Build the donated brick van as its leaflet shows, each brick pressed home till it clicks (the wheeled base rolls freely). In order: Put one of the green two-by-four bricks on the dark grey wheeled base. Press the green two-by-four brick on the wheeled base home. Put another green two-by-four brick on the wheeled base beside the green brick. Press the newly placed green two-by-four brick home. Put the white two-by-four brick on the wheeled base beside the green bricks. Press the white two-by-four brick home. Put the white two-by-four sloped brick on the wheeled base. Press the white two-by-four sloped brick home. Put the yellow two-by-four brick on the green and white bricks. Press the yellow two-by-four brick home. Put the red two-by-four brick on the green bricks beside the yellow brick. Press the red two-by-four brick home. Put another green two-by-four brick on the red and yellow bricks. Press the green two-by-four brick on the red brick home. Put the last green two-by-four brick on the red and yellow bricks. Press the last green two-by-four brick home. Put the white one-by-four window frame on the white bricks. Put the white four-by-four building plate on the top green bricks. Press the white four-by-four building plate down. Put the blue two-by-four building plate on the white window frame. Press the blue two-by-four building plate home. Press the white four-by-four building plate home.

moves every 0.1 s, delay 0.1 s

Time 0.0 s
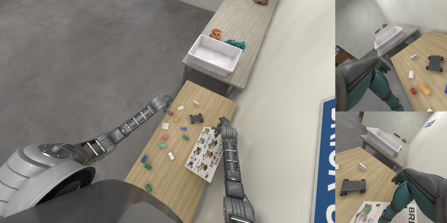C569 R596709305500600501549499587096t515488623i521606624m504606625r487607622e569639196 L500696340501600500452501412096t515512623i521394624m504394625r487393622e419643259

hold
B497500504
B488500514
B475500528
B462501542
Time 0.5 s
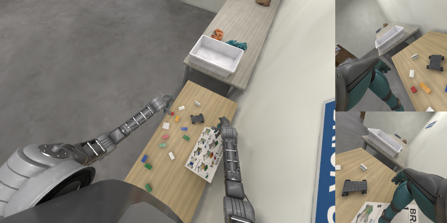C569 R595708305500600501548499588096t515488623i521606624m504606625r487607622e569639195 L499696340501600500453501412096t515512623i521394624m504394625r487393622e419643259

B450502554
B441505564
B435508571
B432511576
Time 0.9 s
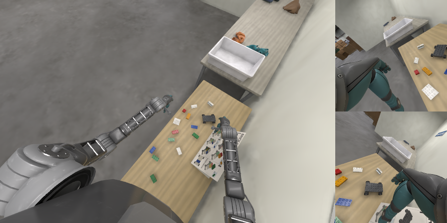C570 R591712300500600500546500589096t515488623i521606624m504606625r487607622e569643191 L494700333501600500454501411096t515512623i521394624m504394625r487393622e419647254

B431514577
B434518574
B440520569
B449520561
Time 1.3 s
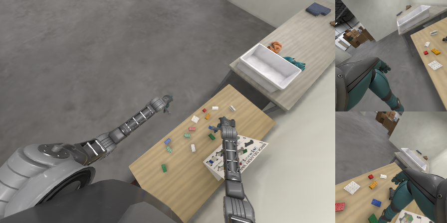C569 R591713302500600500546500589096t515488623i521606624m504606625r487607622e568643192 L494700335501600500454501411096t515512623i521394624m504394625r487393622e419647256

B459519551
B470516539
B481510525
hold
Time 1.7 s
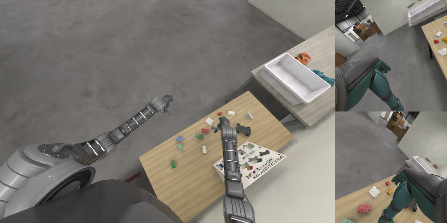C569 R596711304500600500548500588096t515488623i521606624m504606625r487607622e570641195 L500698340501600500452501412096t515512623i521394624m504394625r487393622e421645259

hold
hold
hold
hold
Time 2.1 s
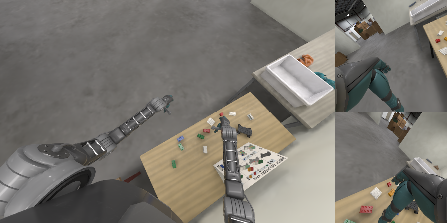C568 R596712305500600501549499587096t515488623i521606624m504606625r487607622e568642196 L501699341501600500452501412096t515512623i521394624m504394625r487393622e419646260

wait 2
Lm500502500
Li498500500m500519499r500511501
Li496500500m500544485r500542494
Li495500500m502555462r502564467
Lm502542456r503552448
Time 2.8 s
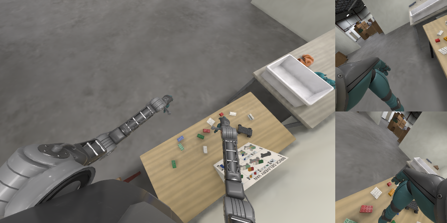C568 R596712305500600501549499587096t515488623i521606624m504606625r487607622e568642196 L500699341501600500452501412092t515512623i519394624m504415623r487409622e419646260

Li498500500m502518468r503524455
Lr501503475
Lm500501494r500500492
Lt500499500i500501500m500500496r500500496
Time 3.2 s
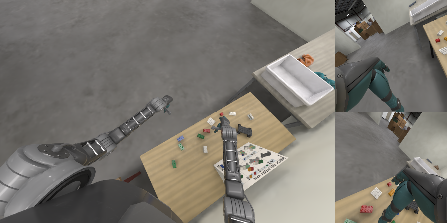C568 R596712305500600501549500587096t515488623i521606624m504606625r487607622e568642196 L500699341501600500452501412072t515512623i516395624m506456579r490460570e419646260

R500497500 L500498499500501500500t500488501i500511501
R500492500 L500495499500503500500t500491501i500509501
R501482499500501500500 L501490494500506500500t500492501i500508501
R501471498500502500500 L502486487500510500500
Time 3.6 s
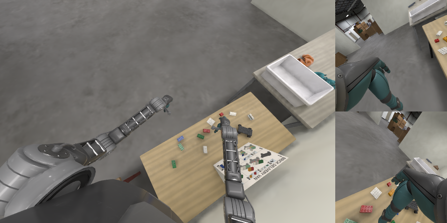C568 R596710305500600500549500587096t515488623i521606624m504606625r487607622e569642195 L500698340501600500450501413059t515503624i516404625m506456575r490460566e419646260

R503460496500503500500 L504485477500514500500t500491501i500510501m500500498r500499499
R505451493500503500500 L504486469499518500500t500499500i500501500m500500499r500499500
R507446489500503500500 L505488464499520500500t500490501i500509501m500500498r500500499
R508445486500503500500 L506490461499520500500t500501499i499497499m500500501r500500501
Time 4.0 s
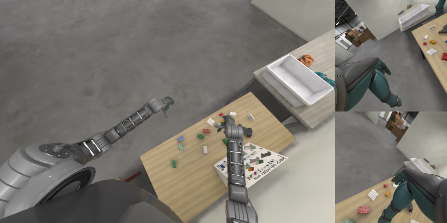C568 R597696303500600501552499586096t515488623i521606624m504606625r487607622e571642191 L502693332500600500436501423049t515497625i516411626m506456574r490459565e412645260

R510446483499503500500 L506494460500520500500
R511446481499503500500 L506495460500521500500
R513447479499504500500 L505497460499521500500i500498500
R513449477500504500500 L505498460499520500500
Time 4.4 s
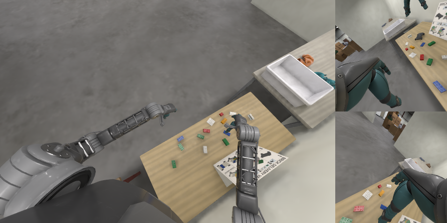C568 R601674296500600500555499583096t515488623i521606624m504606625r487607622e575640186 L504690317500600501417501444050t515498624i515408625m506456574r490460566e404643260

R515450475500503500500e518491488 L506499460499520500500
R516451474500503500500 L506500460500520500500
R516452473499503501500 L506501460500521500500
R516454472499503501500 L506503460499521500500
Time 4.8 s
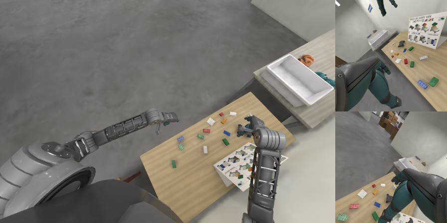C568 R607654287501600501559499581096t515488623i521606624m504606625r487607622e582637181 L506689301500600500405500470051t515498624i515408625m506456574r490459566e399640261

R515461474499503500500 L506504461499520500500
R514469477500503500500 L506505463499519500500
R510480482 L504507467500517500500
R507489488 L504509473500515500500
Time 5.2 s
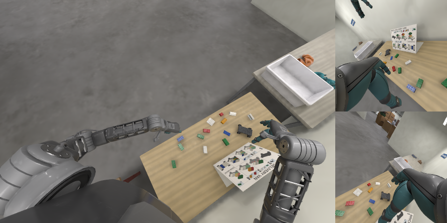C568 R613638276500600500563500578096t515488623i521606624m504606625r487607622e587634178 L509690285500600500400500497051t515498624i515408625m506456574r490459566e398639263

R504496494 L503509481499511500500
L502508490499507500500
L501505496500504500500
hold
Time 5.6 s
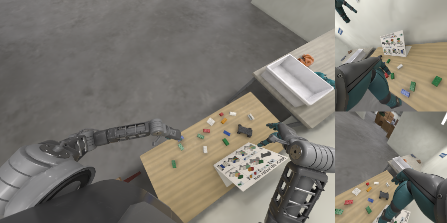C568 R615635273500600500563500578096t515488623i521606624m504606625r487607622e588633176 L510694277500600500401500514051t515498624i515408625m506456574r490459566e399639265

R500500500
hold
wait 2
R500503500 L500503500
R500507500e500506500 L500507500e499507499
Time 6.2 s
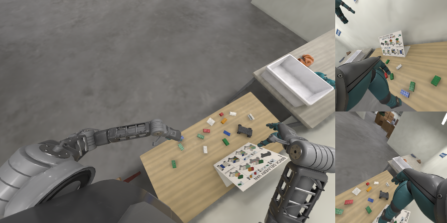C568 R615635273500600500563500578096t515488623i521606624m504606625r487607622e588633176 L510694277500600500401500515051t515498624i515408625m506456574r490459566e399639265

R500513500e501512500 L499513500e499513499
R500518500e501518501 L500517500e499519500
R500521500e500521500 L500521500e500521500
R500525500e499524499 L500525500e500523500
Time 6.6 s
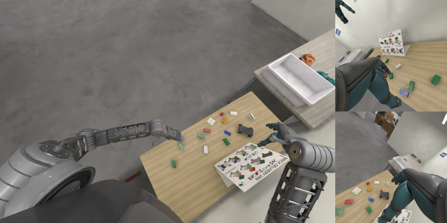C569 R614635272500600500563500578096t515488623i521606624m504606625r487607622e588633175 L510695276500600500401500515051t515498624i515408625m506456574r490459566e399639264

R500528499e498524498 L500528500e500524499
R500527500e499524498 L500527500e500523499
R500524500e499523500 L500524500e500523499
R500522500e500522501 L500522500e499522500
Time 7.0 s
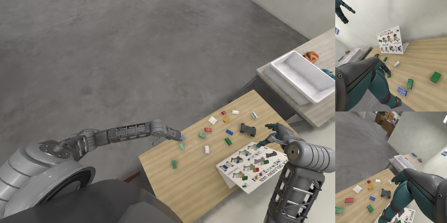C569 R617636272500600500563500578096t515488623i521606624m504606625r487607622e590632174 L512695275500600500401500515051t515498624i515408625m506456574r490459566e401639263

R500522500e500522500 L500522500e500522500
R500522500e501522500 L500522500e500522500
R500522500e501522501 L500523500e500523500
R500521500e501523501 L500522500e499523500
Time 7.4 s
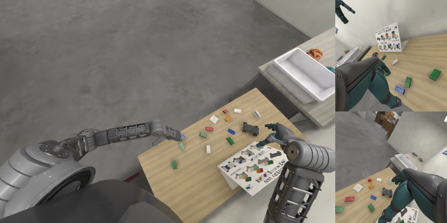C569 R613634272500600500564500577096t515488623i521606624m504606625r487607622e585631175 L508694277500600500401500516051t515498624i515408625m506456574r490459566e397637266

R500522500e500523501 L500523500e500523500
R500522500e500523501 L500521500e499522500
R500524500e500523500 L500523500e500522500
R500524500e500523500 L500523500e500522500
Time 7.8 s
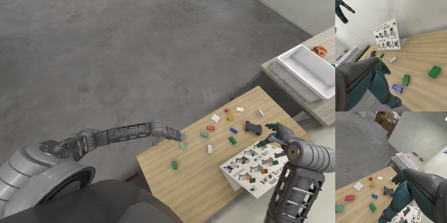C569 R618638272500600500563500578096t515488623i521606624m504606625r487607622e591635175 L514698276500600500401500515051t515498624i515408625m506456574r490459566e403641264

R500523500e500522500 L500523500e500522500
R500522500e500522500 L500522500e500522500
R500520500e501522501 L500521500e500522500
R500522500e500522501 L500523500e500523500
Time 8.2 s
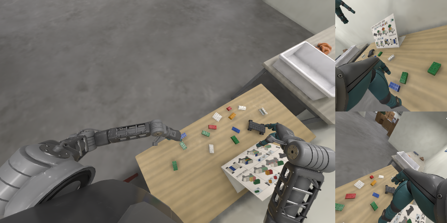C569 R611633265500600500565500576096t515488623i521606624m504606625r487607622e581630168 L507693272500600500402500518051t515498624i515408625m506456574r490459566e395636263

R500522500e500522501 L500522500e500522500
R500522500e500522500 L500521500e500522500
R500521500e501522501 L500520500e499522500
R500523500e501523500 L500523500e500523500
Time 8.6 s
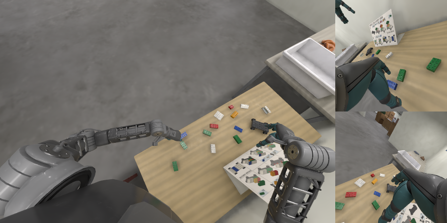C568 R614637271500600500563500578096t515488623i521606624m504606625r487607622e587633174 L510696275500600500401500515051t515498624i515408625m506456574r490459566e399639263

R500523500e500523500 L500524500e500523500
R499522500e500522501 L500522500e500522500
R500518500e501521502 L500518500e499521500
R500515500e502519503 L500514500e499520501
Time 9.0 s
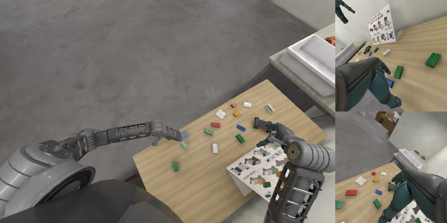C569 R614635270500600500564500577096t515488623i521606624m504606625r487607622e585632173 L509695276500600500401500517051t515498624i515408625m506456574r490459566e398638265

R500509500e502513502 L500510500e499514501
R500504500
hold
hold
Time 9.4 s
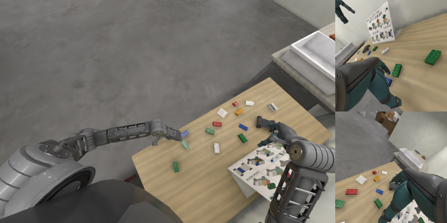C569 R616632274500600500563500578096t515488623i521606624m504606625r487607622e590631178 L512692278500600500401500515051t515498624i515408625m506456574r490459566e400637266

hold
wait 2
L500498499500501500500
L500495498500504500500
L500492493500508500500
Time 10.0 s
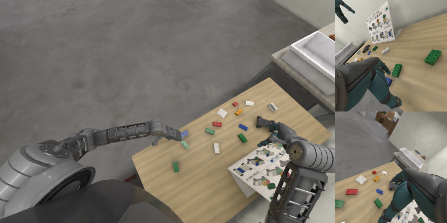C569 R616633274500600500563500578096t515488623i521606624m504606625r487607622e590631177 L512692278500600500401500515051t515498624i515408625m506456574r490459566e400637266

L501492488500512500500
L501493480500516500500
L502495474499519499500
L502498471499520500500
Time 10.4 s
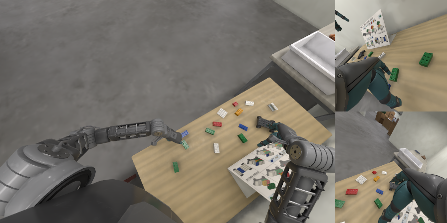C569 R616633274500600500563500578096t515488623i521606624m504606625r487607622e590631177 L512689273500600500405500530051t515498624i515408625m506456574r490459566e401636269

L502501471499520500500
L502502470500520500500
L502504470500520500500
L502505471500521500500
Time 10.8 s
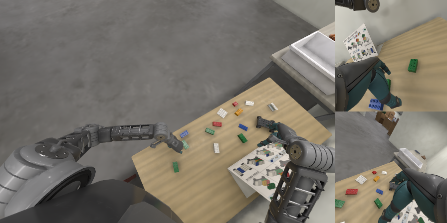C569 R616633274500600500563500578096t515488623i521606624m504606625r487607622e590631177 L513689261500600500416500555051t515498624i515408625m506456574r490459566e405636272

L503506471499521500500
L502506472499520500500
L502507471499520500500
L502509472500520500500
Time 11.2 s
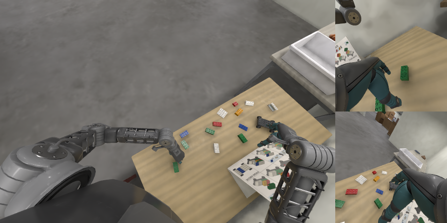C569 R616633274500600500563500578096t515488623i521606624m504606625r487607622e590631177 L514691250500600500435500576051t515498624i515408625m506456574r490459566e411638273

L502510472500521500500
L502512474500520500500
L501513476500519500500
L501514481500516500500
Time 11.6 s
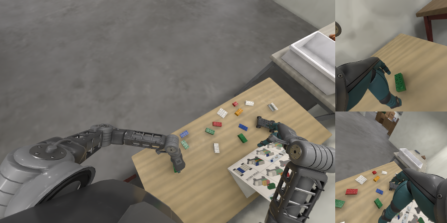C569 R616633274500600500563500578096t515488623i521606624m504606625r487607622e590631177 L515695239500600500459500591051t515498624i515408625m506456574r490459566e420640274

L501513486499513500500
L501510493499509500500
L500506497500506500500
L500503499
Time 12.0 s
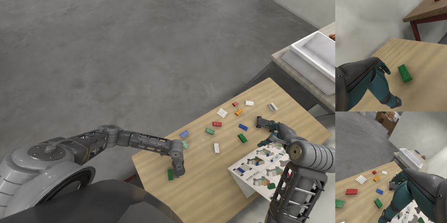C569 R616633274500600500563500578096t515488623i521606624m504606625r487607622e590631177 L515700233500600499477501597051t515498624i515408625m506456574r490459566e426641273

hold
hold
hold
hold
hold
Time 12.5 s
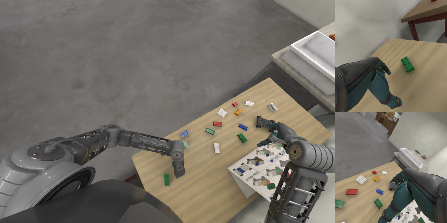C569 R616633274500600500563500578096t515488623i521606624m504606625r487607622e590631177 L515701232500600500479500598051t515498624i515408625m506456574r490459566e427641273

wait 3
L500498500500499500500
L500495500500498500500
L502492501500494500500
L504490501500491500500
L508489501500486500500
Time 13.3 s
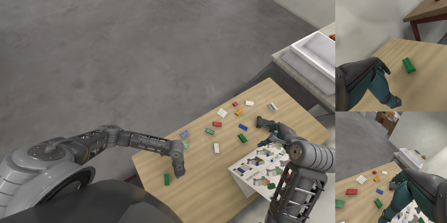C569 R616633274500600500563500578096t515488623i521606624m504606625r487607622e590631177 L516699233500600500474500597051t515498624i515408625m506456574r490459566e426641273

L512489502500484500500
L516492504500482500500
L519495504500481500500e499505487
L520498504500481500500
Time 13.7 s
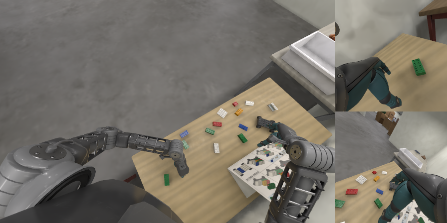C569 R616633274500600500563500578096t515488623i521606624m504606625r487607622e590631177 L521695234500600500453500588051t515498624i515408625m506456574r490459566e424641271

L519500503500481500500
L518502504501482500500
L517504504501483500500
L515504502500486499500
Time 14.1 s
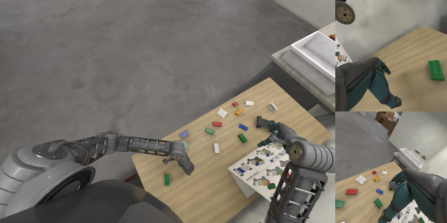C569 R616633274500600500563500578096t515488623i521606624m504606625r487607622e590631177 L528695235500600500432500574051t515498624i515408625m506456574r490459566e425643265

L511505502500489499500
L506504501500493500500
L503503501500496500500
L501501500500498500500
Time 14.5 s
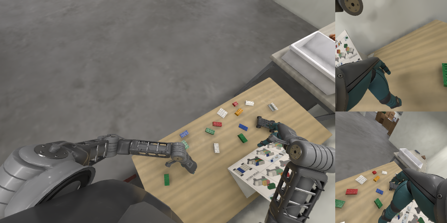C569 R616633274500600500563500578096t515488623i521606624m504606625r487607622e590631177 L532697236500600499423500564051t515498624i515408625m506456574r490459566e426645261

hold
L500500500
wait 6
L499498499500501500500
L497495498500504500500
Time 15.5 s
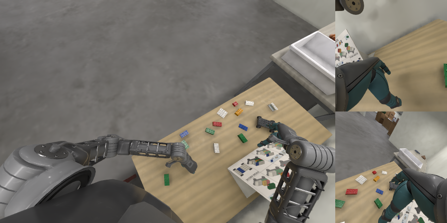C569 R616633274500600500563500578096t515488623i521606624m504606625r487607622e590631177 L532697236500600500422500563051t515498624i515408625m506456574r490459566e426645261

L492492494500508500500
L486491490500512500500
L478493485500516500500
L473495481500519500500
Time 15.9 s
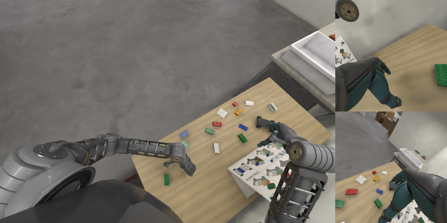C569 R616633274500600500563500578096t515488623i521606624m504606625r487607622e590631177 L528694233500600500430500572051t515498624i515408625m506456574r490459566e425644263

L470499479500521500500
L470502479500521500500
L471505479500521500500
L471506479500520501500
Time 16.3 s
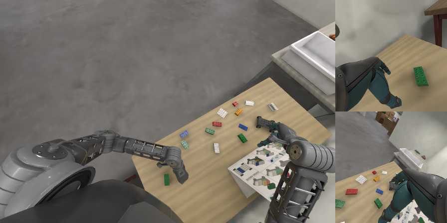C569 R616633274500600500563500578096t515488623i521606624m504606625r487607622e590631177 L517694225501600500453500588051t515498624i515408625m506456574r490459566e421643267

L472508480500520501500
L473509481499519500500
L477510484499517500500
L483510488500514500500
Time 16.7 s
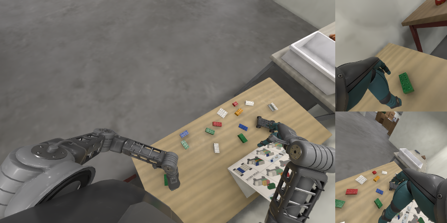C569 R616633274500600500563500578096t515488623i521606624m504606625r487607622e590631177 L506697217501600500479500598051t515498624i515408625m506456574r490459566e420642268

L490509493500509500500
L496507497500506500500
L498504499
hold
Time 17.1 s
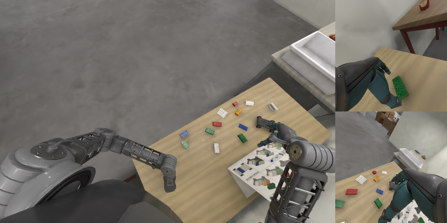C569 R616633274500600500563500578096t515488623i521606624m504606625r487607622e590631177 L502700214501600500491500600051t515498624i515408625m506456574r490459566e420642269

hold
L500501500
hold
hold
hold
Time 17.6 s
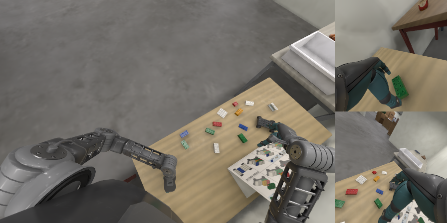C569 R616633274500600500563500578096t515488623i521606624m504606625r487607622e590631177 L502701214500600500491500600051t515498624i515408625m506456574r490459566e420642269

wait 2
L499502500
L498504500
L495509501500500501500
L494513501e496501496
L495515501e497501495
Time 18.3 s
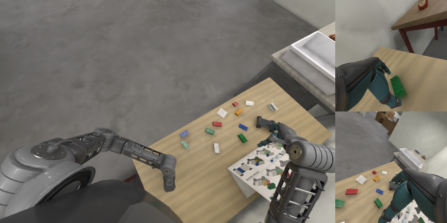C569 R616633274500600500563500578096t515488623i521606624m504606625r487607622e590631177 L501703214500600500491500600051t515498624i515408625m506456574r490459566e420642269

L498514500
L500512500
L500510500
L500506500
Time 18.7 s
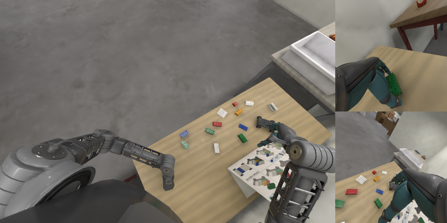C569 R616633274500600500563500578096t515488623i521606624m504606625r487607622e590631177 L500709214500600500491500600051t515498624i515408625m506456574r490459566e419642267

L500504500
hold
hold
hold
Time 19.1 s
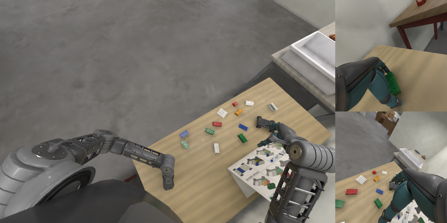C569 R616633274500600500563500578096t515488623i521606624m504606625r487607622e590631177 L500710214500600500491500600051t515498624i515408625m506456574r490459566e419642267

L500501500
L500502500
L500502500
L500502500
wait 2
L501499500t500493501i500505500
L501496500
L501495500t500494500
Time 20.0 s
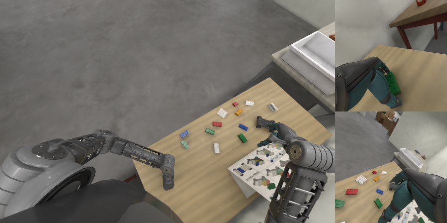C569 R616633274500600500563500578096t515488623i521606624m504606625r487607622e590631177 L500710214500600500491500600050t515497624i515409625m506456574r490459566e420642267

Lt500497500i500505500
Lt500497500i500505500
Lt500496500i500505500
L500499500t500497500
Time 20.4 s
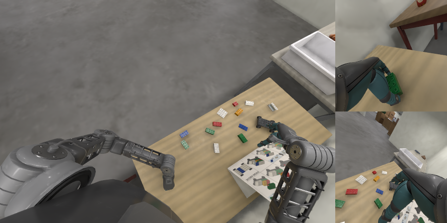C569 R616633274500600500563500578096t515488623i521606624m504606625r487607622e590631177 L500709214500600500491500600041t515491625i515415625m506456574r490459566e420642267

L500497500t500488499i501511499m500500497r500500498
R500496500 L501494500500499500500t501480498i502520498r500500497
R499491500 L502490500500497500500t501478498i502521498m500500497
R499481502500498500500 L507483501500494500500t501477497i502523497m500500497r500500497
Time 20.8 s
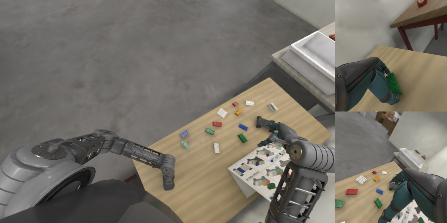C569 R616632274500600500563500578096t515488623i521606624m504606625r487607622e590631177 L501707214500600500490500600038t515490624i515417625m506456572r490459564e419642267

R497473504500497500500 L513477501500491500500m500500497r500500497
R493463508500496500500 L525473503500487500500m500500497
R489458512500496500500 L535473503500483500500m500500497r500500497
R485457516500495500500 L544476504500482500500
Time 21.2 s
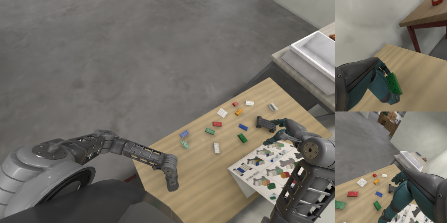C569 R614620276500600500559500580096t515488623i521606624m504606625r487607622e593628183 L507698215500600500476500597038t515489625i516417625m506456568r490459561e420642267

R484461518499495500500 L548480505501481500500t502477497m500500497r500499497
R484468517499496500500 L548486505501482500500
R486476515500497500500e509485523 L545490505500483500500i501523497m500500497r500499498
R489486511500498500500e509487511 L538495504500486499500
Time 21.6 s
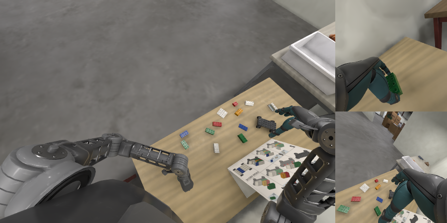C569 R608606283500600499555500584096t515488623i521606624m504606625r487607622e598622197 L526691217499600500452499588038t515489625i516417625m506456565r490458558e430644263

R493493507e508489504 L531499503500488499500m500499498r499499499
Re504495501 L520503502500492500500
L511504501500495500500
R500500500 L504503500
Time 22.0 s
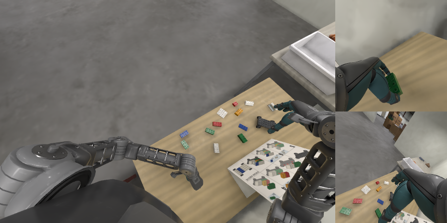C569 R605603285500600499553500584096t515488623i521606624m504606625r487607622e601618200 L537691218499600500440500580039t515489625i514417625m506455563r489458556e437645259

hold
L500501500
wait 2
B502499500
B506496500
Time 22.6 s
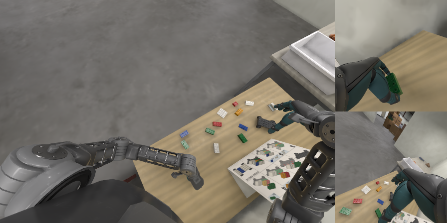C569 R605603285500600499553500584096t515488623i521606624m504606625r487607622e601618200 L537691218500600500439500579039t515489625i514417625m506455563r489457556e438645258

B513492500
B521488500
B528484499
B534479499
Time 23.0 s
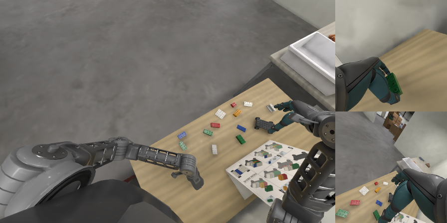C569 R606603282500600499554500584096t515488623i521606624m504606625r487607622e600617196 L538691215500600500440500580039t515489625i514417625m506455563r489457556e438645256

B540475499
B546473500
B552470500
B556467500
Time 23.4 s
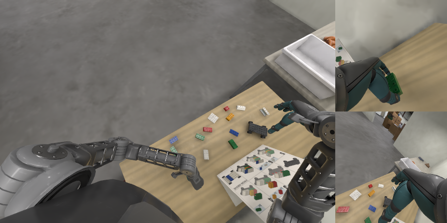C569 R609605285500600499554500584096t515488623i521606624m504606625r487607622e601620198 L541693218500600500440500580039t515489625i514417625m506455563r489457556e439648258

B559464499
B562463499
B565462499
B567461499
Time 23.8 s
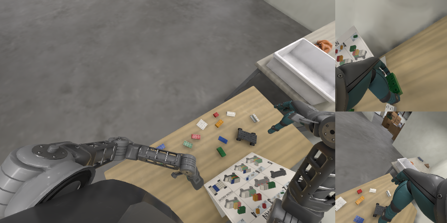C569 R609603285500600499554500584096t515488623i521606624m504606625r487607622e601617198 L541691219500600500440500580039t515489625i514417625m506455563r489457556e438645257

B567460499
B567460499
R500500500 B566461499
B565462500
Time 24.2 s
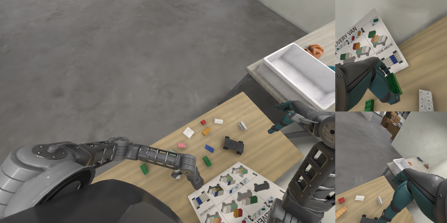C569 R612602285500600499554500584096t515488623i521606624m504606625r487607622e604617198 L545690218500600500439500580039t515489625i514417625m506455563r489457556e442644256

B562463500
B559465499
B555468499
B550471499
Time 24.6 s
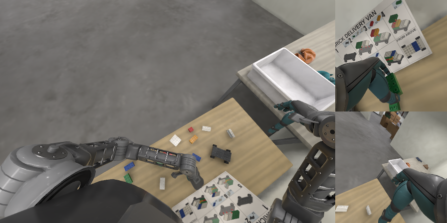C569 R605603286500600499554500584096t515488623i521606624m504606625r487607622e596618200 L536691220500600500440500580039t515489625i514417625m506455563r489457556e434645258

B544473500
B539477500
B533481500
B526485499
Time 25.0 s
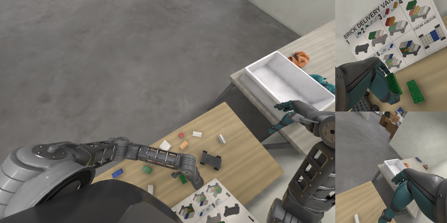C569 R605602288500600499552500585096t515488623i521606624m504606625r487607622e600617202 L539690220500600500438500579039t515489625i514417625m506455563r489457556e437644258

B519489499
B512493500
hold
hold
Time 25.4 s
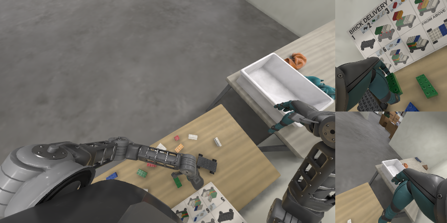C569 R608604286500600500554500584096t515488623i521606624m504606625r487607622e602619200 L540692219500600500440500580039t515489625i514417625m506455563r489457556e440647259

hold
Lt501477497i503523497r500499499
hold
hold
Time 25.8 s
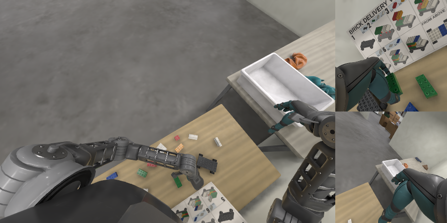C569 R608604285500600499554500584096t515488623i521606624m504606625r487607622e603619200 L540692219500600500440500580039t515489625i515417625m506455563r489457556e440646259

hold
L501497501500499500500
L504493502500497500500
L513490505500493500500
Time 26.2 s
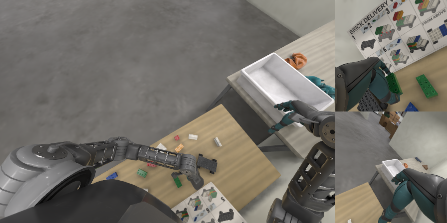C569 R608604285500600499554500584096t515488623i521606624m504606625r487607622e603619200 L540692219500600500439500579039t515489625i516417625m506455563r489456555e440646259

L522491509500490500500
L533495513500486500500
L540499517500483500500
L544503518501482500500
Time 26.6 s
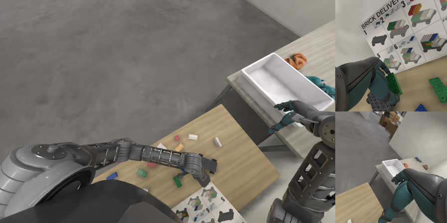C569 R608604285500600499554500584096t515488623i521606624m504606625r487607622e603619200 L549689223499600500428500569039t515489625i516417625m506455563r489456555e445646257

L544507519501482499500e530493503
L542510518501482499500e531489513
L539513518501483499500e530487517
L532514514500485500500e526488512
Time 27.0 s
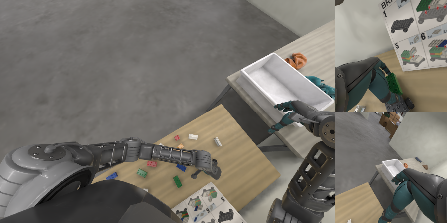C569 R608604285500600499554500584096t515488623i521606624m504606625r487607622e603619200 L566692230499600500413499549039t515489625i516417625m506455563r489456555e457644258

L524514510500488499500e519491509
L513511506500492499500e511494506
L506509503500496499500e506496506
L502505500500498500500e503497506
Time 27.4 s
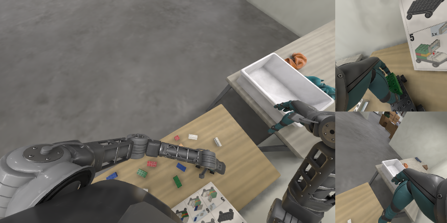C569 R608604285500600499554500584096t515488623i521606624m504606625r487607622e603619200 L575697234500600500407500536039t515489625i516417625m506455563r489456555e465640262

Le503497507
L500500500
Le501497508
Lt503477497i501523497
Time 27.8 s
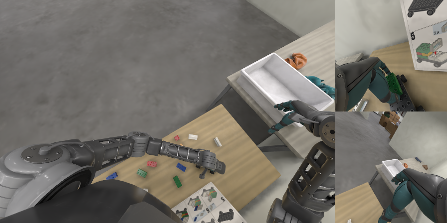C569 R608604285500600499554500584096t515488623i521606624m504606625r487607622e603619200 L575698233500600500406500534039t515489625i516417625m506455563r489456555e466639264

L500500501
hold
hold
hold
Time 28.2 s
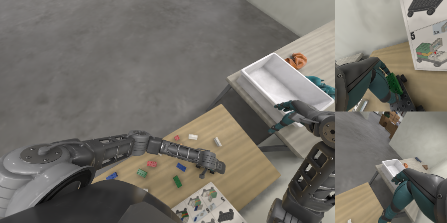C569 R608604285500600499554500584096t515488623i521606624m504606625r487607622e603619200 L575698234500600500406500535039t516490625i515417625m506455563r489456555e467638266

L500501499e501498502
L500502498e503497505
L501503496500499500500e504496505
L501503495t500477496e504497503
L502503495499499500500e504497503
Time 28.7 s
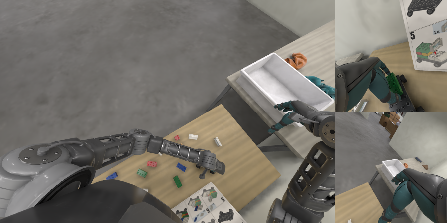C569 R608604285500600499554500584096t515488623i521606624m504606625r487607622e603619200 L576698233500600500406500534039t516490625i515417625m506455563r489456555e468637267

L501503497e504496504
L501503499e504496506
L500502500e503496506
L500502500e503496507
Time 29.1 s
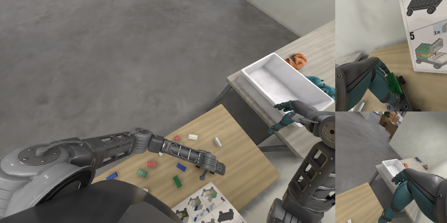C569 R608604285500600499554500584096t515488623i521606624m504606625r487607622e603619200 L576700231500600499406500533038t516489624i515417625m506455563r489456555e469636268

Le503495507
L500501500
L500502500e503496506
hold
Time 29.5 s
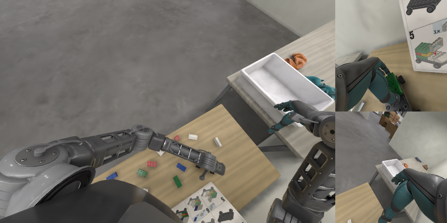C569 R608604285500600499554500584096t515488623i521606624m504606625r487607622e603619200 L576700231500600499406500533038t516489624i515417625m506455563r489456555e470634271

L500502501
L500502500
L500503500
hold
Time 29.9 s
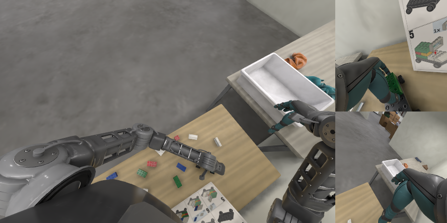C569 R608604285500600499554500584096t515488623i521606624m504606625r487607622e603619200 L576701231500600499406500533038t515489624i515417625m506455563r489456555e471633272

hold
hold
hold
hold
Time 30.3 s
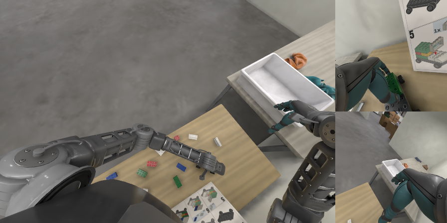C569 R608604285500600499554500584096t515488623i521606624m504606625r487607622e603619200 L576701231500600499406501533038t515489624i515417625m506455563r489456555e471633272

Lt500489499i501512499
L499501501t500499500i500501500
Lt500502500i500498500
L499500501t500504500i500496500
L499497500t500509500i500491500m500501503r500501502
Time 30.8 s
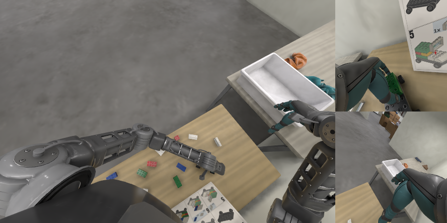C569 R608604285500600499554500584096t515488623i521606624m504606625r487607622e603619200 L576701231500600499406500533041t515491624i515415625m506455563r489456555e471633272

L500492500i500491500m500501507r501502506
L499486500t500505500i500496500m500502507r501502507
L496483501500500501500m500501507r500502507
L487487504501500502500m500500505r500501505
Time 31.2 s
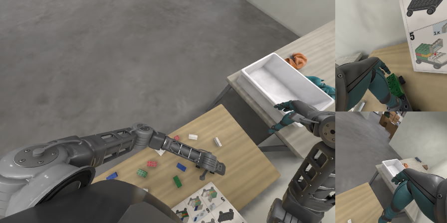C569 R608604285500600499554500584096t515488623i521606624m504606625r487607622e603619200 L576698231500600499406500534053t515499624i515406625m506456569r490459561e471633273

L480494507502500502500
L477499508502500502500
L480502507501500502500t500499500m500500501r500500501
L487503504
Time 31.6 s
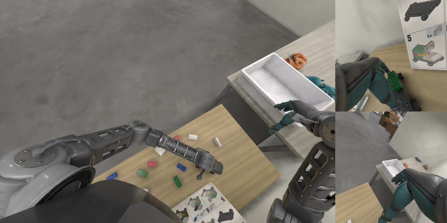C569 R608604285500600499554500584096t515488623i521606624m504606625r487607622e603619200 L569695234498600501406497533052t515499624i515407625m506456574r490460565e465634277

L493504502500500501500
L498504501
L500504501
L500504500
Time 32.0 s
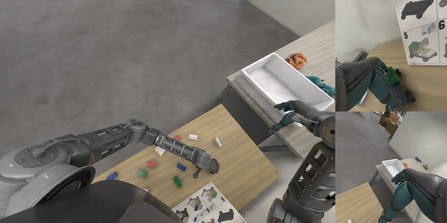C569 R608604285500600499554500584096t515488623i521606624m504606625r487607622e603619200 L566696235496600501406496533052t515499624i515407625m506457574r490460566e462634278

L500504500
hold
Li501501500
Li501502500
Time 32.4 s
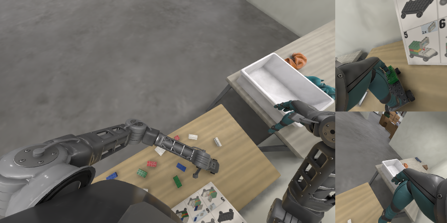C569 R608604285500600499554500584096t515488623i521606624m504606625r487607622e603619200 L566697235497600501406497533052t515499624i515406625m506457574r490460566e462634278

hold
hold
Li501502501
hold
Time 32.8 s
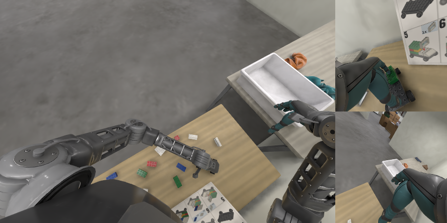C569 R608604285500600499554500584096t515488623i521606624m504606625r487607622e602619200 L566697235497600501406497533052t515499624i515407625m506457574r490460566e462634278

L497506500501500503500
L495511501503500507500i500503501
L493516502504500509500
L492521504504500510500i500505501
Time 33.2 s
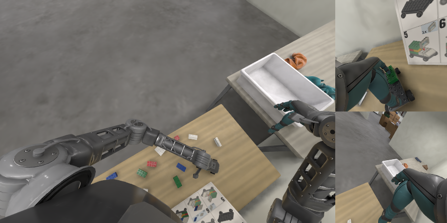C569 R608604285500600499554500584096t515488623i521606624m504606625r487607622e602619200 L566697235495600502406495533052t515499624i515405625m506457574r490460566e463634278

L490524505504500510500i501507501
L488527506504499511500i502510501
L487527506i502516502
Li503521504
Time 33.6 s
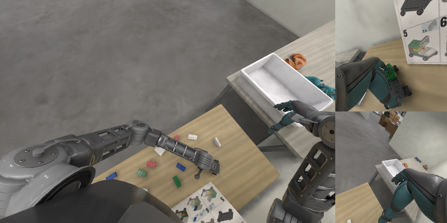C569 R608604285500600499554500584096t515488623i521606624m504606625r487607622e602619200 L566698235492600503406492534058t515498624i514394622m506457574r490460566e465634277

Li503527505
Li503530505
L488522505504499510500i503532504
L489516505503499507500i503533503
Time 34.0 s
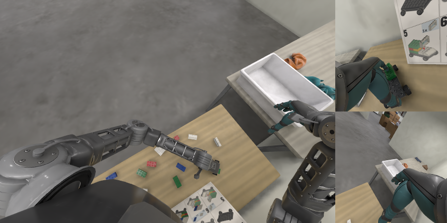C569 R608604285500600499554500584096t515488623i521606624m504606625r487607622e602619200 L566698235494600502406493534057t515498624i514395622m506457574r490460566e464634277

L491512504502499505500i503529502
L493509502502500503500i502515501
L497505500501500502500i501499502
L498503499500500502500i500489502
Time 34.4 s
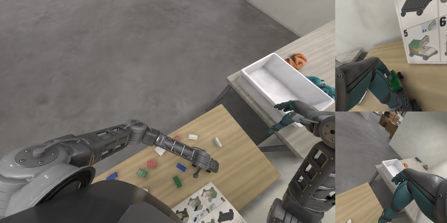C569 R608604285500600499554500584096t515488623i521606624m504606625r487607622e602619200 L566698235496600502406496533039t515498624i517433624m506457574r490460566e462635278

L499503499500500502500i500484502
L499503499i500483501
L499502499501500501500i500484500
L498500499i500488499e501497503
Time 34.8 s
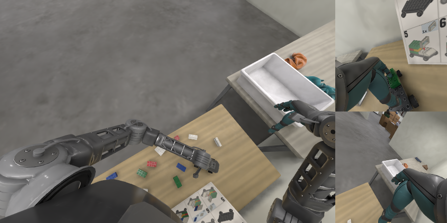C569 R608604285500600499554500584096t515488623i521606624m504606625r487607622e603619200 L566697235496600501406496533046t515498624i516418627m506457574r490460566e462635278

L499497499500500500500i500491499
L500493500i500495499
L500492500i499499499
L500495500i499502500
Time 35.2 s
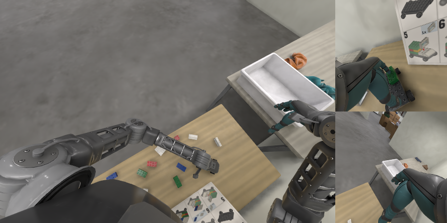C569 R608604285500600499554500584096t515488623i521606624m504606625r487607622e603619200 L566696235496600501406496533053t515498624i516405626m506457574r490460566e463634279

Li499503500
hold
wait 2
L499497500500502500500
L498494499500504500500
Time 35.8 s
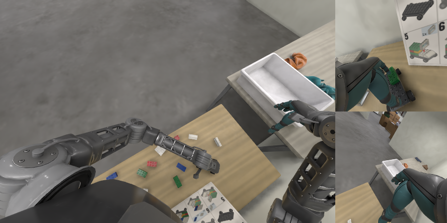C569 R608604285500600499554500584096t515488623i521606624m504606625r487607622e603619200 L566695235496600502406496533051t515498624i515408625m506457574r490460566e463634279

L492490496500508499500
L485489493499511499500
L477490489499515499500
L473493486499517499500
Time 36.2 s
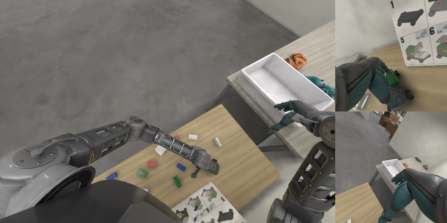C569 R608604285500600499554500584096t515488623i521606624m504606625r487607622e602619200 L563691233497600502409497542051t515498624i515408625m506457574r490460566e461632282

L475498486499517498500
L479502489498514499500
L486504493499509499500
L492504496499506500500
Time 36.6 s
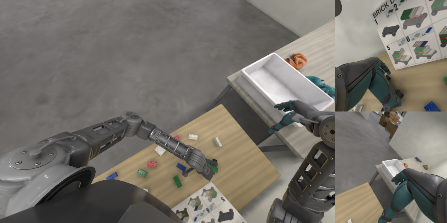C569 R608604285500600499554500584096t515488623i521606624m504606625r487607622e603619200 L553690228500600501421499561051t515498624i515408625m506457574r490460566e457631287

L497502498
hold
L500500500
hold
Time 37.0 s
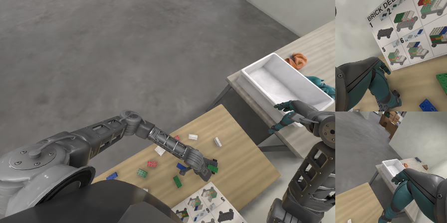C569 R608604285500600499554500584096t515488623i521606624m504606625r487607622e603619200 L551691227500600500424500565051t515498624i515408625m506457574r490460566e456631288

hold
B496502500
B485509500
B472517501
B463522501
B463521501
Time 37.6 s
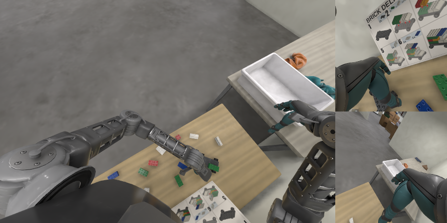C569 R606603279500600500553500585096t515488623i521606624m504606625r487607622e601618193 L550690220500600500424500565051t515498624i515408625m506457574r490460566e454630280

B473516501
hold
hold
hold
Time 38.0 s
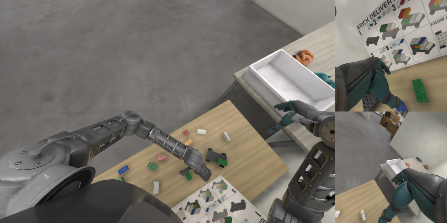C569 R606605277500600499554501584096t515488623i521606624m504606625r487607622e601619192 L549692219500600500424500565051t515498624i515408625m506457574r490460566e455631281

hold
hold
hold
hold
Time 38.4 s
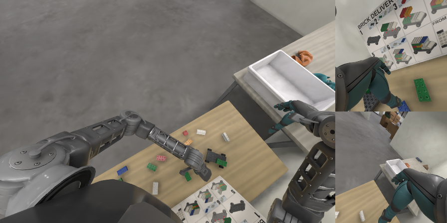C569 R604605283500600499554500584096t515488623i521606624m504606625r487607622e599620198 L547692225500600500424500565051t515498624i515408625m506457574r490460566e452632285

hold
hold
L498497499500502500500
L495496498500504500500
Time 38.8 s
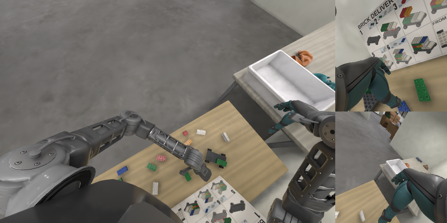C569 R604605283500600499554500584096t515488623i521606624m504606625r487607622e599620198 L547692225500600500424500565051t515498624i515408625m506457574r490460566e452632285

L487500495500508500500
L478507493500512500500
L472515490500516500500
L471521489500517500500
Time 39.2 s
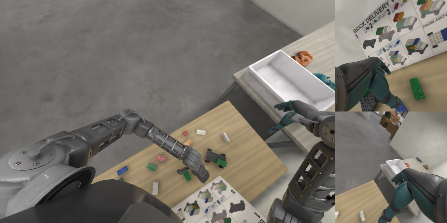C569 R604605283500600499554500584096t515488623i521606624m504606625r487607622e599620198 L543692223500600500431500572051t515498624i515408625m506457574r490460566e451631287

L476524491500516500500
L483522493499513500500
L491517497499510500500
L496511498500506501500
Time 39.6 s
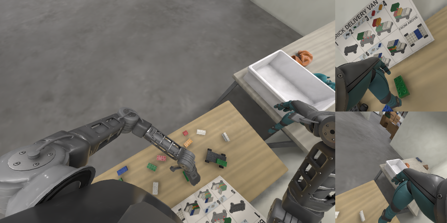C569 R604605283500600499554500584096t515488623i521606624m504606625r487607622e599620198 L533700219500600500448500586051t515498624i515408625m506457574r490460566e449631288

hold
L500502500500501500500
hold
hold
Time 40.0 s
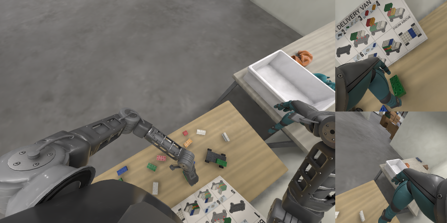C569 R604605283500600499554500584096t515488623i521606624m504606625r487607622e599620198 L532703219500600500453500588051t515498624i515408625m506457574r490460566e450631287

hold
L500502499
L501504498
L501509496500499500500
L501512495
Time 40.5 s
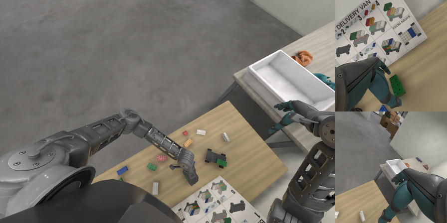C569 R604605283500600499554500584096t515488623i521606624m504606625r487607622e599620198 L532704219500600500453500588051t515498624i515408625m506457574r490460566e450631287

L500515496
L501514499
L501512500
L500509500
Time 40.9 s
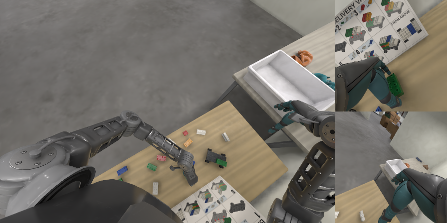C569 R604605283500600499554500584096t515488623i521606624m504606625r487607622e599620198 L533710218500600500452500588051t515498624i515408625m506457574r490460566e451633284

L499507500
L500504500
hold
hold
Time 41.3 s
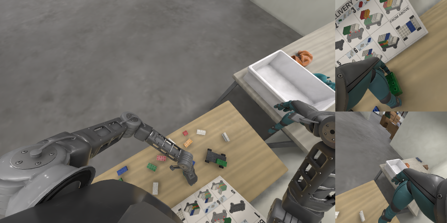C569 R604605283500600499554500584096t515488623i521606624m504606625r487607622e599620198 L533712217500600499453501588051t515498624i515408625m506457574r490460566e451634283

hold
L499499500t500494500i500505500
L499495500
Lt500494500i500505500
L500497501t500495500i500505500
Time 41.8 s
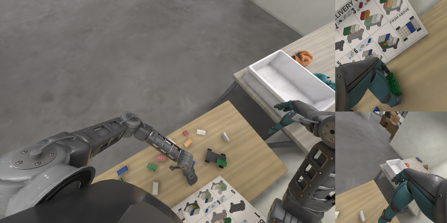C569 R604605283500600499554500584096t515488623i521606624m504606625r487607622e599620198 L532711217500600500453500588044t515494624i515413625m506457574r490460566e451633283

Lt500495500i500505500
L500499500t500495500i500505500
L500498500
L500497500t500488499i501513499m500500497r500500498
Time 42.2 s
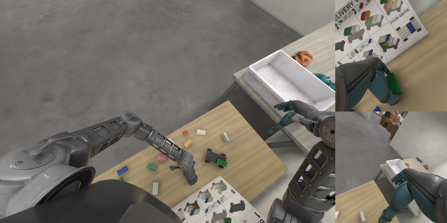C569 R604605283500600499554500584096t515488623i521606624m504606625r487607622e599620198 L532710217500600500453500588040t515491624i515415625m506457574r490460566e451633284

L500494500500499501500t501479498i502521498r500500497
L501490500500497501500t501478498i502522498m500500497
L504482501500495500500t501477497i502523497m500500497r500500497
L508475503500492500500m500500497r500500497
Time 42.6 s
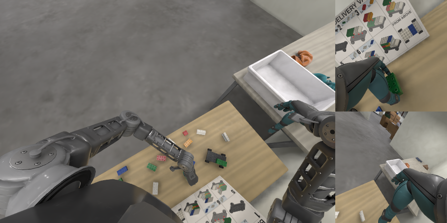C569 R604605283500600499554500584096t515488623i521606624m504606625r487607622e599620198 L533707217499600500450500587038t515490624i515417625m506456571r490460563e450633284

L517468506500489500500m500500497
L527466508500486500500t502477497m500500497r500500497
L535469511500485500500
L538476512500486500500m500500497r500499497
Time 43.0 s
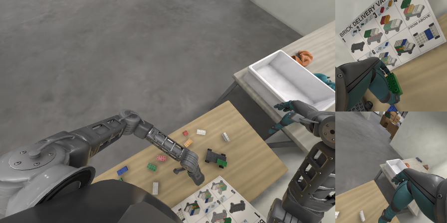C569 R604605283500600499554500584096t515488623i521606624m504606625r487607622e599620198 L540695220499600500437500578038t515490624i515417625m506456567r490459560e451632286

L534485511501488500500
L529492509501490500500m500500497r500499498
L519498506500493500500
L511502504500496499500
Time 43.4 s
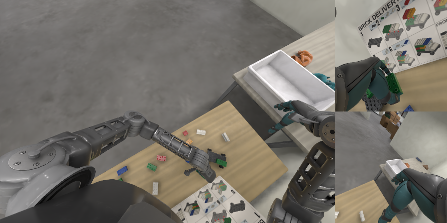C569 R604605283500600499554500584096t515488623i521606624m504606625r487607622e599620198 L553689224499600500426499567038t515490624i515417625m506456564r490458557e457631284

L504502501t502477497m500499499r500499499
L501501500
hold
hold
B504497500
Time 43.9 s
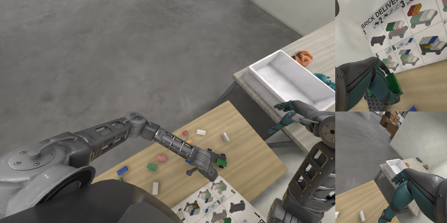C569 R604605283500600499554500584096t515488623i521606624m504606625r487607622e599620198 L555690225500600500424500565038t515490624i515417625m506455563r490457556e459631283

B515491500
B528484501
B536479501
B535479501
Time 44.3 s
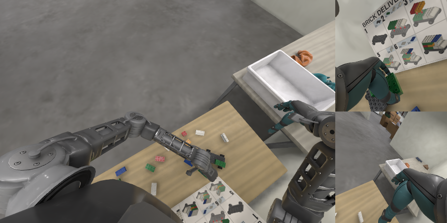C569 R605604285500600499554501584096t515488623i521606624m504606625r487607622e601618200 L556689226500600500424500565038t515490624i515417625m506455563r490457556e460630285

B524485500
hold
hold
hold
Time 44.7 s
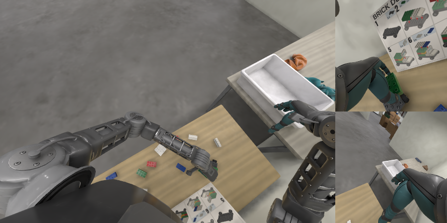C569 R608604285500600500554500584096t515488623i521606624m504606625r487607622e602619200 L559689228500600500424500565038t515490624i515417625m506455563r490457556e462630285

hold
hold
hold
hold
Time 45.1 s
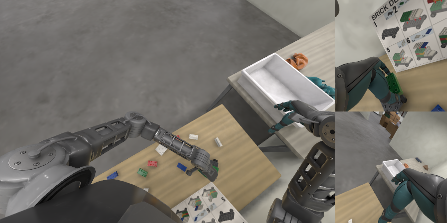C569 R608604285500600499554500584096t515488623i521606624m504606625r487607622e602619200 L559689227500600500424500565038t515490624i515417625m506455563r490457556e462630285

L502496501500498500500
L506493503500496500500
L516493508500492500500
L526496514500489500500
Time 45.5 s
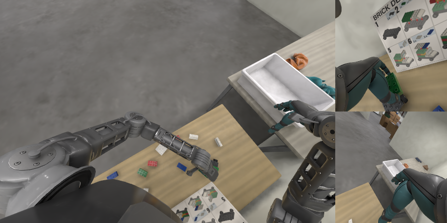C569 R608604285500600499554500584096t515488623i521606624m504606625r487607622e603619200 L559688228500600500423500563038t515490624i515417625m506455563r490457556e462630285

L536502519500485500500
L540508521500483500500
L536512519501484500500
L528513515501487499500
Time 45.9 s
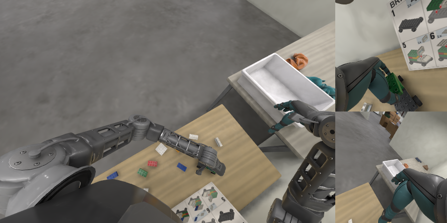C569 R608604285500600499554500584096t515488623i521606624m504606625r487607622e603619200 L572688234499600500412500548038t515490624i515417625m506455563r490457556e469630281

L517512509501491499500
L508510504500494499500
L504505501
L502502501500499500500
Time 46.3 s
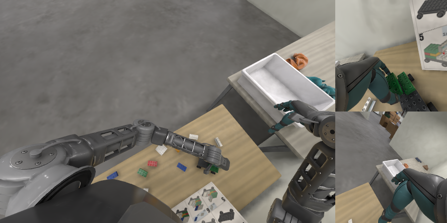C569 R608604285500600499554500584096t515488623i521606624m504606625r487607622e603619200 L580693239500600500406500535038t515490624i515417625m506455563r490457556e473630276

hold
hold
hold
hold
hold
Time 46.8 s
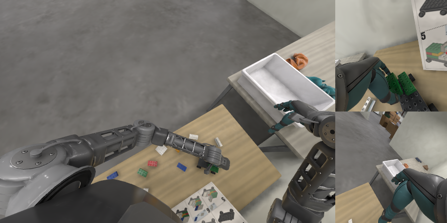C569 R608604285500600499554500584096t515488623i521606624m504606625r487607622e603619200 L580693239500600500406500534038t515490624i515417625m506455563r490457556e474630275

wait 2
L500502500
L500505500
L500509500499500499500
L501512500
L500511501
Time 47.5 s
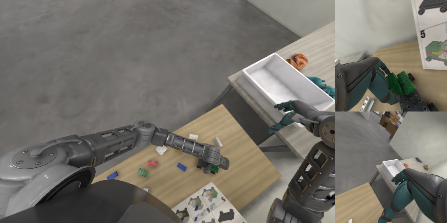C569 R608604285500600499554500584096t515488623i521606624m504606625r487607622e603619200 L581696239501600499406501534038t515490624i515417625m506455563r490457556e474630275

L500508500
L500506499
L499505498
L500504499
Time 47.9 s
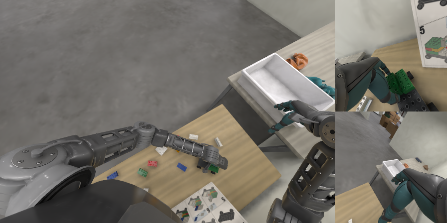C569 R608604285500600499554500584096t515488623i521606624m504606625r487607622e603619200 L581699239501600499406501534038t515490624i515417625m506455563r490457556e474631274

L500503500
L500502500
L500501499
L500501500
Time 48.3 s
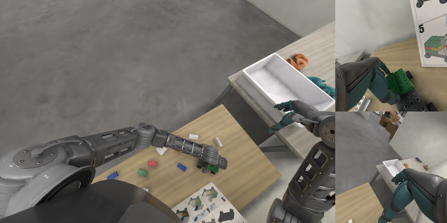C569 R608604285500600499554500584096t515488623i521606624m504606625r487607622e603619200 L581700239501600499406501534038t515490624i515417625m506455563r490457556e474631273

L500502500
L500502500
L500502500
L500503500
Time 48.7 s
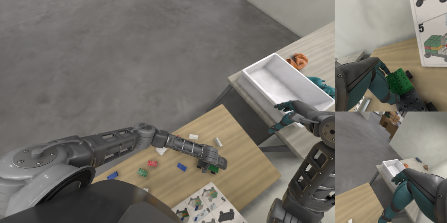C569 R608604285500600499554500584096t515488623i521606624m504606625r487607622e603619200 L581701239501600499406501534038t515490624i515417625m506455563r490457556e474631273

hold
L499503500
hold
hold
Lt501488499i501512499
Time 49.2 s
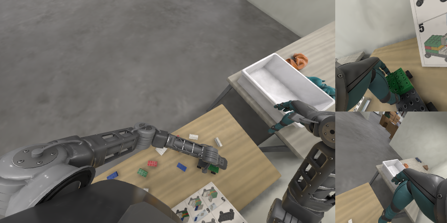C569 R608604285500600499554500584096t515488623i521606624m504606625r487607622e602619200 L581701238501600499406501534038t515490624i515417625m506455563r490457556e474631272

L499502500t501500500i500501500
L499501501t500502500i500498500
L499500500t500504500i500496500
L499497500t500508500i500492500m500501503r500501502
L500492500i500492500m500501506r500501505
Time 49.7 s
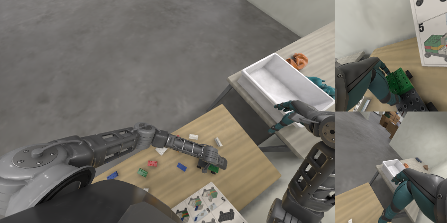C569 R608604285500600499554500584096t515488623i521606624m504606625r487607622e603619200 L581701239501600499406501534042t515492624i515414625m506455563r490457556e474631273

L499486501t500505500i500495500m500500507r500502507
L496483502500500501500t500501500i500499500m500500506r500502506
L487487505501500502500m500500506r500501505
L480494507501500503500
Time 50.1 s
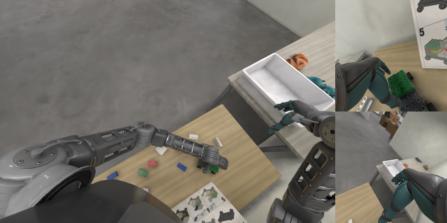C569 R608604285500600499554500584096t515488623i521606624m504606625r487607622e603619200 L580696239500600499406501534053t515499624i515407625m506456570r490460563e473631275

L477500508501500503500r500500502e484501514
L480502506501500503500
L487502504
L493504502
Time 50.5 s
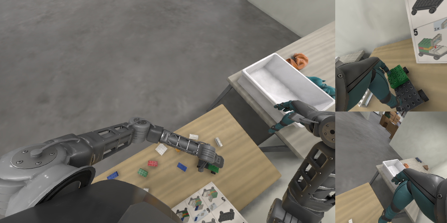C569 R608604285500600499554500584096t515488623i521606624m504606625r487607622e603619200 L572695242497600501406497534052t515499624i515407625m506456574r490460566e467631280

L497505501
L499505500
L500504500
L500504500
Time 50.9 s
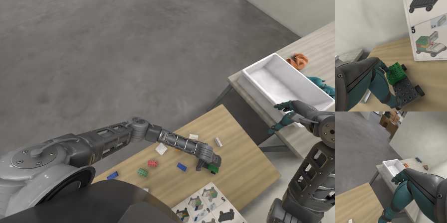C569 R608604285500600499554500584096t515488623i521606624m504606625r487607622e603619200 L570697242496600501406496534052t515499624i515407625m506456574r490460566e465632280

hold
hold
Li501502500
hold
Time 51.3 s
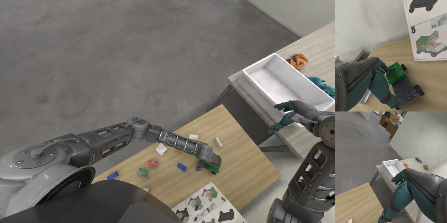C569 R608604285500600499554500584096t515488623i521606624m504606625r487607622e602619200 L570697242497600501406497534053t515499624i515406625m506456574r490460566e465632280

Li501503500
hold
Li500502501
hold
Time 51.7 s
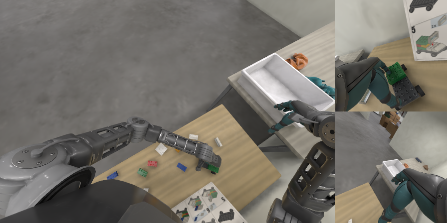C569 R608604285500600499554500584096t515488623i521606624m504606625r487607622e602619200 L570697242497600501406497534052t515499624i515408625m506456574r490460566e465632280

hold
hold
L498504501501499502500i501503500
L497509501502499505500
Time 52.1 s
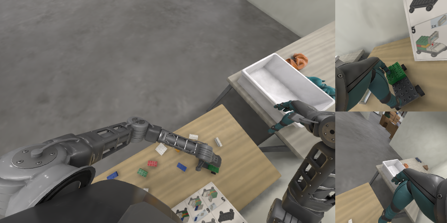C569 R608604285500600499554500584096t515488623i521606624m504606625r487607622e602619200 L570697242497600501406497534052t515499624i515407626m506456574r490460566e465632280

L495514502503500508500
L493519504504500510500
L490522504504500510500i500504501
L488526505504500510500
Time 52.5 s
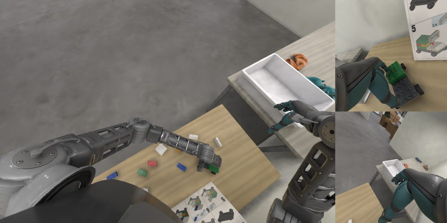C569 R608604285500600499554500584096t515488623i521606624m504606625r487607622e602619200 L571697242493600502406493534053t515499624i515405624m506456574r490460566e467631279

L486528506504500510500i501509502
Li502515503
Li502521505
L487525506505499511500i502527505
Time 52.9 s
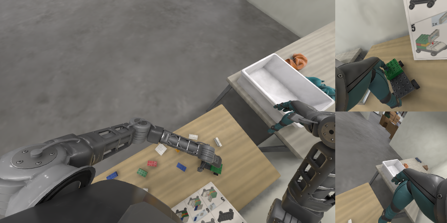C569 R608604285500600499554500584096t515488623i521606624m504606625r487607622e602619200 L571698242493600502407493535060t515499624i514392621m506456574r490460566e468632279

L488524505505499511500i502531505
L489518505504499508500i502535505
L490513504502499505500i503536504
L492510504502499504500i503530502
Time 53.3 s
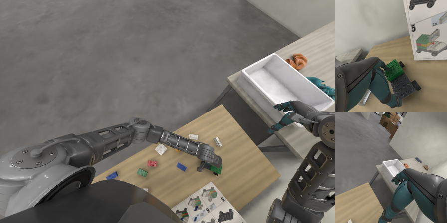C569 R608604285500600499554500584096t515488623i521606624m504606625r487607622e602619200 L571698242495600502407495535055t515498624i514401624m506456574r490460566e467632279

L495508502501499504500
L497505500501499503500i501501501
L498503499501499502500i500492501
Li499487501
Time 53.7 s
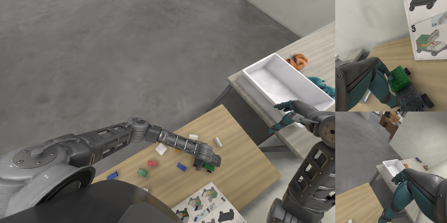C569 R608604285500600499554500584096t515488623i521606624m504606625r487607622e602619200 L570697243497600501406496534039t515499624i517432625m506456574r490460566e465632279

L499503499500500501500i499484501
L499501499i499484500
L499498500i500487499
L499495500i500491499
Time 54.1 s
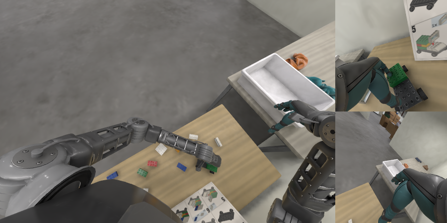C569 R608604285500600499554500584096t515488623i521606624m504606625r487607622e602619200 L570697242497600501406497534048t515498624i515415627m506456574r490460566e465632279

L501492500
L500494500i500499500
L500497500
L500499500i500502500
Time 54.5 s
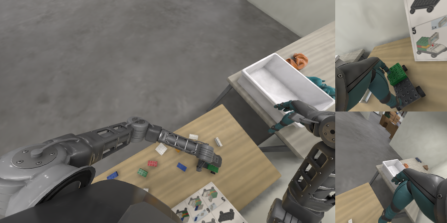C569 R608604285500600499554500584096t515488623i521606624m504606625r487607622e603619200 L570695242496600502406496534052t515499624i515406626m506456574r490460566e465632280

hold
hold
hold
L500499500500498500500
L499497500500496500500
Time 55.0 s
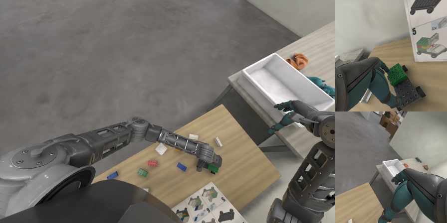C569 R608604285500600499554500584096t515488623i521606624m504606625r487607622e603619200 L570695242496600502406495534051t515499624i516408626m506456574r490460566e465632280

L497493499500492499500
L493491497500488499500
L489490495500484499500
L485492493500482499500
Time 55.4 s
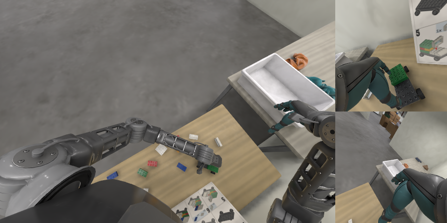C569 R608604285500600499554500584096t515488623i521606624m504606625r487607622e602619200 L569692242497600501403496524051t515499624i515408626m506456574r490460566e463634279

L483493493500480499500e480513489
L481495493500479499500
L481497493500479499500
L481498492500480499500
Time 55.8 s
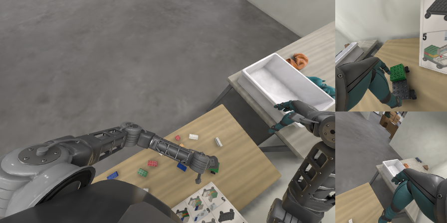C569 R608604285500600499554500584096t515488623i521606624m504606625r487607622e603619200 L562689240498600500400498498051t515499624i515408626m506456574r490460566e455639275

L481499492501480500500
L481500492501480500500
L481501492501480499500
L482502492501481499500
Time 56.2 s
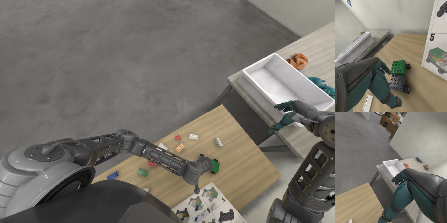C569 R608604285500600499554500584096t515488623i521606624m504606625r487607622e603619200 L555689237499600499405499470051t515499624i515408626m506456574r490460566e448644266

L485504494501483500500e491505483
L489504495501486500500
L493504497500491500500
L496504498500495500500
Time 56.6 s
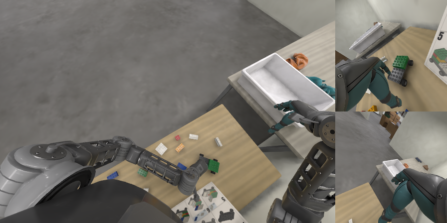C569 R608604285500600499554500584096t515488623i521606624m504606625r487607622e603619200 L549690234500600500415500448051t515499624i515408626m506456574r490460566e444646259

hold
L500501500500499500500
hold
hold
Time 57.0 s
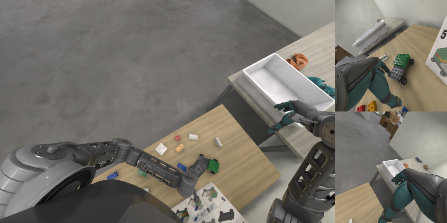C569 R608604285500600499554500584096t515488623i521606624m504606625r487607622e603619200 L548691234500600500417500444051t515499624i515408626m506456574r490460566e443647257

B499501500
B494504500
B485509500
B473516500
B462522499
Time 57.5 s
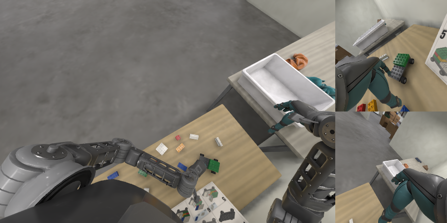C569 R607603279500600500553500585096t515488623i521606624m504606625r487607622e602618193 L548690227500600500418500443051t515499624i515408626m506456574r490460566e442646250

B453528499
B447532499
B442534500
L499500500 B440535500
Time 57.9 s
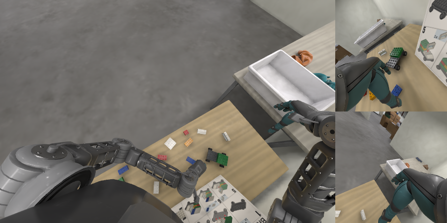C569 R603605276500600499554500584096t515488623i521606624m504606625r487607622e598620191 L543692225500600500417500444051t515499624i515408626m506456574r490460566e438647248

B440535500
B443534499
B449531499
B456526499
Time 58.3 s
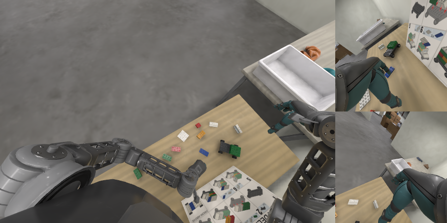C569 R600604282500600499553500585096t515488623i521606624m504606625r487607622e595619197 L540691230500600500418500443051t515499624i515408626m506456574r490460566e435647253

B465520500
B476514500
B489507500
hold
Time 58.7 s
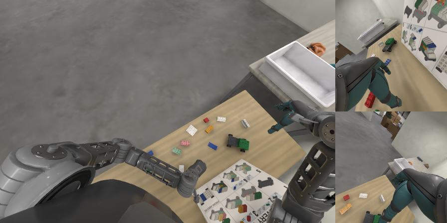C568 R605604284500600499552501585096t515488623i521606624m504606625r487607622e602618199 L546691231500600500418500442051t515499624i515408626m506456574r490460566e441646254

hold
hold
hold
hold
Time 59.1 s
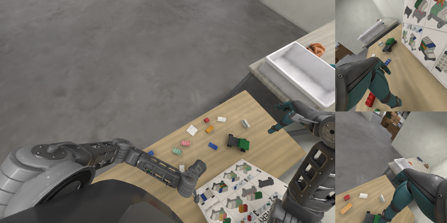C569 R602598285500600499554500584096t515488623i521606624m504606625r487607622e596613199 L541685233500600500417500444051t515499624i515408626m506456574r490460566e437641257

hold
hold
L499498500500498500500
L498496500500496500500
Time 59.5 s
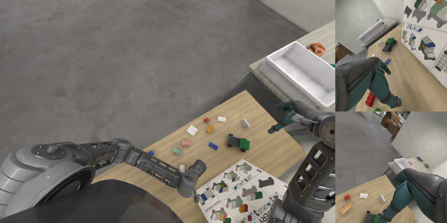C569 R601598285500600499554500584096t515488623i521606624m504606625r487607622e596613199 L541685233500600500417500444051t515499624i515408626m506456574r490460566e437641257

L494495498500492500500
L489496497500488500500
L483498495500484500500
L479501495500481500500
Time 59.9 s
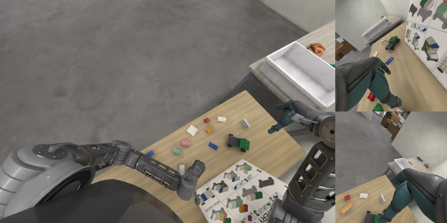C569 R601598285500600499554500584096t515488623i521606624m504606625r487607622e596613199 L539684233500600500423500436051t515499624i515408626m506456574r490460566e436642254

L478505494501480500500
L478508495501479500500
L479509494500479500500e492501481
L479509495500479501500
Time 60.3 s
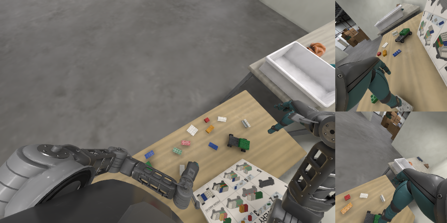C569 R601598285500600499554500584096t515488623i521606624m504606625r487607622e596613199 L531685231500600500443500418051t515499624i515408626m506456574r490460566e431643246

L479511495500480501500
L480513495500480500500
L482514495501480500500
L484514496501480500500
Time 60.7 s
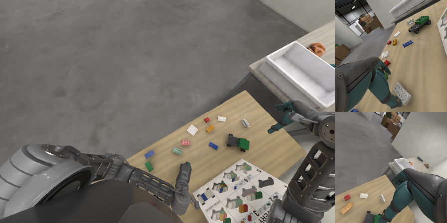C569 R601598285500600499554500584096t515488623i521606624m504606625r487607622e596613199 L522690229500600499468499405051t515499624i515408626m506456574r490460566e428643238

L488513497500483500500
L491512498500487500500
L495510500500491501500
L499506500500494501500
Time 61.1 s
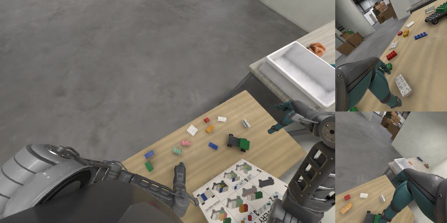C569 R601598285500600499554500584096t515488623i521606624m504606625r487607622e596613199 L517695228500600500492500400051t515499624i515408626m506456574r490460566e427642231

hold
L500501500
hold
hold
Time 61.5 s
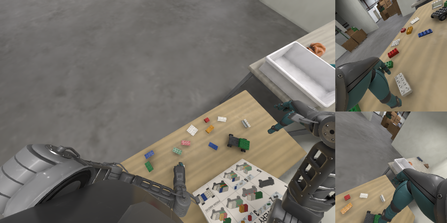C569 R601598285500600499554500584096t515488623i521606624m504606625r487607622e596613199 L516697228500600500497500400051t515499624i515408626m506456574r490460566e428642229

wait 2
L502502500
L505504500
L510507500500499499500e511500503
L514509501e516501508
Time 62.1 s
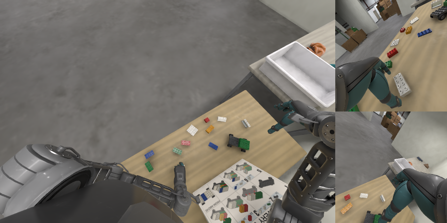C569 R601599285500600499554500584096t515488623i521606624m504606625r487607622e596613199 L518698228500600500497500400051t515499624i515408626m506456574r490460566e429642229

L512513501e517501513
L507515501e514501514
L502514500e509500513
L500512500e506500510
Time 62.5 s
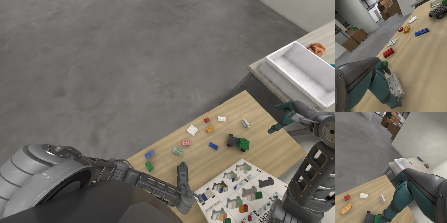C569 R601598285500600499554500584096t515488623i521606624m504606625r487607622e596613199 L522703228500600500498500400051t515499624i515408626m506456574r490460566e435642233

L500508500500500500500
L500505500
hold
hold
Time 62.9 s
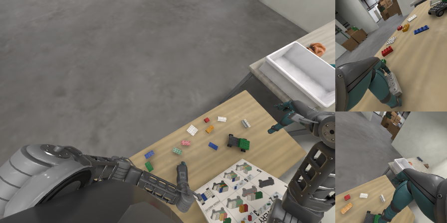C569 R601598285500600499554500584096t515488623i521606624m504606625r487607622e596613199 L522706228501600500498500400052t515499624i515408625m506456574r490460566e437642236

hold
L500500500t500495500i500505500
L500499500
Lt500495500
L500499500t500495500i500505500
Lt500495500i500505500
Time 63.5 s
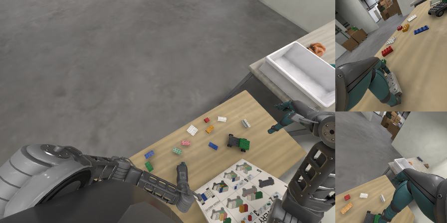C569 R601599285500600499554500584096t515488623i521606624m504606625r487607622e596613199 L522705228500600500498500400044t515494624i515412625m506456574r490460566e437642236

L500499500i500505500
L500499500t499500500i500501500
L500497500t500492500i500508500m500500499r500500499
L500494500500502500500t501483499i501516499m500500497r500500497
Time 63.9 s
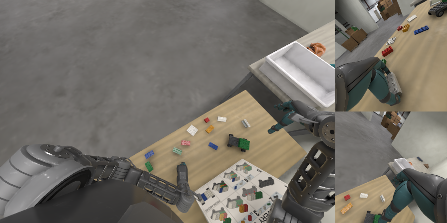C569 R601598285500600499554500584096t515488623i521606624m504606625r487607622e596613199 L522705228500600500498500400041t515492624i515415625m506456574r490460566e437642236

L501490499500504500500t502477497i502522497
L502482498500507500500m500500497r500500497
L505474497500510500500t502477497i502523497m500500497r500500497
L511468494500513500500t501478497m500500497
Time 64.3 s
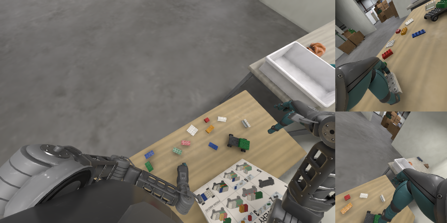C569 R601598285500600499554500584096t515488623i521606624m504606625r487607622e596613199 L522700227500600500491500400038t515490624i516417625m506456570r490460562e436642237

L515466491500515500500m500500497r500500497e508500511
L517469489500515500500m500500497r500499497
L516476490500512500500
L512486492500508500500m500500497r500499498
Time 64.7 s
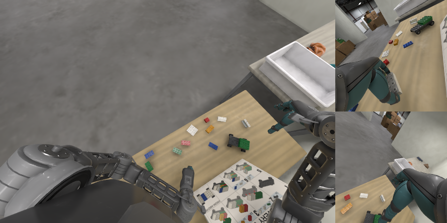C569 R601598285500600499554500584096t515488623i521606624m504606625r487607622e596613199 L528687224500600500472500404038t515490624i516417626m506456566r490459559e438642241

L509493494500505500500
hold
L502499500500501500500m500499498r500499499
L500500500
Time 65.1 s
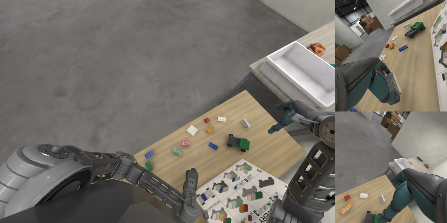C569 R601598285500600499554500584096t515488623i521606624m504606625r487607622e596613199 L531684222500600500466500406038t515490624i516417626m506456564r490459557e441642241

hold
hold
Lt502477497r500499499 B502499500
B508495500
B516490500
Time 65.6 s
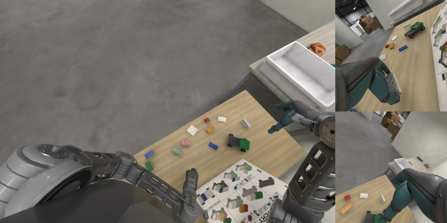C569 R602598285500600499554500584096t515488623i521606624m504606625r487607622e596613199 L531684222500600500466500406038t515490624i516417626m506455563r490457556e441642241

B526485501
B535480501
B542475501
B549471501
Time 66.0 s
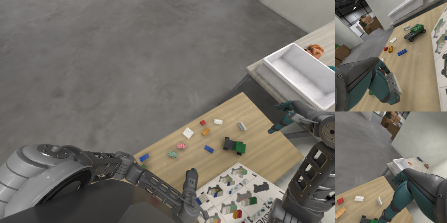C569 R611602284500600499554500584096t515488623i521606624m504606625r487607622e605617198 L541688221500600500466500406038t515490624i516417626m506455563r490457555e449645238

B554468501
B559465501
B562463501
B564462501
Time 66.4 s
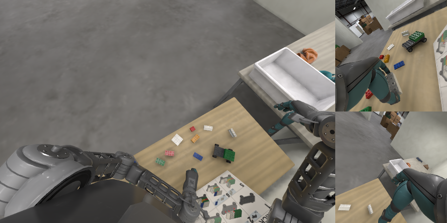C569 R608602286500600499555500584096t515488623i521606624m504606625r487607622e599616199 L537687224500600500465500406038t515490624i516417626m506455563r490457555e444645241

B565462502
B564462502
B562463501
B558465501
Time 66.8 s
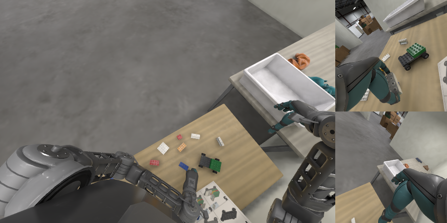C569 R609608283500600500554500584096t515488623i521606624m504606625r487607622e600622196 L538694221500600500466500406038t515490624i516417626m506455563r490457555e445651238

B554468501
B548471501
B541475501
B533480501
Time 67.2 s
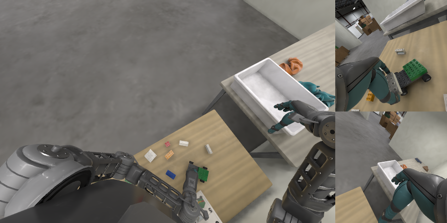C568 R609603285500600499554500584096t515488623i521606624m504606625r487607622e601618199 L539689223500600500466500406038t515490624i516417626m506455563r490457555e446646240

B525485501
B517490500
hold
hold
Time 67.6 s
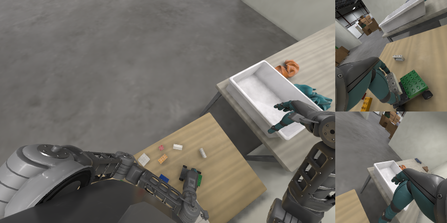C568 R606600284500600499554500584096t515488623i521606624m504606625r487607622e600615198 L536686221500600500466500406038t515490624i516417626m506455563r490457555e445644240

hold
hold
hold
hold
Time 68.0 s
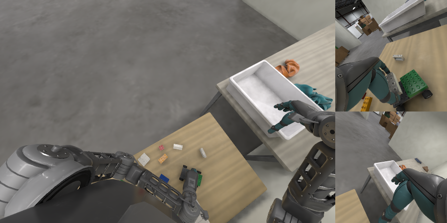C569 R606600283500600499554500584096t515488623i521606624m504606625r487607622e600615198 L535686221500600500466500406038t515490624i516417626m506455563r490457555e445644240

hold
L500500499
hold
L500506498500501500500
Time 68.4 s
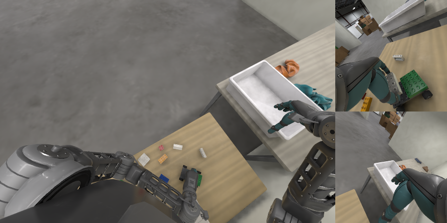C568 R606600283500600499554500584096t515488623i521606624m504606625r487607622e600615198 L535686221500600500466500406038t515490624i516417626m506455563r490457555e445644240

L500512497
L500513498
L500508499
hold
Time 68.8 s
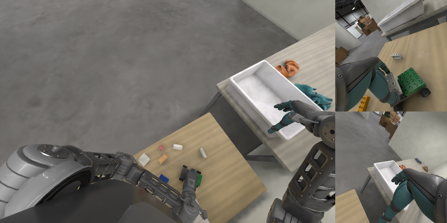C568 R606600283500600499554500584096t515488623i521606624m504606625r487607622e600615198 L535690220500600500465500406038t515490624i516417626m506455563r490457555e445644239

L500501500
hold
Lt503477497i501522497
L500500500
hold
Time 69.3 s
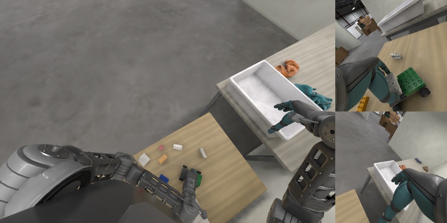C568 R606600283500600499554500584096t515488623i521606624m504606625r487607622e600615198 L535691220500600500465500406039t516490624i515417625m506455563r490457555e445644239

hold
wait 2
L499502500500501501500
L498505500t500477497
L498509501
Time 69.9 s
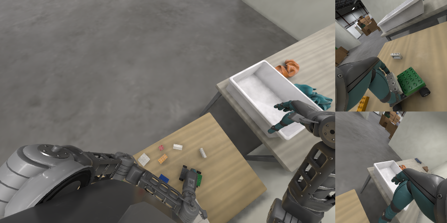C568 R606600283500600499554500584096t515488623i521606624m504606625r487607622e600615198 L535691220500600500464500407039t517490624i515417625m506455563r490457555e445644239

L498512501499501500500
L499511501
L499509500
L501506499
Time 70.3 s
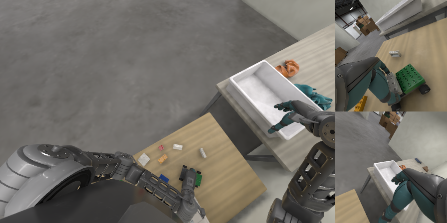C569 R606600283500600499554500584096t515488623i521606624m504606625r487607622e600615198 L535695220499600499463499407038t516490624i515417625m506455563r490457555e444644239

L502505499
L501503500
L500503500
L500502500
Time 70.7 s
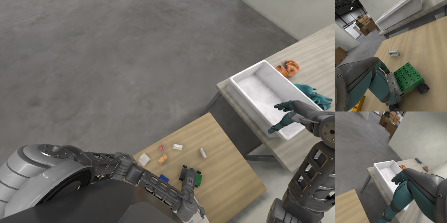C569 R606600283500600499554500584096t515488623i521606624m504606625r487607622e600615198 L535697220500600499463499407038t516490624i515417625m506455563r490457555e444644239

hold
L500501500
hold
L500502500
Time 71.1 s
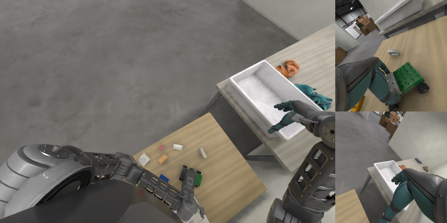C568 R606600283500600499554500584096t515488623i521606624m504606625r487607622e600615198 L535698220500600499463499407038t516490624i515417625m506455563r490457555e444644239

L500502500t499477497
L500503500
L500503500
hold
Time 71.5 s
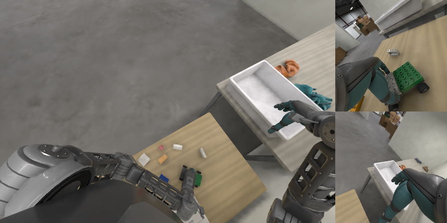C568 R606600283500600499554500584096t515488623i521606624m504606625r487607622e600615198 L535698220500600499463499407038t514490624i515417625m506455563r490457555e444644239

hold
hold
hold
L499502500
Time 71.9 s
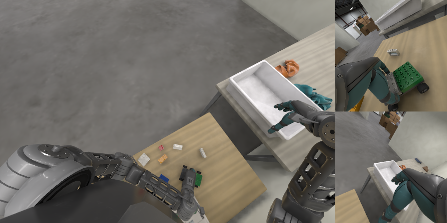C568 R606600283500600499554500584096t515488623i521606624m504606625r487607622e600615198 L535698220500600499463499407038t514490624i515417625m506455563r490457555e444644239

L499501500t502478497
L499500500
L499498500
L500498500
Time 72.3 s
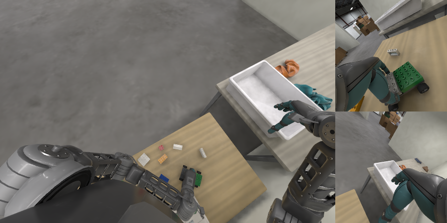C568 R606600283500600499554500584096t515488623i521606624m504606625r487607622e600615198 L535698220500600499463499407038t514490624i515417625m506455563r490457555e444644239

L502498500500499500500
hold
L501500499
hold
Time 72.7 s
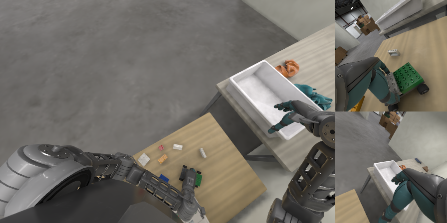C568 R606600283500600499554500584096t515488623i521606624m504606625r487607622e600615198 L536697220500600499464499407038t514490624i515417625m506455563r490457555e445644238

L500502499
L500502500
L500503500
hold
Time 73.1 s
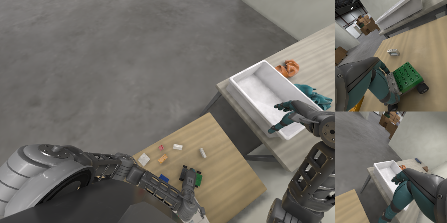C568 R606600283500600499554500584096t515488623i521606624m504606625r487607622e600615198 L535698219500600499464499407038t514490624i515417625m506455563r490457555e445644238

L500503500
hold
hold
hold
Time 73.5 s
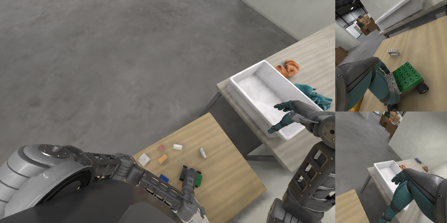C568 R606600283500600499554500584096t515488623i521606624m504606625r487607622e600615198 L536698219500600499464499407038t515490624i515417625m506455563r490457555e445644238

hold
hold
Lt500489499i501511499
L499501500t501500500i500501500
Lt500502500i500498500
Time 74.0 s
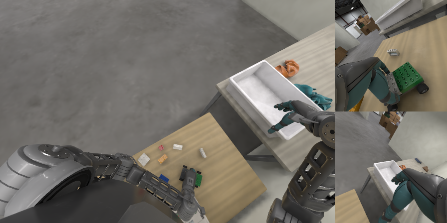C568 R606600283500600499554500584096t515488623i521606624m504606625r487607622e600615198 L536698219500600499464499407039t515490624i515417625m506455563r490457555e445644238

L499499500t500504500i500496500
L500496500t500508500i500492500m500501503r500501502e502500503
L500492500i500492500m500501507r500502506e502500504
L500485499i500495500m500501509r500502508
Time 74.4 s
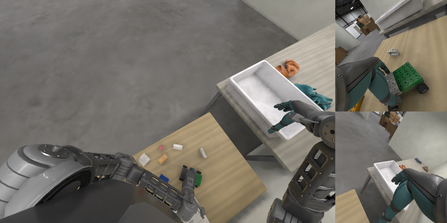C569 R606600283500600499554500584096t515488623i521606624m504606625r487607622e600615198 L535698219499600499464499407048t515496624i514410625m506456564r490458557e445644238

L499481497t500501500i501499500r500502506
L496485488499500501500m500500505r500501505
L492493481498500501500
L490499477498500501500
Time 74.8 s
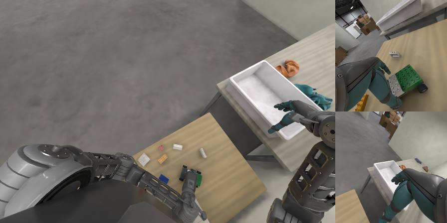C568 R606600283500600499554500584096t515488623i521606624m504606625r487607622e600615198 L534692217499600499464498407052t515499624i515408625m506457573r490460565e445644238

L491501479498500501500
L494502486
L497504492499500500500
L499505498
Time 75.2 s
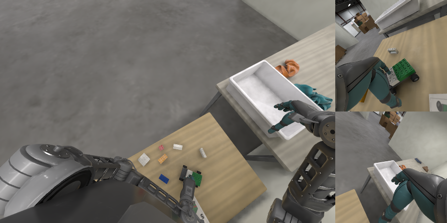C569 R606600283500600499554500584096t515488623i521606624m504606625r487607622e600615198 L531692209498600496464496407052t515499624i515408625m506457574r490460566e443644234

L500505500
L500504500
L500504500
hold
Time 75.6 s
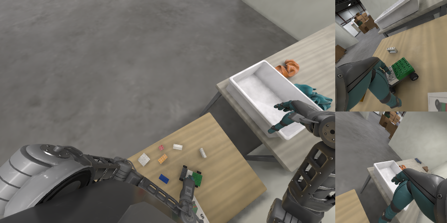C568 R606600283500600499554500584096t515488623i521606624m504606625r487607622e600615198 L531693209499600496464496407052t515499624i515407625m506457574r490460566e443644233

hold
hold
L497507502497500503500
L495511503496500504500i499500500
L493516503495500505500i500501500e498501504
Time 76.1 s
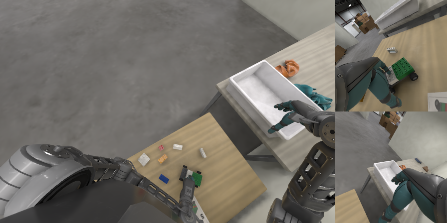C569 R606600283500600499554500584096t515488623i521606624m504606625r487607622e600615198 L531694209498600496464496407052t515499624i515407625m506457574r490460566e443644233

L492520503495500505500e498501504
L492521504495500505500
L491523504495500506500i502501502
L491524503i503500502
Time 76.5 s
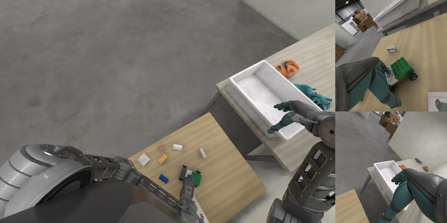C569 R606600283500600499554500584096t515488623i521606624m504606625r487607622e600615198 L531694209497600494464493407051t515499624i513408624m506457574r490460566e443644234

hold
L498500501500500500500t500498500i504501502
L498500501i505502502
hold
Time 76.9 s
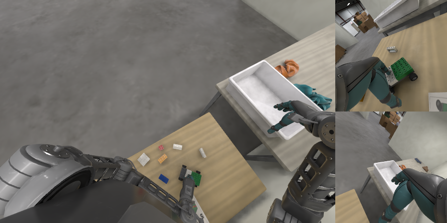C569 R606601283500600499554500584096t515488623i521606624m504606625r487607622e600615198 L531694210497600497464496407051t515499624i514409626m506457574r490460566e443644234

R501499500 Li499500499
hold
hold
hold
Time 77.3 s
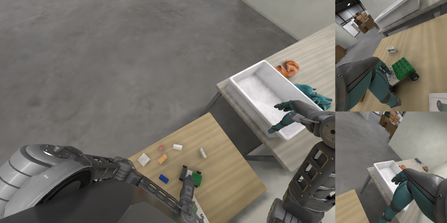C568 R606600283500600499554500584096t515488623i521606624m504606625r487607622e600615198 L531694210497600496464495407049t515497624i516410626m506457574r490460566e443644234

hold
L499500500
L499499500
L500497500
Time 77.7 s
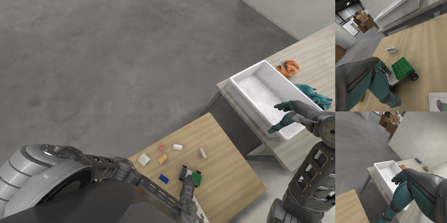C568 R606600283500600499554500584096t515488623i521606624m504606625r487607622e600615198 L531694210497600495464494407049t515497624i515409625m506457574r490460566e443644234

L500495500
L501493500
L500494500
L500495500
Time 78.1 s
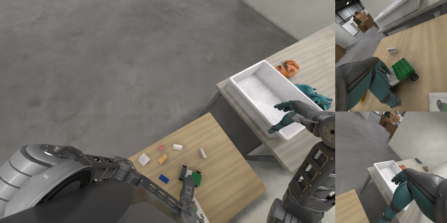C568 R606600283500600499554500584096t515488623i521606624m504606625r487607622e600615198 L531692210497600495464494407049t515497624i515409625m506457574r490460566e443644234

hold
hold
hold
L499503499
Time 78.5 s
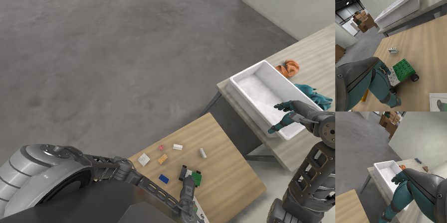C568 R606600283500600499554500584096t515488623i521606624m504606625r487607622e600615198 L531691210497600495464494407049t515497624i515409625m506457574r490460566e443644234

L498505499499500500500
L498507499
L499507500
L500506500
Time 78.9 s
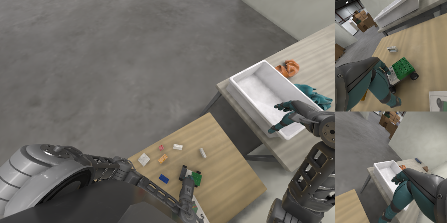C568 R606600283500600499554500584096t515488623i521606624m504606625r487607622e600615198 L530693209497600494464493407049t515497624i515409625m506457574r490460566e442644234

L500505500
L499504499
L499505499
L499506500499500500500
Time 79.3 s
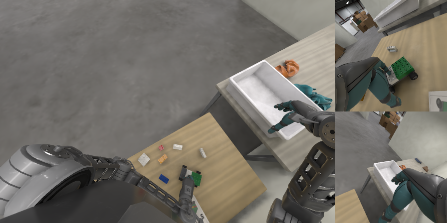C568 R606600283500600499554500584096t515488623i521606624m504606625r487607622e600615198 L530694209497600494464494407049t515497624i515409625m506457574r490460566e442644233

hold
hold
hold
hold
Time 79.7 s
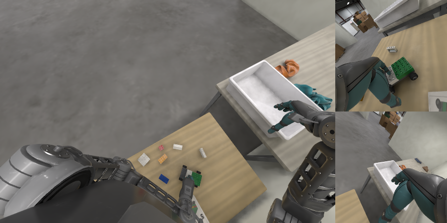C568 R606600283500600499554500584096t515488623i521606624m504606625r487607622e600615198 L531694209499600495464495407049t515497624i515409625m506457574r490460566e442644233

L496508501497500503500
L494512502496500504500
L492516503495500505500i501501501
L491520502495500506500
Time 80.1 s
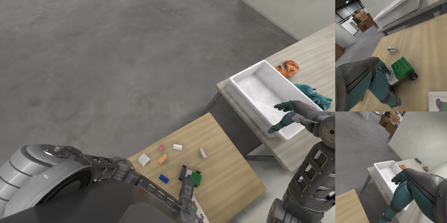C569 R606600283500600499554500584096t515488623i521606624m504606625r487607622e600615198 L531694209498600493464493407049t515497624i514410625m506457574r490460566e442644233

L491522502495500506500
L491523501495500506500
L490524501i502499501
hold
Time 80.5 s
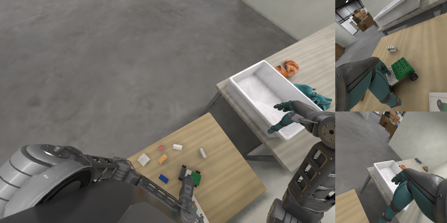C569 R606601283500600499554500584096t515488623i521606624m504606625r487607622e600615198 L530694210497600493465493407048t515497624i514411625m506457574r490460566e442644233

Li503498501
L491522501
L492518501495500505500
L494514500496500503500i503498501e499500504
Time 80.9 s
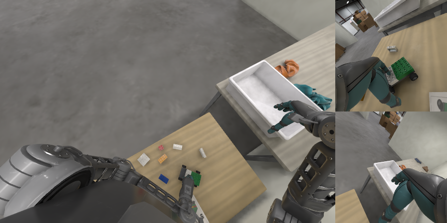C569 R606601283500600499554500584096t515488623i521606624m504606625r487607622e600615198 L530694210497600494465494407048t515497624i514411625m506457574r490460566e442644233

L496510499497500502500i503498501
L498507500497500502500
L499506500497501502500
L499505500
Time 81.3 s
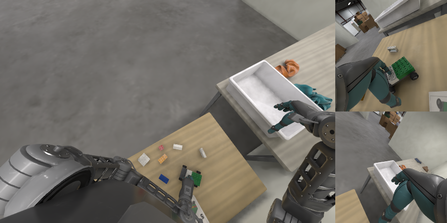C569 R606600283500600499554500584096t515488623i521606624m504606625r487607622e600615198 L530694209498600495465495407049t515497624i517409626m506457574r490460566e442644234

L498505501498500502500
L498504501i500499500
L499502500498500501500i499500500
L499499500
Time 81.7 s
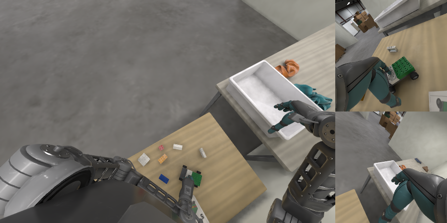C569 R606600283500600499554500584096t515488623i521606624m504606625r487607622e600615198 L530694209498600495464494407049t515497624i517409626m506457574r490460566e443644234

L499496501i499500500
L500493500
L501494500500500500500i499501500
hold
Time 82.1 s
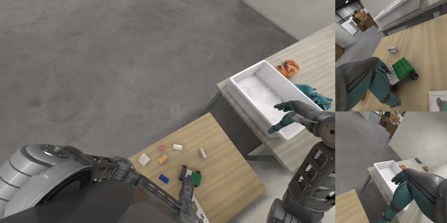C568 R606600283500600499554500584096t515488623i521606624m504606625r487607622e600615198 L530692209497600493464493407049t515497624i516409626m506457574r490460566e442644234

hold
L500500500
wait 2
L501501503
L501501505
L502502506
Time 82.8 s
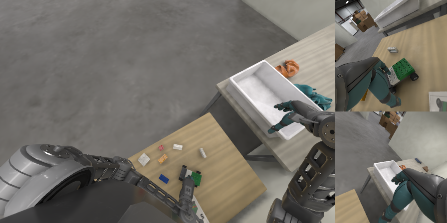C568 R606600283500600499554500584096t515488623i521606624m504606625r487607622e600615198 L530692209497600494464493407049t515497624i515410626m506457574r490460566e442644234

L501504504
L501505502
L500505501
L500504500
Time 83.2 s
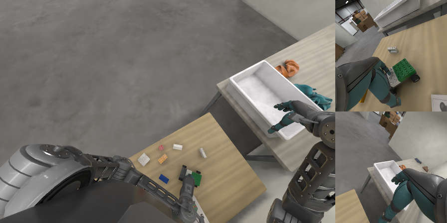C568 R606600283500600499554500584096t515488623i521606624m504606625r487607622e600615198 L531693211497600494464493407049t515497624i515410626m506457574r490460566e442644235

L499505500
Li500499499
L498505500i501499499
hold
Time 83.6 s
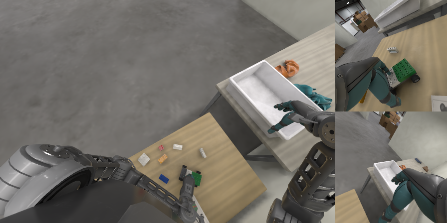C569 R606601283500600499554500584096t515488623i521606624m504606625r487607622e600615198 L531693211498600495464494407049t515497624i514410625m506457574r490460566e442644235

hold
Li501499501
hold
hold
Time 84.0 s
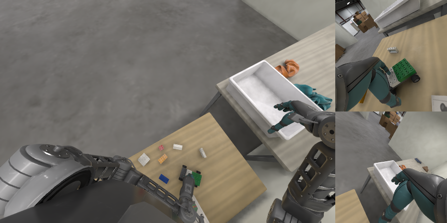C569 R606601283500600499554500584096t515488623i521606624m504606625r487607622e600615198 L531693211498600495464495407049t515497624i515410625m506457574r490460566e442644235

L497509501497500503500
L495512502496500504500
L493516502495500505500
L491520502494500505500
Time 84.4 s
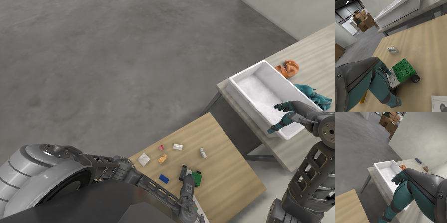C569 R606601283500600499554500584096t515488623i521606624m504606625r487607622e600615198 L531693211497600494464493407049t515497624i514410625m506457574r490460566e443644235

L491522502i503498501
L491523502495500505500
L491524502i505498501
L491523501494500505500i506498502
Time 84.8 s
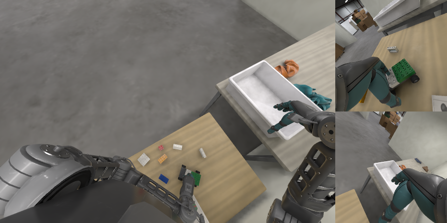C569 R606601283500600499554500584096t515488623i521606624m504606625r487607622e600615198 L531693212496600494465493407048t515497624i512411625m506457574r490460566e442644234

L499500500500500500500t500498500i506499502
R499500500 Li507499502
hold
Li498501499
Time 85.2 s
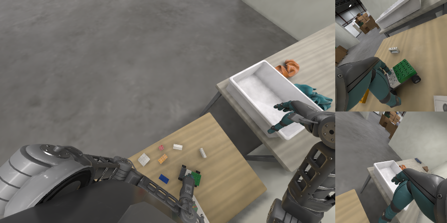C568 R606601283500600499554500584096t515488623i521606624m504606625r487607622e600615198 L531693212497600497465496407048t515496624i518409626m506457574r490460566e443644234

Li499501499
L498502500i498501499
Li498501500
hold
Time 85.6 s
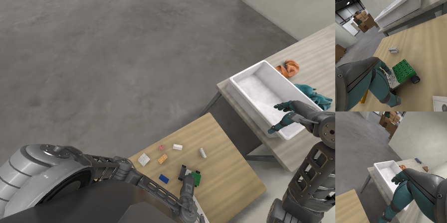C568 R606600283500600499554500584096t515488623i521606624m504606625r487607622e600615198 L531693212496600495465494407047t515495624i517410625m506457574r490460566e443644234

Li498501500
hold
Li500502500
hold
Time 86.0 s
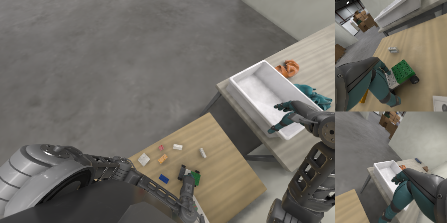C568 R606601283500600499554500584096t515488623i521606624m504606625r487607622e600615198 L531693212496600495465494407047t515495624i514410625m506457574r490460566e442644234

hold
L499501499
L499500499i501502501
L499498499
L499496499
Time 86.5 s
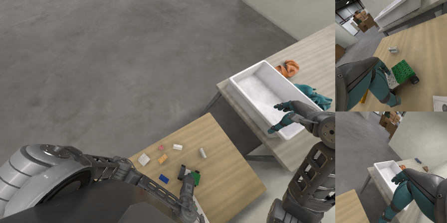C568 R606601283500600499554500584096t515488623i521606624m504606625r487607622e600615198 L531693212496600495465494407047t515495624i514410625m506457574r490460566e442644234

L500494500
L501493500i500499500
L501495500
L500497500
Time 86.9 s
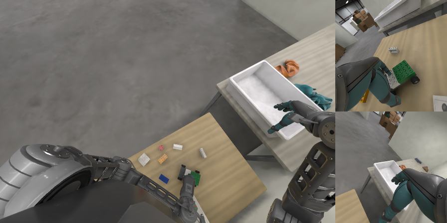C568 R606601283500600499554500584096t515488623i521606624m504606625r487607622e600615198 L531691212496600494465493407046t515495624i515412626m506457574r490460566e442644234

hold
hold
hold
L500497500500502500500t500503500i500496499
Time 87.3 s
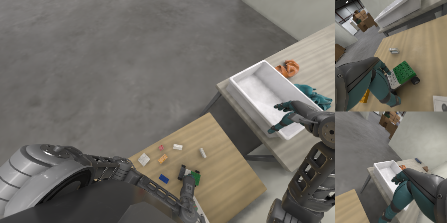C568 R606601283500600499554500584096t515488623i521606624m504606625r487607622e600615198 L531690212496600494465493407046t515495624i515411626m506457574r490460566e442644234

L500494502500504500500
L498491508500508500500t500503500i500497500
L497491515500512500500
L495492523500516499500
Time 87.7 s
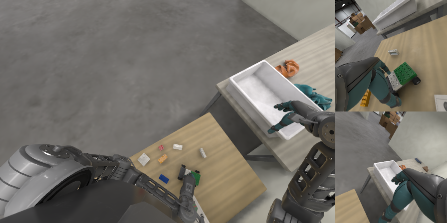C569 R606601283500600499554500584096t515488623i521606624m504606625r487607622e600615198 L530688214495600494458493410051t515498624i515407625m506457574r490460566e442644236

L494495528500519499500e483499540
L492498531500520499500e480497545
L492500532500520499500
L492502532500520499500
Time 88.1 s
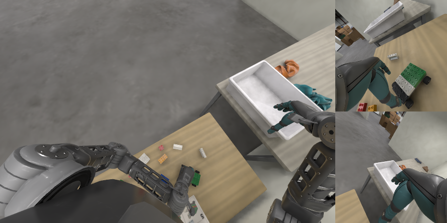C568 R606601283500600499554500584096t515488623i521606624m504606625r487607622e600615198 L528686225496600496436494423051t515498624i515407626m506457574r490460566e435644251

L493503532500521499500
L493504532500521499500
L493505532500520499500
L492506531500520499500e480481541
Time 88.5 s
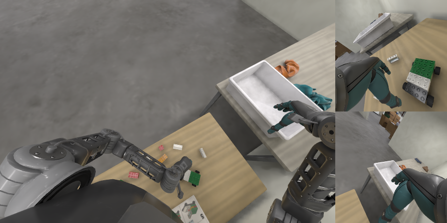C568 R606601283500600499554500584096t515488623i521606624m504606625r487607622e600615198 L525687238496600498417495445051t515498624i515407626m506457574r490460566e426640267

L492507531499520498500
L492508532499521498500
L493509531499520499500
L493511530499520499500
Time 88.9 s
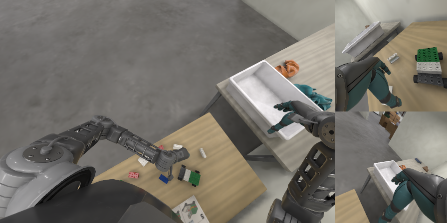C568 R606601283500600499554500584096t515488623i521606624m504606625r487607622e600615198 L522690250498600498404497471051t515498624i515407626m506457574r490460566e419632282

L493512530499520499500
L493514529499520499500
L494514526499519499500
L495515521500517499500e504478523
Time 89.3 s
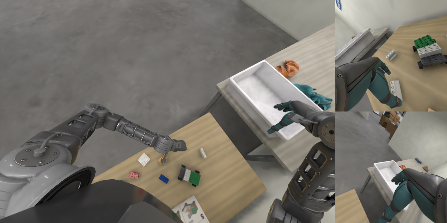C568 R606601283500600499554500584096t515488623i521606624m504606625r487607622e600615198 L520695262498600498400498498051t515498624i515407626m506457574r490460566e415623294

L496514516500514499500
L497511509500509499500
L499508504499505500500
hold
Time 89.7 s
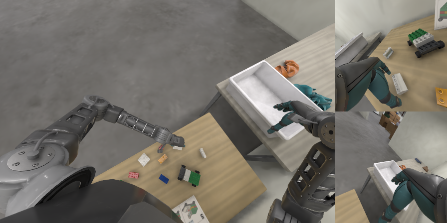C568 R606601283500600499554500584096t515488623i521606624m504606625r487607622e600615198 L518700267499600499401500515051t515498624i515407626m506457574r490460566e416616301

L501502500500501500500
L500500499
hold
hold
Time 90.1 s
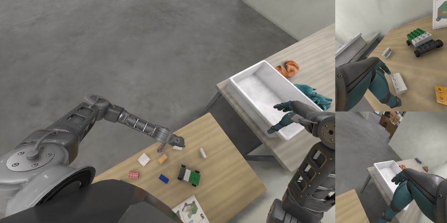C568 R606601283500600499554500584096t515488623i521606624m504606625r487607622e600615198 L518700267499600498401499517051t515498624i515407626m506457574r490460566e417615302

L501502499
L502504497
L505506493501501500500
L506508491501501499500
L505511493501501499500
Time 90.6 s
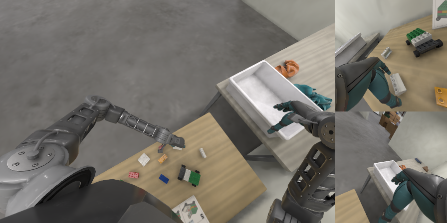C568 R606601283500600499554500584096t515488623i521606624m504606625r487607622e600615198 L519702266499600499401499517051t515498624i515407626m506457574r490460566e418617301

L502513497
L500512500
L500510500
L500507500
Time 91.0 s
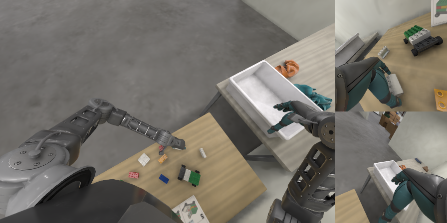C568 R606601283500600499554500584096t515488623i521606624m504606625r487607622e600615198 L520706264500600500402500518051t515498624i515407626m506457574r490460566e420620299

L500504500
L499504500
hold
hold
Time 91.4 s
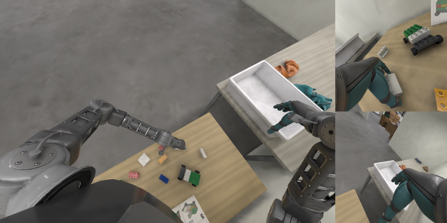C568 R606601283500600499554500584096t515488623i521606624m504606625r487607622e600615198 L521708264501600499402501518051t515498624i515409626m506457574r490460566e420620298

L499501500t500495500i500503500
L499499501
Lt500495500
Lt500495500i500504500
Lt500496500i500503500
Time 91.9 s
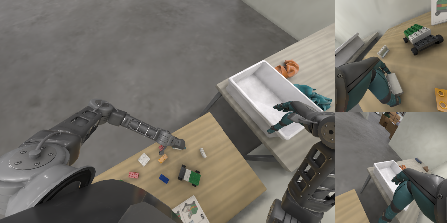C569 R606601283500600499554500584096t515488623i521606624m504606625r487607622e600615198 L520707264500600499402500518045t515494624i515411626m506457574r490460566e420620298

L500499500t500496500i500504500
L500498500t500496500i500504500
L500497500t500496500i500504500
L500494500t501494500i501506500
L500490500500501500500t501485499i501514499m500500497r500500497
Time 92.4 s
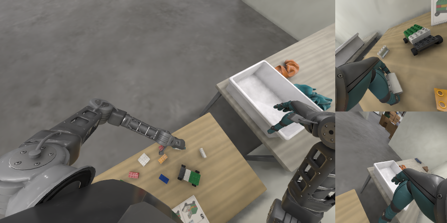C568 R606601283500600499554500584096t515488623i521606624m504606625r487607622e600615198 L520707264500600500402500518040t515490624i515414626m506457574r490460566e420620298

L500487500500506500500t501478497i502522498
L501485499500511500500m500500497r500500497
L502483497500515500500t501477496i502523497m500500497r500500497
L502480494500518500500t501478497m500500497
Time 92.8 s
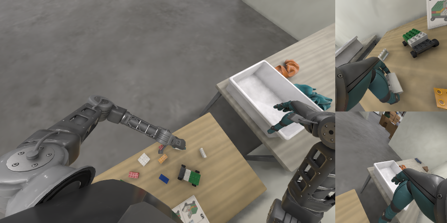C569 R606601283500600499554500584096t515488623i521606624m504606625r487607622e600615198 L520702264500600500403500525037t515488624i515415625m506457571r490460563e421616302

L502480491500520500500m500500497r500500497
L503481489500521500500t502478497m500500497r500499497e529469522
L504483486499521500500
L504484484499520501500m500500497r500499498
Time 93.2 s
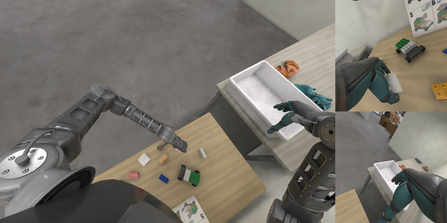C568 R606601283500600499554500584096t515488623i521606624m504606625r487607622e600615198 L521694261500600500413500549037t515488624i515415625m506456567r490460559e429606310

L504487483499520501500
L504488481500520500500m500499498r500499498
L505490480500520500500
L504491479499521500500
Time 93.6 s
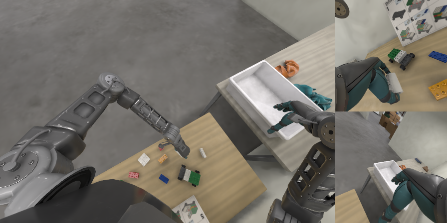C568 R606601283500600499554500584096t515488623i521606624m504606625r487607622e600615198 L523689254500600500430500571037t515488624i515416625m506456564r490458557e442595315

L505493479499521500500m500499499r500499499
L505494479500521500500
L505495478500520500500
L505496477499520500500
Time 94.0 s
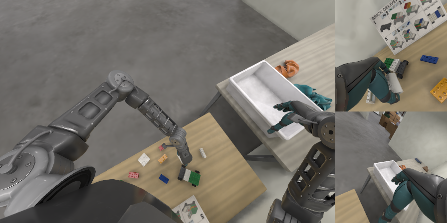C568 R606601283500600499554500584096t515488623i521606624m504606625r487607622e600615198 L525686246500600500453500588038t515488624i515416625m506455563r490457556e453593314

L505498477499520500500e517516487
L505499477500521500500e517517486
L505500478500521500500
L505501478500520500500
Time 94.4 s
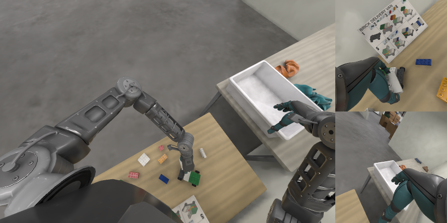C568 R606601283500600499554500584096t515488623i521606624m504606625r487607622e600615198 L526685237500600499479501598038t515488624i515416625m506455563r490457555e460597309

L505502478500520500500
L505504478500520500500
L505507480500520500500
L504509482500519500500
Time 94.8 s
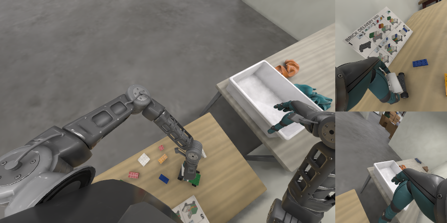C568 R606601283500600499554500584096t515488623i521606624m504606625r487607622e600615198 L528685228500600500508500600038t515488624i515416625m506455563r490457555e470601303

L503510486500516500500e512516479
L502510490500513500500e505520481
L500508495500509500500e500517486
L500506498500505500500e499511491
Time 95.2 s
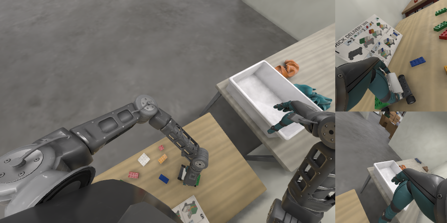C568 R606601283500600499554500584096t515488623i521606624m504606625r487607622e600615198 L530689222500600499530501595038t515488624i515416625m506455563r490457555e475607294

L500502500500502500500e497508495
Le496508496
L500500500e495508497
Le496507497
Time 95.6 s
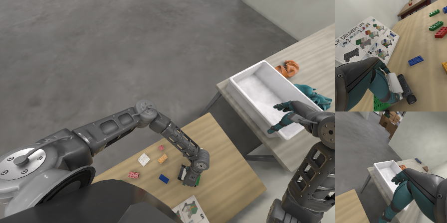C568 R606601283500600499554500584096t515488623i521606624m504606625r487607622e600615198 L530691221500600499535501594038t515488624i515416625m506455563r490457555e474611292

hold
hold
hold
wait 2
L498501501501501500500e497503499
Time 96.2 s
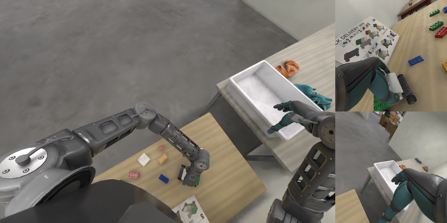C568 R606601283500600499554500584096t515488623i521606624m504606625r487607622e600615198 L530691221500600499535501594038t515488624i515416625m506455563r490457555e473613291

L497502501e494506498
L493504502e491508499
L491505503501501500500e490507501
L491508504
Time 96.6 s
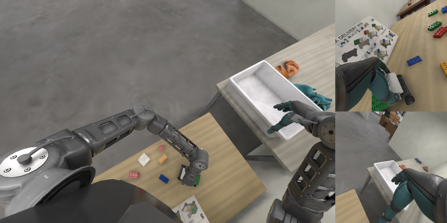C569 R606601283500600499554500584096t515488623i521606624m504606625r487607622e600615198 L528692222500600500536500593038t515488624i515416625m506455563r490457555e471615290

L494510503
L497510502
L499508500
L500505499
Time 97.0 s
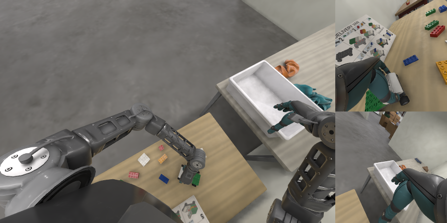C568 R606601283500600499554500584096t515488623i521606624m504606625r487607622e600615198 L526695223500600501536499593038t515488624i515416625m506455563r490457555e469617290

L501504499
L501504500
L501503500
L500502500
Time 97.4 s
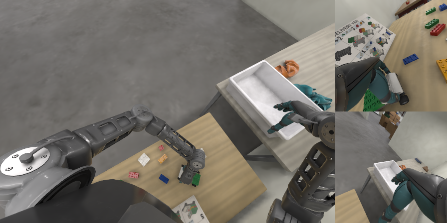C568 R606601283500600499554500584096t515488623i521606624m504606625r487607622e600615198 L526697223500600501536499593038t515488624i515416625m506455563r490457555e469617289

L500501500
L500502500
hold
L500502500
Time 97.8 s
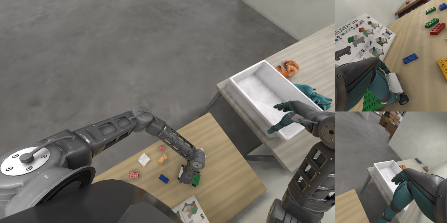C568 R606601283500600499554500584096t515488623i521606624m504606625r487607622e600615198 L526698223500600501536499593038t515488624i515416625m506455563r490457555e469618289

L500502500
L500503500
hold
L500502500
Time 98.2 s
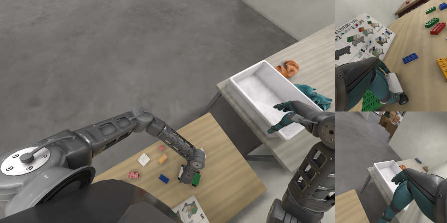C568 R606601283500600499554500584096t515488623i521606624m504606625r487607622e600615198 L526698223500600501536499593038t515488624i515416625m506455563r490457555e469618289

L499502500
hold
hold
hold
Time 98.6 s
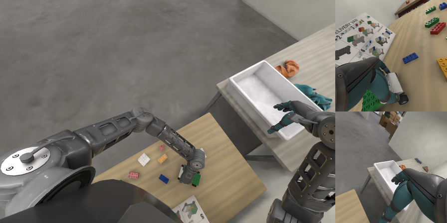C568 R606601283500600499554500584096t515488623i521606624m504606625r487607622e600615198 L526698223500600501536499593038t515488624i515416625m506455563r490457555e469618289

hold
L499501500
L499499500
L499498500
L500498500
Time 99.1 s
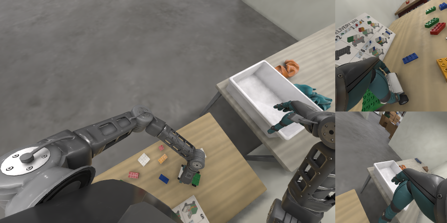C568 R606601283500600499554500584096t515488623i521606624m504606625r487607622e600615198 L526698223500600501536499593038t515488624i515416625m506455563r490457555e469618289

L501498500
L501499499
L500500499
L500502500
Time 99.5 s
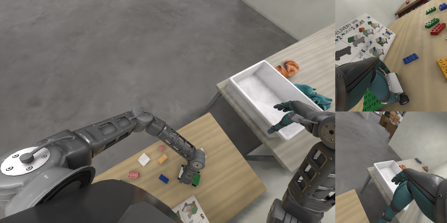C568 R606601283500600499554500584096t515488623i521606624m504606625r487607622e600615198 L526698223500600501536499593038t515488624i515416625m506455563r490457555e469618289

hold
L500502500
L500502499
L500503500t503477496
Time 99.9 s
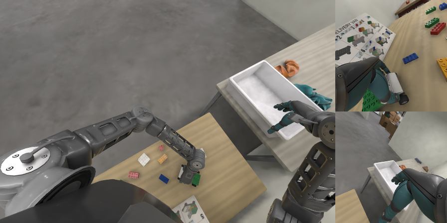C568 R606601283500600499554500584096t515488623i521606624m504606625r487607622e600615198 L526698223500600501536499593038t515488624i515416625m506455563r490457555e469618289

L500503500
hold
hold
hold
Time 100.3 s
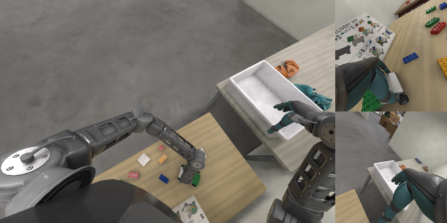C568 R606601283500600499554500584096t515488623i521606624m504606625r487607622e600615198 L527699223500600501536499593038t516488624i515416625m506455563r490457555e469618288

L499501500t501489499i500511499
Lt500500501i500500501
L499500500t500502500i500498500
L500499500t500504500i500496500
L500496500t500510500i500492500m500501503r500501503
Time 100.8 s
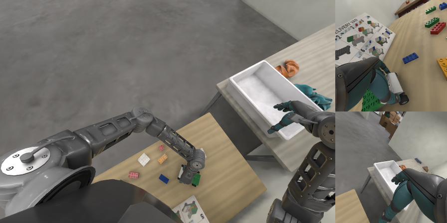C568 R606601283500600499554500584096t515488623i521606624m504606625r487607622e600615198 L526699223500600501536499593042t516491625i515414626m506455563r490457555e469618288

L500492500m500502507r500502506
L500485501t500506500i500497500m500502507r500503507
L501481503501500500500t500501500m500500507r500502506
L505484510r500500505
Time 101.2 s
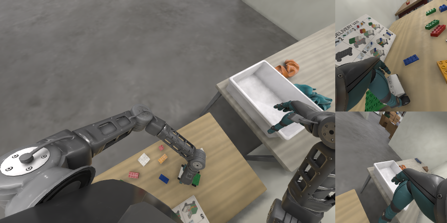C569 R606601283500600499554500584096t515488623i521606624m504606625r487607622e600615198 L526695223500600501536499593052t516499625i515407626m506457570r490460562e469617290

L508492518501500499500m500500503r500500503
L508498522502500499500m500500502
L507500521e501493506
L506501515501500499500e502494504
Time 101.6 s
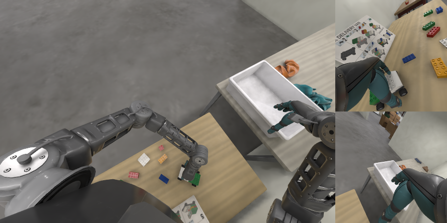C568 R606601283500600499554500584096t515488623i521606624m504606625r487607622e600615198 L529691230501600504536496593052t515499625i515408626m506457574r490460566e469615293

L504503509
L501504504
L500504501
L500503500
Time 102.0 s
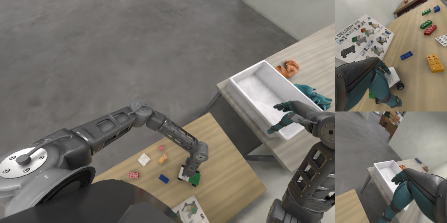C568 R606601283500600499554500584096t515488623i521606624m504606625r487607622e600615198 L530693233502600504536496593052t515499625i515408626m506456574r490460566e469613293

L500503499
hold
L500502500
hold
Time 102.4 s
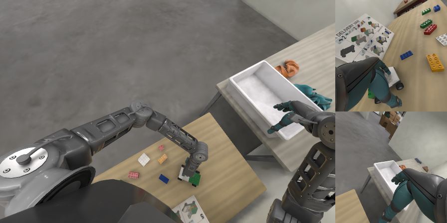C568 R606601283500600499554500584096t515488623i521606624m504606625r487607622e600615198 L530693233502600504536496593052t515499625i515408626m506456574r490460566e469614293

L500501500501500500500
hold
hold
hold
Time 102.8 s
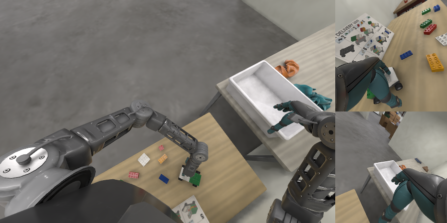C568 R606601283500600499554500584096t515488623i521606624m504606625r487607622e600615198 L530694233502600504536495593052t515499625i515408626m506456574r490460566e469614293

L500499500
L500498500
L500496499
L501494499
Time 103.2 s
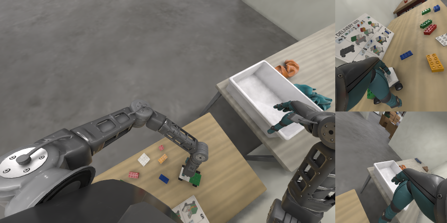C568 R606601283500600499554500584096t515488623i521606624m504606625r487607622e600615198 L530693233502600505536495593052t515499625i515408626m506456574r490460566e469614293

L503496498
L504500498
L503503498
L501504499
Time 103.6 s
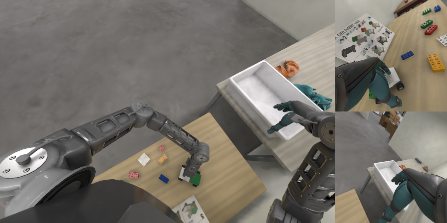C568 R606601283500600499554500584096t515488623i521606624m504606625r487607622e600615198 L531692232502600505536495593052t515499625i515408626m506456574r490460566e470613293

L500504500
L500504501
hold
L499504500
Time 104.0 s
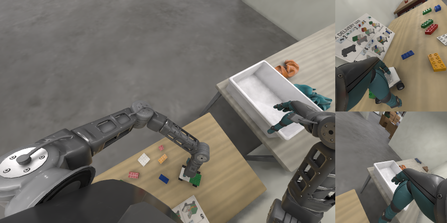C568 R606601283500600499554500584096t515488623i521606624m504606625r487607622e600615198 L532693232502600504536496593053t515499625i515407625m506456574r490460566e470614292

Li501502500
hold
hold
hold
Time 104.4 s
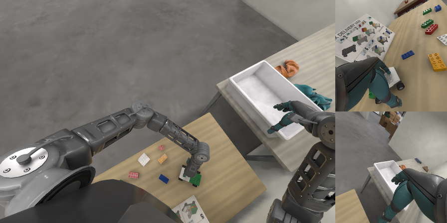C568 R606601283500600499554500584096t515488623i521606624m504606625r487607622e600615198 L532693232501600503536496593052t515499625i515407625m506456574r490460566e470614292

hold
L497506501503500500500
L496509502505500500500
L495513503506500500500i501503501
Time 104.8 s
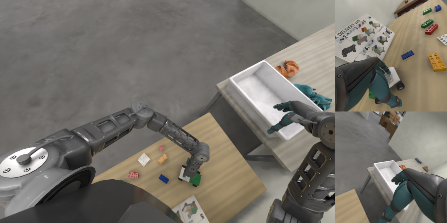C568 R606601283500600499554500584096t515488623i521606624m504606625r487607622e600615198 L532693232501600504536496593053t515499625i515407625m506456574r490460566e470614292

L495515503507500499500
L494517503
L494518503506501500500i502504502
L494519503i502505502
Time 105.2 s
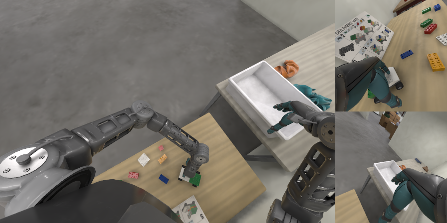C568 R606601283500600500554500584096t515488623i521606624m504606625r487607622e600615197 L531694232502600506536494593053t515499625i514406624m506456574r490460566e470614292

Li503505502
Li503506502
L494518502
L496514501506499499500i504506502
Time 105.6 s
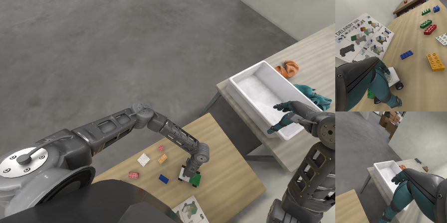C568 R606601283500600500554500584096t515488623i521606624m504606625r487607622e600615197 L531694233501600505537495593053t515499625i513406625m506456574r490460566e470614292

L497510500504499499500i504506501
L498507500503500499500i504506501
L499505500502500499500
L500504501
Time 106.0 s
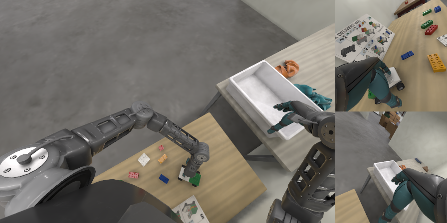C568 R606601283500600499554500584096t515488623i521606624m504606625r487607622e600615198 L531693232500600503536497593052t515499625i516408626m506456574r490460566e470614292

L500503501
Li500504500
L500502501502500499500
L500500501i499504500
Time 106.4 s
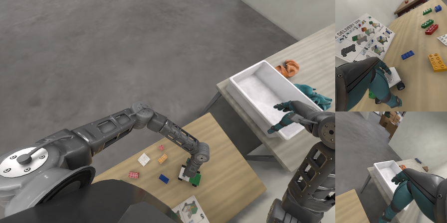C569 R606601283500600499554500584096t515488623i521606624m504606625r487607622e600615198 L531693232501600504536496593052t515499625i517409626m506456574r490460566e470614292

L500497501501500499500i499503500
L500493500i498498500
L500492500i499496500
L500494500
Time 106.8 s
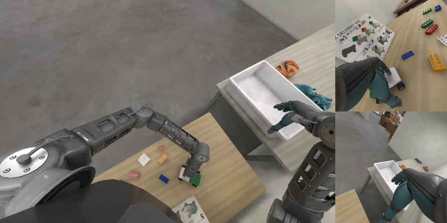C569 R606601283500600499554500584096t515488623i521606624m504606625r487607622e600615198 L532692232502600505536495593051t515499625i516411626m506456574r490460566e470614293

hold
hold
hold
L498497501500502500500
L495493502499503500500
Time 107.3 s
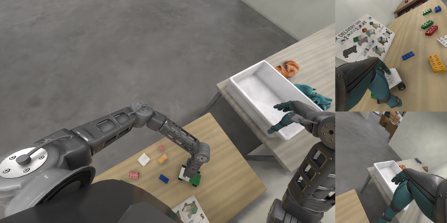C568 R606601283500600499554500584096t515488623i521606624m504606625r487607622e600615198 L532691232502600505536495593052t515499625i515408626m506456574r490460566e470613293

L487491504499506501500e495493510
L477492507499508501500e490492514
L465496510499511501500
L456501512499513501500
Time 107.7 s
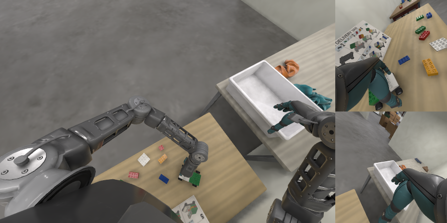C568 R606601283500600499554500584096t515488623i521606624m504606625r487607622e600615198 L525687234502600503544496590052t515499625i515408626m506456574r490460566e468611296

L451507514499515501500
L451510513499516501500
L453513513498515501500
L458515512499514501500e481497509
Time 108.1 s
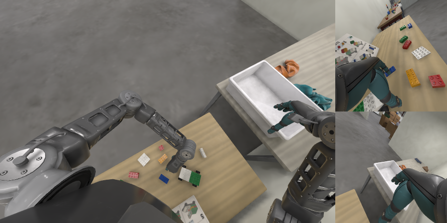C568 R606601283500600499554500584096t515488623i521606624m504606625r487607622e600615198 L506690239502600502562497578052t515499625i515408626m506456574r490460566e457610303

L466517510499512502500
L476517507499509501500
L486514504499506501500
L493510502500504501500
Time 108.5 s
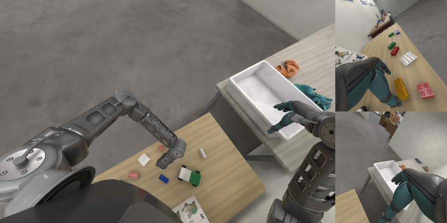C568 R606601283500600499554500584096t515488623i521606624m504606625r487607622e600615198 L494696243501600500573499568052t515499625i515408626m506456574r490460566e451610305

L498505500
hold
hold
hold
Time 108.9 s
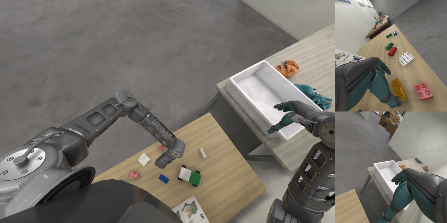C569 R606601283500600499554500584096t515488623i521606624m504606625r487607622e600615198 L493698243500600500575500566052t515499625i515408626m506456574r490460566e451611305

hold
L501503501
L501506501
L502510502
L503513502500501499500
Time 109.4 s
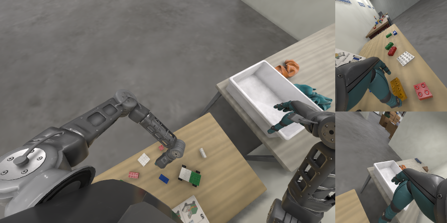C568 R606601283500600499554500584096t515488623i521606624m504606625r487607622e600615198 L493699244500600500575500567052t515499625i515408626m506456574r490460566e451611304

L503515503
L501515501
L500513500
L500510500
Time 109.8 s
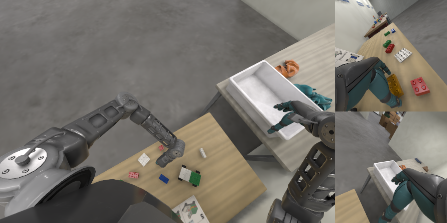C568 R606601283500600499554500584096t515488623i521606624m504606625r487607622e600615198 L494705244500600500575500566052t515499625i515408626m506456574r490460566e452613302

L500506500
L500504500
L500502500
Li500499499
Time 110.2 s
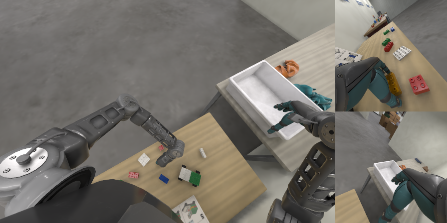C568 R606601283500600499554500584096t515488623i521606624m504606625r487607622e600615198 L494708244500600500575499566052t515499625i515408626m506456574r490460566e452615301

Lt500499500
Lt500491501i500508501m500500498r500500499
Lt500482500i500517501m500500497r500500497
Lt500485500i500514501m500500497
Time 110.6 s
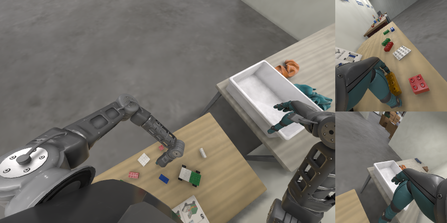C568 R606601283500600499554500584096t515488623i521606624m504606625r487607622e600615198 L494708244501600500575499566052t515499625i515408625m506456574r490460565e452615301

Lt500492500i500509500m500500497r500500497
L500502500t500489499i501513499m500500497r500500497
L500500500t501484498i502518498m500500497
L501499499t501483498m500500497r500500497
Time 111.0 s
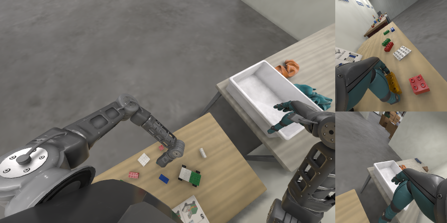C568 R606601283500600499554500584096t515488623i521606624m504606625r487607622e600615198 L494707244500600500575500566039t515490625i515415626m506456570r490460562e452614301

Lt501479497i502521497m500500497r500499497
Lt501477497i501521497m500500497
Lm500500497r500499498
Lt501478497m500500497r500499498
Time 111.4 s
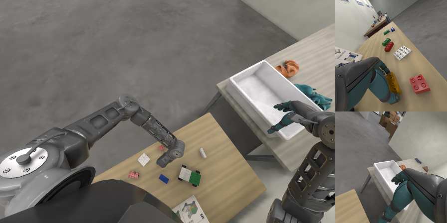C568 R606601283500600499554500584096t515488623i521606624m504606625r487607622e600615198 L494707244501600500575499566038t515489625i516416626m506456566r490459558e452614301

L500498500
L500495500m500499499r500499499
L500492501
L500485500500498500500
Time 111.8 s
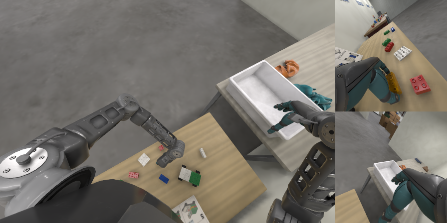C569 R606601283500600499554500584096t515488623i521606624m504606625r487607622e600615198 L494706244501600500575499566038t515489625i515416626m506456563r490458556e452614301

L502475499500496500500e497488510
L508465496500494500500e500486511
L517460491500492500500e505487508
L527461484500490500500e512492502
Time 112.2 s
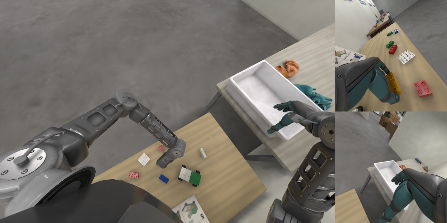C569 R606601283500600499554500584096t515488623i521606624m504606625r487607622e600615198 L495697244501600501572499569038t515489625i515416626m506455563r490458556e451610305

L536467479500489500500e521496495
L543477476500488501500e528501488
L547485474500488500500e532505483
L548493472500489500500e533507478
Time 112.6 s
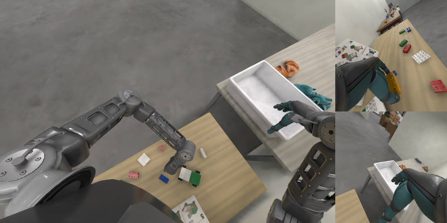C568 R606601283500600499554500584096t515488623i521606624m504606625r487607622e600615198 L508684236500600501561499579038t515489625i515416626m506455563r490458556e459608303

L548498472500489500500e533508475
L548503473500489500500e528513469
L546509474500489499500e520524461
L539513476500490499500e512528459
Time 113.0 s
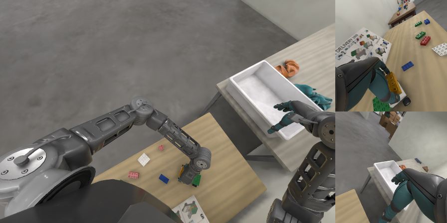C568 R606601283500600499554500584096t515488623i521606624m504606625r487607622e600615198 L527682225499600501548500588038t515489625i515416626m506455563r490458556e472612293

L530515481500492499500e508524463
L521514489500494499500e504517472
L511512495e500511482
L504509498500498499500e497508489
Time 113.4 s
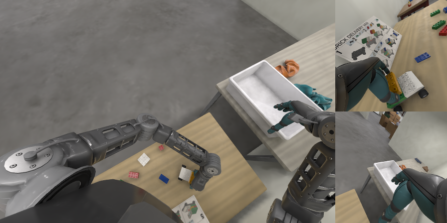C569 R606601283500600499554500584096t515488623i521606624m504606625r487607622e600615198 L540687217500600500538500593038t515489625i515416626m506455563r490458556e476621278

Le496507493
hold
L500501500
hold
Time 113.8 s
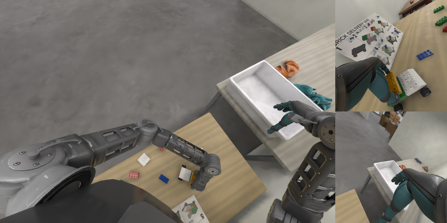C569 R606601283500600499554500584096t515488623i521606624m504606625r487607622e600615198 L541690217500600500536500593038t515489625i515416626m506455563r490458556e475624275

hold
hold
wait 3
L500502501
L500504501
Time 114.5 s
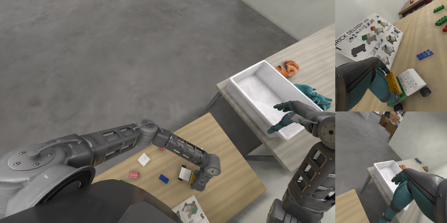C568 R606601283500600499554500584096t515488623i521606624m504606625r487607622e600615198 L541690217501600500536500593038t515489625i515416626m506455563r490458556e475624275

L499505501500500499500
L499505501
L499505501500499499500
hold
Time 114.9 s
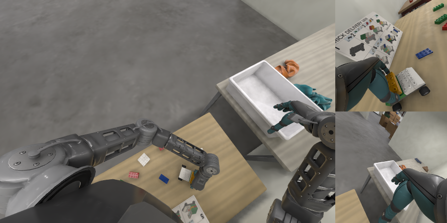C568 R606601283500600499554500584096t515488623i521606624m504606625r487607622e600615198 L541692217502600500536499593038t515489625i515416626m506455563r490458556e474624275

L500502500
hold
L500501500
L500501500
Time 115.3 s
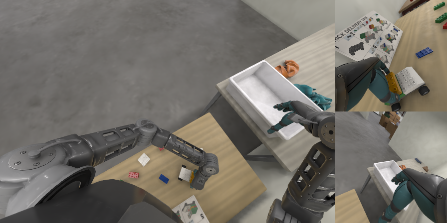C568 R606601283500600499554500584096t515488623i521606624m504606625r487607622e600615198 L541693217502600500535499594038t515489625i515416626m506455563r490458556e474625275

L500502500
L500502500
L500502500
L500502500
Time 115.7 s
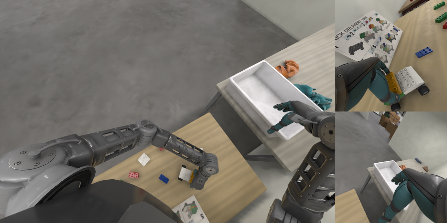C568 R606601283500600499554500584096t515488623i521606624m504606625r487607622e600615198 L541694217502600500535499594038t515489625i515416626m506455563r490458556e474625274

L500502500
hold
hold
hold
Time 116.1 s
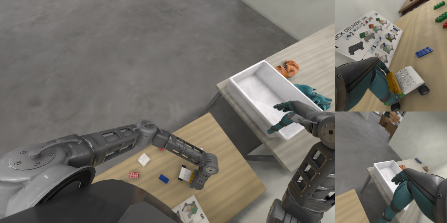C568 R606601283500600499554500584096t515488623i521606624m504606625r487607622e600615198 L541694217502600500535499594038t515489625i515417626m506455563r490458556e474625274

Lt501489499i501511499
L500500500t500499500i500501500
Lt500502500i500498500
L500499500t500504500i500496500
L500496500t500508500i500492500m500501503r500501502
L500492500t500508500m500500506r500501505
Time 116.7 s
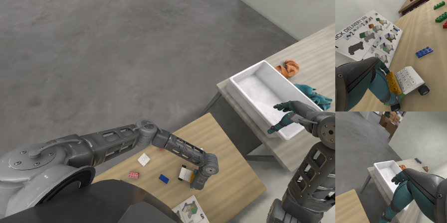C568 R606601283500600499554500584096t515488623i521606624m504606625r487607622e600615198 L541694217502600500535499594042t515492625i515414625m506455563r490458556e474625274

L500485501t500505500i500496500m500500506r500501505
L501481503m500500506r500501506
L504485511501500500500m500501505r500501505
L508493520502500500500m500501504r500501504
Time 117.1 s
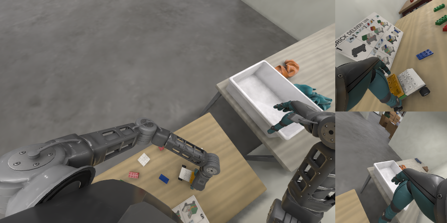C569 R606601283500600499554500584096t515488623i521606624m504606625r487607622e600615198 L541689217502600500535499594052t515499625i515407625m506456570r490459562e474624276

L510499523503500501500
L509501520503501501500r500500501
L506503513m500500501
L503504507501500500500
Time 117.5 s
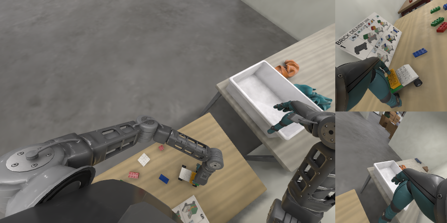C568 R606601283500600499554500584096t515488623i521606624m504606625r487607622e600615198 L544687225501600503535496593052t515499625i515407625m506457574r490460565e476621278

L501504502
L500504500
L500504500
L500504500
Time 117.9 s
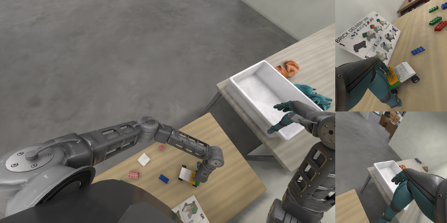C568 R606601283500600499554500584096t515488623i521606624m504606625r487607622e600615198 L545689227501600504535496593052t515499625i515407626m506457574r490460566e476621278

hold
L499503500
hold
Li501501500
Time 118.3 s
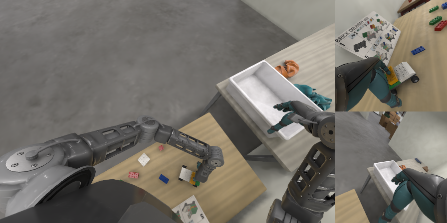C568 R606601283500600499554500584096t515488623i521606624m504606625r487607622e600615198 L545689227501600503535496593052t515499625i515407625m506457574r490460566e476621277

hold
hold
hold
hold
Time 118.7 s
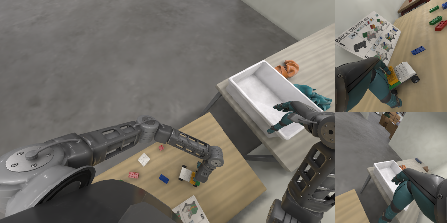C568 R606601283500600499554500584096t515488623i521606624m504606625r487607622e600615198 L545689227501600503535497593052t515499625i515408625m506457574r490460566e476621277

hold
L497505501503500500500
L496509502505500500500
L495512503507500500500
L495515503507500500500
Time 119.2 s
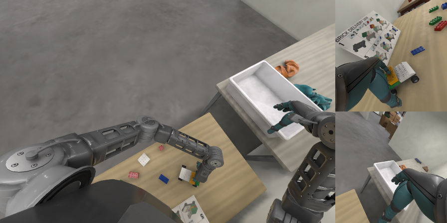C568 R606601283500600499554500584096t515488623i521606624m504606625r487607622e600615198 L545689227501600505535495593052t515499625i515407625m506457574r490460566e476621278

L494517502i501503501
L494518502505500499500
hold
L494518502506500499500i501504502
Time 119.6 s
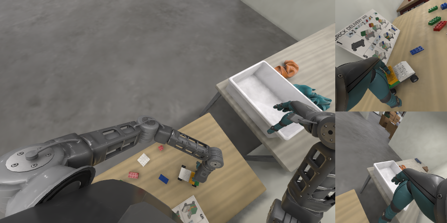C568 R606601283500600500554500584096t515488623i521606624m504606625r487607622e600615197 L545690227500600506536494593052t515499625i514406625m506457574r490460566e476621277

hold
L495517502
L496514502505500499500i502504501
L497510501503500498500
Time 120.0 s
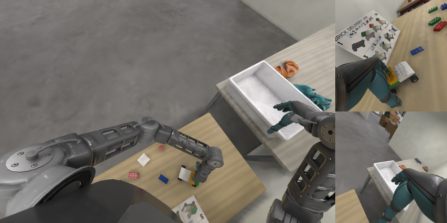C568 R606601283500600500554500584096t515488623i521606624m504606625r487607622e600615197 L545690227500600505536495593052t515499625i514407626m506457574r490460566e476621277

L499507500502500498500
L500504500502500498500
L500503500
L500502500
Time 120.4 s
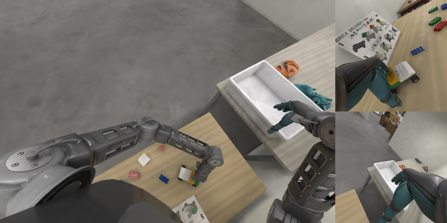C568 R606601283500600499554500584096t515488623i521606624m504606625r487607622e600615198 L545690227500600503536497593051t515499625i516408626m506457574r490460566e476622277

L500502501502500499500
L500501501
L500499501i500502500
L501496500501500500500
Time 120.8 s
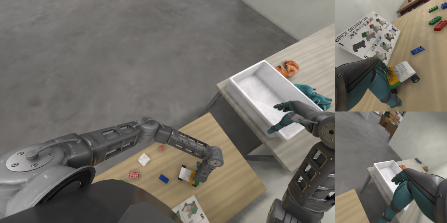C569 R606601283500600499554500584096t515488623i521606624m504606625r487607622e600615198 L545689227501600504536496593051t515499625i516408626m506457574r490460566e476622277

L501493500500500500500
L501491500i499499500
L500494500i499498500
hold
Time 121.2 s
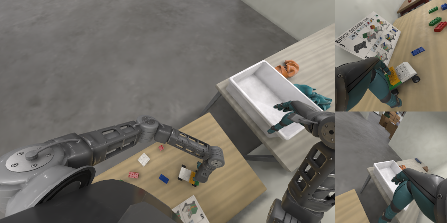C569 R606601283500600499554500584096t515488623i521606624m504606625r487607622e600615198 L545687227501600504536496593050t515499625i516410626m506457574r490460566e476621278

hold
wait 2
L499497500500498500500
L497493500500496500500
L490488502500492500500
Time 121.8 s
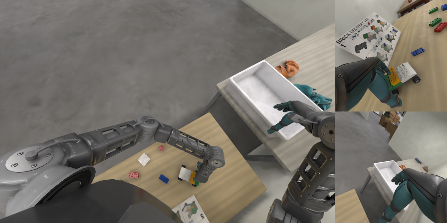C568 R606601283500600499554500584096t515488623i521606624m504606625r487607622e600615198 L545686227501600504535496594051t515499625i515408626m506457574r490460566e476621278

L482487503499488500500
L472488504499484500500
L464491505499482501500e454507524
L460494505499480501500
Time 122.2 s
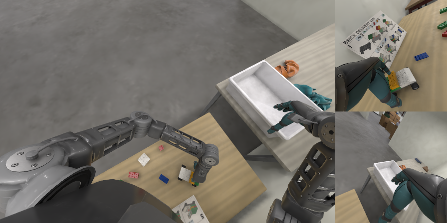C568 R606601283500600499554500584096t515488623i521606624m504606625r487607622e600615198 L539681228501600504520496598051t515499625i515408626m506457574r490460566e466623285

L459497505498480500500
L460500505498480500500
L462503505498481500500
L468505504499484500500
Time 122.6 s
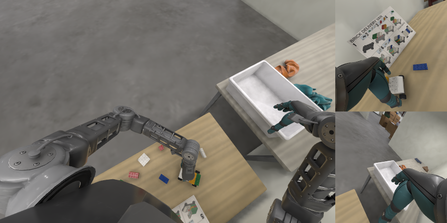C568 R606601283500600499554500584096t515488623i521606624m504606625r487607622e600615198 L523679230500600502493498600051t515499625i515408626m506457574r490460566e444625292

L474506503499487500500
L484506502500491500500
L491506501500494500500
hold
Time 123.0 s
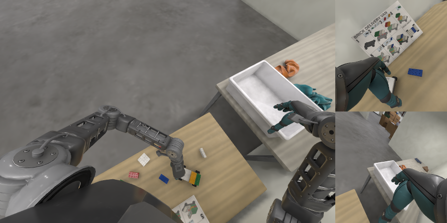C569 R606601283500600499554500584096t515488623i521606624m504606625r487607622e600615198 L512682232500600501474499597051t515499625i515408626m506457574r490460566e428626293

L499502500
hold
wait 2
B499500503
B497502514
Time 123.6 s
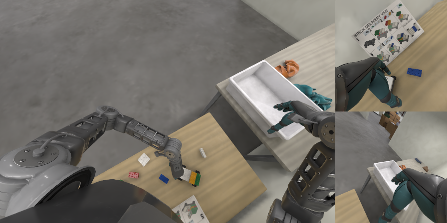C568 R606601283500600499554500584096t515488623i521606624m504606625r487607622e600615198 L511683232500600500472500596051t515499625i515408626m506457574r490460566e427626293

B494504529
B491506545
B488507558
B486509569
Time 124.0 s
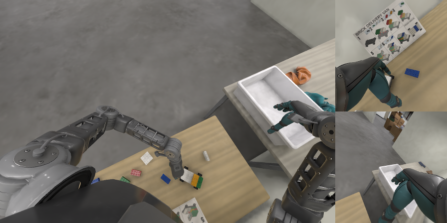C569 R599602291500600499552500585096t515488623i521606624m504606625r487607622e596617203 L506684237500600500469499595051t515499625i515408626m506457574r490460566e422627297

B485511576
B485513579
B486514579
B488514575
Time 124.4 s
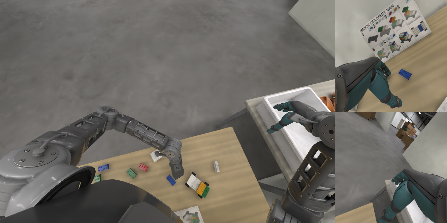C568 R600604290500600499551501586096t515488623i521606624m504606625r487607622e599618202 L508685236500600500469499595051t515499625i515408626m506457574r490460566e425629295

B490512567
B491510556
B494508542
B497506527
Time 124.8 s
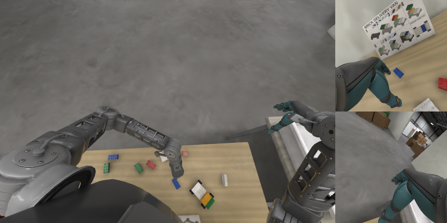C569 R601608284500600499553501585096t515488623i521606624m504606625r487607622e597623196 L507690231500600500470500595051t515499625i515408626m506457574r490460566e424634291

hold
hold
hold
hold
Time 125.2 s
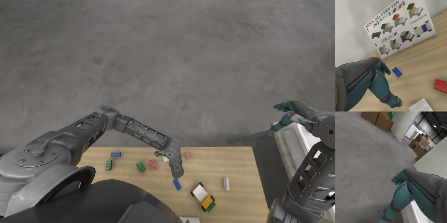C569 R606601279500600499555500583096t515488623i521606624m504606625r487607622e599616194 L511683229500600500473500596051t515499625i515408626m506457574r490460566e426627290

hold
L500500500
hold
hold
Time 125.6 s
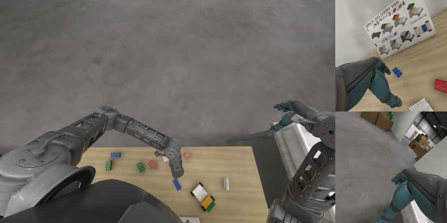C569 R604603283500600499554500584096t515488623i521606624m504606625r487607622e599618198 L510685232500600500471499596051t515499625i515408626m506457574r490460566e425629292

hold
L498497500500498500500
L495494500500496500500
L485494502500492500500
L475498503500488500500
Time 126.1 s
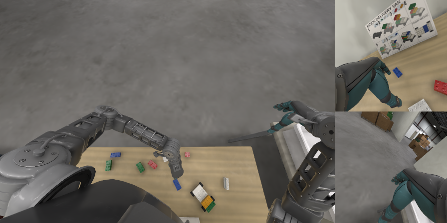C569 R604603283500600499554500584096t515488623i521606624m504606625r487607622e599618198 L509684232500600501468499595051t515499625i515408626m506457574r490460566e424628292

L464504504500484500500
L459510504500481500500
L457515504500480500500
L458519504500480500500
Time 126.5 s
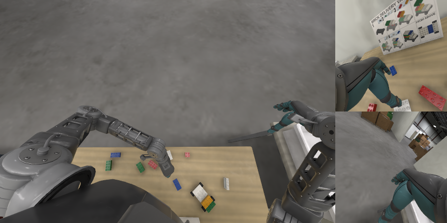C569 R604603283500600499554500584096t515488623i521606624m504606625r487607622e599618198 L495686233500600500447500585051t515499625i515408626m506457574r490460566e406625290

L461522504500480500500
L465525504500481500500
L472524503500484500500
L481523502500487500500
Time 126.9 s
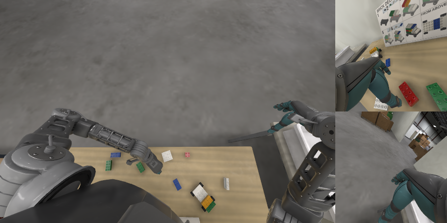C569 R604603283500600499554500584096t515488623i521606624m504606625r487607622e599618198 L480695235500600500427500568051t515499625i515408626m506457574r490460566e386618284

L490517502500490500500
L496512501500494500500
L499506500
hold
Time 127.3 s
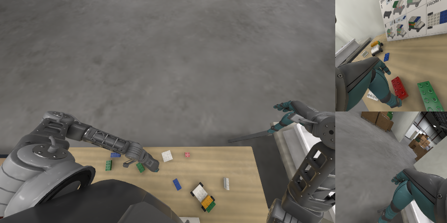C569 R604603283500600499554500584096t515488623i521606624m504606625r487607622e599618198 L476701235500600500419500559051t515499625i515408626m506457574r490460566e380616280

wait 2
L500501500
L499504500500499500500
L497509499
L497513498
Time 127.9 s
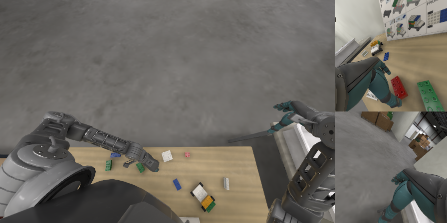C569 R604603283500600499554500584096t515488623i521606624m504606625r487607622e599618198 L476702235500600500419500558051t515499625i515408626m506457574r490460566e380617279

L497515498
L499514500
L499512500
L500509500
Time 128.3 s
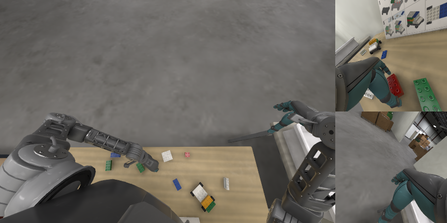C569 R604603283500600499554500584096t515488623i521606624m504606625r487607622e599618198 L475707235500600500419500558051t515499625i515408626m506457574r490460566e381618278

L500507500
L500504500
hold
L500501500i500499499
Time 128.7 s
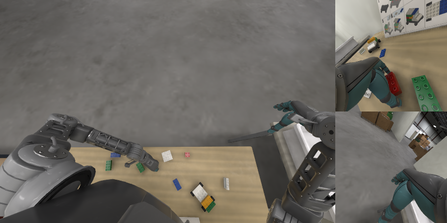C569 R604603283500600499554500584096t515488623i521606624m504606625r487607622e599618198 L475710235500600500419500558051t515499625i515408626m506457574r490460566e382619278

hold
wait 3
L500499500t500497500i500506500
L500498500
Lt500497499i500506500
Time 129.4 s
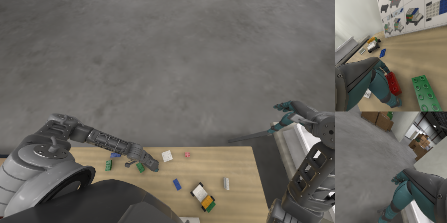C569 R604603283500600499554500584096t515488623i521606624m504606625r487607622e599618198 L475710235500600500419500558051t515498625i515409625m506457574r490460566e382619278

Lt500497499i500506500
Lt500496500i500506500
Lt500494500i500506500
L500499500t500498500i500501500
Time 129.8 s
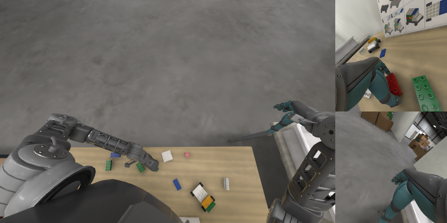C569 R604603283500600499554500584096t515488623i521606624m504606625r487607622e599618198 L475710235500600500419500558042t515494624i515418625m506457574r490460566e382619278

L500497500t500491500i501508500m500500499r500500499
L500494500t501483499i502517498m500500497r500500497
L501490500t501477498i502523497
L502482500500504499500m500500497r500500497
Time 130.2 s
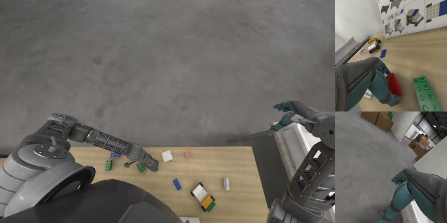C569 R604603283500600499554500584096t515488623i521606624m504606625r487607622e599618198 L475708235500600500419500558039t515492624i515419625m506457572r490460564e382619278

L504474500500508500500t502476497i502523496m500500497r500500497
L510466499500513500500m500500497
L519462496500516500500m500500497r500500497
L529463493500518500500
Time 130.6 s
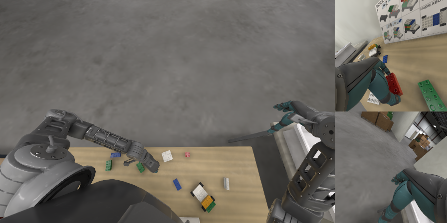C569 R605601280500600499555500584096t515488623i521606624m504606625r487607622e599616194 L478695232500600500427500569039t516492624i515419625m506457569r490460561e383614281

L536467492500518500500m500500497r500499497
L542474491500518500500
L545481490500518500500m500500497r500499498
L545488490499518500500
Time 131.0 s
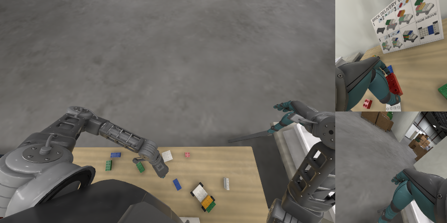C569 R604603283500600499554500584096t515488623i521606624m504606625r487607622e599618198 L492685231500600501446500584039t516492624i515419625m506457566r490459557e397622288

L543493490499517500500m500499498r500499499
L536498492500514500500
L529502493500511500500
L518505496500507500500m500499499r499499499
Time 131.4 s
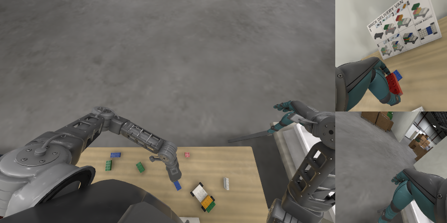C569 R605601280500600499555500584096t515488623i521606624m504606625r487607622e599616194 L508681225500600500466500594039t516492624i515419625m506456563r490458556e421627289

L510506498500504500500
hold
hold
L500500500
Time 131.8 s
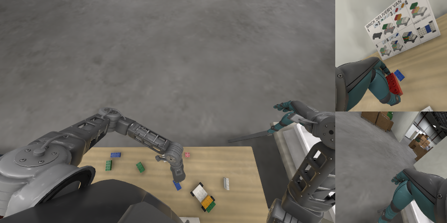C569 R604603283500600499554500584096t515488623i521606624m504606625r487607622e599618198 L511684227500600500470500595040t516492624i515419625m506455563r489457555e427630290

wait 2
B500499497
B502497487
B504494472
B505491456
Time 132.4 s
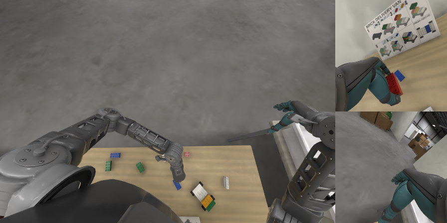C569 R605604282500600499555501584096t515488623i521606624m504606625r487607622e599618198 L512684226500600500471500596040t516492624i515419625m506455563r489457555e427630290

B506489442
B509487432
B511486425
L501500501 B512485421
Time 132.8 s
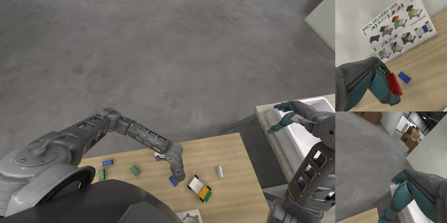C569 R606603281500600500556500583096t515488623i521606624m504606625r487607622e598617199 L512684227500600500472500596040t516492624i515419625m506455563r489457555e426629290

B512486421
B512487424
B512489430
B511492439
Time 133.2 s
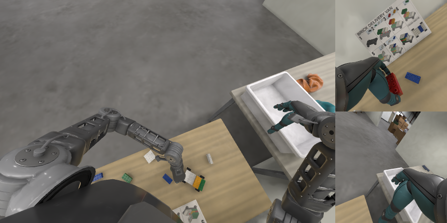C569 R611601280500600500556500583096t515488623i521606624m504606625r487607622e603615197 L517682225500600500472500596040t516492624i515419625m506455563r489457555e431628289

B509494452
B506496466
B503498482
hold
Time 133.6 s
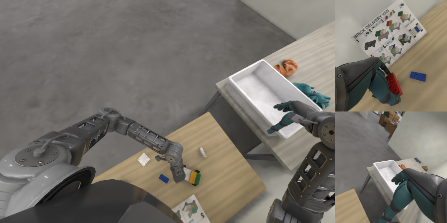C569 R607601282500600500555500584096t515488623i521606624m504606625r487607622e600615198 L513682227500600500471500596040t516492624i515419625m506455563r489457555e429628291

hold
hold
hold
hold
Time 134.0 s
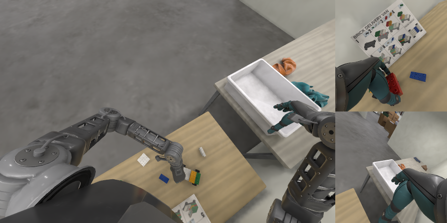C569 R606601283500600499554500584096t515488623i521606624m504606625r487607622e600615198 L513682227500600500470500596040t516492624i515419625m506455563r489457555e429628291

L501497500500502500500
L504493499500504500500
L513490496500508500500
L522491493500512500500
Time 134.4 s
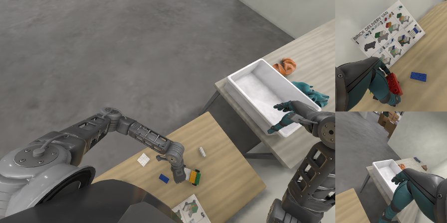C568 R606601283500600499554500584096t515488623i521606624m504606625r487607622e600615198 L514680227500600500474500597040t516492624i515419625m506455563r489457555e430627291

L533494489500516500500
L540499488500518500500
L543503487500519500500
L543506487500520500500
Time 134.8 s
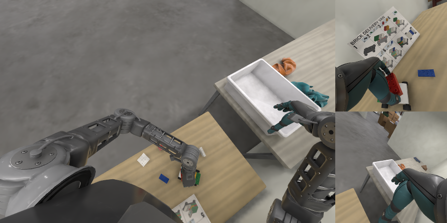C568 R606601283500600499554500584096t515488623i521606624m504606625r487607622e600615198 L527679222500600500496500600040t516492624i515419625m506455563r489457555e448627289

L541508487500520500500
L539510488500519500500
L532512490500516500500
L524513492500513499500
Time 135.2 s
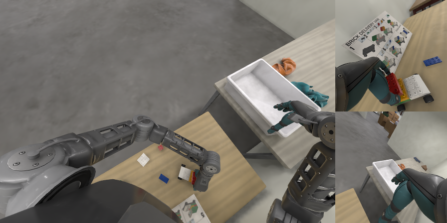C568 R606601283500600499554500584096t515488623i521606624m504606625r487607622e600615198 L543682217499600500523500597040t516492624i515419625m506455563r489457555e470624279

L514511496500509499500
L507509498500505500500
L503505500500502500500
hold
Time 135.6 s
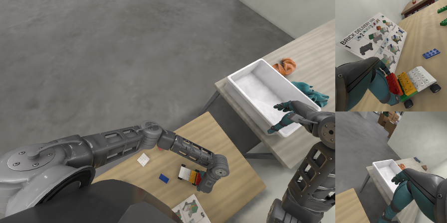C569 R606601283500600499554500584096t515488623i521606624m504606625r487607622e600615198 L548686215500600500534501594040t516492624i515419625m506455563r489457555e480622272

hold
L500500500
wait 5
L499502499501501500500
L499504499
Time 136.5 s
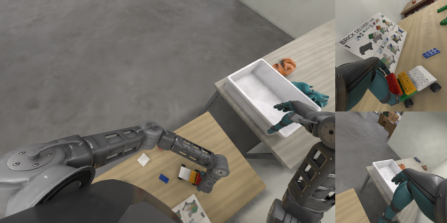C568 R606601283500600499554500584096t515488623i521606624m504606625r487607622e600615198 L549686215500600500534500594040t516492624i515419625m506455563r489457555e480622271

L499508498
L499511498
L499511498
L500508499
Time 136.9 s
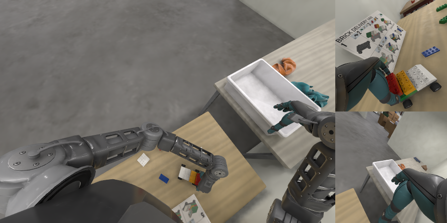C568 R606601283500600499554500584096t515488623i521606624m504606625r487607622e600615198 L548690215500600501534500594040t516492624i515419625m506455563r489457555e481622270

L500505501500500499500
L499504501
L498504501
L499503500
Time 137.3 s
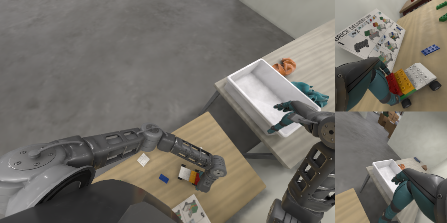C568 R606601283500600499554500584096t515488623i521606624m504606625r487607622e600615198 L548692215501600501534499594040t516492624i515419625m506455563r489457555e480623269

L500502500
hold
L500501500
L500502500
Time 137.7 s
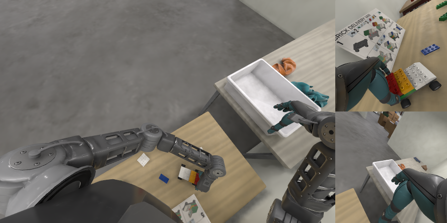C568 R606601283500600499554500584096t515488623i521606624m504606625r487607622e600615198 L548693215501600501534499594040t516492624i515419625m506455563r489457555e480623269

L500502500
L500502500
L500503500
L500503500
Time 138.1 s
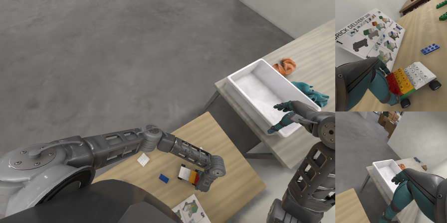C568 R606601283500600499554500584096t515488623i521606624m504606625r487607622e600615198 L548693215501600501534499594040t516492624i515419625m506455563r489457555e480623269

hold
hold
hold
Lt500488500i500512499
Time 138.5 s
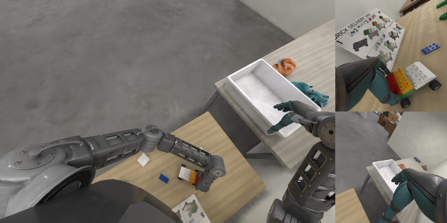C568 R606601283500600499554500584096t515488623i521606624m504606625r487607622e600615198 L548694215501600500534499594040t516492624i515419625m506455563r489457555e480623268

L499501500t500499500i500501500
Lt500502500i500498500
L499500501t501504500i501496500
L499497500t500508500i500489500m500501503r500501503
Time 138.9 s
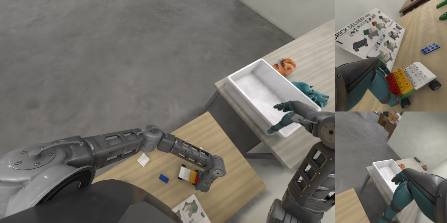C568 R606601283500600499554500584096t515488623i521606624m504606625r487607622e600615198 L548694215501600501534499594043t516494624i515417625m506455563r489457555e480623268

L500492500i500489500m500501506r501502506
L501485501t499503500i500493500r501503507
L502481504501500500500t499499500i500499500m500500506r501502506
L504485512m500500506r500500505
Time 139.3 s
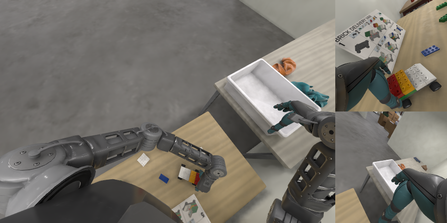C569 R606601283500600499554500584096t515488623i521606624m504606625r487607622e600615198 L548690215501600501534499594054t515501624i515407625m506456568r490460562e480623270

L505493520502500500500
L506499524502500500500r500500502
L506500522502500499500
L505501516
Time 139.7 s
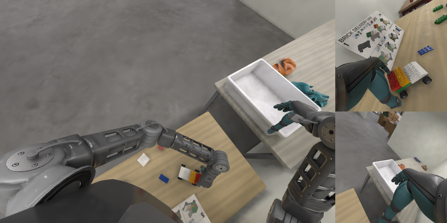C568 R606601283500600499554500584096t515488623i521606624m504606625r487607622e600615198 L550687223501600503534497594053t515499624i515407625m506456573r490460566e480621273

L503502510501500500500m500501501
L501503504e503496502
L501504501501500500500
L500504500
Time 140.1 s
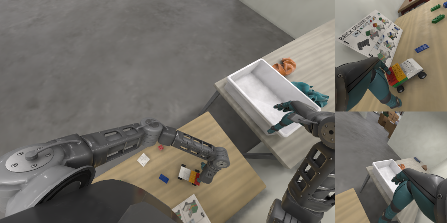C568 R606601283500600499554500584096t515488623i521606624m504606625r487607622e600615198 L551688226501600504534496594052t515499624i515407625m506457574r490460566e481620274

L499505500
hold
Li500501500
hold
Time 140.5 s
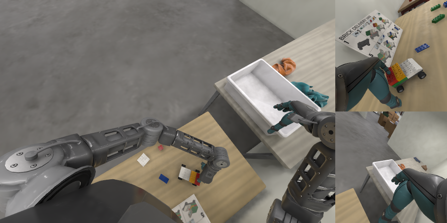C568 R606601283500600499554500584096t515488623i521606624m504606625r487607622e600615198 L551688226501600504534496594052t515499624i515407625m506457575r490460566e481619274

hold
hold
L497507501503500500500i501502501
L496509502505500500500
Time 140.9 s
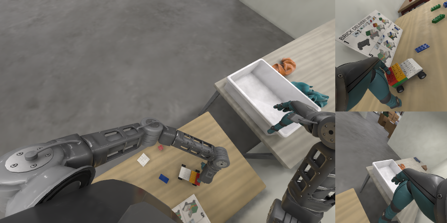C568 R606601283500600499554500584096t515488623i521606624m504606625r487607622e600615198 L551688226501600503534496594052t515499624i515407625m506457575r490460566e481619274

L495513503507500500500
L494516503507500500500
L494518503507500500500i501504501
L494519503
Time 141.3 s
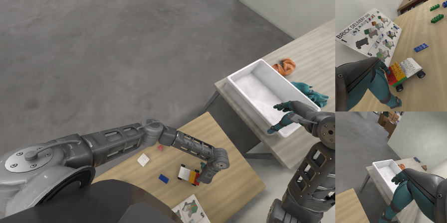C568 R606601283500600499554500584096t515488623i521606624m504606625r487607622e600615198 L551688226501600507535493594053t515499624i514406625m506457575r490460566e481619274

L494520503506500499500
Li502505501
L498500499500500500500
hold
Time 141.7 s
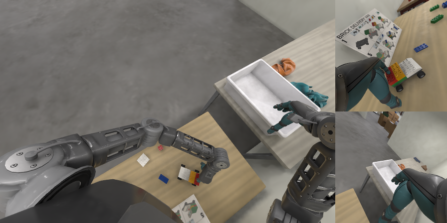C568 R606601283500600500554500584096t515488623i521606624m504606625r487607622e600615197 L551689226500600506535495593053t515499624i514406625m506457575r490460566e481619274

R499500500
Li499498500
hold
hold
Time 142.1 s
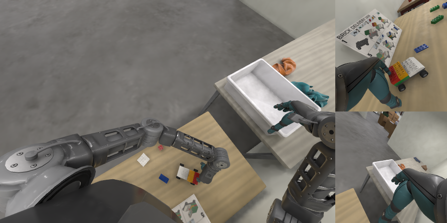C568 R606601283500600499554500584096t515488623i521606624m504606625r487607622e600615198 L551688226500600506535495594051t515499624i516409626m506457575r490460566e481619274

Li500499499
L500498500
L500497500
L500495500i500499500
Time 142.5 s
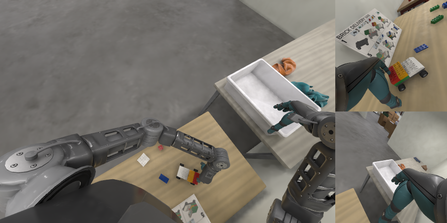C569 R606601283500600499554500584096t515488623i521606624m504606625r487607622e600615198 L551688226500600506535494594052t515499624i515408625m506457575r490460566e481619274

L500494500
L500493500
hold
L500498500
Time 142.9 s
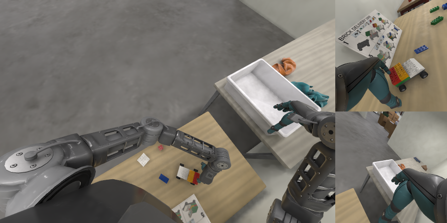C568 R606601283500600499554500584096t515488623i521606624m504606625r487607622e600615198 L551686226500600506535494594052t515499624i515407625m506457575r490460566e481619275

hold
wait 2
L500497500499500500500i500501500
L500495500497500500500
L500494501496500500500
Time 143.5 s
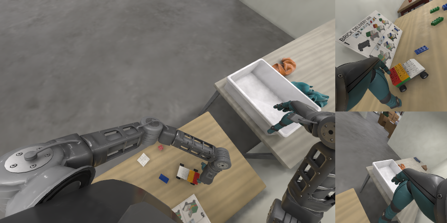C569 R606601283500600499554500584096t515488623i521606624m504606625r487607622e600615198 L551685226500600505535495594052t515499624i515408625m506457575r490460566e481619275

L500495501496500500500
hold
hold
hold
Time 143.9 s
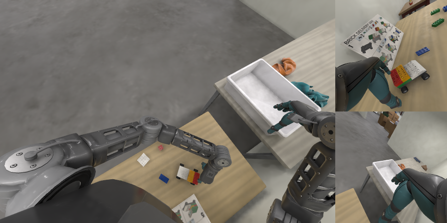C568 R606601283500600499554500584096t515488623i521606624m504606625r487607622e600615198 L551683226501600501535499594052t515499624i515408625m506457575r490460566e480619276

B498501501
B493504503
B484509507
B475515511
B466520515
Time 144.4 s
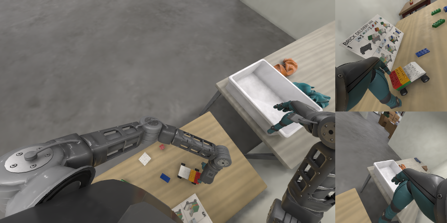C569 R605602282500600499554500584096t515488623i521606624m504606625r487607622e600616196 L550684225501600501534499594052t515499624i515408625m506457575r490460566e480620274

B458525518
B452529521
B447534523
B443537525
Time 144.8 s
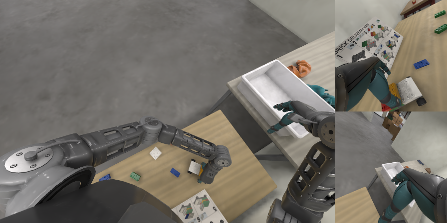C569 R600607285500600499553500585096t515488623i521606624m504606625r487607622e599621200 L546689227500600501533499594052t515499624i515408625m506457575r490460566e478625277

B440540526
B439543528
B440545528
B441545528
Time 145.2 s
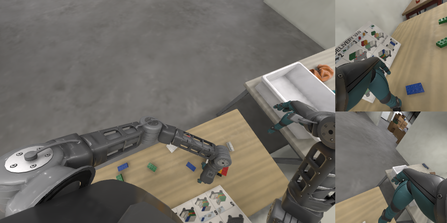C569 R596604280500600499554501584096t515488623i521606624m504606625r487607622e594618194 L541686222501600501534499594052t515499624i515408625m506457575r490460566e475622273

B444544527
B447544525
B452542523
B457538521
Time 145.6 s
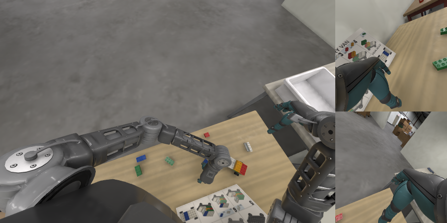C570 R601605280500600499554500584096t515488623i521606624m504606625r487607622e599619194 L546687222501600501534499594052t515499624i515408625m506457575r490460566e479623273

B464533519
B471528516
B478522512
B485514508
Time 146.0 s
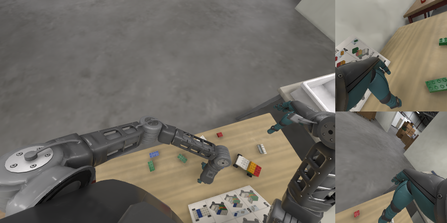C569 R605606284500600499554500584096t515488623i521606624m504606625r487607622e601620198 L549688227501600501534499594052t515499624i515408625m506457575r490460566e481624277

B492507504
hold
hold
hold
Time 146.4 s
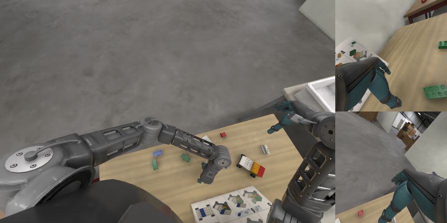C569 R604603283500600499554500584096t515488623i521606624m504606625r487607622e598617198 L549685226501600501534499594052t515499624i515408625m506457575r490460566e478621276

hold
hold
hold
L498496500500499500500
L495492500500497500500
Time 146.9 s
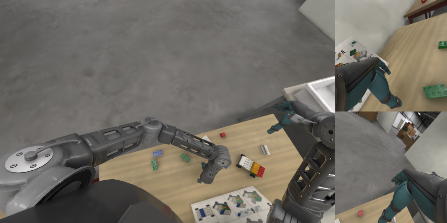C569 R604603283500600499554500584096t515488623i521606624m504606625r487607622e598617198 L549685226501600501534499594052t515499624i515408625m506457575r490460566e478621275

L485490502500495500500
L474491504500493500500
L460494505500490500500
L452497506500488501500
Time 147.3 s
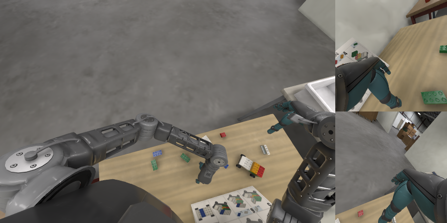C569 R604603283500600499554500584096t515488623i521606624m504606625r487607622e598617198 L543682227501600501529498596052t515499624i515408625m506457575r490460566e472623280

L446501506499487501500
L446504507499486500500
L445507506499486500500
L446509506500487501500
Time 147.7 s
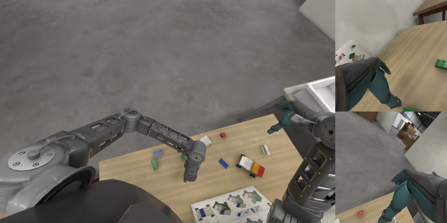C569 R604603283500600499554500584096t515488623i521606624m504606625r487607622e598617198 L523681229501600501511499599052t515499624i515408625m506457575r490460566e449627290

L447511506500487501500
L447513506499486501500
L447515507499486500500
L448517506500487500500
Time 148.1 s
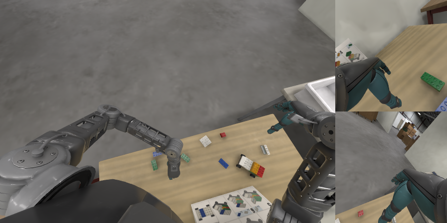C569 R604603283500600499554500584096t515488623i521606624m504606625r487607622e598617198 L502686232500600501492499600052t515499624i515408625m506457575r490460566e423627293

L452520506500487500500
L457522505500488500500
L466523504500490500500
L476522503500492500500
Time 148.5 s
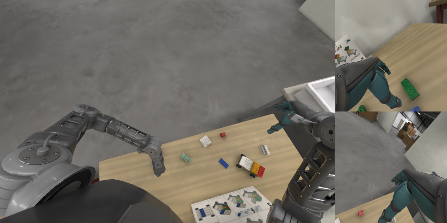C569 R604603283500600499554500584096t515488623i521606624m504606625r487607622e598617198 L483693234500600500474500597052t515499624i515408625m506457575r490460566e400622291

L487518502500494500500
L494512501500496500500
L499506500
hold
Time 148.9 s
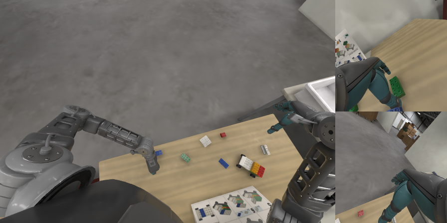C569 R604603283500600499554500584096t515488623i521606624m504606625r487607622e598617198 L476700235500600500466500594052t515499624i515408625m506457575r490460566e393619288

hold
hold
L501502500
L502505499
L503509498
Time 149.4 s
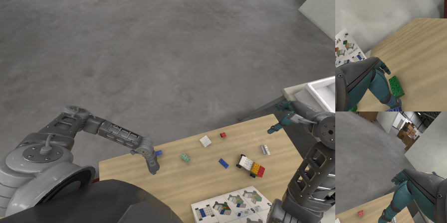C569 R604603283500600499554500584096t515488623i521606624m504606625r487607622e598617198 L476702235500600500465500594052t515499624i515408625m506457575r490460566e393620288

L504513497
L503515498499500501500
L501514499
L500512500500500500500
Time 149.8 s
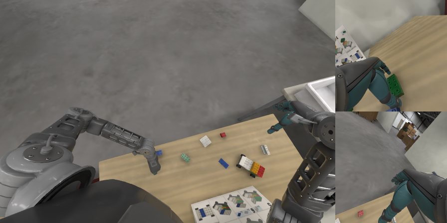C569 R604603283500600499554500584096t515488623i521606624m504606625r487607622e598617198 L477707234499600499465500594052t515499624i515408625m506457575r490460566e395622287

L500510500
L500506500
L500504500
hold
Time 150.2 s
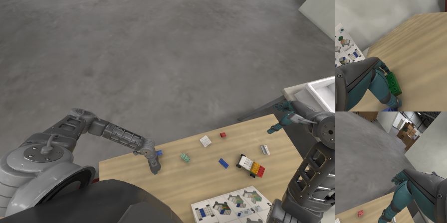C569 R604603283500600499554500584096t515488623i521606624m504606625r487607622e598617198 L477710234500600500465500594052t515499624i515408625m506457575r490460566e396623286

hold
Lt500499500
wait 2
L500500500t500494500i500506500
L500499500
Lt500494500i500506500
L500499501t500494500i500506500
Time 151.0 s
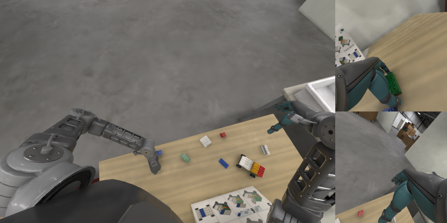C569 R604603283500600499554500584096t515488623i521606624m504606625r487607622e598617198 L477710234500600500465500594046t515495624i515412625m506457575r490460566e396623286

Lt500495500i500506500
Lt500495500i500506500
L500499500m500500499
L500497500t501487499i501513499m500500497r500500498
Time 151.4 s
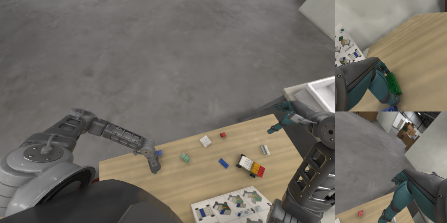C569 R604603283500600499554500584096t515488623i521606624m504606625r487607622e598617198 L477710234500600500465500594040t515492624i515416625m506457574r490460566e396623286

L500493500t502478498i502521498r500500497
L501488500t502477498i502522498m500500497
L503477500500496500500t501476497i502523497m500500497r500500497
L507468499500492500500m500500497r500500497
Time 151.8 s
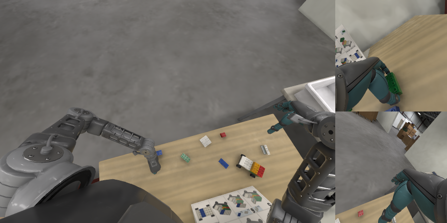C569 R604603283500600499554500584096t515488623i521606624m504606625r487607622e598617198 L478706234500600500465500594038t515490624i515417626m506457571r490460563e396623287

L518460498500487500500m500500497
L530458496500485500500m500500497r500500497
L542462494500483500500
L548469492500483500500t502477497m500500497r500499497
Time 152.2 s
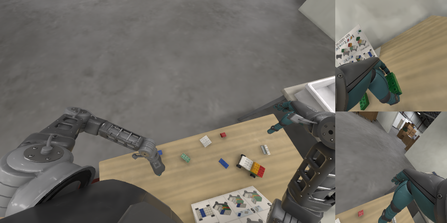C569 R604603283500600499554500584096t515488623i521606624m504606625r487607622e598617198 L486690233500600500449500586038t514490624i515417626m506457567r490460560e394621287

L553477491500483500500
L556482491500483500500
L557487492500483500500m500499498r500499499
L558490492501483500500
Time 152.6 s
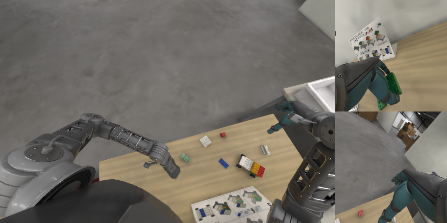C569 R604603283500600499554500584096t515488623i521606624m504606625r487607622e598617198 L507681230499600499430500572038t515490624i515417626m506457565r490459557e407630283

L558494492501483500500
L558497491501483500500m500499499r499499499
L556501491500483499500
L554504492500484499500
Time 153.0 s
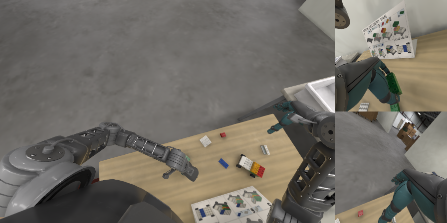C569 R604603283500600499554500584096t515488623i521606624m504606625r487607622e598617198 L530679227499600500415499553039t515490624i515417626m506455563r490458556e425639275

L546508494500486499500
L536510495501489500500
L522511496501492499500
L511510498501495499500
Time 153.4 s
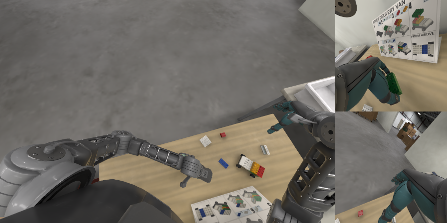C569 R604603283500600499554500584096t515488623i521606624m504606625r487607622e598617198 L547682224499600500407499537039t515490624i515417626m506455563r489457556e440642265

L503507500
hold
hold
hold
B501499500
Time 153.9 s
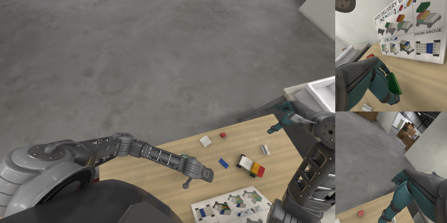C569 R604603283500600499554500584096t515488623i521606624m504606625r487607622e598617198 L549684224500600500406500534039t515490624i515417626m506455563r489457556e442643262

B504496497
B511489493
B519481488
B528472483
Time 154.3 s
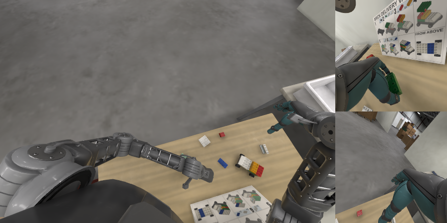C569 R603604283500600499554501584096t515488623i521606624m504606625r487607622e597618197 L548685224500600500406500534039t515490624i515417626m506455563r489457556e439643262

B535465478
B542460475
B547457472
B551454469
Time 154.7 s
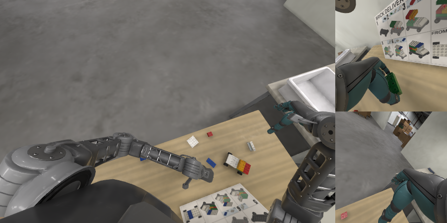C570 R609606281500600499555500583096t515488623i521606624m504606625r487607622e600620195 L553688222500600500407500536039t515490624i515417626m506455563r489457556e443646261

B554452468
B557453468
B557456468
B555459469
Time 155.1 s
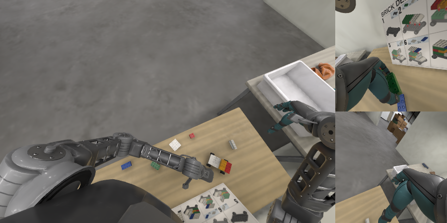C569 R609603282500600500556500583096t515488623i521606624m504606625r487607622e598618196 L553685224500600500407500537039t515490624i515417626m506455563r489457556e442643263

B551463472
B546468475
B539474479
B531480483
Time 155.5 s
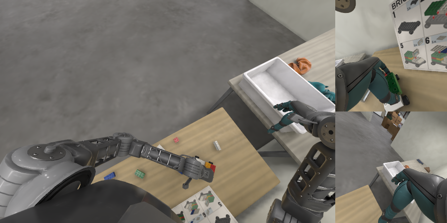C569 R607602283500600500555500584096t515488623i521606624m504606625r487607622e598617197 L552684225500600500406500535039t515490624i515417626m506455563r489457556e442642262

B522486488
B512493493
hold
hold
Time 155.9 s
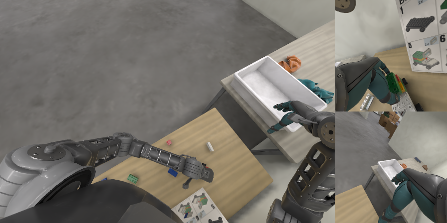C568 R610606287500600500552500585096t515488623i521606624m504606625r487607622e605621201 L556688227500600500406500533039t515490624i515417626m506455563r489457556e447646263

hold
hold
hold
hold
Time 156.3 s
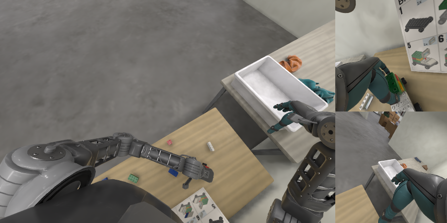C569 R603606284500600499553500585096t515488623i521606624m504606625r487607622e598620199 L549687225500600500406500534039t515490624i515417626m506455563r489457556e441645262

hold
hold
L503498500
L506496500
L512501500
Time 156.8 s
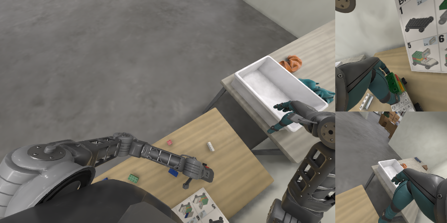C569 R603606284500600499553500585096t515488623i521606624m504606625r487607622e598620198 L549687225500600500406500534039t515490624i515417626m506455563r489457556e441645262

L516507500
L514511500
L509508500
L503505501
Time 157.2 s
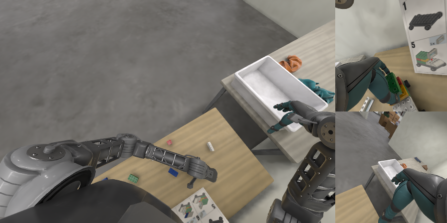C568 R610606286500600499552500585096t515488623i521606624m504606625r487607622e606621201 L562690226500600500406500533039t515490624i515417626m506455563r489457556e453646262

L501502500
hold
hold
hold
hold
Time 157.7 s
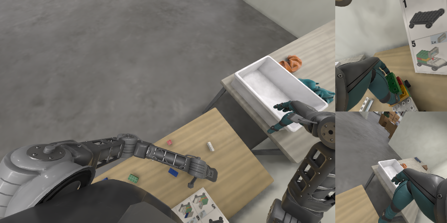C569 R603606284500600499553500585096t515488623i521606624m504606625r487607622e598620198 L555690225500600500406500534039t515490624i515417626m506455563r489457556e447645260

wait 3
L499502499500499500500
L498503498
L497505497500499499500
L497505498
L498504498
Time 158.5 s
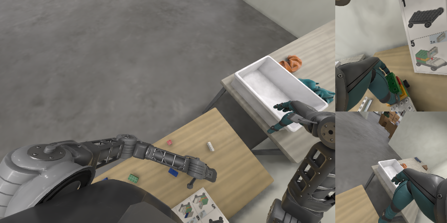C569 R603606284500600499553500585096t515488623i521606624m504606625r487607622e598620199 L554691224501600500405501532039t515490624i515417626m506455563r489457556e446645260

L499503499
Lt503477497
hold
L500501500
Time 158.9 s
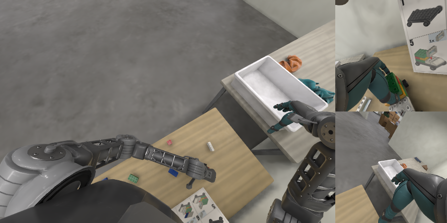C569 R603606284500600499553500585096t515488623i521606624m504606625r487607622e598620199 L554692224501600500405501532039t515490624i515417626m506455563r489457556e445645259

L500502500
L500502500
L500502500
L500502500
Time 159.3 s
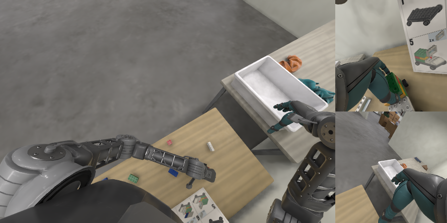C569 R603606284500600499553500585096t515488623i521606624m504606625r487607622e598620199 L554693224501600500405501532039t516490624i515417626m506455563r489457556e445645259

L500503500
hold
hold
hold
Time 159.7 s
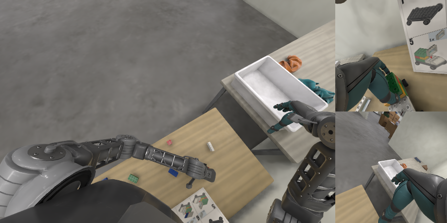C569 R603606284500600499553500585096t515488623i521606624m504606625r487607622e598620198 L554694224501600500405501532039t516490624i515417626m506455563r489457556e445645259

L499501500t500488499i501512499
L499500500t500501500i500501500
Lt500502500i500498500
L500499500t500504500i500496500
L500496500t500507500i500491500m500501503r500501502
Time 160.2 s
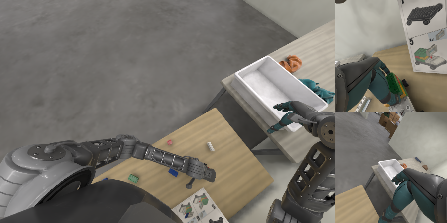C569 R603606284500600499553500585096t515488623i521606624m504606625r487607622e598620198 L554693224501600500405501532042t516492624i515416625m506455563r489457556e445645259

L500491500t500507500i500492500m500501506r500501505
L499485501t500504500i500495500
L497481502i500499500m500500506r501501506
L489485504500500502500m500500506r501501505
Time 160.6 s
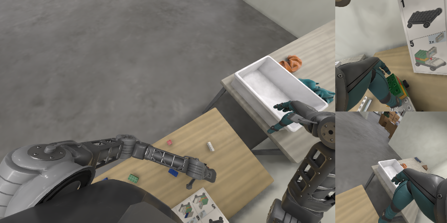C569 R603606284500600499553500585096t515488623i521606624m504606625r487607622e598620199 L554690224501600500405501532052t515499624i515407626m506456568r489458560e445645260

L480493507501500503500r500501504
L477499509501500503500
L479501508501500503500m500500501r500500501
L486503505r500500501
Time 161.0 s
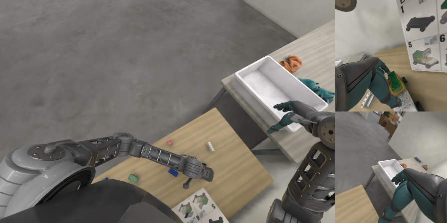C568 R609606286500600499552500585096t515488623i521606624m504606625r487607622e606621201 L554687228498600501405498531052t515499624i515407626m506456573r490460565e447646263

L493504503
L497505501
L500504501
L500505500
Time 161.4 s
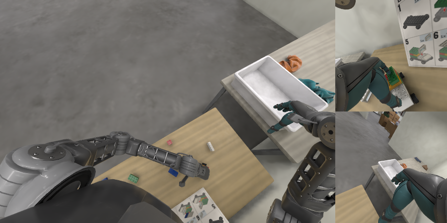C569 R603606284500600499553500585096t515488623i521606624m504606625r487607622e598620199 L543688227497600501405496532052t515499624i515407626m506456574r490460566e437645263

L499506500
Li501502500
Li501503500
L499505501i501504500
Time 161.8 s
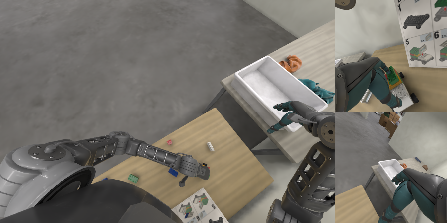C568 R609606286500600499552500585096t515488623i521606624m504606625r487607622e606621201 L551689229498600501405498532053t515499624i514405625m506456574r490460566e443646264

Li501504501
Li501504501
hold
Li501504501
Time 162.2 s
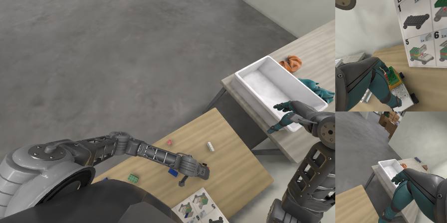C568 R610606286500600499552500585096t515488623i521606624m504606625r487607622e606621201 L551689229498600501405498532053t515499624i515406625m506456574r490460566e443646264

hold
Li502504501
L497507501501500504500
L495509501502500506500
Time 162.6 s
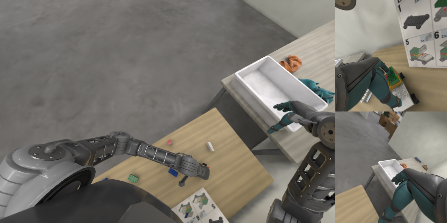C568 R610606286500600499552500585096t515488623i521606624m504606625r487607622e606621201 L551689229498600501405498532052t515499624i515407625m506456574r490460566e443646264

L494512501503500508500i501504501
L494515501503500509500
L494517502503500508500
L493519503502500507500
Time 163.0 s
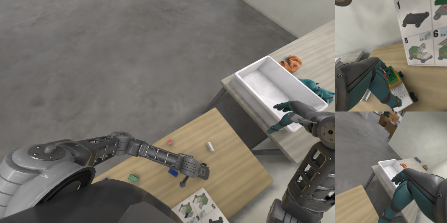C568 R610606286500600499552500585096t515488623i521606624m504606625r487607622e606621201 L550689229493600502405493532052t515499624i515407626m506456574r490460566e445646264

L492519503502500507500
L492519503i501507501
Li501509501
Li501511501
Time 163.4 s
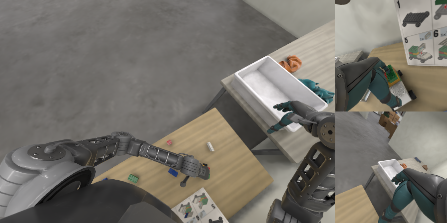C568 R610606286500600499552500585096t515488623i521606624m504606625r487607622e605621201 L551690229493600502406493532055t515499624i515402625m506456574r490460566e445646264

L492516503503500506500i501512501
L494511502502500504500i501512502
L495507501501499502500i501511502
L497504501501499502500
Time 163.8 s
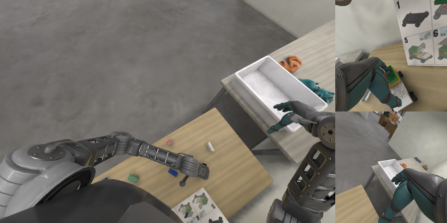C568 R610606286500600499552500585096t515488623i521606624m504606625r487607622e605621201 L550690229495600502406494532052t515499624i515408625m506456574r490460566e444646264

L499503500501500501500
L500502500i500501500
L500502500500500501500i500498500
L500501500i500497500
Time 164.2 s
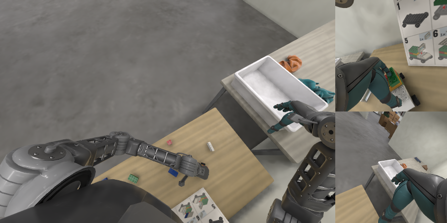C568 R609606286500600499552500585096t515488623i521606624m504606625r487607622e606621201 L550690229496600501405496532048t515499624i516416626m506456574r490460566e443646264

L501500500i500496500
L501497500501500500500i500496500
L501494499i500496500
L500491500
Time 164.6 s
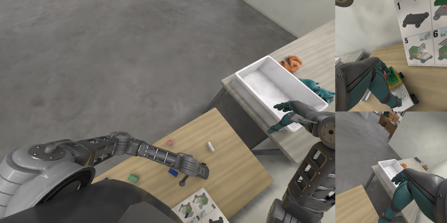C569 R603605284500600499553500585096t515488623i521606624m504606625r487607622e598620199 L543689228496600501406495533050t515499624i515411626m506456574r490460566e437645263

L500492500i500498499
hold
L500499500
hold
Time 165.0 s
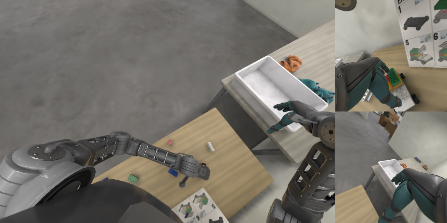C569 R603605284500600499553500585096t515488623i521606624m504606625r487607622e598620199 L543686228496600502406496533052t515499624i515408625m506456574r490460566e437645263

hold
L500497500499500499500
L500493500499500498500
L499492500499500497500
L500492500499500497500
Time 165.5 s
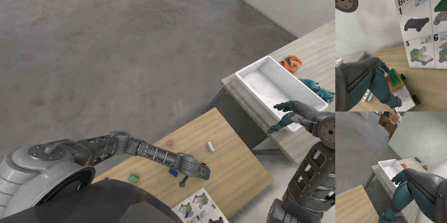C569 R603606284500600499553500585096t515488623i521606624m504606625r487607622e598620199 L543684228497600501406497533052t515499624i515408625m506456574r490460566e437645264

hold
L500498500
hold
hold
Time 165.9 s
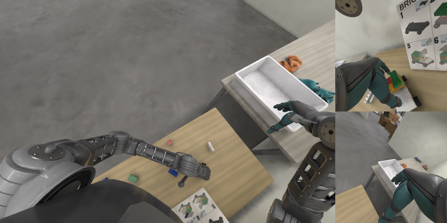C569 R603606284500600499553500585096t515488623i521606624m504606625r487607622e598620199 L543682228500600500405500533052t515499624i515408625m506456574r490460566e436645264

hold
B499501501
B492505510
B480512526
B465520545
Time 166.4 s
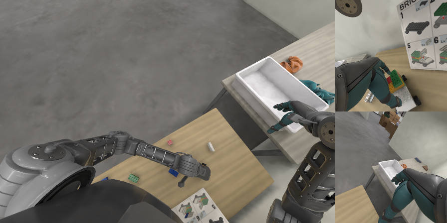C568 R602605285500600500553500585096t515488623i521606624m504606625r487607622e598620198 L543682228500600500405500532052t515499624i515408625m506456574r490460566e435645264

B455527558
B451532565
B454534564
B462531555
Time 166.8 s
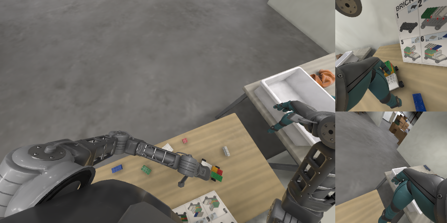C569 R600605283500600499552501585096t515488623i521606624m504606625r487607622e599619196 L541682225500600500405500531052t515499624i515408625m506456574r490460566e437645263

B474523539
B488512520
hold
hold
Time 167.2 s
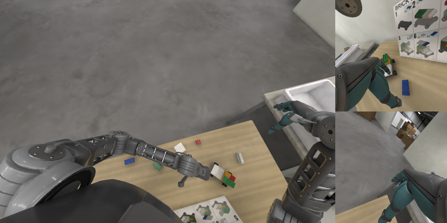C569 R605605284500600499554501584096t515488623i521606624m504606625r487607622e600618198 L545681227500600500406500533052t515499624i515408625m506456574r490460566e438644265

hold
hold
hold
hold
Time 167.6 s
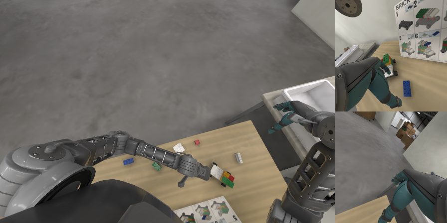C569 R603604283500600499554500584096t515488623i521606624m504606625r487607622e598619197 L543681227500600500406500534052t515499624i515408625m506456574r490460566e436644265

hold
hold
L498496500
L494492501500501500500
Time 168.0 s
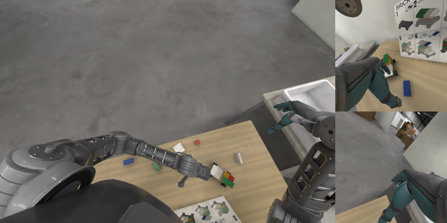C569 R603604283500600499554500584096t515488623i521606624m504606625r487607622e598619197 L543681227500600500406500534052t515499624i515408625m506456574r490460566e436644265

L483490502500503500500
L470492504500505500500
L457497504500506500500
L449503505500507500500
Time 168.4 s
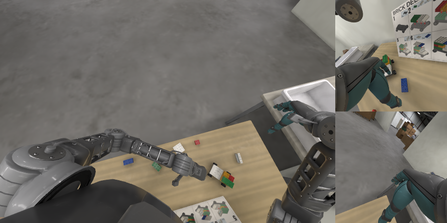C569 R603604283500600499554500584096t515488623i521606624m504606625r487607622e598619197 L535678228500600500408500538052t515499624i515408625m506456574r490460566e431644267

L445508505499507500500
L444511506499507501500
L444515505500507501500
L445517505500508500500
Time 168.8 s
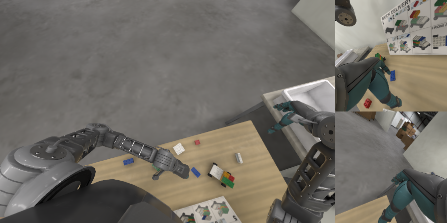C569 R603604283500600499554500584096t515488623i521606624m504606625r487607622e598619197 L513681230500600500412500547052t515499624i515408625m506456574r490460566e411639273

L446520505500508500500
L448522506500507500500
L451526505500507501500
L456528504499507501500
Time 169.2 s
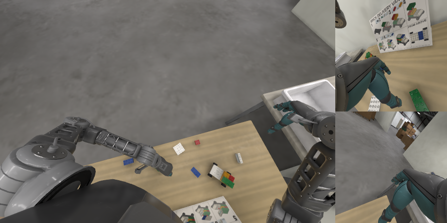C569 R604604283500600499554500584096t515488623i521606624m504606625r487607622e598619197 L492689232501600501417500556052t515499624i515408625m506456574r490460566e392628278

L466528503499506500500
L476526503500504500500
L487521501500503500500
L494514500
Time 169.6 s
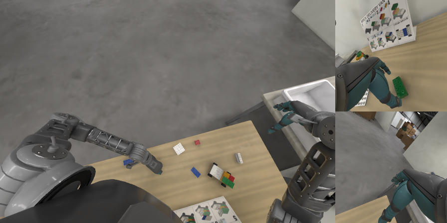C569 R603604283500600499554500584096t515488623i521606624m504606625r487607622e598619197 L479700233500600500421500562052t515499624i515408625m506456574r490460566e383621280

L499507501500501500500
hold
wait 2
L501502499
L502505498
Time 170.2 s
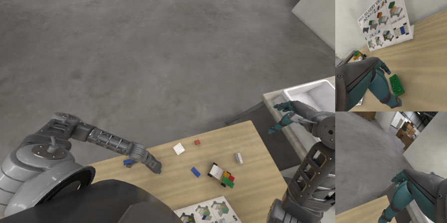C569 R603604283500600499554500584096t515488623i521606624m504606625r487607622e598619197 L479703233500600500422500563052t515499624i515408625m506456574r490460566e383621280

L505509496500501500500
L506512495
L505514497
L502515499
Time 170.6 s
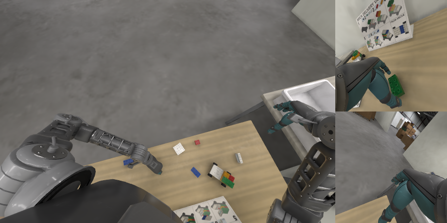C569 R604604283500600499554500584096t515488623i521606624m504606625r487607622e598619197 L480706232500600500423500564052t515499624i515408625m506456574r490460566e385623279

L500513500
L500510500
L500506500
L500504500
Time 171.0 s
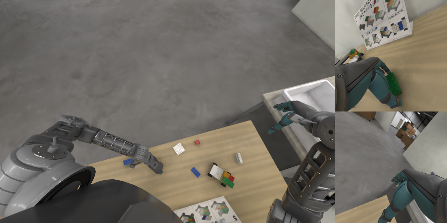C569 R604604283500600499554500584096t515488623i521606624m504606625r487607622e598619197 L481711232500600500423500564052t515499624i515408625m506456574r490460566e387625278

hold
Li499500500
hold
Lt499499500
Li500499500
Lt500499500
hold
Lt500494500i500506500
L500500501
L500499501
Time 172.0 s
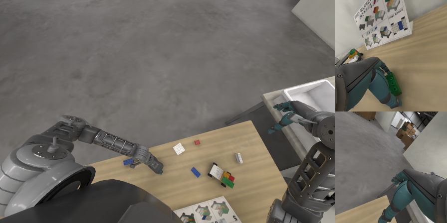C569 R603605283500600499554500584096t515488623i521606624m504606625r487607622e598619197 L481711232500600500423501564050t515498624i515409625m506456574r490460566e387625278

Lt500494500i500507500
Lt500495500i500506500
Lt500495500i500506500
L500499500
L500498500t501487500i501513500m500500498r500500498
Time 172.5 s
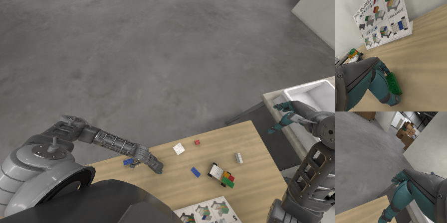C569 R604604283500600499554500584096t515488623i521606624m504606625r487607622e598619197 L481711232500600500423500564041t515492624i515416625m506456574r490460566e387625278

L500495500t501479498i502520498m500500497r500500497
L501492500t501477497i502522497m500500497
L504485500500498500500t501476497i502522497m500500497r500500497
L509476499500496500500m500500497r500500497
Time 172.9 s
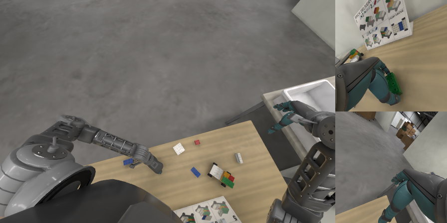C569 R603604283500600499554500584096t515488623i521606624m504606625r487607622e598619197 L481709232500600500423500564038t515490624i515418625m506456571r490460563e387625278

L517468497500495500500i502523496m500500497
L528464495500494500500t502477497m500500497r500499497
L539464493500493500500
L546467492500492500500m500500497r500499497
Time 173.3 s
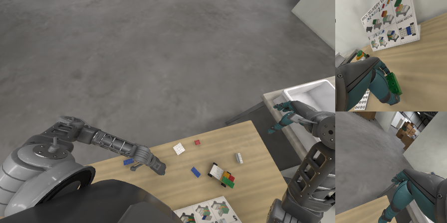C569 R603604283500600499554500584096t515488623i521606624m504606625r487607622e598619197 L487698231500600500419500558038t514490624i515418625m506456568r490459560e388626277

L549471491500492500500
L551475491500492500500i502522497m500500497r500499498
L552479491501492500500
L553482491501492500500
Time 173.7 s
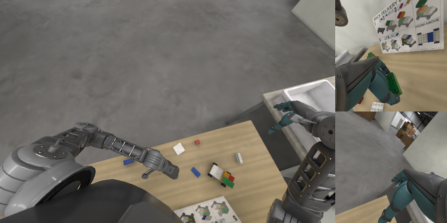C569 R603604283500600499554500584096t515488623i521606624m504606625r487607622e598619197 L506686228500600500413500549038t515490624i515418625m506456564r490458557e401636272

L553485490500492500500
L552489491500492500500
L547493492500493500500
L540498493500494499500
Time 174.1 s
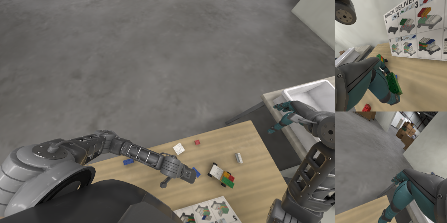C569 R604604283500600499554500584096t515488623i521606624m504606625r487607622e598619197 L527680224499600500408500539038t515490624i516418625m506456563r490458556e421644265

L528502495500496499500
L517505497
L507505499501499500500
hold
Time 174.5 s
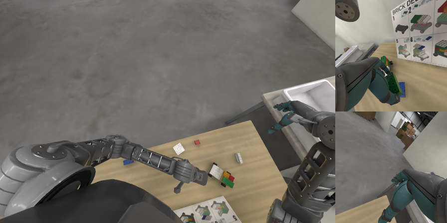C569 R604604283500600499554500584096t515488623i521606624m504606625r487607622e598619197 L539680222500600499406500533038t515490624i516418625m506456563r490458556e432646260

hold
hold
L500501500
B501499499
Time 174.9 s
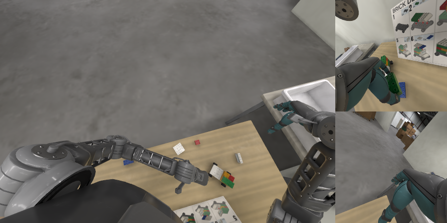C569 R604604283500600499554500584096t515488623i521606624m504606625r487607622e598619197 L540681222500600500406500533038t515490624i516418625m506456563r490458556e433646259

B505494494
Lt503477497m500499499r500499499 B514485485
B525475474
B535466464
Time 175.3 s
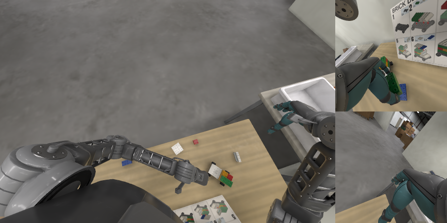C569 R607603283500600499555501583096t515488623i521606624m504606625r487607622e599617198 L542679223500600500406500534039t516490624i516418625m506455563r490457556e434644261

B543459457
B548456452
B551457451
B550461453
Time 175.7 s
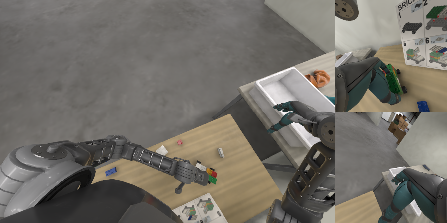C568 R608603284500600500555500583096t515488623i521606624m504606625r487607622e598617199 L543680224500600500406500534039t516490624i516418625m506455562r490457556e433645261

L499500500 B546467458
B538474465
B527482475
B515490487
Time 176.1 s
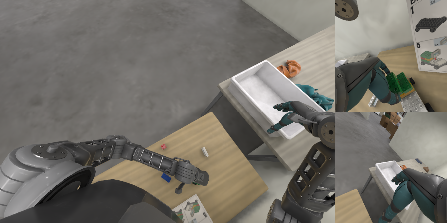C569 R607605284500600500555500584096t515488623i521606624m504606625r487607622e599620199 L543681224500600500406500534039t516490624i516418625m506455562r490457556e434647261

hold
hold
hold
hold
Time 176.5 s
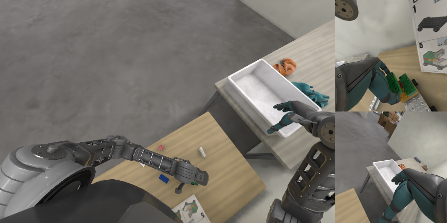C568 R606601283500600499554501584096t515488623i521606624m504606625r487607622e600615198 L542677222500600500406500533039t516490624i516418625m506455562r490457556e436642260

hold
hold
Lt500477497
hold
L500500501
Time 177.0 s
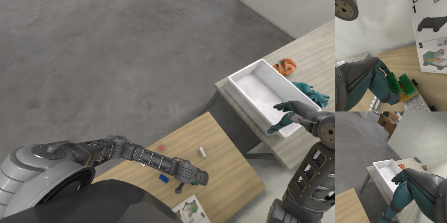C568 R606601283500600499554500584096t515488623i521606624m504606625r487607622e600615198 L542677222500600500406500533039t516490624i516418625m506455562r490457556e435642260

L499505501
L499510501
L499512500
L500508500
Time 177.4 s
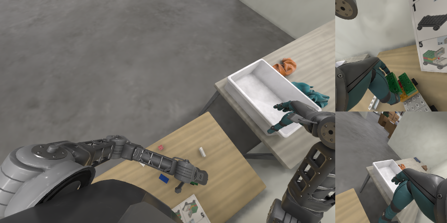C568 R606601283500600499554500584096t515488623i521606624m504606625r487607622e600615198 L542679222500600500406500533039t515490624i516418625m506455562r490457556e435642260

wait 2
L500500500
hold
L500500500500499500500
hold
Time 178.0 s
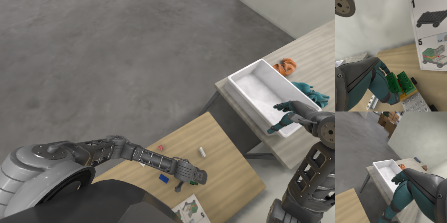C568 R606601283500600499554500584096t515488623i521606624m504606625r487607622e600615198 L542681223500600500406500533039t515490624i516418625m506455562r490457556e434642260

hold
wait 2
L501502500
L501505500
L501509500
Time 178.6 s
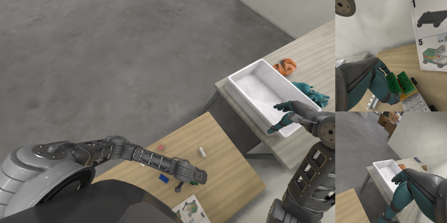C568 R606601283500600499554500584096t515488623i521606624m504606625r487607622e600615198 L542681223500600500405500532039t515490624i516418625m506455562r490457556e434643260

L500511500
L500510500
L500508500
L500506500
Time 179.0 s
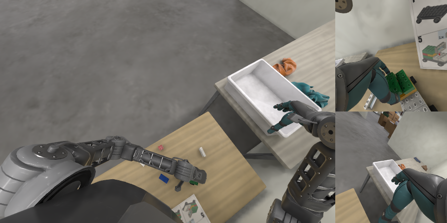C568 R606601283500600499554500584096t515488623i521606624m504606625r487607622e600615198 L542685222500600500405500532039t515490624i516418625m506455562r490457556e434643259

L500505499
L500504499
L500503499
hold
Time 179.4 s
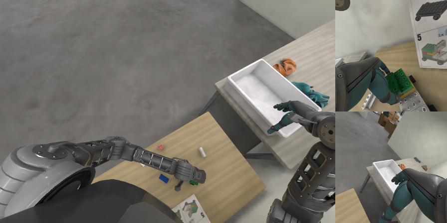C568 R606601283500600499554500584096t515488623i521606624m504606625r487607622e600615198 L542687222500600500405500532039t515490624i516418625m506455562r490457556e434643259

L500501500
L500501500
L500502500
L500502500
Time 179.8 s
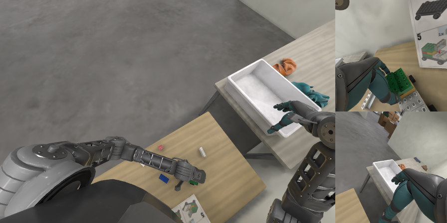C568 R606601283500600499554500584096t515488623i521606624m504606625r487607622e600615198 L542688222500600500405500532039t515490624i516418625m506455562r490457556e434643259

L500502500
L500502500t502477497
L500503500
hold
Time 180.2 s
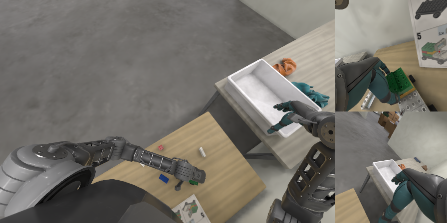C568 R606601283500600499554500584096t515488623i521606624m504606625r487607622e600615198 L542689222500600500405500532039t515490624i516418625m506455562r490457556e434643259

hold
hold
hold
L499501500t501488499i500511499
L499500500t500499500i500501500
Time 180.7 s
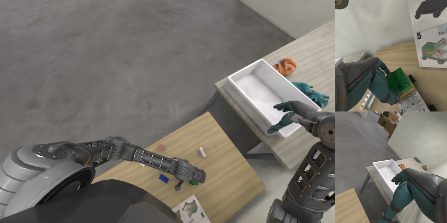C568 R606601283500600499554500584096t515488623i521606624m504606625r487607622e600615198 L542689222500600500405500532039t515490624i516418625m506455562r490457556e434643259

L499500500500500500500t500502500i500498500
L500498500t500504500i500496500
L500495500t500508500i500491500m500501503r500501502
L500491500t500508500i500491500m500501506r500501505
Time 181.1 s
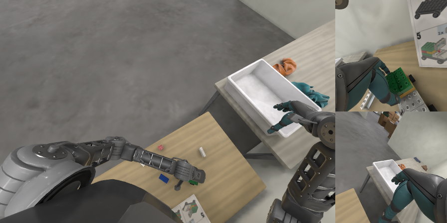C568 R606601283500600499554500584096t515488623i521606624m504606625r487607622e600615198 L542689222500600500405500532043t515493624i515415625m506455562r490457556e434643259

L499486500t500504500i500495500m500500507r500501505
L497482501m500500506r500501505
L489485505500500501500i500501500m500500506r500501505
L481493508501500502500r500501504
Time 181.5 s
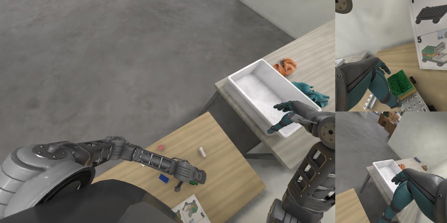C568 R606601283500600499554500584096t515488623i521606624m504606625r487607622e600615198 L542684222500600500405500532053t515499624i515407625m506456569r490458561e434643259

L476499509501500503500r500501503
L479501507m500500501r500501502
L486503505500501502500
L493505502
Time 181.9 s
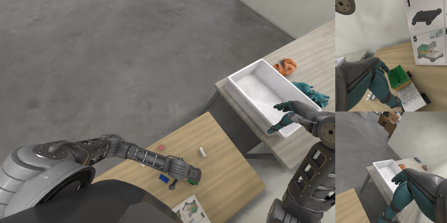C568 R606601283500600499554500584096t515488623i521606624m504606625r487607622e600615198 L534682225497600501405497532052t515499624i515408625m506456574r490460565e427642262

L498504500
L499504500
L499505500
L499506500
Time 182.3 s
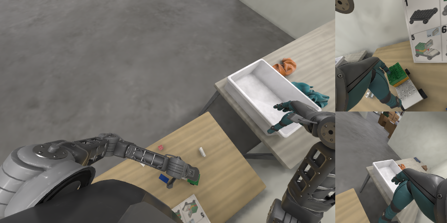C568 R606601283500600499554500584096t515488623i521606624m504606625r487607622e600615198 L532683226497600501406497533052t515499624i515407625m506456574r490460566e426642263

L499506500
hold
Li501503501
Li501504501
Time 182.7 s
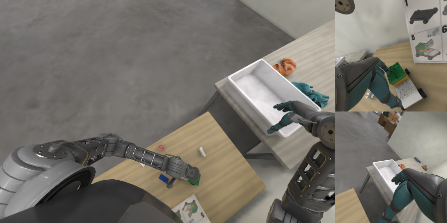C568 R606601283500600499554500584096t515488623i521606624m504606625r487607622e600615198 L532684226498600501406498533053t515499624i514405625m506456574r490460566e425642263

Li501505501
hold
Li501505501
Li501505501
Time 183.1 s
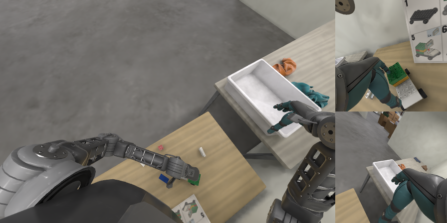C568 R606601283500600499554500584096t515488623i521606624m504606625r487607622e600615198 L532683226498600501406498533053t515499624i515406625m506456574r490460566e425642263

Li501505501
hold
Li501505500
hold
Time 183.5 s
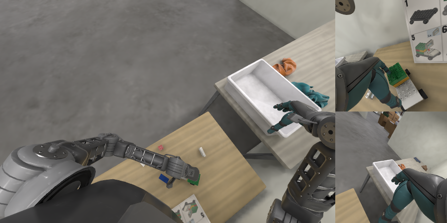C568 R606601283500600499554500584096t515488623i521606624m504606625r487607622e600615198 L532683226498600501406498533052t515499624i515408626m506456574r490460566e425642263

hold
Li501502500
Li501501501
hold
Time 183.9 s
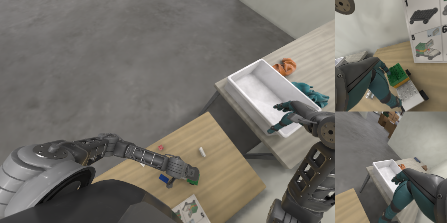C568 R606601283500600499554500584096t515488623i521606624m504606625r487607622e600615198 L532683226498600501406498533051t515499624i515410625m506456574r490460566e425642263

Li501500501
hold
Li502502500
hold
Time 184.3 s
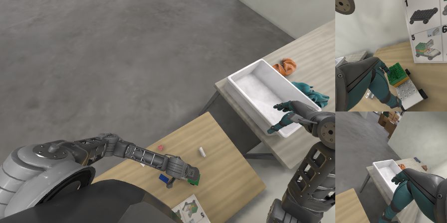C568 R606601283500600499554500584096t515488623i521606624m504606625r487607622e600615198 L532683226498600501406498533052t515499624i515407626m506456574r490460566e425642263

hold
L496507500501500505500
L495509501502500507500
L494513501503500508500i501503501
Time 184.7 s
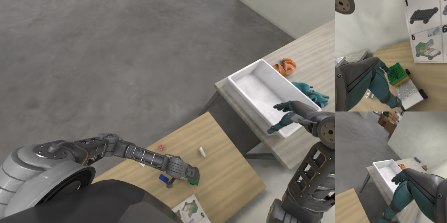C568 R606601283500600499554500584096t515488623i521606624m504606625r487607622e600615198 L532683226498600501406497533052t515499624i515407625m506456574r490460566e425642263

L493517501503500509500
L493519501i502505502
L494518502502500507500
hold
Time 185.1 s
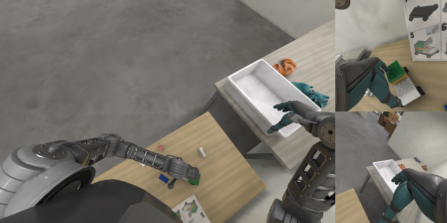C568 R606601283500600499554500584096t515488623i521606624m504606625r487607622e600615198 L532685226493600503406493533054t515499624i515404625m506456574r490460566e427642262

Li501511502
Li501513502
Li501514502
L494513502502500506500i501515502
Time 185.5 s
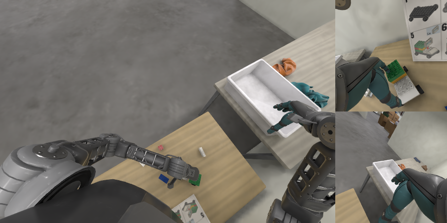C568 R606601283500600499554500584096t515488623i521606624m504606625r487607622e600615198 L532685226494600502406494533055t515499624i515401625m506456574r490460566e427642262

L495509501501499503500i502515501
L497506501501499502500i502514501
L498503500501500501500
L500502499i501503501
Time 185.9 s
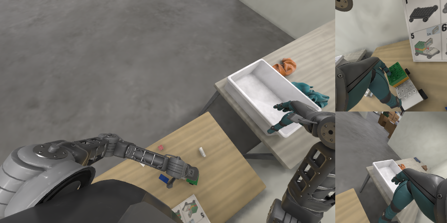C568 R606601283500600499554500584096t515488623i521606624m504606625r487607622e600615198 L531685226496600501405496532048t515499624i515415626m506456574r490460566e425642262

L500501499500500501500i500498500
Li500496500
L500500499i500494500
L500498499500500500500i500494500
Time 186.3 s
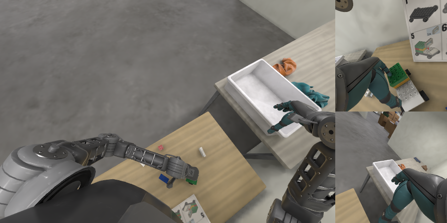C568 R606601283500600499554500584096t515488623i521606624m504606625r487607622e600615198 L532684226496600501406496532048t515499624i516416626m506456574r490460566e425642262

L501495500i500495500
L500493500i499496499
L501491500
L500493500
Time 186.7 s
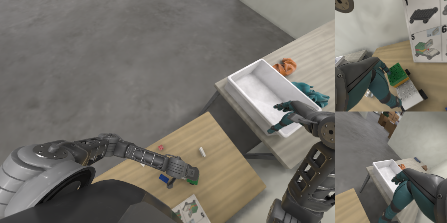C569 R606601283500600499554500584096t515488623i521606624m504606625r487607622e600615198 L532683226496600501405496532051t515499624i515409626m506456574r490460566e426642262

hold
hold
hold
L501497500500501500500
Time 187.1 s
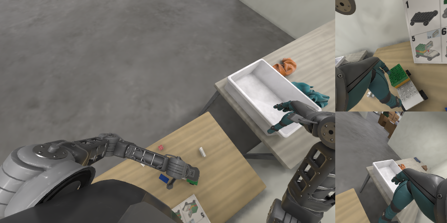C568 R606601283500600499554500584096t515488623i521606624m504606625r487607622e600615198 L532681226496600501405496532052t515499624i515408625m506456574r490460566e426642263

L502492501500503500500
L506487506500507499500
L512486512500510499500
L520490520500514499500
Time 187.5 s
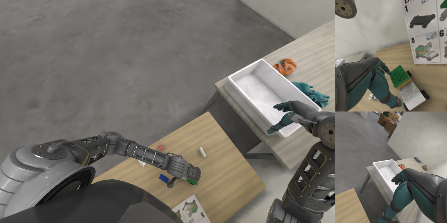C569 R606601283500600499554500584096t515488623i521606624m504606625r487607622e600615198 L533678227497600502408497538052t515499624i515408625m506456574r490460566e428641265

L526495525499517500500
L529501529499519500500
L529505530499520499500
L529509530499520499500
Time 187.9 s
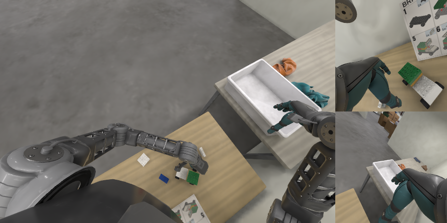C568 R606601283500600499554500584096t515488623i521606624m504606625r487607622e600615198 L543676237498600502419497559052t515499624i515408625m506456574r490460566e438637274

L528512529499519499500
L528514528499519499500
L527518526499519499500
L524521524499519499500
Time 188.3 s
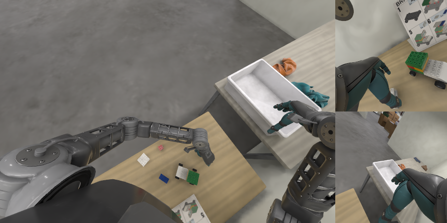C568 R606601283500600499554500584096t515488623i521606624m504606625r487607622e600615198 L554681248499600501438499578052t515499624i515408625m506456574r490460566e452631281

L521524521499518499500
L515524515499515499500e531486497
L510522510500512499500e526486500
L504517506501508500500e517489502
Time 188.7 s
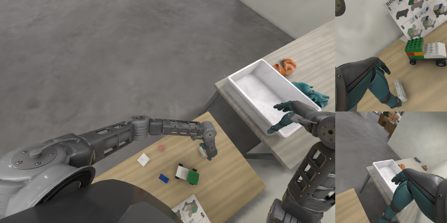C568 R606601283500600499554500584096t515488623i521606624m504606625r487607622e600615198 L562690256500600499458501591052t515499624i515408625m506456574r490460566e466626280

L501511503500505500500e510493501
L500506500
L500502500500501500500
hold
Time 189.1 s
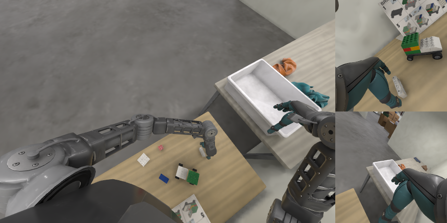C568 R606601283500600499554500584096t515488623i521606624m504606625r487607622e600615198 L563694257500600499463501593052t515499624i515408625m506456574r490460566e472622281

hold
hold
L500502499
L500505498e500498502
L499509496501499500500e501498502
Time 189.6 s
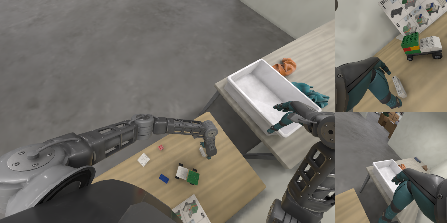C568 R606601283500600499554500584096t515488623i521606624m504606625r487607622e600615198 L563694256500600499464500593052t515499624i515408625m506456574r490460566e472622281

L499512496e501498501
L499514496500499500500e502499498
L499513497500499500500e503499498
L500511499e503498499
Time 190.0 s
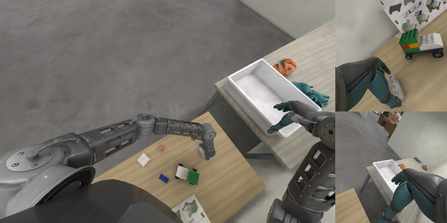C568 R606601283500600499554500584096t515488623i521606624m504606625r487607622e600615198 L563699255500600500463500593052t515499624i515408625m506456574r490460566e473622281

L500509500e504498499
L501506501e503499499
L500503501e502499499
L500502500
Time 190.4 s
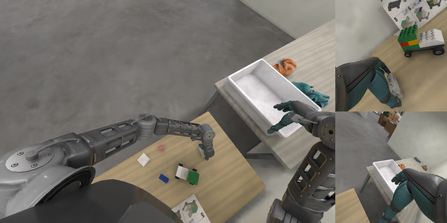C569 R606601283500600499554500584096t515488623i521606624m504606625r487607622e600615198 L563702255500600500462500593052t515499624i515408625m506456574r490460566e474621280

hold
hold
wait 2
Lt500495500i500506500
hold
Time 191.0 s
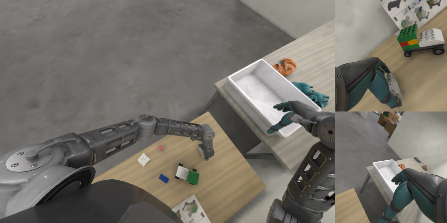C568 R606601283500600499554500584096t515488623i521606624m504606625r487607622e600615198 L563703255500600500462500593052t515499624i515408625m506456574r490460566e474621280

Li500506500
Lt500496500i500506500
Lt500496500i500506500
Lt500496500i500505500
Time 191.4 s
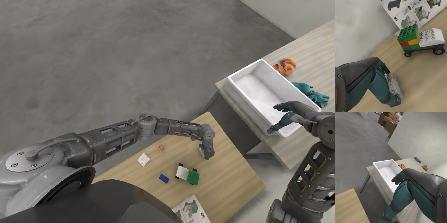C568 R606601283500600499554500584096t515488623i521606624m504606625r487607622e600615198 L563703255500600500462500593043t515494624i515415625m506456574r490460566e474621280

hold
Lt501488500i501512500m500500498r500500498
Lt501480499i502520498m500500497r500500497
Lt501478498i502522497m500500497
Lt501477497i502522496m500500497r500500497
Lm500500497r500500497
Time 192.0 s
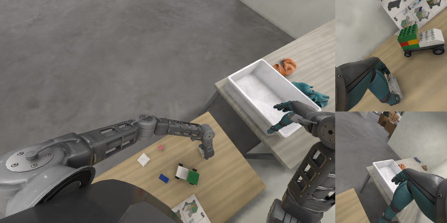C568 R606601283500600499554500584096t515488623i521606624m504606625r487607622e600615198 L563703255500600500462500593039t515492625i515419626m506456571r490460563e474621280

Lm500500497
Lm500500497r500499497
L500499500
L500498500m500500497r500499497
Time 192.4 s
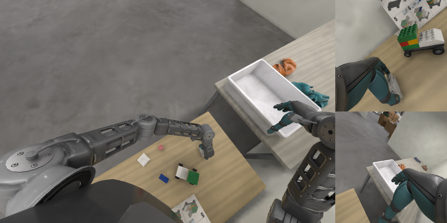C568 R606601283500600499554500584096t515488623i521606624m504606625r487607622e600615198 L563703255500600500462500593039t515492624i515419625m506456567r490459560e474621280

L500496500500499500500
L500494500500498500500m500500497r500499498
L500491500500495500500
L499487499500490500500
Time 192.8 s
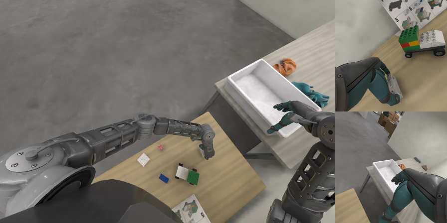C568 R606601283500600499554500584096t515488623i521606624m504606625r487607622e600615198 L563701255500600500460500592039t515492624i515419625m506456564r490458557e474621281

L498482497500486500500m500499499r500499499e482498519
L496478494500483500500
L496476493500481500500
L495476490499479500500
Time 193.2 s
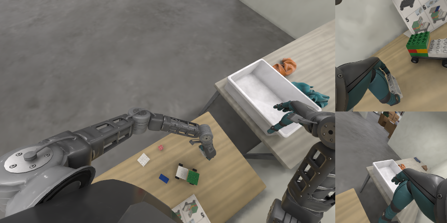C568 R606601283500600499554500584096t515488623i521606624m504606625r487607622e600615198 L562693253500600501443499582040t515492624i515419625m506455563r490457556e467620287

L494477488499479500500
L493477486500479500500
L493478485500479500500
L492479485500479500500
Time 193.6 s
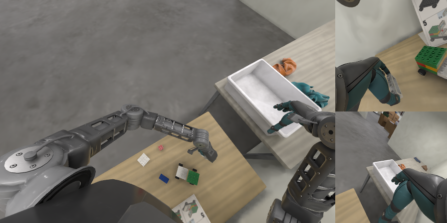C568 R606601283500600499554500584096t515488623i521606624m504606625r487607622e600615198 L560684249500600501422500563040t515492624i515419625m506455563r490457556e459621292

L491480484500479500500e487505500
L491481482500480500500
L491483481500480500500
L490485481500480500500
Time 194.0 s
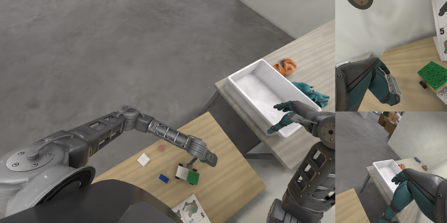C568 R606601283500600499554500584096t515488623i521606624m504606625r487607622e600615198 L556676242501600501408500539040t515492624i515419625m506455563r490457556e453623292

L490488482500481500500
L492492484500484500500
L495496488500489500500
L497501493500493500500
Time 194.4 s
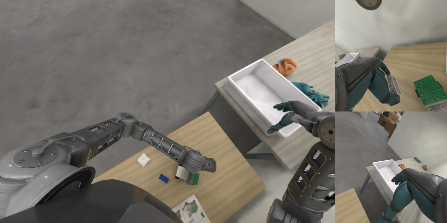C568 R606601283500600499554500584096t515488623i521606624m504606625r487607622e600615198 L552672235501600500401501515040t515492624i515419625m506455563r490457556e449630285

L498503497
hold
hold
hold
L500500501500499500500 B499501501
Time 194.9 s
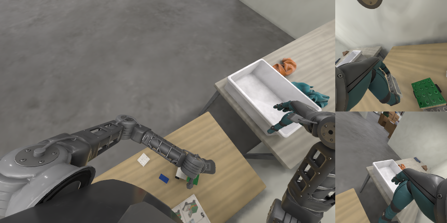C569 R606601283500600499554500584096t515488623i521606624m504606625r487607622e600615198 L552672234501600500401501511040t515492624i515419625m506455563r490457556e449631283

B496503510
B489506527
B481510547
B476515561
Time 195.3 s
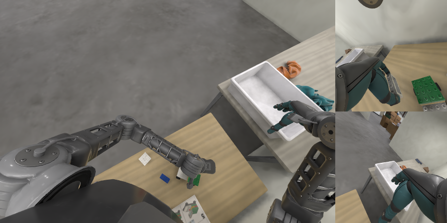C569 R604602283500600499553500585096t515488623i521606624m504606625r487607622e600616196 L551673233501600500400501508040t515492624i515419625m506455563r490457556e449633281

B475518566
B476518564
L501500499 B480515554
B487511537
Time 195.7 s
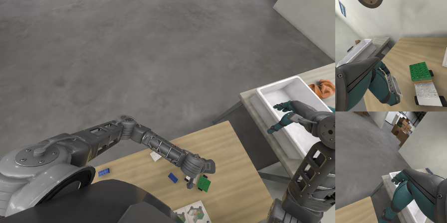C569 R599601285500600499552501585096t515488623i521606624m504606625r487607622e597615197 L546673234500600500400500508040t515492624i515419625m506455563r490457556e445632281

B495505517
hold
hold
hold
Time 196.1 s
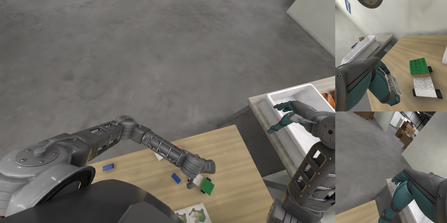C569 R605604283500600499555500584096t515488623i521606624m504606625r487607622e599619198 L551676234501600500401501510040t515492624i515419625m506455563r490457556e448635283

hold
hold
hold
hold
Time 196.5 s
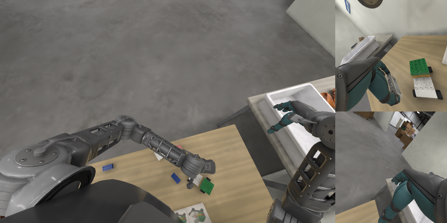C569 R605604283500600499554500584096t515488623i521606624m504606625r487607622e599619198 L551676234501600500401501510040t515492624i515419625m506455563r490457556e448635283

Le506492511
Le512482522
Le516476527
Le516474525
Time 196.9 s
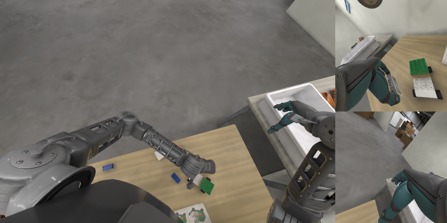C569 R605604283500600499554500584096t515488623i521606624m504606625r487607622e599619198 L551675234501600500401501510040t515492624i515419625m506455563r490457556e450632287

L500500500e517474523
Le518472522
L500500501e519471520
Le519470518
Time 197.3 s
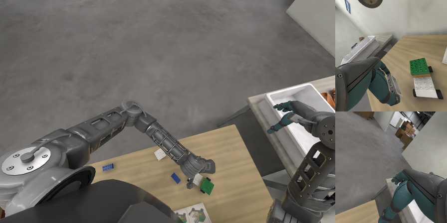C569 R605604283500600499554500584096t515488623i521606624m504606625r487607622e599619198 L551676234501600500401501510040t515492624i515419625m506455563r490457556e456621296

L500499501500499500500e514479511
L500498500500497500500e507491504
L500496497500493500500
L499495494500489500500t502477498
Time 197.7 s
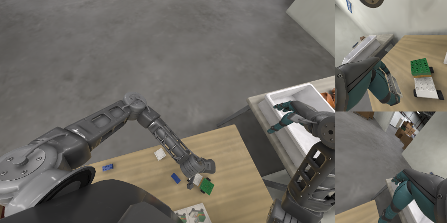C569 R605604283500600499554500584096t515488623i521606624m504606625r487607622e599619198 L551675234501600500400501508040t515492624i515419625m506455563r490457556e462613301

L498495491500485500500
L498497489500483500500
L498499486500481500500
L498500485500480500500e509517477
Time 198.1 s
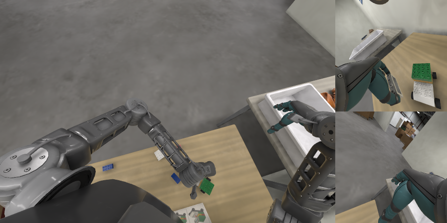C569 R605604283500600499554500584096t515488623i521606624m504606625r487607622e599619198 L550674231501600500401501487040t515492624i515419625m506455563r490457556e463618296

L497502485501479500500e510516476
L497503486501479500500
L497503485500480500500e504520469
L497503485500480500500e503520467
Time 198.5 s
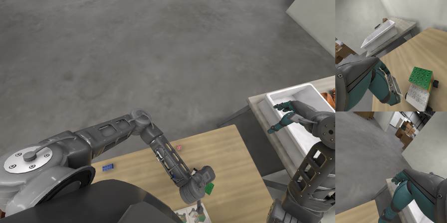C569 R605604283500600499554500584096t515488623i521606624m504606625r487607622e599619198 L549674225501600500409501459040t515492624i515419625m506455563r490457556e466625286

L497505486500480501500
L498506487501480500500
L498506488501480500500
L497507488500481500500
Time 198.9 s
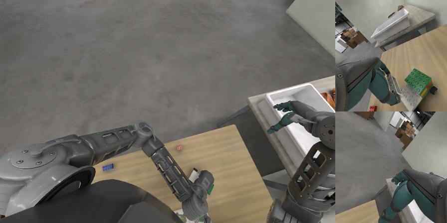C569 R605604283500600499554500584096t515488623i521606624m504606625r487607622e599619198 L548676220500600500424500436040t515492624i515419625m506455563r490457556e467632274

L498507490500483500500
L499507493500486500500
L500505496500490500500e506501488
L499504498500493500500e507497496
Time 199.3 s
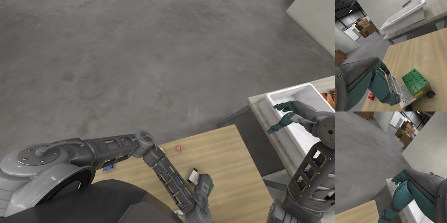C569 R605604283500600499554500584096t515488623i521606624m504606625r487607622e599619198 L547679216500600500440500420040t515492624i515419625m506455563r490457556e469636263

Le506496500
hold
hold
hold
hold
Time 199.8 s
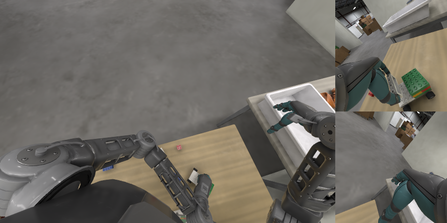C569 R605605283500600499554500584096t515488623i521606624m504606625r487607622e599619198 L547680216500600500443500418040t515492624i515419625m506455563r490457556e471635262

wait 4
L500503499499499500500
L500506499498499500500
L500511499
L500514500
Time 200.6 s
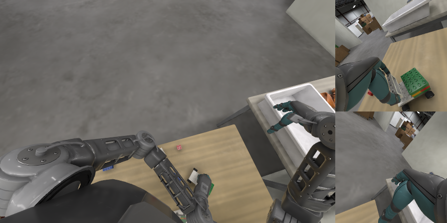C569 R605605283500600499554500584096t515488623i521606624m504606625r487607622e599619198 L547681215500600498444499417040t515492624i515419625m506455563r490457556e470635262

L500519500499500500500
L500520500
L500516500
L500511499e501500500
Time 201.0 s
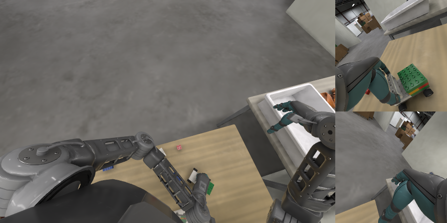C569 R605605283500600499554500584096t515488623i521606624m504606625r487607622e599619198 L547689215500600497444498417040t515492624i515419625m506455563r490457556e468636261

L500506499e504498503
L500503500e505497505
Le503497503
L500501500
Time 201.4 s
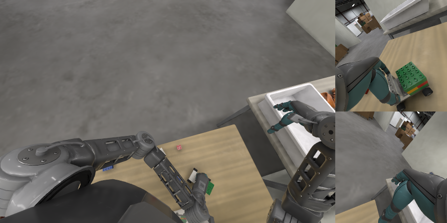C569 R605604283500600499554500584096t515488623i521606624m504606625r487607622e599619198 L547691215500600497444498417040t515492624i515419625m506455563r490457556e469636262

hold
L500502500
L500502500
L500503500t500477497
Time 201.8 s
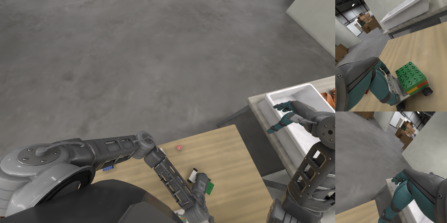C569 R605604283500600499554500584096t515488623i521606624m504606625r487607622e599619198 L547691215500600497444498417040t515492624i515419625m506455563r490457556e470635262

L500503500
hold
L500501500
hold
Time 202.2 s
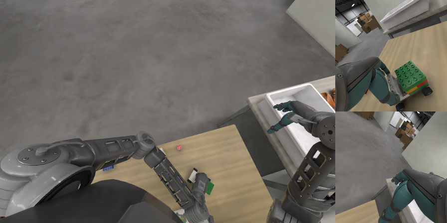C569 R605604283500600499554500584096t515488623i521606624m504606625r487607622e599619198 L547692215500600497444498417040t514492624i515419625m506455563r490457556e469636261

hold
hold
L500502500
hold
hold
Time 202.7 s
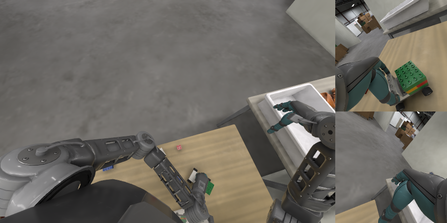C569 R605604283500600499554500584096t515488623i521606624m504606625r487607622e599619198 L547692215500600497444498417040t514492624i515419625m506455563r490457556e470636261

L499502500
hold
L499502500500500500500
hold
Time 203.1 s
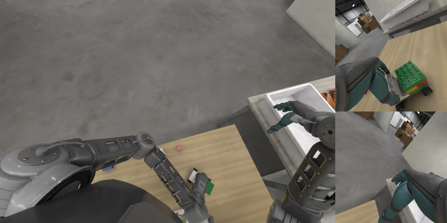C569 R605604283500600499554500584096t515488623i521606624m504606625r487607622e599619198 L547693215501600498444498417040t514492624i515419625m506455563r490457556e469636261

hold
L499503501t503464494i504533492m500500501
L498505501500500501500t505453487i506543485
L497507502t505452486i506544484
L497508502t505450485i506545483
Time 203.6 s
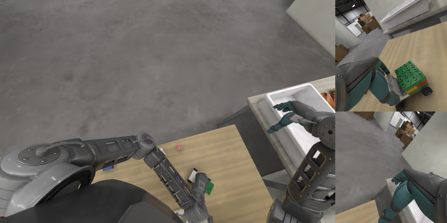C569 R605604283500600499554500584096t515488623i521606624m504606625r487607622e599619198 L547693215501600498444499417039t514492624i514420625m506455563r490457556e469636261

L497509502500500502500m500500499
hold
L498510503
hold
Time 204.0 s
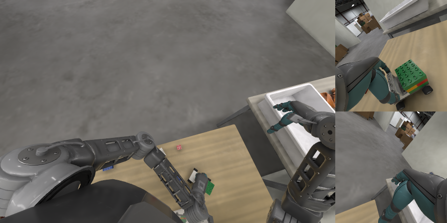C569 R605605283500600499554500584096t515488623i521606624m504606625r487607622e599619198 L547693215500600498444498417038t515490624i518418625m506455563r490457556e469636261

L497509503
L497509503501500501500
L498507503
L499505502500500500500
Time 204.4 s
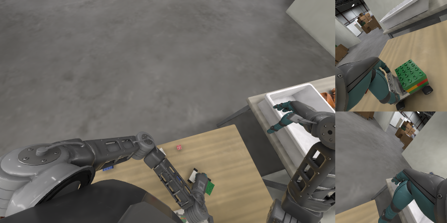C569 R605605283500600499554500584096t515488623i521606624m504606625r487607622e599619198 L547693215500600498444498417038t515490624i518418624m506455563r490457556e469636261

L500503502
L500501502
hold
hold
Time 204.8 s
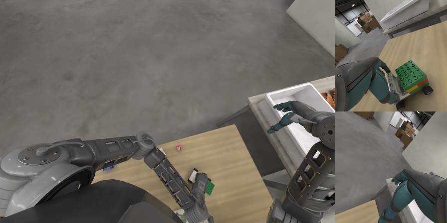C569 R605604283500600499554500584096t515488623i521606624m504606625r487607622e599619198 L547693215500600498444498417038t514489624i519418625m506455563r490457556e469636261

hold
hold
Lt507453486i502548484e506495506
Le512491510
Le514488511
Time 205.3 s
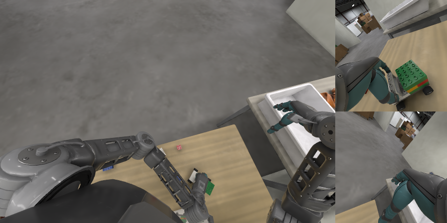C569 R605604283500600499554500584096t515488623i521606624m504606625r487607622e599619198 L547693215500600498444498417037t513489624i518418625m506455563r490457556e470635262

L500501501500500500500
hold
L500500500e496504497
L500498500e493506495
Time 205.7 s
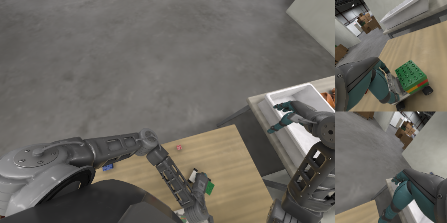C569 R605604283500600499554500584096t515488623i521606624m504606625r487607622e599619198 L547693215500600497444498417038t514489624i515417624m506455563r490457556e473632265

L501498500500498499500
L501498500500496499500
hold
L501500500
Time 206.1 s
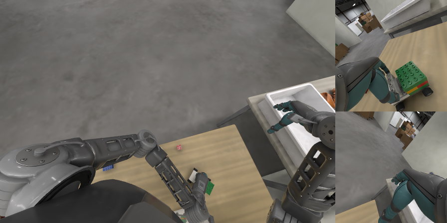C569 R605604283500600499554500584096t515488623i521606624m504606625r487607622e599619198 L547692215501600497446498416037t515488624i515417624m506455563r490457556e472634263

L501501500
L500502500t504455486i506549483e503497502
Le504497503
L500502500
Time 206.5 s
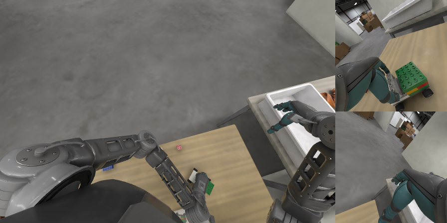C569 R605604283500600499554500584096t515488623i521606624m504606625r487607622e599619198 L547692215501600497447498415037t515488624i515417624m506455563r490457556e472634262

L500503500
hold
L499504501
hold
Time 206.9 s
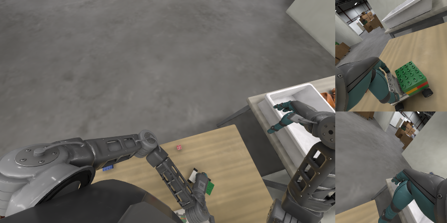C569 R605604283500600499554500584096t515488623i521606624m504606625r487607622e599619198 L548693215501600497447498415037t514488624i516417625m506455563r490457556e473633263

hold
hold
L499502501
L499501501
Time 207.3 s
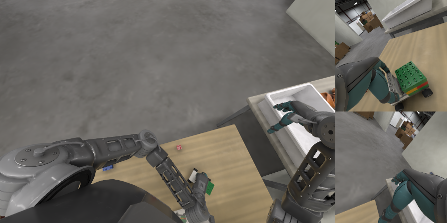C569 R605604283500600499554500584096t515488623i521606624m504606625r487607622e599619198 L548693215501600497447498415037t514488624i516417625m506455563r490457556e473633263

L499500501
L499499500
L499498500
L499498499e495503499
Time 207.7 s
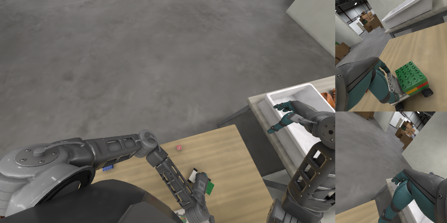C569 R605604283500600499554500584096t515488623i521606624m504606625r487607622e599619198 L547692215501600497447498415037t514488624i517417625m506455563r490457556e473633263

hold
L499501499t503455486
L500501500
L500502500
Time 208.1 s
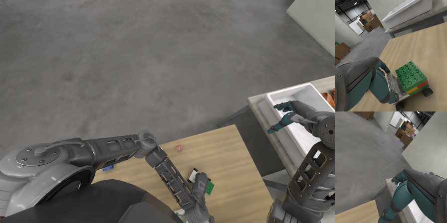C569 R605604283500600499554500584096t515488623i521606624m504606625r487607622e599618198 L547692215501600497447498415037t513488624i517417625m506455563r490457556e472634262

L500502500
L500503500
L500503500t508455486
hold
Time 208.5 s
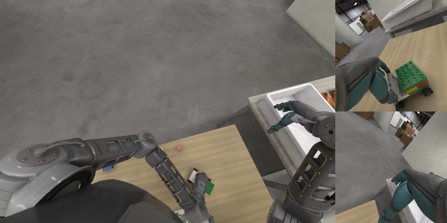C569 R605604283500600499554500584096t515488623i521606624m504606625r487607622e599619198 L547693215501600497447498415037t511488624i517417625m506455563r490457556e472634262

L499503500
hold
hold
hold
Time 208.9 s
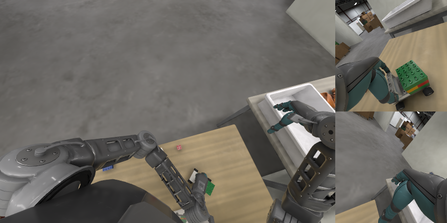C569 R605604283500600499554500584096t515488623i521606624m504606625r487607622e599619198 L547693215501600497447498415037t512488624i517417625m506455563r490457556e472634262

hold
L499502501t506461490i503543488
L499501501t506466493i502539491
L499500500t505470494i501535492
L499499500t503472495i501533494
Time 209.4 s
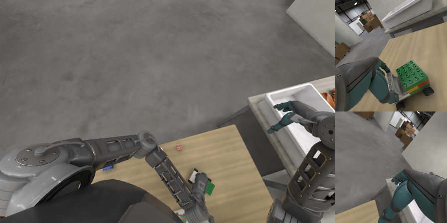C569 R605604283500600499554500584096t515488623i521606624m504606625r487607622e599619198 L547693215501600497447498415037t514488624i517417625m506455563r490457556e471634262

Lt503473495i502530494
L500498500t502473496i503529495
Lt502474496i503528495
Lt501475496i503527495
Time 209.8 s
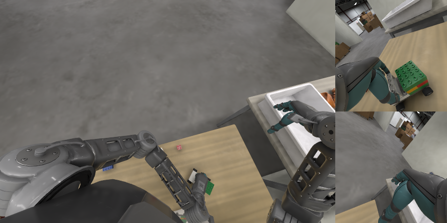C569 R605604283500600499554500584096t515488623i521606624m504606625r487607622e599619198 L547692215501600497447498415039t515490624i515418625m506455563r490457556e471634262

Lt501475497i502526496
Li502525496
Lt501476497
hold
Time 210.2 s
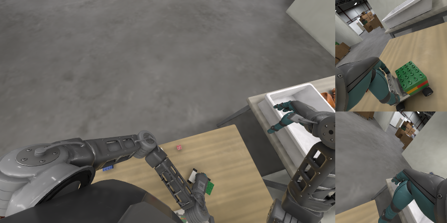C569 R605604283500600499554500584096t515488623i521606624m504606625r487607622e599619198 L547692215501600497447498415039t514491624i515419625m506455563r490457556e471634262

Li502524496
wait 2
L500500501
L500500501500499500500e505496503
hold
L501500501
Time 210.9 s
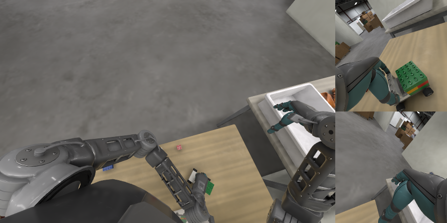C569 R605604283500600499554500584096t515488623i521606624m504606625r487607622e599619198 L547692215501600497447498415039t514491624i516419625m506455563r490457556e472634263

L500502500
L500502500t500476497
L500502500
L500502500
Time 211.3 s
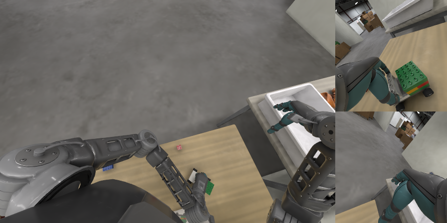C569 R605604283500600499554500584096t515488623i521606624m504606625r487607622e599619198 L547692215501600498447498415039t513491624i515419625m506455563r490457556e473633263

L500503500e502498501
L500504500e504496502
Le504497502
L499503501
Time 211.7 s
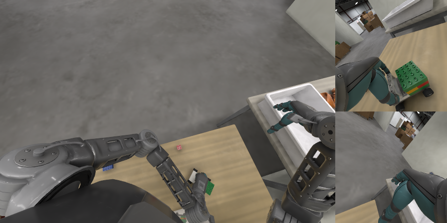C569 R605604283500600499554500584096t515488623i521606624m504606625r487607622e599619198 L547693215501600497447498415039t513491624i515419625m506455563r490457556e474633263

hold
hold
hold
hold
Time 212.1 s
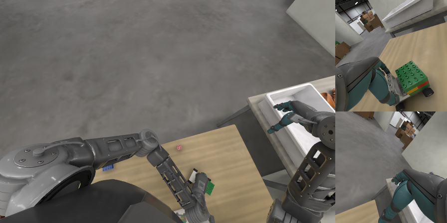C569 R605604283500600499554500584096t515488623i521606624m504606625r487607622e599619198 L547693215501600497447498415039t513491624i515419625m506455563r490457556e474632264

hold
Lt501466494i503533492
Lt502463493i504535491
Lt502463492i504536490
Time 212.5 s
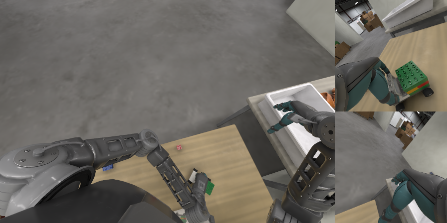C569 R605604283500600499554500584096t515488623i521606624m504606625r487607622e599619198 L547693215501600497447498415039t513491624i515419625m506455563r490457556e474632264

L499504501
L498505501
L498506501501500501500
L498507502
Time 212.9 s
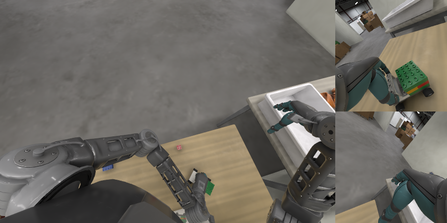C569 R605604283500600499554500584096t515488623i521606624m504606625r487607622e599619198 L547693215501600497448498415039t513491624i515419625m506455563r490457556e474632263

L498507501
L498508501e501499501
L497509502e503497502
Le503497502
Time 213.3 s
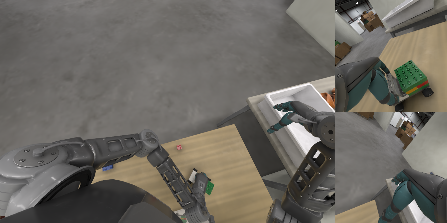C569 R605604283500600499554500584096t515488623i521606624m504606625r487607622e599619198 L547694215501600498448499415039t512491624i515420625m506455563r490457556e474632263

hold
Lt505462493i504535491
hold
hold
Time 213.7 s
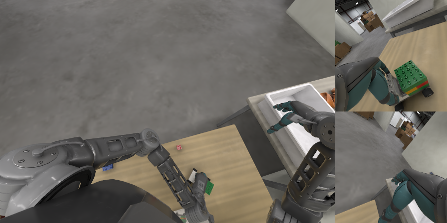C569 R605605283500600499554500584096t515488623i521606624m504606625r487607622e599619198 L547694215501600498448499415039t512492624i515420625m506455563r490457556e475631264

L497509501t506456489i506540487
L497510502t506455488i506542486
L497511502
Lt504454488i491539487e503498502
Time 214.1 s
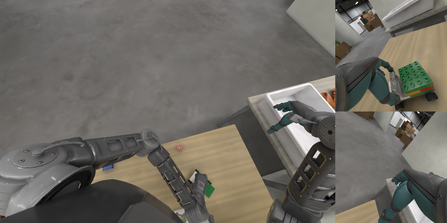C569 R605605283500600499554500584096t515488623i521606624m504606625r487607622e599619198 L547694215501600497448498415038t511492624i524421625m506455563r490457556e475631264

L497510503501500502500t511455489i502541486
Lt513454489
hold
hold
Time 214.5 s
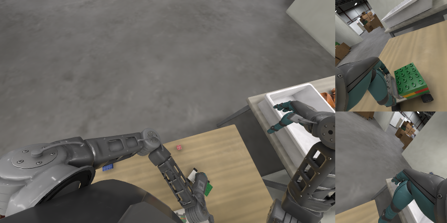C569 R605604283500600499554500584096t515488623i521606624m504606625r487607622e599619198 L547694215500600498447499415039t504492623i513421624m506455563r490457556e476630264

L497507502500499500500
L498504501e494505498
L499502501e492507496
L500500500499499500500e493506495
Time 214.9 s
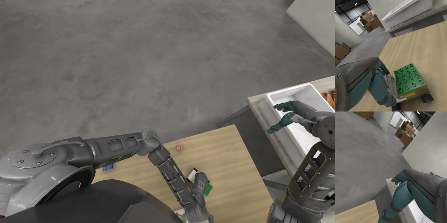C569 R605604283500600499554500584096t515488623i521606624m504606625r487607622e599619198 L547694215501600498447499415039t504492623i513421624m506455563r490457556e476631264

Le496503497
hold
hold
hold
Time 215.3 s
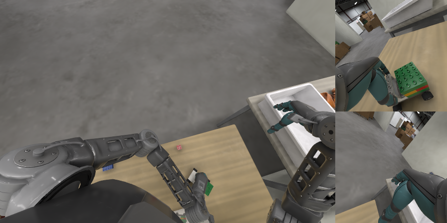C569 R605604283500600499554500584096t515488623i521606624m504606625r487607622e599619198 L547694215501600497447498415039t508492623i513421624m506455563r490457556e474632263

Lt508454489
hold
hold
Lt505464494i505532492
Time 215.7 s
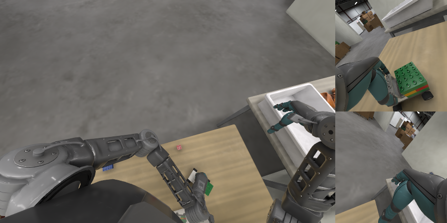C569 R605604283500600499554500584096t515488623i521606624m504606625r487607622e599619198 L547694215501600497447498415039t508493624i513421624m506455563r490457556e474632263

Lt502488500i502511499
Lt500501500i500499500
Lt500503500i499497500
Lt500504500i499495500
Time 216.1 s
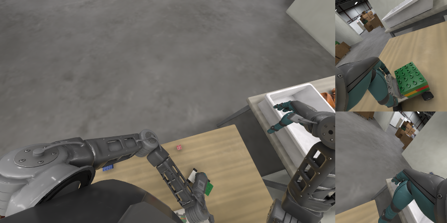C569 R605604283500600499554500584096t515488623i521606624m504606625r487607622e599619198 L547694215501600497447498415043t507495623i514420625m506455563r490457556e474632263

Lt504508500i500487500m500501505r500502504
Lt506505500i501488500m500501506r500501505
Lt506501501i502493501m500500506r500501505
Lm500500506r500501506
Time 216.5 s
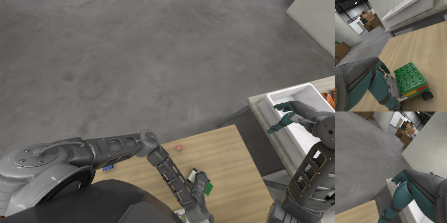C569 R605604283500600499554500584096t515488623i521606624m504606625r487607622e599619198 L547694215501600497447498415055t512501624i514407625m506456567r490458560e474632263

Lt502498501m500500505
Li500501500m500501504r500501504
Lt501499500
L500499500m500500501
hold
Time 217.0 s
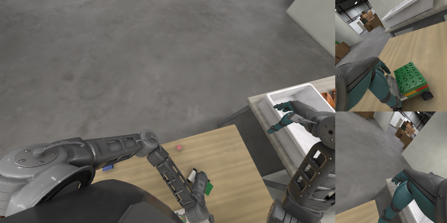C569 R605604283500600499554500584096t515488623i521606624m504606625r487607622e599619198 L547694215501600497447498415052t515499625i515408626m506457573r490460566e474632263

L500498500
L500497500
L500495500e496503498
L500494500
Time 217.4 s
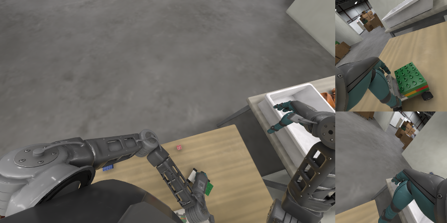C569 R605604283500600499554500584096t515488623i521606624m504606625r487607622e599619198 L547693215501600497447498415052t515499624i515408625m506456574r490460566e474632263

L499493500
L500493500e498502500
L500495500e496504498
Le496503497
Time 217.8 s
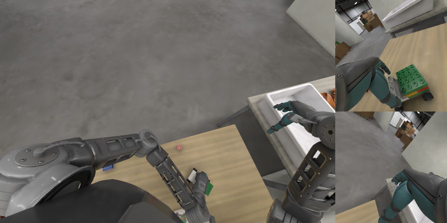C569 R605604283500600499554500584096t515488623i521606624m504606625r487607622e599619198 L547691215501600497447498415052t515499624i515408625m506456574r490460566e473633263

hold
hold
hold
L500500500
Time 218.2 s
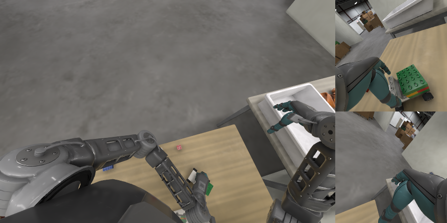C569 R605604283500600499554500584096t515488623i521606624m504606625r487607622e599619198 L547690215501600497447498415052t515499624i515407625m506456574r490460566e472634262

Li500499500
Lt500503500i500496500
Lt500508500i500491500
Lt500511499i500489499
Lt500510498i500491498
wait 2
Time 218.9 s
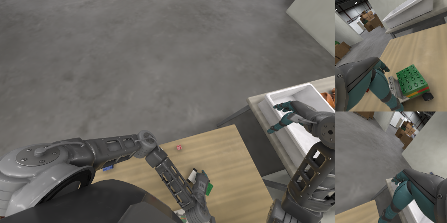C569 R605604283500600499554500584096t515488623i521606624m504606625r487607622e599619198 L547690215501600497447498415069t515510623i515396624m506456574r490460566e472634262

Lt500501500
hold
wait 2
L500495500t500485501i500511502
L498489501t500484500i500512502e495504499
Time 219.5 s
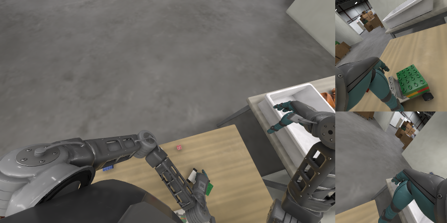C569 R605604283500600499554500584096t515488623i521606624m504606625r487607622e599619198 L547690215501600497447498415071t515512623i515394624m506456574r490460566e472634262

L493481504500502500500t500486498i500512501e485509501
L484479509500504500500t500495499i500505499e473513504
L470484518501506499500t500498499e458515513
L458493526501507499500t500495500i500498500e450511525
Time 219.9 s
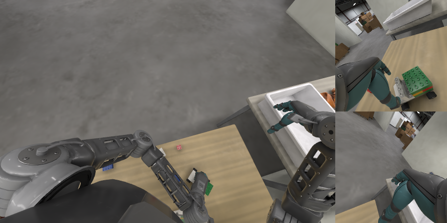C569 R605604283500600499554500584096t515488623i521606624m504606625r487607622e599619198 L543683218501600497445498417047t515496623i515410626m506456574r490460566e466637263

L451502530501508499500t501483499i501511501m500500498r500500498e448503537
L450507531500509500500t500499500i500502498m500500501r500500501e450495542
L451511530500509500500t501491501i501512499m500500499r500500499e450489541
L451514529500508500500t502482498i502522497m500500497r500500497e449485538
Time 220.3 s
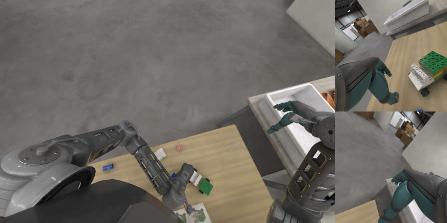C569 R605604283500600499554500584096t515488623i521606624m504606625r487607622e599619198 L524684229502600498435499424036t515487623i515416626m506456574r490460565e447639276

L452516529500508499500t500504501i500499500m500500501r500500501e449481535
L452519529500508500500t500501501i500501500m500500499r500500499e449477532
L453521528500509500500t500498500i500503499m500500497r500499498e450474528
L454523527500509500500t500493499i500508499m500500497r500500497e451472522
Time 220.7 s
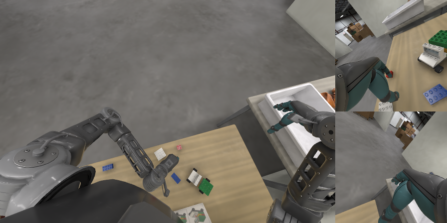C569 R605604283500600499554500584096t515488623i521606624m504606625r487607622e599619198 L505690241502600498427500432029t516484624i516423625m506456572r490460564e426631290

L457526526500508499500t500496499i500503499m500500497r500500497e455472517
L461528524500508499500t500502500i500497500m500500497r500500497e462475511
L470529519500507499500t500504501i500496501e473482506
L478527513500505500500i500496501m500500497r500499497e483490502
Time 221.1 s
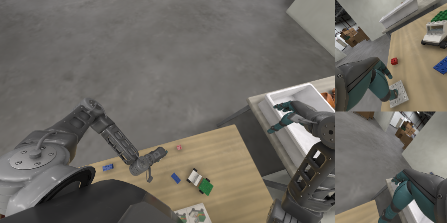C569 R605604283500600499554500584096t515488623i521606624m504606625r487607622e599619198 L489701251503600498419501441021t516478623i516428624m506456568r490459560e408621298

L488521507500503500500t500503500m500500497r500499497e493496500
L495514503500502500500t500502500m500500497
L499507501t500501500r500499498
L500503500500501500500m500499498r500499499
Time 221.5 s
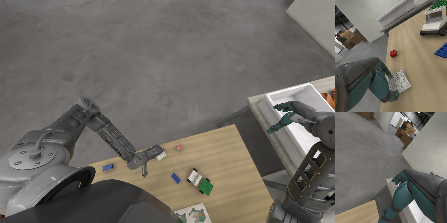C569 R605604283500600499554500584096t515488623i521606624m504606625r487607622e599619198 L485708254504600498417502444026t516482623i516425625m506456564r490458557e404618298

L500501500r500499499
hold
hold
L502502499500500501500i500499500
L504504498500500502500
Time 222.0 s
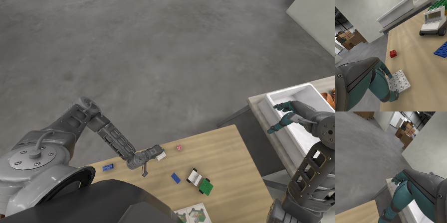C569 R605604283500600499554500584096t515488623i521606624m504606625r487607622e599619198 L485708254504600498417502445027t516482624i516425625m506455563r490457556e404618298

L507506496501500503500
L509508494501501503500
L507511494501501503500t500501500i500496501
L504513495
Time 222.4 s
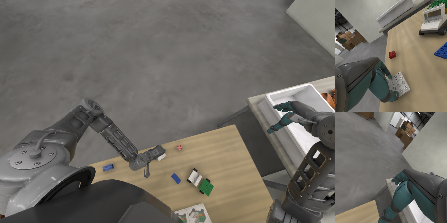C569 R605604283500600499554500584096t515488623i521606624m504606625r487607622e599619198 L488709253502600500416502446025t516482624i515428624m506455563r490457556e407620298

L499514497t500502500i501493501
L498513499
Li501495501
hold
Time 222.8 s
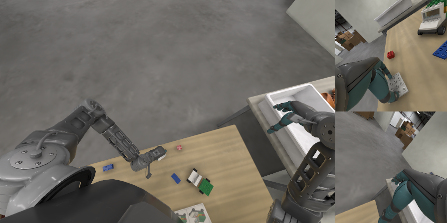C569 R605605284500600500554500584096t515488623i521606624m504606625r487607622e599619198 L488710253501600500416501446028t515483623i515426624m506455563r490457556e409621297

hold
L498507498
L498502498
L499497498t500502500i500494501e502498503
L499493499
L500488501t500499500i500499500
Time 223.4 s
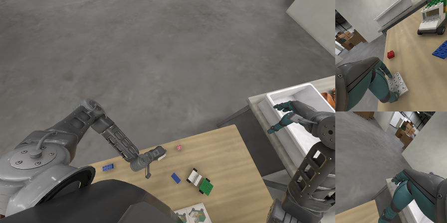C569 R605604283500600499554500584096t515488623i521606624m504606625r487607622e599619198 L488709252500600500416500445030t516484624i516423625m506455563r490457556e408621297

L499486503i500502500
L498492504
L498499505
L498503503
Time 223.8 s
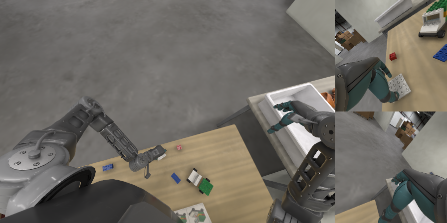C569 R605604283500600499554500584096t515488623i521606624m504606625r487607622e599618198 L487705253500600500416500446030t516484623i515422625m506455563r490457556e407619299

hold
hold
L500501500
hold
hold
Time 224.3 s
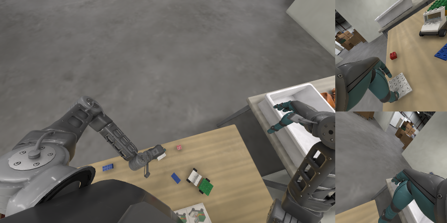C569 R605604283500600499554500584096t515488623i521606624m504606625r487607622e599619198 L487705254500600500416500446029t516483623i515423625m506455563r490457556e406618299

hold
L500503499
L501505498
L502509497
L503512496
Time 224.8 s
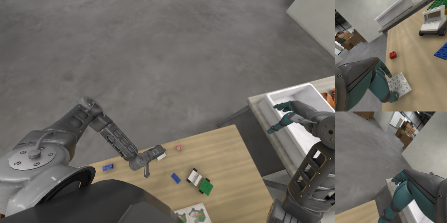C569 R605604283500600499554500584096t515488623i521606624m504606625r487607622e599619198 L487707254500600500416500446029t516483623i515423625m506455563r490457556e407619299

L502513496
L501511497e506505498
L499509499t500504500i500495500m500500501r500500501e505502500
L499510499m500500502r500501502
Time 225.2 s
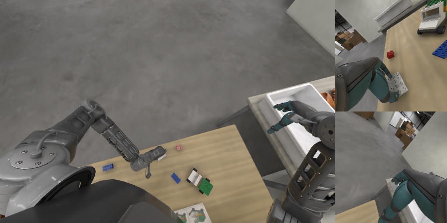C569 R605604284500600499554500584096t515488623i521606624m504606625r487607622e599619198 L488710252501600500416501445030t515484623i515423624m506455563r490457556e409621297

Lm500501503
L498509499r500501502
hold
Lm500500501
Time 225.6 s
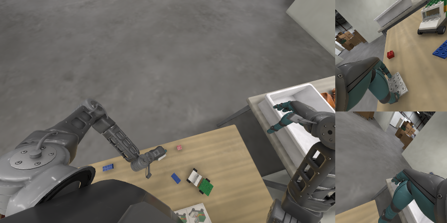C569 R605605283500600499554500584096t515488623i521606624m504606625r487607622e599619198 L488710252501600500416501445031t515486623i515424624m506456566r490458558e409621297

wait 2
L498505499
L498500499
L498496499
L499492500i501497501m500500499
L500487502t500499500i500501500r500499499
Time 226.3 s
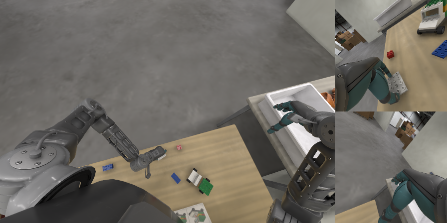C569 R605604283500600499554500584096t515488623i521606624m504606625r487607622e599619198 L488709252500600500416500446035t515487623i515419625m506456566r490458559e409621298

L499485502t500497500i500503500m500499498
L498491504t500496500i500504500m500499498r500499498
L497498504
L498502504m500500499
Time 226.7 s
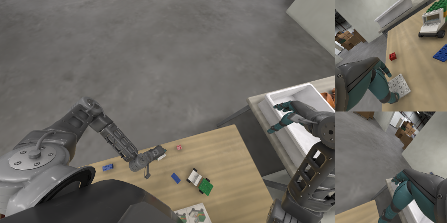C569 R605604283500600499554500584096t515488623i521606624m504606625r487607622e599619198 L487705253500600500416500446032t515485623i515421625m506455564r490457557e407619299

Lm500500499r500500499
L500501501
hold
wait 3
L500503499
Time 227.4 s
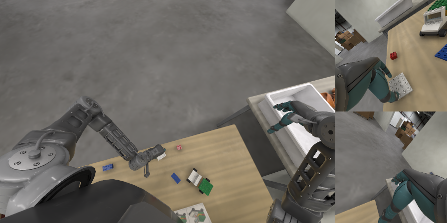C569 R605604283500600499554500584096t515488623i521606624m504606625r487607622e599619198 L487705254500600500416500446030t515484623i515423625m506455563r490457556e406618299

L501506498
L502510496e508506498
L503513495500499500500e509507497
L502513496e508507496
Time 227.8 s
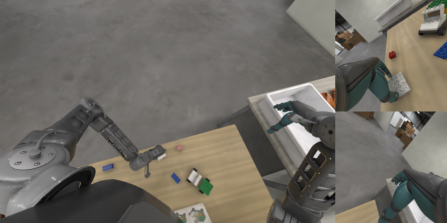C569 R605604283500600499554500584096t515488623i521606624m504606625r487607622e599619198 L487708253500600500416500446030t515484623i515423625m506455563r490457556e407619298

L501511498
L499509499t500503500i500496500
L499510499t500503500i500495500m500500502r500500502
Lr500501502
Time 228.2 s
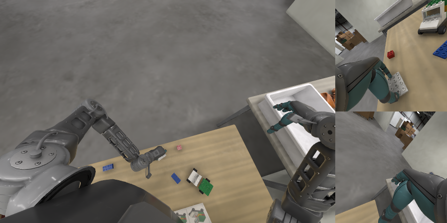C569 R605605283500600499554500584096t515488623i521606624m504606625r487607622e599619198 L488710252501600500417501445031t515485623i515424624m506455563r490457556e409622297

L498510499m500501503r500501503
hold
Lr500500501
Lt501500500i501496501m500500499r500500499
Lm500499498r500499498
hold
L498507499t501501501m500499498r500499498
L498503499
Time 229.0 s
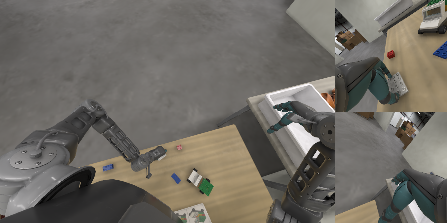C569 R605605283500600499554500584096t515488623i521606624m504606625r487607622e599619198 L488710253501600500417501445031t515486623i515424623m506455565r490457557e409622297

L498499499i500495501
L499495499t500503500i500495501
L499490500t500502500m500501501r500500501
L499485502t500499500i501500500
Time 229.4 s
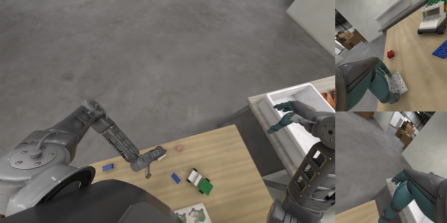C569 R605604283500600499554500584096t515488623i521606624m504606625r487607622e599619198 L488709252500600500417500445035t516487624i515419624m506455563r490457556e408621297

L498487503t500497500i500503500
L497495504m500500499r500500499
L498501504t500498500m500499499r500500499e499496504
L498502503i500501500
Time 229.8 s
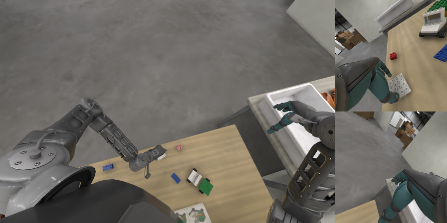C569 R605604283500600499554500584096t515488623i521606624m504606625r487607622e599619198 L487705253500600500417500445032t516485623i515421625m506456564r490457557e406619298

hold
hold
hold
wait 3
L501503499m500500499
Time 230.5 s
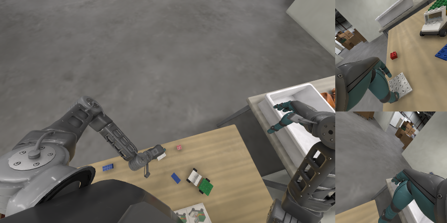C569 R605604283500600499554500584096t515488623i521606624m504606625r487607622e599619198 L486705254500600500417500445031t516485623i515422625m506455563r490457556e407618299

L502506498
L503510497
L503512496
L502513497
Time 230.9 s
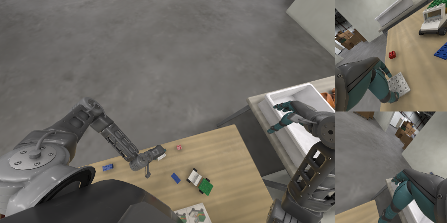C569 R605604283500600499554500584096t515488623i521606624m504606625r487607622e599619198 L487708253500600500417500445031t516485623i515422625m506455562r490457556e408620298

L501511497500501500500
L500509499t500503500i500497500m500500501
L499509499m500501502r500501501
L499509499m500501503r500501502
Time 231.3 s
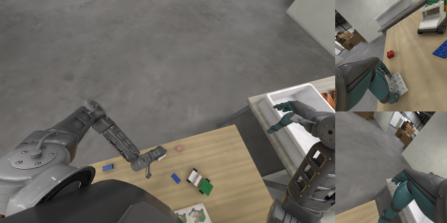C569 R605605283500600499554500584096t515488623i521606624m504606625r487607622e599619198 L488710252500600500416500445033t515486623i515421624m506455563r490457556e409622297

L498508500500500500500
Lm500500502r500500502
hold
hold
L498504499
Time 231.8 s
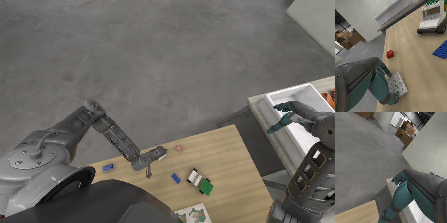C569 R605604283500600499554500584096t515488623i521606624m504606625r487607622e599619198 L488711252499600499416499446034t514487622i515418624m506456566r490458559e409621297

L497500499
L498497499e499498502
L498493500e499497503
L500487501e498494504
L499484502t500499500i500501500r500500499e495493504
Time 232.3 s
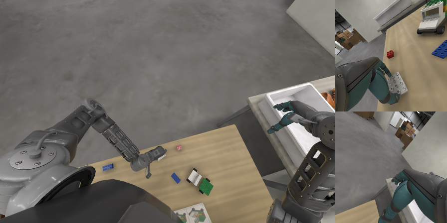C569 R605604283500600499554500584096t515488623i521606624m504606625r487607622e599619198 L488709252500600500416499445035t515488623i515419625m506456566r490458559e409621298

L498489504t500497500i500503500m500500499
L497497505m500500498r500499498
L498501504m500499497
Lr500499498
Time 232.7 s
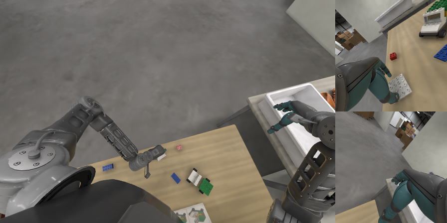C569 R605604283500600499554500584096t515488623i521606624m504606625r487607622e599619198 L487705254500600500416500446032t515486623i515421625m506456565r490458558e407618299

L499501501r500500499
hold
hold
hold
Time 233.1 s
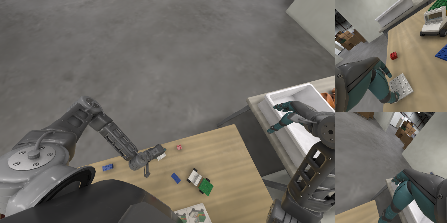C569 R605604283500600499554500584096t515488623i521606624m504606625r487607622e599619198 L487705254500600500416500445032t515485623i515421625m506455563r490457556e406618299

hold
Lt499501500i500499500m500500501
Lt500509501i500491501m500501505r500502504
Lt500517501i500483501m500500507r500503507
Lt500518501i500483501m500502508r500501506
Li500489500m500501507r500501506
Lr500500504
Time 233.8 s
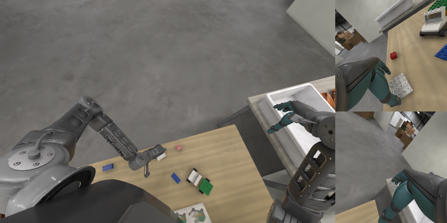C569 R605604283500600499554500584096t515488623i521606624m504606625r487607622e599619198 L487705254500600500416500445054t515500625i515405626m506456570r490459562e406618299

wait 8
Lt500496500i500504500
hold
Li500504500
Lt500492501i500508501m500500499r500500499
Lt500501500i500499500m500499500r500501500
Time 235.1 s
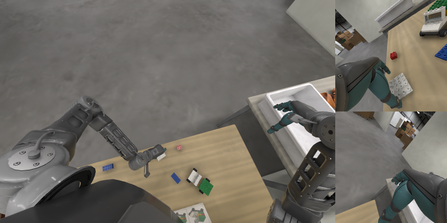C569 R605604283500600499554500584096t515488623i521606624m504606625r487607622e599619198 L487705254500600500416500445055t515501625i515406626m506457574r490459566e406618299

Lt500490501i500509501m500500499r500500499
Lt500504499i500496499m500500501r500500501
Lt500494500i500506500m500500499r500500499
Lt501487500i501513500m500500497r500500497
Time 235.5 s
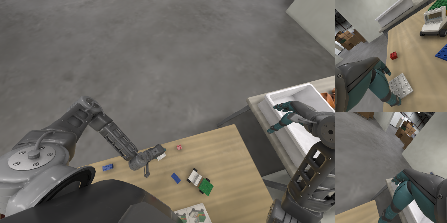C569 R605604283500600499554500584096t515488623i521606624m504606625r487607622e599619198 L487705254500600500416500445046t515495625i515412627m506456574r490460565e406618299

Lt500503499i500497499m500500501r500500501
Lm500500502
Lm500500502r500500502
hold
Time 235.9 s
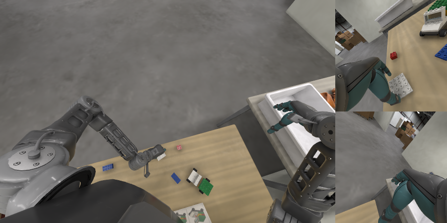C569 R605604283500600499554500584096t515488623i521606624m504606625r487607622e599619198 L487705254500600500416500445047t515495625i515411626m506456574r490460566e406618299

Lt500499500i500501500
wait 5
Lt500497499i500502500
Lt500493500i500506500m500500499r500500499
Lt500499500i500502499m500501500r501500500
Lt500498500i500503500m500501500r501500500
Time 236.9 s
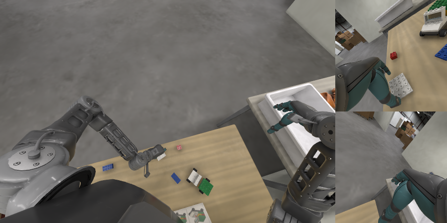C569 R605604283500600499554500584096t515488623i521606624m504606625r487607622e599619198 L487705254500600500416500445046t515495624i515411625m506456574r490460566e406618299

Lt499502499i500498499m500500501r500500501
hold
Lt500502499
Lt500501500
hold
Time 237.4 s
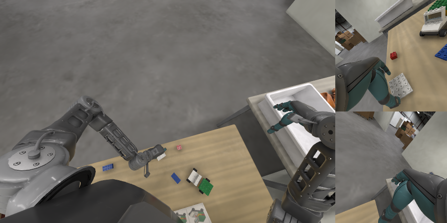C569 R605604283500600499554500584096t515488623i521606624m504606625r487607622e599619198 L487705254500600500416500445047t514495623i515411624m506457575r490460566e406618299

L500501499t501500500
L501503499t501500500
L501506498
L502509496
L502512494500499500500
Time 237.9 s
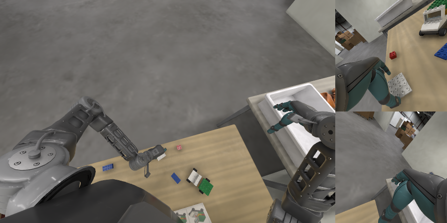C569 R605604283500600499554500584096t515488623i521606624m504606625r487607622e599619198 L487707254500600500416500445047t515495623i515411624m506456575r490460566e407619299

L502512495
L501511497
L500508500
L500505500
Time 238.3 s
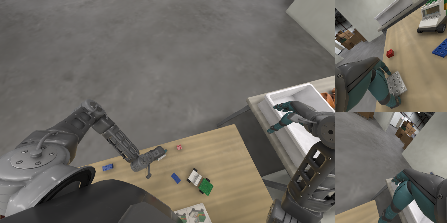C569 R605604283500600499554500584096t515488623i521606624m504606625r487607622e599619198 L488711252500600500417500445046t515495623i515411624m506456575r490460566e409622297

L499505500
Lt499500500
hold
Li501498500
hold
Lt498500499
hold
Lt500497495i501504492
L499505500t501495493i500504492
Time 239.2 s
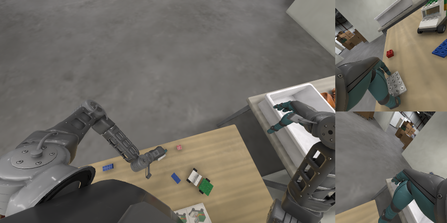C569 R605604283500600499554500584096t515488623i521606624m504606625r487607622e599619198 L488711252501600500417501444046t514496623i515412624m506456575r490460566e409622296

Li500505492
Lt501494491i500504492
Lt501494492i501505493
Lt501494492i501505494
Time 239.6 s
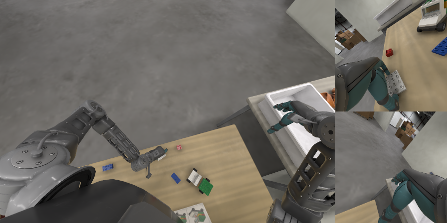C569 R605604283500600499554500584096t515488623i521606624m504606625r487607622e599619198 L488713252500600500417500445038t515490615i515418614m506456575r490460566e409622296

Lt501495495i501505497
Lt500496498i500504499
Lt500495499i500505500
Lt500495500i500505500
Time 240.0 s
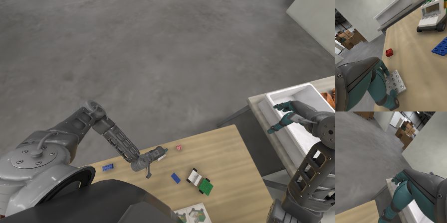C569 R605604283500600499554500584096t515488623i521606624m504606625r487607622e599619198 L487713252500600500417500445028t516483607i516424608m506456575r490460566e409622296

Lt501496500i501505500
Lt501497500i501505500
Li501505500
Li500505500
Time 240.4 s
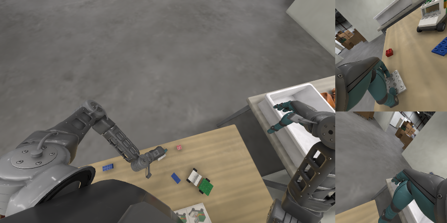C569 R605604283500600499554500584096t515488623i521606624m504606625r487607622e599619198 L487713252500600500417500445020t517478607i517430608m506456575r490460566e409622296

Lt500497500i500505500
Lt500496500i500505500
Lt501496500i501505500
Lt501496500i501505500
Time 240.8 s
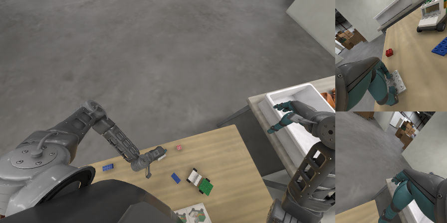C569 R605604283500600499554500584096t515488623i521606624m504606625r487607622e599619198 L487713252500600500417500445014t517475607i518436608m506457575r490460566e409622296

Lt501496500i501505500
Lt500496500i500505500
Lt500496500i500505500
Lt500496500i501505500
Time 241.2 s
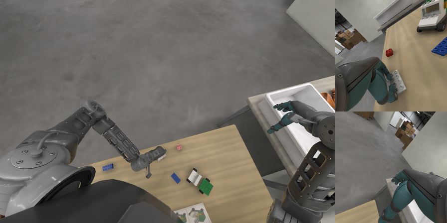C569 R605604283500600499554500584096t515488623i521606624m504606625r487607622e599619198 L487713252500600500417500445006t518470607i519442608m506457575r490460566e409622296

Lt500496500i501505500
Lt500496500i501504500
Lt500496499
Lt500496499
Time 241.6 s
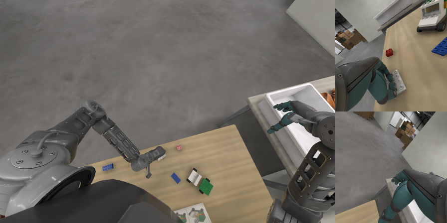C569 R605604283500600499554500584096t515488623i521606624m504606625r487607622e599619198 L487713252500600500417500445000t518465607i519448608m506457575r490460566e409622296

L500501500t500496500
L500503500t500496500
L500503500t500496500
L499504500t500500499i500501499
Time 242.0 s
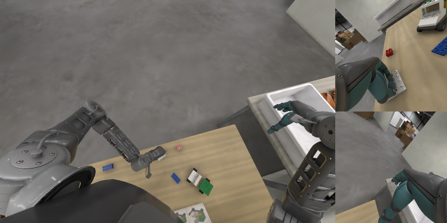C569 R605604283500600499554500584096t515488623i521606624m504606625r487607622e599619198 L488713252500600500417500445000t518461607i520449608m506457575r490460566e409623296

Lt500498498i500502499m500500498r500500498
Lt500497498i500503499m500500497r500500497
L499503499t501494497i501505498m500500497
Lt501494497i501505498m500500497r500500497
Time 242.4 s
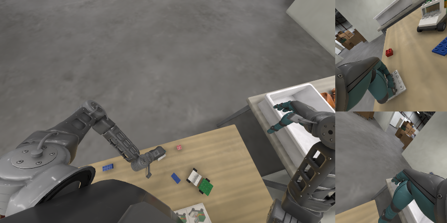C569 R605604283500600499554500584096t515488623i521606624m504606625r487607622e599619198 L488713252501600500417500445000t517461606i520450606m506456573r490460565e409623296

Lt501494497m500500497r500500497
Lm500500497
Lm500500497r500500497
Lm500500497
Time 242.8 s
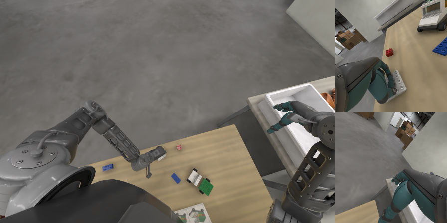C569 R605604283500600499554500584096t515488623i521606624m504606625r487607622e599619198 L488713252500600500417500445000t518460605i521450606m506456569r490460561e409623296

L499500498m500500497r500499497e503499502
L499498498t500498500i498501500m500500497r500499497
L499495499t500499500i499501500m500499498r500499499
L500493501m500499500r500499501
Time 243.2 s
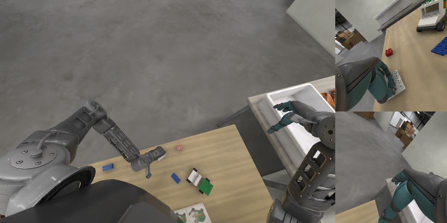C569 R605604283500600499554500584096t515488623i521606624m504606625r487607622e599619198 L487713252500600500417500445000t517461606i520450607m506456565r490459557e410622297

L500491501500499500500i500501499m500500502r500500502
L502488500500498500500i500501499r500500502
L505481496500495500500m500501502
L510474493500493500500r500500501e506504499
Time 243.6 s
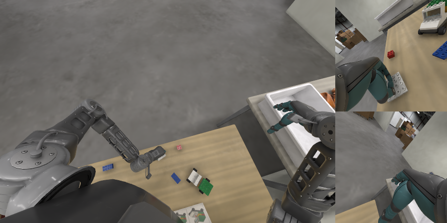C569 R605604283500600499554500584096t515488623i521606624m504606625r487607622e599619198 L488709252500600500418500443000t517461606i519449607m506456567r490458559e408622297

L519467486500490500500m500500501e516511495
L528465482501488500500e526518490
L535467476500487500500e535525482
L538471473500487500500e542528476
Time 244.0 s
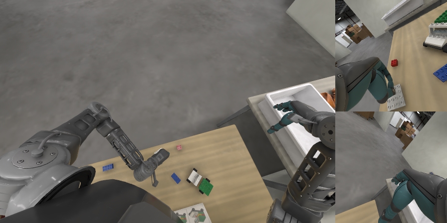C569 R605604283500600499554500584096t515488623i521606624m504606625r487607622e599619198 L496696246500600500427500432000t517461606i519449607m506456567r490458560e414625295

L540475471500487500500e546529470
L542478471501487500500e549526465
L544481470501487500500e550523460
L544484470500487500500e549518457
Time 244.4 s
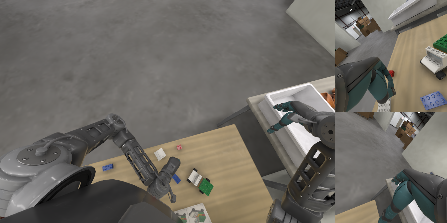C569 R605604283500600499554500584096t515488623i521606624m504606625r487607622e599619198 L512686235500600500440500420000t517461606i519449607m506456568r490458560e431636284

L543488470500487500500e547513457
L540491472500488500500
L535496476500490500500e531506458
L528500482500492500500e518505460
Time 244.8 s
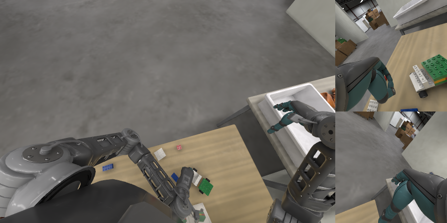C569 R605604283500600499554500584096t515488623i521606624m504606625r487607622e599619198 L528681223500600500455500411000t517461606i519449607m506456568r490458560e450642266

L517504488500495500500e507505470
L509506493500497499500e501504481
Le498502491
hold
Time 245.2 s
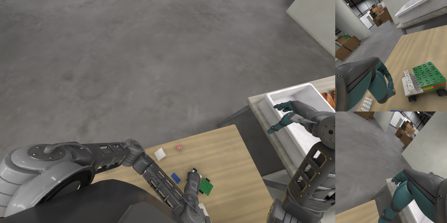C569 R605604283500600499554500584096t515488623i521606624m504606625r487607622e599619198 L535683219500600500462500408000t517461606i519449607m506456568r490458560e455644254

L500500500
hold
hold
B502499495
B507494482
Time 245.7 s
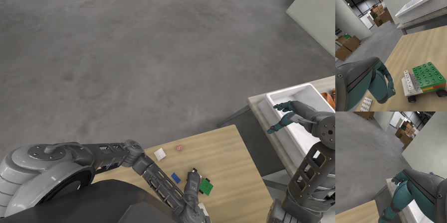C569 R605604283500600499554500584096t515488623i521606624m504606625r487607622e599619198 L535683219500600500462500408000t517461606i519449607m506456568r490458560e454644253

B513487463
B519481446
B523479436
B524480435
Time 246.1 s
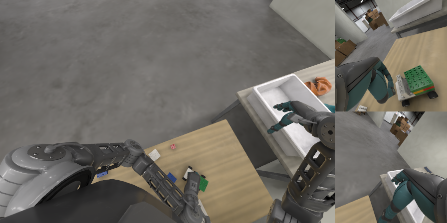C568 R608603282500600499555500583096t515488623i521606624m504606625r487607622e600617199 L538682218501600500461500408000t517461606i519449607m506456568r490458560e454643252

B522483442
B516488457
Lt501498499i501502499 B509494477
hold
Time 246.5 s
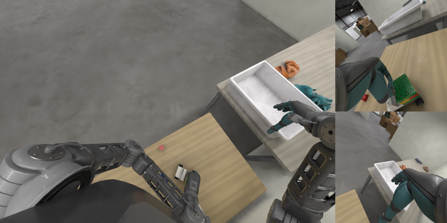C569 R608602281500600500555500584096t515488623i521606624m504606625r487607622e600617196 L538681217501600500461500408000t517461606i519449607m506456568r490458560e455642251

hold
Li500502499
Lt500498499
hold
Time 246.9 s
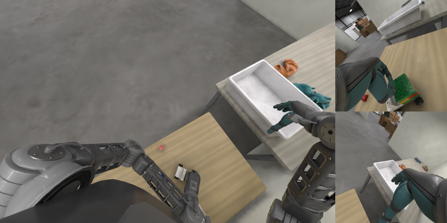C569 R606601283500600499554500584096t515488623i521606624m504606625r487607622e600615198 L536680219500600500462500408000t518461606i520449607m506456568r490458560e455641253

hold
hold
L500502499
L500504498e495502493
L499507498e493503490
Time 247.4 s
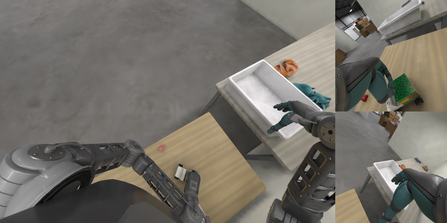C569 R606601283500600499554500584096t515488623i521606624m504606625r487607622e600615198 L536680219500600500462500408000t517461606i520449607m506456568r490458560e455641253

L499508498e492504490
L499506500e494503492
L500503500e494502492
L500501500500501500500e495502492
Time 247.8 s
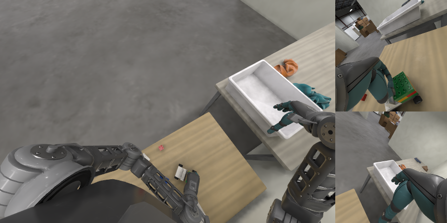C568 R606601283500600499554500584096t515488623i521606624m504606625r487607622e600615198 L536682218500600500462500408000t517461606i520449607m506456568r490458560e452642249

Le495502492
L500500500
Lt500499499
Li500501499
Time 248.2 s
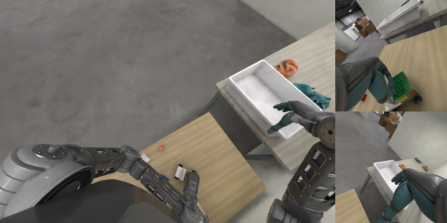C568 R606601283500600499554500584096t515488623i521606624m504606625r487607622e600615198 L536683218500600500461500408000t517461606i520449607m506456568r490458560e450643246

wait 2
L500495500t500501501i500499501m500500501r500500501
L500491500t498511505i498487505m500500502r500501503e498501493
L501488500t498520506i496474506m500500502r500501505e497501490
L500490499t497524506i496472504m500500506r500501505e497501490
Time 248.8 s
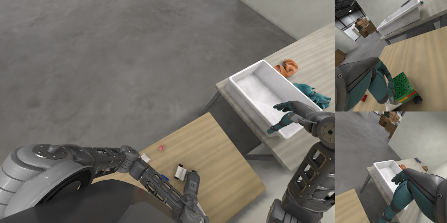C568 R606601283500600499554500584096t515488623i521606624m504606625r487607622e600615198 L536681218500600500461500408000t517464607i519446609m506456569r490459561e450643246

L500493500t498517502e499501495
Lt500509500
hold
hold
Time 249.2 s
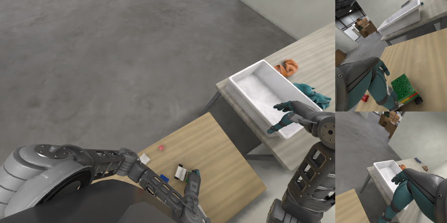C568 R606601283500600499554500584096t515488623i521606624m504606625r487607622e600615198 L536678218500600500461500408034t514487612i515419613m506456574r490460566e449643243

B499500501
B493504505
B483510514
B470518525
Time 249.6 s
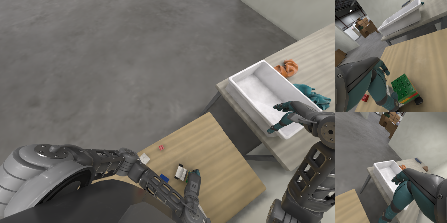C569 R606602282500600499554500584096t515488623i521606624m504606625r487607622e600616196 L536679217500600500462500408036t515488612i515418613m506456574r490460566e449644242

B458525535
B450532541
B446537545
B447539547
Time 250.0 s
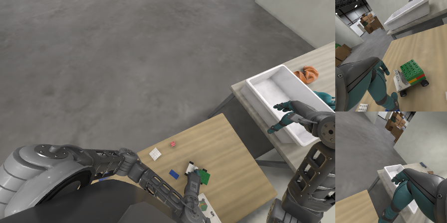C569 R600607286500600499552501585096t515488623i521606624m504606625r487607622e599621200 L531684219500600500463500407036t515488612i515418613m506456574r490460566e447649244

B450538545
B457536540
B465531533
B476522524
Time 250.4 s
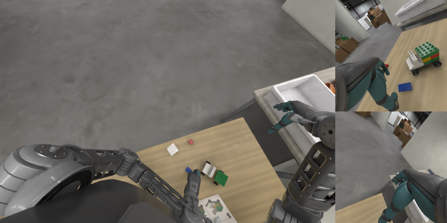C569 R601604284500600499552501585096t515488623i521606624m504606625r487607622e600618198 L533681217500600500463500407036t515488612i515418613m506456574r490460566e448645242

B487512513
hold
hold
hold
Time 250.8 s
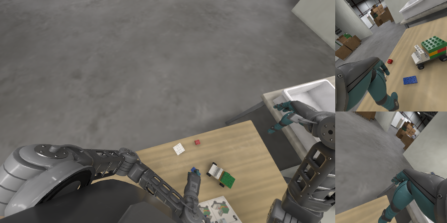C569 R604604283500600499554500584096t515488623i521606624m504606625r487607622e598619197 L534682217500600500461500408036t515488612i515418613m506456574r490460566e447646243

hold
hold
hold
L500499500t500501500i500499501
L499496502500501500500t500504506i500495507
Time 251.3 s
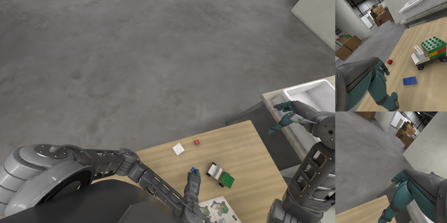C569 R604604283500600499554500584096t515488623i521606624m504606625r487607622e598619197 L533682217500600500461500408036t515488612i515418613m506456574r490460566e447646243

L498494505500503500500e493501499
L495494515500506500500e484503503
L491497524500508500500
L487503537500511500500t500501501
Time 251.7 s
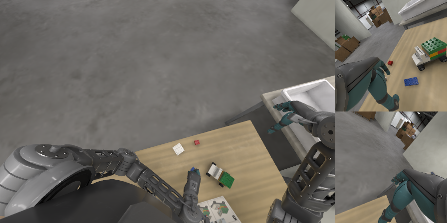C569 R604605283500600499554500584096t515488623i521606624m504606625r487607622e598619197 L533680219500600500457500410042t515492618i515413620m506456574r490460566e444647243

L484510544500514500500
L483516547500515500500
L482520547500515500500e463489547
L483524546500515500500
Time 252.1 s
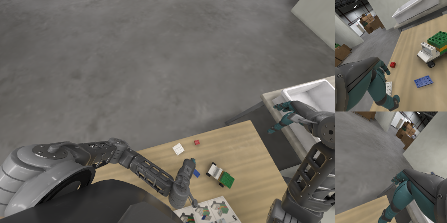C569 R603604283500600500554500584096t515488623i521606624m504606625r487607622e598619197 L527683236500600500442500418043t515493619i515413620m506456574r490460566e431646257

L484527544500516500500
L485530540500515500500
L487531535500514500500
L490530526500512500500
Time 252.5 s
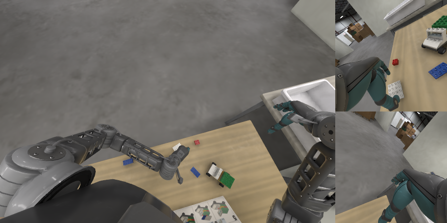C569 R603604283500600500554500584096t515488623i521606624m504606625r487607622e598619197 L521693253500600500426500433043t515493619i515413620m506456574r490460566e418640273

L494526517499510500500e491490515
L497519507499506500500e496494509
L499512504500503499500
L499506500500502499500
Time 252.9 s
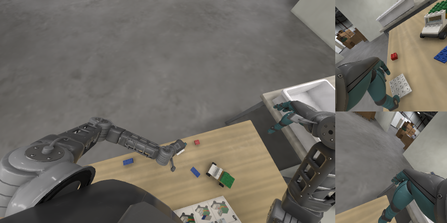C569 R603604283500600499554500584096t515488623i521606624m504606625r487607622e598619197 L518703261500600500417500444043t515493619i515413620m506456574r490460566e414636280

L499503500500501500500
L500501500
hold
hold
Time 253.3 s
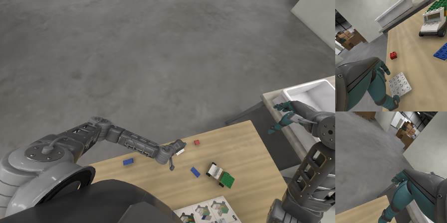C569 R604605283500600499554500584096t515488623i521606624m504606625r487607622e598619197 L518705261500600500417500445043t515493619i515413620m506456574r490460566e413636280

hold
hold
Lt500503505i500497505
hold
hold
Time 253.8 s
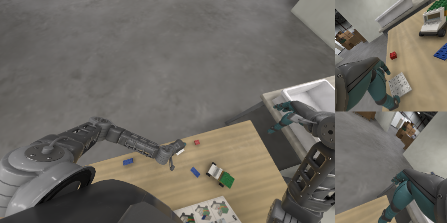C569 R604605283500600499554500584096t515488623i521606624m504606625r487607622e598619197 L518705261500600500417500445046t515495622i515411623m506456574r490460566e413636280

hold
hold
hold
hold
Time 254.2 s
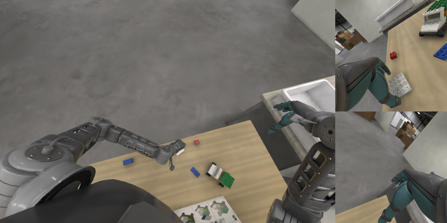C569 R604605283500600499554500584096t515488623i521606624m504606625r487607622e598619197 L518705261500600500417500445047t515496624i515410625m506456574r490460566e413636280

hold
L501502499
L502505498
L503510497
L504512496
L503512497500501500500
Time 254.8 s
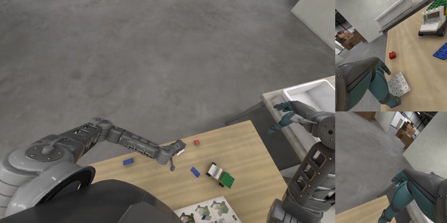C569 R604605283500600499554500584096t515488623i521606624m504606625r487607622e598619197 L518707261500600500417500445048t515496624i515410625m506456574r490460566e414637279

L502510498
L500508500
L500505500
hold
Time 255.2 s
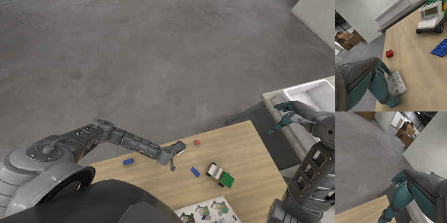C569 R603605283500600499554500584096t515488623i521606624m504606625r487607622e598619197 L519711260500600500416500446047t515496624i515410625m506456574r490460566e415638277

hold
hold
L499505500t500497495i500504492
L499507500t500495492
L499508500i500504492
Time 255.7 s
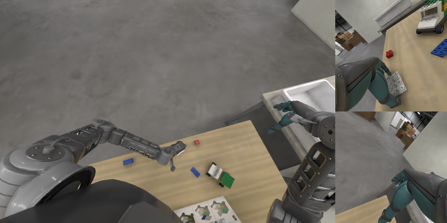C569 R603605283500600499554500584096t515488623i521606624m504606625r487607622e598619197 L520711260501600500416501446047t515497623i515412623m506456574r490460566e415638277

L500506501t500495496i501500500
L501504501t501494499i501505499m500500499r500500499
L500504500t501493499i501506499m500500497r500500497
hold
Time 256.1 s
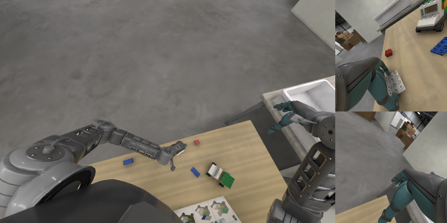C569 R603605283500600499554500584096t515488623i521606624m504606625r487607622e598619197 L519713260500600500416500446039t515491616i515417617m506456574r490460566e416638277

Lt501494499i500505499m500500497r500500497
Lm500500497r500500497
Lm500500497
Lm500500497r500500497
Lt502495500i501504500m500500497r500499498
Lt501496500i500503500
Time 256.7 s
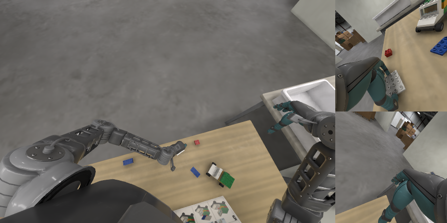C569 R603605283500600499554500584096t515488623i521606624m504606625r487607622e598619197 L519713260500600500416500446038t514490615i515418615m506456568r490460560e416638277

L499503500t502494500i501505500
L499502500
L499501500
L499500500
L500499500
L500498500
L500496500
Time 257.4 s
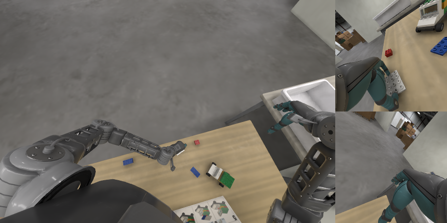C569 R604605283500600499554500584096t515488623i521606624m504606625r487607622e598619197 L519713260500600500416500446037t515489615i515418616m507456566r490459559e416638277

L499494500
L500493500500499500500t499496500i500503499
L500491500500498500500t499496499i500504498r500499500e501499503
L501485497500496500500t499495499i500505498m500499499r500499499
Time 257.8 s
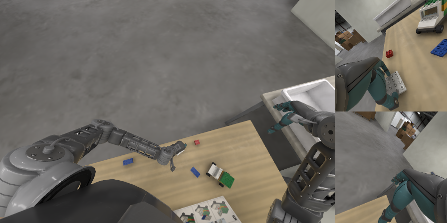C569 R603605283500600499554500584096t515488623i521606624m504606625r487607622e598619197 L519711260500600500416500445034t516487615i516420616m507456566r490459559e415638277

L502477493500493500500t500493499i500506499m500499498r500499498
L505470486500490500500t501493499i501506499m500499498
L509466476500487500500m500500498r500499498
L513465467501485500500m500500498e523515474
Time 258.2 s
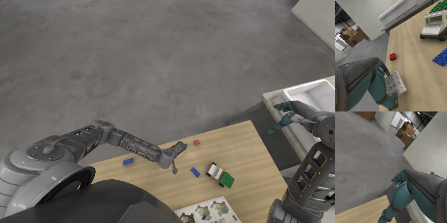C569 R603604283500600499554500584096t515488623i521606624m504606625r487607622e598619197 L520702257500600500421500438035t515487615i515420615m506455565r490458557e416639276

L515467461501484501500e530516468
L516471457500484501500e534515463
L516475455500484500500e535513457
L515480454501484500500e535510456
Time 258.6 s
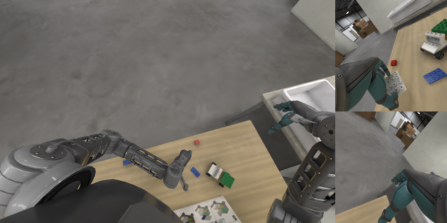C569 R604604283500600499554500584096t515488623i521606624m504606625r487607622e598619197 L525689243500600500436500423035t516487615i516420615m507455563r490457556e426645263

L515484455501485500500
L514488460500487500500
L512493466500489500500
L508499475500492500500
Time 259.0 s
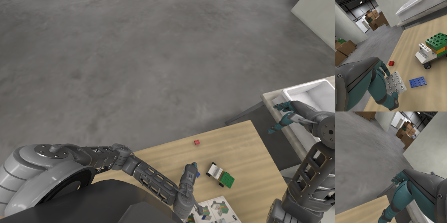C569 R604604283500600499554500584096t515488623i521606624m504606625r487607622e598619197 L531682225500600500454500411034t516487615i516420615m507455563r490457556e439647246

L505503485500495500500
L503504494500497500500
L501503498
hold
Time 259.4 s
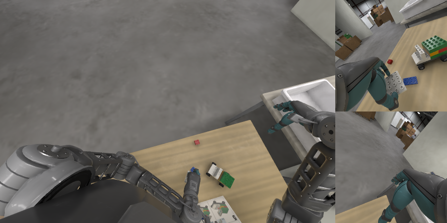C569 R603604283500600499554500584096t515488623i521606624m504606625r487607622e598619197 L533683218500600500462500408034t516487615i516420615m507455563r490457556e444647238

hold
hold
B503497497
B510490490
B520480480
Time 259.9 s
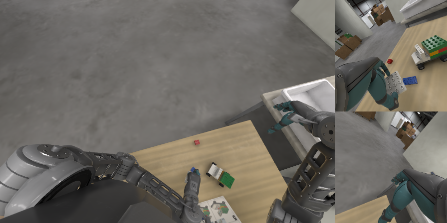C569 R604605282500600499554500584096t515488623i521606624m504606625r487607622e598619197 L534683218500600500462500408034t516487615i516420615m507455563r490457556e444647238

B530470470
B539463462
L502499500 B545458456
B549457453
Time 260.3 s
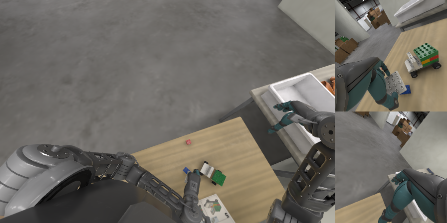C569 R607604282500600499556500583096t515488623i521606624m504606625r487607622e601618196 L537683218500600500461500408034t516487615i516420615m507455563r490457556e447647240

B550459453
B548463456
B542470463
B533478471
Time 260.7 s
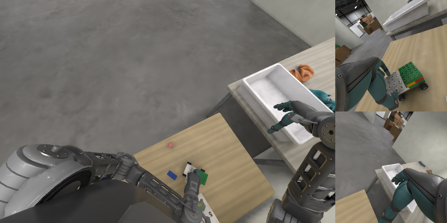C569 R609606283500600500556500583096t515488623i521606624m504606625r487607622e602620197 L539684219500600500461500408034t516487615i516420615m507455563r490457556e449649240

B521486482
B509494492
hold
hold
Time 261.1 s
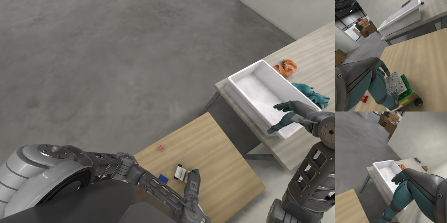C568 R606601283500600499554500584096t515488623i521606624m504606625r487607622e600615198 L537679219500600500462500408034t516487615i516420615m507455563r490457556e446644239

hold
hold
hold
hold
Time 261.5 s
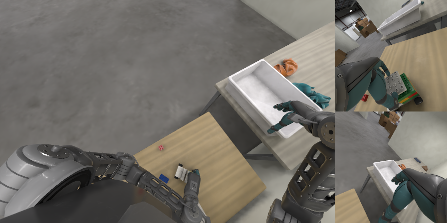C569 R606601283500600499554500584096t515488623i521606624m504606625r487607622e600615198 L536679219500600500462500408034t516487615i516420615m507455563r490457556e446644239

hold
hold
L500502500
L500504499
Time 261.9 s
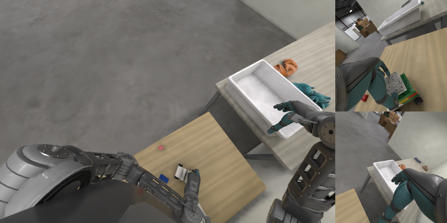C569 R606601283500600499554500584096t515488623i521606624m504606625r487607622e600615198 L536679219500600500462500408034t516487615i516420615m507455563r490457556e446644239

L500507499
L500508499
L499507500
hold
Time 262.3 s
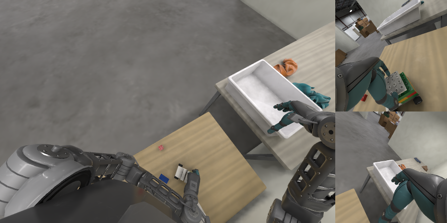C569 R606601283500600499554500584096t515488623i521606624m504606625r487607622e600615198 L536682218500600500462500408034t516487615i516420615m507455563r490457556e446644239

hold
L501500500
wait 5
L501500500
L502501499499500499500
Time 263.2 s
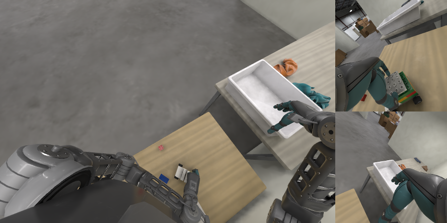C568 R606601283500600499554500584096t515488623i521606624m504606625r487607622e600615198 L536683218500600500462500408034t516487615i516420615m507455563r490457556e446644239

L504502498498500497500
L506503497497500496500
L506502498497500497500
L504502499498500498500
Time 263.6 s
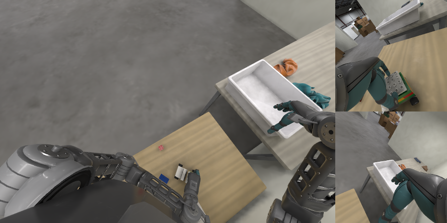C568 R606601283500600499554500584096t515488623i521606624m504606625r487607622e600615198 L538684217504600497462499408034t516487615i516420615m507455563r490457556e446644238

L502502499
L500503500
hold
L500501500
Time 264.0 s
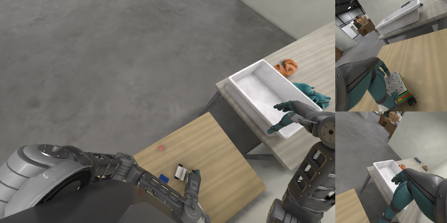C568 R606601283500600499554500584096t515488623i521606624m504606625r487607622e600615198 L539684217505600496462498408034t516487615i516420615m507455563r490457556e446644238

L500501500
L500502500
L500502500
L500502500
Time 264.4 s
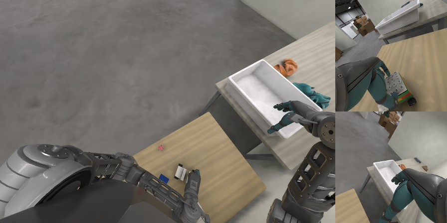C569 R606601283500600499554500584096t515488623i521606624m504606625r487607622e600615198 L539685217505600496462498408034t516487615i516420615m507455563r490457556e445644238

L500502500
L500502500
L500502500
hold
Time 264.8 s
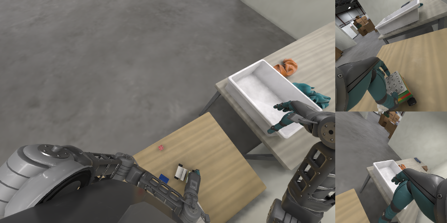C568 R606601283500600499554500584096t515488623i521606624m504606625r487607622e600615198 L539685217505600496462498408035t516487615i516420615m507455563r490457556e445644238

hold
hold
Lt500497499i500503499
L500500500t500499500i500500501
Lt500502504i500498504
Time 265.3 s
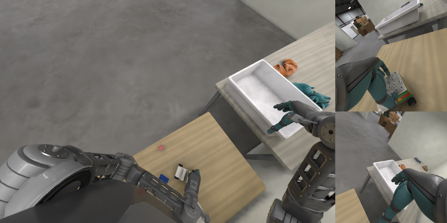C568 R606601283500600499554500584096t515488623i521606624m504606625r487607622e600615198 L539686217505600496462498408035t516487614i516420614m507455563r490457556e445644238

L500499500t500504508i500498507
L500498500t500507509i500492510m500501503r500501502
L499496500t496508506i500493508m500501506r500502506
L500494500t501506503i500492504r500503507
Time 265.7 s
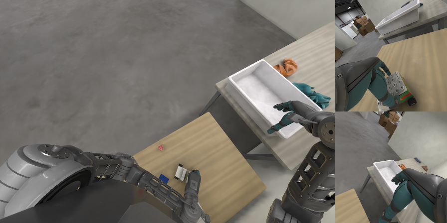C568 R606601283500600499554500584096t515488623i521606624m504606625r487607622e600615198 L539685217505600496462498408044t516493623i515413624m507456564r490457557e445644238

L500492499t502504501i500497501m500500506r500502506
L499491496i500499499m500500506r500501504
L496491491500501501500t499501499
L493493484500501503500r500500502
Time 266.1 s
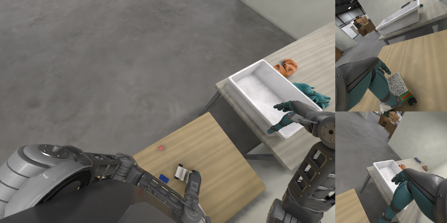C568 R606601283500600499554500584096t515488623i521606624m504606625r487607622e600615198 L538682216505600496462498408051t517498625i515408626m507457572r490460565e446644238

L492497480500500504500
L492500480500500504500e497498478
L493501484500500503500e496498480
L495503489
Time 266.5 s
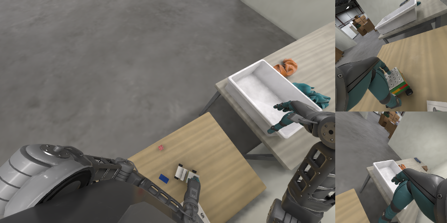C568 R606601283500600499554500584096t515488623i521606624m504606625r487607622e600615198 L535681209500600496461496408051t515498624i515408625m507456574r490460566e446643232

L498504495500500501500
L500504499
L500504500
L499505500
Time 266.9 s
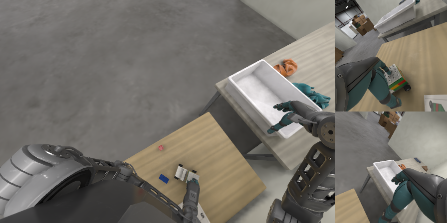C568 R606601283500600499554500584096t515488623i521606624m504606625r487607622e600615198 L534682207499600496461496408051t515499624i515408625m507456574r490460566e445643229

L499504500
hold
Li500499500
hold
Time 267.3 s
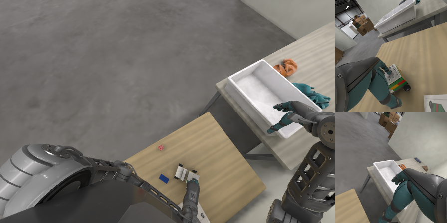C569 R606601283500600499554500584096t515488623i521606624m504606625r487607622e600615198 L534683207499600496461496408051t515499624i515408625m507456574r490460566e445643229

Lt500500501
hold
hold
L498506502498500503500
L496510502496500504500
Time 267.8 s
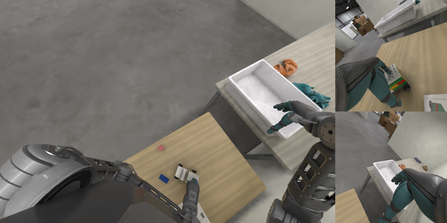C569 R606601283500600499554500584096t515488623i521606624m504606625r487607622e600615198 L534683207499600496461496408051t515499625i515408625m507456574r490460566e445643229

L494514503495500505500i500499501
L493518503495500505500
L492521503
L493523503496500505500
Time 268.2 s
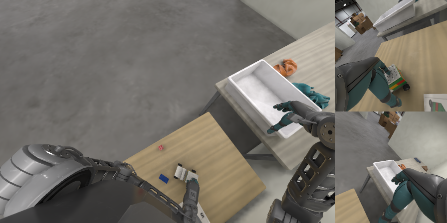C569 R606601283500600499554500584096t515488623i521606624m504606625r487607622e600615198 L534683207497600494462493408051t515499625i513408625m507456574r490460566e444643229

Li502499501
Li503499501
L492522503i504499501
L493521503i504498500
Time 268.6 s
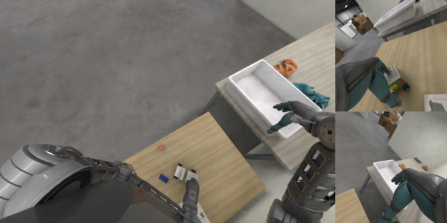C569 R606601283500600499554500584096t515488623i521606624m504606625r487607622e600615198 L534683207498600495462495408051t515499625i513409626m507456574r490460566e444643229

L494517502496500505500i504498500
L496512501497500503500i504498500
L498509501497500502500
L499506501497500501500
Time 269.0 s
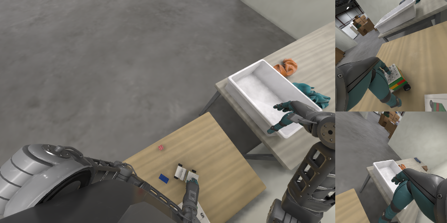C569 R606601283500600499554500584096t515488623i521606624m504606625r487607622e600615198 L534683207499600497462497408051t515499625i516408625m507456574r490460566e444643229

L500504501
L499504500498500501500
L500503500
Li499499500
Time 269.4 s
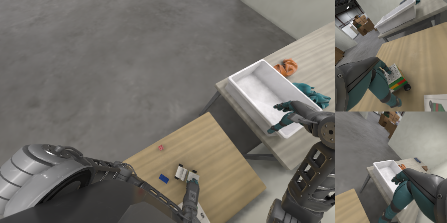C569 R606601283500600499554500584096t515488623i521606624m504606625r487607622e600615198 L534683207499600497462497408052t515499625i517408626m507456574r490460566e444643229

L500500501i499499500
L500498501i499499500
L500494501i499499500
L500492500500500500500
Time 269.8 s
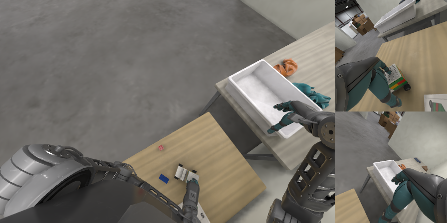C568 R606601283500600499554500584096t515488623i521606624m504606625r487607622e600615198 L534682207498600496462495408052t515499625i516407626m507456574r490460566e444643228

L500493500i499500500
Li499501500
hold
hold
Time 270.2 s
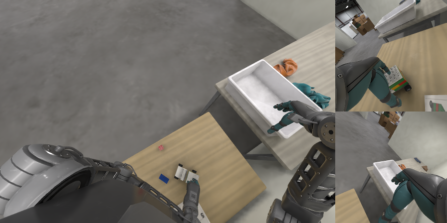C568 R606601283500600499554500584096t515488623i521606624m504606625r487607622e600615198 L534680207498600496462496408052t515499625i515407626m507456574r490460566e445643228

L499500498
L498501496
L498502495
L498504496e497500495
L499504498e495500492
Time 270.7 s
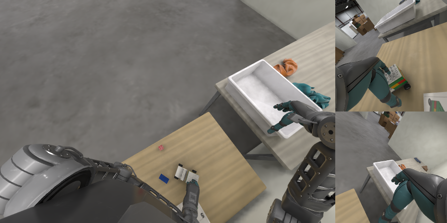C569 R606601283500600499554500584096t515488623i521606624m504606625r487607622e600615198 L533681206498600496462496408052t515499625i515407626m507456574r490460566e444643228

L499505499e494500492
L500505500e496499495
L500504500
hold
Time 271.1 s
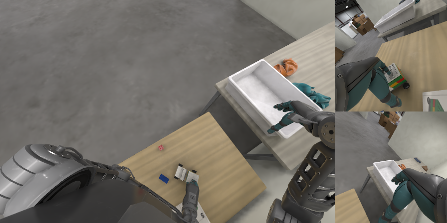C569 R606601283500600499554500584096t515488623i521606624m504606625r487607622e600615198 L533682205498600496462496408052t515499625i515407626m507456574r490460566e443643225

L499502500
hold
Li501501500
Li501501499
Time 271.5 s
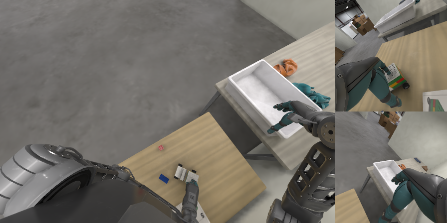C568 R606601283500600499554500584096t515488623i521606624m504606625r487607622e600615198 L533683205499600496462496408052t515499625i514407626m507456574r490460566e442643225

hold
hold
hold
L498505500498500502500
L496510501496500503500i500501501
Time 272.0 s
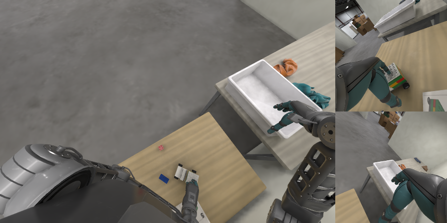C568 R606601283500600499554500584096t515488623i521606624m504606625r487607622e600615198 L533683205498600496462496408052t515499625i515407625m507456574r490460566e442643225

L495514502496500504500i500502501
L493518502496500505500
L492521502496500506500
L492522502495500506500i502501502
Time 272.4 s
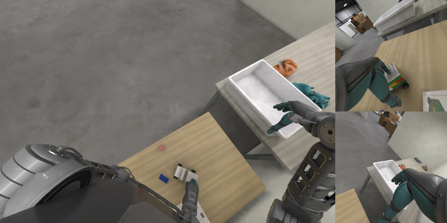C569 R606601283500600499554500584096t515488623i521606624m504606625r487607622e600615198 L533683206497600494462494408051t515499625i514408624m507456574r490460566e442643225

L492521501
Li503500502
L492522501i504500502
L493521501i504500501
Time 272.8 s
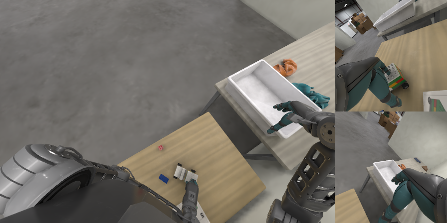C569 R606601283500600499554500584096t515488623i521606624m504606625r487607622e600615198 L533683206497600495462494408051t515499625i513409625m507456574r490460566e442643225

L494516501496500504500
L496512500497500502500i504499501
L498508499497501501500
L499504499497501501500
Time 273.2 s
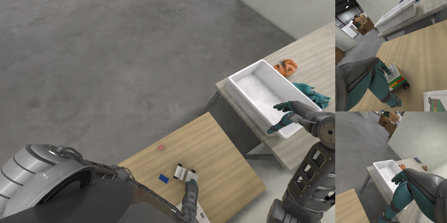C569 R606601283500600499554500584096t515488623i521606624m504606625r487607622e600615198 L533683206498600497462496408051t515499625i515408626m507456574r490460566e442643225

L500503500498500501500i502500500
L500502500i501500500
Li500500499
L500501500
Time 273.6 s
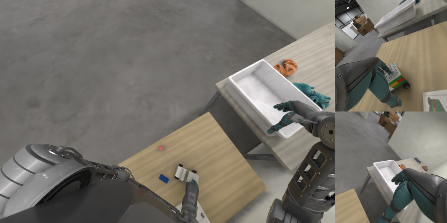C568 R606601283500600499554500584096t515488623i521606624m504606625r487607622e600615198 L533683205498600497462497408051t515499625i518408626m507456574r490460566e442642224

L500499500499500500500i499500499
L500496499i499500500
L500493499i498500500
L500492500
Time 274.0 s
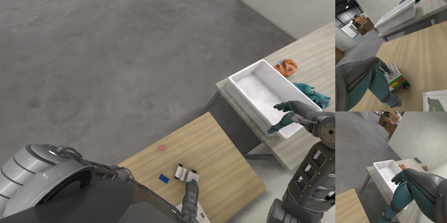C568 R606601283500600499554500584096t515488623i521606624m504606625r487607622e600615198 L533682205498600496462496408051t515499625i517408625m507456574r490460566e442642224

L501494500
hold
hold
L500500500
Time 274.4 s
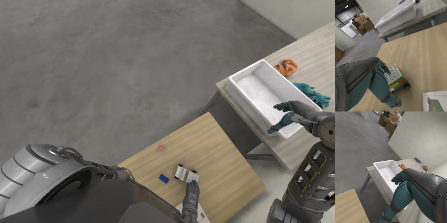C568 R606601283500600499554500584096t515488623i521606624m504606625r487607622e600615198 L533680205498600496462495408051t515499625i515408625m507456574r490460566e442642224

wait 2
L500500501
L501501503
L502504505
L503507505
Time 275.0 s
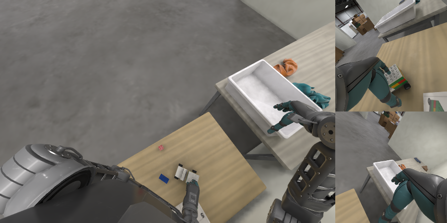C569 R606601283500600499554500584096t515488623i521606624m504606625r487607622e600615198 L533680206498600496462495408051t515499625i515408625m507456574r490460566e442642224

L502507503
L501505501
L500504500
L500505500
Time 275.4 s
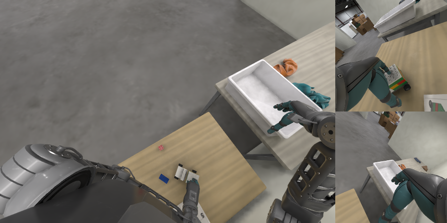C568 R606601283500600499554500584096t515488623i521606624m504606625r487607622e600615198 L534682207498600496462495408051t515499625i515408625m507456574r490460566e443642225

L499505500
hold
L499504500
hold
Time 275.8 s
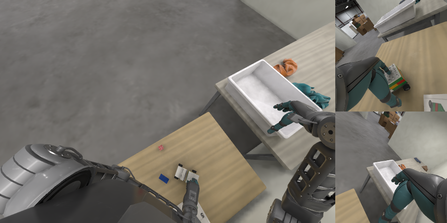C569 R606601283500600499554500584096t515488623i521606624m504606625r487607622e600615198 L534683207499600496462496408051t515499625i515408625m507456574r490460566e442643225

hold
hold
hold
L497507502498500503500e500501504
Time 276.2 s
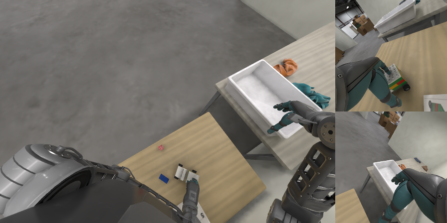C569 R606601283500600499554500584096t515488623i521606624m504606625r487607622e600615198 L534683207499600496462496408051t515499625i515408625m507456574r490460566e442642225

L495511503496500504500
L493515503495500505500
L492519503494500506500
L492522503
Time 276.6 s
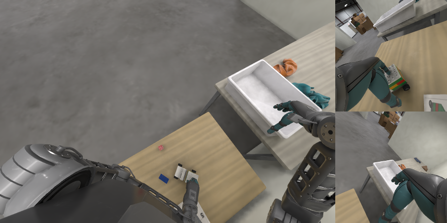C569 R606601283500600499554500584096t515488623i521606624m504606625r487607622e600615198 L534683207498600494462494408051t515499625i514408625m507456574r490460566e442643226

L492523503495500506500i502499501
L491523502i503498501
L499500500500500500500i504498501
hold
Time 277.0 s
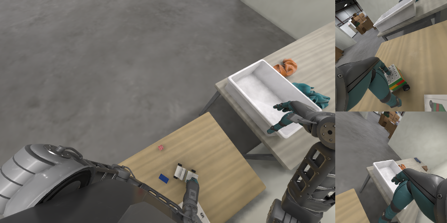C569 R606601283500600499554500584096t515488623i521606624m504606625r487607622e600615198 L534683207497600495462494408051t515499625i513409625m507456574r490460566e442643226

Li503498501
L501501501496500502500
L500500501i500498500
hold
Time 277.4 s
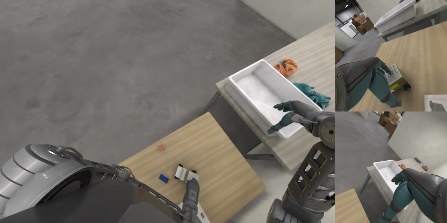C569 R606601283500600499554500584096t515488623i521606624m504606625r487607622e600615198 L534683207498600495462495408051t515499625i517409626m507456574r490460566e443643225

Li499497499
Li499497499
hold
hold
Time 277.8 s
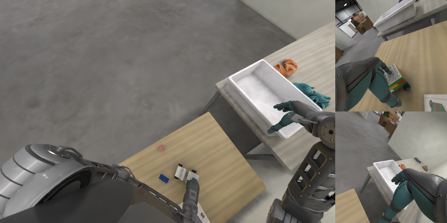C569 R606601283500600499554500584096t515488623i521606624m504606625r487607622e600615198 L534683207497600494462494408051t515499625i516409626m507456574r490460566e442643225

Li499497500
hold
hold
L500500501i499496499
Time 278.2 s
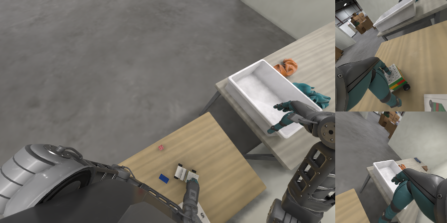C569 R606601283500600499554500584096t515488623i521606624m504606625r487607622e600615198 L534683207497600494462494408051t515499625i515409626m507456574r490460566e442643225

L500499501i500496499
L500497501
L500496500
L500494500
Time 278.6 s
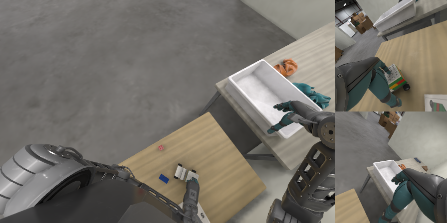C569 R606601283500600499554500584096t515488623i521606624m504606625r487607622e600615198 L534682208497600494462493408052t515499625i515406625m507456574r490460566e442643225

L500493500i500499500
L500495500i500502500
Li500503500
hold
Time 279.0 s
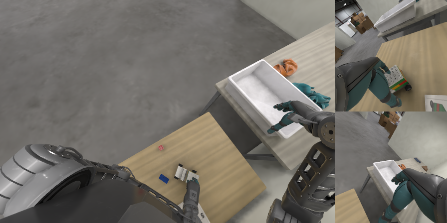C568 R606601283500600499554500584096t515488623i521606624m504606625r487607622e600615198 L534680208497600494462493408052t515499625i515407625m507456574r490460566e443643225

L500500500
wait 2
L500499500500502500500i500504501
L500497500500504500500t500493501i500511501m500500499r500500499
L499495501500507500500t500499500i500504500m500500501r500499500
L498494502500511499500t501492500i501509500m500500499r500500498
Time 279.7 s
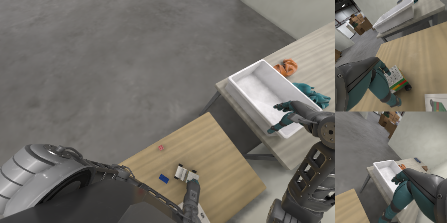C568 R606601283500600499554500584096t515488623i521606624m504606625r487607622e600615198 L534679207497600494459493409045t515496625i515415626m507456573r490460566e442643226

L495493505500515499500t501485500i501514499m500500497r500500497
L493493506500518499500t501483499i502516499r500500497
L492493507500519500500t499507499i499489500m500500502r500500502e488503527
L492495507500519500500
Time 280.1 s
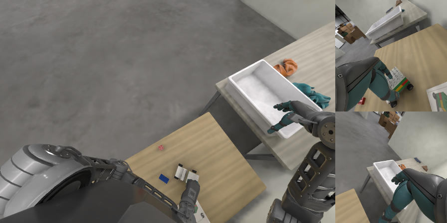C568 R606601283500600499554500584096t515488623i521606624m504606625r487607622e600615198 L532677209497600495440494420024t516481625i516429625m507456571r490460563e439644232

L491496508500520499500i499484500
L490497508500520499500
L489498508500520499500
L490498508500519499500
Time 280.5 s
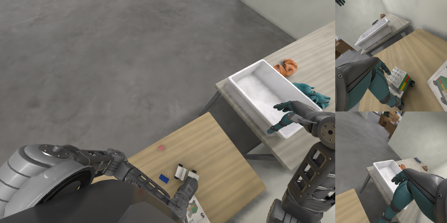C568 R606601283500600499554500584096t515488623i521606624m504606625r487607622e600615198 L528675212497600496421495439048t515497624i515410626m507456575r490460566e433645243

L490499508500520499500
L490499509500520499500e488495532
L490500509500520499500e488493533
L490500509499519499500e489492532
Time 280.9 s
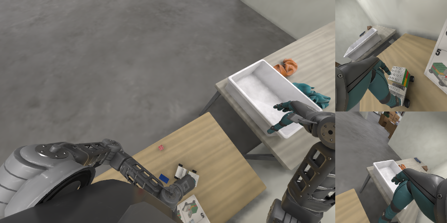C569 R606601283500600499554500584096t515488623i521606624m504606625r487607622e600615198 L524674216497600498407497463049t515497624i515410625m507456575r490460566e427643255

L490500509499519500500e488490530
L490500509499519500500e489489530
L490500509500520499500
L490501508500520499500
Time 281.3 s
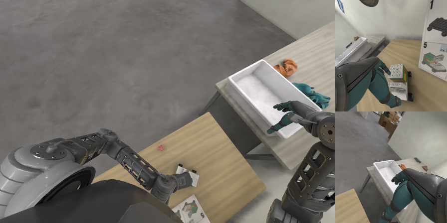C568 R606601283500600499554500584096t515488623i521606624m504606625r487607622e600615198 L520674219497600498401497489049t515497624i515410625m507456575r490460566e423640267

L490501508499520499500
L490501508499520499500
L490502509499519499500
L490502509499519499500
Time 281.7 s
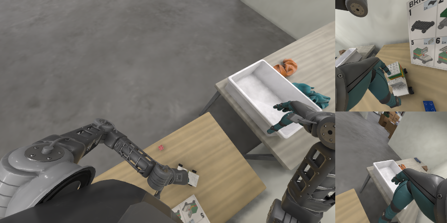C569 R606601283500600499554500584096t515488623i521606624m504606625r487607622e600615198 L516675222498600498401499517049t515497624i515410625m507456575r490460566e419634279

L491503509499519500500
L492504508499518500500
L493504506499516500500
L494504504500512499500
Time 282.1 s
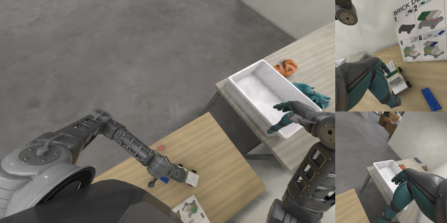C568 R606601283500600499554500584096t515488623i521606624m504606625r487607622e600615198 L513676226499600498409500541049t515497624i515410625m507456575r490460566e418628289

L497503502500508499500e503491512
L498503501499505500500
hold
L500501500500501500500
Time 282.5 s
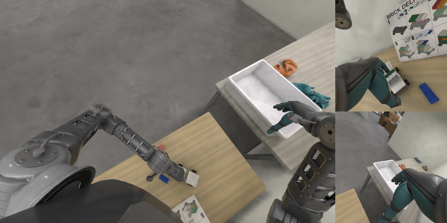C569 R606601283500600499554500584096t515488623i521606624m504606625r487607622e600615198 L512677227499600498414501551049t515497624i515410625m507456575r490460566e419624294

hold
hold
hold
B496502500
B486509499
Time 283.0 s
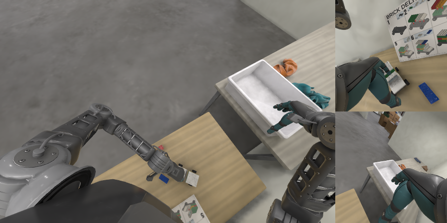C568 R606601283500600499554500584096t515488623i521606624m504606625r487607622e600615198 L512677227499600498414501551049t515497624i515410625m507456575r490460566e419624294

B472517498
B463521498
B464521498
B475515499
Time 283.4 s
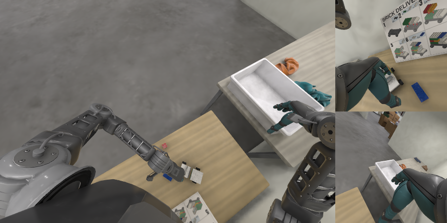C568 R601607282500600499553501585096t515488623i521606624m504606625r487607622e597621197 L508683225499600498414500550049t515497624i515410625m507456575r490460566e414629291

hold
hold
hold
hold
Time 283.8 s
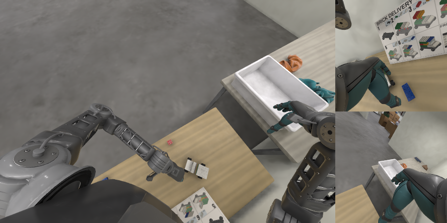C569 R603606284500600499553500585096t515488623i521606624m504606625r487607622e599620199 L510682226499600498413501550049t515497624i515410625m507456575r490460566e416628293

hold
hold
hold
hold
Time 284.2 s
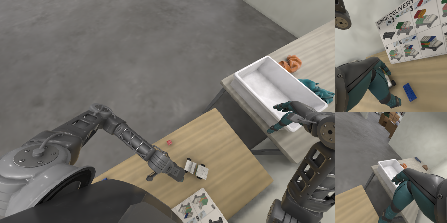C568 R610607286500600499552500585096t515488623i521606624m504606625r487607622e606621201 L517683228499600498413501549049t515497624i515410625m507456575r490460566e422629293

L499500499
L499501499501500500500
L499504499502500499500
L499506499
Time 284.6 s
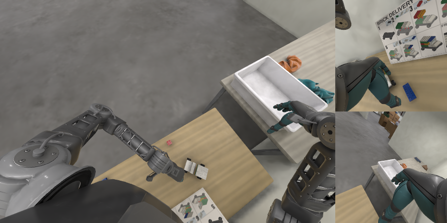C568 R609607286500600499552500585096t515488623i521606624m504606625r487607622e606621201 L516683227499600498413500549049t515497624i515410625m507456575r490460566e422629293

L499505499
hold
hold
hold
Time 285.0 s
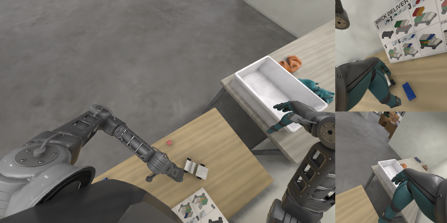C568 R609607286500600499552500585096t515488623i521606624m504606625r487607622e606621201 L516685227500600500413500549049t515497624i515410625m507456575r490460566e421630292

L500503500
L500506500
L500513499
L500518498
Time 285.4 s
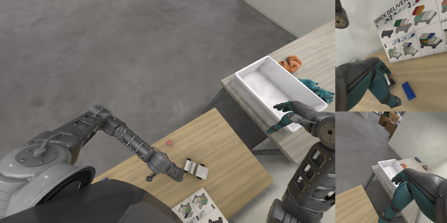C568 R609607286500600499552500585096t515488623i521606624m504606625r487607622e606621201 L516686227500600500413500549049t515497624i515410625m507456575r490460566e421630292

L500525498
L501529498
L500532498
L500531497
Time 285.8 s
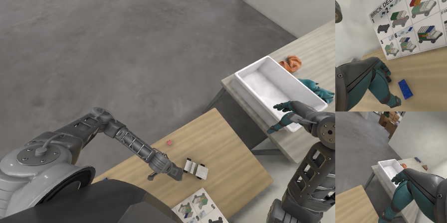C568 R609607286500600499552500585096t515488623i521606624m504606625r487607622e606621201 L516696226500600500413500549049t515497624i515410625m507456575r490460566e421632289

L500528498501500500500
L500525498
L500521499
L500518499
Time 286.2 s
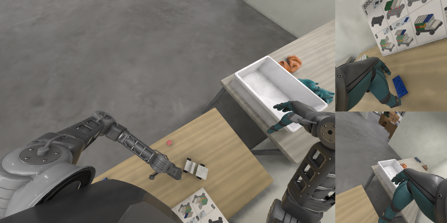C568 R609607286500600499552500585096t515488623i521606624m504606625r487607622e606621201 L516707226500600500413500549049t515497624i515410625m507456575r490460566e422635286

L500514499
L500511499
L500508500
L500505500
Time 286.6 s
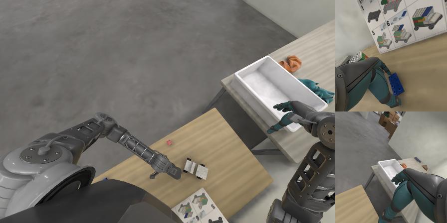C568 R609607286500600499552500585096t515488623i521606624m504606625r487607622e606621201 L516713225500600500413500549049t515497624i515410625m507456575r490460566e423636284

hold
hold
Li500498500
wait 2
L500505501t501496496i500504492
L500507501t500494492
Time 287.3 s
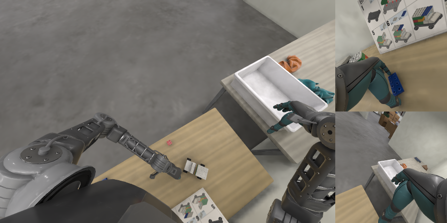C568 R609607286500600499552500585096t515488623i521606624m504606625r487607622e606621201 L517713225501600500413501549048t515497624i515411625m507456575r490460566e423636283

L499508501i500505492
L500507499t500494493i500502495
Lt500495499i500503499m500500499r500500499
L500503500t501493500i501506500m500500497r500500497
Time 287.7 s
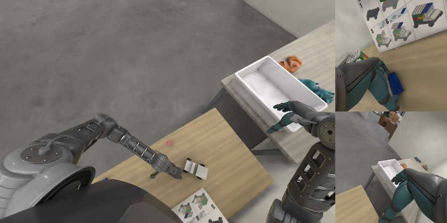C568 R609607286500600499552500585096t515488623i521606624m504606625r487607622e606621201 L517715225500600501413500549041t515492616i515416616m507456575r490460566e424637283

L499503500t501494501
Lt501495499i500504499m500500497r500500497
Lt501493499i500505499m500500497r500500497
Lm500500497
Lm500500497r500500497
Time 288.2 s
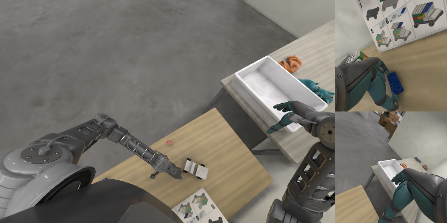C568 R609607286500600499552500585096t515488623i521606624m504606625r487607622e606621201 L517715225500600501413500549038t515490615i515418616m507456570r490460562e424637283

Lt501495500i501504499m500500497
Lm500500497r500499498
L499502500t501494500i501505499
L499501500
L499500500i500505500m500500501
L499499500r500500501
L499499500
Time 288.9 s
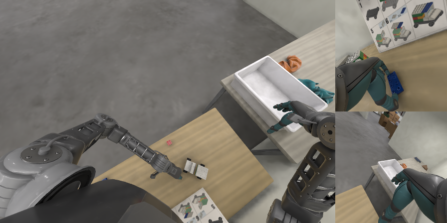C568 R609607286500600499552500585096t515488623i521606624m504606625r487607622e606621201 L517715225500600501413500549037t515490615i515418615m507456566r490459559e424637283

L499498500
L499496500
L499495500
L500492500t500497499i501503499e501497505
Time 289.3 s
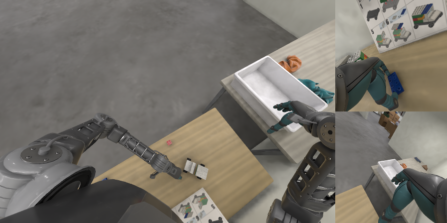C568 R609607286500600499552500585096t515488623i521606624m504606625r487607622e606621201 L516714225500600500413500549034t515487615i515420615m507456567r490459560e423637283

L501490500
L501487501500497500500t500498499i500501499
L500485500500493500500t500503497i500499494m500500507r500501507
L498483499500488501500t501500493i500499493
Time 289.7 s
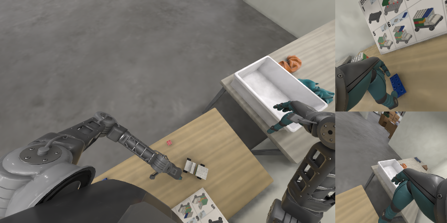C568 R610606286500600499552500585096t515488623i521606624m504606625r487607622e606621201 L517710226500600501412500548029t515484614i516423614m507456567r490459560e423636284

L498481500500484500500i500500495
L497479501500481500500t500498495i500503498r500500501
L496480502500480500500t501496498i501505500
L497487501500487500500t501495499i501505500
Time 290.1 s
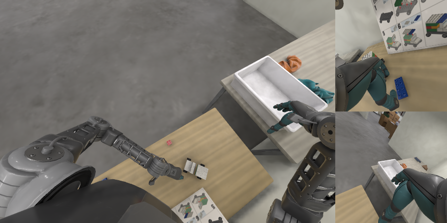C568 R609607286500600499552500585096t515488623i521606624m504606625r487607622e606621201 L516703226500600500404500530029t516484607i516423608m507456574r490460566e416638278

Lt501495500i501505500
L501499501i500505500
Lt500498500i500505500
Lt500498500i500505500
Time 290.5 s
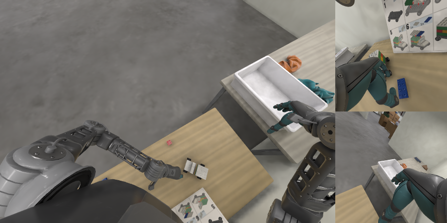C568 R610607286500600499552500585096t515488623i521606624m504606625r487607622e606621201 L515699226500600500402500518020t517478606i517430608m507456574r490460566e412638275

Lt500497500i500505500
Lt500496500i500505500
Lt501496500i501505500
Lt501496500i501505500
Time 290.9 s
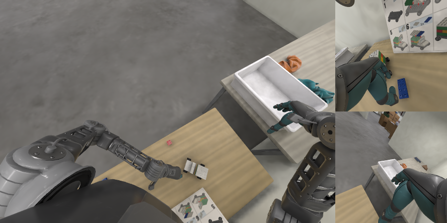C568 R609607286500600499552500585096t515488623i521606624m504606625r487607622e606621201 L515699226500600500402500519014t517475606i518436608m507456574r490460566e412638275

Lt501496500i501505500
Lt500496500i500505500
Lt500496500i500505500
Lt500496500i501505500
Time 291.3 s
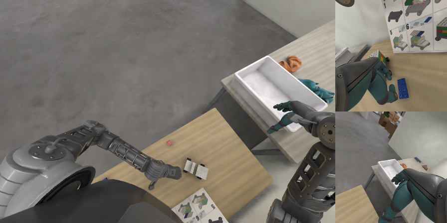C568 R609607286500600499552500585096t515488623i521606624m504606625r487607622e606621201 L515699226500600500402500519006t518470607i519442608m507456574r490460566e412638275

Lt500496500i501505500
Lt500496500i501504500
Lt500499500i499498500
L500501500500501500500t499513500i497481500
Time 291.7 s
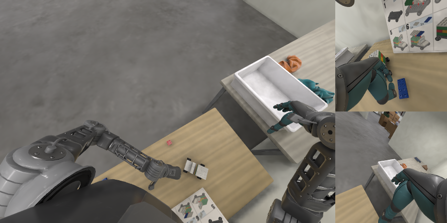C568 R609607286500600499552500585096t515488623i521606624m504606625r487607622e606621201 L515699226500600500402500519000t518465607i519448608m507456574r490460566e412638275

L500502501500502500500t497521505i495470506
L501504501500505500500t498521513i496468517
L502507501500508500500t499521516i498480515
L503509501500512500500t500512511
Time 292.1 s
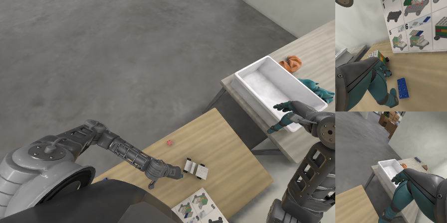C568 R609607286500600499552500585096t515488623i521606624m504606625r487607622e606621201 L515700226500600500402500522030t516483613i515419617m507456574r490460566e413638276

L503511502500514500500i501498502
L502511501500513500500t499502501
L501510501499511500500t500502501
L501507500499508500500
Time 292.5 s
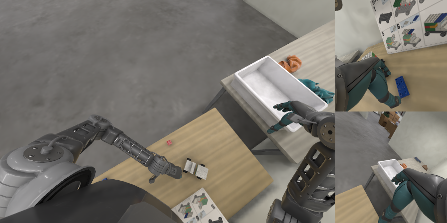C568 R609607287500600499552500585096t515488623i521606624m504606625r487607622e606621201 L516704227500600501408500538047t515495624i515410625m507456574r490460566e418636282

L501504501500506500500t500501500
hold
hold
hold
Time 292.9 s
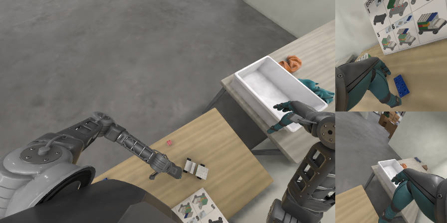C568 R609607286500600499552500585096t515488623i521606624m504606625r487607622e606621201 L517706227500600500411500546049t515497624i515410626m507456574r490460566e421635285

L500501500
hold
hold
hold
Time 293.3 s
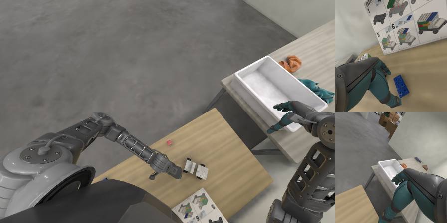C568 R609607286500600499552500585096t515488623i521606624m504606625r487607622e606621201 L516706227500600500411500546049t515497624i515410626m507456574r490460566e421635284

L500502499
L499505499
L498510497499501500500
L498513497
L499514497
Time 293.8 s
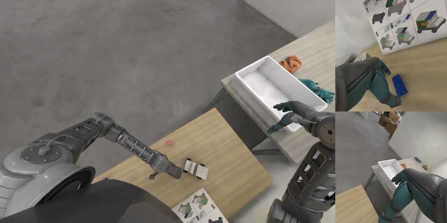C568 R609607286500600499552500585096t515488623i521606624m504606625r487607622e606621201 L516709226500600499412500547049t515497624i515410626m507456574r490460566e421636284

L499511498
L499508499
L500505500
hold
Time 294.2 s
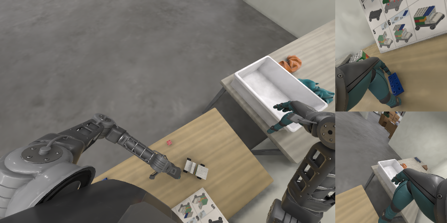C568 R609607286500600499552500585096t515488623i521606624m504606625r487607622e606621201 L516713225500600499412500547049t515497624i515410626m507456574r490460566e422637283

hold
L499502501
Li500499499
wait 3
L500504501t500496496i500505492
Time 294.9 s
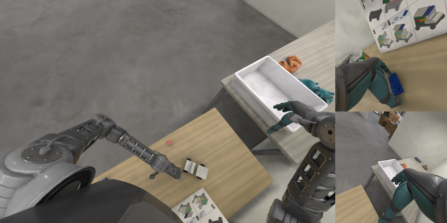C568 R609607286500600499552500585096t515488623i521606624m504606625r487607622e606621201 L516713225500600499412501547049t515497624i515410625m507456574r490460566e422637282

L500506501t500495492
L499507501t500494493i500505492
L500507500t500494493
L500505499t500495499i500504499
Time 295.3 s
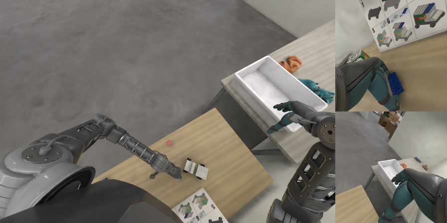C568 R609607286500600499552500585096t515488623i521606624m504606625r487607622e606621201 L516715226500600500412500547041t515492617i515416616m507456574r490460566e422637282

Lt500493499i500506499m500500497r500500497
Lt501494500
L500504500t501495500i500504499m500500497r500500497
Lm500500497r500500497
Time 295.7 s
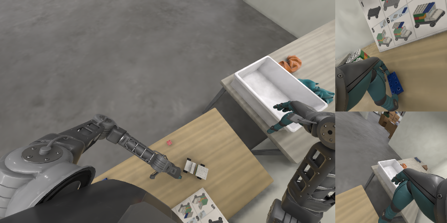C568 R609607286500600499552500585096t515488623i521606624m504606625r487607622e606621201 L516715226500600500412500547039t514491615i515418615m507456571r490460563e422637282

Lm500500497
Lt501496500i500502500r500499498
Lt501496500i500501500
Lt501497501r500499500
Lt501494500i501504499m500500501r500500501
Li501505499m499500500r499500500
Lt502493500r500500499
Lm500500499
Lt501493500
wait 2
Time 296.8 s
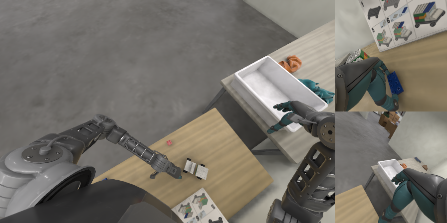C568 R609607286500600499552500585096t515488623i521606624m504606625r487607622e606621201 L516715226500600500412500547038t515490615i515419614m506456568r490459560e422637282

L500502500
L500501500
L500500500
hold
L500499500
hold
L500499500
L500499500
hold
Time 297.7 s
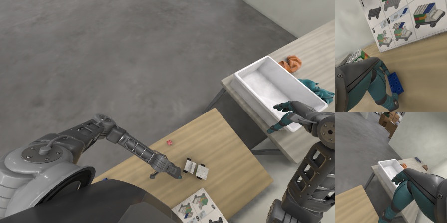C568 R609607286500600499552500585096t515488623i521606624m504606625r487607622e606621201 L516715226500600499412500547036t515488615i515419614m506456568r490459560e422637282

L500498500t500496499i500504499
L500498500t500496499i500505499m500500499r500499499
L500497500t500495499m500500498r500499498
L500495500t500493499i501506498m500500497
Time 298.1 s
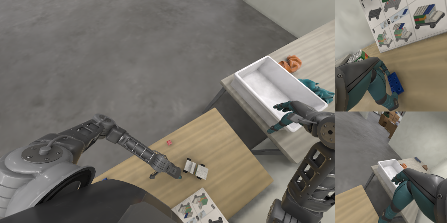C568 R609607286500600499552500585096t515488623i521606624m504606625r487607622e606621201 L516714225500600499412500547034t515487614i515420614m506456567r490459560e422637282

L500494500i501507498r500499498
L500495500m500499498r500499498
Lm500499498
hold
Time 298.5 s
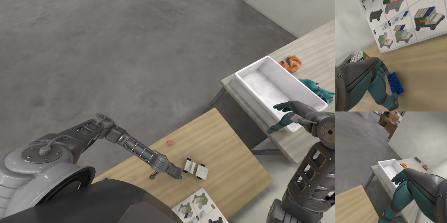C568 R609607286500600499552500585096t515488623i521606624m504606625r487607622e606621201 L516712225500600499412500547035t515488614i515420614m506456564r490457557e421636283

hold
L500496500
L500491500
L500485501500496500500
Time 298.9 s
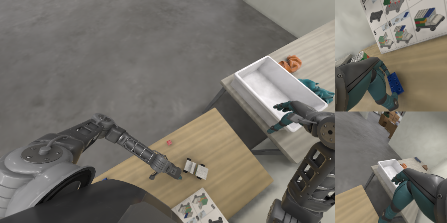C568 R609607286500600499552500585096t515488623i521606624m504606625r487607622e606621201 L516711225500600499412500547035t515488614i515420614m506455563r490457556e421636283

L499483501500492500500
L498480499500486500500e484503488
L497479499501483500500
L497478501501481500500
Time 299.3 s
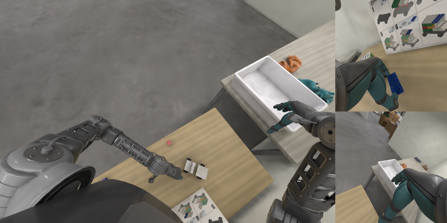C568 R609607286500600499552500585096t515488623i521606624m504606625r487607622e606621201 L515704226500600499406500535035t515488614i515420614m506455563r490457556e417637281

L496478502500480500500
L496478503500480500500
L496479503501480500500
L499479503501480500500
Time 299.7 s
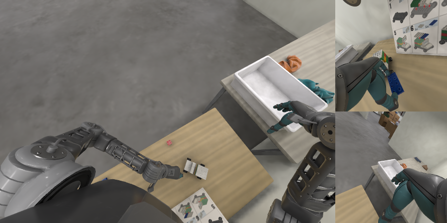C568 R609607286500600499552500585096t515488623i521606624m504606625r487607622e606621201 L514695227500600499400500508035t515488614i515420614m506455563r490457556e410638273

L501480503501480500500
L504481504500480500500
L506482504500480500500
L510483504501480500500
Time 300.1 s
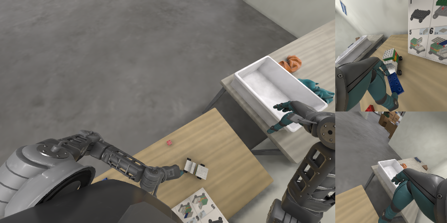C568 R609607286500600499552500585096t515488623i521606624m504606625r487607622e606621201 L514687228500600499402500480035t515488614i515420614m506455563r490457556e407641263

L514483503501480500500e516512476
L519485503501480500500
L523487504500480500500
L527490503500480500500
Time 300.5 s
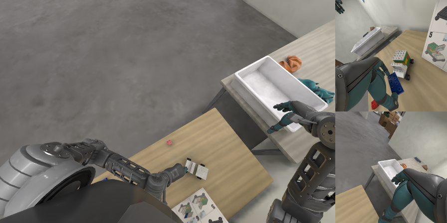C568 R609607287500600499552500585096t515488623i521606624m504606625r487607622e606621201 L520681230500600500411500454035t515488614i515420614m506455563r490457556e412645254

L530492503501480500500
L532495503501480500500
L533498504501480500500
L532503504500481500500
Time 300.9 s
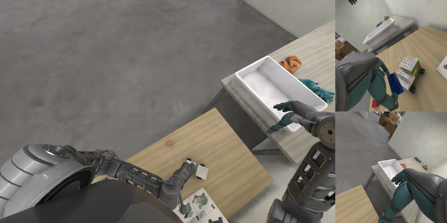C568 R609606286500600499552500585096t515488623i521606624m504606625r487607622e606621201 L532678231500600500428500431035t515488614i515420614m506455563r490457556e426649242

L530507504500481500500e537500480
L524513502500481500500e531498484
L518516502501481500500e527498491
L511516501501484500500e521499500
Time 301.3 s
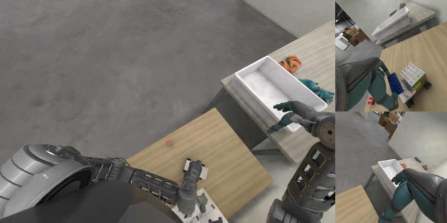C568 R610607286500600499552500585096t515488623i521606624m504606625r487607622e606621201 L543682233500600500448500414035t515488614i515420614m506455563r490457556e440650233

L506514501501488500500e517499507
L503510501500492500500e511499509
L501506500500495500500e507499508
Le504500508
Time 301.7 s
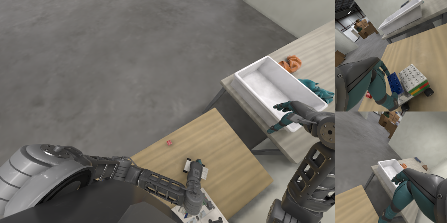C568 R609607286500600499552500585096t515488623i521606624m504606625r487607622e606621201 L545687233500600500463500407035t515488614i515420614m506455563r490457556e448649235

L500501500500499500500e503500509
Le503500510
hold
Le502500506
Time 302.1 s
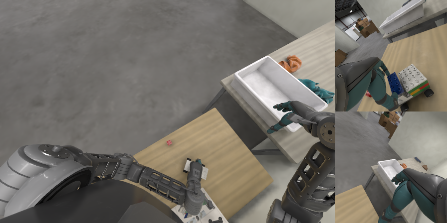C568 R609607286500600499552500585096t515488623i521606624m504606625r487607622e606621201 L545687233500600501464501407035t515488614i515420614m506455563r490457556e449649238

hold
hold
hold
hold
L500501500499500499500e499500504
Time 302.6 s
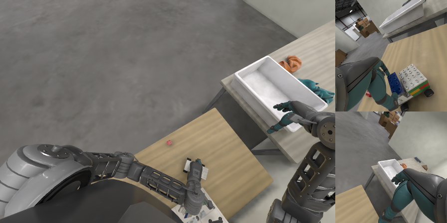C568 R609607286500600499552500585096t515488623i521606624m504606625r487607622e606621201 L545687233500600500464500407035t515488614i515420614m506455563r490457556e450649240

L500501501498500498500e498500508
L499502502497500497500e495501509
L499503502496501496500
L499503501496501496500
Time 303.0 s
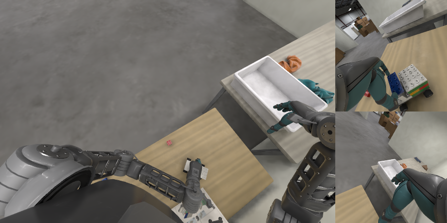C568 R609607286500600499552500585096t515488623i521606624m504606625r487607622e606621201 L545688233503600498464499407035t515488614i515420614m506455563r490457556e449649242

L500503501497500496500
L500503500498500498500
L501503499
L501503499
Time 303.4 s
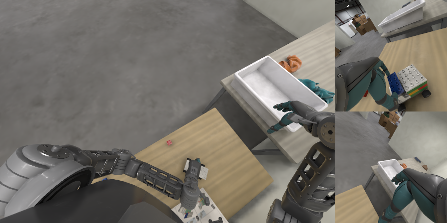C568 R609607286500600499552500585096t515488623i521606624m504606625r487607622e606621201 L545689234507600494463497407035t515488614i515420614m506455563r490457556e446650243

L501503500
L500502500
L500502500
L500502500
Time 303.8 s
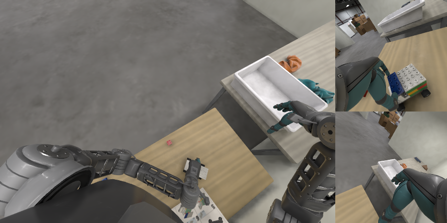C568 R609607286500600499552500585096t515488623i521606624m504606625r487607622e606621201 L546690234507600494463497407035t515488614i515420614m506455563r490457556e446650243

L500502500
L500502500
L500502500
L500503500
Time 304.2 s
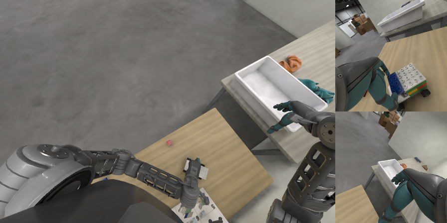C568 R609607286500600499552500585096t515488623i521606624m504606625r487607622e606621201 L546691234507600494463497407035t515488614i515420614m506455563r490457556e446650243

L500503500
hold
hold
hold
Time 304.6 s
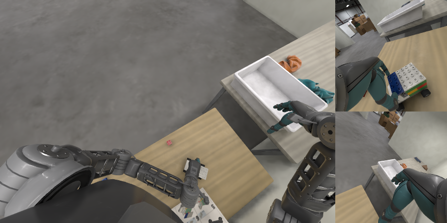C568 R609607286500600499552500585096t515488623i521606624m504606625r487607622e606621201 L546691234507600494463497407035t515488614i515420614m506455563r490457556e446650243

Lt500496499i501503499
L500500500t500500501i500501500
L500499500t500501503i500498504
L500498500t500505508i500496508
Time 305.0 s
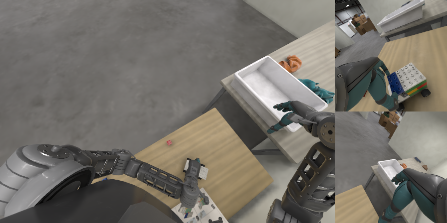C568 R609607286500600499552500585096t515488623i521606624m504606625r487607622e606621201 L546691234507600494463497407036t515488615i515420613m506455563r490457556e446650243

L500497500t500507510i500490512m500501503r500501502
L500496500t498509507i501491509m500500506r500501505
L500494500t500506503i500494504m500500506r500501505
L500493499i500499500m500500506r500501506
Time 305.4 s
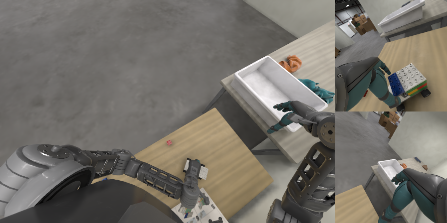C568 R609607286500600499552500585096t515488623i521606624m504606625r487607622e606621201 L546690234507600494463497407050t514497625i515408626m506456567r490458559e446650243

L499490496500500501500t502501500m500501505r500501505
L497489492501500502500t500500499m500501504r500501504
L495491486501499503500r500501502e505499494
L493496481501499504500e508499498
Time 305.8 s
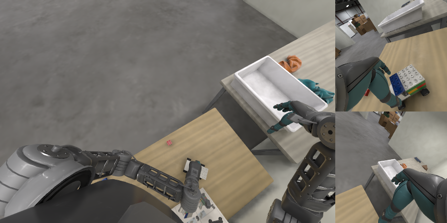C568 R609606286500600499552500585096t515488623i521606624m504606625r487607622e606621201 L545686231505600494463497407051t515498624i515408626m506457573r490459565e447650242

L492499481501499505500m500500501e510498502
L493500484501500504500e509499501
L496501489501500503500
L497502493
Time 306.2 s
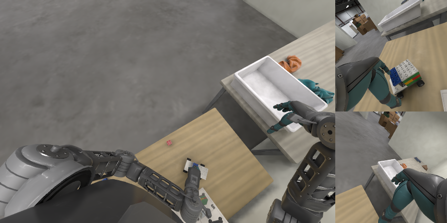C568 R609607286500600499552500585096t515488623i521606624m504606625r487607622e606621201 L542686224500600496464496407051t515498624i515408626m506457574r490460566e450649241

L498503497
L499504499
L500505500
hold
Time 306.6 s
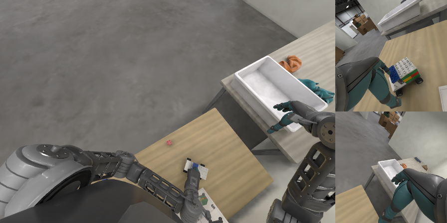C568 R609606286500600499552500585096t515488623i521606624m504606625r487607622e606621201 L541687223499600496464496407051t515498624i515408626m506457574r490460566e450649240

L500503500
hold
hold
hold
L498505501498500502500
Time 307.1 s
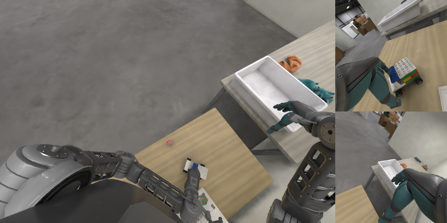C568 R609607286500600499552500585096t515488623i521606624m504606625r487607622e606621201 L542687223499600496464496407051t515498624i515408625m506457574r490460566e450649240

L496508502497500503500
L495511502496500504500
L494515502496500504500i501500500
L495516501496500504500
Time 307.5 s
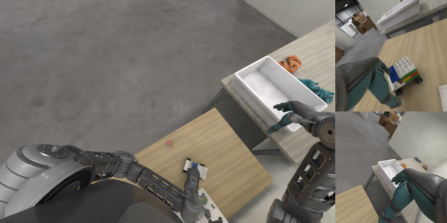C568 R609607286500600499552500585096t515488623i521606624m504606625r487607622e606621201 L541688223498600494464494407051t515498624i514408625m506457574r490460566e450649240

L494517501i502499500
L494518501
Li502499501
L494517501
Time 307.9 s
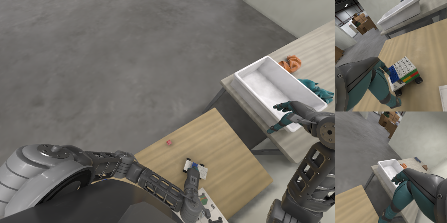C568 R610607286500600499552500585096t515488623i521606624m504606625r487607622e605621201 L541688224498600495464495407051t515498624i514408624m506457574r490460566e450649240

L494516501
L495513501496500504500
L497509500497500503500i502498501
L499506500498500502500i502498501
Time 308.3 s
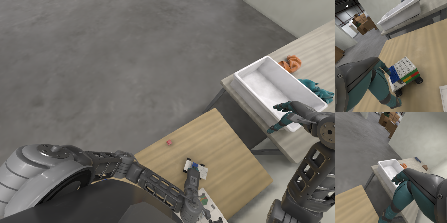C568 R610607286500600499552500585096t515488623i521606624m504606625r487607622e605621201 L541688224498600496465496407051t515498624i515408625m506457574r490460566e450649240

L500504500498500501500i502498501
L500503500498500501500
L500503500498500501500
L500503501499500501500
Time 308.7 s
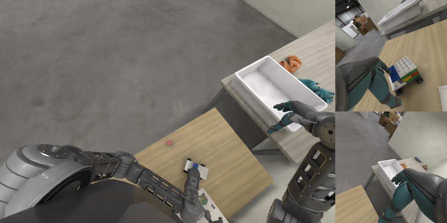C568 R609606286500600499552500585096t515488623i521606624m504606625r487607622e606621201 L541687223499600496464496407051t515498624i516408626m506457574r490460566e450649240

L500502501
L499500501
L500497500499500500500i499499499
L500494500
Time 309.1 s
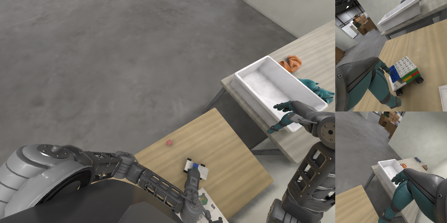C568 R609606286500600499552500585096t515488623i521606624m504606625r487607622e606621201 L541687223498600496464496407052t515498624i517407626m506457574r490460566e450649240

L500491500i498501499
L500493500i499501500
hold
hold
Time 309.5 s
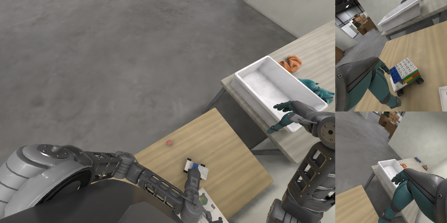C568 R609606286500600499552500585096t515488623i521606624m504606625r487607622e606621201 L541685223499600496464495407051t515498624i515408625m506457574r490460566e450649240

hold
Le503499505
Le509498517
Le516496529
Le520493534
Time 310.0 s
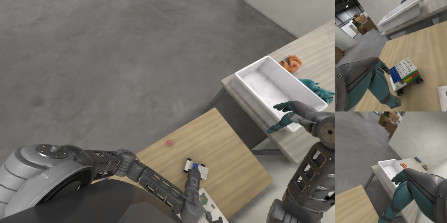C568 R609607286500600499552500585096t515488623i521606624m504606625r487607622e606621201 L541685223499600496464496407051t515498624i515408626m506457574r490460566e452649242

L500500501e522490534
Le522488532
L500500501e523487530
Le524485528
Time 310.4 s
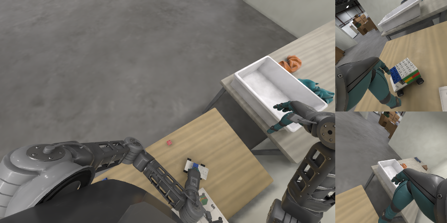C568 R609607286500600499552500585096t515488623i521606624m504606625r487607622e606621201 L541685223499600496464496407051t515498624i515408626m506457574r490460566e459645256

Le525483527
L500500501e525481525
Le525479523
L502500500e519484514
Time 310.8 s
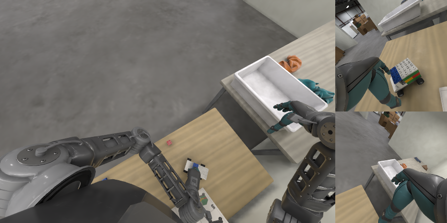C568 R609606286500600499552500585096t515488623i521606624m504606625r487607622e606621201 L541685223499600496464496407051t515498624i515408626m506457574r490460566e469639267

L504500498e510494502
L510501495e506501491
L516503493e509501486
L520504492e512498485
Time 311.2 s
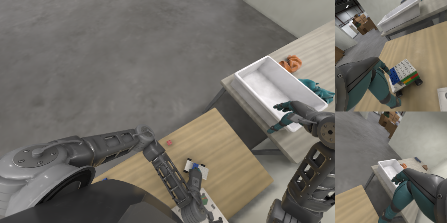C568 R609607286500600499552500585096t515488623i521606624m504606625r487607622e606621201 L544685222499600495464495407051t515498624i515408626m506457574r490460566e474635269

L519505492e513497486
L514505494e511497490
L508506497e509496496
L504505499e506497499
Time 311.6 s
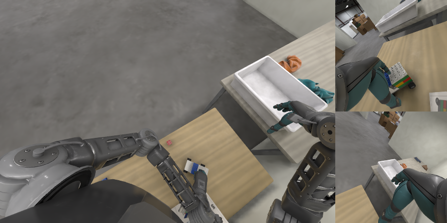C568 R609607286500600499552500585096t515488623i521606624m504606625r487607622e606621201 L551687219499600495464495407051t515498624i515408626m506457574r490460566e479634264

L501505500
L499505500
L498506500
L498507501500500501500
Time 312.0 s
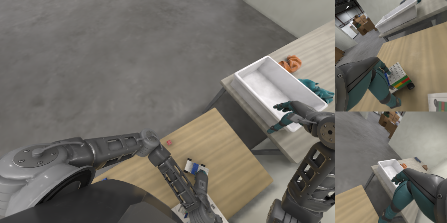C568 R609607286500600499552500585096t515488623i521606624m504606625r487607622e606621201 L552688219500600496464496407051t515498624i514408625m506457574r490460566e480633264

Li501500500
hold
L498506501i502500500
hold
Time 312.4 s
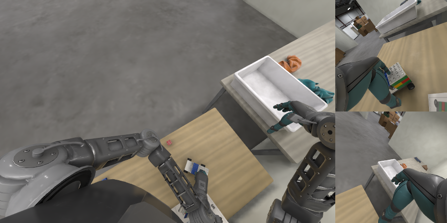C568 R609607286500600499552500585096t515488623i521606624m504606625r487607622e606621201 L552688219500600497464498407051t515498624i514408625m506457574r490460566e481633264

hold
hold
hold
L496507502497500503500
L495509503496500504500e490506501
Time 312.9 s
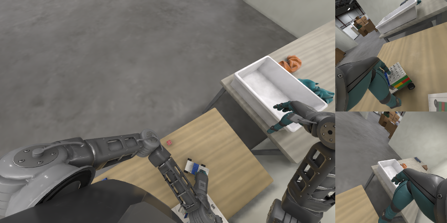C568 R609607286500600499552500585096t515488623i521606624m504606625r487607622e606621201 L552688219500600498464498407051t515498624i515408625m506457574r490460566e481633263

L494512504495500504500e487509499
L494515504495499504500e486510497
L494517504i502500501e487509497
L494518504496500504500e488509497
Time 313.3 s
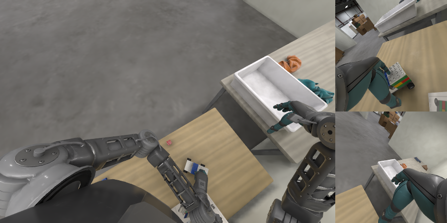C568 R610607286500600499552500585096t515488623i521606624m504606625r487607622e605621201 L551688219498600495464495407051t515498624i514408625m506457574r490460566e478635263

hold
L493518504i504499501
Li504499502
L494518503
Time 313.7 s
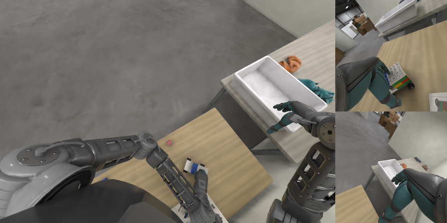C568 R610607286500600499552500585096t515488623i521606624m504606625r487607622e605621201 L551688220498600496464496407051t515498624i513409625m506457574r490460566e477636261

L495514502496500503500i505498501
L496511501497500502500i505498501e499499504
L498508501497500501500e502496507
L499505502497499501500e503495507
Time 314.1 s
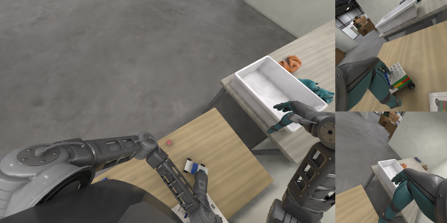C568 R609607286500600499552500585096t515488623i521606624m504606625r487607622e605621201 L551688219498600497464497407051t515498624i516408626m506457574r490460566e478636261

L499504502497499501500i502499500e501497505
L499504501
Li501498499
L499503501498500501500e502497505
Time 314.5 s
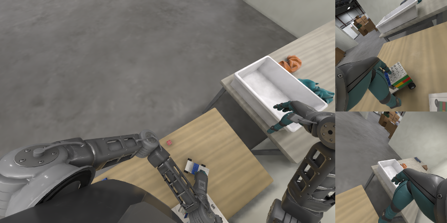C568 R609606286500600499552500585096t515488623i521606624m504606625r487607622e606621201 L551688219499600497464497407051t515498624i518408626m506457574r490460566e479634263

L499501501i500498499
L499498501
L500494500499500500500
L500492500i497501500e497502499
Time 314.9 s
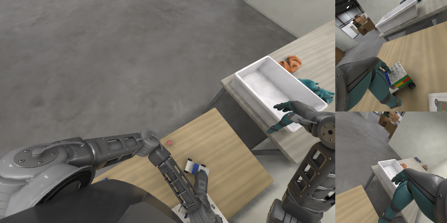C568 R609606286500600499552500585096t515488623i521606624m504606625r487607622e606621201 L551687219499600496464496407052t515498624i518406625m506457574r490460566e480633264

L500494500e497503498
L499497500
hold
hold
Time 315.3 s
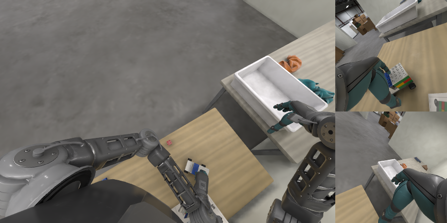C568 R609606286500600499552500585096t515488623i521606624m504606625r487607622e606621201 L551685219499600495464495407051t515498624i515407625m506457574r490460566e479634264

hold
hold
L500495500t500509501i500492500
L500488501500501500500
L499478503500505500500e496501504
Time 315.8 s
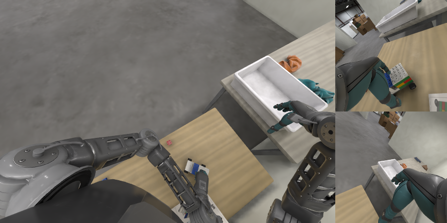C568 R609606286500600499552500585096t515488623i521606624m504606625r487607622e606621201 L551684219499600495464495407054t515500624i515405626m506457574r490460566e479634264

L498472508500510500500e487505507
L494467516500515500500e478508512
L492465525500518500500e471509517
L489466533500520500500e466509521
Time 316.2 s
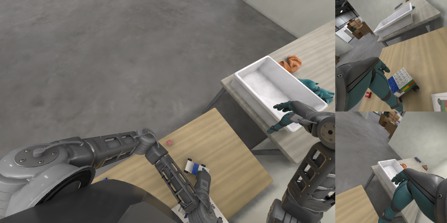C568 R609607286500600499552500585096t515488623i521606624m504606625r487607622e606621201 L550674222499600496453495412064t515507624i515399625m506457574r490460566e475635267

L488470536500520500500e468502529
L487476535500518500500
L489481531501516500500
L491487523500512500500
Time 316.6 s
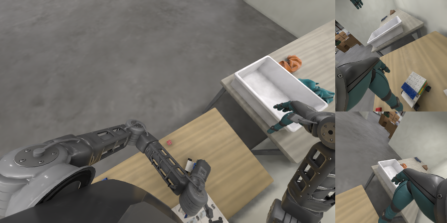C568 R609606286500600499552500585096t515488623i521606624m504606625r487607622e606621201 L545661236498600496432496427064t515507624i515399625m506457574r490460566e463636278

L493492516500509500500
L496497508500505500500
L499499503
hold
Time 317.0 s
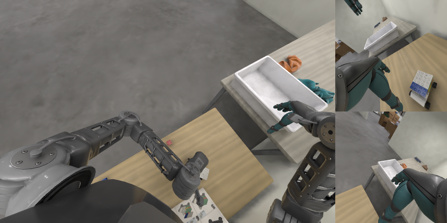C568 R609606286500600500552500585096t515488623i521606624m504606625r487607622e606621201 L542657243497600497422496437064t515507624i515399625m506457574r490460566e456633286

hold
hold
L501502500502500500500
L502504500505501500500
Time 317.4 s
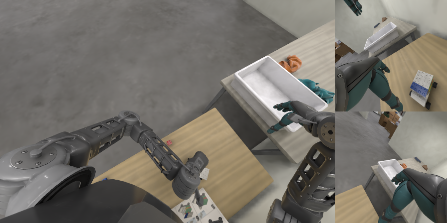C568 R609606286500600499552500585096t515488623i521606624m504606625r487607622e606621201 L542657243497600497422496437064t515507624i515399625m506457574r490460566e456633286

L504508499510502500500
L506511499514503500500
L507513498517503500500
L507514499518503500500e520493497
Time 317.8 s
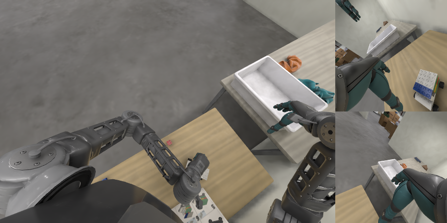C568 R609606286500600499552500585096t515488623i521606624m504606625r487607622e606621201 L544661243497599512420505440064t515507624i515399625m506457574r490460566e460632286

L507515498518504500500
L507515499518504500500
L507515498518504501500e514502488
L507515498517503501500e509507483
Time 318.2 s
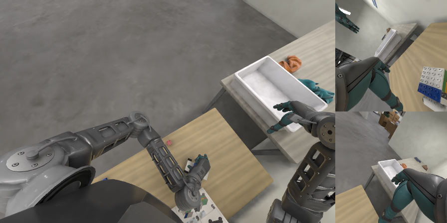C568 R609607286500600499552500585096t515488623i521606624m504606625r487607622e606621201 L547667244498593537418519447064t515507624i515399625m506457574r490460566e468630284

L507515498517503500500e505510481
L507515499518504500500e503509481
L506516499518504501500e502510480
L507516498518504501500e501509480
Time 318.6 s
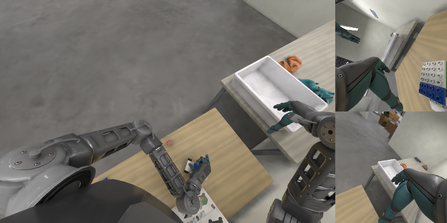C568 R609606286500600499552500585096t515488623i521606624m504606625r487607622e606621201 L550672244499581558415530457064t515507624i515399625m506457574r490460566e471633277

L506515498516504500500e500509481
L506513499515504500500e498508482
L504510500511502500500e497508486
L503507500507501500500e497506490
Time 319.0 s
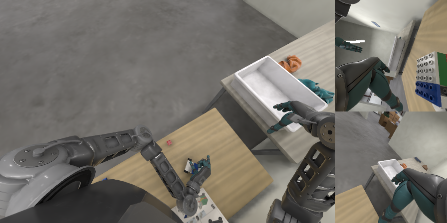C568 R609607286500600499552500585096t515488623i521606624m504606625r487607622e606621201 L552677245501566575413537468064t515507624i515399625m506457574r490460566e471637269

L501503500503501500500e498503495
hold
hold
hold
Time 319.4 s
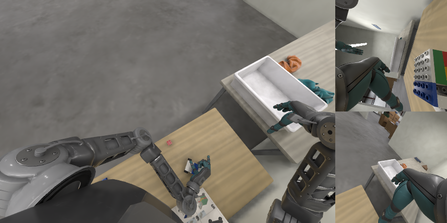C568 R609607286500600499552500585096t515488623i521606624m504606625r487607622e606621201 L553678245501563578413538470064t515507624i515399625m506457574r490460566e470638266

hold
L500500500
hold
L499497501
L498491504e491504501
L495481509e481508502
L490469515e471511503
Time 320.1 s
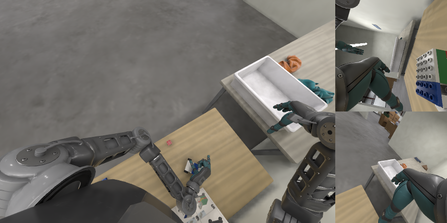C568 R610607286500600499552500585096t515488623i521606624m504606625r487607622e606621201 L552676246501563577413538470064t515507624i515399625m506457574r490460566e469639267

L488460519e468511504
L488458520e469510501
L490465517e476507499
L493475512e484504498
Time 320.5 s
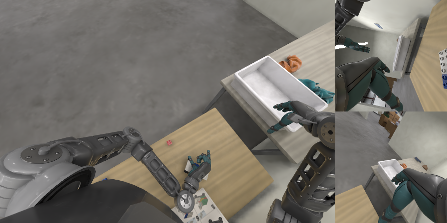C568 R609606286500600499552500585096t515488623i521606624m504606625r487607622e606621201 L548661253501564577413538470064t515507624i515399625m506457574r490460566e457643268

L496487507e491503498
L499494502
hold
L500500500
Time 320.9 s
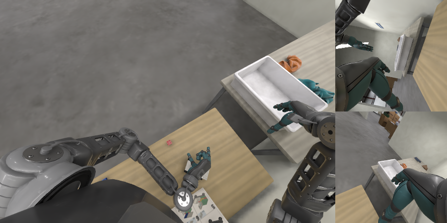C568 R609606286500600499552500585096t515488623i521606624m504606625r487607622e606621201 L546656255501563577412538470064t515507624i515399625m506457574r490460566e452644267

hold
hold
hold
hold
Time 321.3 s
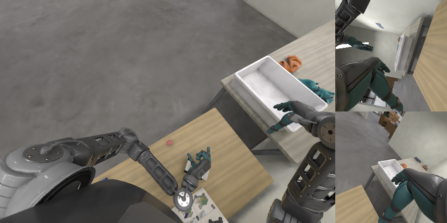C568 R609606286500600499552500585096t515488623i521606624m504606625r487607622e606621201 L546656255501563578413538470064t515507624i515399625m506457574r490460566e453644267

hold
hold
hold
hold
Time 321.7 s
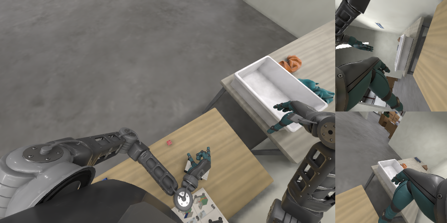C568 R609606286500600499552500585096t515488623i521606624m504606625r487607622e606621201 L546656255501563578413538470064t515507624i515399625m506457574r490460566e453644267

hold
hold
hold
hold
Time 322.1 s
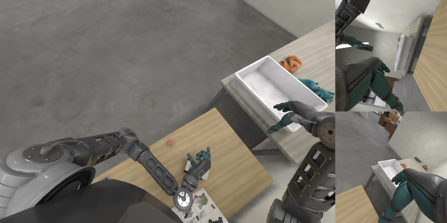C568 R609606286500600499552500585096t515488623i521606624m504606625r487607622e606621201 L546656255501563578413538470064t515507624i515399625m506457574r490460566e453644267

done
